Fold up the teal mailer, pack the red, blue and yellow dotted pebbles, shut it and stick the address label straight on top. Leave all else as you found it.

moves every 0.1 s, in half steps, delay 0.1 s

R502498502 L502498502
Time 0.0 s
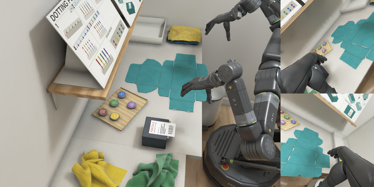C543 R603671541500600500415500553096t515488623i521606624m504606625r487607622l472604602e658627601 L567697455500600500585500447096t515512623i521394624m504394625r487393622l472396602e615700390

B499498505
B497494518
B495488535
B492483551
B490479562
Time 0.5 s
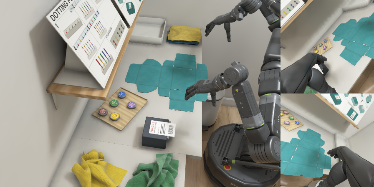C543 R603671537500600500412500547096t515488623i521606624m504606625r487607622l472604602e655627601 L573697449500600500588500453096t515512623i521394624m504394625r487393622l472396602e622700388

B489476569
B490475570
B491477566
B492481557
R498500500 B493486542
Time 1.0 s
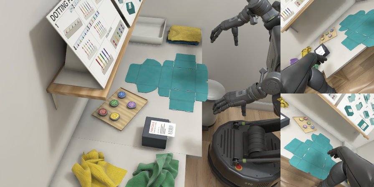C543 R609671525500600500403500524096t515488623i521606624m504606625r487607622l472604602e643627598 L600697432500600500597500475096t515512623i521394624m504394625r487393622l472396602e661700384

B496492526
hold
hold
hold
hold
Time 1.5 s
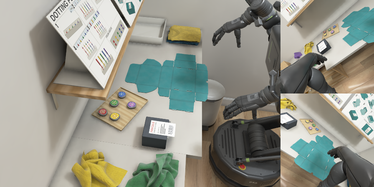C543 R610671521500600500402500518096t515488623i521606624m504606625r487607622l472604602e639627596 L607697428500600500598500482096t515512623i521394624m504394625r487393622l472396602e675700385

hold
L503496503
hold
hold
hold
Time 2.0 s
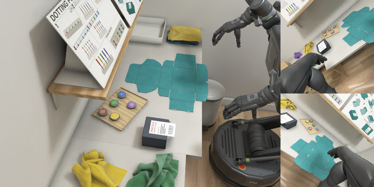C543 R610671521500600500402500518096t515488623i521606624m504606625r487607622l472604602e639627596 L607697428500600500598500481096t515512623i521394624m504394625r487393622l472396602e675700384

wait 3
L499498504
L497500505502502500500
L494502509504504501500e495510503
L491504512506504499500e493514503
L488506516506504499500e485516505
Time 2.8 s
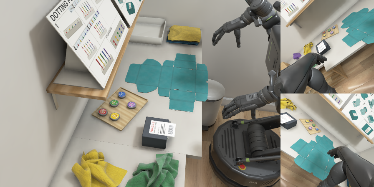C543 R610671521500600500402500518096t515488623i521606624m504606625r487607622l472604602e639627596 L606698429500600502598501480096t515512623i521394624m504394625r487393622l472396602e675700385

L486508519508506500500e487516505
L483508523508508502500e484518507
L482508527510510502500e482520508
L479508530510510502500e476520509
L476510534512512501500e473522511
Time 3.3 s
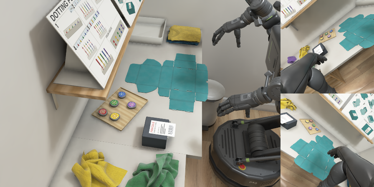C543 R610671521500600500402500518096t515488623i521606624m504606625r487607622l472604602e639627596 L602700434500600508597502474096t515512623i521394624m504394625r487393622l472396602e671704386

L473510539512512501500e469520512
L472508545512514503500e466520513
L473508549512516503500e462520514
L472506553512518503500e460520516
L471506557510518502500e455518517
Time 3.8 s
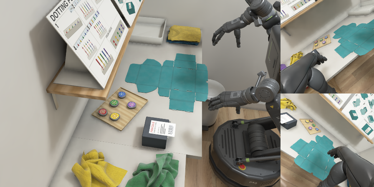C543 R610671521500600500402500518096t515488623i521606624m504606625r487607622l472604602e639627596 L596703444501598518593506464096t515512623i521394624m504394625r487393622l472396602e663708388

L470502561509518504500e453514519
L472502566509518504500e451510520
L473500568507520504500e448508522
L476498573507522504500e446502521
L478496573505522505500e448498522
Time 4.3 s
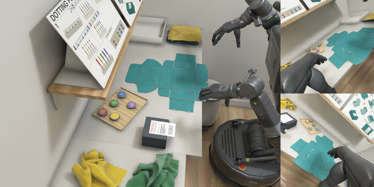C543 R610671521500600500402500518096t515488623i521606624m504606625r487607622l472604602e639627596 L588704459502597524586511450096t515512623i521394624m504394625r487393622l472396602e651710392

L481498572503520505500e448494522
L481496572501520506500e448488522
L483496568499520506500e451482520
L486494566499518506500e455476519
L489496563497518505500e457472517
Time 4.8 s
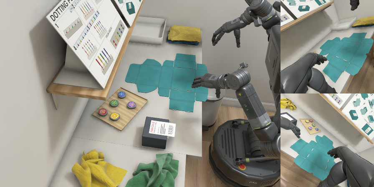C543 R610671521500600500402500518096t515488623i521606624m504606625r487607622l472604602e639627596 L583703475502597525575514436096t515512623i521394624m504394625r487393622l472396602e638707397

L489498559495516505500e460470516
L490498555494516507500e462466514
L493498550492514507500e466464513
L493500543492512507500e471464512
L494500538492512507500e472464515
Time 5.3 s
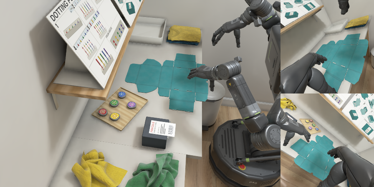C543 R610671521500600500402500518096t515488623i521606624m504606625r487607622l472604602e639627596 L580704488501598519566514426096t515512623i521394624m504394625r487393622l472396602e628700401

L493500533492510507500e477466511
L494500527490508506500e479466510
L493500523490506506500e481466510
L496502520492506507500e486470507
L495500515493506505500e489472506
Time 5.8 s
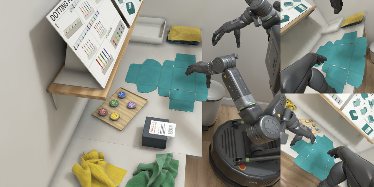C543 R610671521500600500402500518096t515488623i521606624m504606625r487607622l472604602e639627596 L577704494498599512560511420096t515512623i521394624m504394625r487393622l472396602e622692404

L497500512495504505500e493476505
L498500510495502503500e493480505
L498500508495502503500e495484503
Le495490503
L499496504
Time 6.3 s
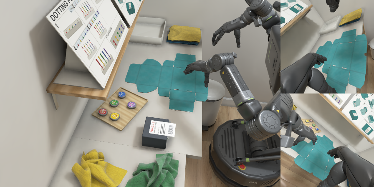C543 R610671521500600500402500518096t515488623i521606624m504606625r487607622l472604602e639627596 L576705496495600508557509418096t515512623i521394624m504394625r487393622l472396602e620686405

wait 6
L503496503
hold
hold
hold
hold
Ri499500500m500493500r500499500
Ri497500500m500467494r500480501l501492504
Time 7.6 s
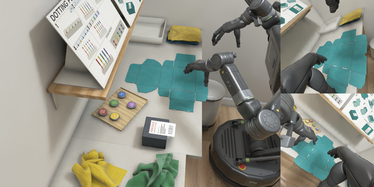C543 R610671521500600500402500518096t515488623i521606624m504606625r487607622l472604602e639627596 L576705497495600507557509418096t515512623i521394624m504394625r487393622l472396602e620685406

Ri495500500m501444473r501448487l503463506
Ri495500500m502449457r502437457l507439486
Rm501472460r502457447l506446460
Rm501492478r502485460l505473455
Rm501498493r501499486l501496473
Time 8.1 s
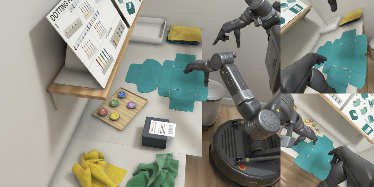C543 R610671521500600500402500518073t515488623i516605624m505545585r489541584l478543590e639627596 L576705497495600507557509418096t515512623i521394624m504394625r487393622l472396602e620685406

Rm500499494r500500498l500500491
Rr500500498
Rm500500497l500500498 Lm500502500
Li498500500m500519499r500511501l500502501
Rr500500498l500500498 Li496500500m500544485r500542494l502524507
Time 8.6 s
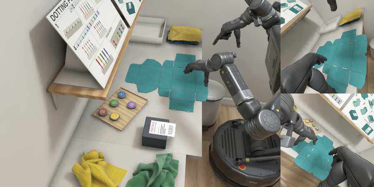C543 R610671521500600500402500518072t515488623i515605624m506543574r490540568l479538562e639627596 L576705497495600507557509418096t515512623i521394624m504394625r487393622l472396602e620686406

Rl500500498 Li495500500m502555462r502564467l506554496
Lm502542456r503552448l507561468
Li498500500m502518468r502524456l504538454
Ll502512463
Lm500501494r500500495l500500483
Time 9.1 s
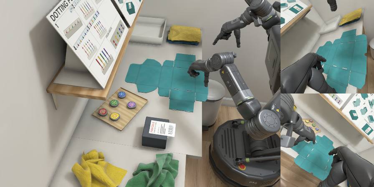C543 R610671521500600500402500518072t515488623i515605624m506544574r490540566l478539560e639627596 L576705497495600507557509418072t515512623i516396624m506456582r490461575l478461577e620686406

Lm500500496r500499495
Lr500499496
R502510511t500505502i500489502 L500502508500504500500t500495501i500505501
R498532528500500502500t500511502i500483500 L496508520498514500500t500489501i500511501
R495554544501500504500t500511501i500484497 L493516531498520500500t500488501i500511501
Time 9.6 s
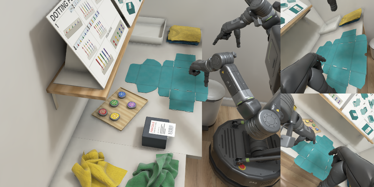C543 R610672521500600500402500518070t515489623i515603624m506544574r490540566l478539560e639627596 L576705497495600508556509418071t515511623i516396624m506456575r490460567l478461560e619686406

R493562550501500506500t500511500i500488490 L490518537496524499500t500489500i499512496
R496562548t500509496i501489484 L490518535496524499500t500490494i500513487
R496560546501500504500t500510490i501490487 L491516533498524500500t500488487i501514483
R496560548501500504500t500512483i500497493e501530541 L491516533498524500500t500489483i501511487
R496560548501500506500t500510486i500498498e503530542 L490516535498524500500t501491487i501510494
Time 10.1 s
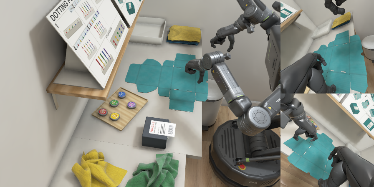C543 R607686532497600501402497518039t516507621i516578610m506544574r490540566l478539560e637634606 L573709504498600506540506409039t515491619i516419613m506456575r490460567l478461560e613688413

R494560548t499504497i500498499e503534542 L490516535498524500500t501489493i500503498
R494562548501500504500t500508501i502489497m500500498r500501498l501501498e502538539 L490518537498524498500i501505500
R494562548501500504500t501503498i500499500m500500499r500501500l501500500 L490518535498524498500t500496499i501506498m500500499r500500499l501499499
R494560548501500506500t501505497i501496499m500500499r500501500l500500499 L490516535496524499500t500502500i500502500
R496560548501500506500t500495497i499505501m500500501r500500501l500500501 L490516535496522499500t500499500i500500501
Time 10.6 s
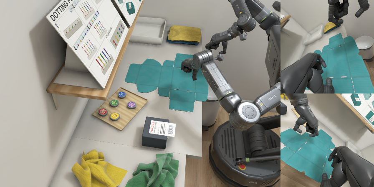C543 R605701543493600501402493518022t516520610i517570606m506544573r490540565l479539559e638643616 L570714512500600505521504402020t517477606i517430607m506456575r490460566l478461560e608691421

R496560548t500498499i500502500 L490516535498522500500
R494560548501500504500t500499499i499504501 L490518535498524500500t500495499i501507498m500500499r500500499
R494560548501500504500t500501499e514542538 L491518533498524500500t500499500i500501500m500500501r500500501l500500501
R495562542501500504500e511542533 L490518535498524500500i500499500e489506530
R497566534501500504500e505544524 L490520537498524500500m500500501r500500501e483502550
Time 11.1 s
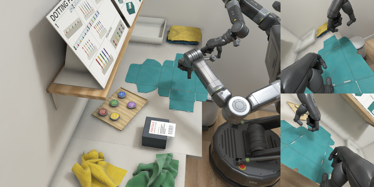C543 R603716554489599502402489518026t516519607i516575608m506544574r490540566l479539560e640653626 L567719520502600502502502400016t517475606i517434607m506456573r490460566l479461559e603693432

R499570516501500504500e490546508 L492524537496522499500
R501572496e473546490 L494528540496520499500
R505572478e461548473 L496532536498516500500
R505570468e455550464 L499536535500512500500
R504554470e462540465 L503536531
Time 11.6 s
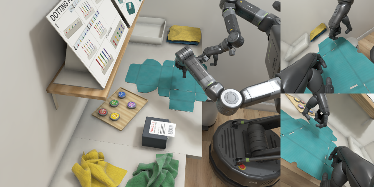C543 R602733557487599502403487518026t516519606i516575608m506544574r490540566l479539560e637664627 L565725529503600499485500401018t517476606i517430608m506456575r490460567l479461560e599694444

R504530480 L508540530500502500500
L508538530
L509538533
L507532524
L505518513
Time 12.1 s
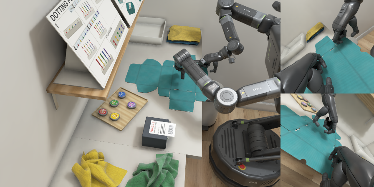C543 R603740553486599502403486518026t516519606i516575608m506544574r490540566l479539560e632669622 L566735536503600499482500402018t517476606i517430608m506456575r490460567l479461560e598699450

hold
hold
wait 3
R502496500 L500498498
hold
hold
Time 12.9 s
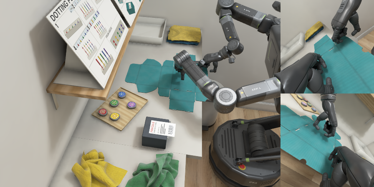C543 R603740553487599502403486518026t516519606i516575608m506544574r490540566l479539560e632669622 L566737538503600499482500402018t517476606i517430608m506456575r490460567l479461560e598700451

hold
R502516502 L502522500
R501530504 L500544500
R501528504500498500500 L502560500
L500554502
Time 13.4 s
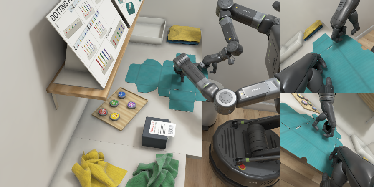C543 R603743554487599502403487518026t516519606i516575608m506544574r490540566l479539560e632671622 L566743538503600499482500402018t517476606i517430608m506456574r490460567l479461560e599702451

L502546500
R502496498 L502538498
L502540498
Lt500501502i499499502
Lt500498502i500502501m500500499r500500498l500500499
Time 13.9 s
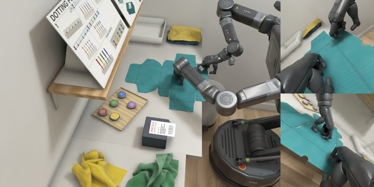C543 R603744554486599502402486517026t516519606i516575608m506544574r490540566l479539560e632672623 L566747538502600501482501402018t517476604i517430605m506456574r490460567l479461560e600705452

Lt500495501i500505500m500500497r500500497l500500497
Lt501491500i501509499l501500497
Lm500500497r500500497
Li501506500m500500497r500500497l501499498
R496498501 Lt501496502i500502502m500500497l501500498
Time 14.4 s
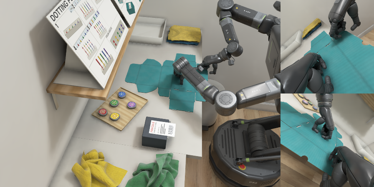C543 R603744554486599502402486517026t516519606i516575608m506544574r490540566l479539560e632672623 L566747539502600501482501402012t517472602i518435603m506456571r490460563l479461557e600705452

Lt501499503i500500503m500500497r500500497l500500498
R496498501 Lt500502504i499498504m500500497l500500498
Lt500503504i499497504m500500497r500499497l500500498
Lt500504504l500499498
Lt500505504i499496504m501500500r500499500l500499500
R500504500502500511500 Lm500500502r500500502l500500502
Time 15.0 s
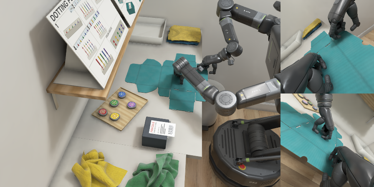C543 R603744554486599502402486517026t516519606i516575608m506544574r490540566l479539560e632672623 L566747539502600501482501402009t517470602i518436603m506456566r490459559l479460553e600706452

R502510500506500528500e482524478 Li499495504m500500504r500500503
R502518498508500541500e472538461 Lt500505504m500500504r500500503l501501503
R500520498507500542500 Lm500500503
R487518501505500532500 Lm500500502r500500502l500501502
R472510506503500517500 Lm500500502
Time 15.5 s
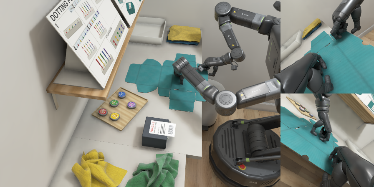C543 R602746554465594506408465516026t516519606i516575608m506544574r490540566l479539560e628678618 L566747539502600501482501402010t517470602i518436603m506456570r490459562l479460556e600706452

R466498507 Lr500501502l500500501
R476490505
R489478502502500500500e502480502 Lm500500501
R496468501502500502500e502474502 Ll500500501
R494456501501500506500e502470500
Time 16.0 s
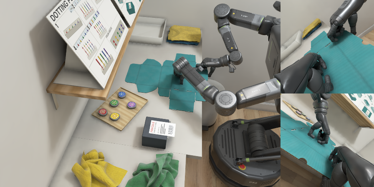C543 R597746555458591507411458516027t516518607i516575608m506544574r490540566l479539560e628679618 L566747539502600501482501402010t517471602i518436603m506456572r490460564l479461558e600706452

R489450502500502508500e503468503
R483450503502500511500t500502499i500498500
R479450504502500511500t500506498i501495498m500500498r500500499l500500499
R470456506t501512496i502490496m500500497r500500497l500500497
R462458506501500504500t501520494i502485494m500500497
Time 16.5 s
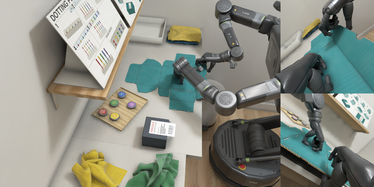C543 R594736556452587508414451515027t516517608i516573607m506544574r490540566l479539560e629672618 L566747539502600501482501402010t517470602i518436603m506456572r490460565l478461558e600706452

R451468510501500496500i502488495m500500497r500500497l501500497e515466514
R440480512498500489500t502517494i502490497m500500497r500500497l501501498e517466514
R432496514494500478500t501508498i500499501m500500497l501501498
R432512514494500472500t501505499i500500502m500500497r500500497l500500498
R436524513494500472500t500500501m500500497l500500498
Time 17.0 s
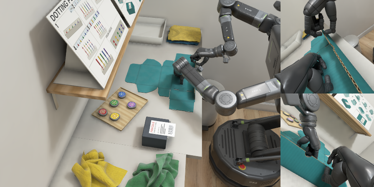C543 R583730557456589508412455515000t518536602i520557602m506544569r490540561l479540555e633665622 L566747539502600501482501402010t517470602i518436603m506456572r490460565l478461558e600705452

R445534511495500474500t499490505i498507505m500500506r500500505l500499505
R455536509496500479500t499488505m500500506e495508497
R468536507497500483500t500488505m500500506e493506494
R491520504498500489500t500491505i500501501e498500500
R518498500t501493505m500500502r500500501e505492505
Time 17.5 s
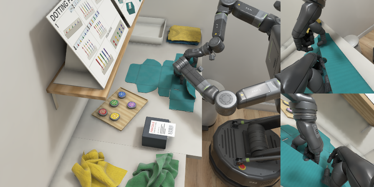C543 R571735559474596505405473517010t516530603i517565608m506543573r490540565l479539559e633665622 L566747539502600501482501402010t516470602i518436603m506456572r490460565l478461558e600706453

R548482494e510484508
R572476487t501494505e511480506
R578474488t500492503i499505500e511480504
R575478492e512480509
R556482498t499495500
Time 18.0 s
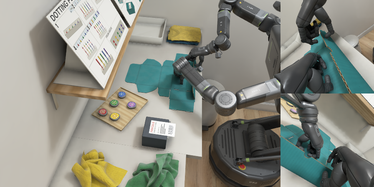C543 R582731558476597504404476517018t518522609i518566608m506543574r490540566l479539560e635662623 L566747539502600501482501402010t517470602i518436603m506456572r490460565l478461558e600706452

R531490500t500502498
R510498500t500506497
hold
Rt500505498
hold
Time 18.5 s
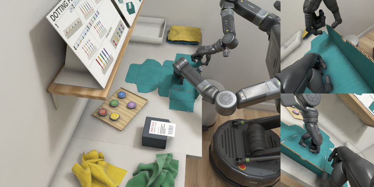C543 R590729557476597504405475517020t517522607i517570608m506543574r490540566l479539560e636660624 L566747539502600501482501402010t517470602i518436603m506456572r490460565l478461558e600705452

hold
hold
R500502500t499502500
hold
hold
hold
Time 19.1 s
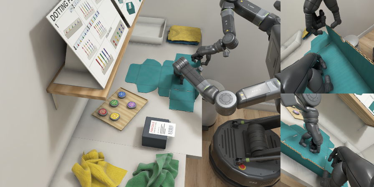C543 R590729557476597504405475517017t517525606i517570608m506543574r490540566l479539560e636660624 L566747539502600501482501402010t517470602i518436603m506456572r490460565l478461558e600705452

R510496510481494494500t500497500i500503499
R522490519460486485500t499493501i499505499
R531484527447482482500
R533482526447480482500t500496500
R531484525447480482500
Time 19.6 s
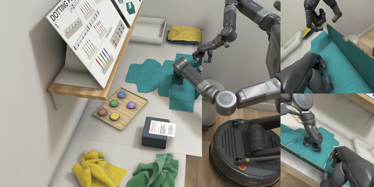C543 R595727560485597479402488513025t516519607i516575607m506543574r490540566l479539560e648663637 L566747539502600501482501402010t517471602i518436603m506456573r490460565l478461558e600705452

R533486528448480483500e621522565
R539490545452484486500
R550494564462486488500
R555504586475492493500
R559516595
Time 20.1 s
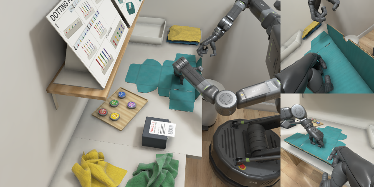C543 R605724569502583445400503501026t516519606i516575607m506543574r490540566l479539560e677669652 L566747539502600501482501402010t517471602i518436603m506456573r490460565l478461558e600705452

R555552577
R545580547
R521576496
R499550459
R484522443
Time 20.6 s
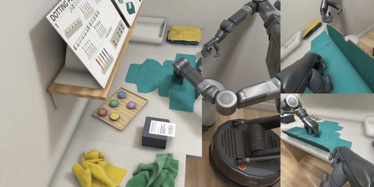C543 R615737581503582442400503500026t516519606i516575607m506543574r490540566l479539560e699678656 L566747539502600501482501402010t517471602i518436603m506456572r490460565l478461558e600705452

R474512451
R450504477
R426502494
R421500495
R432498483i500501501
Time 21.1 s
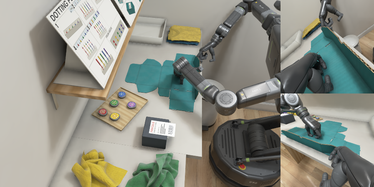C543 R605739574503582443400504500026t516519606i516575607m506543574r490540566l479539560e683677654 L566747539502600501482501402010t517471602i518436603m506456573r490460565l478461558e600705452

R447492470
R459488463502502500500i500500501
R470486461512506503500t500501500i500499500
R475486462524512503500
R475484464530516502500e429484468
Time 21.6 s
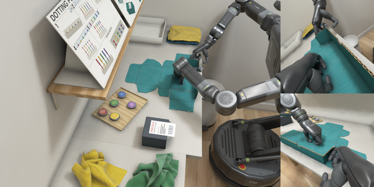C543 R595738566501584446400503503025t516519606i516574608m506543574r490540566l479539560e669676650 L566747539502600501482501402010t517471602i518436603m506456573r490460565l478461558e600705452

R475484464534518503500t500502500i500497500
R472484467541516499500t500501500i500498499
R474486470544514495500t500506499i501493498m500500497r500500498l500500498
R476490477536510495500t501513496i502487495r500500497l500500497
R482494480521506498500t502521493i503481491m500500497
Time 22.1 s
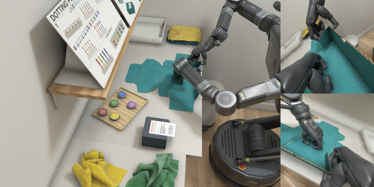C543 R589735560496596474401500516020t516522606i517570607m506543573r490540565l479539559e650670640 L566747539502600501482501402010t517471602i518436603m506456573r490460565l478461558e600706452

R489498485t503519493i503484492m500500497r500500497l501501497
R492498488502500498500t503518494i502488496m500500497r500500497
R494498489t504517493i501493500m500500497l501501498
R496498489t505519493i501494501m500500497r500500497l500500498
Rt505519491i501492498m500500497l500500498
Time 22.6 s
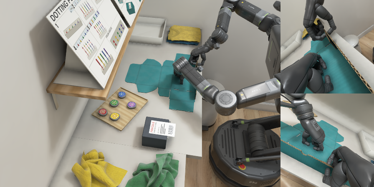C543 R587734558496598480402500518002t514533605i520552601m506546571r491540561l479540555e643667634 L566747539502600501482501402010t517471602i518436603m506456572r490460565l478461558e600706452

R496504491t504513494i500494498
R485504495t501504498i498497497m500500501r500500501l500500501
R475506501t500498501i499499498e495496495
R480506506t500497499i500501498
R496506509t500497498i500502498
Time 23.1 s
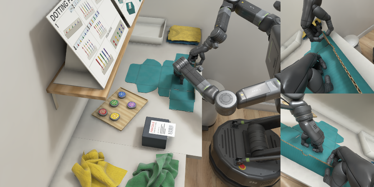C543 R585734558496598479402500518003t514532607i520553603m506547570r491540560l479540554e643667634 L566747539502600501482501402010t517471602i518436603m506456573r490460565l478461558e600706452

R509506516t500497499i500503499
R514504521t500494500i499508501m500499501r500500501l501500501
R517502526t501488500i498516504m500499501r500500502l501499502
R518500530t501485500i497516505m500498503l500499503
R518500539t501487500i498512504r499500502
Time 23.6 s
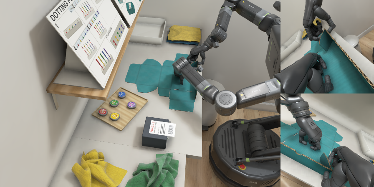C543 R587734563496598480402500518019t515522606i519566604m506545571r491540562l479540556e646667636 L566747539502600501482501402010t517470602i518436603m506456573r490460565l478461558e600706452

R517500547t501494500i498506502m500499502r499500502
R515500554t501501500l500500502e556500536
R509500561500496500500t501505499m500500501r500500502e558500533
R496498567507480504500i500501500r500500502e562498534
R481496570515462507500r500500502e556498526
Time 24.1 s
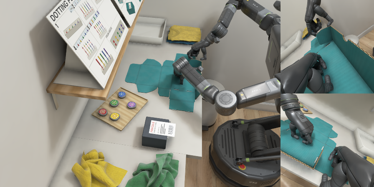C543 R591734575496598480401499516027t516517607i516575607m506544574r490540564l478539559e658668644 L566747539502600501482501402010t517471602i518436603m506456573r490460565l478461558e600705452

R462494553520450512500e532496513
R450494534519446514500e508492502
R442496514515442514500e486486491
R440498505514442513500
R442500502510444512500
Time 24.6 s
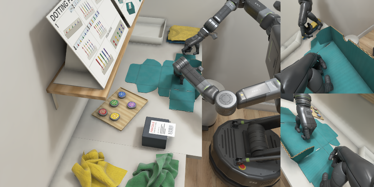C543 R581733585493599491404490474026t516519606i516575607m506544574r490540566l478539559e664666647 L566747539502600501482501402010t517471602i518436603m506456573r490460565l478461558e600706452

R447504501508446510500
R449504501505448507500e468532489
R447506499503448505500e463566490
R449510499502446502500e458580485
R449510499500442502500
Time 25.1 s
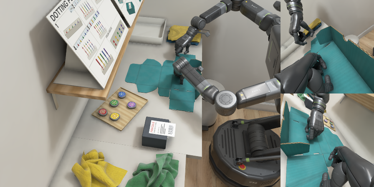C543 R568734585490599491424487436026t516519606i516575607m506544574r490540566l478539559e656670644 L566747539502600501482501402010t517471602i518436603m506456573r490460565l478461558e600706452

R449510497500440502500
R447514497500440500500
R444522496500444500500
R442536496500454500500
R442546496500464502500
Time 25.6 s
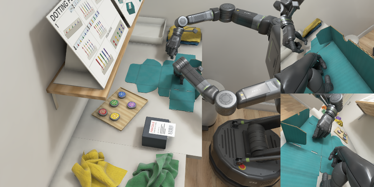C543 R556738584495599487462486409026t516519606i516575607m506544574r490540566l478539559e640684632 L566747539502600501482501402010t517471602i518436603m506456573r490460565l478461558e600705452

R460536497500478502500
R480518500
R495504503502498500500
hold
hold
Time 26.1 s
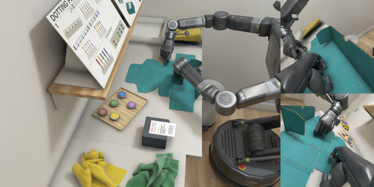C543 R549744583496599486474485404026t516519606i516575607m506544574r490540566l478539559e629690618 L566747539502600501482501402010t517471602i518436603m506456573r490460565l478461558e600705452

R500508498
R501518496
R500518492
R496508489
R496504483
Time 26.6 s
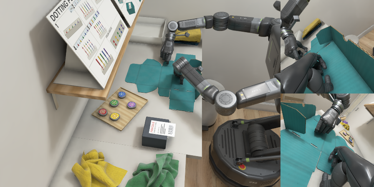C543 R549746583496599486474486404026t516519606i516575607m506544574r490540566l478539559e629691617 L566747539502600501482501402010t517471602i518436603m506456573r490460565l478461558e600705452

R496504481
R497502485498500500500
R499500487494500501500
R498494489489500502500
R498488491485500503500
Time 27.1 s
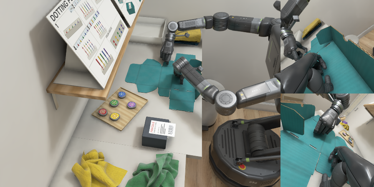C543 R549746581496599485474485405028t516517607i516575607m506544574r490540566l478539559e629691617 L566747539502600501482501402010t517471602i518436603m506456573r490460565l478461558e600705452

R498480491480498506500t500503499e505504507
R496474489476500507500t500504498
R497470487476500507500t500505498
R495470485476500507500
R494468480478498506500t499506497
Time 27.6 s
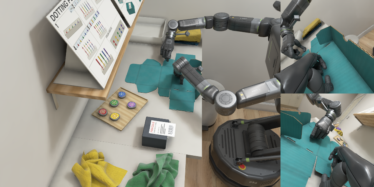C543 R548741581492595470475469408029t517516607i516575607m506544574r490540566l478539559e630693619 L565747539502600501482501402010t517471602i518436603m506456573r490460565l478461558e600706452

R493466476478498506500t499503498i500498500
R492464472472498508500t499505499i500497499m500500499r500500499e500526490
R490468469469500510500i500496499m500500498r500501498l501500499e501536488
R488476463t499504500m500500497l501500498e495524485
R484484452496500499500t499505500i500497500m500500497r500501498e488502481
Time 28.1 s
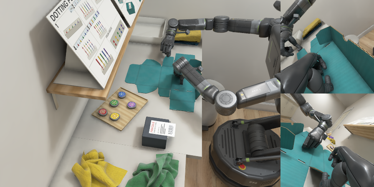C543 R547732576486586451477449417023t517520606i517572606m506544573r490540565l479539559e631697618 L565747539502600501482501402010t517471602i518436603m506456573r490460565l478461558e600705452

R482496441511498496500t500505500i500496500m500500497r500500498l500501498
R481510437518498494500t501505500i501495499r500500497
R480526439524500493500t500503501i501495499m500500498l500501498
R482532443526500491500t500503501i500496499l500500499
R484532452530500492500t500501501i500499501
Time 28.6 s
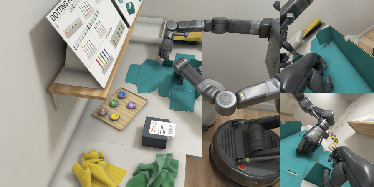C543 R543733564490592461476460411012t517528605i518566606m506544569r490541561l479540556e627695612 L565747539502600501482501402010t517471602i518436603m506456573r490460565l478461558e600705452

R488534459528500492500t500501500i500499501m500500501r500500501
R491536467524500495500t500501500i500498501l501500501
R493534474515500497500t500503500i500497500
R495524485509500498500t500499501i500501501m500500505r500500502l500500502
R499510496m500500502r500500502
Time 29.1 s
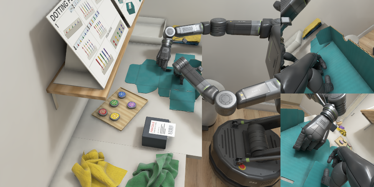C543 R541741556494598479475478406008t517531605i518563607m506544570r490541562l479540556e622693602 L565747539502600501482501402010t517471602i518436603m506456573r490460565l478461558e600705452

R503482515t501498502m500500502r500500502l500500502
R507462534t500501501i500498500m500500502r500500503l500499502
R511456552502500500500t500503499i500497499m500500501r500500501
R514470560507500497500t500508496i501492496m500500498r500500498l500500499e513474535
R511488564509496498500t501510496i502491496l501500497e504478517
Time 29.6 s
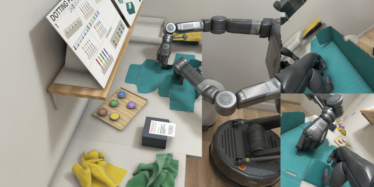C543 R542736563495598481475480405007t517531606i518563607m506544574r490541565l478539559e623691605 L565747539502600501482501402010t517471602i518436603m506456573r490460565l478461558e600705452

R506502559509492498500i501492497m500500497r500500497e497486497
R504506540507494497500t501506498i501495499m500500497r500500497l501501498
Rt501505498i501495499m500500497r500500497l500500498
Rt500504499m500500497r500500497l500500498
R500504500t501506498i501494498m500500497r500500497l500500498
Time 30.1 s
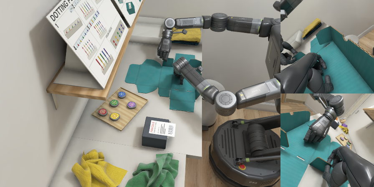C543 R543735572497599486478486404000t518540603i520555604m506544568r490541561l479540555e623687607 L565747539502600501482501402010t517471602i518436603m506456573r490460565l478461558e600706452

R500504500t501507497i501493497r500501498l500501498
Rt501509496i501490496m500501498
Rt501510495i501490495r499502499
Rt501511495i501489495
Rt501512494i501488493
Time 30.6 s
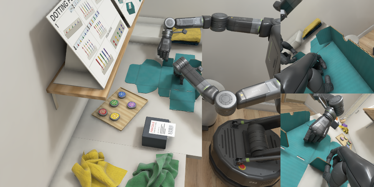C543 R543735573497599486477486404000t519540604i522554606m506545565r490542558l478541553e623687607 L565747539502600501482501402010t517471602i518436603m506456573r490460565l478461558e600706452

Rt501513494
Rt502514493i503486491
R502500498500498502500
R513490495501496504500t503515492i504485490l500501499
R529482490502494509500t503516491i504484489m500500499
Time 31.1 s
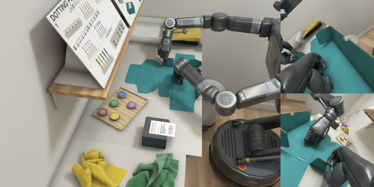C543 R544735572496599486478486403000t517540605i519555607m506545565r490542558l478541553e623687607 L565747539502600501482501402010t517471602i518436603m506456573r490460565l478461558e600706452

R546476487502496511500t503516490i504483488r500500499
R556480487501498513500t503517489i504482487
R560488486502502511500
R563498483502504511500t504518488i504481485m500500499e557498569
R563508481500506510500e556498561
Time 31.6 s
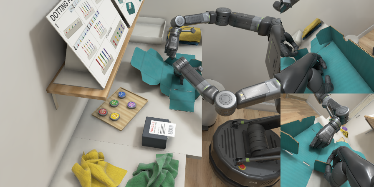C543 R553730570487598489480486403000t516541605i519555608m506545564r490542557l478542552e632686623 L566747539502600501482501402010t517471602i518436603m506456573r490460565l478461558e600706452

R559518482499508512500t505519488i504480484r500501499l500500499
R553526481499510512500
R545530483498512510500
R534530485499510506500
R521528488499508504500
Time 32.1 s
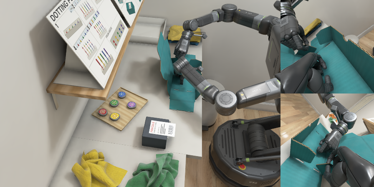C543 R565733567476597490474483405000t517541604i519555608m506545563r490543556l478542551e644686636 L566747539502600501482501402010t517471602i518436603m506456573r490460565l478461558e600705452

R510530492
R503532497500500500500t505518490
R500536500500496498500
R495534503
Rt503519489i504481486
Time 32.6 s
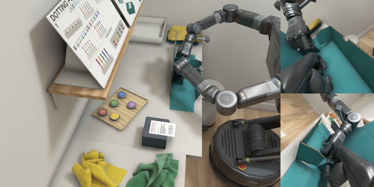C543 R568736566474596490473483405000t517541604i519555608m506545562r490543556l478542551e647688638 L566747539502600501482501402010t516471602i518436603m506456573r490460565l478461558e600705453

hold
L501534494497500497500
hold
R490526506
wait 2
L501528494
L501498494
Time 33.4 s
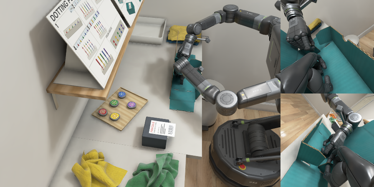C543 R568737566473596490474483405000t517541604i519555608m506545562r490543556l478542551e647689638 L566747539502600501483501402011t516471602i518435603m506456573r490460565l478461558e600706453

L501468486e494476482
L494454450
L486452411500498500500
L482466384500494498500t500502500i499499500m500500501r500500501
L481474379503490497500t500503500i499497500l501500501
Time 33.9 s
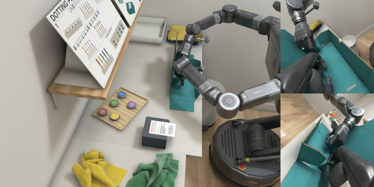C543 R567737566473596490473483405000t517541604i519555608m506545562r490543556l478542551e647689638 L565740528503600499483500401017t517475606i517431607m506456573r490460565l478461558e600702445

L479482387505474495500t500503500m500500502r500500501
L479488397508458491500m500500501e541494404
L479490408508448490500i500499500
L478492411508444490500
L478494424510444490500
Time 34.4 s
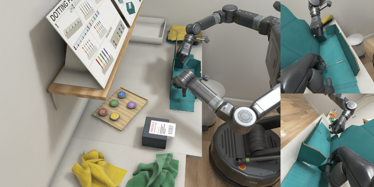C543 R567737566473596490473483405000t517541604i519555608m506545562r490543556l478542551e647689638 L561736502507600507512506401021t517478606i517428608m506456574r490460566l479461559e609700423

L479496438512444490500
L478500460517446489500
L478502481519446490500
L477504495521448490500
L475504503520448492500
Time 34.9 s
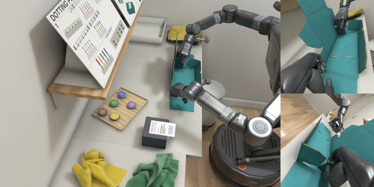C543 R567737566473596490473483405000t517541604i519555608m506545562r490543556l478542551e647689638 L556735492509597523555515418022t517478606i517428608m506456574r490460566l479461559e619701409

L476504505520448492500e518498481
L476504507521446490500
L478504508522446491500
L478508509522448491500
L478508516521448490500
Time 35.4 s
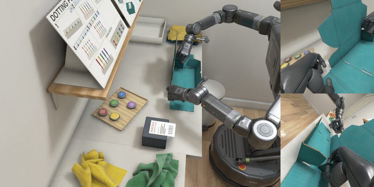C543 R567737566473596490473483405000t517541604i519555608m506545562r490543556l478542551e647689638 L550736493501591542585521451022t517478606i517428608m506456574r490460566l479461559e624701405

L482508527520448492500
L491510560516460493500
L507512583511476496500
L540508570
L572504538
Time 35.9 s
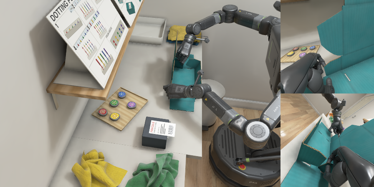C543 R567737566473596490473483405000t517541604i519555608m506545562r490543556l478542551e647689638 L548738505491585552596521483022t517478606i517428608m506456574r490460566l479461559e622709411

L584500526500500500500
L574500534t500498501e508514502
L566506545t500497500i501504499m500500499e497520516
L560512554t500492498i501509497m500500497r500500498l500500498
L538510561t501486495i503515494r500500497
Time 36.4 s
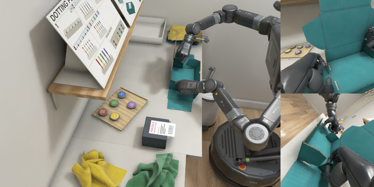C543 R567737567473596490473483405000t517541604i519555608m506545562r490543556l478542551e647689638 L565738514490585552596521484020t517476606i517427607m506456574r490460566l479461559e624713412

L510506568t502485495i503515495m500500497l500500497
L489502563t502485495i502513496m500500497r500500497
L480502555i501508499m500500497r500500497l501499498
L480502545t501492498i501506500m500500497r500500497l501499498
L479500530t501493498i501506500m500500497r500500497l500499498
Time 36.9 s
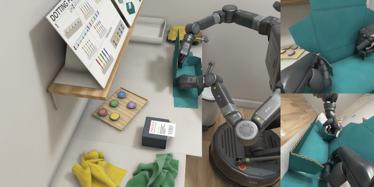C543 R566737567473596490472483406000t518541604i518556609m506545562r490543556l478542551e647689638 L564739525489584552597521485000t519458601i520446601m507456568r490460561l479460556e619719422

L487502524t499509505i498493506m500500503r500500502l500500502
R506520489 L497502516t499512504i498489506
R504506489499498494500e491492494 L517502496t499512504i497486506
R504490489499500494500 L531502470t499505502i498490504m500500502r500500502l500500502
R502486490 L533500444t500506501i499490501m500500504r500500502
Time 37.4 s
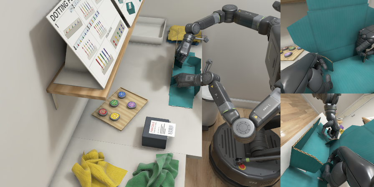C543 R566737568475596490471483406000t519541604i518556609m506545562r490543556l478541551e647688638 L564739527490584553596521484009t517469606i517434609m507456571r491460563l479460557e617720425

R500486492 L524500436t500504500i499494500l500500502e531474439
R499492496t503519487 L509500439t499507500i499492499r500500502l500501501
L497502446t500504500i500495499
L495502466i500500499l500501501
Li501505499
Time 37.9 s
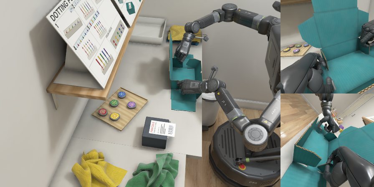C543 R566735566476597490471483406000t518541605i519555608m506545563r490543556l478541551e646686637 L567740513490585552596521484021t517476607i516424609m507456575r491460566l479461559e624715412

hold
L502498500
hold
R500502502500496500500 L511494478500504492500t499505500i499496500
R499506506502488500500 L526484436501512478500
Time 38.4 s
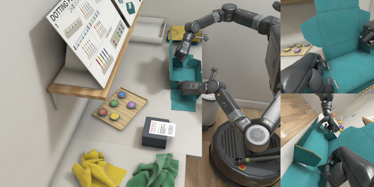C543 R566735566476597490471483406000t518541605i519555608m506545563r490543556l478541551e646686637 L567740513491585552596521483019t517476607i517429608m507456575r491460566l479461560e625714410

R499516506502486500500 L542474401503518468500t499505500
R501530504502490502500 L553472389504518464500
R502534502 L571478407504516470500
R502526502 L595490441502510480500
L616502466
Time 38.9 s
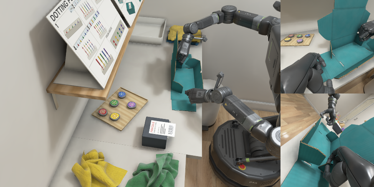C543 R566737567475596489478483404000t518541605i519555608m506545562r490543556l478541551e645689636 L581735492517583554596499472026t516482607i516425608m507456575r491460566l479461560e637698395

L627510480
L604512502
L562516534
L521518556
L498516557
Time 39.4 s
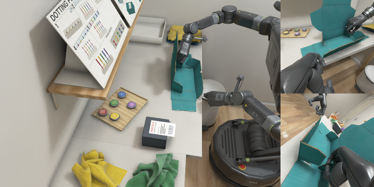C543 R566737567474596489478483404000t518541605i519555608m506545562r490543556l478541551e645689636 L603738492519582554596497471026t516482607i516425608m507456575r491460566l479461560e650689387

L474508546e450542532
L444502533
L428498530
L434498533i500500499
L452494541
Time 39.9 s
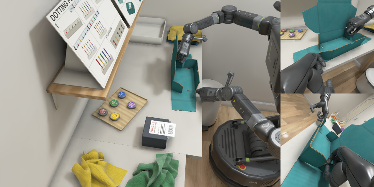C543 R566737567475596489478483404000t518541605i519555608m506545562r490543556l478541551e645689636 L593739501519582554596497471026t516482607i516425608m507456575r491460566l479461560e638700394

L469492549
L481488551495498503500t500499500i500501500
L488486547484492507500
L489484543475486511500
L489482543470482514500
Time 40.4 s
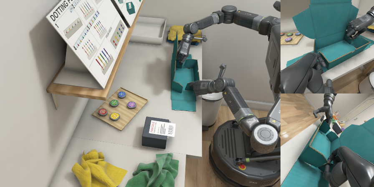C543 R566737567475596489478483404000t518541605i519555608m506545562r490543556l478541551e645689636 L587737511516586549596497474025t516481607i517427607m507456575r491460566l479461560e627706405

L487482542466482515500t500498500i500499501
L483484539456484513500t500496499i500504500m500500499l500500499
L483488533459488510500t501491497i502510497m500500497r499500498l501500497
L484492527472492504500t502483494i503517493r500500497
L490496520487496501500t503479493i504519491m500500497e473488541
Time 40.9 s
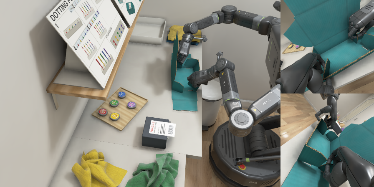C543 R565737567475596488478483404000t518541605i519555608m506545562r490543556l478541551e646689636 L583735519503597524599500486017t516476605i517433606m507456573r490460565l479461558e610708425

L493498515i502513495m500500497r500500497l501500497e485490523
L495498513t503484495i502510498m500500497r500500497
L497498512t503483494i500507500m500500497
Lt503482492i501509498m500500497r500500497l500500498
L503500507t503483491m500500497l500500498
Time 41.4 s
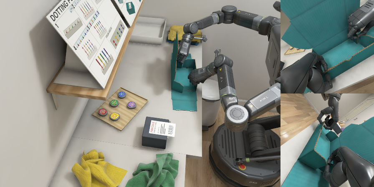C543 R565737567474596489478483404000t518541605i519555608m506545562r490543556l478541551e646689636 L582734521503598521599500488001t516466606i520447603m506454570r491461561l480461555e607706431

L495502505t502492496i501504498m500500499r500500499l500500499
L483502504t501501500i501500499m500501501r500500502l500500501
L478502499t501502499i501499499m500500501r500500502
L487502493t500503500i500498499m500501501
L499502485t500503499i500497500m500500501
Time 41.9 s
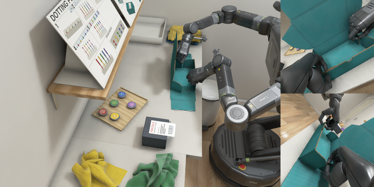C543 R565737567474596489478483404000t518541605i519555608m506545562r490543556l478541551e645689636 L579734521503598521599500488003t516468606i520446603m506454569r491461561l479461554e606706431

L509502477t500503501i500497500
L513502470t500509500i499486503m500501502r500500502l500500502
L515500466t499514500i497479504m500501503r499499504l500500503
L513498460t499515499i496479503m500501503l500500503
L508498455t500506500i497491502m500501502r499499503l500500503
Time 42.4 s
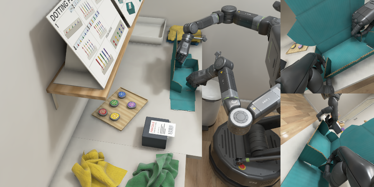C543 R565737567474596489478483404000t518541605i519555608m506545562r490543556l478541551e645689636 L581734515503598521599500488024t516480607i518428607m506456572r490460563l479461557e609706426

L499500447t501500500i499500501r500500502
L495500440t501497499i500503500
L489494445499512504500t499506508i499493508m500500501
L486484462499530512500t499509511i499493510
L484480478498548518500e536466446
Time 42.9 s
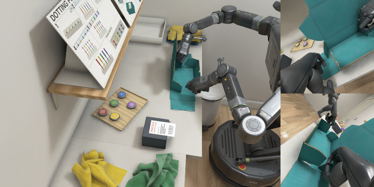C543 R565737567474596489478483404000t518541605i519555608m506545562r490543556l478541551e645689636 L581734503502598520599502483033t516486611i516420613m506456574r490460566l478461559e617704414

L483476482500554520500i500497504e538466449
L483476484500556518500i500498501
L485478486504556517500
L488480491507558516500t500503504i500495507
L490482492507558514500t499508506i500492507
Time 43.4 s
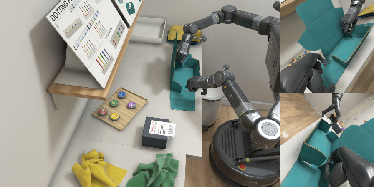C543 R565737567474596489478483404000t518541605i519555608m506545562r490543556l478541551e645689636 L577729499496598521581516443042t515492618i515415618m506456574r490460566l478461559e625697403

L493482494510558510500t500508506i500494505
L494484499513558507500t500506503i500495501
L497488503516556503500t503504501
L501490506518556504500t501502500
L504490509518558502500t499501500
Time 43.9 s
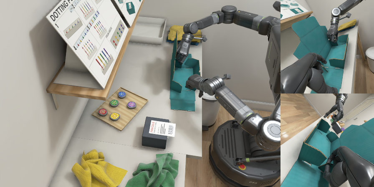C543 R565737567474596489478483404000t518541605i519555608m506545562r490543556l478541551e646689636 L576725499502595531545527415057t516502624i515404625m506456574r490460566l478461559e628695400

L504490511518558500500
L505492513519558498500
L505492513521558498500
L506492511517548497500
hold
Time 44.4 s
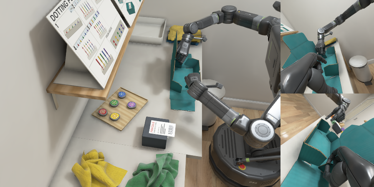C543 R565737567474596489478483404000t518541605i519555608m506545562r490543556l478541551e646689636 L577723502519589541503541409057t515502624i515404625m506456574r490460566l478461559e622703408

L502498502502508500500
Le500492498
L502498500500500500500
hold
L500500500
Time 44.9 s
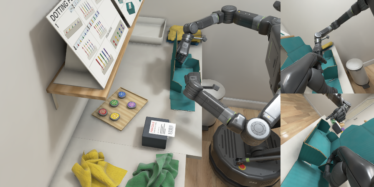C543 R565737567474596489478483404000t518541605i519555608m506545562r490543556l478541551e646689636 L577723502522588542497543410057t515502624i515404625m506456574r490460566l478461559e619704411

hold
Lt517490502i501492498m500500505r500500501
Lt544467496i504475491m498491529r500500516l501502505
Lt557440479i508464482m497449550r496474548l497493529
Lt539422460i509466479m498405531r491423547l487458544
Lt503425454i507480484m500405500r493402517l477425525
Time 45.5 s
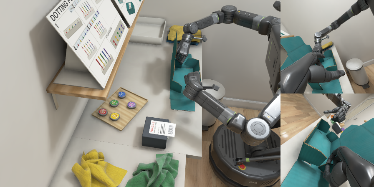C543 R565737567474596489478483404000t518541605i519555608m506545562r490543556l478541551e646689636 L577723502522588542497543410043t568461615i521375613m503431619r488452601l481459578e619704411

Lt483451469i504491492r497424488l483428500
Lt481477486i502495495m501480486l493457484
Lt489493497i501495495m500492493r500490491l501485490
L501502506t494497499m500495495r499493493l502494495
L500524537500498500500i501497496r499495495l502496496
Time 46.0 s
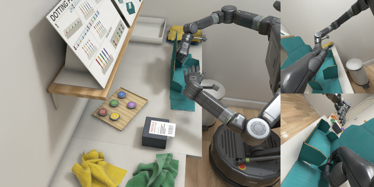C543 R565737567474596489478483404000t518541605i519555608m506545562r490543556l478541551e646689636 L577723502522588542497543410030t558398575i526357598m504349605r483359601l459381589e619704411

L499552571l501497497
L499580582500496500500m500499499l500498498
L498590567t500499499
L496576540
L492550519e494518519
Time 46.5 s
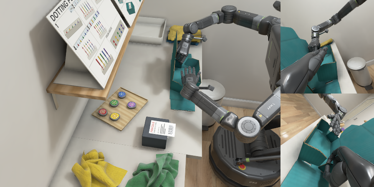C543 R565737567474596489478483404000t518541605i519555608m506545562r490543556l478541551e646689636 L576738516522588542499543410030t556396575i527357597m504346602r482355597l460377585e616711419

L482528506
L476520505t501500500
L474522505
R504520499501498496500t502515491i503484489 L479526504t501501501
R495510503501494496500t500505497i501494497 L489530504t499500501
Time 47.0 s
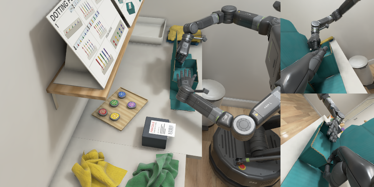C543 R565737567474596489478483404000t518541605i519555608m506545562r490543556l478541551e645689636 L571744518521588543499544410030t557396573i527357597m504346602r482355597l460377585e614714424

R486498507503488497500t500499500i500501500m500500501 L498534502
R486494509503486497500t500498500 L504534501t501501501
R488492510502490498500t499500500 Lt501502502
R493482505t500499500 L506532499t501502502
R497468503t500498500i500502500
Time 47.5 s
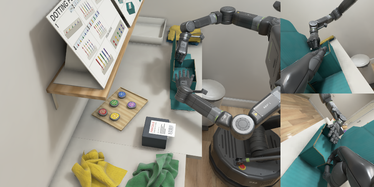C543 R564736569477597488486485402000t518540605i519556608m506545563r490543556l478541551e643690634 L569744519518588543499544410029t553395574i527357597m504346602r482355597l460377585e614715425

R503444513499500496500t500490500i499508499m500499503r500499502l501499502
R509432533498500489500t499486502i498514500m500499506r500498504l500499503e506464510
R515446563494502480500t499482502i498517500r500498507l501497504e514472513
R522478589491504474500m500500506l501499505e519488516
R525510602491506474500t499493500i499506499m500500505e526504520
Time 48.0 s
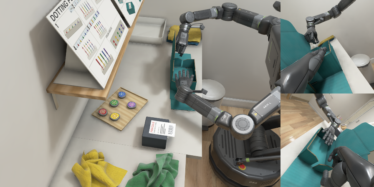C543 R566725576485598486484484403020t517523607i517572608m506544568r490541561l478539555e644684635 L569744519518589543499544410029t552395574i527356597m504346602r482355597l460377585e613714425

R525530602496506479500m500499505r500500502l500500503 Lt504503502
R525546593501506488500r500500502
R521558582503504495500l500500502 Lt505503502
R518576567505504497500
R512582548r500499501
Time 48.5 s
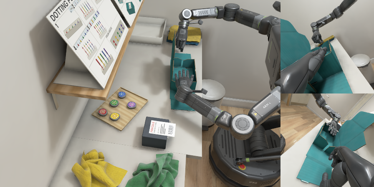C543 R571734599496599485477485404025t516519606i516575607m506543574r490541565l478539559e650687640 L569744519518589543499544410030t554396574i527356597m504346602r482355597l460377585e613715425

R507560524 Lt504502502
R502526509502502500500
R498502500e500492500 Lt504503502
Lt505503502
Lt505503501
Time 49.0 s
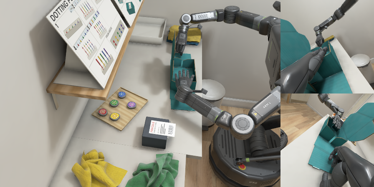C543 R573744604497599487476486404025t516519606i516575607m506543574r490540566l478539559e652692641 L569744519518589543499544410030t555396575i527356597m504346602r482355597l460377585e613714425

hold
Li500499498
hold
R500496498
Li500499498
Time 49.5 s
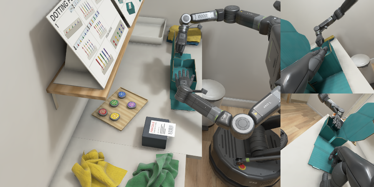C543 R573744604497599487476486404025t516519606i516575607m506543574r490540566l478539559e652691641 L569744519518589543499544410030t557397574i527357598m504346602r482355597l460377585e613714426

Li500499498
R498500498 Lt503502502i500498497
Li500498497
Lt502502502
Lt501501501
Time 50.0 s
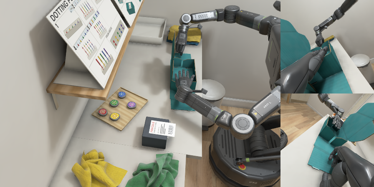C543 R573744604497599487476486404025t516519606i516575607m506543574r490540566l478539559e652691641 L569744519518589543499544410029t557397575i527359600m504346602r482355597l460377585e613714426

hold
R498504498
R495514495500498500500
R492518490
R493512486500498500500
R497502483
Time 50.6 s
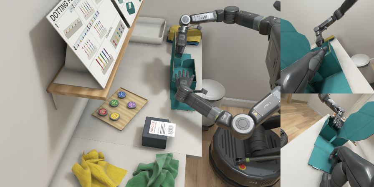C543 R572746603497599486477486404025t516519606i516575607m506543574r490540566l478539559e651692640 L569744519518589543499544410029t556396574i527359600m504346602r482355597l460377585e613714426

R498502481
R499500485498500500500t500499500
R499500487496500501500
R500494490492500500500
R500488492489500502500t502502499
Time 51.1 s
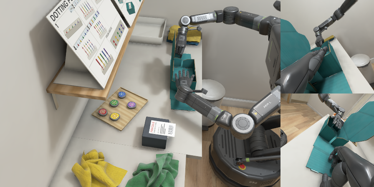C543 R571746601496599486477485404028t515517607i516575607m506543574r490540566l478539559e651692640 L569744519518589543499544410029t556396574i527359600m504346602r482355597l460377585e613714426

R499478494483500504500
R500470492478500506500t503503499
R500466490474500507500t501504499
R499466485476498505500t502504498
R498464481478498506500t501505498
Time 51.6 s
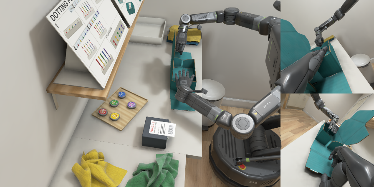C543 R571741600493596473477472407029t517516607i516575607m506543574r490540566l478539559e652694641 L569744519518589543499544410029t556396574i527359600m504346602r482355597l460377585e614714425

R497460477478500506500t500504498
R498460471474500505500t499503500i500499500e505504503
R499460467468500505500t499504499i501496499m500500498r500500499l501500499e504516501
R497464456470498506500t499504500r500501498l501500498e503526497
R495470446478498506500t500505499i501496499m500500497r500500497e502532492
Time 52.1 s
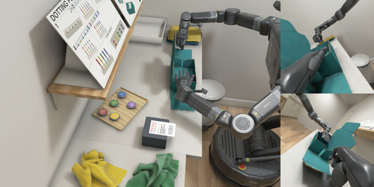C543 R571731596489589455479453414025t517519606i516574607m506543574r490540566l479539559e654695641 L569744519518589543499544410029t556396574i527359600m504346602r482355597l460377585e613714425

R493482439487498503500t500505500i500496500m500500497r500500497l500500498e496528489
R492496443491500502500t500505500i500496500r500501498e494522490
R494506452t500505500i500495499m500501498r500501498l500501498e493514492
R496514460502500498500t500505500i501495499
R497520475515500495500t501505500i501495499m500500498r500500498
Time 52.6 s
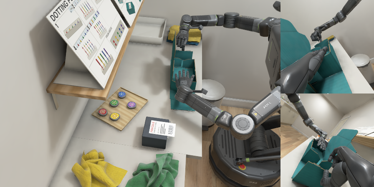C543 R570727584487582445481443420014t517527605i517568606m506543570r490541562l479540556e653701639 L569744519518589543499544410028t556396574i526359600m504346602r482355597l460377585e613714425

R499524494530500492500t501505500i501495499m500500499l500500499 Lt503502502
R501524513543500489500m500500499r500501499
R505524524550500488500t500500501i500499501 Lt503503502
R506520522541500490500t500500501i500500501m500500501r500500501l500500501 Lt501502501
Ri500499501 Lt503502501
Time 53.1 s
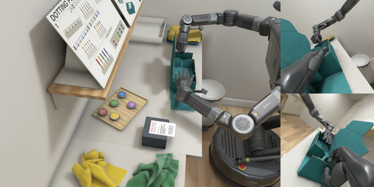C543 R571733584492594467478466408005t518533604i519561605m506544568r490542560l478540555e651696639 L569744519518589543499544410029t555396575i526359600m504346602r482355597l460377585e613714425

R501504504t500502500i500498500m500500502r500499502 Lt503502501
Rt500503499i500497500 Lt505503501
Rt500504499i500496500
Rt501504499i501496499 Lt505503501
Rt501505499i501496499r500500499 Lt507503502
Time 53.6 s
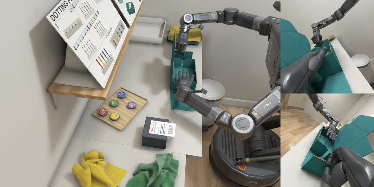C543 R571734587494597476478476406002t518534605i518559606m507544568r490541562l478540556e650693639 L569744519519589543499544410029t555396574i527359600m504346602r482355597l460377585e613714426

Rl501500500 Lt507504502
Rt501505499i500498500 Lt505503502
Rt501505498i500498500 Lt502502502
Rt501505498i500498500 Lt501501502
Rt500506498i500498500
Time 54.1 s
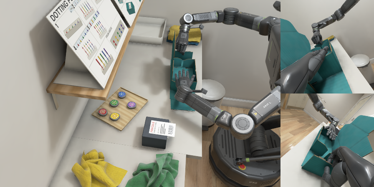C543 R571734587494597477478476406000t518536606i519555605m506545569r490541562l479540556e650693639 L569744519519588543499544410030t559398574i527359600m504346602r482355597l460377585e613714426

Ri500497499m500499500 Lt499500502
Rt501507497i501496499
Rt501508497i501495498
Rt501509496r500501499 Lt499501501
Ri501494497l500500499 Lt502502501
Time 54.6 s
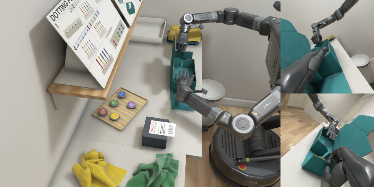C543 R571734587494597477478476406000t517538606i520554606m506544569r490541562l479540556e650693639 L569744519518589543499544410028t555396575i527359600m504346602r482355597l460377585e613714426

R499500496500500498500t501510495i501493496m500500499 Lt503502501
R501486494504500499500
R502470490507502497500t501511495i501492496
R500448480511502498500t502511494i502492495r499500499e490462500 Lt504502502
R497438467513500497500t503513493i502490494m500500499l500500499e479454491 Lt502502502
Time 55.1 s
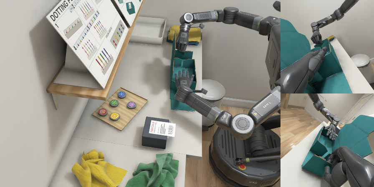C543 R571732587495598479477479405000t517538606i519554606m507544568r490541561l479540555e650692639 L569744519518589543499544410028t554396574i526359600m504346602r482355597l460377585e613714425

R495436446515500495500 Lt503502501
R494444433517500496500t502514492i500489493 Lt503502501
R492456421515500495500i501487492m500500499r500501499
R491468418515500495500t503515492i502486490
R490482422513500497500
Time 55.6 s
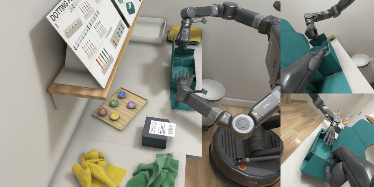C543 R571719576498600493476493403000t516538606i519554608m507544567r490541560l478540554e643682635 L569745519518589543498544410029t556396574i526359600m504346602r482355597l460377585e613714425

R492492435511500498500t504516491i503485489m500500499r500500499l501501499e466478466 Lt502502501
R496500460e478486479
R497500483498500500500t503512494i502488492l500500499
R500496502489500502500t501503499i501496498l500499500 Lt502501501
R499486514481500504500t500499500i501500500m500500501r500500501l500499501 Lt503501501
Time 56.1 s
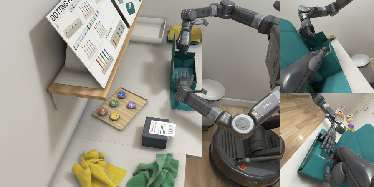C543 R569717564500600501476501403000t516538605i519555608m507544565r490542558l479541553e637677629 L569744519518589543499544410028t554396574i526359600m504346602r482355597l460377585e613714426

R501478535468500507500t500498500i500501500
R503476554459500512500t500500499 Lt504502502
R506482577450500512500t500500499
R509488590448500511500t500498500i500503499 Lt504503502
R512498607450500512500t500491502i499510500m500500503r500500502l500500502e559550537
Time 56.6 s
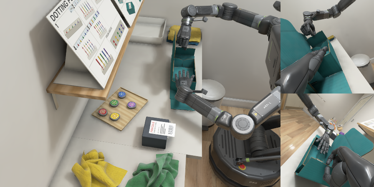C543 R570712572494597475477474406000t516536605i519556608m507544566r490542559l478540554e645685636 L569745519518589543499544410029t556396574i527359600m504346602r482355597l460377585e613714425

R513504613457500511500t501496501i500504500m500499505r500499504e549542527 Lt503502502
R513512613470500508500t501493501i499506500m500500506r500499505e533526517
R510518606t501497500r500498503l500500502
R508522594502500500500t499491501i498509500m500500503r500500502
R508522575511498496500t499491500i498509499r500500502 Lt503502501
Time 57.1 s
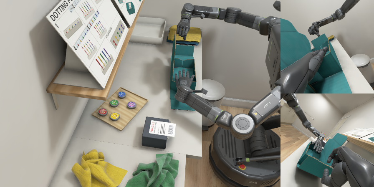C543 R572713597487584447480446419011t517528607i518564608m507544572r490540564l478540556e655693642 L569745519518589543499544410029t556396575i527359600m504346602r482355597l460377585e613714425

R505516544l501500502
R503506517t500497499
hold
Rl500499501
R498498498
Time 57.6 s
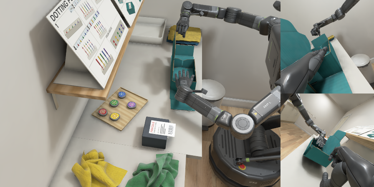C543 R573716608489586451480450416024t516520606i517573607m507543574r490540566l479540559e655693642 L569744519518589543499544410029t555396574i527359600m504346602r482355597l460377585e613714426

Rt500500502i499502503 Lt504502501
Rt501495510i499509512
Rt501484516i498521517
Rt499473514i500527512
Rt500474507i500521504
hold
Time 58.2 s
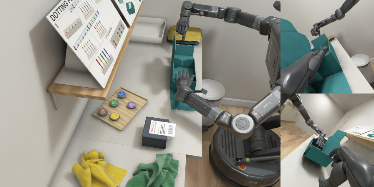C543 R573716608489587451480450416050t517505622i514595624m507543574r490540566l478539560e655693642 L569745519518589543499544410029t557396574i527359600m504346602r482355597l460377585e613714426

Rt498494499
Rt498498499
Rt498501501i500498501
R498498491498492500500 Lt502502502
R494494480496478501500t500503501i501500500
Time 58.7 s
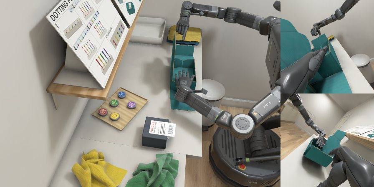C543 R573716608489587451480450416071t515488623i515605624m507543574r490540566l478539560e655693642 L569745519518589543499544410029t557396574i527359600m504346602r482355597l460377585e613714426

R494508478496474501500t500503501i500499500
R497534487500482500500t500508502i500495502r500500499 Lt503503502
R501554496t500504500i500498500r500499500
R501556496t500508502i500494502r500500499e499516496 Lt502502501
R497532469491500502500t500518502i500483503m500500497r500500497l501501498
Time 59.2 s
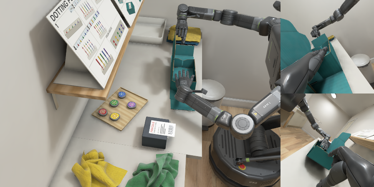C543 R572721605495586449491449415060t515496625i515598626m507543574r490540566l478539560e648695637 L569744519518589543499544410029t555396575i527359600m504346602r482355597l460377585e613714426

R491500428479500504500t500502499i500497499m500500501r500501500l501500500 Lt504502501
R488478403471500504500t500496498i500502498r500500501e499552484
R488474403471500504500t500492498e498558479
R488482412475502503500t500499499i500502499 Lt502501501
R489490418481502502500t500510501i500490501m500500498r500500499l500500499
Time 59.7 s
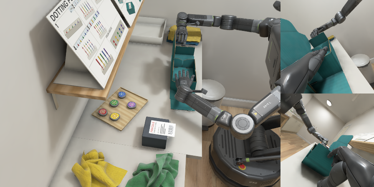C543 R571722589494577436493436424054t515499625i515593626m507543575r490540566l479539559e648703634 L569744519518589543499544410029t557397574i527359600m504346602r482355597l460377585e613714426

R491498420t501522500i501478500m500500497r500500497l500500497 Lt501501501
R490506422t501529498i501472498m500500497
R499512436t501521497i502480497m500500497r500500497l501500497 Lt502502502
R513518458502500500500t499490500i499513500m500500502r500500502l500500502
R518518475506500499500t499482501r500500502l500500502e514502509
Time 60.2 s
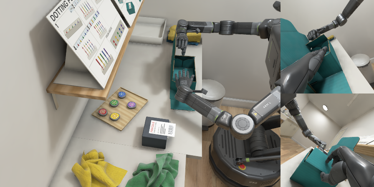C543 R569722571493571430492430429014t516526624i516566624m507543571r490540563l479539557e646710630 L569745519518589543498544410028t555396574i527359600m504346602r482355597l460377585e613714425

R512514484509500498500t499481500i498523500
R503508486511500498500t500494500i499512499r500500502l500500501
R499508487513500499500t501503500i500508499l500500501
R498508489515500499500t500506500i500496500 L509524498
R498506491516500499500t500505500i500491501 L509514496
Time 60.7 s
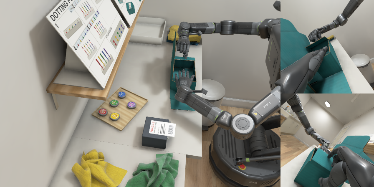C543 R572725567493576435492435425044t515509625i514592625m507543574r490540566l479539559e648710631 L569745519518589543499544410029t556396574i527359600m504346602r482355597l460377585e613714426

R499506494517500497500t500501500i501496501 L509504496
R499506496519500498500t501507499i501491500m500500499r500500499l501500499 L509496496
R501506494525500497500i500493500m500500498r500501498 L507494497
R502504492533500497500i500493500l500500498
R502506492540500494500t500507500i500494500m500500498r500501498 Lt501501500
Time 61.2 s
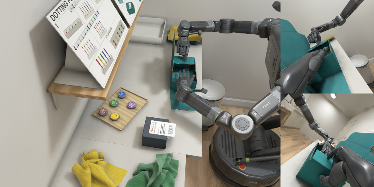C543 R571728566494585447491447416034t515515624i515584625m507543573r490540565l479539559e646706632 L570744519520589542499543410030t557398576i527359600m504346602r482355597l460377585e613714425

R502508492544500495500t500507500i501494500e476450497 Lt500500499
R501510494542500495500t500507500i501494500 Lt499499499
R502512498538500496500t500506499i500493499 Lt500500499
R502514500534500495500 Lt500500499
R502518502534500495500i501492499 Lt500500499
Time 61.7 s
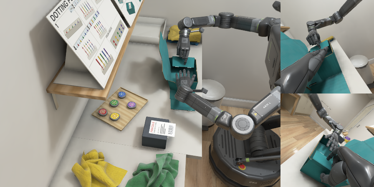C543 R571729565497597477490477403027t515521624i515581625m507543571r490541563l478539557e641696631 L570743518521588542499543410030t558397575i527359600m504346602r482355597l460377585e614714425

R502522502529500496500t500503500i501492500 Lt498499499
R503528507523500497500 Lt497498500
R502534509517500496500t500503500i500490501
R504538511517500496500t500505499i501488500m500500499r500500499l501501499 Lt502501500
R503540513t500506499i501486500 Lt499500500
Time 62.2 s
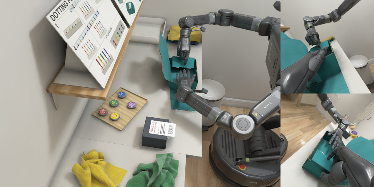C543 R571728566498600493490493401025t515524624i515584625m507543571r490541563l478539557e638691629 L571743518521588542499543410029t556396574i527358600m504346602r482355597l460377585e614714425

R503542517511500496500t500506499i501484500
R504540519t501507498i502483499m500500499r500500499l500500499 Lt501500500
R504536519t501507498i502481499 Lt501500501
R503534517t501507498i502479498m500500499
Rt501507498i502477498r500500499 Lt497499501
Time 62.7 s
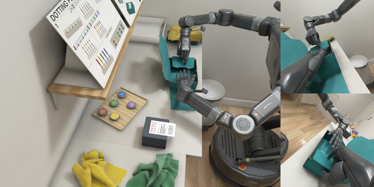C543 R571728567498600494490493401022t515528623i514587625m507543570r490541562l479540556e638691629 L571743518521588542499543410029t557397574i527358600m504346602r482355597l460377585e614714425

R501532513t501508498i503475498m500500499 Lt499500500
R501530513t501509498i503474498l500500499 Lt498500500
R501528513t501510498i503473498m500500499r500500499 Lt500501500
Rt501510497i503472497 Lt499500500
Rt501511497i503470497m500501499r499501499l500501499 Lt502500500
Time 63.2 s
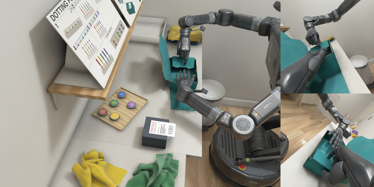C543 R571728567499600494490494401021t516530623i515588625m507543569r490541561l479540555e638691629 L571743518521588542499543410029t555396574i527358599m504346602r482355597l460377585e614714425

Rt501512496i503469496 Lt503501500
Rt501513496i503468496m500500499r500501499 Lt500500501
Rt501514496i503467496m500500499r500500499 Lt497499500
R502522511509500498500t501510497i502470497m500499500r500499500 L499506504
R498512510509498498500t500498500i501480499m500500504r500499503l501499502 L498512508498498500500t497499500
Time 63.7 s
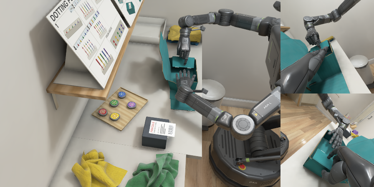C543 R571728567499600494490494401021t516530623i515588625m507544567r490542560l478541554e638691629 L571743518521588542499543410030t557397574i527358599m504346602r482355597l460377585e614714425

R496506507494498499500t499487501i500489500m500500506r500499505l501498503 L498518508
R497500505471498502500t500486501i501492500m500500506l500499502 L501522506t499500501
R500494502452500504500t500487501i501494500r500499503l500500502e525542516 L503522503500500498500
R500488500443500506500t500493501r500500502l500500502 L505520503
R500486502448502505500t499493500i500501500 Lt501501501
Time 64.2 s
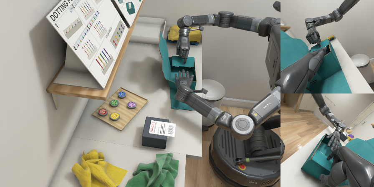C543 R571728567498598478491478403031t515516624i515581625m507543574r490540564l478539557e640695630 L569744519519589542500543410028t553395574i527358599m504346602r482355597l460377585e614714425

R501488506456502505500t500496500i500504501l500500502 Lt502501501
R500486508462500504500i500505501 Lt503501501i500498497
R502486511467500503500t500501500i500502501
R502486511475500503500t500496500i500507500 Lt503501501
R502484511t500492500i500511499
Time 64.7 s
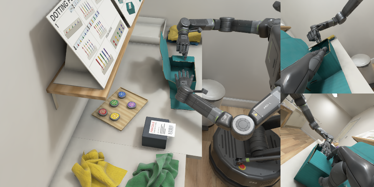C543 R570724567495584446492445417039t515509624i515583626m507543574r490540566l478539559e645705632 L569744519518589543500543410028t554395574i526359600m504346602r482355597l460377585e614715425

R502482511i500511499l501500500 Lt503502501
R502482511t500496500i500505499 Lt503502501
R502484511i500499500 Lt502502501
R501482513
R505470536504500499500t500502500i500497500e503474513 Lt502501501
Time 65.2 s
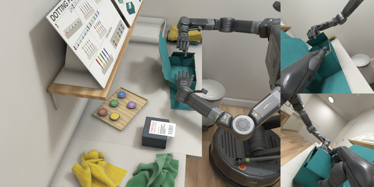C543 R571721569494581441492441420053t515501624i515593625m507543574r490540566l479539559e646705632 L569744519518589543500543410029t556396574i526359600m504346602r482355597l460377585e614715425

R508450567508500500500t500511501i500490501m500500499r500500499l500500499e508458520 Lt501501501
R510448578511500498500t501522500i501478500m500500497r500500497l500500497e509454522 Lt501501501
R510460568511500498500t502536495i503465495 Lt501501501
R507476553511500498500t500496499i500502499m499500500r500500499l501500500 Lt502501501
R504476546511500498500t499490500i499511500m500500503r500500502l500500502 Lt501501501
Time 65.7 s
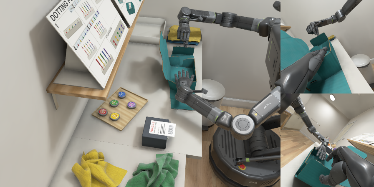C543 R572712582495584446492446416020t516522624i516570625m507544572r490540563l479539557e647697636 L569744519519588543500543410029t555396574i526359600m504346602r482355597l460377585e614715425

R502476531516500499500t499485502i498516502m500500502 Lt501501501
R498474510524500501500t499499500i499501500m500500502r500500502l500500502
R492472490530500504500t500505500i500496500
R490470481532500505500i500499500
R487474473529500506500t500506500i500495500
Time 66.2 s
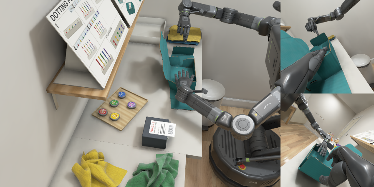C543 R572706588494591460492459409031t515515624i515578625m506543574r490540566l479539560e646691637 L569744519518589543500543410029t555396574i526359600m504346602r482355597l460377585e614715425

R485480464529502506500
R481492453525502507500t500504500i500495500e481470486
R480500442521502507500t500504500i500495500
R481508437517502508500t500505499i500495499m500500499 Lt502501500
R481510437513502507500t500499500i500499500
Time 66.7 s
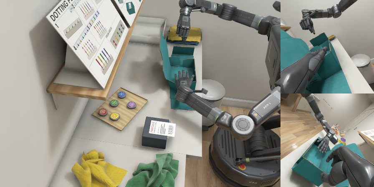C543 R568703580489597481493480402022t515522624i515573625m506543575r490540566l479539560e641683634 L569744519519589543500543410029t555396574i526359600m504346602r482355597l460377585e614715425

R485508454509500506500t500504499i500496499
R493502476t501514497i502486497m500500498r500500498l500500498
Rt500499500i500501500m500500501r499500500l500499500 Lt501501501
Rt500496501i499504501r500500501l500499500
Rr500500501l500500501 Lt500501501
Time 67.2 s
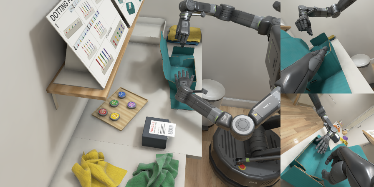C543 R565705571485598487493486401007t516531623i516562623m506543573r490540565l479539559e638682630 L569744519519589543500543410029t556396574i526359600m504346602r482355597l460377585e614715425

hold
Lt500501501
R502500502 Lt503502502
hold
hold
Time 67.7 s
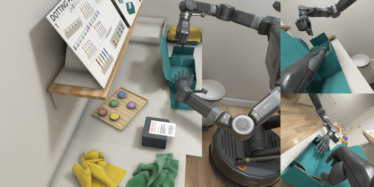C543 R565705571485598487493486401018t515524624i515570625m506543575r490540566l478539560e638682630 L569744519519588543500543410029t554396574i526359600m504346602r482355597l460377585e614715425

R502498500 Lt501501501
Lt499500501
hold
R498502498506502499500t500503500i500497500
R490514490525504499500t500506499i500496499m500500499 Lt501501500
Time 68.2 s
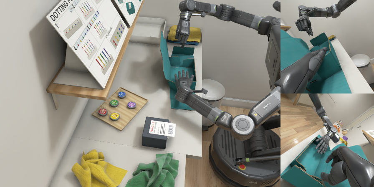C543 R565705571485598487493486401018t515524624i515570625m506543575r490540566l478539560e638683630 L569744519519589543500543410028t554396575i526359600m504346602r482355597l460377585e614715425

R480528479543504499500t500501500i500501500m500501500
R474544476554504497500t500503500i500498500m500501500
R479560483551506499500t501511498i502490498m500500498r500500498l501500498e465474456 Lt500500501
R489584502535504499500t500502500i500498500m500499500r499500500l501500500e484504478
R498594518t500503501i500498501m500500501r500500501e502530502 Lt498500501
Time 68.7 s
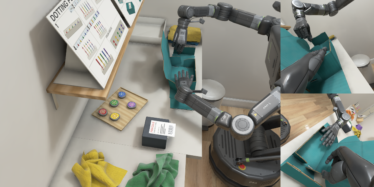C543 R560715568486596522489521403006t516532623i516563624m506544573r490540565l479539559e631677622 L569745519519588543500543410028t554395574i526359600m504346602r482355597l460377585e614715425

R502578521t499500501i499501501r500500501l500500501 Lt500501501
R501544513500500502500i500497500
R502514502t499500500i500495500
R502504500t500499500 Lt500501501
Ri500496500
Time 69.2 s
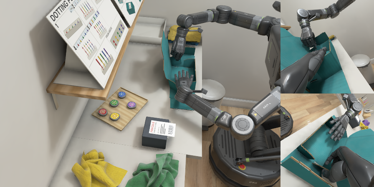C543 R560728571485596525489524404005t515532624i516561625m506544575r490540566l479539560e632682623 L569745519519588543500543410028t552395574i526359600m504346602r482355597l460377585e614715425

Ri500495500 Lt500500501
Ri500495500 Lt500500501
Ri500495500 Lt499500501
Ri500495500 Lt501502501
Rt501507498i501494498m500500499 Lt502502501
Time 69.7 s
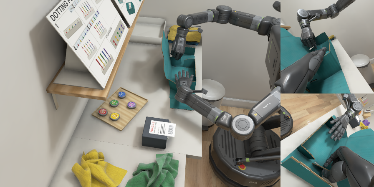C543 R560728571485596525489524404003t515532624i516555626m506544575r490540566l479539560e632682623 L570745519519588543500543410027t551394574i526359600m504346602r482355597l460377585e614715425

Rt502519494i503483492m500500497r500500497l500500498 Lt502501501
Rt500503500i500499500m500499500r501500500l501500500 Lt501500501
Rt501509498i502490497m500499500r500500499l500500499 Lt499500501
Rt502522491i505476488m500500498r500501498l500501498 Lt500501501
Rt505536481i508464476m500500497r500500497l501500497 Lt501502501
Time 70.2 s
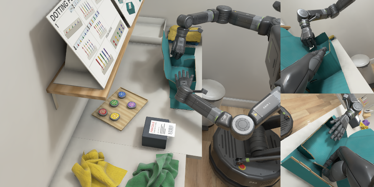C543 R560728571485596525489524404000t515535624i517550625m506543574r490540565l479539559e632682623 L570745519519588543500543410027t551394574i526359600m504346602r482355597l460377585e614715425

Rt505536480m500500497r500500497l501501497 Lt502502501
Rt505537480i507466478m500500497r500500497 Lt501501501
Rm500500497l500500498 Lt500500501
Rm500500497r500500497l500500498
Lt499500501
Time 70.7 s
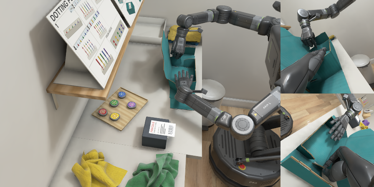C543 R560728571485596525489524403000t515536624i517548624m506543568r490541561l479540555e632682623 L569745519519588543500543410028t550395574i526359600m504346602r482355597l460377585e614715425

Ri507466477m500500497r500501497l500501498
hold
hold
Rm500501498r499501498l500501498
L507506504
L509490506
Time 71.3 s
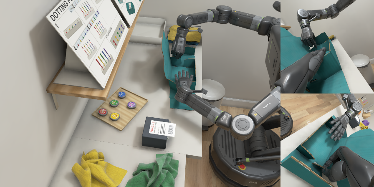C543 R560728571485596525489524403000t515536624i517547624m506544564r490542557l478541551e632683623 L569745519519588543500543410027t550394574i526358600m504346602r482355597l460377585e614715425

R506502499502504500500 L513472499500504498500e495484493
R513506495502508502500 L515454487t501500500
R522512492499512504500 L520450476t504501500
R524518491499514506500 L524462474t505501499
R522520492499514506500t506538480m500501499r500501500 L518478481t504501499
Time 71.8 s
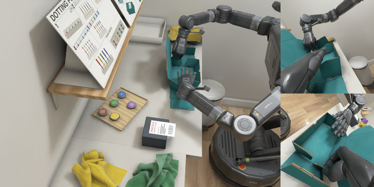C543 R562729571485596525483523404000t515536624i517547624m506544564r490542556l478542551e633683625 L572737516521588542499543410028t552395575i526358599m504346602r482355597l460377585e614711422

R516522491499512504500 L510490492
R510524494498510502500
R505530495498508500500 Lt501500500
R503530497498506498500
hold
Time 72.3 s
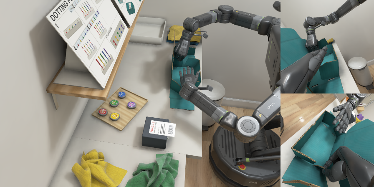C543 R564731569483595526473521406000t515535624i518546624m506545563r490543556l478542550e636684628 L574735515521588542499543410029t556396574i526358599m504346602r482355597l460377585e615710419

hold
R504528499 Lt501500500
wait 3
L498498502t498500500
hold
Lt499500500
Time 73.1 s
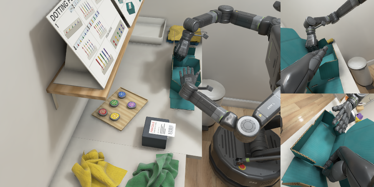C543 R564731569483595526472520406000t515535624i518545624m506545563r490543556l478541550e636685628 L574735515521588542499543410030t557397574i526358599m504346602r482355597l460377585e615710419

Lt498499500
Lt500499500
Lt498499500
L500502500501500504500t501500500
L500516502502502521500t499500500
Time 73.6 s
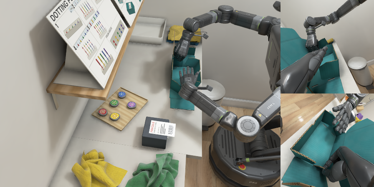C543 R564731569483595526472520406000t515535624i518545624m506545563r490543556l478541550e636685628 L574735515521588542499543410029t556396574i526358599m504346602r482355597l460377585e615710420

L501528504503504531500
L499532504504504529500
L495528503502502519500
L489522502
L485514503
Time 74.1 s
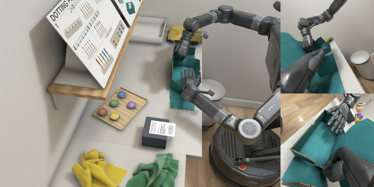C543 R564731569483595526472520406000t515535624i518545624m506545563r490543556l478541550e636685628 L573741515506590544489544411029t555396574i526358599m504346602r482355597l460377585e618713418

L478512506t499500501
L476512507
L474512507498500498500
L478512506497500493500t501501502
L493514505498500481500
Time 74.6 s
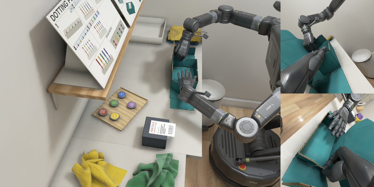C543 R564731569483595526472520406000t515535624i518545624m506545563r490543556l478541550e636685628 L569743516505590544489544411028t554395573i526358599m504346602r482355597l460377585e616714422

L505514505496500472500t502502502e488498518
L512512511495500474500t502502502
L513512515496502483500
L512512521498500491500
L510516521
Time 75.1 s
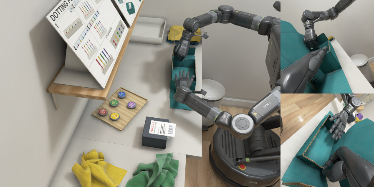C543 R564731569483595526472520406000t515535624i518546624m506545563r490543556l478541550e636685628 L569744518520588542496544410029t556396574i526358599m504346602r482355597l460377585e613714426

L505526515
L502532509t499501501
L501532504497502495500t499500502
hold
Lt499501503
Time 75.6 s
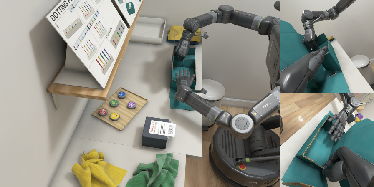C543 R564731569483595526472521406000t514535624i518546624m506545563r490543556l478541550e636685628 L570744520519588543497545411029t556396573i526358599m504346602r482355597l460377585e613715427

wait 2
Lt498502504
Rt505535483i507470481
R504524501t502517494i503486493 Lt497501504
R508518502t500499500i500501500
R509512504 Lt497501504
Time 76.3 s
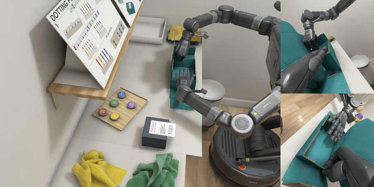C543 R564731569483595526472521406000t514534624i518546624m506545563r490543556l478541550e636685628 L570744520519588544497545411029t556396574i526358599m504346602r482355597l460377585e613715427

R509504506501498496500 Lt497501504l499501500
R505492505t502500500 Lt498502504
R503490505500496498500t501498500i500501500
R501490504500496498500t501493500i499511499m500499504r500498502l500499501 Lt497501504l500501501
R499490504500496498500t500497500i498513499m500499506r500497503l501498505 Lt496501504l501500501
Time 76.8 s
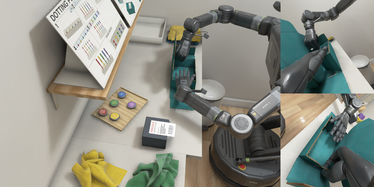C543 R566732570485595526474522406000t514532624i517550625m506545563r490543556l478542551e637685628 L570744521519588543496545411030t557397574i526358599m504346602r482355597l459378585e613715427

R498472498t501497500i498514499m500499506r500498506
R498448489500498500500i499507501m500501504l500499503e491468492 Lt494500504l501500501
R496426483t500494500i499507501m500500502r500500503l500500503 L504532501l500499499
R496420481t500497500i500503501m500500502r500500502l500500503
R499420487493496496500t500492500i500508500m500500502r500500502 Lt496501503
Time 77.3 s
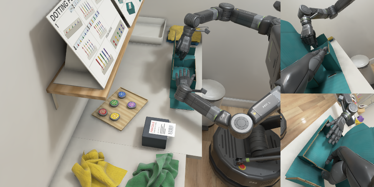C543 R566723568485595526477522405013t515527624i515566625m507545570r490540562l478539556e635680627 L570744521519588543496545411030t557397575i526357598m504346602r482355597l460378586e613715427

R504424501485492493500t500499500i500502500m500500502r500500502 Lt497501503
R508440518475488491500t500494500i500507500m500500502r500500502l500500502 Lt496501503
R513456534470488489500t500490500i500510500r500500502 Lt496501503
R516474548465490490500t500486500i500514500
R516484559463492490500m500499502 Lt495500503i500498498
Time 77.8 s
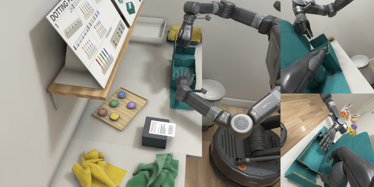C543 R568706569489599512484510402026t515519624i515575625m507544573r490540565l478539559e636676628 L570744521519588543496545411029t554396575i527357598m504346602r482355597l460377585e613715427

R517494565463496492500e537528537 Lt497500503
R516500569462496494500t500501500i500499500e538528535 Li500498497
R512506566462498496500t500497500i500503500 Lt498501503
R509512561462498496500t500493500i500507500 Lt498501503i500501500
R507518555461500500500 Li500501501
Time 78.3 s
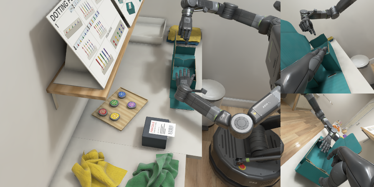C543 R572704582494598481488481403040t515509624i515584625m507543575r490540566l478539560e644683636 L570744521519588543496545411030t555396574i527355595m504346602r482355597l460377585e613715427

R506520548461500502500
R504524546460500504500 Lt498501503
R503526542462498504500 Lt496501503
R502522531472500504500
Lt497501503
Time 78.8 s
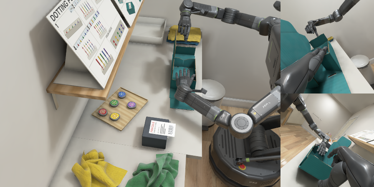C543 R573709593493587451489451414051t515502624i515591625m507543575r490540566l478539560e650694639 L570744521519588543496545411030t556396574i527356596m504346602r482355597l460377585e613715427

Lt498501503
R498500500 Lt497501503
R498500500500500498500
Lt497501503
Lt497501503
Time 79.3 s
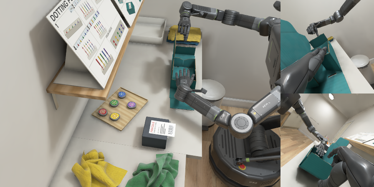C543 R574710595492584446489446417051t515502624i515591625m507543575r490540566l478539560e651696639 L570744521519588543496545411030t554396574i527356596m504346602r482355597l460377585e613715427

hold
hold
R497500497
R495502497 Lt499501503
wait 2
Lt499502503
Lt500502503
R499502496496500501500 Lt499502503l500501501
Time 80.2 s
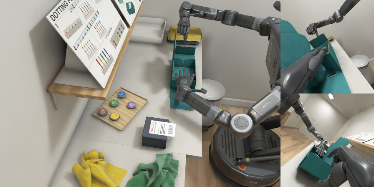C543 R573710595493584446489446417051t515502624i515591625m507543575r490540566l478539560e650696639 L570744521519588543496545411030t554396574i527356596m504346602r482355597l460377585e613715427

R498508481483500503500 Lt500502503
R497520477477500503500e503528495 Lt500502503
R499536494485500501500e503522497 Lt501502503
R501546516500500500500e504510501 Lt501502503
R503552525509500498500 Lt501502503l499499499
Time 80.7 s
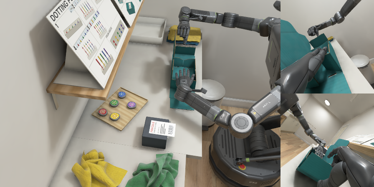C543 R573714592492578438490437423051t515502624i515591625m507543575r490540566l478539560e651700638 L570744521519588543496544410030t555396574i527356596m504346602r482355597l460378586e613715427

R500548508504500499500
R493530458487500501500 Lt499502503
R486514415474500505500e492556472 Lt497501503
R484504402477500503500 Lt499501503l501500500
R486504415487500501500 Lt501502503
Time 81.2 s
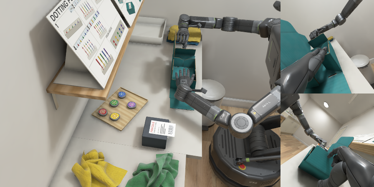C543 R572722585491573432491432428051t515502624i515591625m507543575r490540566l478539560e651706636 L570744521519588543496544410030t555396574i527356596m504346602r482355597l459377585e613715427

R488506422 Lt499501502
R490512432t500505500i500494500 Lt497501502
R498512454504500499500t500506500i500493500 Lt497501503
R503512476508500500500i500493500 Lt499501503
R507508487511500498500
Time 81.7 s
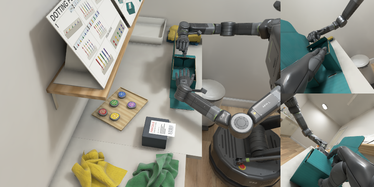C543 R571724569491572431491430429044t514506624i515586625m507543575r490540566l478539560e648712631 L570744521519588543496544410030t554396574i527356596m504346602r482355597l460377585e613715427

R508508490509500498500t501507500i500492500m500500498r500500499l501500499 Lt498501503l500501501
R508508490509500498500m500500497r500501498l501500498 Lt495500503
R508508490511500498500t501509500i500492500
R504508493515500499500t501508500i501493500m500500498r500500498l500500498
R501506494517500497500t501507500i501493500r500500499e496480509
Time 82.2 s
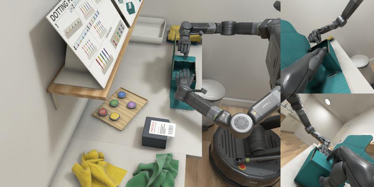C543 R573726567492577437490437423034t514512624i515578625m507543572r490541564l479539558e650711632 L570744521519588543496544411029t553395574i527356596m504346602r482355597l460378586e613715427

R499508494517500497500t503508500i501494500m500500499r500500499 Ll500499500
R497508493521500496500t503508500i500494500
R498510491530500494500t503508499i500494499
R498510491538500494500t502507499i500493499 Ll500501501
R500510492542500493500t502507499i500493499
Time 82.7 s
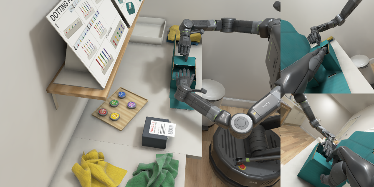C543 R573728567494588453489453413025t514518624i515573625m507543571r490540563l479539557e648706633 L570744521519588543496545411029t553395574i527356596m504346602r482355597l460377585e613715427

R499512494542500493500 Ll500501501
R499512496538500494500i501494499 Ll500499499
R498514500534500495500t502505500i501494499e477464491
R498514502531500497500t501505500 Ll500500499
R500514502529500496500 Ll500501501
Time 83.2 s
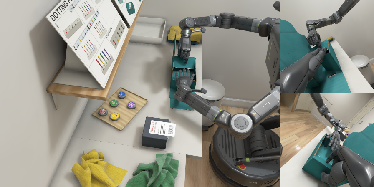C543 R573731567498598483487483402018t515523623i515568624m507543571r490540563l479539557e642697632 L570744521519588543496545411029t553395574i527356596m504346602r482355597l460377585e613715427

R500512502523500497500t500503500i501495500 Ll500500499
R499510504515500497500i500496500
R499510504511500498500t500503500i500496500 Ll499499498
R499508506509500498500t500504500i500496500 Ll499500499
R500508510504500499500 Ll499499499
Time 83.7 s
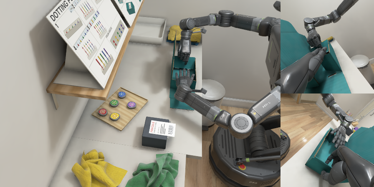C543 R573733568500600498487498401011t516527624i516564624m507543571r490540563l479539557e639693630 L570744521519588543496545411029t553395574i527356596m504346602r482355597l460377584e613715427

R499508512498500500500t500504499i500495499 Ll500499499
R499504514
R499502514t500502500 Ll501500501
Rt500503500i501494499 Lt498501502
R499500512i501492498m500499499
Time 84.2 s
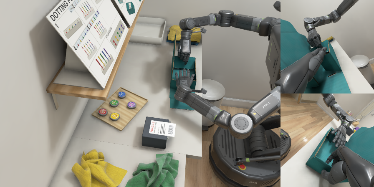C543 R573733568500600499488499401010t516530624i515565625m507545571r490540563l479539557e639693630 L570744521519588543496545411029t553395574i527356596m504346602r482355597l460376583e613715427

R499498512t500503499r500500499l500500499 Lt497501502
Lt496500503
Rt500502499 Ll500500499
R498498510i502491498
Rt500505499i502488497 Lt499502503l500501500
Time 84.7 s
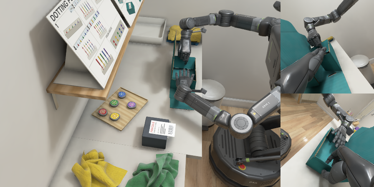C543 R573732569500600499488499401010t515530623i515565625m507545571r490540562l478539556e640693630 L570745521519588543496545411028t552395574i527356596m504346602r482355597l460376584e613715427

Rm500499498 Ll500501501
Rt500506499 Lt500502503l500502502
R500506510489502502500t500506498i502486496r500501499 L506520499
R500516510477502503500t500508498i502485496m500499498l500501499 L506504499t500502503l500502502
R500524510477502503500t500510497i502484495m500499498r500501498l500501498 L506500499t499502503
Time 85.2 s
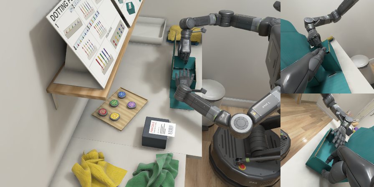C543 R573733568499600495488495401009t516531623i516564625m507545569r490541562l478539556e640693631 L570744521520588543496544410029t552395574i527356596m504346602r482355597l460378585e613715427

R500532510t501512497m500500498r500501498
R500536508504500499500t501515496m500500498r500500497l501501498 Lt500501501l500500501
R500540508515502497500t501514496i502489496r500501497l501501498 Lt500500501l500500501
R501538506522502494500t501513497i502490497l500501498e488488491
R501538506524502493500t500512497i501491498m500498500r499501498l500501498 Lt501500500l500499499
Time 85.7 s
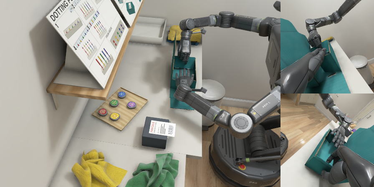C543 R573734568498600495488495401010t516529623i516559623m506548564r490542558l479541553e641695631 L571744520522588542497543410030t549396577i527356596m504346602r482355597l460379587e612714428

R501536506526500493500i501493498m500498500 L500504502t501500500l499498498
R501534504526500493500t501511498m500498500 Lt502500499
R501528506517500496500i501495499m500498500r500501499 Lt502500499l500499498
R503522507507502497500t501510498 Lt500500498
Lt500499499l500499499
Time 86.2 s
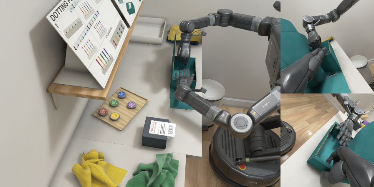C543 R573736568500599514488514402007t516530624i517556623m507546563r490543555l478542551e637690627 L570744520522588542497544410029t551395575i527356596m504346602r482355597l460377585e612714428

Rm500499500 Lt501500499
Lt501500500
R502514509492500498500t501516495i501491496m500499501r500499502 Ll500501501
R504506511475500501500t503528489i504480490m500498502l500499501 Ll501502502
R503500513461500502500t503529488i504479490
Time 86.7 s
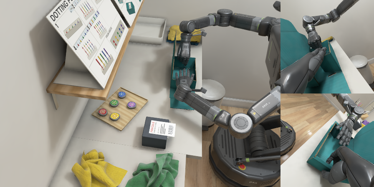C543 R573736568500599512488512402007t516529624i516555623m507546563r490543555l478542551e637690627 L570744520521588542497544410029t551395574i527356596m504346602r482355597l460377585e612714427

R505500515460502504500t503532487i504479490 Lt499500500l500500499
R504502511469502503500t504536485
R502506509t504539483
R501508504488502499500t504541482m500498499
Ri503482490m500498499 Lt500499500l500499499
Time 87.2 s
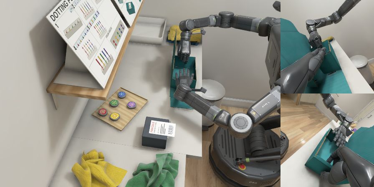C543 R573735569498600493488493401008t515526625i518551622m506547565r490544556l478541552e641695631 L570744520521588542497543410028t550394574i527356596m504346602r482355597l460377584e612714427

Ri504481489r500499500 Lt499499500
Rt505541481m500498499l501500499
Rt505542480i504480488 Lt502501500
Rt505542481i504480489 Ll500501501
R501514504t504537484i503485492m500498499 Lt503501500
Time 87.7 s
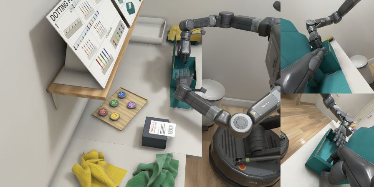C543 R573735569498600493488493401008t515526625i517550622m506548565r490544556l478541551e641695631 L570744520521588542496543410028t551394574i527356596m504346602r482355597l460376583e612714427

R501522504t504534487i502488494l500501500 Lt505502500l500501502
R499528504495502497500t503531489i501491496r500499500 Ll499500500
R497536503499502496500t502529490i502489494 Lt504502501l499500501
R499538504501502496500t502528491i502490495 Ll500501501
R505540503499504496500t502527491 Ll500501502
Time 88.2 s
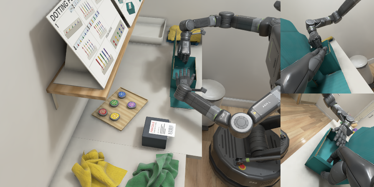C543 R573736569497600495489495401008t516525624i517550621m506547564r490544555l478542551e641695631 L571744520521588542497543410030t556396574i527356596m504346602r482355597l459376584e612714428

R509538504i502492496m500498499 Ll501500500
R509538504t501526492 Ll501500500
Ri501493497
Ll500500499
Lt499500500
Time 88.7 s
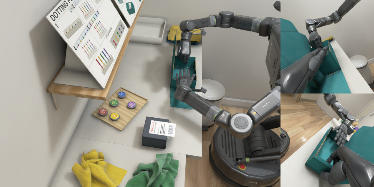C543 R573736569497600498488497401008t516525624i518550621m506547564r490543555l478542551e641695631 L570744520521588542497543410031t557397575i527356596m504346602r482355597l461379588e612714428

R507536504t501524494i501495498 Lt499499500l499498497
R503532503491500496500t501523494i501496498
R500532500t501522494 Ll499497496
R496534499493502496500i500497499 Lt500500499
R496538499497502497500t501521495e500512498 Lt499500500l499497495
R504540499499502496500i500498499m500498499 Lt499500500l499497495
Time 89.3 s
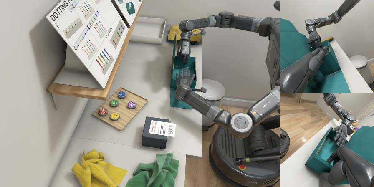C543 R573736569498600497488497401009t516524624i518550621m507547563r490543554l478542551e640695630 L571744521521588542497543410030t556396574i527356596m504346602r482355597l461379588e612714428

R511540498501502496500 Lt499499500l499497495
Lt499499500l499497495
Rt501521495i500499500 Ll499497494
Lt499500501l499496493
Ll499496493
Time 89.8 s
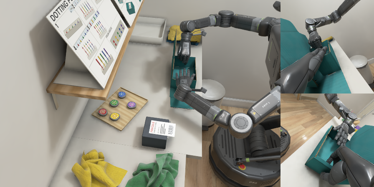C543 R573737568497600501487500401009t516524625i518549621m506546562r490543553l478542551e640694631 L570744520521588542496543410029t555395574i527356596m504346602r482355597l460377585e612715427

Rt501522494i500498499 Ll499497493
R508522502493500494500t502533489i502488494m500499501l501499501 Ll499496492
R505506505491500494500t504544481i504479487 Ll499497492
R503500507484500497500 Lt502501500l500501499
R503498507478502499500 Ll500501501
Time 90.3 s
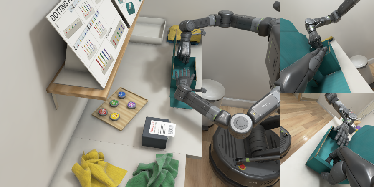C543 R573736569499600500488500401006t515526625i520547620m506546563r490543554l478541552e640694630 L570744520521588542497544410030t555396574i527356596m504346602r482355597l459372576e612715427

R503500507477502501500i503481487l500501499 Lt501501500l500501502
Ll500500502
R501504504i504482488 Ll500501503
Lt500500501l501502503
R501506504i504482488 Lt501500500l501502503
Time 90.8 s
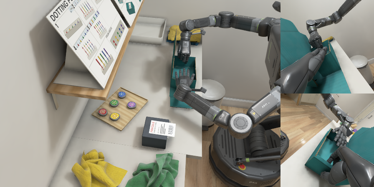C543 R573736569498600493489493401007t515525625i518546620m506547565r490544555l478542551e641695631 L570744520521588542497543410030t555396574i527356596m504346602r482355597l459374579e612714427

Ll501501502
Rt504544480 Ll500501502
R501508504t503540483i503485491 Ll500501502
R501514504t502536486i502489493 Lt501501501l500501502
R501522504492504498500t502533488i502492495 Ll500501502
R497528505497504497500t501531490i501494497
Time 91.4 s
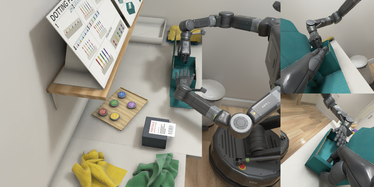C543 R573736569498600493489493401007t515524625i519546620m506546565r490544555l478542551e641696631 L570744520521588542497543410030t556396574i527356596m504346602r482355597l460376583e612714427

R497534505499504496500t503529491i500495497 Ll500501502
R503536505499504494500t502528491
R507536504t502527492i500496498m500499499
R509536504495502495500
Rt501526493i499497499
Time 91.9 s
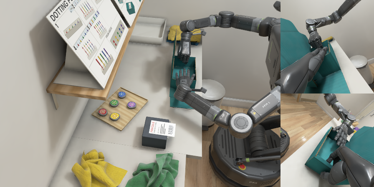C543 R573736569497600498488498401007t516524625i519547620m506546563r490543554l478542550e641695631 L570744520522588542497543410030t556396575i527356596m504346602r482355597l460377585e612714428

hold
R507534504
Rt501524493i500498499
R505532503491502496500t501522494i500500499
R502528502489502496500t501521494i500501500 Lt500499500
R498530500t501520495i500502501 Ll500501499
R494534501493502496500t501520495
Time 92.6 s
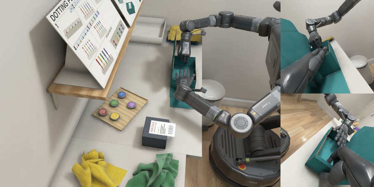C543 R573736569497600498488497401008t515524625i518548620m506546563r490543554l478542550e641695631 L570744520522588542497543410030t556396575i527356596m504346602r482355597l460377585e612715428

R500536500497502495500 Ll500500498
R509538498501502494500t501519495
R511536498t500519496i499500500 Lt500499500l500498497
R511536498 Ll500500501
hold
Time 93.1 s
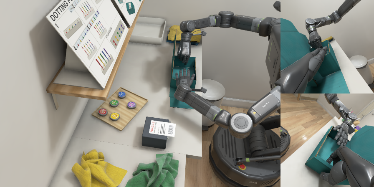C543 R573737569497600501488500401009t516524625i518550621m506546563r490543553l478542550e640695630 L571744521522588542497543410030t556396574i527356596m504346602r482355597l460377583e612715428

Rt501518496 Lt500501500
Lt501501501
R508528500t502525494i501495498m500499501l501499501 Lt500501501
R505512503t503537486i503484491r500500504e505504503 Lt499500501
R503500505489500496500t505544481i505478486e507502506 Lt499500500
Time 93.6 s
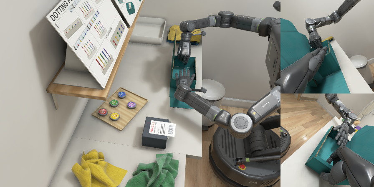C543 R573737569498600500488500401009t515524625i517550621m506546563r490543553l478542550e640695630 L570744520522588542497543410030t556396574i527356596m504346602r482355597l460377585e612715427

R501498506482502498500r500500503 Ll500500501
R501498506477502501500t505544480i504481488m500500499r500500502
R501500506480504500500i504482489 Lt499500501l501501501
R501504504i504483489
hold
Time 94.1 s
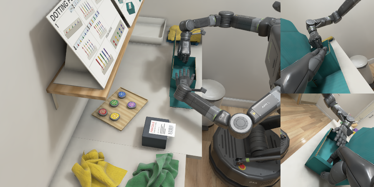C543 R573736569498600494489494401006t515524625i518544620m506546565r490544555l478541551e641695632 L570744520521588542497543410030t555396574i527356596m504346602r482355597l460377586e612715427

Rt505546479
Rl500501499 Lt501500500l500501501
Ll499501501
Lt501501500
Rt505544481i503485490 Lt501501500
R501512504t504540484i502489493 Lt500501500
R501520504t504537486i502491495 Lt499500500
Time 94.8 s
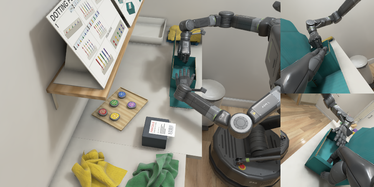C543 R573736569498600494489493401006t515524625i518544620m506546565r490544555l478542550e641695632 L570744520522588542497543410030t555396574i527356596m504346602r482355597l460379587e612714427

R499526504495504497500t503535487i501493496 Lt501500500
R497532503499504496500t503534488i501494497 Lt501500500l500499500
R502534502499504496500t502533489i501494496m500499498
R507536504497504495500t502532490 Lt499500500l500498498
R509534504t502531490i501495497
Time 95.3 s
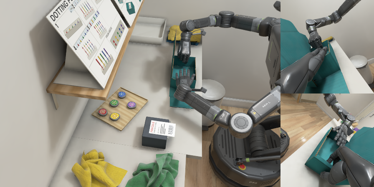C543 R573736569496600497488497401006t516524625i518545620m506546564r490544554l478542550e641695631 L571744520522588542497543410030t555396574i527356596m504346602r482355597l460378586e612714428

R509534504493502492500t502530490 Lt498499500l500498497
Ri501496498
Rt502530491 Lt498499500l500500499
Lt497499500l500501501
Rt502529491
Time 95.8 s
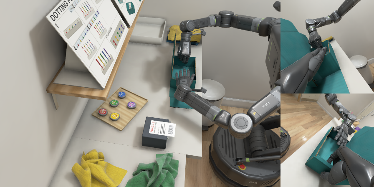C543 R573737569497600499488499401006t516524625i519545620m506546564r490543554l478542550e640694631 L570744520522588542497543410029t554395574i527356596m504346602r482355597l460376583e612715428

R506532501489502496500t502527492i500498499 Lt497500501
R502528500t502525493i500499500 Lt497500501l500501501
R500528500t501524493i499500500 Lt499500501l500501501
R496532499t501524494i499501501 Ll500501501
R498536498495504495500t501523494 Ll500501502
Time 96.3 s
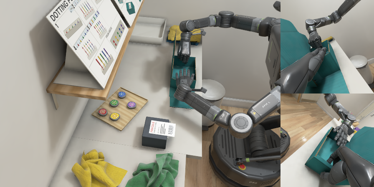C543 R573737569497600498489497401007t516524625i518546620m506546564r490543554l478542550e640695631 L571744521522588542497543410029t551395575i527356596m504346602r482355597l460377585e612715428

R507536497499504496500t501523494i500501500 Lt499500500
R511536496499502494500 Ll500500501
Rt501522495
Lt498500500l500498498
Lt498499500l500500499
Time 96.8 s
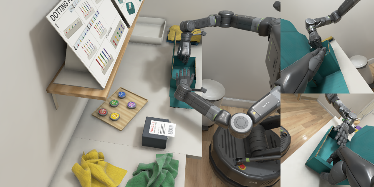C543 R573737569497600501487500401008t515524625i518548621m506545563r490543553l478542550e640694631 L571744521522588542497543410029t551395574i527356596m504346602r482355597l460377586e612715428

hold
R509532496t502525493i501496499l501499501
R506516499t503537486i503486492m500499501r500500504 Lt499500500
R503500503491500496500t505545480i505479487r500500503 Lt501501500
R503498505482500498500t505545480i504481487
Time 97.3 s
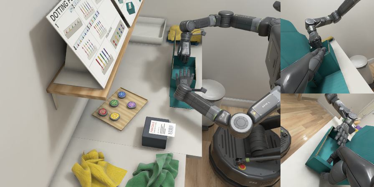C543 R573737569498600501488501401005t515525625i518545619m506545564r490543554l478541551e640694630 L570744521521588542496543410028t549394574i527356596m504346602r482355597l461379588e612715427

R501498504475502501500i504483489m500500499 Lt500500501l499498496
Lt499500500l499497496
R501502504l500501500 Ll499497495
Rt505546479 Lt500501500l499497495
Lt502501500l499497495
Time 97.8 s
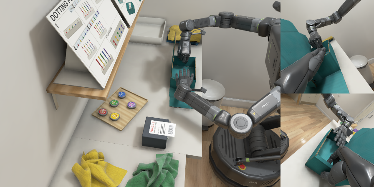C543 R573736569498600494489494401006t515524625i519543619m506546565r490544555l478542551e641696631 L570744520521588542497543410028t549394574i527356596m504346602r482355597l460378587e612714427

Lt502500500l499497494
Lt503501500l499497494
Lt501500500l499496493
R501508504t504540484i502489493 Ll499496493
R501516504t503536486i501493495 Ll499496492
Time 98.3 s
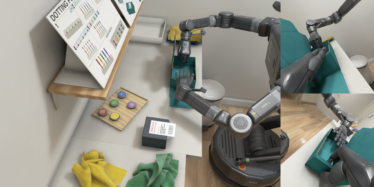C543 R573736569498600494489494401005t515524625i519543619m506546565r490544555l478542551e641696631 L570744520521588542497543410029t551395574i527356596m504346602r482355597l460376584e612714427

R499522504t503533488i501495497e504510501 Ll499497493
R497530503495504495500t502531490i500497498e500510498 Ll500497493
R499534504499504494500t502530491 Ll500497493
R505534503499504494500t502529492i500498499 Ll500497493
R507534504t501528492i500499499 Ll499498494
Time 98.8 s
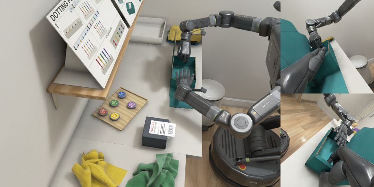C543 R573736569497600497489497401006t516524625i518544619m506546564r490544554l478542551e641695631 L571744520522588542497543410029t550395574i527356596m504346602r482355597l459372578e612715428

R509534504t501527492 Lt500500501l499498495
Ri500499500 Ll499499496
Rt502526493i500499500 Ll499499496
Ri500499500 Ll500499496
Rt501525493i500500499 Lt500501500l500499497
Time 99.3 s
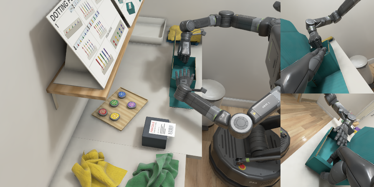C543 R573737569497600498488498401007t515524625i518545620m506546564r490543554l477542551e641694631 L571744520522588542497543410029t551395575i527356596m504346602r482355597l459371577e612715427

R504530501491502496500t501523494i500501501 Lt501501500l500500497
R500526500489502496500t501522494i499502501 Lt500501500
R498530500491502496500t501521495i499502501 Lt499499500l500500497
R496534499493502494500t501520495i500502500 Ll501504504
R502536498499502496500 Lt499499500l500503504
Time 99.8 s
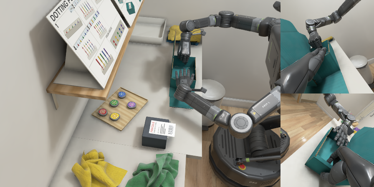C543 R573737569497600497488497401009t516523625i518548621m506546564r490543554l478542551e640695631 L571744521522588542497543410029t551395574i527356596m504346602r482355597l459371574e612715428

R509536496501502494500i500501501 Lt499500500l500503505
R511536496t500519496 Lt501501500l500501503
Lt502501500
Ll501501503
hold
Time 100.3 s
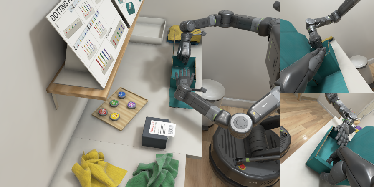C543 R573737569497600501488500401010t515523625i517550622m506545563r490543553l477542551e640694631 L570744521522588542497543410029t551395574i527356596m504346602r482355597l459375581e612715427

Ll501501502
Lt499500500l500501502
Ll500501502
Ll500502502
Lt500500501l500501502
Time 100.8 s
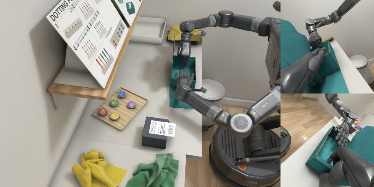C543 R573737569498600501488500401010t515523625i517550622m506545563r490543553l477542551e640694631 L570744521522588542497543410029t551395574i527356596m504346602r482355597l460376584e612715427

Ll500501502
hold
Ll500502502
Lt499500500l500503503
Ll500502502
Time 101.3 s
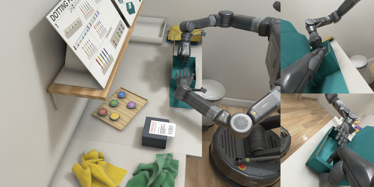C543 R573737569498600501488500401010t515523625i517550622m506545563r490543553l477542551e640694631 L570744521521588542497543410029t551395575i527356596m504346602r482355597l460378587e612715427

Ll500500499
Lt499500500
R509528498495502495500t502524494i501496498 Lt498499500l500498497
R505516503499502496500t503536487i503484491m500499501r500500504l501499501
R504502511501502494500t505546480i505476484 Ll500498498
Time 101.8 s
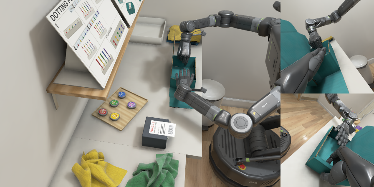C543 R573737569498600501487501401009t515523625i518549622m506545563r490543553l477542551e640694630 L570744521522588542497543410028t550394574i527356596m504346602r482355597l460378585e612715427

R503496515r500500503 Lt500501500
R504492517494504499500t505544479i504481487m500500499l501500500 Lt502501500
R504492517484504501500i504482488 Lt501501500
R505492515473504500500 Lt502501500
R502492511467502501500m500500498r500500501 Lt500500501l500501501
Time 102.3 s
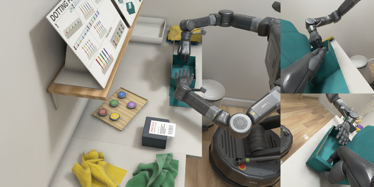C543 R573737572499600501488501401004t515526625i518544619m506545565r490544555l478541552e641693632 L570744521522588542497543410029t551395574i527356596m504346602r482355597l460376584e612715427

R500494508465502503500t505545479i504484489l500500499
R501494504465504503500i503485490 Lt500500501l500501501
R501494504465504503500i503486491m500499498
Ri503488492m500499498
R499498504482504500500m500499498
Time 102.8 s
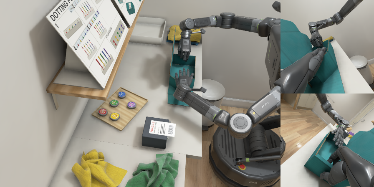C543 R574735572496598482488482402008t515521625i519541618m506547566r490544556l478541551e645698634 L570744521522588542497543410028t550394574i527356596m504346602r482355597l460377585e612714427

Rm500499498 Lt501501501
hold
Rm500499498 Lt502501501
Lt503502501
Lt502502501
R500502502493504496500t504547480i502491494e502498500 Lt502502501
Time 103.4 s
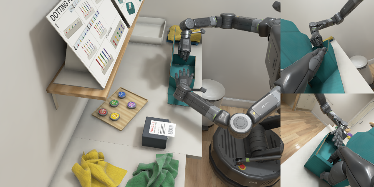C543 R574735572496598481488480403009t515522625i519542619m506548567r490544556l478541551e646699634 L570744520522588542497543410028t551394574i527356596m504346602r482355597l460377585e612714427

R502506500501506496500t504545481i502492495 Lt501501501
R502512498508508493500t504544483i501493496
R501518496511506494500t504543483i502493496 Lt500500501
R501522496511504494500t503542484i501494496 Lt499500501
R498526498510504494500t503541484m500499499 Lt498499501
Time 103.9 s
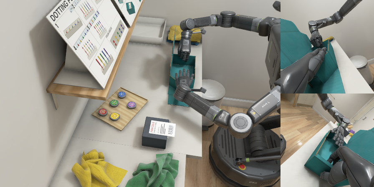C543 R573736572496599489486489402007t515523625i519543619m506548566r490544555l478541551e645696634 L570744520523588542497543410029t551395574i527356596m504346602r482355597l460377585e612714428

R501528496506504493500t503540484m500499499
R505528495503502495500t503538485i501489493m500499499 Lt500501500
Ri501489494m500499499 Lt499500500
R507526495t503537486i501490494m500499499 Lt500501500
Rm500499499 Lt503501500
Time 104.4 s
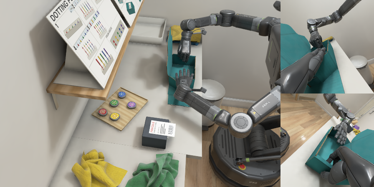C543 R573737573497600499485498401005t516525625i519543619m506547564r490543554l478541550e643694633 L570744521522588542497543410028t548394574i527356596m504346602r482355597l460377585e612714428

hold
Rm500499498
hold
Lt501501501
L502490498498504498500
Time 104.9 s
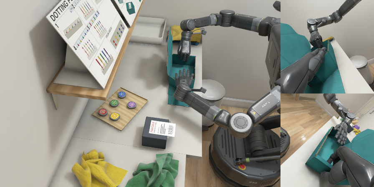C543 R573737573498600499485498401005t515525625i519543619m506546564r490543553l478541550e643694633 L570744520522588542497543410028t550394574i527356596m504346602r482355597l460377585e612715428

L501474496498508491500
L486462499497508483500t500500501
L467460501497506475500t503500500
L465480503496502479500t505501500
R505524495495500497500 L477504503
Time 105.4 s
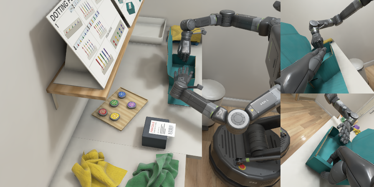C543 R573737573498600499485498401005t515525625i519543619m506546564r490543553l478541550e643694633 L568739520533586539498542409029t551395575i527356596m504346602r482355597l460377585e609712432

L492524500
L500528500e499504504
L500522498t501500500l500501501
Ll499501501
Lt501500500
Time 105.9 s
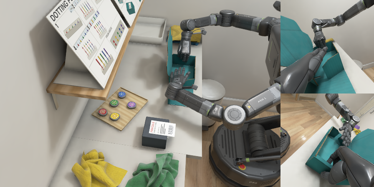C543 R573737573498600499485499401005t515525625i519543619m506546564r490543553l478541551e642694633 L565741520536585539499542409030t556396575i527356596m504346602r482355597l461376584e607711436

hold
Ll499501502
L504512501
L511514504
L516516510t499499500l499503503
L520518512l499503504
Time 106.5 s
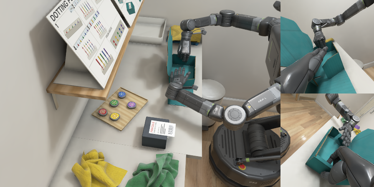C543 R573737573498600499485499401005t515525625i519543619m506546564r490543553l478541551e642694633 L565741521535585539498543410031t557397575i527356596m504346602r482355597l460376583e607711436

L522518513
L522518513t498499500
L522520511t499500500
L517520508t501500500l499504504
L511520504497502495500t501500500
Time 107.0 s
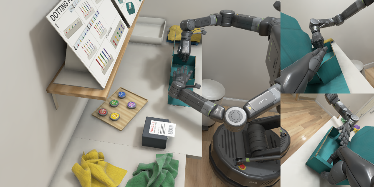C543 R573737573498600499485499401005t515525625i519543619m506546564r490543553l478541551e642694633 L569741524534585540498543410030t555396574i527356596m504346602r482355597l460377585e608713435

L504524501497502503500
L500530500499500512500l500501501
L496536499503500517500l500499500
L494536501503500515500
L493534503
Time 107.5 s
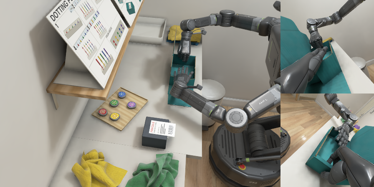C543 R573737573498600499485499401005t515525625i519543619m506546564r490543553l478541551e642694633 L568744525525588541494543410030t556396574i527356596m504346602r482355597l459378586e609714434

L495532503l501500500
L498532502497500495500
R505524495 Lt499500500
hold
Lt499500501l499501501
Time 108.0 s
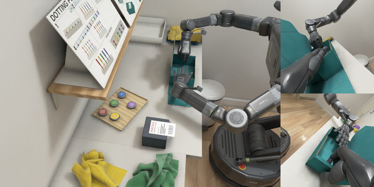C543 R574737573498600499485499401005t515525625i519543619m506546564r490543553l478541551e642694632 L567744525520589542491544411030t556396574i527356596m504346602r482355597l461376584e609715434

hold
Ll499502502
Ll499502502
Lt500501501l499502502
R505520497t505543481i503485491
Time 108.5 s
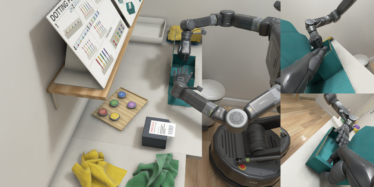C543 R574737573498600499485499401005t515525625i519543619m506546564r490543554l478541551e642694632 L567744525520589542491544411030t556396574i527356596m504346602r482355597l460377585e609715434

R502510498497500497500t505545480i503484490 Lt499501501
R500500500 Lt500501501l499501501
R500496500i504483488 Lt499500501
R500492500488502499500i504482488
R500490502479502502500
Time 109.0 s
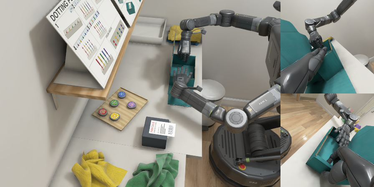C543 R574737573500600500485500401004t515526625i518544619m506546565r490544554l478541551e642694632 L567744525520589542491544411030t554396574i527356596m504346602r482355597l460377585e609715434

R500490502472500504500 Lt501501501
R499490504471500504500t506545479m500499498
R499492506474502505500i504483488m500499498 Lt502501501
R499492506481504502500m500499498 Lt501501501
Ri504484489m500499499 Lt501501501
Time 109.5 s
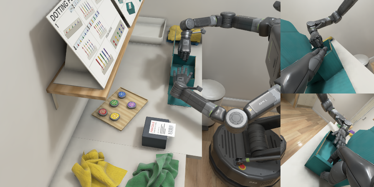C543 R574736572497599486486485402007t515523625i519543619m506548567r490544556l478541551e645697634 L567744525520589542491544411030t556396575i527356596m504346602r482355597l460378585e609715434

hold
Ll499500501
Ri504483488
R498502502497502497500
R498508502503502497500 Ll499501501
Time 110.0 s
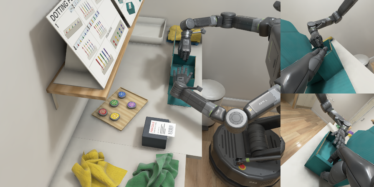C543 R574736572496599485486484402007t515524625i518543619m506549567r490544556l478541551e645698634 L567744525519589542491544411031t556397575i527356596m504346602r482355597l460376584e609714434

R498516500509504496500 Lt500499500
R496522499511504494500
R496526499511502494500 Ll499500500
R494530499511502494500m500498499e486494491 Lt495498501
R497532497511502494500 Lt493497501
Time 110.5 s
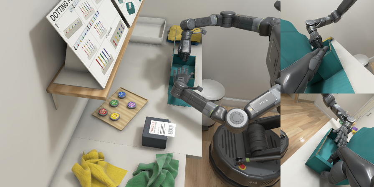C543 R574737573497600496485495401005t515526625i518544619m506548566r490543554l478541551e643696633 L567744525519589542491544411031t558397574i527356596m504346602r482355597l459376583e609715434

R503534497512500492500 Lt495498501l500502502
R501534496512500492500m500499498 Lt498500501
R497534497510500492500 Lt498500501
R494534499 Lt502501501l501503502
R494532499501498496500
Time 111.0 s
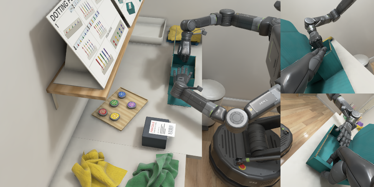C543 R574737573500600507484506402004t515526625i519543618m506546564r490544554l478541551e641692631 L567744525520589542491544411029t553395574i527356596m504346602r482355597l459377584e609715434

Lt503502501l501502502
Ll500501501
hold
Lt502501501
hold
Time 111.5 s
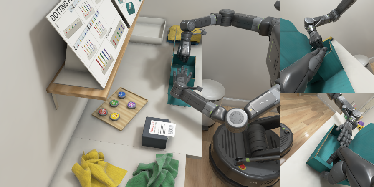C543 R574738573500600507484507402004t516526625i519543618m506546563r490544555l478541551e640692631 L567744525520589542492544411030t554396574i527356596m504346602r482355597l461379586e609715435

R498528500t504542481i503486491m500499499 Lt502501501
R500518502485500501500t503539484i502489494 Lt501501501l500500501
R502506502473500502500t503536486i502491495 Lt502502501
R503496505464500505500t503535487i502492496 Lt500501501
R503490507464500505500t503535488i501494497 Ll499501502
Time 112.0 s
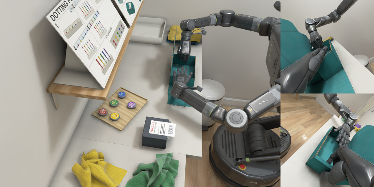C543 R574737572499600499484499401005t515524625i519543618m506545564r490544556l478541551e642694632 L567744525520589542491544411031t557397574i527356596m504346602r482355597l461377585e609715434

R501490506466502505500t503535488i501495498
R501492506471502504500t503535488i501496498 Ll498501501
Rt503535489m500499498 Ll498501501
Rt503534489m500499499 Lt500500501l498500500
Ll499501501
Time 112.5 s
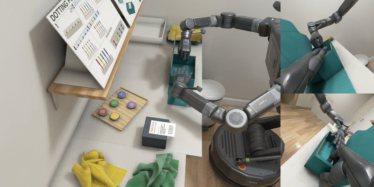C543 R574736572497598483486483403009t515522626i520543619m506549567r490544556l478541551e646698634 L566744525520589542491544411031t556397575i527356596m504346602r482355597l460377585e609715434

hold
Rm500498499 Lt499500500
Lt500500501
Lt499500500
hold
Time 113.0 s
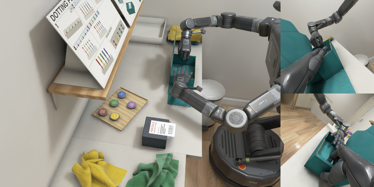C543 R574735572496598482486482403009t515523625i520544620m506550567r490544556l478541551e646698635 L567744525520589542491544411030t557396574i527356596m504346602r482355597l460377585e609715434

R500504502 Lt499500501
R500514502t504533490 Lt496499501
R497522503 Ll499500500
R495530503 Lt499501501
R499536504 Lt500501501
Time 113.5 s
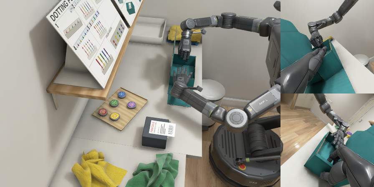C543 R574736572495598482486481403009t516523626i520544620m506550567r490544556l478541551e646699635 L567744525520589542491544411029t554395574i527356596m504346602r482355597l460377585e609715434

R503540503497502495500t502533489 Lt500501501l500501501
R502544502497502493500 Lt499500501
R497546503500502492500e497510495
hold
R499544504i500496498 L502530500t502501501l500501502
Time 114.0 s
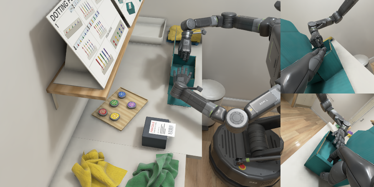C543 R574736572494599485486485402009t516523625i520543619m506549566r490544555l478541551e646698635 L567744525520589542491544411029t551395574i527356596m504346602r482355597l460377585e609715435

Lt503501501
Lt504502501l500502502
Lt505502501l500503503
Ll500503503
Ll499501501
Rt501532490 Lt503502501l499500500
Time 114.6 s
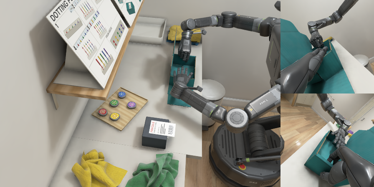C543 R574736572494599486486485402008t516523625i520543619m506549566r490544555l478541551e645697634 L567744525520589542491544411030t557396575i527356596m504346602r482355597l460378586e609715435

Rt501529491i499499499 Lt502501501
R500544502t501527492i499500500
R499546504493504492500t501526493i499501500 Ll500501500
R497546503495504493500t500525494i499502501 Lt499500501
R498548502498502491500
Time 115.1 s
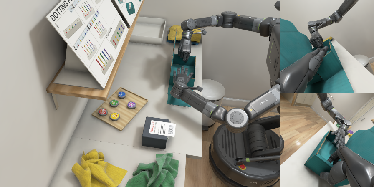C543 R574736572494599487485486402009t516523625i518545620m506549566r490544554l478541551e645697635 L567744525520589542491544411031t557397574i527356596m504346602r482355597l460378585e609715435

R502546498t500524494m501498499 Lt501501501l500501501
R500546498496502491500i500501501 Lt502501501l500501502
R498546500498502491500t500523494
R496546499i500501500m500498499 Lt502501501l500501501
Lt500501501l500501501
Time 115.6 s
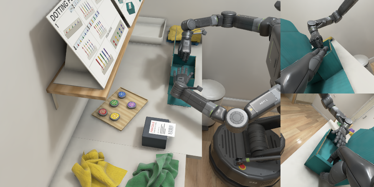C543 R573737572494599491485490402009t517523625i518547621m506548565r490543553l478541551e645697634 L567744525520589542491544411031t558397574i527356596m504346602r482355597l460378585e609715435

Rm500498499 Ll499500500
R494504501500500500500 L496504501500500500500t500501500l499499500
Lt500501500
Lt502501500l500501502
Lt504502500l499500500
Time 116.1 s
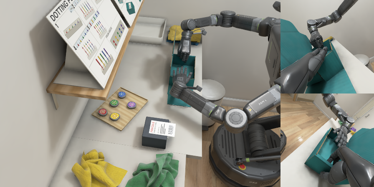C543 R572737573494600494485493401008t517525625i518547621m506548566r490544554l478541551e644696634 L566744525520589542491544411031t555397574i527356596m504346602r482355597l460376585e609715434

R502504498 L504506499t500499500l500501501
Lt504502500
Lt498499500
Rm500498499 Lt499500500
Lt494497500
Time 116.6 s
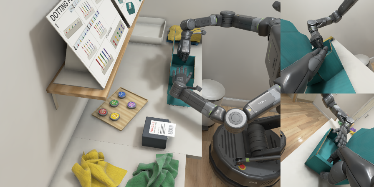C543 R572736573494600493485492401008t517525625i518547621m506548566r490544555l478541551e644696634 L566744525520589542492544411031t557397574i527356596m504346602r482355597l460378586e609715434

R500510498493500496500t500520495i500501501m500498500r500499502l500500501 L506514499499500496500t499499500l500500499
R494518499487500493500t499515497i499506503m500497502l501500501 L511530498497502493500t499499500
R492530498486500491500t499509499i498512504m500496506r500496507l501498505 L513540499496502491500
R492542500t499507499i498514504m500497505r500496508l501498508 L511540498l500501501
R494550501t498510498i498510502m500498505r500497512 Lt501501501l500499500
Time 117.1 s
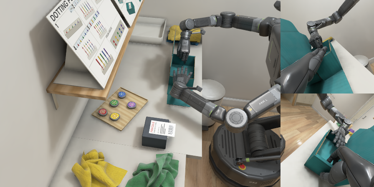C543 R572736572496599488485487402014t516522626i517555624m506546569r490542555l478540554e644697633 L567744525522588542492544411029t554395574i527356596m504346602r482355597l460377584e609715435

R491554502497502493500t498512498m500499503r500499513
R491556502500500490500t498515497m500499503r499499515 Ll501501502
R498556502503500488500t498516497m500498503r499499516 Ll501504504
R502556500t497518497m500498503r499500517 Lt502502501
R500554500t496520496m500497504r499500518 Lt503502502
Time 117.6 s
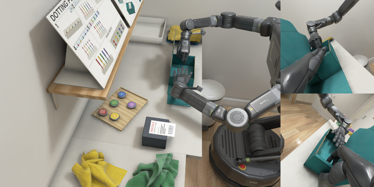C543 R572737572494599490484489402017t517522626i515562625m506545573r490541555l478539559e643697632 L567745525521588542492544411029t554395574i527356596m504346602r482355597l460377584e609715435

Rt496521495r500501519 Ll500502502
Rt496522495r500501520 Lt504503502l499501501
Rt496524494m500497504r500502521 Lt504503501
Rt496526493m500496504r499502521
R494504501500500500500t495526493i500501500r499503522 L494504501500500500500t503502501l500500501
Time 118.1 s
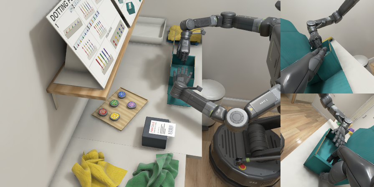C543 R572736572494599490484489402016t517523626i515563625m506545575r491540557l478539559e643697633 L567744525522588541492544411030t553396575i527356596m504346602r482355597l460378585e609715435

Rt495527492r499504523 Lt506503501
Rt496528491m500496501r499504521 Lt507503501l500501502
Rt497528491 Lt506503501
Rt497529490m500496500r500500502
Rt498530490r500499500 L502512498t501501500
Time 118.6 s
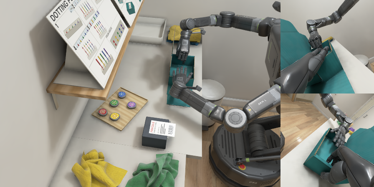C543 R571735573493599492484491402014t515525625i515563625m506544577r489543579l478539559e644696633 L566744525521589541492544411033t561399575i527356596m504346602r482355597l460378586e609715435

R500512498495500497500t498531489m500496499r500499498 L500526498t500500499
Rr500498497 L498536498498500500500t499499499
Rt499532488m500495499r501498496 L496540499t499499500
R498510498t499533488m500495498r501497495 L496540499t497499501l499500500
Rt500534488r501498495
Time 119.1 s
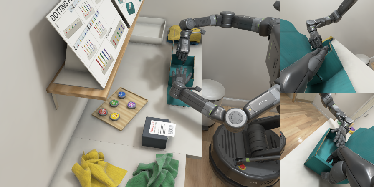C543 R571736573495600493484492402014t514525625i515563625m506545576r489543575l478539559e643696633 L565745525519589542491544411031t560397573i527356596m504346602r482355597l460378586e609715435

Rt500534487r501498495 L498538498497498493500l499500499
Rt501535487m501494498r500498495 L498538498498500491500t497500502l500501500
Rr500498495 L498538498498500491500t496500503l499500499
Rt501535486m501494497 Ll500501500
Rr500498495 Lt495499503l500501501
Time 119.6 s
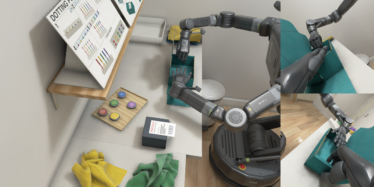C543 R571736573495600493484492402014t514525625i515563625m506544575r490542570l478539559e643696632 L565745525519589542491544411030t558397573i527356596m504346602r482355597l460377585e609715436

Lt494499503
Rm501494497r500498495
Rr501498495 Lt492499502l499500501
Rt502536486r501498494 Lt492499502
R498510500490500498500t501514497i500495500m500498499r500498497
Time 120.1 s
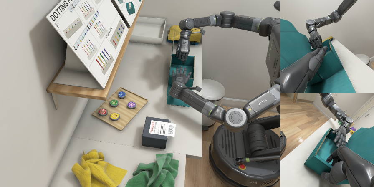C543 R571736573495600493485493401014t513525625i515563625m506544575r490542568l478539559e642696632 L565745526519589542491544411029t555395573i527356596m504346602r482355597l460377585e609715436

R496514499487500493500t501507499m500499499r500498498 Lt493499502
R496520501486500491500t501506499i500495500
R498526502t502507499i501495500r500499499 Lt494499503
R497534503495500497500t502506499i501495500m500500501
R495538503498500498500t502506499i501495500m500500501 Lt497501503
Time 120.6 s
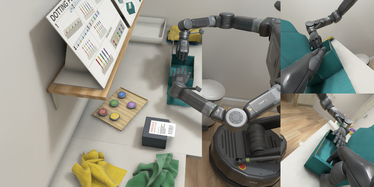C543 R571736572499599489485489402015t513521625i516557626m506544573r490542565l478539559e641697631 L565745525519589542491544411028t551394574i527356596m504346602r482355597l460377585e609715436

R497538503501500496500i501495500
R503534505501502496500t501512498i500496498m500499502
R503530505501502496500t502518497i501491496m500499501r500498499l501500498 Lt501502502
Rt502524494i502488493m500500498r500500498 Lt502502502
R501528504t503525494i502490495m500500497r500500497l501500497 Lt502502502
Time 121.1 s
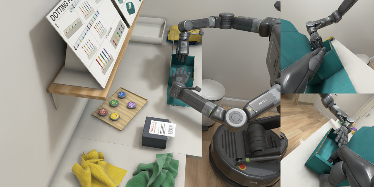C543 R571738572499600492486492401010t514521625i518547623m506544569r489543564l479540558e641697631 L565745525519589542491544411029t551395574i527356596m504346602r482355597l460377585e609715436

Rm500500497r500500497l501500498
Ri501497499m500500497r500500497l501501498
Rm500500497r500500497l500501498 Lt499501502
Rm500500497r500500497 Ll501500500
Rt502517497i500498499m500500498r500500498
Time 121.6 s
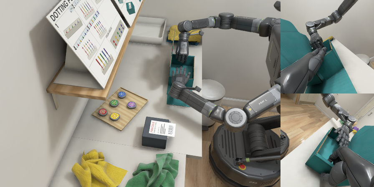C543 R571739572500600494487494401007t514522625i519542621m506546565r489545561l478542555e641697630 L565745525519589542491544411029t551395574i527356596m504346602r482355597l460377585e609715436

R500514500493502496500t501506499i500499499m500499500r500499500l500499500 L504536499t500501501
R500508498495500497500t500499500i500501500m500499501r500499501l500499501 L507536497t499500501l499501500
R500506498t500499500 Lt500500501
R500504500494502499500t501499500i500502500m500500501 Ll499501501
R500490500494504501500t501499499i500503500
R500476502496504501500t501497500i499510502m500500502 Ll499501501
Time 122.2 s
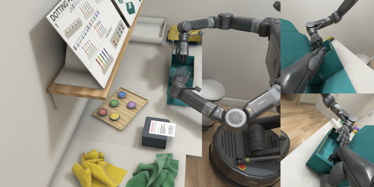C543 R572739572501600493487493401011t514519625i519543621m506545566r489544562l478541556e640698630 L565745525520589542491544411029t552395574i527356596m504346602r482355597l461377584e609715435

R502466509498506502500t501493499i498523504m500499505r501497502l501499501e509480514 Lt498500501l499501502
R505464515502506500500t501490499i497528504m500499506r501497503 Ll499501502
R506464520507504497500t500495500i497522503m500499505
R504460517509502498500t500500501i498513501m500499503r500499502l500500501 Ll499501501
R501448513t500504500m500499502r500499501 Ll500502502
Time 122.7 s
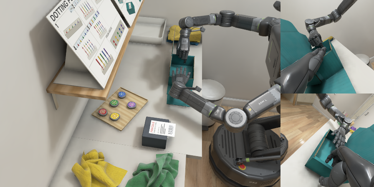C543 R572733574501600493483493402033t515510624i517572625m506544572r490541564l478540557e642694632 L565745525519589542491544411028t551394574i527356596m504346602r482355597l460377586e609715435

R499438506t500505500r500499501l500499501
R498436502498500500500 Ll500500499
R498442498496498499500 Lt499501502l500500499
R498464498l501500501 Ll500499499
Rl501500501 Lt498501502l500500501
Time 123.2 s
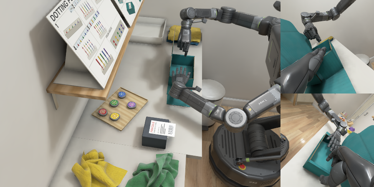C543 R573719576501600495483495402030t515515624i516577625m506543574r490540566l478540559e641688633 L565745525520589542491544411028t551394574i527356596m504346602r482355597l460378585e609715435

hold
Ll500501501
Ll499500499
hold
Ll499500500
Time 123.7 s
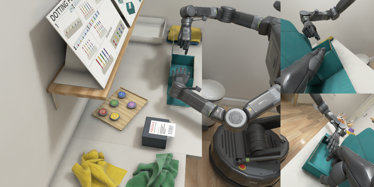C543 R573717575501600494484494402030t515515624i516577625m506543574r490540566l479540559e641687632 L565745525520589542491544411028t549394574i527356596m504346602r482355597l460377585e609715435

Ll500501501
hold
Ll500501502
Ll500501502
hold
Lt500500501
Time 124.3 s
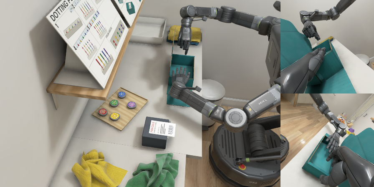C543 R573717575501600494484494402030t515515624i516577625m506543574r490540566l479540559e641687632 L565745525520589542491544411028t549394574i527356596m504346602r482355597l460377585e609715435

L506534499
L508526500496500491500l500501501
L509518504496500489500
L511518515t500501502l500501500
R500500500 L511516525l500500499
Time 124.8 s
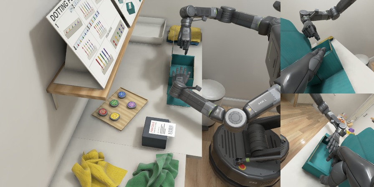C543 R572717575501600494484494402030t515515624i516577625m506543574r490540566l479540559e641687632 L566744526521589541492543410028t550394574i527356596m504346602r482355597l460378586e609715435

L510510521t501501501
R503498497500506500500t500503500i499497500 L508500510t502501501
R500492482500522500500t500505500i499495500 L508480502l500499499e494486499
R499488467498540500500e515488514 L508458490t501501500
R498490461500552500500t500504500i500495500 L505438458t502500499l500499500
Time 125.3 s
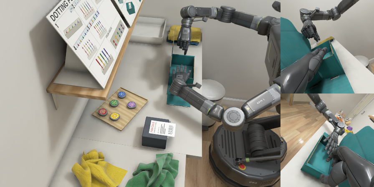C543 R572717574501600494475494403025t515519624i515574625m506543574r490540566l479540559e642687633 L567743529523588541493543410030t553396576i527356596m504346602r482355597l460377585e608715437

R500496463500558500500t500504500 L502434423498500498500t503500499
R499500465502560498500t500501500i500499500 L491444400493496503500
R499504467502562498500t501508499i501491499m500500499r500500499l500500499 L480456395486494509500l500501501
R497506469502562498500t500502500i500499500m500501500r499500500l500499500 L470468393480490518500l500501500e515454440
R496508471502562498500t500506499i501493499r500500499 L465476394477488522500e517454442
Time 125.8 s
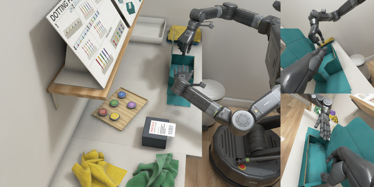C543 R571716565499600495433496425016t515525624i515567625m506543573r490540566l479540559e645683636 L565730510519591536494538408030t555396575i527356596m504346602r482355597l460377585e610707425

R498510471500560498500t499498500i499503500m500500501r500500501e484480488 L463480394477488524500e520456447
R497512475501560496500 L465484405477490522500
R494518478501560496500t500497501 L479488438484492515500
R492528482501562496500
R489544485501560496500i500501500 L500500498
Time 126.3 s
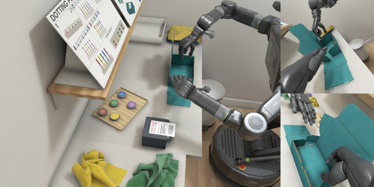C543 R570720559500600497406499466018t515524624i515569625m506543574r490540566l479539559e641679633 L557726488502598521498521402030t555396575i527356596m504346602r482355597l460378585e615698413

R490564490501556496500
R493592494501540496500e475538472
R497606497500524498500e487548483
R500590500e496544491
R502562500e501534496
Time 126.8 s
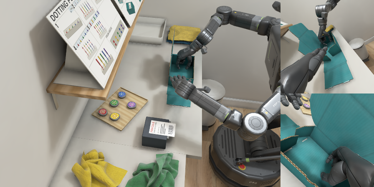C543 R568739557502600498400502499018t515524625i515570625m506543574r490540566l479539559e635686626 L557726488502598521498521402030t555396575i527356596m504346602r482355597l460378585e615698413

R502542500e503524497
R506548501e503524497
R505552503i500502501e500524498
hold
Rt501504500i501499500r500500499
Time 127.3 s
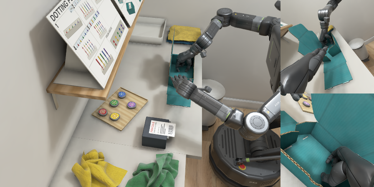C543 R568742557500600497400500500018t514523624i515568625m506543574r490540566l479539559e635689626 L558726488501598521498521402030t555396575i527356596m504346602r482355597l460378585e615698413

Rt501509499i501494499m500500497r500500497l500501498
Rt502513498i502490498l501500497
Rt502515497i502488497m500500497r500500497l501501497
Rt502517497i502487497m500500497r500500497l501501497 L495500503
Rt503514498i501495499m500500497r500500497 L491500504
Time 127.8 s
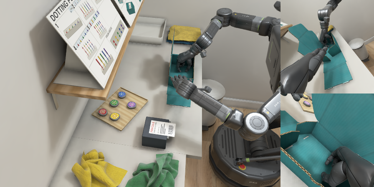C543 R568742557502600496400502499011t513526623i517559622m506543571r490540563l479539556e635689626 L558726488501598521498521402030t555396575i527356596m504346602r482355597l460378585e615698413

Rt502497502i498513503m500500502r500500502l500499503
Rt503496503m500501504r500499503l500499503
Rt503496503i498513503l500499503 L495502503
Rt503497503i498512503m500500502r500500502l500500502
Ri498512502
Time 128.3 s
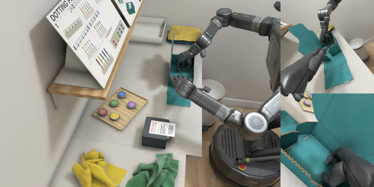C543 R568742557502600496400502499015t513524624i516563624m507544573r490539564l479539558e634689625 L557726488501598521498521402030t555396575i527356596m504346602r482355597l460378585e615698414

R498502502500500500500t504498502i498513502
Ri498512502m500500501r500501501 L495502503
Rt504497501i498512502
R502504502t500501499
Rt499502499
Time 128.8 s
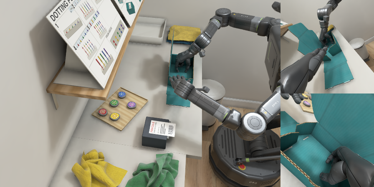C543 R567741556502600496400502499020t517522626i515569625m507544574r490540566l479539560e634689625 L556727488502598521498521402030t555396575i527356596m504346602r482355597l460378585e615698414

R503506503i499509501
R505522505503500497500 L504496501
R509536506505500495500i499505501 L504492499500500502500
R511536506 L504492499
R502498502498500500500i499504501 L498502502500500500500
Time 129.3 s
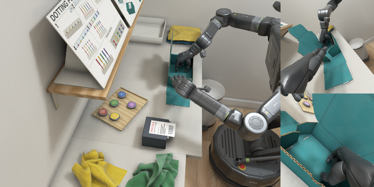C543 R567741556500600497400500499020t516524625i515573626m507544575r490540566l479539560e634689625 L557725488501598521498521402030t555396575i527356596m504346602r482355597l460378585e615698413

Rt499499500
Ri500501500 L497504505
Ri501498500
Ri501498500 L506496501500500500500
R506504501501500496500
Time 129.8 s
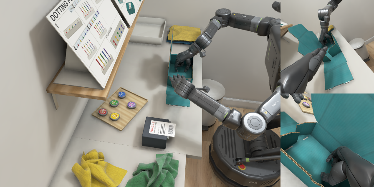C543 R567741557500600496400500499021t515523625i515574626m507544575r490540566l479539560e635690626 L556726489501598521498521402030t555396575i527356596m504346602r482355597l460378585e615698413

R510522502505500495500i500496499 L504494499
R514538503508500491500i500496499 L506490499498500502500
R516540503i500495499
hold
Rt501499500i501492499 L500502502500500500500
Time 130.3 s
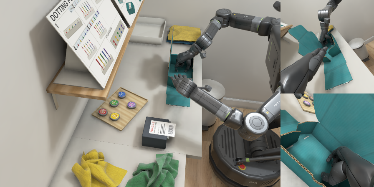C543 R567741556500600499400500499020t514525624i514575625m507544575r490540566l479539560e634689625 L557725488501598520498520402030t555396575i527356596m504346602r482355597l460378585e615697413

Ri501491499
Ri501490499 L500498502
Ri501489499 Lt504503501i499502503m500502502
R513538507502500490500 Lt520522513i496511512m499527519r501511510l500502503
Ri501488499 Lt521551531i492520518m499574521r503550523l502520515
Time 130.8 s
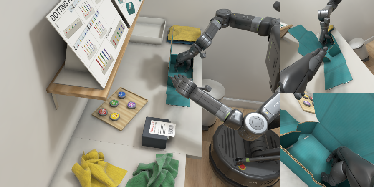C543 R567741556500600499400500499020t514524624i514575625m507544575r490540566l479539560e634690625 L557725488501598521498521402030t557398576i526357598m504348603r482355598l460378585e615698413

Ri502487499 Lt497578544i490528520m501601486r506592503l511563514
Rt502499500i502486499 Lt452590538i493528517m503578455r507590465l517579483
Ri502486499 Lt446567521m502536456r505553448l514559460
Ri501486499 Lt456538504m501507479l511522465
Rt501501500i501486498 Lt481518497m500502493l505502486
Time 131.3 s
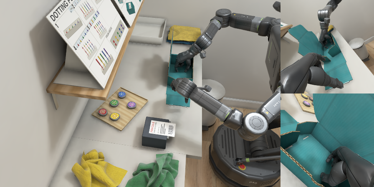C543 R566741557499600499400499499021t515522624i515572626m507544575r490540566l479539560e634690625 L557725488501598521498521402062t529501626i516393623m506455580r490460574l477461570e615698413

Ri501486498 Lt491508498m500501496r500500495l502500495
Rt500502501i502485498 Ll501499496
Ll500499497
Ri502485497 Lt499500500l500500498
R517540506i502484497
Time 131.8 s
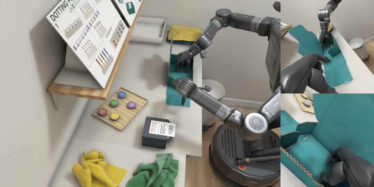C543 R566741557499600499400499499020t516523625i515572626m507544575r490540566l479539560e634690625 L557725488501598521498521402072t516512623i516394623m506457575r490460566l479461560e615698413

Ri502483496
Rt499501500
hold
Rt498498500i500501500
Rt498495501i499511502
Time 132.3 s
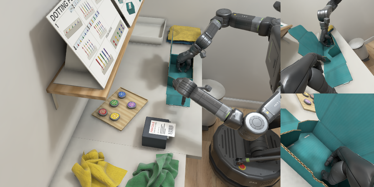C543 R568742557503600499400503499006t517529623i517556623m507544575r490540566l479539560e634690625 L558725488500598521498521402072t515512623i516394623m506457575r490460566l479461560e615698413

Rt497493502i498513503
Rt497492502i498515503
Rt497490502i498517503
Rt497489502i497519503
Rt497488502i497520503
Rt497487503i497521504
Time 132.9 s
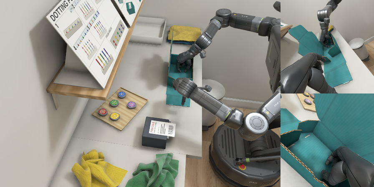C543 R568742556503600499400503499008t516529623i516561623m507544575r490540566l479539560e634689625 L557725488500598521498521402072t515512623i516394623m506457575r490460566l479461560e615698413

Rt497486503i497522504
Rt497485502i497523503
Rt497484502i497524503
Rt497483502i497526503
Rt498483501i497527502
Ri497528502
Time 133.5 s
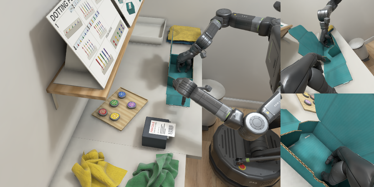C543 R568742556502600499400502499014t514525625i516564624m507544575r490540566l479539560e634689625 L558725488500598521498521402072t515512623i516394623m506457575r490460566l479461560e615698413

Ri497528502
Ri497529501
Rt500498501i497530501
Rt501502501i497531501
Rt501505500
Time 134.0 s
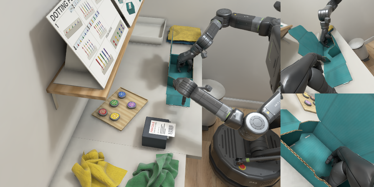C543 R569742556501600499400501499027t513513625i516566625m507544575r490540566l479539560e634690625 L558724488500598521498521402072t515512623i516394623m506457575r490460566l479461560e615698413

Rt502506500i497531500
Rt502508500i497532500
Rt503509499
Rt503510499
Rt503511498i497532499
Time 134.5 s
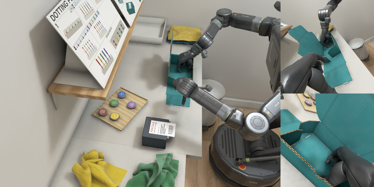C543 R569741556502600499400502499024t514517625i515567625m507544575r490540566l479539560e634690625 L558724488500598521498521402072t515512623i516394623m506457575r490460566l479461560e615698413

Rt502509498
Ri497533499
Rt501504500
Rt500499501
Rt499497501
Rt499496501
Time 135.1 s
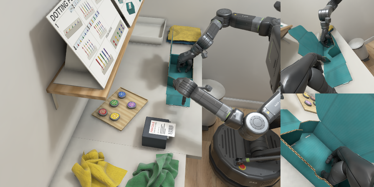C543 R569742556501600499400501499013t516528624i515567624m507544575r490540566l479539560e634690625 L558724488500598521498521402072t515512623i516394623m506457575r490460566l479461560e615698413

Rt499495501
Rt498494501
Rt498494501i497530500
Rt498493501
Ri498523500
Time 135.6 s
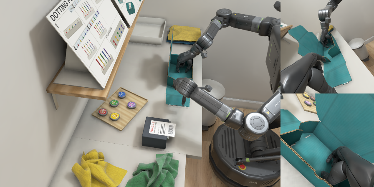C543 R569741556501600499400501499019t515525624i515575625m507544575r490540566l479539560e634690625 L558724488500598521498521402072t515512623i516394623m506457575r490460566l479461560e615698413

Rt499496500i499514499
Ri499510499
Ri500508500
Ri500505501
Ri500503501
Rt500498501i501501501
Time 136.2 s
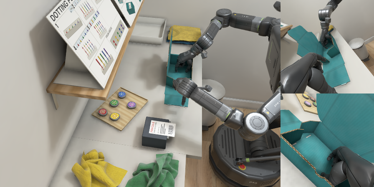C543 R568741556499600499400499499026t515522624i513582626m507544575r490540566l479539560e634690625 L558725488500598521498521402072t515512623i516394623m506457575r490460566l479461560e615698413

Ri501499500
Rt500500501i501497500
Ri501495500
Rt500501500i501493500
Rt500502500i501491500
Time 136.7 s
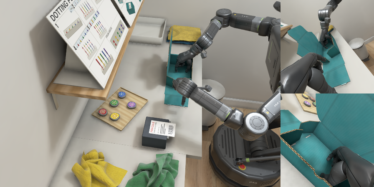C543 R568741556500600499400500499027t515521625i514580626m507544575r490540566l479539560e634690625 L557725488500598521498521402072t515512623i516394623m506457575r490460566l479461560e615698413

Ri501490499
Rt499504499i501488499
Ri501486499
Rt499506499i501484499
Ri502483498
Rt500506499i502482498
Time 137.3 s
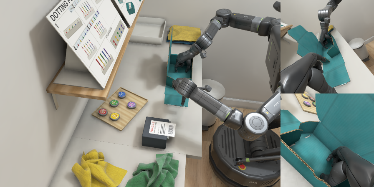C543 R567741556500600499400500499026t515520625i514578626m507544575r490540566l479539560e634690625 L557725488500598521498521402072t515512623i516394623m506457575r490460566l479461560e615698413

Rt500507499i502481497
Ri502479497
Ri503479497
Rt501504500i503478496
Ri503477496
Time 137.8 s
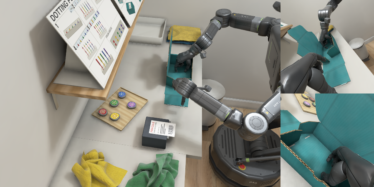C543 R567741556499600499400499499020t514525624i514576626m507544575r490540566l479539560e634690625 L557725488501598521498521402072t515512623i516394623m506457575r490460566l479461560e615698413

Rt501501500i503477495
Ri503479495
Rt500498500i502485496
Rt499493502i499506502
Rt499490503i498515504
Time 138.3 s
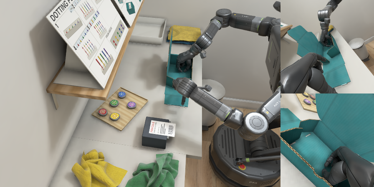C543 R568742557502600499400502499000t516533622i518553621m507544575r490540566l479539560e634690625 L558725488500598521498521402072t515512623i516394623m506457575r490460566l479461560e615698413

Rt499488504i498517504
Rt499486504i497519504
Rt499484504i497521504
Rt499482504i497522504
Rt499480504i497523504
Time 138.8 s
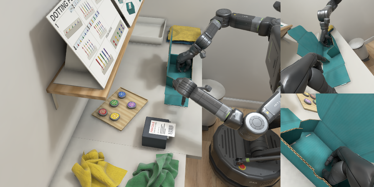C543 R568742557503600499400503499004t515533622i517558622m507544575r490540566l479539560e634690625 L557725488500598521498521402072t515512623i516394623m506457575r490460566l479461560e615698413

Rt499479504i497524504
Rt500478503i497525503
Rt500478502i497525502
Rt500479501i497524502
Ri497524502
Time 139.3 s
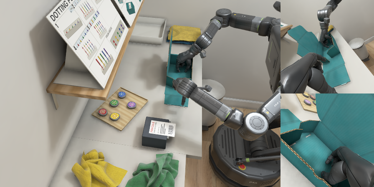C543 R568742557502600499400502499015t515525625i516566624m507544575r490540566l479539560e634689625 L557725488500598521498521402072t515512623i516394623m506457575r490460566l479461560e615698413

Ri497524501
Ri497524501
Rt500498500i498525501
Rt499500500
Rt500503500
Rt500505499i498525501
Rt500507499i498526501
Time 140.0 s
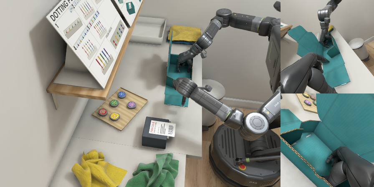C543 R568741556502600499400502499029t515512626i515568625m507544575r490540566l479539560e634690625 L558725488500598521498521402072t515512623i516394623m506457575r490460566l479461560e615698413

Rt500509499
Rt500509499
Rt500509499i498525501
Rt500508499
Rt500507499
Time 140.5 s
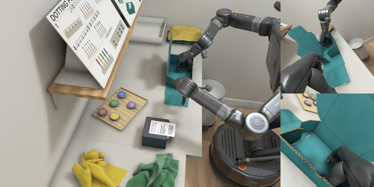C543 R569741556501600499400501499021t515520625i515569625m507544575r490540566l479539560e634690625 L558724488500598521498521402072t515512623i516394623m506457575r490460566l479461560e615698413

hold
Ri498524501
Rt500499501
Rt500497501
hold
Rt500496500
Rt500495501
hold
Rt500496501
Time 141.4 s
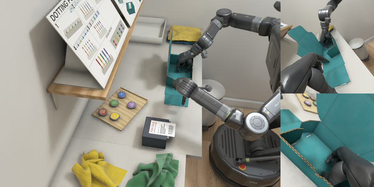C543 R569741556501600499400501499016t515525624i515569625m507544575r490540566l479539560e634690625 L558724488500598521498521402072t515512623i516394623m506457575r490460566l479461560e615698413

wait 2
Rt500495500
hold
L494500507t500498501i499508502
L486492544497502503500t500493501i500515502
L477482589496504507500t500489501i500517496
Rt500499501 L469474624494508511500t500487500i500513492
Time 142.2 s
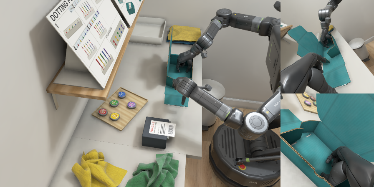C543 R569742556501600499400501499020t515522624i515569625m507544575r490540566l479539560e634690625 L557724490500598520497520402065t515509624i515402625m506457575r490460566l479461560e614698414

L468476630494506511500t500489497i500511485e443480594
Rt500500501 L470492622494506511500t500489491i501511487e452482590
L475516609496504511500t500488483i501511491e464494582
Ri497524501 L484560583t500490486i501509497e483522560
Rt499500500 L496592554t500489490i500502499e499540535
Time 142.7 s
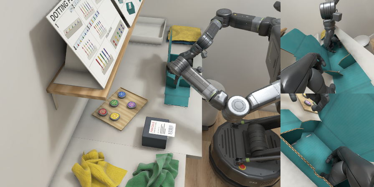C543 R569741557501600499400501499019t515522625i515569625m507544575r490540566l479539560e634690625 L550721517492598516491515402034t516489616i516424609m506457575r490460566l479461559e602695435

L515586544500500500500t500494498i500502499e504540517
Rt499501500 L529546553t501492498i502509497m500500498r500499499l500499499
L526512559t501487496i503517493m500500497r500500497l500500497
L515502554t502482494i504520491m500500497r500500497l501500497
L503502535t501489497i501510496m500500497r500500497l501500497
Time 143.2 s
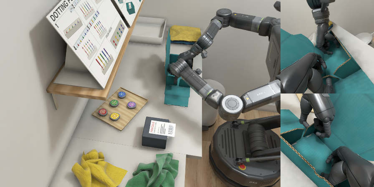C543 R569741556501600499400501499019t515523625i515569625m507544575r490540566l479539560e634690625 L554734531491598515490515402014t516475606i518437605m506457573r490460565l479461558e601701442

Rt500501499 Lt500508503i497487506m500500502r500500502l500500502
L493500486t500514504i497483507r500500502l500500502
Rt500502499 L490500461t500515504i498486506
Rt500501500i498525501 L484498452t500509501r500500502l500500502
L480492459t500501500
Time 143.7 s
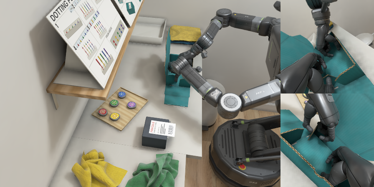C543 R569741556500600499400500499018t515524624i515569625m507544575r490540566l479539560e634690625 L554734532491598515490514402019t517478607i517431607m506457574r490460564l479461558e601701443

L483464476t500496499l500500501
Rt500499500i498526500 L489432483500500498500t499499499i499496499
L500422461510498494500t499502500i499495500e504470464
L508436426519496488500i499495500e523488429
L514452397526494483500e538506408
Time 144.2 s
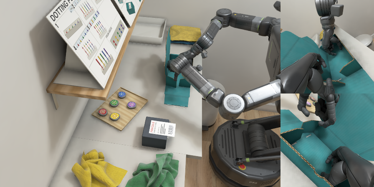C543 R569741557500600499400500499018t515524624i515569625m507544575r490540566l479539560e634690625 L552723524492598518490517402023t517480606i517427608m506457574r490460566l479461560e601697438

Ri498527500 L514458395529494482500t500501500e543512413
L509472428519496486500
Ri498527500
hold
Ri498527500
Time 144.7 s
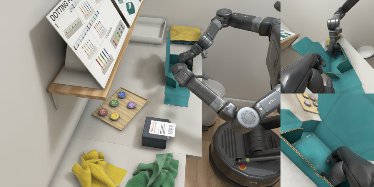C543 R569741556500600499400500499018t515523624i515569625m507544575r490540566l479539560e635690625 L556714506500594534497534406026t517482607i516425608m506457574r490460566l479461560e609698422

L495502503
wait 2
Rt500501501 L494504501
Ri497528500
hold
L495504503
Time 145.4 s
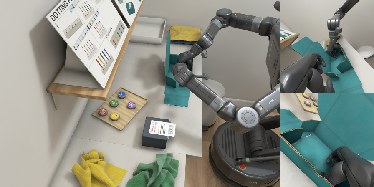C543 R569741556501600499400501499018t515524625i515570625m507544575r490540566l479539560e634690625 L556714506501594534497534406026t517482607i516425608m506457574r490460566l479461560e609698422

hold
Rt500499500
L494518490496500499500
L488550469486500499500
Rt501499499 L483582445478500499500
L481598437473500500500
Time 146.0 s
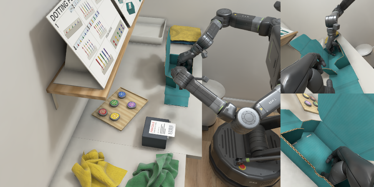C543 R569741556501600499400501499018t515524625i515570625m507544575r490540566l479539560e634690625 L556720502501596529497529404026t517482607i516425608m506457574r490460566l479461560e610699421

L482602441477500501500
L487608456481500502500
Ri498528499 L490594471487500501500e509520496
Rt499499501 L494558489
L494520499498500500500
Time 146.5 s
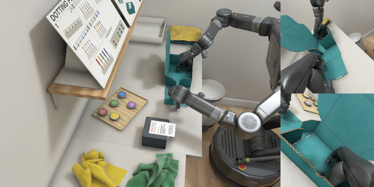C543 R569742556500600499400500499018t516524624i515569625m507544575r490540566l479539560e634690625 L553743490500599514497514401026t517482607i516425608m506457574r490460566l479461560e613704419

Ri498528500
hold
Ri498524500
Ri499523500
Rt499498500i499522501 L497484512501502506500t500495500i500505500
Ri499521501 L499446535502506519500t500495499i501505498r500500499l500500499
Ri499520501 L497418561505510532500t500499500i500502500r500499500l501500500
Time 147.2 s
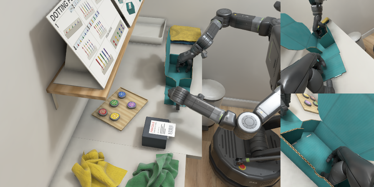C543 R569741556501600499400501499019t515524624i515572625m507544575r490540566l479539560e634690625 L553743490499599514496514401025t516481607i516426608m506457574r490460566l479461560e613704419

Ri499520501 L492420586507508536500t500500499i500502499
L486442603505504534500t500493498i501509497m500500498r500500498l500500499e474486533
Ri498519501 L483460615505500532500t500498500i500501500m500500501r499500500l499500500e470490547
Rt498499500i498518501 L484492611506500528500t501496499i501504499m500499500r500500499l500500499e473502549
L488538594504500519500t500502501i499496502m500499501r500500501l500500501
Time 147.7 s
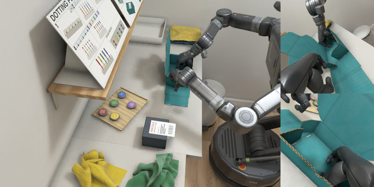C543 R568741556500600499400500499020t516523624i515572625m507544575r490540566l479539560e634690625 L550727510474595518487515402014t516474605i518434606m506457573r490460565l479461559e608700424

Ri498517502 L499562573503500513500
Ri499517502 L516548557t500502501m500500501
Ri499517502 L526520549503500507500t500500501i500501500
Rt501501500i499517501 L526504549502500511500t501496499i501504499m500500499r500500499l501500499
L514502548503500515500t501491497i502509497m500500497r500500497l501500497
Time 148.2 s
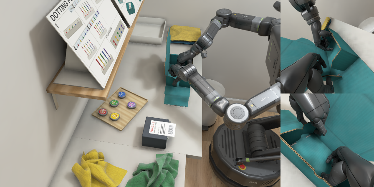C543 R568741556500600499400500499019t514523624i515570626m507544575r490540566l479539560e634690625 L551734527463591520486516402018t517476606i517430607m506456574r490460566l478461560e606705432

L502502547504500517500t502484494i503514494
L491504543504500519500i502512494m500500497r500500497l501500497
L483504539504500517500t502487495i502511495m500500497r500500497l501500497
Ri498517501 L477504532503500515500t500494498i500504499m500500497r500500497
L474502527502500511500t500494499i500505501m500500497r500500497l500500498
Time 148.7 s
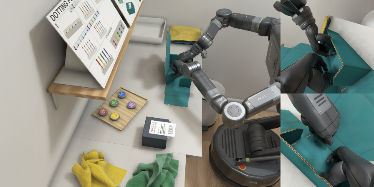C543 R568741557500600499400500499019t515523624i515570626m507544575r490540566l479539560e634690625 L552734538451584523483516403000t519460601i520446601m506456570r490460562l479461556e604707437

L475502521t499509504i498491506m500500502r500500503l500500502
L481502514t499510505l500501503
L486502509r500500504
L491502504t499506503m500500502l500500502
Rt501501500 L500500498t499507502i499497501m500500502r500500502l500500502
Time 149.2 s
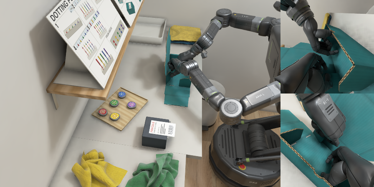C543 R568741556500600499400500499019t515523624i515570626m507544575r490540566l479539560e634690625 L547734542447582523483516403005t518467606i518438607m506456571r491460563l479462557e603707441

Ri498517501 L515502487499500496500t499507501m500500502
L526502475498500489500t499508500i499495500m500500502l500499502
L529502461497500483500m500500502r499500501
L520500453496500479500t499506500i499495500
L507500450494500478500t500504499e507484469
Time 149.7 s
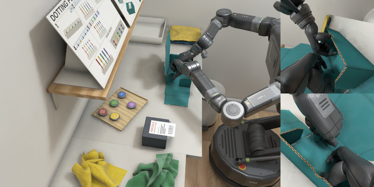C543 R568741556500600499400500499018t515524624i515570626m507544575r490540566l479539560e634690625 L552734538451584523483517403017t517477607i517433608m506456574r490460566l479461560e604707437

L494500454496500481500t500499500e503482478
L481498455496500483500
L476484458497500485500t500499500i500497500
Ri498516501 L480452461497500485500
L488440450496500481500
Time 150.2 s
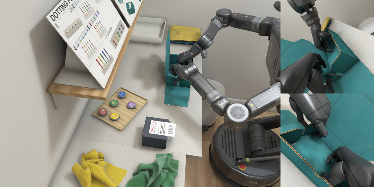C543 R568741556500600499400500499018t515524624i515570626m507544575r490540566l479539560e634690625 L551733526464591520486516402020t517477607i517429608m506456574r490460566l479461560e606704432

L495456427495500474500t500501500
L500492406494500470500t499503500i499498500
L499522400494498470500
L499540402494496470500
L498550403494494470500t500501500e523504462
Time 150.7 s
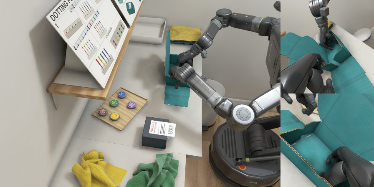C543 R568741556500600499400500499018t515524624i515570625m507544575r490540566l479539560e634690625 L552727509482597517489516402025t516480606i516426608m506456574r490460566l479461560e608700425

L498560416495494474500
Rt501500501 L497576438496494483500
L498576463496496489500
L497550485
L497518497498500498500
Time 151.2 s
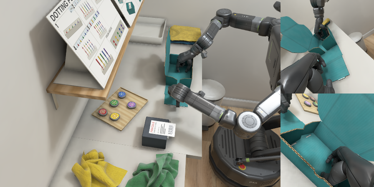C543 R568741556500600499400500499018t515524625i515570625m507544575r490540566l479539560e634690625 L553742490499599514497514401026t516481606i516425608m506456574r490460566l479461560e613703419

hold
Rt501499500
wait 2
L499500504
Rt501499500
Rt501499499
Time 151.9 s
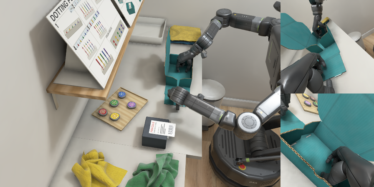C543 R568741556500600499400500499018t515524625i515570625m507544575r490540566l479539560e634690625 L553744490500599514497514401026t516481606i516425608m506456574r490460566l479461560e613704419

Ri499515501
hold
Rt499500500
L497502503
L499510506
L500520510
Rt499500501 L501518513
L499510514
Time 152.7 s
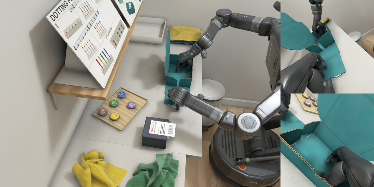C543 R568742556500600499400500499018t516524624i515570625m507544575r490540566l479539560e634690625 L553745490500599514497514401026t516481606i516425608m506456574r490460566l479461560e613705419

L500504518
L500504518
Rt498499500 L501502516502500498500
L501500515504500499500
L501494513511502498500
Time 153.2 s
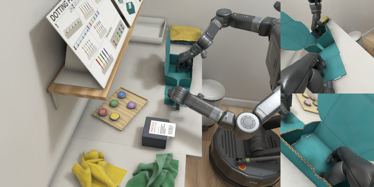C543 R568741556501600499400501499018t515524625i515571625m507544575r490540566l479539560e634690625 L554746492500599513497513401028t516483607i516425608m506456574r490460566l479461560e612705420

Ri499515502 L499486512515502499500t501497499
L499478512521500498500
Rt498499500i499515502 L499472512523500497500t501496498
L501468515525500497500t501495498
L503466517525500497500t501494497e508504493
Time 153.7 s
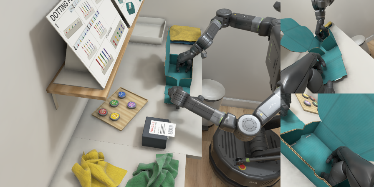C543 R568741556500600499400500499018t515524624i515570625m507544575r490540566l479539560e634690625 L554742493500597525497525403029t516485608i516425608m506456574r490460566l479461560e614707419

Rt499499500 L503466523523500499500
L504464528523500499500t500497499i500502500
L507464534527502498500t500498500i501505499m500500499r500499499l500500499
L508466539533502497500t500497500i501506498m500500497r500499498l500500498
L508470549529502496500t500496499i501506498r500499497l500500497
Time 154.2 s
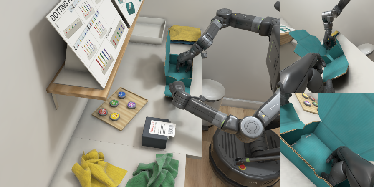C543 R568741556500600499400500499018t514524624i515570626m507544575r490540566l479539560e635690625 L554732496500591543497543410026t516482606i516427608m506456574r490460566l479461560e615708417

Rt500499500 L510478557521500496500t501495499i501505499m500500497
L509490561513500499500t501495500i501504500m500500498r500500498l501500498
L508502557t501495500i500505499m500500498r500500498l501500498
L506510548502500498500t501495500i500505499m500500498e491506514
L504518538494500499500t501495500i501505499m500500498r500499498l500499498
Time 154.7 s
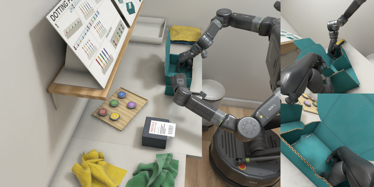C543 R568741557500600499400500499019t515523624i515570626m507544575r490540566l479539560e635690625 L557727508501583556497556417014t516475605i518435606m506456570r490459562l479461556e615712421

L502522521480500500500t501495500i501505499m500500498r500499498
L498526502465500503500t501495500i501506499
L495526485453500502500i500504500
L495528474450500504500t501500501i500501501
Rt501500500 L496518481465500503500t501500501i500501501m500500501r500500501l501501501
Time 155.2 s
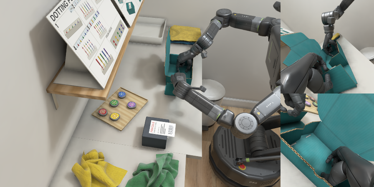C543 R568741557500600499400500499019t514523624i515570626m507544575r490540566l479539560e634690625 L557732510501592539497539408002t517466604i519443605m506456567r490459560l478459554e612707422

Lt500499501m500500502r500500502
L498504500i500502500m500500503l500501502
L498504502498500500500t500497500i500503500r500500501l500500501
Ri498515501 Lt500497499i500504499
Lt500496499i500504499m500500501
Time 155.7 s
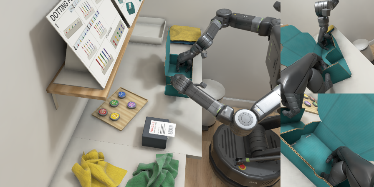C543 R568741557500600499400500499019t515523624i515570626m507544575r490540566l479539560e634690625 L557734506500597524497524403000t518465605i519445606m506457568r490459562l478461556e610703423

L497506503500500498500t500495499i501505499
Lt501494498
Rt501501500 Lt501493498i501506498r500500499l500500499
L499498504498500500500t501492497i501507497
L498484508494500499500i501507496m500500499
L501466515492500500500t501490496i502508496r500500499
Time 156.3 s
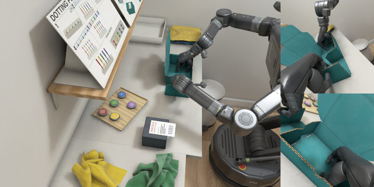C543 R568741556500600499400500499019t515523624i515570625m507544575r490540566l479539560e634690625 L557734506500597523497523403000t518463605i519447607m506456569r490459561l478460555e610703423

L502446527488500499500t502489495i502509495
L506438540484500501500t501489494l501499499e473452531
Ri499515501 L508438557482500500500t502488493i499510493e468448544
L512448570483500503500e466452554
L512462578484500501500t502487492i502511492m500500499r500499499
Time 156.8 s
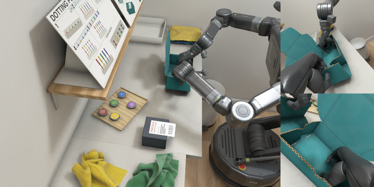C543 R568741556500600499400500499019t515523624i515570625m507544575r490540566l479539560e634690625 L558723512500599512497512401000t517463606i519448608m506456568r490459560l479460554e605694428

Rt501501501 L511476580485500501500
L510488576488500499500t503485492i503513491l500500499
L508496559492500500500
L503502533i503515489m500499499r500500499
Ri498513502 L498500510502500500500t502491496i502509494m500500499
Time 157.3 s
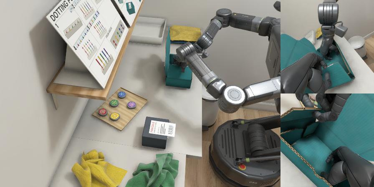C543 R568741557501600499400501499018t515525625i515571625m507544575r490540566l479539560e634690625 L561717528500600500496500400000t517463605i519447609m506456567r490458559l479459554e598688442

Rt500499500 L493494496511500498500t501499500i501501500m500500501r500500501
L490484481523500497500t500501500i501500500m500501501r500500501l500500501
L485478464537500498500t500502500i500499500
Ri498513501 L482478441546500498500t500500499i500500499
L480484422552500497500t500500499i500499499
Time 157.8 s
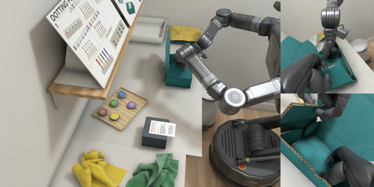C543 R568741557500600499400500499018t515524625i515570626m507544575r490540566l479539560e634690625 L560714526500599512496512401000t517465606i519446609m506457567r490458560l478459554e600691438

Rt500500499 L479494408552500495500t500504500i500496499e551554415
L476502395550500496500t500510501i499487500m500500503r500500502l500500502e556552422
L473508388542500497500t500505501i499493500m500500505r500502503l501502503e553542436
Ri499514502 L474514392525500497500t500507501i498492500m500500505r500501504l501501504e541526454
L476520403509500498500m500500504r500501503l501501503e528508467
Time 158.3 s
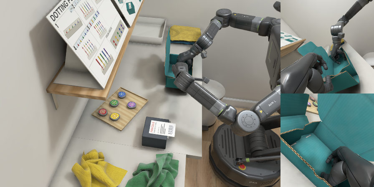C543 R568741556500600499400500499018t515524624i515569625m507544575r490540566l479539560e634690625 L556712505501587550497550413011t517472606i519437608m506457570r490459562l478460556e612703419

L480524414494500499500t499509501i498491500l500500502e516496475
L482522433490500500500i499492500r500500502e510490484
L490516463t499504500
Lt500500499
hold
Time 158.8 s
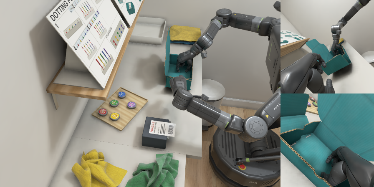C543 R568741556500600499400500499018t515524624i515569626m507544575r490540566l479539560e634690625 L553716486501586551497551414024t516481607i516427608m506457574r490460566l479461559e616703414

Ri499515501 Lt500499500
hold
Lt500501503i499497504
L497500503t502509512i498488513
Lt501520517i498477516
Ri498515501 Lt500528513i500475510
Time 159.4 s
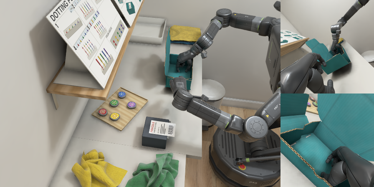C543 R568741557500600499400500499018t515524624i515570625m507544575r490540566l479539560e634690625 L553716486501586550497550414033t517485614i515418618m506457574r490459566l479461559e616703414

Lt500523505i501485503
Lt499512500i501491499
Rt500500501 Lt498505499
Li500498500
hold
hold
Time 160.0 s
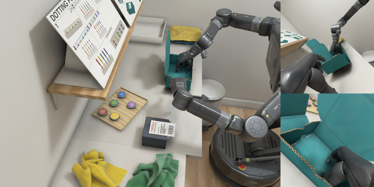C543 R568742556500600499400500499018t515524624i515570625m507544575r490540566l479539560e634690625 L553716486501586550497550414072t515512623i515394623m506457574r490459566l479461559e616703414

Ri499514502 L498498520502516498500t500499500i500501500
L497500532506528499500t500491502i500508502r500500499
Rt501498500 L498520528504526499500t500498501i500502501r499500500
L496544509498512500500t500495501i500502500
L498556502t500491502i500503501r500500499
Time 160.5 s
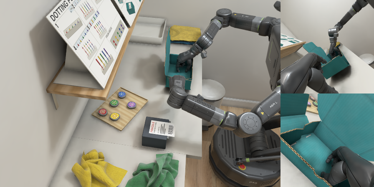C543 R568741557501600499400500499018t515524624i515570625m507544575r490540566l479539560e634690625 L553717490508585552486553416062t515507624i515404626m506457574r490459565l479461559e612703420

L500550510500500500500t500480502i500514502m500500497r500500497l500500498
L506522548513500497500t500497500i500498499m500499501r500500501l500500501
Rt500499501i498515502 L513494585526500495500t500502498i500495498l500500501e497530524
L517478600532500495500t500505498i500494497r500500502e496532530
L517480594528500494500t500500499i500500499e498532530
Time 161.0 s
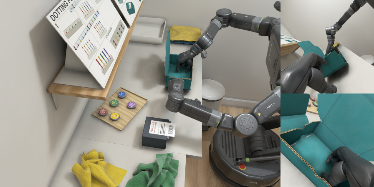C543 R568741557500600499400500499018t515524624i515570625m507544575r490540566l479539560e634690625 L554724497510581557486558420052t515498625i515407627m506456574r490460566l478461559e612709424

L514488585522500494500i500503500e497530532
Rt500498500 L513496581513500497500t500493501i500506501m500500499r500500499l501500499e493524533
L512506578t499500500i500501500m500501500r500501500l501500500e493518531
L513512574t500498500i500500499r500501500e493514531
L511514554498500500500t500498499i500501499r500500501
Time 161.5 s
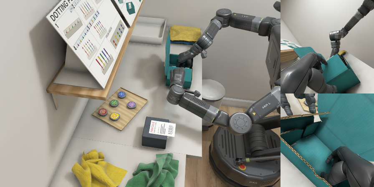C543 R568741556500600499400500499018t515524625i515569626m507544575r490540566l479539560e634690625 L558721518512571569488570430047t515495625i515411626m506456574r490460566l479461559e611715431

L512512531494500501500i500504500
L509514514491500502500t500496500i500506500
L512512511489500502500t500493500i500509500m500500499r500500499
Rt500499500 L510514512489500502500m500500498r500500498l500500499
Ri498516501 L510512512489500502500t501492500i500508500l500500498
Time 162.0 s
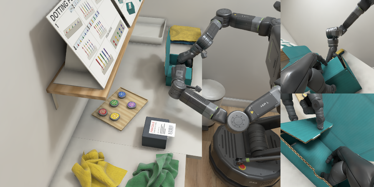C543 R568741556500600499400500499018t515523625i515569626m507544575r490540566l479539560e634690625 L561724525512574566487567427042t514492624i515415625m506457574r490460566l479461560e610716434

L506512511487500501500t502492500i501507500m500500498r500499498
L502510509485500503500t502492500i501507500
Ri499516500 L501508506481500502500t502493500i501507500m500500498r500499498l500500499
Rt501499499 L501508506479500504500t501493500r500500499
L500510508472500504500t501493499i500507499
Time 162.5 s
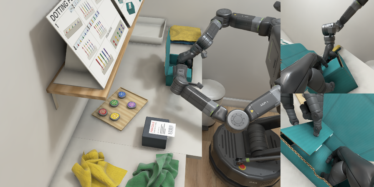C543 R568741556500600499400500499018t515524624i515570625m507544575r490540566l479539560e634690625 L562726527510582557486558420031t514485624i515422625m506457571r490459564l479461558e609713433

L500512510464500507500t502492499
L500514510458500507500i500506499e475448513
Rt500499501i498515502 L500514510455500509500t502495500
L498514508459500508500
L499516504466500507500t502495500i501505500
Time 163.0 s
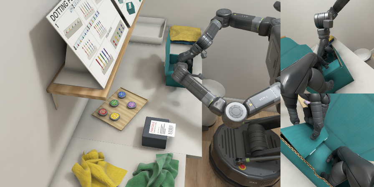C543 R568742557500600499400500499019t515523623i515571624m507544575r490540566l479539560e634690625 L562729527505595531484532407023t514480624i515427625m506457571r490459563l478461557e604704435

Ri498514503 L498516502468500505500t501494500i500505500
L498516502470500506500
Rt500499501 L498514502476500505500t500494499i500504499
L498512500483500503500t500494499i500504499
Rt500501500i499515501 L496512499487500501500i501504500
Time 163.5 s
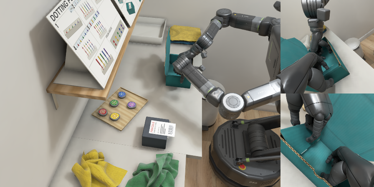C543 R568741556500600499400500499019t515522624i515570626m507544575r490540566l479539560e634690625 L562732526501600507483507402016t515475624i515432624m506457570r490459563l478461557e600697440

L497510497489500502500t500495499i500504500
L497510495496500501500t500494499i501506499r500500499l500499499
L495506493502500498500t500493499i500507499m500499499
L496504491t501492499i501508499
L496500491t501491498i501510498r500500499l501500499
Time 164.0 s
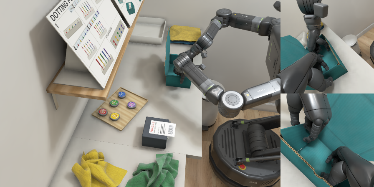C543 R568741557500600499400500499018t515523625i515570626m507544575r490540566l479539560e634690625 L562733525500600501483501402010t515471623i516435624m506456570r490459562l478460556e600696441

Ri498515500 L495500493t501489498i502512497
Lt501488497i502514496m500501498
Lt501487497i502516495r500499499
Lt501486496i502517495l500500499
Lt502485495i503518494
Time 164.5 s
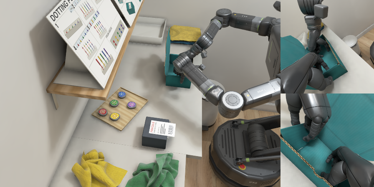C543 R568741557500600499400500499018t515524624i515571625m507544575r490540566l479539560e634690625 L562733525500600501483501402009t515469623i515436625m506455570r490459561l479460556e600696441

L495498495t502483495i503519494m500501498r500500499
L495496495t502482494i504520493
Lt502481494i504521493
Lt502480493i504523491m500501498r500500499l500499499
Ri497514502 Lt502479493i503524491
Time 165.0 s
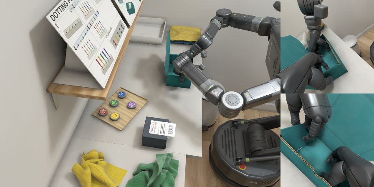C543 R568742557501600499400501499019t515524624i515571625m507544575r490540566l479539560e634690625 L562733525500600501483501402008t515468624i517436625m506455569r490459560l479460555e600696441

Lt502478492i503525490m500501498
Lt502477491i503526489r500499499
Lt502475490i501526488m500501498
Lt502474490i500527488l500500499
L495502495506500499500t503474489m500500498r499500499
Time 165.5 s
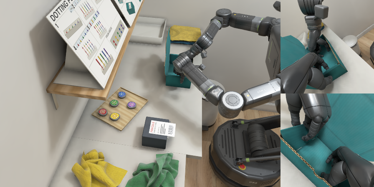C543 R568741556500600499400500499019t515523624i515570625m507544575r490540566l479539560e634690625 L562733525500600501483501402006t514467624i516438625m506455566r490458559l478459554e600696440

L495510497519500496500t504477491i504524490m500500498r499499498l500499498
Ri498514501 L493520496524500495500t504481493i504520492m500500498
L494528499515500497500t503484495i502517494r500499498
L498534500498500500500t501487496i498516494m500500499e503508497
L498538502485500501500t501487496i500514495
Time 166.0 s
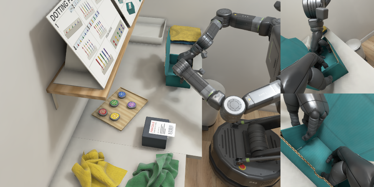C543 R568741556500600499400500499018t514524624i514571625m507544575r490540566l479539560e634690625 L562733525501599512483512402006t515467623i517438625m506454563r490457557l478458552e602699438

Rt501499500i499513501 L497540503477500501500t502488497i501513496l500500499
Ri499512501 L495540503473500502500t502489497i501511496
L497538503472498504500i501509497
Ri499511502 L496536501473498502500i501506498
Rt501498501 L498534502477500501500t501489497
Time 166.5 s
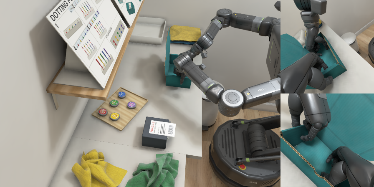C543 R568741556500600499400500499018t515524624i515571625m507544575r490540566l479539560e634690625 L562735525497600494483494402004t515468624i517445623m506455558r490457556l478458551e599695442

hold
Lt501490498i500501500
Ri499512501
Rt500499500
Lt501490497
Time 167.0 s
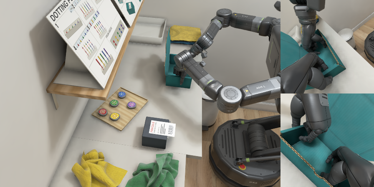C543 R568741557500600499400500499019t515524625i515570626m507544575r490540566l479539560e634690625 L562736525496599486483486402003t515468624i517447622m507455558r490457556l478458551e598693446

hold
L497520497505500495500t502481493i502510496m500500506r500500501l501500501
Rt500500499 L497510497514500493500t504468486i504521489
L497506495524500493500t505464482i505525485
Ri498511501 L495506493530500492500t505461481i505525485m500500505r500500499
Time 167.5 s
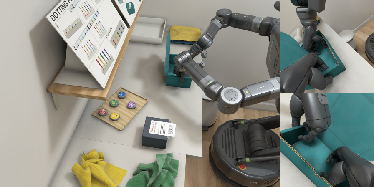C543 R568741557500600499400500499019t515523624i515570626m507544575r490540566l479539560e634690625 L562735525497600491483490402001t515468624i518450622m507455559r490457557l478458551e598693445

Rt499500500 L495506493533500491500t505460480m500500504
L496508491531498490500t505459479i504522486l500500499
L494510490529498490500t506457478
L494510490524498491500i505520487e516526475
L494512490520498492500t506457478i504520487e512520480
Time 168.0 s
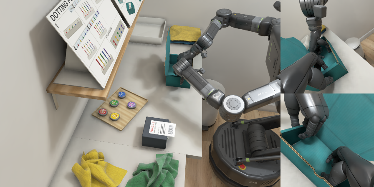C543 R568741557500600499400500499019t515524624i515570625m507544575r490540566l479539560e634690625 L562734526501599512482511402004t515471625i518453621m507453562r490457556l478458551e601699439

Lt506456477
hold
hold
Lm500502501
L495514495503500497500t505460481i504518489
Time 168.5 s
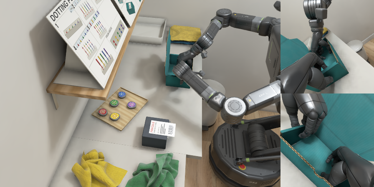C543 R568741556500600499400500499019t515524624i515570625m507544575r490540566l479539560e634690625 L562734525501599517483517403003t515470625i518452622m507453562r490457556l478458551e602700436

Rt500500501 L496518499497500497500t504464485i503515492
Ri498510501 L498520502492498498500t503468487i502512494
Rt501500501 L497526503490498498500t503470488i502510495
L497532503490500498500t503472489i501509495
L495536503490500498500t503473490i499508496
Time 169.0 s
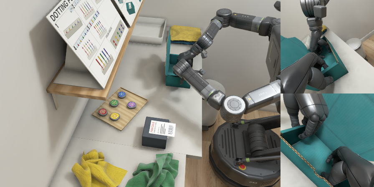C543 R568741556500600499400500499018t514525625i515571625m507544575r490540566l479539560e634690625 L562734525500599511483511402003t515470625i519451622m507454560r490457556l478458551e602699438

L493540503490500498500t502475491i501509495
Rt502498500i499508501 L498540502i501508496
L504540501495500497500t502476492
Rt502497500 L504540499i501507496
Ri499507502 Lt502477492
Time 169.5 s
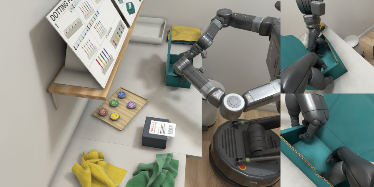C543 R568741556500600499400500499018t515524624i515571625m507544575r490540566l479539560e634690625 L562735525498600505483504402002t515470624i517451622m507455559r490457556l478458551e601698440

Li501507497
hold
Lt502478493m500500502
Rt499500500 L502528500499500496500t501489497i501503498
L500510502495500497500t500501500i500500499m500500501
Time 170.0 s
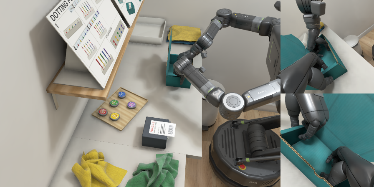C543 R568741556500600499400500499019t516523624i515570626m507544575r490540566l479539560e634690625 L562735525499600504483504402003t515470624i517451622m507454559r490457556l478458551e600697440

L498498502i500499500
Rt499501500 L496492499t500502500i499499500m500500501
L497488497t501502500i500498500
Lt501503500i500496501m500501501r500500501l500500501
Ri499510501 L498484498t500507500i499485502m500502506r500500503l500501501
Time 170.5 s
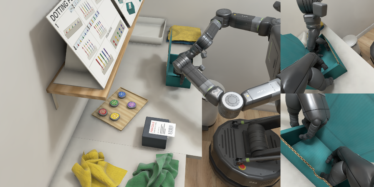C543 R568741556500600499400500499019t516523624i515569626m507544575r490540566l479539560e634690625 L562734525500600502483502402007t515473624i517447622m507454560r490457556l478458551e600696441

Rt499502500 L497472495t499511500i498475503m500500507r500501504l501502505
L497448495i498480502m500501509r500502506l500501503
L497432495t500506500i499489501m500500508r500501504l501501506e494462499
L498426500m500501507r500500503
L498432502502500498500r500500502l501501504
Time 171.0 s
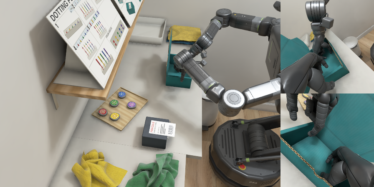C543 R568741556500600499400500499019t516523625i515570625m507544575r490540566l479539560e634690625 L562723523500600502483502402029t515484625i515423625m507456571r490459562l478460556e600692440

Rt498501500 L494450499504490493500r500500502
L488462491506474483500
L481478475504460472500r500501501
L477488462503454468500r500501501
L474496451501452467500
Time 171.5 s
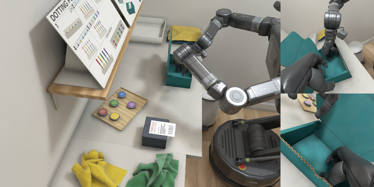C543 R568741556501600499400501499018t515524625i515570625m507544575r490540566l479539560e634690625 L560712521511599506501506400030t515485625i515423625m507457574r490459565l479461559e599687438

L474498449501452467500i500499500r500500501e515498458
L474498451503452468500e515496458
L473498453505450468500t500499500i500500501
L468498458509450469500i500501500
Rt498502499 L464498466510450472500i500501500
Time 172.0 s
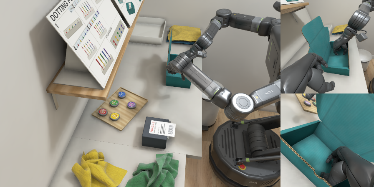C543 R568741556501600499400501499019t515523625i515570625m507544575r490540566l479539560e634690625 L555711509532593519542504409030t515484625i515422626m507457574r490459566l479461559e603687429

L461498473514450474500
Ri499510502 L460498479517450477500
L459498483521450478500
L458500487523450478500
Rt501499501 L453498488523450480500e518508473
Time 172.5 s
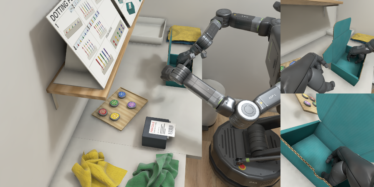C543 R568741556500600499400500499016t513525624i515569625m507544575r490540566l479539560e634690625 L547710504537581546575503434029t515484625i515423625m507457574r490459566l479461559e607690422

L451498491523450480500i500499500e514506481
L439498507518466483500t500502500i500497500e490504516
Rt501498500 L421500532513490488500e460502571
Rt502498500 L421502555506508493500
Rt502497500i499511501 L447500566500514498500
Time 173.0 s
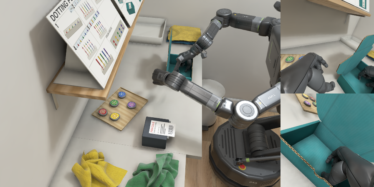C543 R568741556500600499400500499017t514525624i515569626m507544575r490540566l479539560e634690625 L532709506532568566590500456032t515485625i515421625m507457574r490459566l479461559e606691423

L479500569498514500500
L495500571498512502500
Ri498513502 L513500562498514502500t500502500i500499500
L552500544495520503500
L587500535495526505500t508497500i500496500
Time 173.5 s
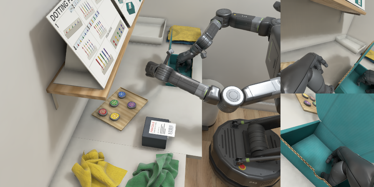C543 R568741556500600499400500499018t515524624i515569625m507544575r490540566l479539560e634690625 L529709519540568561584499446042t507495624i515420625m507457574r490459566l479461559e598689443

Rt501499501 L593502534495524505500t511492501e514510456
L573502532497520503500t511491501e508504473
Ri499513502 L540500521t509492501
Lt507495500
hold
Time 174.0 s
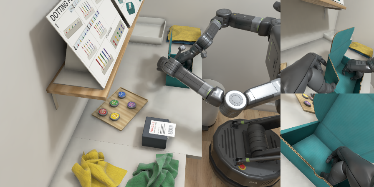C543 R568741557500600499400500499018t516524625i515569626m507544575r490540566l479539560e634690625 L545709525547572552574500433036t516488625i515416625m507457574r490459566l479461559e600691437

Lt503499500
Rt499499500 L499500504t501499500
Ri498514501 L507500516500496498500t498496500i500505500r500500499
L514502530500490498500t498490499i501511499m500500497r500500497l500500498
L514502532503486497500t500477496i502523497
Ri499514501 L507502526503486497500t503462490i504535492m500500497r500500497l501500497
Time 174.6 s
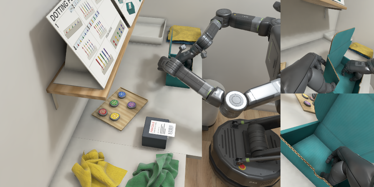C543 R568741556500600499400500499018t515524625i515569626m507544575r490540566l479539560e634690625 L546709526546571553576500435036t515488624i514418625m507457573r490459565l479461559e600691436

Rt499499500 L502502521502486498500t504464489i505534490m500500497r500500497
L501500516502488498500t503474491m500500497l501499498
L503498515502488498500t502488497i503518494m500500497r500500497l500500498
L503496517502488498500t500494499i501512497m500500497l500500498
L502496519502490498500t500486495i502518493m500500497r500500497l500500498
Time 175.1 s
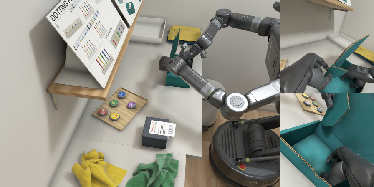C543 R568741556501600499400501499018t515523625i515569625m507544575r490540566l479539560e634690625 L546709530541569560583500444000t517461620i517440622m507457568r490460561l479460555e601692434

L502498519502492498500t501488496i502512496m500500497l500499498
Ri500515502 L502500519502492498500t501488497r500499498l500499498
L502500521502492500500t501495499i501504499m500499498r500499498
L501500523502494498500t500499500i499500501l500499499
L499500522500494498500t502498500m500499499r499499499
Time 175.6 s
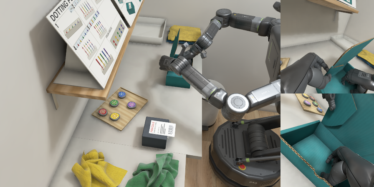C543 R568741557500600499400500499018t515524624i515570625m507544575r490540566l479539560e634690625 L545709532536568564587500451000t514461622i517445622m507456564r490459557l479460552e602691433

L498502518500494498500t503486495i501510497m500500501r499499500
L497502514t505475488i505523489
Rt498499499 L497502512500496500500r500499500
L497502514500496500500t504476489i504523489m500499499
L499502514t504477490i504521491r500499499
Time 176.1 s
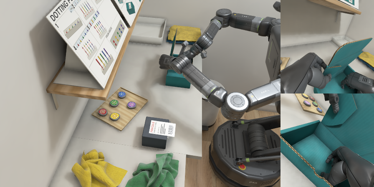C543 R568741557500600499400500499018t515524624i515570625m507544575r490540566l479539560e634690625 L545709535533567566589500455000t515460622i516444623m507456564r490458557l478459552e601691434

Rt500500501i498515501 Lt505471485i505527486
Rt501501501 Lt505469483i505528484l500499499
L502504511500500500500t503480492i503518492
L504504509500498500500t500497499i500503499l500500501
Rt502500500 L505502505500496500500t500501500i499499500l500501501
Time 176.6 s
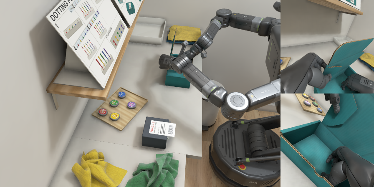C543 R568741557500600499400500499019t514524624i514572625m507544575r490540566l479539560e634690625 L544709535532567567591500457000t515461622i519444624m507455563r490457556l478458551e601690434

Ri500512501 L506502501500494500500t499502500i498498500
L502502498500492498500t500502500i499498500
L503504497500492498500t501502500
Ri500511502 L501504496500492500500i500500499
Rt502499500i499510502 L501504494500492500500t501500499
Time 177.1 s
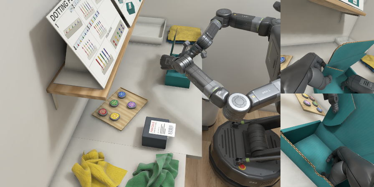C543 R568741557500600499400500499019t514524624i515572625m507544575r490540566l479539560e634690625 L545708535528566569593500463004t514466623i516439624m507455563r490457556l478459552e602690432

L500504492500492500500t501505500i500497500m500500502r500501502l501500501e505490485
Ri499510502 L499502485t501513501i499489501m500501506l501501504
Rt500500501 L498500479t501515501i499487501m500502507r500502506
Rt499500500i500510501 L497500477t501514501i499487500m499501507r500501504l500500503
Ri500510501 L497500477t500504501i499495501m499500506l500500503
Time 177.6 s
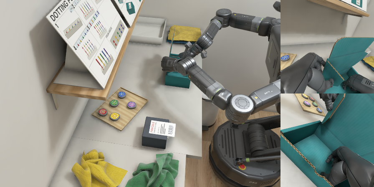C543 R568741557499600499400499499019t516523625i515571626m507544575r490540566l479539560e634690625 L546709531525566571594500467023t515479624i515427625m507457569r490459560l478460555e604689428

Ri500509501 L497502477t500499501i500502501r500500502l500500502
L493502466500506500500t500499500i500502500r500500502
Rt499500500 L484502439498514500500r500500502l500500501
Rt498501500 L479500426498520500500t500501500r500500502
Ri500508501 L485500446r500500502l501500501
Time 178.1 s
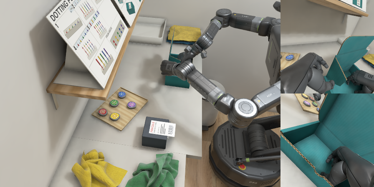C543 R568741557500600499400500499019t516523624i515571626m507544575r490540566l479539560e634690625 L544709521529567569592500462026t515481624i515425625m506456574r490459564l478460558e606690424

hold
Lr500500501l501501501
Ri500507502 L497500503500500500500r500501501
hold
Ri500506502
hold
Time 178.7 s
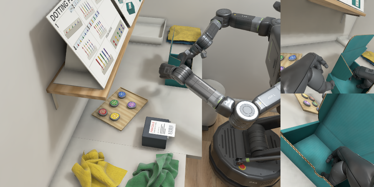C543 R568741557500600499400500499018t514524624i515570626m507544575r490540566l479539560e634690625 L543709516532567567590500457027t515482624i515424625m506456574r490460566l479461559e607691422

R507538504
R499512506501502488500t501500500e493492492
R486478507501506488500e488476489
R482438508e488458489 L500500502
R489396506t500499500i500502500e493446494
R507378516496500501500t500494500i500501498e510442512
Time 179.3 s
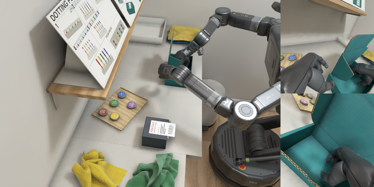C543 R565735558505600499400505502021t515524624i515577627m507544575r490540566l479539560e633686624 L542709517532567567590499457027t515482624i515424625m506456574r490460566l479461559e607692422

R517388534491498502500t500492500i500501498
R525416567481498502500
R529440594473498502500
R531462615464498505500
R527470620460496504500
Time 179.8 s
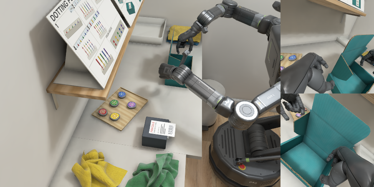C543 R569714571503599486400503500029t515516624i515578625m507544575r490540566l479539560e642678634 L543709516532567567590500457027t515482624i515424625m506456574r490460566l479461559e607691422

R515478620454496502500e603524563
R500486616449498501500e584522545
R480494610445502500500e558530527
R466498599445502500500
R442502580444504502500
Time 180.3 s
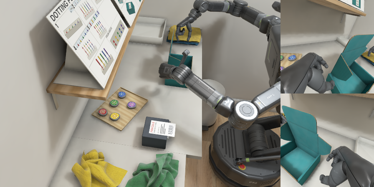C543 R569709597502586449400501499030t515516624i515578625m507544575r490540566l479539560e664684649 L543709517532567567591500458027t515482624i515424625m506456574r490460566l479461559e607691422

R421504555446508503500
R433504527463508502500
R465502509482504500500
R494498501496502501500
hold
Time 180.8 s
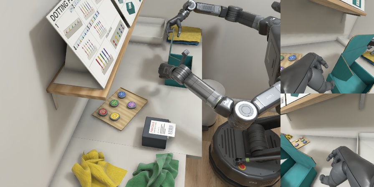C543 R555709606499566425400501502030t515516624i515578625m507544575r490540566l479539560e658692645 L543709517532567567591500457027t515482624i515424625m506456574r490460566l479461559e607691422

hold
R502500498
R502500498 B501500500
R506498499 B502501500
R508498502 B503502500
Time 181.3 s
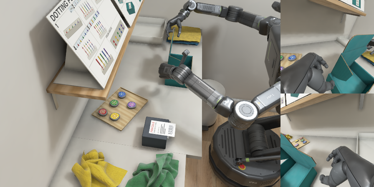C543 R556709606498566425400500503030t515516624i515578625m507544575r490540566l479539560e658692645 L543709517532567567590500457027t515482624i515424625m506456574r490460566l479461559e607691422

R512498503 B504503500
R514498501 B506503500
R518498502 B507504500
R518498504 B507504500
R521498507 B508505500
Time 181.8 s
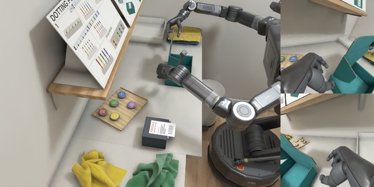C543 R556710606498566425400501503030t515516624i515578625m507544575r490540566l479539560e658692645 L540709516532567567590500457027t515482624i515424625m506456574r490460566l479461559e605691421

R525496505 B509505500
R527498508 B511506500
R527498506 B511506500
R529498508 B512507500
R531498507 B512507500
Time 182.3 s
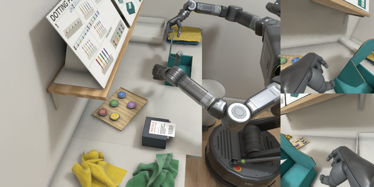C543 R556709606498566425400500503030t515516624i515578625m507544575r490540566l479539560e658692646 L534709514532567567590500457027t515482624i515424625m506456574r490460566l479461559e599691419

R535496510 B514508500
R535498510e530490511 B514508500
R535498510 B514508500
R537498510 B514508500
R539498510 B515509500
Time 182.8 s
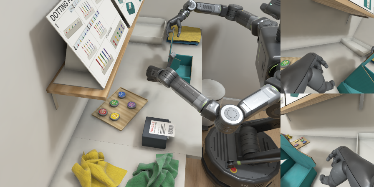C543 R556709606498566425400500503030t515516624i515578625m507544575r490540566l479539560e658690646 L527709511532567567590500457027t515482624i515424625m506456574r490460566l479461559e592691417

R538498512 B516509500
R537498510 B516509500
R537498510 B515509500
R539496510 B515509500
R541496511 B515509500
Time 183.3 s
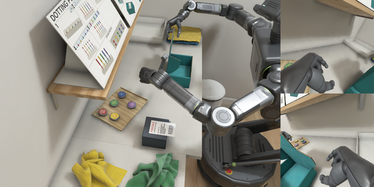C543 R555709606498566425400501503030t515516624i515578625m507544575r490540566l479539560e658689645 L518709508532567567590500457027t515482624i515424625m506456574r490460566l479461559e583691414

R539498510 B516508500
R535498510 B515508500
R535498510 B515508500
R535498510 B514508500
R535496510 B513508500
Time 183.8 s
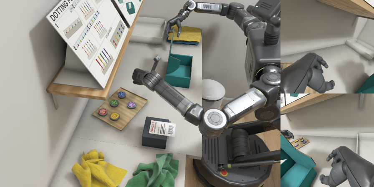C543 R555709606498566425400500503030t515516624i515578625m507544575r490540566l479539560e658687644 L509709505532567567590500457027t515482624i515424625m506456574r490460566l479461559e574691411

R533498509 B512507500
R531498507 B512507500
R527498506 B512506500
R527498508 B511506500
R525496507 B510506500
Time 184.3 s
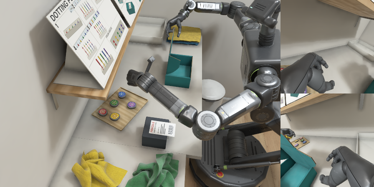C543 R555709606498566425400500503030t515516624i515578625m507544575r490540566l479539560e659684642 L503709503532567567590500457027t515482624i515424625m506456574r490460566l479461559e567691408

R523496505 B509506500
R522496503 B508505500
R518498504 B506504500
R515500505 B505503500
R514498503 B505502500
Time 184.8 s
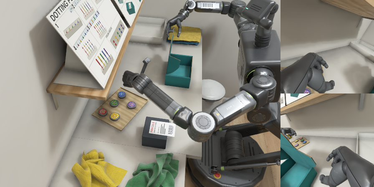C543 R556709606498566425400500503030t515516624i515578625m507544575r490540566l479539560e659682640 L498709501532567567590500457027t515482624i515424625m506456574r490460566l479461559e563691406

R510498500 B504502500
R506498499
hold
R504496499
hold
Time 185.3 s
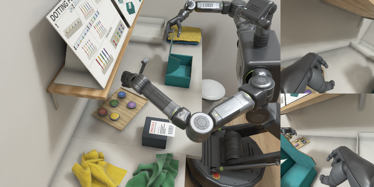C543 R556709606498566425400501503030t515516624i515578625m507544575r490540566l479539560e659681639 L497709501532567567590500457027t515482624i515424625m506456574r490460566l479461559e561691406

hold
hold
hold
hold
L494502478483490503500t500504500i500496500
L485508458468478505500t500510500i500491500
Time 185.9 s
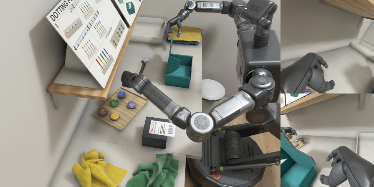C543 R556710606498566425400501503030t515516624i515578625m507544575r490540566l479539560e659681639 L497709501532567567590500457027t515482624i515424625m506456574r490460566l479461559e561691406

L477510444457470509500i500491500
L479512444455470509500
L477512444453470508500
L477512444454470506500
L477514446456472507500
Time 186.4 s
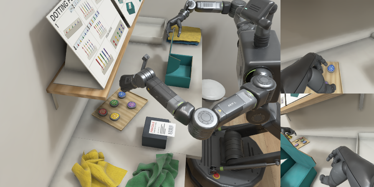C543 R556709606498566425400501503030t515516624i515578625m507544575r490540566l479539560e659681639 L492713489516586548597494478041t515491624i515415625m506456574r490460566l479461559e562682403

L477514446455472509500
L475516446455472509500e487468524
L473518445455470509500
L463530445459474508500
L450546446466478505500
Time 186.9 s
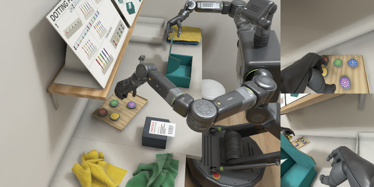C543 R556710606498566425400501503030t515516624i515578625m507544575r490540566l479539560e659681639 L485717475503599516600496504041t515492624i515415625m506456574r490460566l479461559e559674407

L439564452479486504500
L435570459
L454550474
L482520490
hold
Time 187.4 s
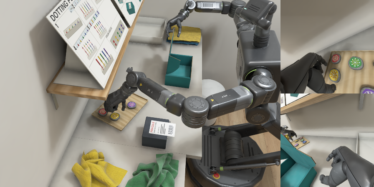C543 R556710606498566425400501503030t515516624i515578625m507544575r490540566l479539560e659681639 L472731464500600499599500515041t515492624i515415625m506456574r490460566l479461559e556679414

L504498501
hold
L500500498
hold
L503496495
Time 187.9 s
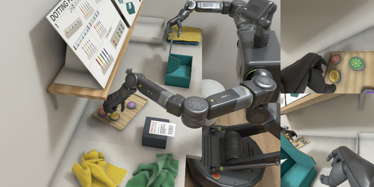C543 R556709606498566425400501503030t515516624i515578625m507544575r490540566l479539560e659681639 L472731464500600500599500515041t515492624i515415625m506456574r490460566l479461559e556679414

L505496495
hold
hold
hold
L501524496
L501546496e499516504
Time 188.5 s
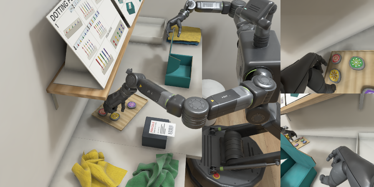C543 R556709606498566425400501503030t515516624i515578625m507544575r490540566l479539560e659681639 L472731464500600500599500515041t515492624i515415625m506456574r490460566l479461559e556679414

L500556498
L500540498
L502524498
hold
hold
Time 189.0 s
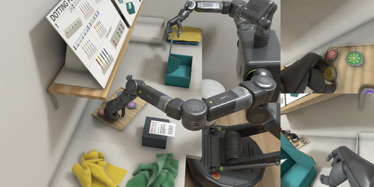C543 R556710606498566425400501503030t515516624i515578625m507544575r490540566l479539560e659681639 L472741463500600500599500515041t515492624i515415625m506456574r490460566l479461559e556683414

Lt500496500i500504500
Lt500490500i500509500
Lt500487500i500513500
Lt500489500i500511500
Lt501500500i500502500
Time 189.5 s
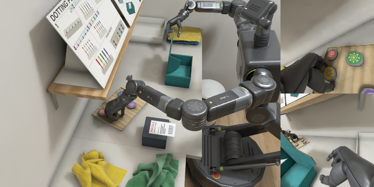C543 R556709606498566425400501503030t515516624i515578625m507544575r490540566l479539560e659681639 L472741463500600500599500515031t515485625i515421625m506456574r490460566l479461559e556683414

Lt501495499i501507499m500500498r500499498l500500499
Lt501489498i502512498m500500497r500500497l500500497
Lt500486498i501513498l501500497
Lt500484498i501515498m500500497r500500497
Lm500500497r500500497l501499498
Li502515498m500500497l500500498
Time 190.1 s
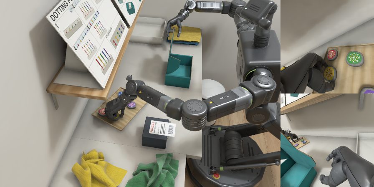C543 R556709606498566425400501503030t515516624i515578625m507544575r490540566l479539560e659681639 L472741463500600500599500515030t515484624i515423625m506456571r490460563l479461556e556683414

Lm500500497r500500497l500500498
Lm501500497l500500498
hold
Lm500500497r500499498l500499498
hold
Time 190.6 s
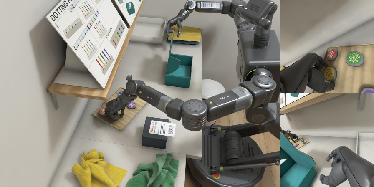C543 R556709606498566425400501503030t515516624i515578625m507544575r490540566l479539560e659681639 L472741463500600500599500515030t515484625i515423625m507456566r490460559l479460553e556683414

L502496498
Lm500499498r499499499l500499499
hold
hold
L502482498r500499499
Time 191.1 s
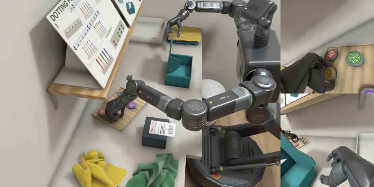C543 R556709606498566425400501503030t515516624i515578625m507544575r490540566l479539560e659681639 L472741463500600500599500515030t515484625i515423625m506455563r490459557l478459552e556683414

L504464499
L515430505
L532406511
L557400522500502500500e510452480
L579416533500504498500e513456478
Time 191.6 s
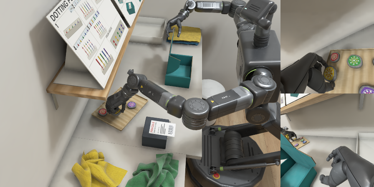C543 R556709606498566425400501503030t515516624i515578625m507544575r490540566l479539560e659681639 L474730465499600500599501515030t515484625i515423625m506455562r490458556l478458551e556679413

L601442544500510498500e516468473
L610468548500514498500e516482473
L616486550500520500500e513490478
L618492552500520500500e510492484
L620494552500522498500e506494491
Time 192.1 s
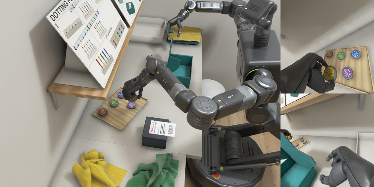C543 R556709606498566425400501503030t515516624i515578625m507544575r490540566l479539560e659681639 L496718475499600500600501506030t515484625i515423625m506455562r490458556l478458551e560672407

L620494552500522498500e503492497
L620494552500522498500
L618494552500522498500
L618494552500522498500
L618494552500522498500
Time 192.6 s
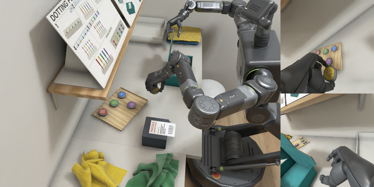C543 R556709606498566425400501503030t515516624i515578625m507544575r490540566l479539560e659681639 L524716488499600500599501489030t515484625i515423625m506455562r490458556l478458551e560670406

L620494552500520498500e481482543
L618494550500520498500e478478553
L616492550500522500500e478474565
L616494551500522500500
L611492556500520500500
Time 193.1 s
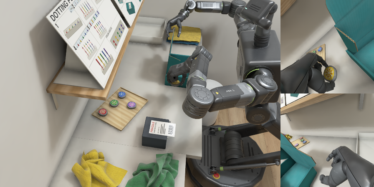C543 R556710606498566425400501503030t515516624i515578625m507544575r490540566l479539560e659681639 L551715501500600500596500472030t515484625i515423625m506455562r490458556l478458551e556666417

L605496565500518498500
L582498585500512498500
L557502606e491486645
L538504619e503490646
L529504621e514494636
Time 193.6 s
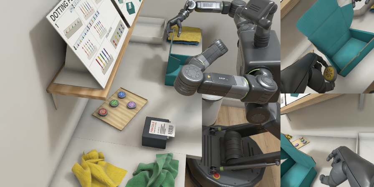C543 R556710606498566425400501503030t515516624i515578625m507544575r490540566l479539560e659681639 L573715520500600500592500461030t515484625i515423625m506455562r490458556l478458551e550662445

L529504621t502485498r500499499e522500627
L525506620e530502619
L516510618
L496518612
L464536591
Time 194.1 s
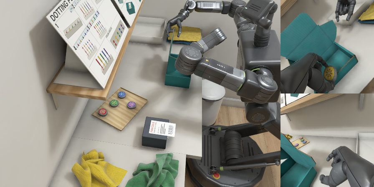C543 R556710606498566425400501503030t515516624i515578625m507544575r490540566l479539560e659681639 L578717549500600500592500461030t516484625i515423625m506455562r490457556l478458551e555662475

L439558567502502500500e504554529
L441588536e492598510
L462604514e491630502
L485590503e498624498
L495558497t500489498i501511498e503586497
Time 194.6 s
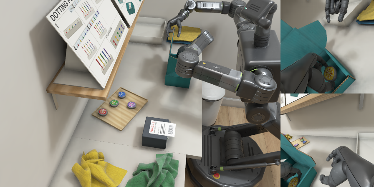C543 R556710606498566425400501503030t515516624i515578625m507544575r490540566l479539560e659681639 L568733564501600500592499460030t516484625i515423625m506455562r490457556l478458551e556678483

L501526496t500496500i500504500e504546499
Lt500501500i500499500
Lt500501500
Lt500502500i500498500
Lt500502500i500498500
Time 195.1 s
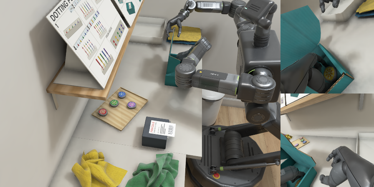C543 R556709606498566425400500503030t515516624i515578625m507544575r490540566l479539560e659681639 L568741564500600500592500460033t516486625i515421625m506455562r490457556l478458551e557690482

Lt500503500i500496500
Li500497500m500501503r500501502l500501501
Lm500501506r500503503l500501504
Lr500502506l500501503
Lm500500506r500501504l501501505
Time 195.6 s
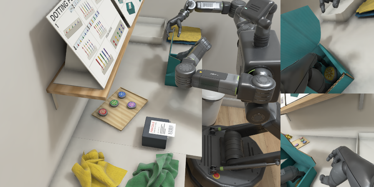C543 R556710606498566425400501503030t515516624i515578625m507544575r490540566l479539560e659681639 L568741564500600500592500460038t515489625i515418625m506456565r490459557l478459552e557690482

Lm500500506l500500503
Lm500500505r500499504l500500503
Lt499499500m500500503l500500502
Lr500500502
Lm500500501r500500502
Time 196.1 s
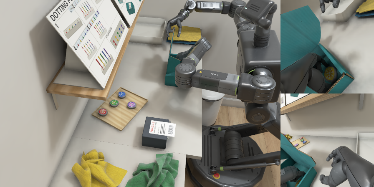C543 R556710606498566425400501503030t515516624i515578625m507544575r490540566l479539560e659681639 L567741564500600500592500460038t515489625i515418625m506456573r490459564l478460558e557690482

L502474498t500503500i500497500r500501501l501500501
L504430499
L514394493l501501501e499430506
L533390480e501394504
L550408460e503376495
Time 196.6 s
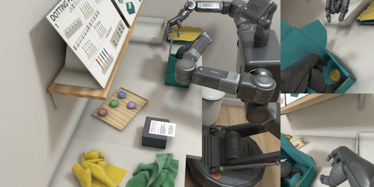C543 R556709606498566425400501503030t515516624i515578625m507544575r490540566l479539560e659681639 L569728564500600500592500460041t515491625i515415625m506456574r490460566l479461559e556684482

L561438433e506376481
L548464408e498402454
L520482388e485442427
L492488377
L474492374
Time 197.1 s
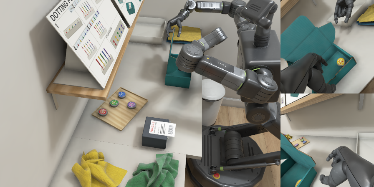C543 R556709606498566425400500503030t515516624i515578625m507544575r490540566l479539560e659681639 L579716546499600501592501460041t515492625i515415625m506456574r490460566l479461560e555660474

L470492375
L471494377
L464494382498498500500e496502366
L450496391498494500500
L426498408498488500500
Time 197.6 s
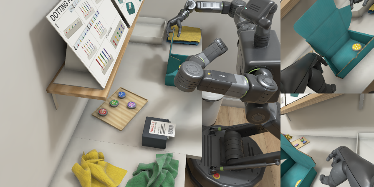C543 R556710606498566425400501503030t515516624i515578625m507544575r490540566l479539560e659681639 L571715517500600501592500460041t515492625i515415625m506456574r490460566l479461560e551660444

L404500430500484500500
L390502450500480500500
L384504459500478500500
L384504461500476502500
L382504460500476502500
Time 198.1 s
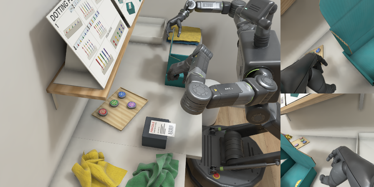C543 R556709606498566425400500503030t515516624i515578625m507544575r490540566l479539560e659681639 L548715503500600500597500474041t515492625i515415625m506456574r490460566l479461560e555665419

L384502459500478502500
L382502458500478500500
L382504458500478500500
L382504460500478502500
L384502461500478502500e497504505
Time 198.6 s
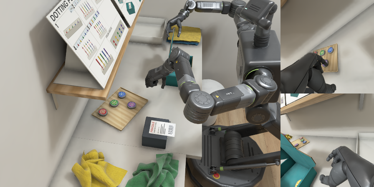C543 R556709606498566425400501503030t515516624i515578625m507544575r490540566l479539560e659681639 L520717493501600500600499493041t515492625i515415625m506456574r490460566l479461560e557670412

L384502461502478502500e496500511
L386502461502478502500
L384506461502478502500
L384514461500482502500
L385522463500488502500
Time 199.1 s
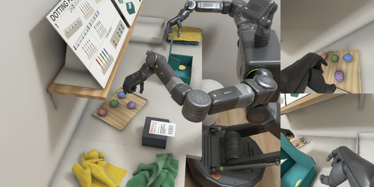C543 R556709606498566425400501503030t515516624i515578625m507544575r490540566l479539560e659681639 L492718483501600500599499510041t515492625i515415625m506456574r490460566l479461560e556671415

L389532464500494502500
L391538464e484522546
L391542464e482524557
L391542464e480528575
L414534473
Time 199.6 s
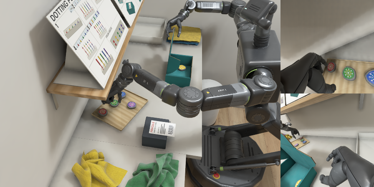C543 R556710606498566425400501503030t515516624i515578625m507544575r490540566l479539560e659681639 L465727474501600500599499514041t515492625i515415625m506456574r490460566l479461560e552676425

L454518486
hold
hold
hold
hold
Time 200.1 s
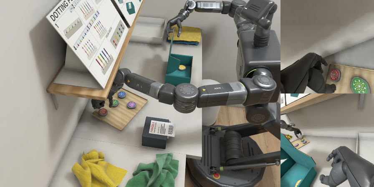C543 R556709606498566425400500503030t515516624i515578625m507544575r490540566l479539560e659681639 L456731471500600500599500514041t515492625i515415625m506456574r490460566l479461560e550680434

hold
hold
L502498500
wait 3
L504518499
L508536500
L509544498
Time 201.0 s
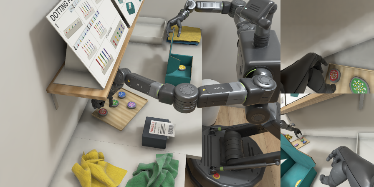C543 R556709606498566425400501503030t515516624i515578625m507544575r490540566l479539560e659681639 L456731471500600500599500514041t515492625i515415625m506456574r490460566l479461560e550680434

L507532497
L513516499
L520508500
L516508499
L511512498
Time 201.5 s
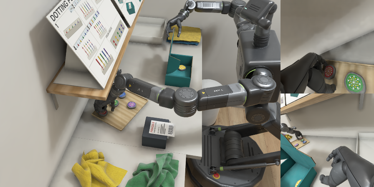C543 R556709606498566425400501503030t515516624i515578625m507544575r490540566l479539560e659681639 L459739472500600500599500514042t515492625i515414625m506456574r490460566l479461560e550684432

L504512499
hold
hold
Lt500498500i500502501
Lt500492500
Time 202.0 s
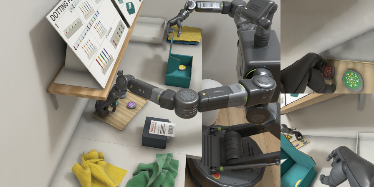C543 R556710606498566425400501503030t515516624i515578625m507544575r490540566l479539560e659681639 L460741472500600500599500514042t515492625i515413625m506456574r490460566l479461560e550685431

Lt500489500i500499500
Lt500490500i500497500
Lt500491500
Lt501499500i501505500m500500499
Lt500502500i500500499m500501500
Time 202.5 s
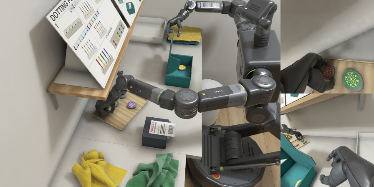C543 R556709606498566425400501503030t515516624i515578625m507544575r490540566l479539560e659681639 L460741472500600500599500514031t515480625i515411626m506456574r490460566l479461560e550685431

Lt500498500i500505500m500500501
Li500508500m500500501
Li500512500
Lt500499500i500501500
Lt501492498i501503499m500500498r500500499l500500499
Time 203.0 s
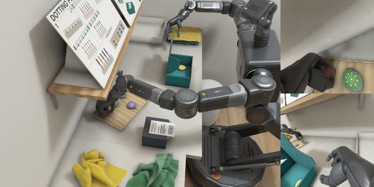C543 R556709606498566425400501503030t515516624i515578625m507544575r490540566l479539560e659681639 L460741472500600500599500514027t515479625i515419626m506457575r490460566l479461560e550685431

Lt501486497i501508499m500500497r500500497l500500497
Lt501485497i501512499m500500497
Lt501486497i501515499m500500497r500500497l501500497
Li501516499m500500497r500500497l501499497
Lm500500497
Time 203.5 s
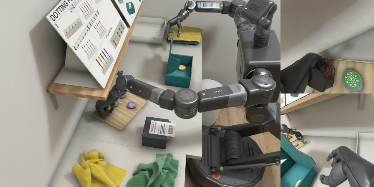C543 R556709606498566425400501503030t515516624i515578625m507544575r490540566l479539560e659681639 L460741472500600500599500514024t515476624i515418625m506456571r490460562l479461556e550685431

Lm500500497r500500497l500500498
Lm500500497r500500497l500500498
hold
Lm500500497r500499498l500499498
hold
L501498496
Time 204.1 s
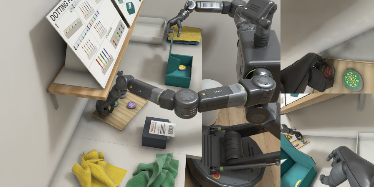C543 R556709606498566425400501503030t515516624i515578625m507544575r490540566l479539560e659681639 L460741472500600500599500514025t515476624i515418626m506456566r491460558l479460552e550685431

Li501515498m500499498r499499499l500499499
hold
hold
L503482497r500498499
L505464497
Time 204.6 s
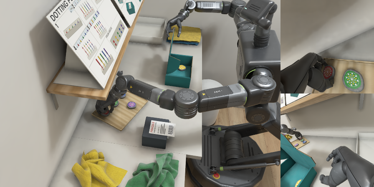C543 R556709606498566425400501503030t515516624i515578625m507544575r490540566l479539560e659681639 L460741471500600500599500514025t515477624i515418625m506455563r490459557l478459551e550685431

L522432505e502462482
L547414512e508450465
L579416523e512450452
L602434530e517462448
L615450535e516472454
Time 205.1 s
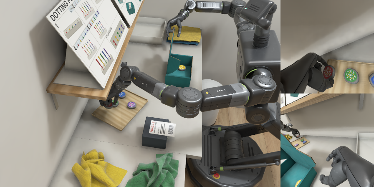C543 R556709606498566425400501503030t515516624i515578625m507544575r490540566l479539560e659681639 L467727474499600500599501514025t515477624i515418625m506455563r490457556l478459551e552677424

L621456538500504498500e517472459
L623470539500510498500
L627480539500518498500
L628490540500522498500
L627490539500524498500
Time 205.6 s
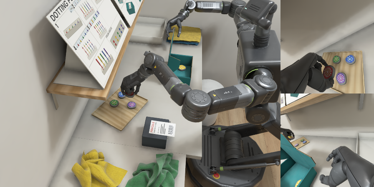C543 R556709606498566425400501503030t515516624i515578625m507544575r490540566l479539560e659681639 L495718484499600500600501509025t515477624i515418625m506455563r490457556l478459551e556671414

L628492542500524498500e506488489
L628492540500524498500e503488497
L628494540500524498500e499488504
L628494540500524498500e495490515
L628492542500524498500e490486527
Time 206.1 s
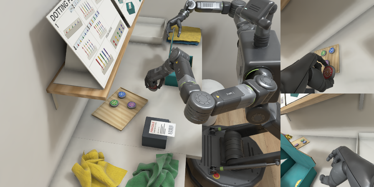C543 R556710606498566425400501503030t515516624i515578625m507544575r490540566l479539560e659681639 L524716494499600500599501490025t515477624i515418625m506455563r490457556l478459551e558669412

L628492542500524498500e487484540
L626494541500524498500e484484548
L625494539500524500500e483480562
L624494543500524500500
L620494552500522498500
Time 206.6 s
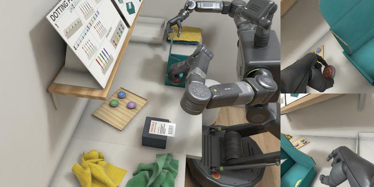C543 R556710606498566425400501503030t515516624i515578625m507544575r490540566l479539560e659681639 L554715504499600500596501471025t515477624i515418625m506455563r490457556l478459551e554665421

L594498575498516498500
L567502598t500486497
L545504616500504500500e501488648
L533508624e511494639
L516512624e517502622
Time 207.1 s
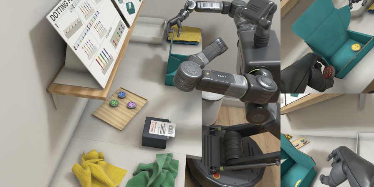C543 R556710606498566425400501503030t515516624i515578625m507544575r490540566l479539560e659681639 L574715524500600499592500460025t515477624i515418625m506455563r490457556l478459551e550662450

L496522616e517514600
L459536594
L434556568
L437586538e490592508
L460606516e490628500
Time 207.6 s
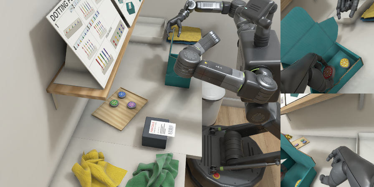C543 R556710606498566425400501503030t515516624i515578625m507544575r490540566l479539560e659681639 L570723549500600499592500460025t515477624i515418625m506455563r490457556l478459551e553666471

L484592501e495626495
L495562497t500489498i501511499e501592494
L498526498t500496499i500504500e503548497
Lt500501500i500499500
Lt500501500i500499500
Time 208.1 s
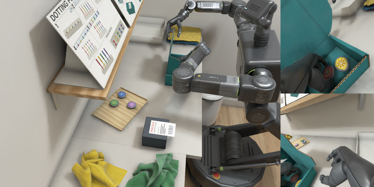C543 R556709606498566425400500503030t515516624i515578625m507544575r490540566l479539560e659681639 L564741552500600500592500460026t514477624i515418625m506455563r490457556l478459551e552688470

L501498496t500502500i500498500
Lt500502500i500498500
Lt500506500i500496500m500500502r500501501l500501501
Lt500509500i500497500m500501506r500501502l501502503
L502498498i500499500m500500506r500502506l500502505
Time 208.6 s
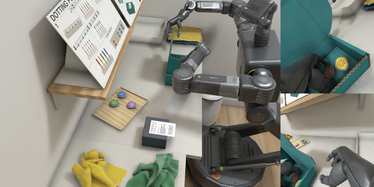C543 R556710606498566425400501503030t515516624i515578625m507544575r490540566l479539560e659681639 L564741552500600500592500460031t514481625i515415625m506455563r490457556l478459551e552689470

Lt501505500i501502500m500500506r500501504
Li501504500m500500505r500503504
Li500504500m500501504r500502503l501500502
Lm500501503r500501503
Ll501500502
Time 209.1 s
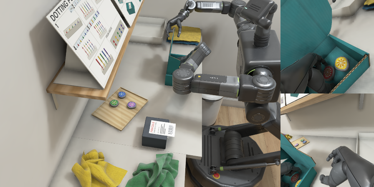C543 R556710606498566425400501503030t515516624i515578625m507544575r490540566l479539560e659681639 L564741552500600500592500460038t515489625i515416625m506456573r490461562l478461556e552689470

Lm500500501l500500502
Li500501500r500499501
L502472498t500503500i500498500r500499501l500500502
L505426497i500497500r500499501
L517392489r500500501e497426503
L538386477i500499500e501390504
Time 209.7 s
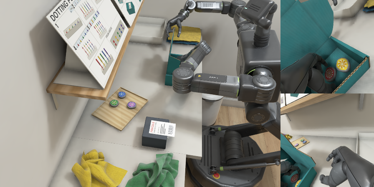C543 R556710606498566425400501503030t515516624i515578625m507544575r490540566l479539560e659681639 L564736552500600500592500460040t515491625i515415625m506457574r490460565l479461560e552687470

L557410455e504386493
L567440428e505406478
L550466402e497428446
L515482383e488462412
L485488372e485482378
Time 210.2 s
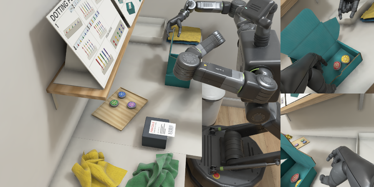C543 R556710606498566425400500503030t515516624i515578625m507544575r490540566l479539560e659681639 L576717540499600501592501460042t515492625i515414625m506457574r490460566l479461560e552664466

L468490370
L451490385498494498500
L425494410498484500500
L398500443498476500500
L382504470500470500500
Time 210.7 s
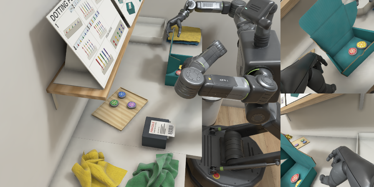C543 R556709606498566425400500503030t515516624i515578625m507544575r490540566l479539560e659681639 L568715513500600500593500464042t515492625i515414625m506457574r490460566l479461560e551663435

L372504485500468500500e505514466
L371504489500466502500e502508482
L370504488500466502500e500506498
L369504490500464502500e496508507
L370504488500464500500e494510517
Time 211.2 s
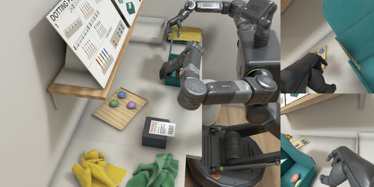C543 R556710606498566425400501503030t515516624i515578625m507544575r490540566l479539560e659681639 L538716508500600500599500489042t515492625i515414625m506457574r490460566l479461560e553667426

L371504491500466502500e492510527
L369504490502466502500e490518535
L371504493502466502500
L373512491502468502500
L377524492500472502500
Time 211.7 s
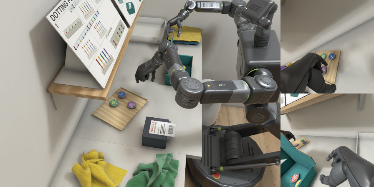C543 R556709606498566425400501503030t515516624i515578625m507544575r490540566l479539560e659681639 L507717505501600500599499517042t515492625i515414625m506457574r490460566l479461560e551670432

L385546492500480502500
L397568494500488502500
L425566496
L462540498
L490510500
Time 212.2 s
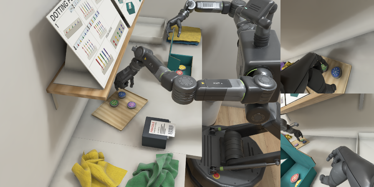C543 R556710606498566425400501503030t515516624i515578625m507544575r490540566l479539560e659681639 L481729503501600499595499532042t515492625i515414625m506457574r490460566l479461560e549678444

hold
L502498498502500502500
hold
hold
hold
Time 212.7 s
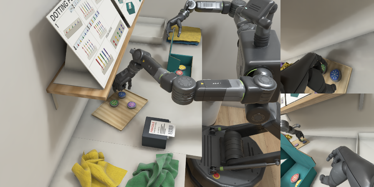C543 R556709606498566425400500503030t515516624i515578625m507544575r490540566l479539560e659681639 L479731503500600500595500532042t515492625i515414625m506457574r490460566l479461560e549679445

hold
L502496500
hold
L502496500
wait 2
L502522500e499506506
L502546500e498518510
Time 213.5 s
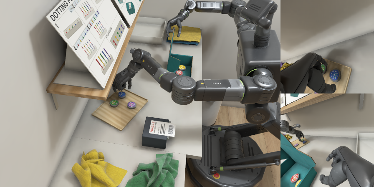C543 R556710606498566425400501503030t515516624i515578625m507544575r490540566l479539560e659681639 L479731503500600500595500531042t515492625i515414625m506457574r490460566l479461560e549679445

L502556500
L500542498
L502524498
hold
hold
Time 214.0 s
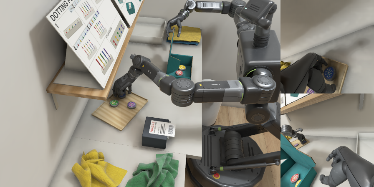C543 R556709606498566425400501503030t515516624i515578625m507544575r490540566l479539560e659681639 L479740503500600500595500531042t515492625i515414625m506457574r490460566l479461560e549683446

L501498496t500498500i500503500
Lt500493500i500508500
Lt500489500i500512500
Lt500490500i500512500
Lt500491500i500505500
Lt500502500
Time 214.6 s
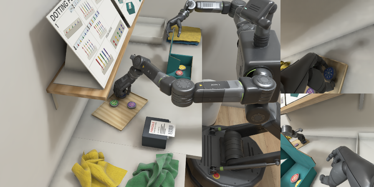C543 R556710606498566425400501503030t515516624i515578625m507544575r490540566l479539560e659681639 L479741503500600500595500531027t515483625i515425626m506457574r490460566l479461560e549683446

Lt500497499i501506499m500500499r500500499l500500499
Lt501492498i502513498m500500497r500500497l501500497
Lt501487497i502514497
Lt501487498m500500497r500500497
Lt501484497i501514497m500500497r500500497l501500497
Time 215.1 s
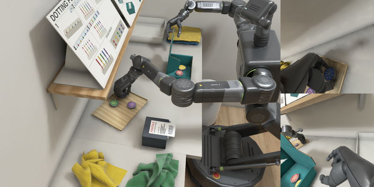C543 R556710606498566425400501503030t515516624i515578625m507544575r490540566l479539560e659681639 L479741503500600500595500531026t515482624i516428625m506457571r490460563l479461557e549683446

Lm500500497
Lm500500497r500500497
Lm500500497r500500497l500500498
L502490498
L502476498t501485498m500500497r499499498l500500498
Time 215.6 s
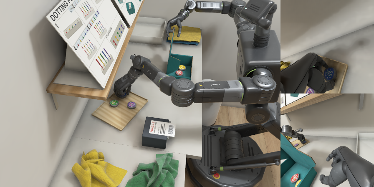C543 R556709606498566425400501503030t515516624i515578625m507544575r490540566l479539560e659681639 L479741503500600500595500531025t515482624i515428625m506457567r491460559l479461554e549683446

L508448500
L521416498
L545398499500502500500m500499498r500499499l500499499e501446478
L573404501500504500500e502444470
L597426505500512500500e508454455
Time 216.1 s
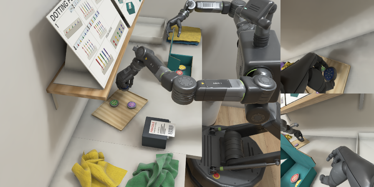C543 R556710606498566425400501503030t515516624i515578625m507544575r490540566l479539560e659681639 L484725504499600500595501531025t515482624i515428625m506456564r490459557l479460552e549677443

L613452506500524498500i502515497m500499499r500499499l500499499
L622470504500532498500
L626482505498538498500
L626484505500540500500r499498499l500499500e510490455
L625486506500542498500e510488463
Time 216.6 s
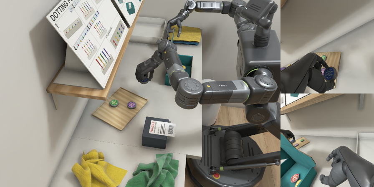C543 R556710606498566425400501503030t515516624i515578625m507544575r490540566l479539560e659681639 L511716506499600500600501509026t515482624i515428625m506455562r490458556l478459551e551670431

L628486505500542498500e509490467
L628486505498542498500e507490475
L628486505498540498500e505488485
L625486506500540498500e505484495
L627486507500540498500
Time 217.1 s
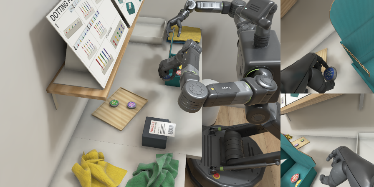C543 R556709606498566425400500503030t515516624i515578625m507544575r490540566l479539560e659681639 L540712508499600500597501476026t515482624i515428625m506455562r489457556l478458551e553667424

L627486507500542498500
L621488516500540498500
L614494533500536498500
L591506561500526498500
L563520587e486490622
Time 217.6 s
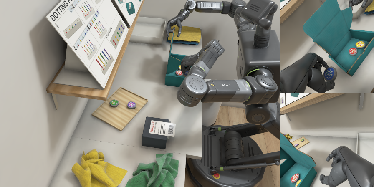C543 R556709606498566425400501503030t515516624i515578625m507544575r490540566l479539560e659681639 L568710513499600500585501448026t515482624i515428625m506455562r489457556l478458551e552664428

L533530605
L509538608
L481548588500500500500
L447560556
L435578527
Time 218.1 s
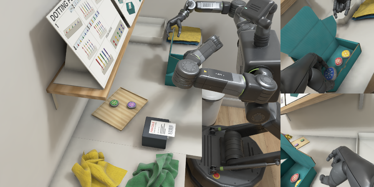C543 R556710606498566425400501503030t515516624i515578625m507544575r490540566l479539560e659681639 L572719536500600499583499445026t515482624i515428625m506455562r489457556l478458551e550666455

L447600507e492564488
L473598500e497558497
L492576498e498544500
L498540498t501492499i501507499
L501516496t500499500i500501500
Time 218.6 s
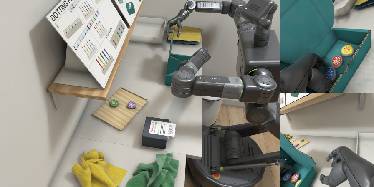C543 R556709606498566425400501503030t515516624i515578625m507544575r490540566l479539560e659681639 L563739539500600500583500445026t515482624i515428625m506455562r489457556l478458551e549679454

Lt500501500i500499500
L500498498t500502500i500499500
Lt500502500i500498500
Lt500503500i500498500
Lt500506500i500492500m500501504r500502504l501502502
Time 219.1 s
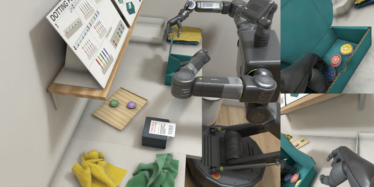C543 R556710606498566425400501503030t515516624i515578625m507544575r490540566l479539560e659681639 L563741539500600500583500445030t515485625i515425626m506455562r489457556l478458551e549680454

Lt500504500i500493500m500502507r500501503l500501503
Lm500501508r500502507l501502505
Lm500501507r500500504
Lm500500505r500500504
Lr500500502l500500502
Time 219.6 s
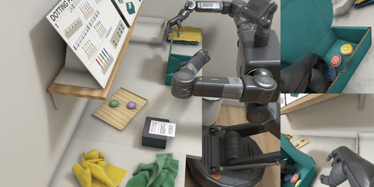C543 R556710606498566425400501503030t515516624i515578625m507544575r490540566l479539560e659681639 L563741539500600500583500445037t515489625i515418626m506457572r490459562l478461556e549680454

Lr500500502
Lm500500501r500500502l500500502
hold
Lr500501501l501500501
Ll501500501
Lr500501501
L501498496
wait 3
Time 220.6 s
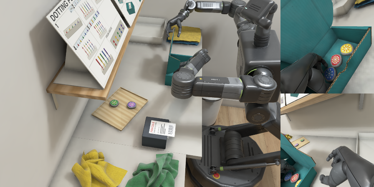C543 R556710606498566425400501503030t515516624i515578625m507544575r490540566l479539560e659681639 L563741539500600500583500445037t515489625i515418626m506457574r490460566l479461560e549680454

hold
Rt500497501i500504501m499500504r500500501
Rt500488502i502513502m499501520r500498512l500499504
Rt500479500i504522500m498522541r498508537l501501526
Rt500477498i505521498m498555544r496545553l497524546
Rt500483497i504515497m499554529r496564541l492558539
Rm500537509r499556517l491560518
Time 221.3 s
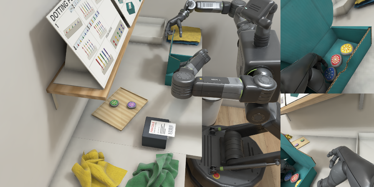C543 R556710606498566425400501503069t515497625i518599626m504564616r488549605l479540587e659681639 L563741539500600500583500445037t515489625i515418626m506457574r490460566l479461560e549680454

Rm500518500r501525501l497538499
Ri501501500r501511498l500515495
Rl501507496
hold
Rr500501500
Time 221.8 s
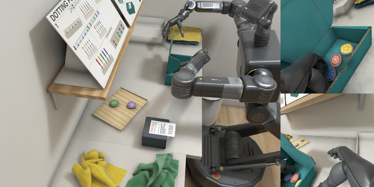C543 R556710606498566425400501503096t515488623i521606624m504606625r487606622l472602604e659681639 L563741539500600500583500445037t515489625i515418626m506457574r490460566l479461560e549680454

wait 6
R502498498500504498500t500511501i500495501m500494500r500494500l500494503 L500508498t500503500i500497500
R505498497500508498500t500516501i500489501m500488500r500489500l500490505 L500516498
R505498497500512498500t500516501i500488501m500487500r500488500l500489505 L502524498
R505498497500510498500t500513500i500488500m500488500r500488500l500489502 L503530497i500497500
R496498499t500507500i500488500m500488500r500488500l500490501 L503532497i500496500
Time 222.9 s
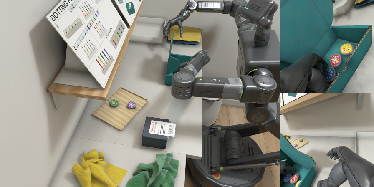C543 R556709606496566425400502507078t515502624i521595625m504595625r487597622l473592608e660680639 L563741539499600500583501445040t515491624i515417625m506457574r490460566l479461560e549681454

R488498497500498498500t500507500i500488500m500488500r500488500l500496500
R482498496t500503500i499500500m500500501r500494500l500501500 Li501495500
R480498496500494500500t501514499i500497500m500499500r500496500l500501500
R480498496502494500500t500501500m500497500l500498500 Li502494500
R482496496502494500500t500501501i500496500r500497500l500497500 Lt502501501
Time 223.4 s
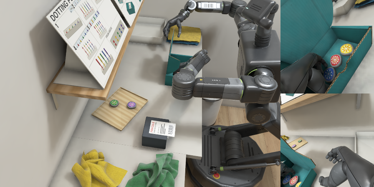C543 R555709605496566425400502507057t515514624i521585626m504586626r488583622l473585609e658681639 L563742539500600501583501445040t514492624i514417625m506457574r490460566l479461560e549682454

R483496494502494500500t500499500i500499500m500499500 Li502493501
R482498496500494500500t501515498i500493499m500498499 Li502492501
R482498496500494500500t500499500i500498500m500498500
R482498496500494500500t500496500m500498500 Li502492500
R482498496502494500500 Li502491500
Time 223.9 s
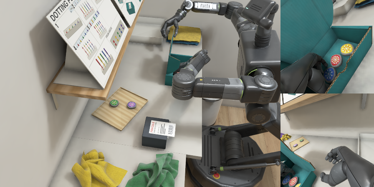C543 R551709604500567426400502502041t516523624i521577625m504580625r488580622l473582609e652684639 L563741539500600501583501445040t514491624i515417626m506457574r490460566l479461560e549682454

R483498494
R483496494502496500500t500499500 Lt503501500
R483496494500494500500
R482498496500494500500
R481500494500494500500t500499500 Lt503502501
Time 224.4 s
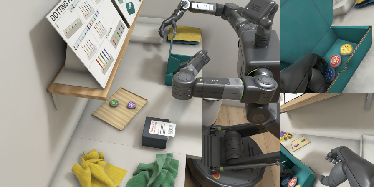C543 R548709603503568426400502498050t515515624i521579625m504579625r488580622l473582609e647686639 L563741539500600501583501445041t514492624i516415626m506457574r490460566l479461560e549682454

R477498475502492498500
R471498455502490500500
R468498440502488500500
R475500437504488501500t500499500i500501500m500501500r500501500l500501500 Lt502497500i500501500
R515500440506482501500 Lt502490500i500510500m500500498r500500498l500500498
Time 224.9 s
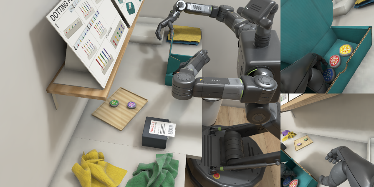C543 R542709596508568427400502491051t515514624i521579625m504579625r488580622l473582609e639689638 L563741539500600501583501445042t514492625i516413626m506457574r490460566l479461560e549681454

R559500445506476501500t500497500i500503500m500503500r500503500l500503500 Lt502483499i501517499m500500497r500500497
R575502447506474501500t500497500i500503500m500503500r500503500l500503500 Lt502482499i501517499m500500497l501500497
R563500444506476501500t501498500i500501500m500501500r500501500l500501500 L506532493498500500500t502484499i501514499m500500497r500500497
R536500444502490500500t502496501 L504532493t502487500i500510500m500500497r500500497l501499498
R517500450498504500500t502501501i500497500m500497500r500497500l500498500 Lt502491500i500506500m500500497l500500498
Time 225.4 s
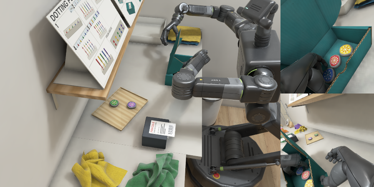C543 R553709584519572433404501473053t513515624i521582625m504582625r487583622l472585609e641689638 L563741539500600501583501445040t513492624i515417625m506457571r490460563l479461557e549682454

R504500464497514497500t502504501i500495500m500495500r500495500l500496500 Lt502494500i500503500m500500497r500500497l500500498
R497500477497516497500i500495500m500495500r500495500l500496500 Lt502495500i500502500m500500497r500499498l500500498
R493500486497516497500t502504500i500495500m500495500r500495500l500496500 Lt502496500i500501500m500499499l500499499
R492502488497516497500t502501500i500499500m499500500r500495500l500495500 Lt502497501i500500501m500500501r500499501l500500501
R494502489497514497500t502510498i500495499m500498499 Li500499501m500500503r500500502
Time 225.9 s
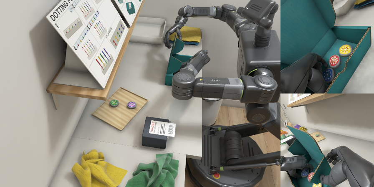C543 R555709576515571431402502481045t514517625i521576626m504576625r488577622l472580609e644688639 L563742539500600501583501444040t513492624i515418625m506456566r490459559l478460554e549682454

R494502489497514497500t502521496i500490498m500495499r500495500l500494500 Lt502498501m500500503r500500503l501501502
R492500490498514498500t502515497i500493499m500496499 Lm500500503l501500502
R490500490499514496500t501507499m500497500r500496500l500495500 Li500498500r500500502
R490498490499512496500i500494499m500497500r500496500l500496500 Lt502499500m500500502r500500502l500500502
R490500488499510496500t501504499i500494499r500496500l500496500
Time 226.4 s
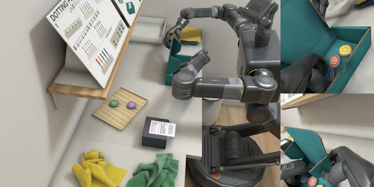C543 R553709574509569428400504492028t515529623i521571625m504572624r488571622l472573609e645687639 L563741539500600501583501444040t513492624i515418625m506456570r490459563l479460556e549682454

R490500488498510498500t501506499i500494499m500497500r500497500
R490498488499512496500t501508499m500498500r500498500l500498500 Lm500500501
R492498490499512496500t501509498i500495500m500497500r500498500l500498500 Lr500500501
R491498492499512494500t501510498i500495500m500497500r500497500l500497500 Lm500500501
R490500492500512492500t502509498i500493499m500496500
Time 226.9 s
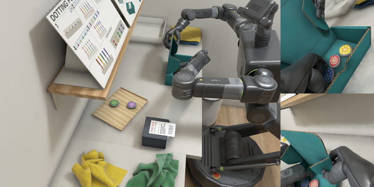C543 R552709572504568427400508502019t515533622i521565624m504568624r488566622l472568609e645687639 L563742539500600501583501444040t513492624i515418625m506456572r490459564l479461558e549682454

R490500492500510492500t502510497i500492498m500496499r500497500l500497500
Rt502510497i500492498m500496499r500497500l500497500e494494501
R497498497500502498500t501510497i500492498m500496499r500497500l500497500 Ll500500501
Rt501509497
Rt501510497i500492498m500497500r500498500l501498500
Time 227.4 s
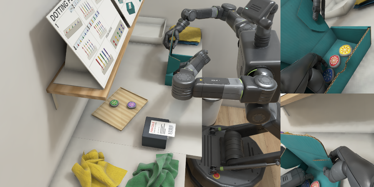C543 R550709571502567426401512508005t516540621i521559623m504562623r488562622l472564609e643686639 L563742539500600501583501444040t513492624i515418625m506456573r490459565l479461558e549682454

R497498497t501511496i500491497m500496499r500497500l501498500
Rt501509497i500493498r500498500l500498500
R500500498500502500500t500503499i500498499m500500499r500500499l499500500
R502500500500504502500t500499500i500501500m500502500r500502500l499502500
R503500503499504504500i500502500m500502500r500502500l500503500
R503500505499504504500
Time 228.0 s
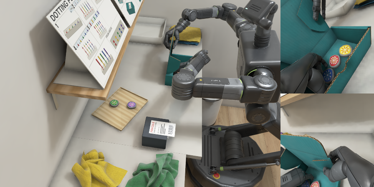C543 R551709571501567426401511510007t515539622i521560624m504562623r487562622l472562609e644686639 L563742539500600501583501444040t513492624i515418625m506456573r490459565l478461559e549682454

R503500505499504504500
R503500507499506504500
R505500507499506504500i499497499
R505500507t500501498i499499499m500501499r500501499l500502500
R505500513499502504500t500491500i499507500m500509500r501509499l500510500
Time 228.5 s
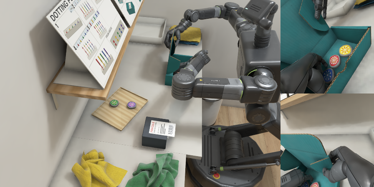C543 R552709572495567425401508513011t515537622i521562624m504563624r487564622l472564609e648685639 L563742539500600501583501444040t513492624i515418625m506456573r490459565l478461559e549682454

R506500520499498504500t500486501i500511501m500511501r501510499
R507500524t500484502i500511501r500509499l500508500
R506500522502496502500t501486502i501505501m500502502r500503500
R506500520502496502500t500495501i500501500
R507500526501494504500t500498500i500501500m500501500r500502501l501503500
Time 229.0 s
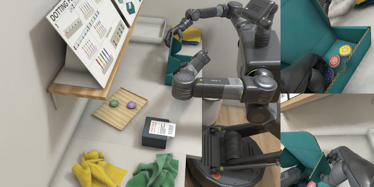C543 R554709577494566425401505512040t515518624i521574625m504574625r488574621l472574610e653684639 L563742539500600501583501444040t513492624i515418625m506456573r490459565l478461559e549682454

R511502554502486502500t500501500
R512502576503480503500
R509500563502482500500
hold
hold
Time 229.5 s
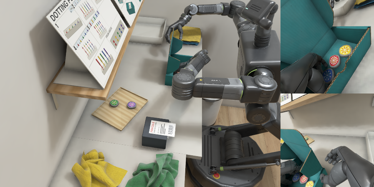C543 R556709590501567426400503501041t515519624i521575625m504575625r488576622l473577610e657682639 L563742539500600501583501444040t513492624i515418625m506456573r490459565l478461559e549682454

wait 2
R498500500
L502528492
L502512492
L502494492e500488502
L499482494
L501466496
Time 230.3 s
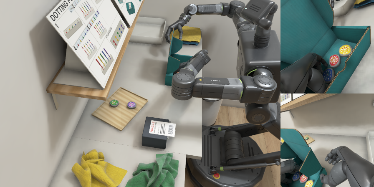C543 R556710590502567426400503501041t515519624i521575625m504575625r488576622l473577610e656682639 L563741539500600500583500444040t514491624i515416625m506456573r490459565l478461559e549681454

R503496497 L503438497t500501500i500499500m500500502r500500501l501500501
L509414496
L522404494e505440503
L541414490e508442512
L566434488e509452524
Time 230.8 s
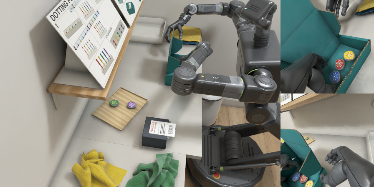C543 R556709590502567426400503500041t515519624i521575625m504575625r488576622l473577610e656682639 L564727538500600500583500445041t514491624i515415625m506456574r490459566l479461560e549672453

L579456484e509464533
L560478488e508482530
L528490492
hold
hold
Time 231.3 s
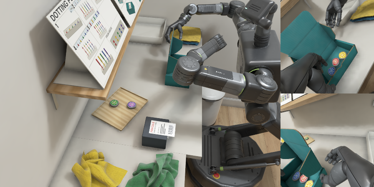C543 R556710590502567426400503500041t515519624i521575625m504575625r488576622l473577610e656682639 L577717536500600500583500445041t514491624i515415625m506456574r490459566l479461560e551665458

hold
hold
R498498498 L500500498 B499500500
R497498497 L497500497 B498499500
R493498494 L495498497 B497498500
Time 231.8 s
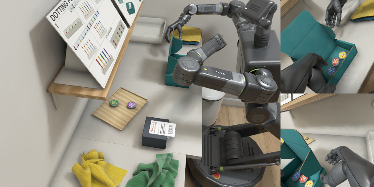C543 R556710590502567426400503500041t515519624i521575625m504575625r488576622l473577610e656682639 L577717536500600500583500445041t514491624i515415625m506456574r490459566l479461560e551665458

R493498496 L493498496 B496498500
R491498496 L491498496 B495498500
R487498495 L487500493 B494497500
R485498493 L485498493 B493496500
R483498492 L483500494 B492496500
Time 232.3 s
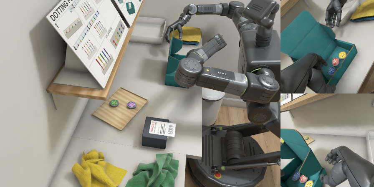C543 R556710590502567426400504500041t515519624i521575625m504575625r488576622l473577610e656683640 L577717536500600500583500444041t514491624i515415625m506456574r490459566l479461560e553665457

R481498494 L481498494 B491496500
R477496491 L479498491 B490496500
R475498491 L475498491 B489495500
R475496491 L475498491 B488494500
R475498493 L473498492 B488494500
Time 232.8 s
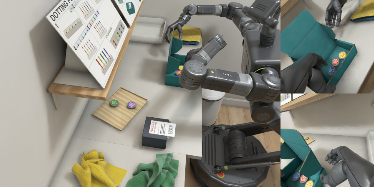C543 R556710590502567426400503500041t515519624i521575625m504575625r488576622l473577610e656686641 L577717536500600500583500445041t514491624i515415625m506456574r490459566l479461560e557666454

R473498492 L471498492 B487494500
R470498489 L470498489 B487494500
R470498487 L470498489 B486493500
R468496489 L468498489 B486493500
R467498491 L467500491 B485493500
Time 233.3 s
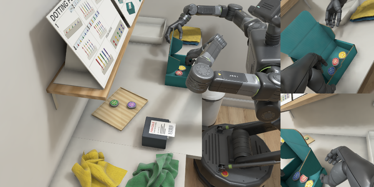C543 R556710590502567426400504500041t515519624i521575625m504575625r488576622l473577610e655688642 L577717536500600500583500445041t514491624i515415625m506456574r490459566l479461560e564667450

R468498489 L468498489e501498476 B485493500
R464498486 L466498489 B484493500
R464498488e463502492 L464496488 B484492500
R464498488 L464498488 B484492500
R465498490 L464500488 B484492500
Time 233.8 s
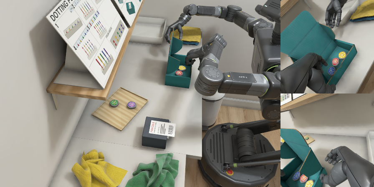C543 R556710590502567426400504500041t515519624i521575625m504575625r488576622l473577610e655691643 L577717536500600500583500445041t514491624i515415625m506456574r490459566l479461560e573668447

R463498490 L464500488 B484492500
R464496488 L464498488 B483492500
R464496488 L464496488 B484493500
R466496489 L466498489 B484493500
R464498488 L466498489 B484493500
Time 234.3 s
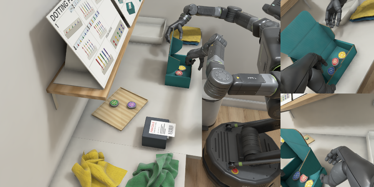C543 R557710590502567426400503500041t515519624i521575625m504575625r488576622l473577610e655692642 L578717536500600500583500444041t514491624i515415625m506456574r490459566l479461560e583669444

R466498489 L465500490 B484492500
R468498489 L467496491 B485493500
R468496489 L467498491 B486493500
R468498489 L468498489 B486493500
R468498487 L468500487e502498490 B486493500
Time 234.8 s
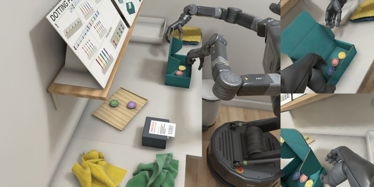C543 R556710590502567426400504500041t515519624i521575625m504575625r488576622l473577610e655692641 L578717537500600500583500444041t514491624i515415625m506456574r490459566l479461560e591671443

R473498492 L472498490 B487494500
R475496493 L473496492 B488494500
R473496490 L473496490 B488494500
R475498491 L475498493 B489495501
R479498491 L479498491 B490496500
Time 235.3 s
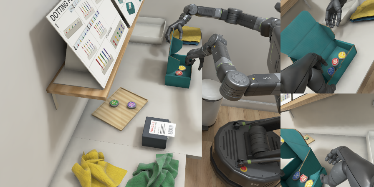C543 R556710590502567426400504500041t515519624i521575625m504575625r488576622l473577610e656693639 L578717536500600500583500445041t514491624i515415625m506456574r490459566l479461560e599671443

R481496492 L481498492 B491496500
R481498492 L481498492 B492496500
R483498494 L485498495 B493496500
R487498495 L487498495 B493497500
R489496496 L489498496 B494497500
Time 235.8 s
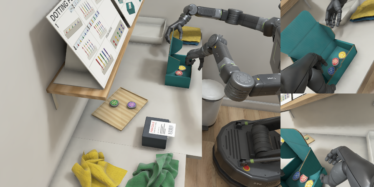C543 R556710590502567426400504500041t515519624i521575625m504575625r488576622l473577610e656693637 L578717536500600500583500445041t514491624i515415625m506456574r490459566l479461560e604671443

R493496494 L493496494 B495498500
R493496494 L495498497 B497498500
L495500497 B498499500
hold
R500498498
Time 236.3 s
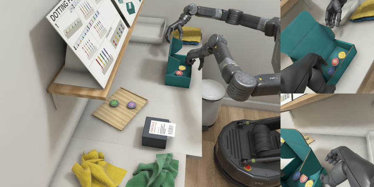C543 R556710590502567426400503500041t515519624i521575625m504575625r488576622l473577610e656693636 L578717536500600500583500445041t514491624i515415625m506456574r490459566l479461560e607672443

hold
hold
L492494459507518508500t500505500i500495500
L482492421515538514500t500510500i500490500
L476490393521550517500t500510500i500490500
L478490395523552517500t501501500i501499500
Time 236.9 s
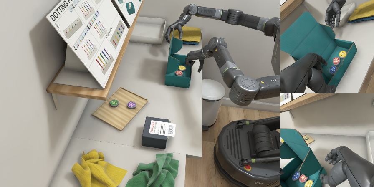C543 R556710590502567426400503500041t515519624i521575625m504575625r488576622l473577610e656693636 L576716531496600504577505436048t514496624i515410626m506456574r490459566l479461560e609674434

L480490414523552515500t501503500i501498500
L478492432526552514500t501508500i500493499
L478494448526550512500t500513499i500487498
L477496456528550510500
L479496463528550510500
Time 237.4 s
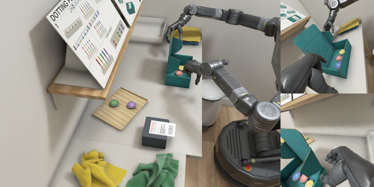C543 R556710590502567426400503500041t515519624i521575625m504575625r488576622l473577610e656693636 L571715512490596526543528414066t515508624i515399625m506456574r490459566l479461560e623683410

L480496467529552508500
L482496471529552508500e491550521
L483496474529550508500
L489496483519534506500
L497496493509516504500
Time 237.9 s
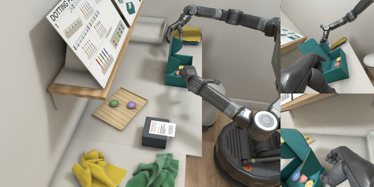C543 R556710590502567426400504500041t515519624i521575625m504575625r488576622l473577610e656693636 L566714505499587550504550413072t515512623i515394624m506456574r490459566l479461560e623695412

hold
hold
hold
hold
hold
hold
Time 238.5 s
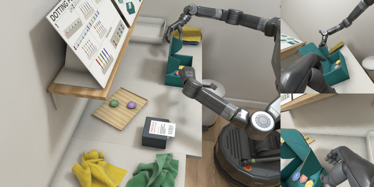C543 R556710590502567426400503500041t515519624i521575625m504575625r488576622l473577610e656693636 L565714504501585553498553415072t515512623i515394624m506456574r490459566l479461560e622697413

L504498501
hold
hold
L502498500
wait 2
Li502500500m499499511r500500503l500501501
Li504500500m498491531r499499525l501503513
Li505500500m498462547r497474550l499492537
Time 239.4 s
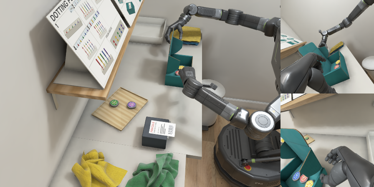C543 R556710590502567426400503500041t515519624i521575625m504575625r488576622l473577610e656693636 L565714504501585553498553415072t515512623i516394624m506457577r490459566l479461560e622697413

Lm498441538r496445551l495459546
Lm500447518r498441530l491438530
Lm500473503r500464508l494448507
Lm500490499r501483498l498473495
Lr500490498l500490495
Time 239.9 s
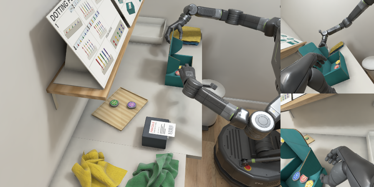C543 R556710590502567426400503500041t515519624i521575625m504575625r488576622l473577610e656693636 L565714504501585553497553415096t515512623i521394624m504397625r487403624l472407608e622697413

L502498500t500495502i500511502m500506500r500502498l501515504
L503502503502498500500t500489501i500516501m500512500r500510499l500505503
L505504505504498499500t500489501i500516501m500512500r500511500l500504502
L505506505504498499500t500488500i500512500m500512500r500511500l500502501
L505504505504498501500i500512500m500512500r500513500l501511502
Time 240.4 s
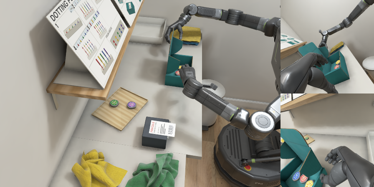C543 R556710590502567426400503500041t515519624i521575625m504575625r488576622l473577610e656693636 L566714505501584554498554416082t515504624i521409625m504405625r487406621l472406607e623697413

L507506506504498501500i500505500m500512500r500512500l500510501
L507506506504498501500t500498498i500505500m500510500r500505500
L505506505504498499500t500492500i500503500m500505500r500505500l499502498
R506480499509504506500t500505500i500495500m500495500r500494500l500496500 L505504507504498499500t500497500i500501500m501500500l499499499
R512448501525510518500t500510500i500490500m500490500r500489500l500491500 L505504507506498499500t500489500i500506500m500503500l500500499
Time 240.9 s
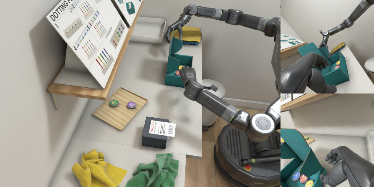C543 R556710590502567426400503500041t515519624i521575625m504575625r488576622l473577610e656693636 L566716506500582557499557418058t515494624i521420625m504421625r487419622l473420610e624699413

R518420502539514527500t500509499i500496500m500498500r500495500l500495500 L507504508506498501500t500499500i500501500m500501500
R522408503545516530500t500499500m500499500r500498500l500501500 L507504504504498501500t500495500
R521410498545516528500t500502500i500497500m500497500r500498500l500498500 L507504504504498501500t500490499i500504499m500503499
R516412493547518530500l500496500 L505506505504498501500t501478496i500511498m500506498
R508416481547518529500m500495500r500494500l500496500e497446497 L505506507504498501500t500498500i501500500m500501500
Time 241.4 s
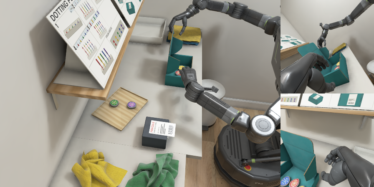C543 R559694591481583448402483509029t515525624i521569625m504569625r488568622l473572610e662683641 L567717508499580560501560420047t515485624i521423625m504423625r487422622l473420609e625701412

R497414465545522530500t500503500i500496500m500495500r500494500l500495500e481448486 L505506507504498499500t500506501i500495501m500497501
R485412444543524530500t500503500i500496500m500495500r500494500l500494500 L505504505504498499500
R476416429541526529500i500496500m500495500r500494499l500494500 L505506505504498499500
R469424418539526529500t500503500i500495500m500495500r500494499l500494499 L505506505504498501500t500502500i500499500
R463438406534524530500t500503500i500495500m500495500r500494500l500494499 L505506505504498501500
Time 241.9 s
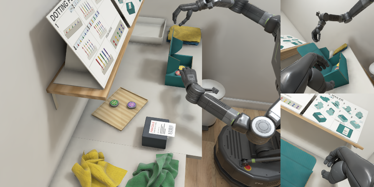C543 R556675583453587486412455515016t515530624i521561625m504561625r488559622l472563610e656671636 L568719509499578563502563422046t515483624i521423625m504422625r487422622l473420609e626704412

R457460395527518528500t500503500i500495500m500495500l500494500e421468411 L508516512504498501500
R454482390519512525500t500504500i500495500m500495500r500495500e424482406 L509536526
R453498388514508521500t500504500i500495500m500495500l500495500e431492403 L510550531
R453506388510506519500t500504500i500495500m500496500e436502398 L506546520
R462516408509504516500t500504500e451506414 L503536507
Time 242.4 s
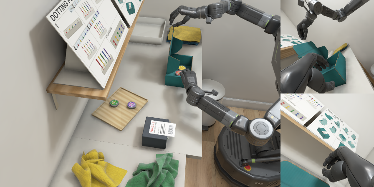C543 R546666560436576511426435515004t515535624i521554626m504553625r488551622l472555609e638665616 L569726514498576564503564424047t515484624i521422625m504422625r487422622l473420609e626708414

R482534449t499504500 L502530500
R501546488t499504500 L504530501
R511544504t500504500 Lm500505500
R520528502t501506498i500496498m501498499 Li500505500m500507500
R529516498500500502500t502518493i499489496m501495498 Lm500509500
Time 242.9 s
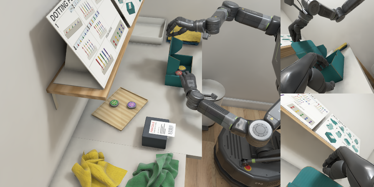C543 R541673547431570515431429514000t515540624i521552626m504551625r488551621l472553609e632668605 L569730514497575566503566425052t515484624i521418625m504417625r487422622l473420609e627711415

R534512495501500504500t504528485i498481491m501491495 Li500506500m500509500
R536512493503500507500t505533480i498476488m501490494 L503522505i501507500m500511500
R538512494502500511500t504524486i498481491m500492496e504506511 Li501508500m500512500
R540514494503500515500t502515491i498487494m499495497 Lm499513500
R538520496506500522500t501506496i499491497m498497499 Li500508499m499513500
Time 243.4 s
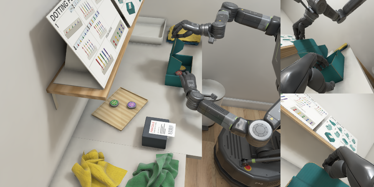C543 R549676546427567515435426513000t515548621i522552626m506549625r488551621l472553609e633671608 L569730514497574567503567426051t515484624i521419626m504417625r487422622l473420609e627711415

R536526495507500526500t500497500i500496499m500500501 Li500508499m499513500
R536536495508500528500t499493502i499498500m500501501 Li500509499m500514499
R535548497508500530500t501505496i499490496m501497498 Lm500514499
R529556498508500530500t502517489i497481492m501493496e498540500 Lm501514499
R520562500506502528500t504522484i497478489m501490494e497540495 Li500508499m501515498
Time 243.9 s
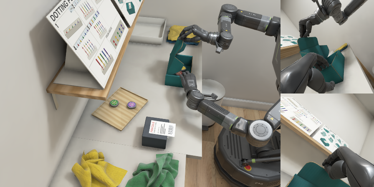C543 R559679544414548517453412509000t515551619i523554627m503550625r488551621l472553609e633676610 L569729514496574567503567426049t515484624i521421625m503419626r487422622l473420609e627712415

R512558503505502524500t504521485i498480490
R510548502504500517500t504514490i500484493m503493496 Lm501516498
R512536503500500500500t504510492i504486495m503494497r500501500l500501500 Li499508499
R514522503495500476500t502499498i505494499m502499499r500504500l500504500 Lm500516498
R512510501491500463500t499483503i503510502m501506500r500508500l499506500e503486505 Li499508499m500517498
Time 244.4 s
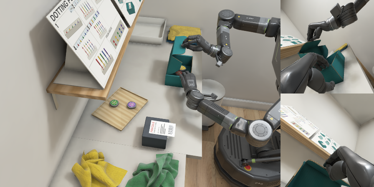C543 R563690543407533519468406507000t513552617i521552626m503550625r488551621l472553609e633685609 L569729514496574567502567426048t515484624i521422625m504420626r487422622l473420609e627711415

R506504499493500466500t497474505i499518504m499510501r500508500l500511500
R500502500496500472500t497475505i501516503r500509500l501508500 Lm501517497
R498502502497500477500t499480505i500510501m500510501l501506500
R495502505496500479500t501487505i499505500m501506500r500505500l500504500
R495502505496500481500t502486505i499509500m501509500r500507500l500507500 Li500507500
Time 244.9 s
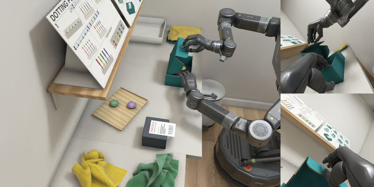C543 R565692542418555517446417511014t513532619i525563629m503560625r488562621l473564609e634682610 L569729514496574567502567426048t515484624i521423625m504421626r487422622l473420609e627711415

R493502505494500480500t503488505i499509500 Lm501517496
R493502503494500478500t504492503i499508499 Lm501518496
R491500504496502479500t504497502i499504498m500501500
R491500504496502479500t504494501i499508498m500505500r500506500l500506500e498484498
R489500504496500481500t503490501i500509498m500508500r500508500l500508500e498484498 Li500506499m501518495
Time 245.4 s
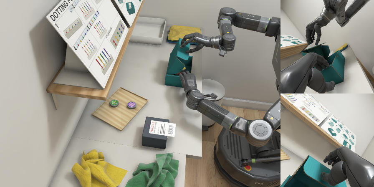C543 R564692543429569515432428514030t515524624i522569628m504568625r488569621l473571609e634680610 L569729514497574567502567426047t515484624i521423626m504421626r487422622l473420609e627711415

R489500504494500480500i500506499
R489502504494500478500t502490501 Lm501519495
R489502504494500478500i499500499
R487502503495500476500t501492500i499502499m500502500r500502500l500503500
R485504505494500470500t500489499i499506499m500506500r500506500l500507500 Li499505500m500519495
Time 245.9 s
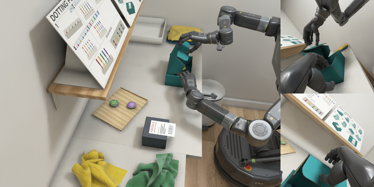C543 R562693543442581512421441516045t518516625i522576626m504576625r488577621l472578609e633677609 L569729514497574567503567426047t515484624i521423625m504421626r487422622l473420609e627711415

R483506504492500461500t499489499i500506500l500506500
R480508506490500459500e493482484
R485508505490500459500t498496499i500501500m501500500r500501500l500499500 Lm501520494
R489512504492500459500t498500500i500499500m500499500l500499500
R493516503494500460500t498502500 Li500504500
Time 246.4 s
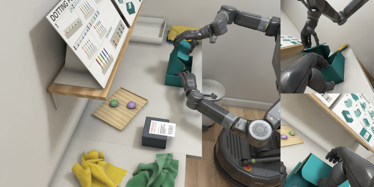C543 R560695544469595507407468519061t517506624i521582625m504582626r488582621l472584609e632674606 L569729514497574567502567426047t515484624i521423625m504421626r487422622l473420609e627711415

R493516503494500460500t498503500
R493514503497500469500t498503500
R497508503498500481500t498504500
hold
Rt498504500
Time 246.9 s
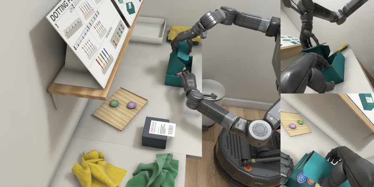C543 R559698544497600503402496520058t516509624i521581625m504581626r488582621l472584609e629673600 L569729514497574567502567426047t515484624i521423626m504421625r487422622l473420609e627711415

R500500502t498504500
R502502502501500504500i500498500m500498500r500498500l500498500 Li500503499m501520494
R512514501503500515500t499504500
R527528498504500528500t500510499i500495499m500497499r500497500l500498500
R538538496505500542500t501519498i500491499m500495499r500494500l500494500 Lm500520494
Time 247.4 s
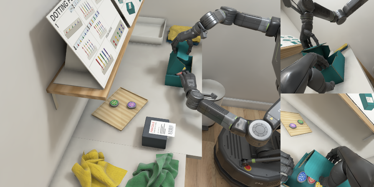C543 R560698543495600504402494520053t515512624i521580625m504580626r488581621l472582609e630673601 L569729514497574567502567426047t515484624i521423625m504422625r487422622l473420609e627711415

R540542494506498550500t501528495i500486498m500492499l500495500e521538547
R538546496506498557500t502531492i499484497m500492498r500496500e520540541 Li499502501
R536548495506498557500t501517495i499489498m500495499
R529544496505496554500t501509498i500488498m500491499r500494500l500495500 Lm501520495
R523542497504496548500t500500501i500490499r500491500l500492500 Li500502500
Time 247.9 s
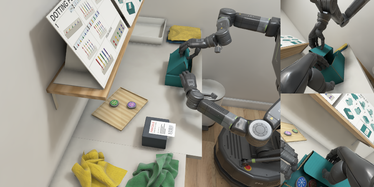C543 R567707542456590508412456518023t516534621i521572624m504573624r488575621l472577609e634682610 L569729514497574567502567426047t515484624i521423626m503422624r487422622l473420609e627711415

R516536499504496540500t500498502i500493500m500494500l500492500
R515532499503496533500t500498500i500499500m500500501r500497500l500497500 Lm501520496
R512530501500496527500t500502499i500502500m500502500r500503500l500503500e507528506 Li500501500
R510530500501496523500i500503500m500503500r500505500l500505500
R506520501501498515500
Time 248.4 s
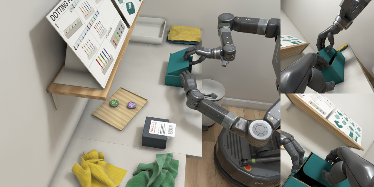C543 R571714541430571508430430514024t516530622i521568624m504568624r488568621l472570609e636692612 L569729514496574567502567426047t515484624i521423626m504422625r487422622l473420609e627711415

Rl500502500
R498504502
Li501501499
hold
R500506502l500501500
R506512501499500496500 Lm501521496
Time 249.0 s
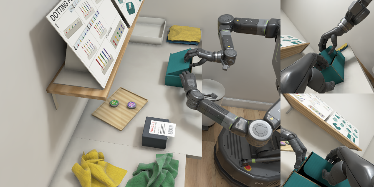C543 R572716541426567508434426513024t515531622i521570625m504571624r488572621l472574609e636694612 L569729514496574567502567426047t515484624i521423625m504422625r487422622l473420609e627711415

R508512500497500485500t500499500i500502499m500502499r500502500l500503500
R506504501496502472500
R504496501496504462500m500502499r500502500e495476497 Li500500501m501521496
R502492500495504458500
R502492500495502456500i500499500
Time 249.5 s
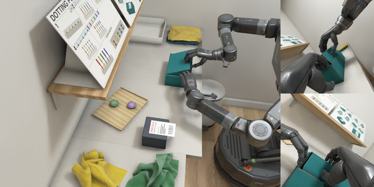C543 R574717541440580508422440515030t516529622i521574624m504574623r488574621l472577609e636692612 L569729514496574567502567426047t515484624i521423625m504422625r487422622l473420609e627711415

R502494498495502456500t500501500m500499501 Li499500500
R507502497496502460500t500498500i500500501m500500501r500502500l500502500
R513516497498502471500e494492490
R515530497498500479500i500501500m501500500r500502500l500502500e499504496 Lm500522495
R513536499499500485500m500499499e500510498
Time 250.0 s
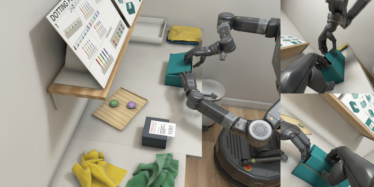C543 R576718540467594506408466518032t516528622i521575625m503576625r488576622l472578609e634688610 L569729514496574567502567426047t515484624i521422626m505421626r487422622l473420609e627711415

R510536500499500487500m500498499
R506530501498502491500
R502522500497502493500i500499500m500497500
R500512502499500496500
Li501501500
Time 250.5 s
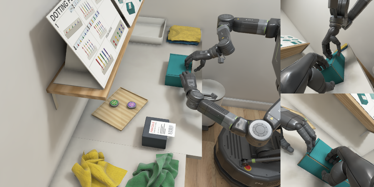C543 R578725540474596506405474519032t516528622i521575624m504576624r488576621l472579609e634691610 L569729514496574567502567426047t515484624i521422626m504422625r487422622l473420609e627711415

hold
Ri500499500
Ri500498500 Lm501523494
hold
hold
R502498502
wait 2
Rt500495501i500501500m500501500 Li499500499
Rt500492502i500502501m500502501
R500494502t500492502i500503501
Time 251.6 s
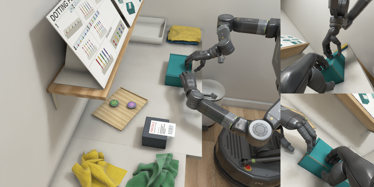C543 R579725540475597506405474518033t516526622i521573624m504574624r488576621l472579609e634691610 L569729514496574567502567426047t515484624i521423625m504422625r487422622l473420609e627711415

R497470503t500494502
R495448503 L504524501i500500501
R495452503t500498500i500501500m500501500 L500500502
R499476506500496500500t500503500i500497500m500498500r500497500l501497500 L498474502491496496500t500497500i500502501m500512498r500503500l500504500e490470492
R505490526500478502500t500505500i500495500m500495500r500495500l501495500e526492549 L498464498487478493500t500495500i500505500m500501500r500505500l500506500e500452469
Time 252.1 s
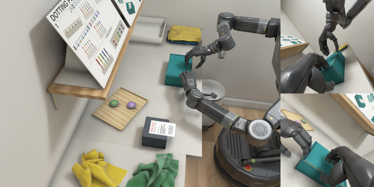C543 R578718541475597506405474518043t515518624i521576625m504576625r488576621l472579609e634688610 L569729514497575566503566425041t515484624i521422626m505435623r487422622l473420609e627711415

R512488550497460503500r500495500l500495500e559492588 L501454494487458493500i501500500m499485504r500505500l500506500e513434450
R517484563497450503500t499500500i499500500m501500500l500496500 L508464491487450493500t500496500m499488502r500505500l500504500e519424449
R516486561497450503500t500508499i500496500m500499500 L508470493489452494500t500501500i500501500m500500501
R510490549497458503500t500502500i500499500r500499500 L503478495491458494500t501489498i500509499m500506499
R506494538498468502500t501509498i500495499m500497499 L499486496493468494500t500497500i500505500m500504500
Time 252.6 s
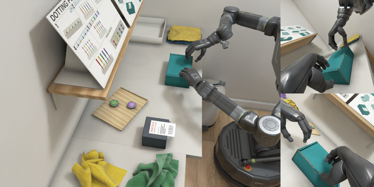C543 R579716551473596496405472487031t515525624i521570625m504572625r488571621l473573609e646686627 L568721513482581555531558425040t515479624i521425626m504425625r487429622l472427609e629696406

R504496528500476502500t500499500i500499500m501500500 L501488496495478495500t500493499i500503499m500502499
R506496522500480502500t500497500i500501500m500499500 L503492497495482495500t501483496i499509498m500505499
R506494522500482502500 L505490497497482497500t499500500i500501500m500501500
R506494522498482502500 L506490501497484497500t499507501
R505494524500480500500 L504490499497480495500
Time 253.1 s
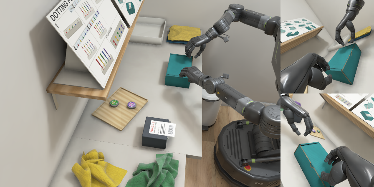C543 R580714557472596490409471470030t515525624i521570625m504570625r488570621l473573609e656686637 L568718511475584548546554430020t515467623i521433624m504431625r487429622l472427609e628679404

R507494536500468502500 L501484494493468494500t500506501
R509490553500454502500 L500478490489452494500
R512486568497446503500 L499470485487444493500
R512482570497444503500 L499468484489442494500t500499500i500501500m500501500r500502500l500502500e476500526
R506484569499442504500 L500468473489442494500t500498500i500501500m500500501r500505500l500504500
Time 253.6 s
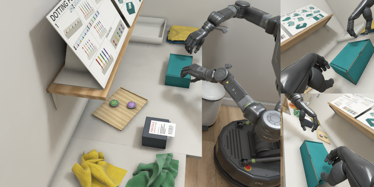C543 R582713568476595481424469443031t515524624i521570625m504570625r488570621l473573609e667684644 L568714509467588533569546445031t515476624i521431625m504430625r487429622l472427609e628687405

R500484566502442502500 L502470462489442494500t501487497i500506499m500503499r500504500
R483484560510442500500 L505474431491448496500t500497500i500503500m500503500
R466480552521444498500 L509482402494460501500t501492498i500504499m500503499
R446482544531448497500e407470445 L510490375497474505500t500505502i500498501m500500501
R435480537537456498500 L512496368500486508500t500498500i500501500m500501500
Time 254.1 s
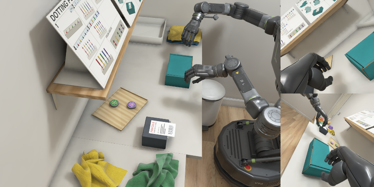C543 R578709583485597479458475413031t515524624i521570625m504570625r488570621l473572609e665686643 L569709493459591512587542475019t515468623i521435625m504433625r487433621l472431609e627684406

R449486526531470498500 L512498366502494511500t501488497i499507499m500504499
L514498366504496511500t500502500i500500501m500502500
R497498505 L516498370502496511500i500498500
L515498372502496511500i500496501m500499501
L511498371502496511500
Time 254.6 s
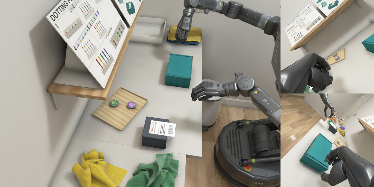C543 R570707587489599493473490404031t515524624i521570625m504570625r488570621l473572609e651679633 L572708462451587511584550480020t515470623i521435625m504435625r487433621l472431609e656682386

L510500369504496511500
L507502371504496511500e614480484
L501506373503494513500e591490493
L477516407504496517500e544512497
L451534444504496521500
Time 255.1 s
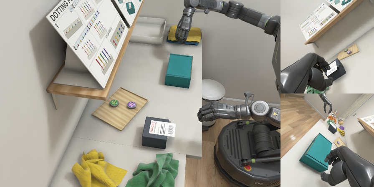C543 R570707587488599493473490404031t515524624i521570625m504570625r488570621l473572609e651679632 L573709431442581511580559485023t515472624i521435626m504434625r487433621l472431609e685677381

L430544481505500524500
L426544501504500521500
L428544511504500521500
L437538515502498519500
L463524512501500513500
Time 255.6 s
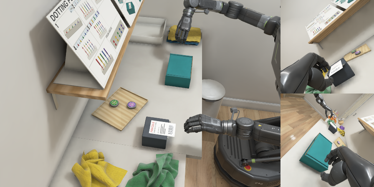C543 R569707587489599493473490404031t515524624i521570625m504570625r488570621l473572609e651679633 L556719427429570513569572488023t515472624i521435626m504434625r487433621l472431609e675683381

hold
hold
L504496501
hold
hold
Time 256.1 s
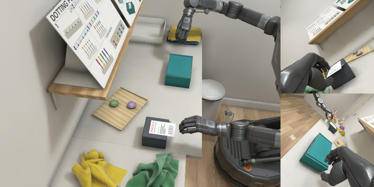C543 R570707587488599493473490404031t515524624i521570625m504570625r488570621l473572609e651679633 L553721428427567513566574488023t515472624i521435626m504434625r487433621l472431609e669683382

hold
R504498501 L501496504
hold
hold
hold
L487508505501500504500
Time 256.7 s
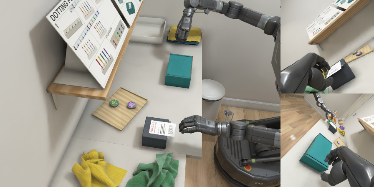C543 R570707587489599493473490404031t515524624i521570625m504570625r488570621l473572609e651679633 L553721429427567513566574488023t515472624i521435626m504434625r487433621l472431609e668683382

L471518510502498509500
L461524512501498513500
L461518512503500515500t500499501i500502500m500502500r500502500l500503500
L463510509501500513500t500498500i500503500m500501500
L470502508502500509500t501490498i500506498m500503499
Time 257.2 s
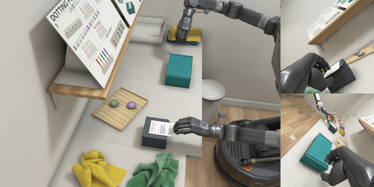C543 R570707587489599493473490404031t515524624i521570625m504570625r488570621l473572609e651679633 L546725430422562514561579489022t515472624i521435626m504435625r487434621l472432609e659681385

L482498506t500499500i501500500m500501500
L493496503i500499500
hold
L502496500t500499500i500502500m500502500r500503500l500502500
Lt500496500i500505500m500505500r500505500l500504500
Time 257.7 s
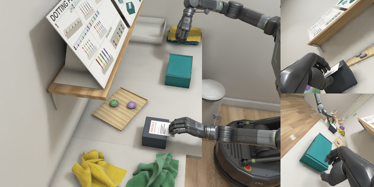C543 R570707587489599493473490404031t515524624i521570625m504570625r488570621l473572609e651679633 L541726431420558514558581490018t515470624i521437625m504437625r488435621l472434609e654681387

Lm500505500l500504500
Lt500496500i500505500m500505500r500505500l500504500
Lt500496500i500505500m500505500r500505500l500504500
Lt500496500i500505500m500505500r500505500l500504500
Lt499496500i500505500m500505500r500505500l500504500
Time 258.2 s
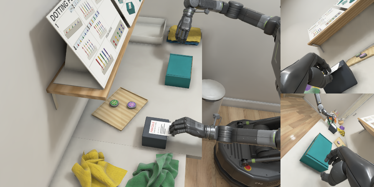C543 R570707587489599493473490404031t515524624i521570625m504570625r488570621l473572609e651679633 L541726431420559514558581490005t516464624i521444626m504444625r487443622l472440609e653681387

Lt500496500i500502500m500501500r500505500l500505500
Lt500495499i500500499l500505500
Lt501485494i499509496m500505497r500506500l501507500
Lt503472487i499517493m501510495r501504498
Lt505463479i498523489m501514493r501507497
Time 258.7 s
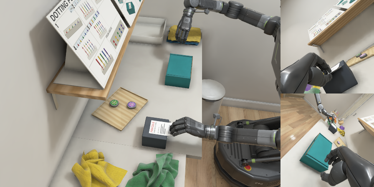C543 R570707587489599493473490404031t515524624i521570625m504570625r488570621l473572609e651679633 L541725431420558514557581490000t515460624i521446625m504445626r487448623l472448609e654681387

Lt505465480r502508496l500501500
Lr501507497
Lt505467481
hold
hold
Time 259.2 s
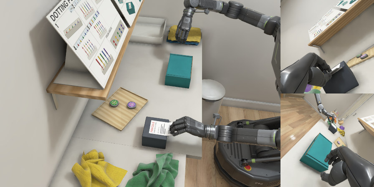C543 R570707587489599493473490404031t515524624i521570625m504570625r488570621l473572609e651679633 L541724431419558514557582490000t515458623i522448625m504447625r487449622l472450609e653681387

L510500500
L515492497
L523482497
R506496501500500500500 L532464495t505468482r502508496
L536428493499500496500
L531400497498500491500t504471484i497523488
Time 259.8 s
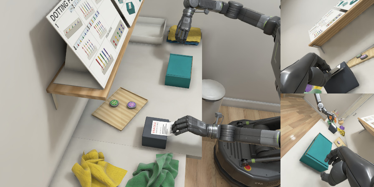C543 R570707587489599493473490404031t515524624i521570625m504570625r488570621l473572609e651679633 L544722430420558514557581490000t516456622i522447625m504448625r488451621l472450609e658681385

L523394509498500489500t504473485m501513493r499499501
L516412522499500485500
L509428533497500485500
L508442559496502481500
L504458595495502476500t504473485i497525487m504512493r500501500
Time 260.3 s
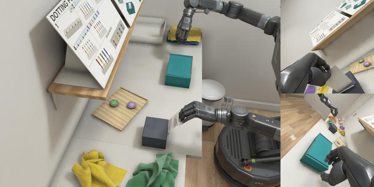C543 R570707587489599493473490404031t515524624i521570625m504570625r488570621l473572609e651679633 L549701433426566513565575489000t516455622i521446626m501448625r488455620l472450609e667681383

L502476623494502472500
L502486633494502472500
L506490632493500474500e399446552
L513490632495500476500
L517492632494500478500
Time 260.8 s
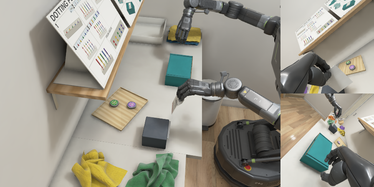C543 R570707588489599493473490404031t515524624i521570625m504570625r488570621l473572609e651679633 L549696459441580511579560485000t516455622i522447626m505447626r488455620l472450609e649673390

L519498631494500478500
L519498633494500478500e409450591
L519498631496500479500t502474486r501501500e419448599
Re500496498 L515494599497502485500e444460578
L510498549
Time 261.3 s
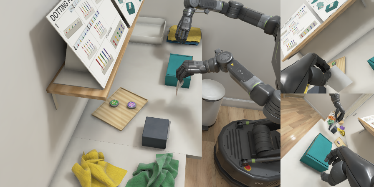C543 R570707588489599493473490404031t515524624i521570625m504570625r488570621l473572609e651679633 L553696490457590508588544483000t516455622i522447626m505447626r488456620l472450609e627661409

L504498509500500498500
hold
L501496496
hold
hold
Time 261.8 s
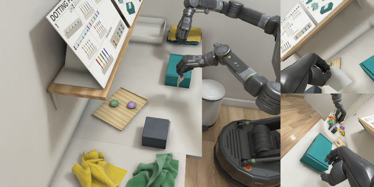C543 R570707587489599493473490404031t515524624i521570625m504570625r488570621l473572609e651678633 L554696497460591508590541483000t516455622i522447626m505447626r489456620l472450609e623658414

L500500498
hold
hold
hold
L507500542502500511500t502475487i497525486m500513492
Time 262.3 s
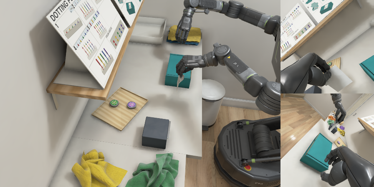C543 R570707588489599493473490404031t515524624i521570625m504570625r488570621l473572609e651678633 L554696496460591508590541483000t516455622i522447626m505447626r489456620l472450609e624659414

L510502586504500521500e458500563
Re496506499 L516506618506502528500e443504592
L515504620506502528500m504514491e446510599
L516506618506502528500e450514608
L516502618506500528500e455516613
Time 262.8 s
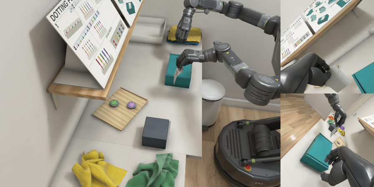C543 R570708588489599493473490404031t515524624i521570625m504570625r488570621l473572609e651679633 L555697515447584510582554484000t515456622i521447625m501448625r489456620l472450609e614660428

L518506614508500530500e462522619
L525512614508502530500e470530620
L538520608507502532500e478536620
L549530594507500532500e486542612
L541534558506500522500e493540578
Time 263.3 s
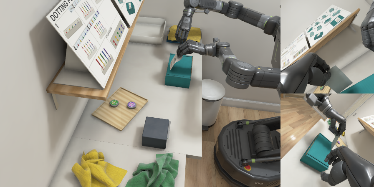C543 R570707588489599493473490404031t515524624i521570625m504570625r488570621l473572609e651679633 L558699543428568515566574486000t515456622i521447625m502448625r489456620l472450609e606665455

R497498493 L526532524e497530540
R469506473506498493500 L519532496e497522512
R440514448509494486500 L527536489500500500500
R426520425512492484500 L534542487i498526485
R433524414509494486500 L537548490
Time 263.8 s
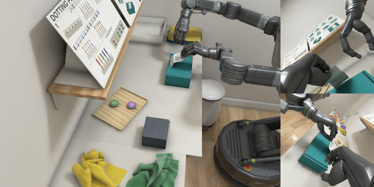C543 R565709584493600495474494404031t515524624i521570625m504570625r488570621l473572609e644678626 L566707550422560516559580488000t515456622i521447625m502448625r489456620l472450609e604672466

R452524408 L532544493
R468522409 L524532495e500518510
R485514437502500500500 L515522495
R496506471 L511520496t502475487
L507512497
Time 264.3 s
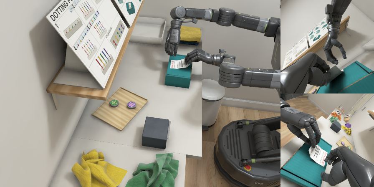C543 R554714564500600500477500403031t515524624i521570625m504570625r488570621l473572609e631677604 L572717549422560516559580488000t515456622i521447625m502448625r489456620l472450609e604678468

hold
hold
hold
L500500498
hold
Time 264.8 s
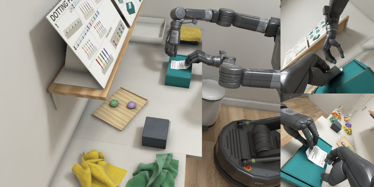C543 R554715564500600500477500403031t515524624i521570625m504570625r488570621l473572609e631677604 L572718549422560516559580488000t515456622i521447625m502448625r489456620l472450609e604679468

Lt502476488m503515491
R503496497
hold
Lt501476488m501514491
hold
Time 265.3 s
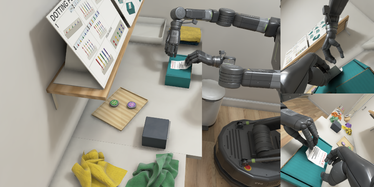C543 R554715564500600500477500403031t515524624i521570625m504570625r488570621l473572609e631677604 L572718549422560516559580488000t516456622i521447625m504448625r489456620l472450609e604679468

hold
L499498496500506500500i498526485m498512493
L495498493500512500500
hold
Lt503475488i498527485m504515490
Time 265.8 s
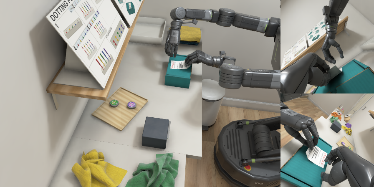C543 R554714564500600500477500403031t515524624i521570625m504570625r488570621l473572609e631677604 L572718549422560518558580486000t515456622i521447625m501448625r489456620l472450609e604678466

hold
R502498498
Lm502513492
L500498500500504500500
L500498500500508500500
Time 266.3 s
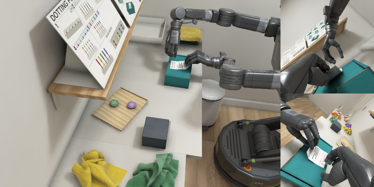C543 R554714564500600500477500403031t515524624i521570625m504570625r488570621l473572609e631677604 L572718548423560520558580485000t515456622i521447625m503448625r489456620l472450609e604678465

L498500498500508500500m504514491
hold
hold
L502498500
Lm502514492
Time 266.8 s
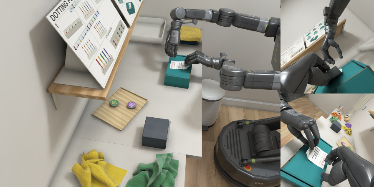C543 R554714564500600500477500403031t515524624i521570625m504570625r488570621l473572609e631677604 L571718548424560523558580482000t515456623i521448625m503448625r489456620l472450609e604677463

R502500492
R495512456
R491526420e482508451 L500498502502502500500m503514491
R493534427e485512458
R500530463e494512482
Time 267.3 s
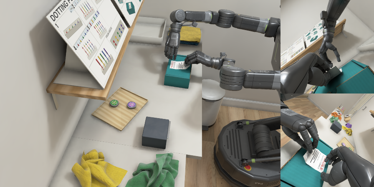C543 R553717557500600500477500403031t515524624i521570625m504570625r488570621l473572609e629678600 L571718548424560523558580482000t515457623i521448625m502448625r489456620l472450609e604677463

R505526495 Li498527484m501513492
R506520501
R504518501
R502514498 L502498498
R502510498 Lm502514491
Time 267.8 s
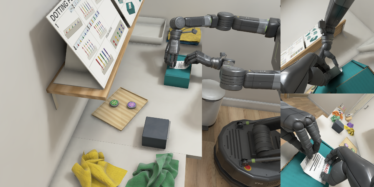C543 R553723552500600500477500403031t515524624i521570625m504570625r488570621l473572609e629681599 L571718549424560524558580482000t515457623i521448625m503448625r489456620l472450609e604677463

R502506498t500502500i500499500
R504490501t500507499i500497500m500499500
R506476499t500511498i500495499m500498500 Lm500512492
R521470496
R535478491t499494501i500503500m500501500
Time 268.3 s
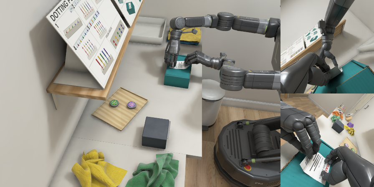C543 R553722552500600500477500403024t516529623i521567625m504569625r488570621l473572609e629681599 L571719549424560524558580482000t515457623i521448625m505448625r489456620l472450609e604677463

R534502493i500504501m500502501 L498498500
R521518496 L496498501
R509526498t500497501 L494498501
R502522498
R502516498
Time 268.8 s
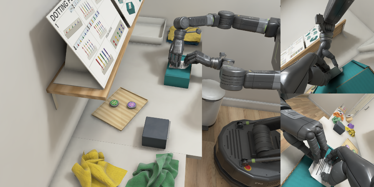C543 R558723551500600500477500403031t514524624i521569625m504570626r488570621l473572609e631682605 L571718549424560524558580482000t515457623i521448625m506448625r489456620l472450609e604677463

Ri500502501
Ri500503501 L500498500500500502500
Rt501500500
Ri500504501
L502496498t501487495i499515494m499507497
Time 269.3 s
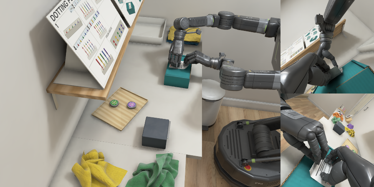C543 R558723551499600499477499403030t514524625i521568625m504570626r488570621l473572609e631683605 L570719549424560523557580482000t515457623i521448625m506448625r489456620l472450609e604678463

Lt500501500i500501500m500501500
Ri500505502 Li499499500m500499500r500499500l500499500
Lt499501499i498499499m501498499r500498500l500498500
R502512502 Lt500501499i499498499m501498499r500497500l500497500
Ri500505501 Lt500501500i500497500m501497500r500497500l500496500
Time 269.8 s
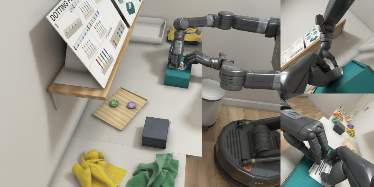C543 R558723551500600499477499403031t515524625i521569626m504570626r488570621l473572609e631683605 L570719549423560523557580482000t516461624i521447625m505446625r489454620l472450609e604678463

Lt500508500i500489500m500491500r499487501l500489500
Lt500513500i500489500m499490500r500485501l500486500
Lt500515501m498492500
Ri500504500 Lt500507501r499491501l500492500
Lt500500501
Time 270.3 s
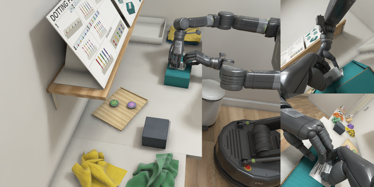C543 R558723551500600499477499403032t515524624i521572626m504570626r488570621l473572609e631683605 L570718549423560524557580482022t515472623i521435625m505435625r489439621l472435609e604678463

Rt499499500i500502500 Ll500498500
L507496497
Ri500499500 L518492494r500499500e500492500
Ri500499499 L526490491e500490500
Ri500498499 L531492490
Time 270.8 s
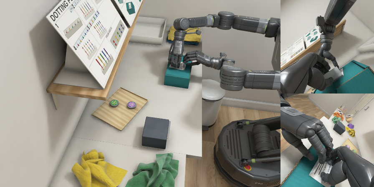C543 R558724551500600499477499403033t515524624i521573626m504570625r488570621l473572609e631683605 L572718548423560524557580482023t515472624i521434625m504434625r487434622l472432609e604677463

Rt499500500i500498499 L531494490
Ri500498500m501500500 L531494488
L521488488496500489500t500506500i500494500m500494500r500494500l500494500
L506476489490498471500t500512500i500489500m500488500r500489500l500489500e502466474
R502500500 L491464486485498456500t500516500i500484500m500484500r500488500l500484500e505446458
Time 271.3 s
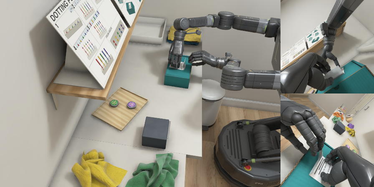C543 R558724551499600500477500403031t516524624i521570625m504570625r488570621l473572609e631683605 L578717546425561523558579482025t515473624i521433625m504433625r487432622l472431609e604676462

R504482501e500484500 L487462483482500449500t500515500i500486500m500486500r500487500l500486500e509442451
R517474497t498499500m499500500 L479464463481508453500r500490500e514450423
R541474490t499500500 L469464436482522461500e526454379
R550498488t501500500 L459468407484536470500e543464348
R535522491t501500500 L453472394489544477500e559474341
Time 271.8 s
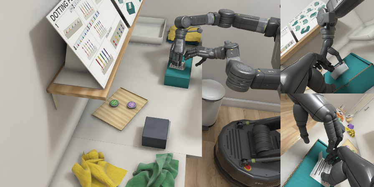C543 R561721551500600500477500403032t514523624i521570625m504570625r488570621l473572609e633681608 L575710539452587515581550469061t515492625i521415625m504416625r487415622l472412609e607664447

R517532496 L448478391490544481500i499495500
R504524499 L451482395489544483500
R502506500 L455482404491542484500
R502494500 L459480415493538486500
R504480501 L461480422492536488500
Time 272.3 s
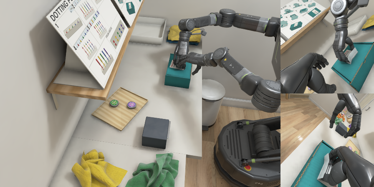C543 R565724549500600500477500403032t515523624i521570625m504570625r488570621l473572609e635683612 L565705514474594520571533438063t515492624i521415625m504415625r487414622l472412609e622659416

R515474497 L472484441493528492500
R539478492 L487488466497518495500
R549498492
R536520495
R516532499
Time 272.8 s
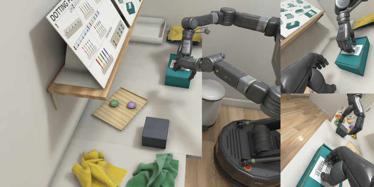C543 R571721548500600500477500403032t515523624i521570625m504570625r488570621l473572609e637682616 L559702502484596521560527424063t515492624i521415625m504415625r487414622l472412609e627659410

R504524499
R502508502 L502500500
Rm500501501
hold
hold
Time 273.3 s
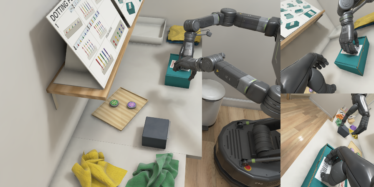C543 R572724548500600500477500403032t515523624i521570625m504570625r488570621l473572609e638684617 L560702502484596521560526424063t515492624i521415625m504415625r487414622l472412609e626659410

hold
hold
Rt500501500
Rt500501501 L503496503
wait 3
Rm501501501
hold
R504494501500502500500
R508476502500504500500t499499499i500501500m500502500r500501500l500501500
R508448520496512501500t499493499i500507500m500509500r500507500l500507500e515474524
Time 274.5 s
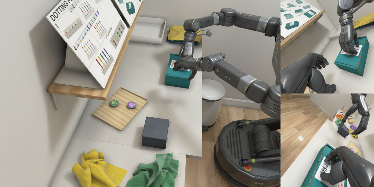C543 R572724548500600500476500403031t515524625i521570625m505570626r488570621l473572609e638683617 L560702502484596521560526424063t515492624i521415625m504415625r487414622l472412609e626659410

R508424547493524505500t500487499i500512500m500513499r500512500l500511500e533464546
R514430579490538508500t500485500i500514500m500513500r500514500l500514500 Le502492502
R520450598488548510500
R524466609485554511500t500495500
R524472609485554511500i500501500
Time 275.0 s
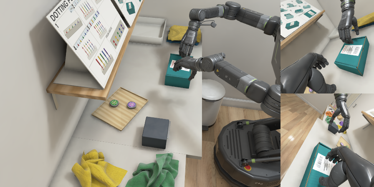C543 R574711560495600495455494411060t515510624i521584625m505585626r488585622l472588609e647678629 L560702502484596521560526424063t515492624i521415625m504415625r487414622l472412609e627658410

R524470609487554512500 L502500500
R524470607487554512500e600492560
R524470607487554512500
R523472603485554511500
R515480571490536506500
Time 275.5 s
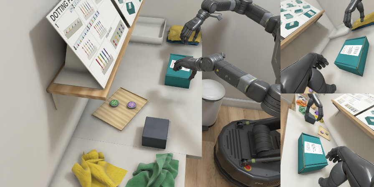C543 R579704586482598489422479441062t515508624i521585625m505586626r488586622l472588609e671677646 L560702503484597521560526424063t515492624i521415625m504415625r487414622l472412609e627658410

R509490535495518503500
hold
hold
hold
hold
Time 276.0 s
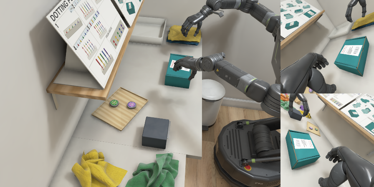C543 R580702595477596488415474455063t515508624i521585625m505586626r488586622l472588609e679677649 L560702503484597521560526424063t515492624i521415625m504415625r487414622l472412609e627658410

hold
hold
R500498498
hold
hold
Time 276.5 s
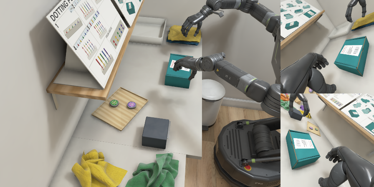C543 R580702595477597488415474455063t515508624i521585625m505586626r488586622l472588609e679677649 L560702503484597521560526424063t515492624i521415625m504415625r487414622l472412609e627658410

hold
hold
hold
hold
hold
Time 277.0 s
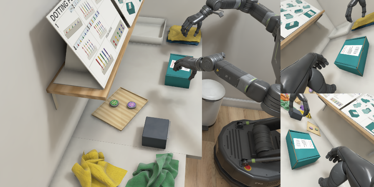C543 R580702595477597488415474455063t515508624i521585625m505586626r488586622l472588609e679677649 L560702503484597521560526424063t515492624i521415625m504415625r487414622l472412609e627658410

done
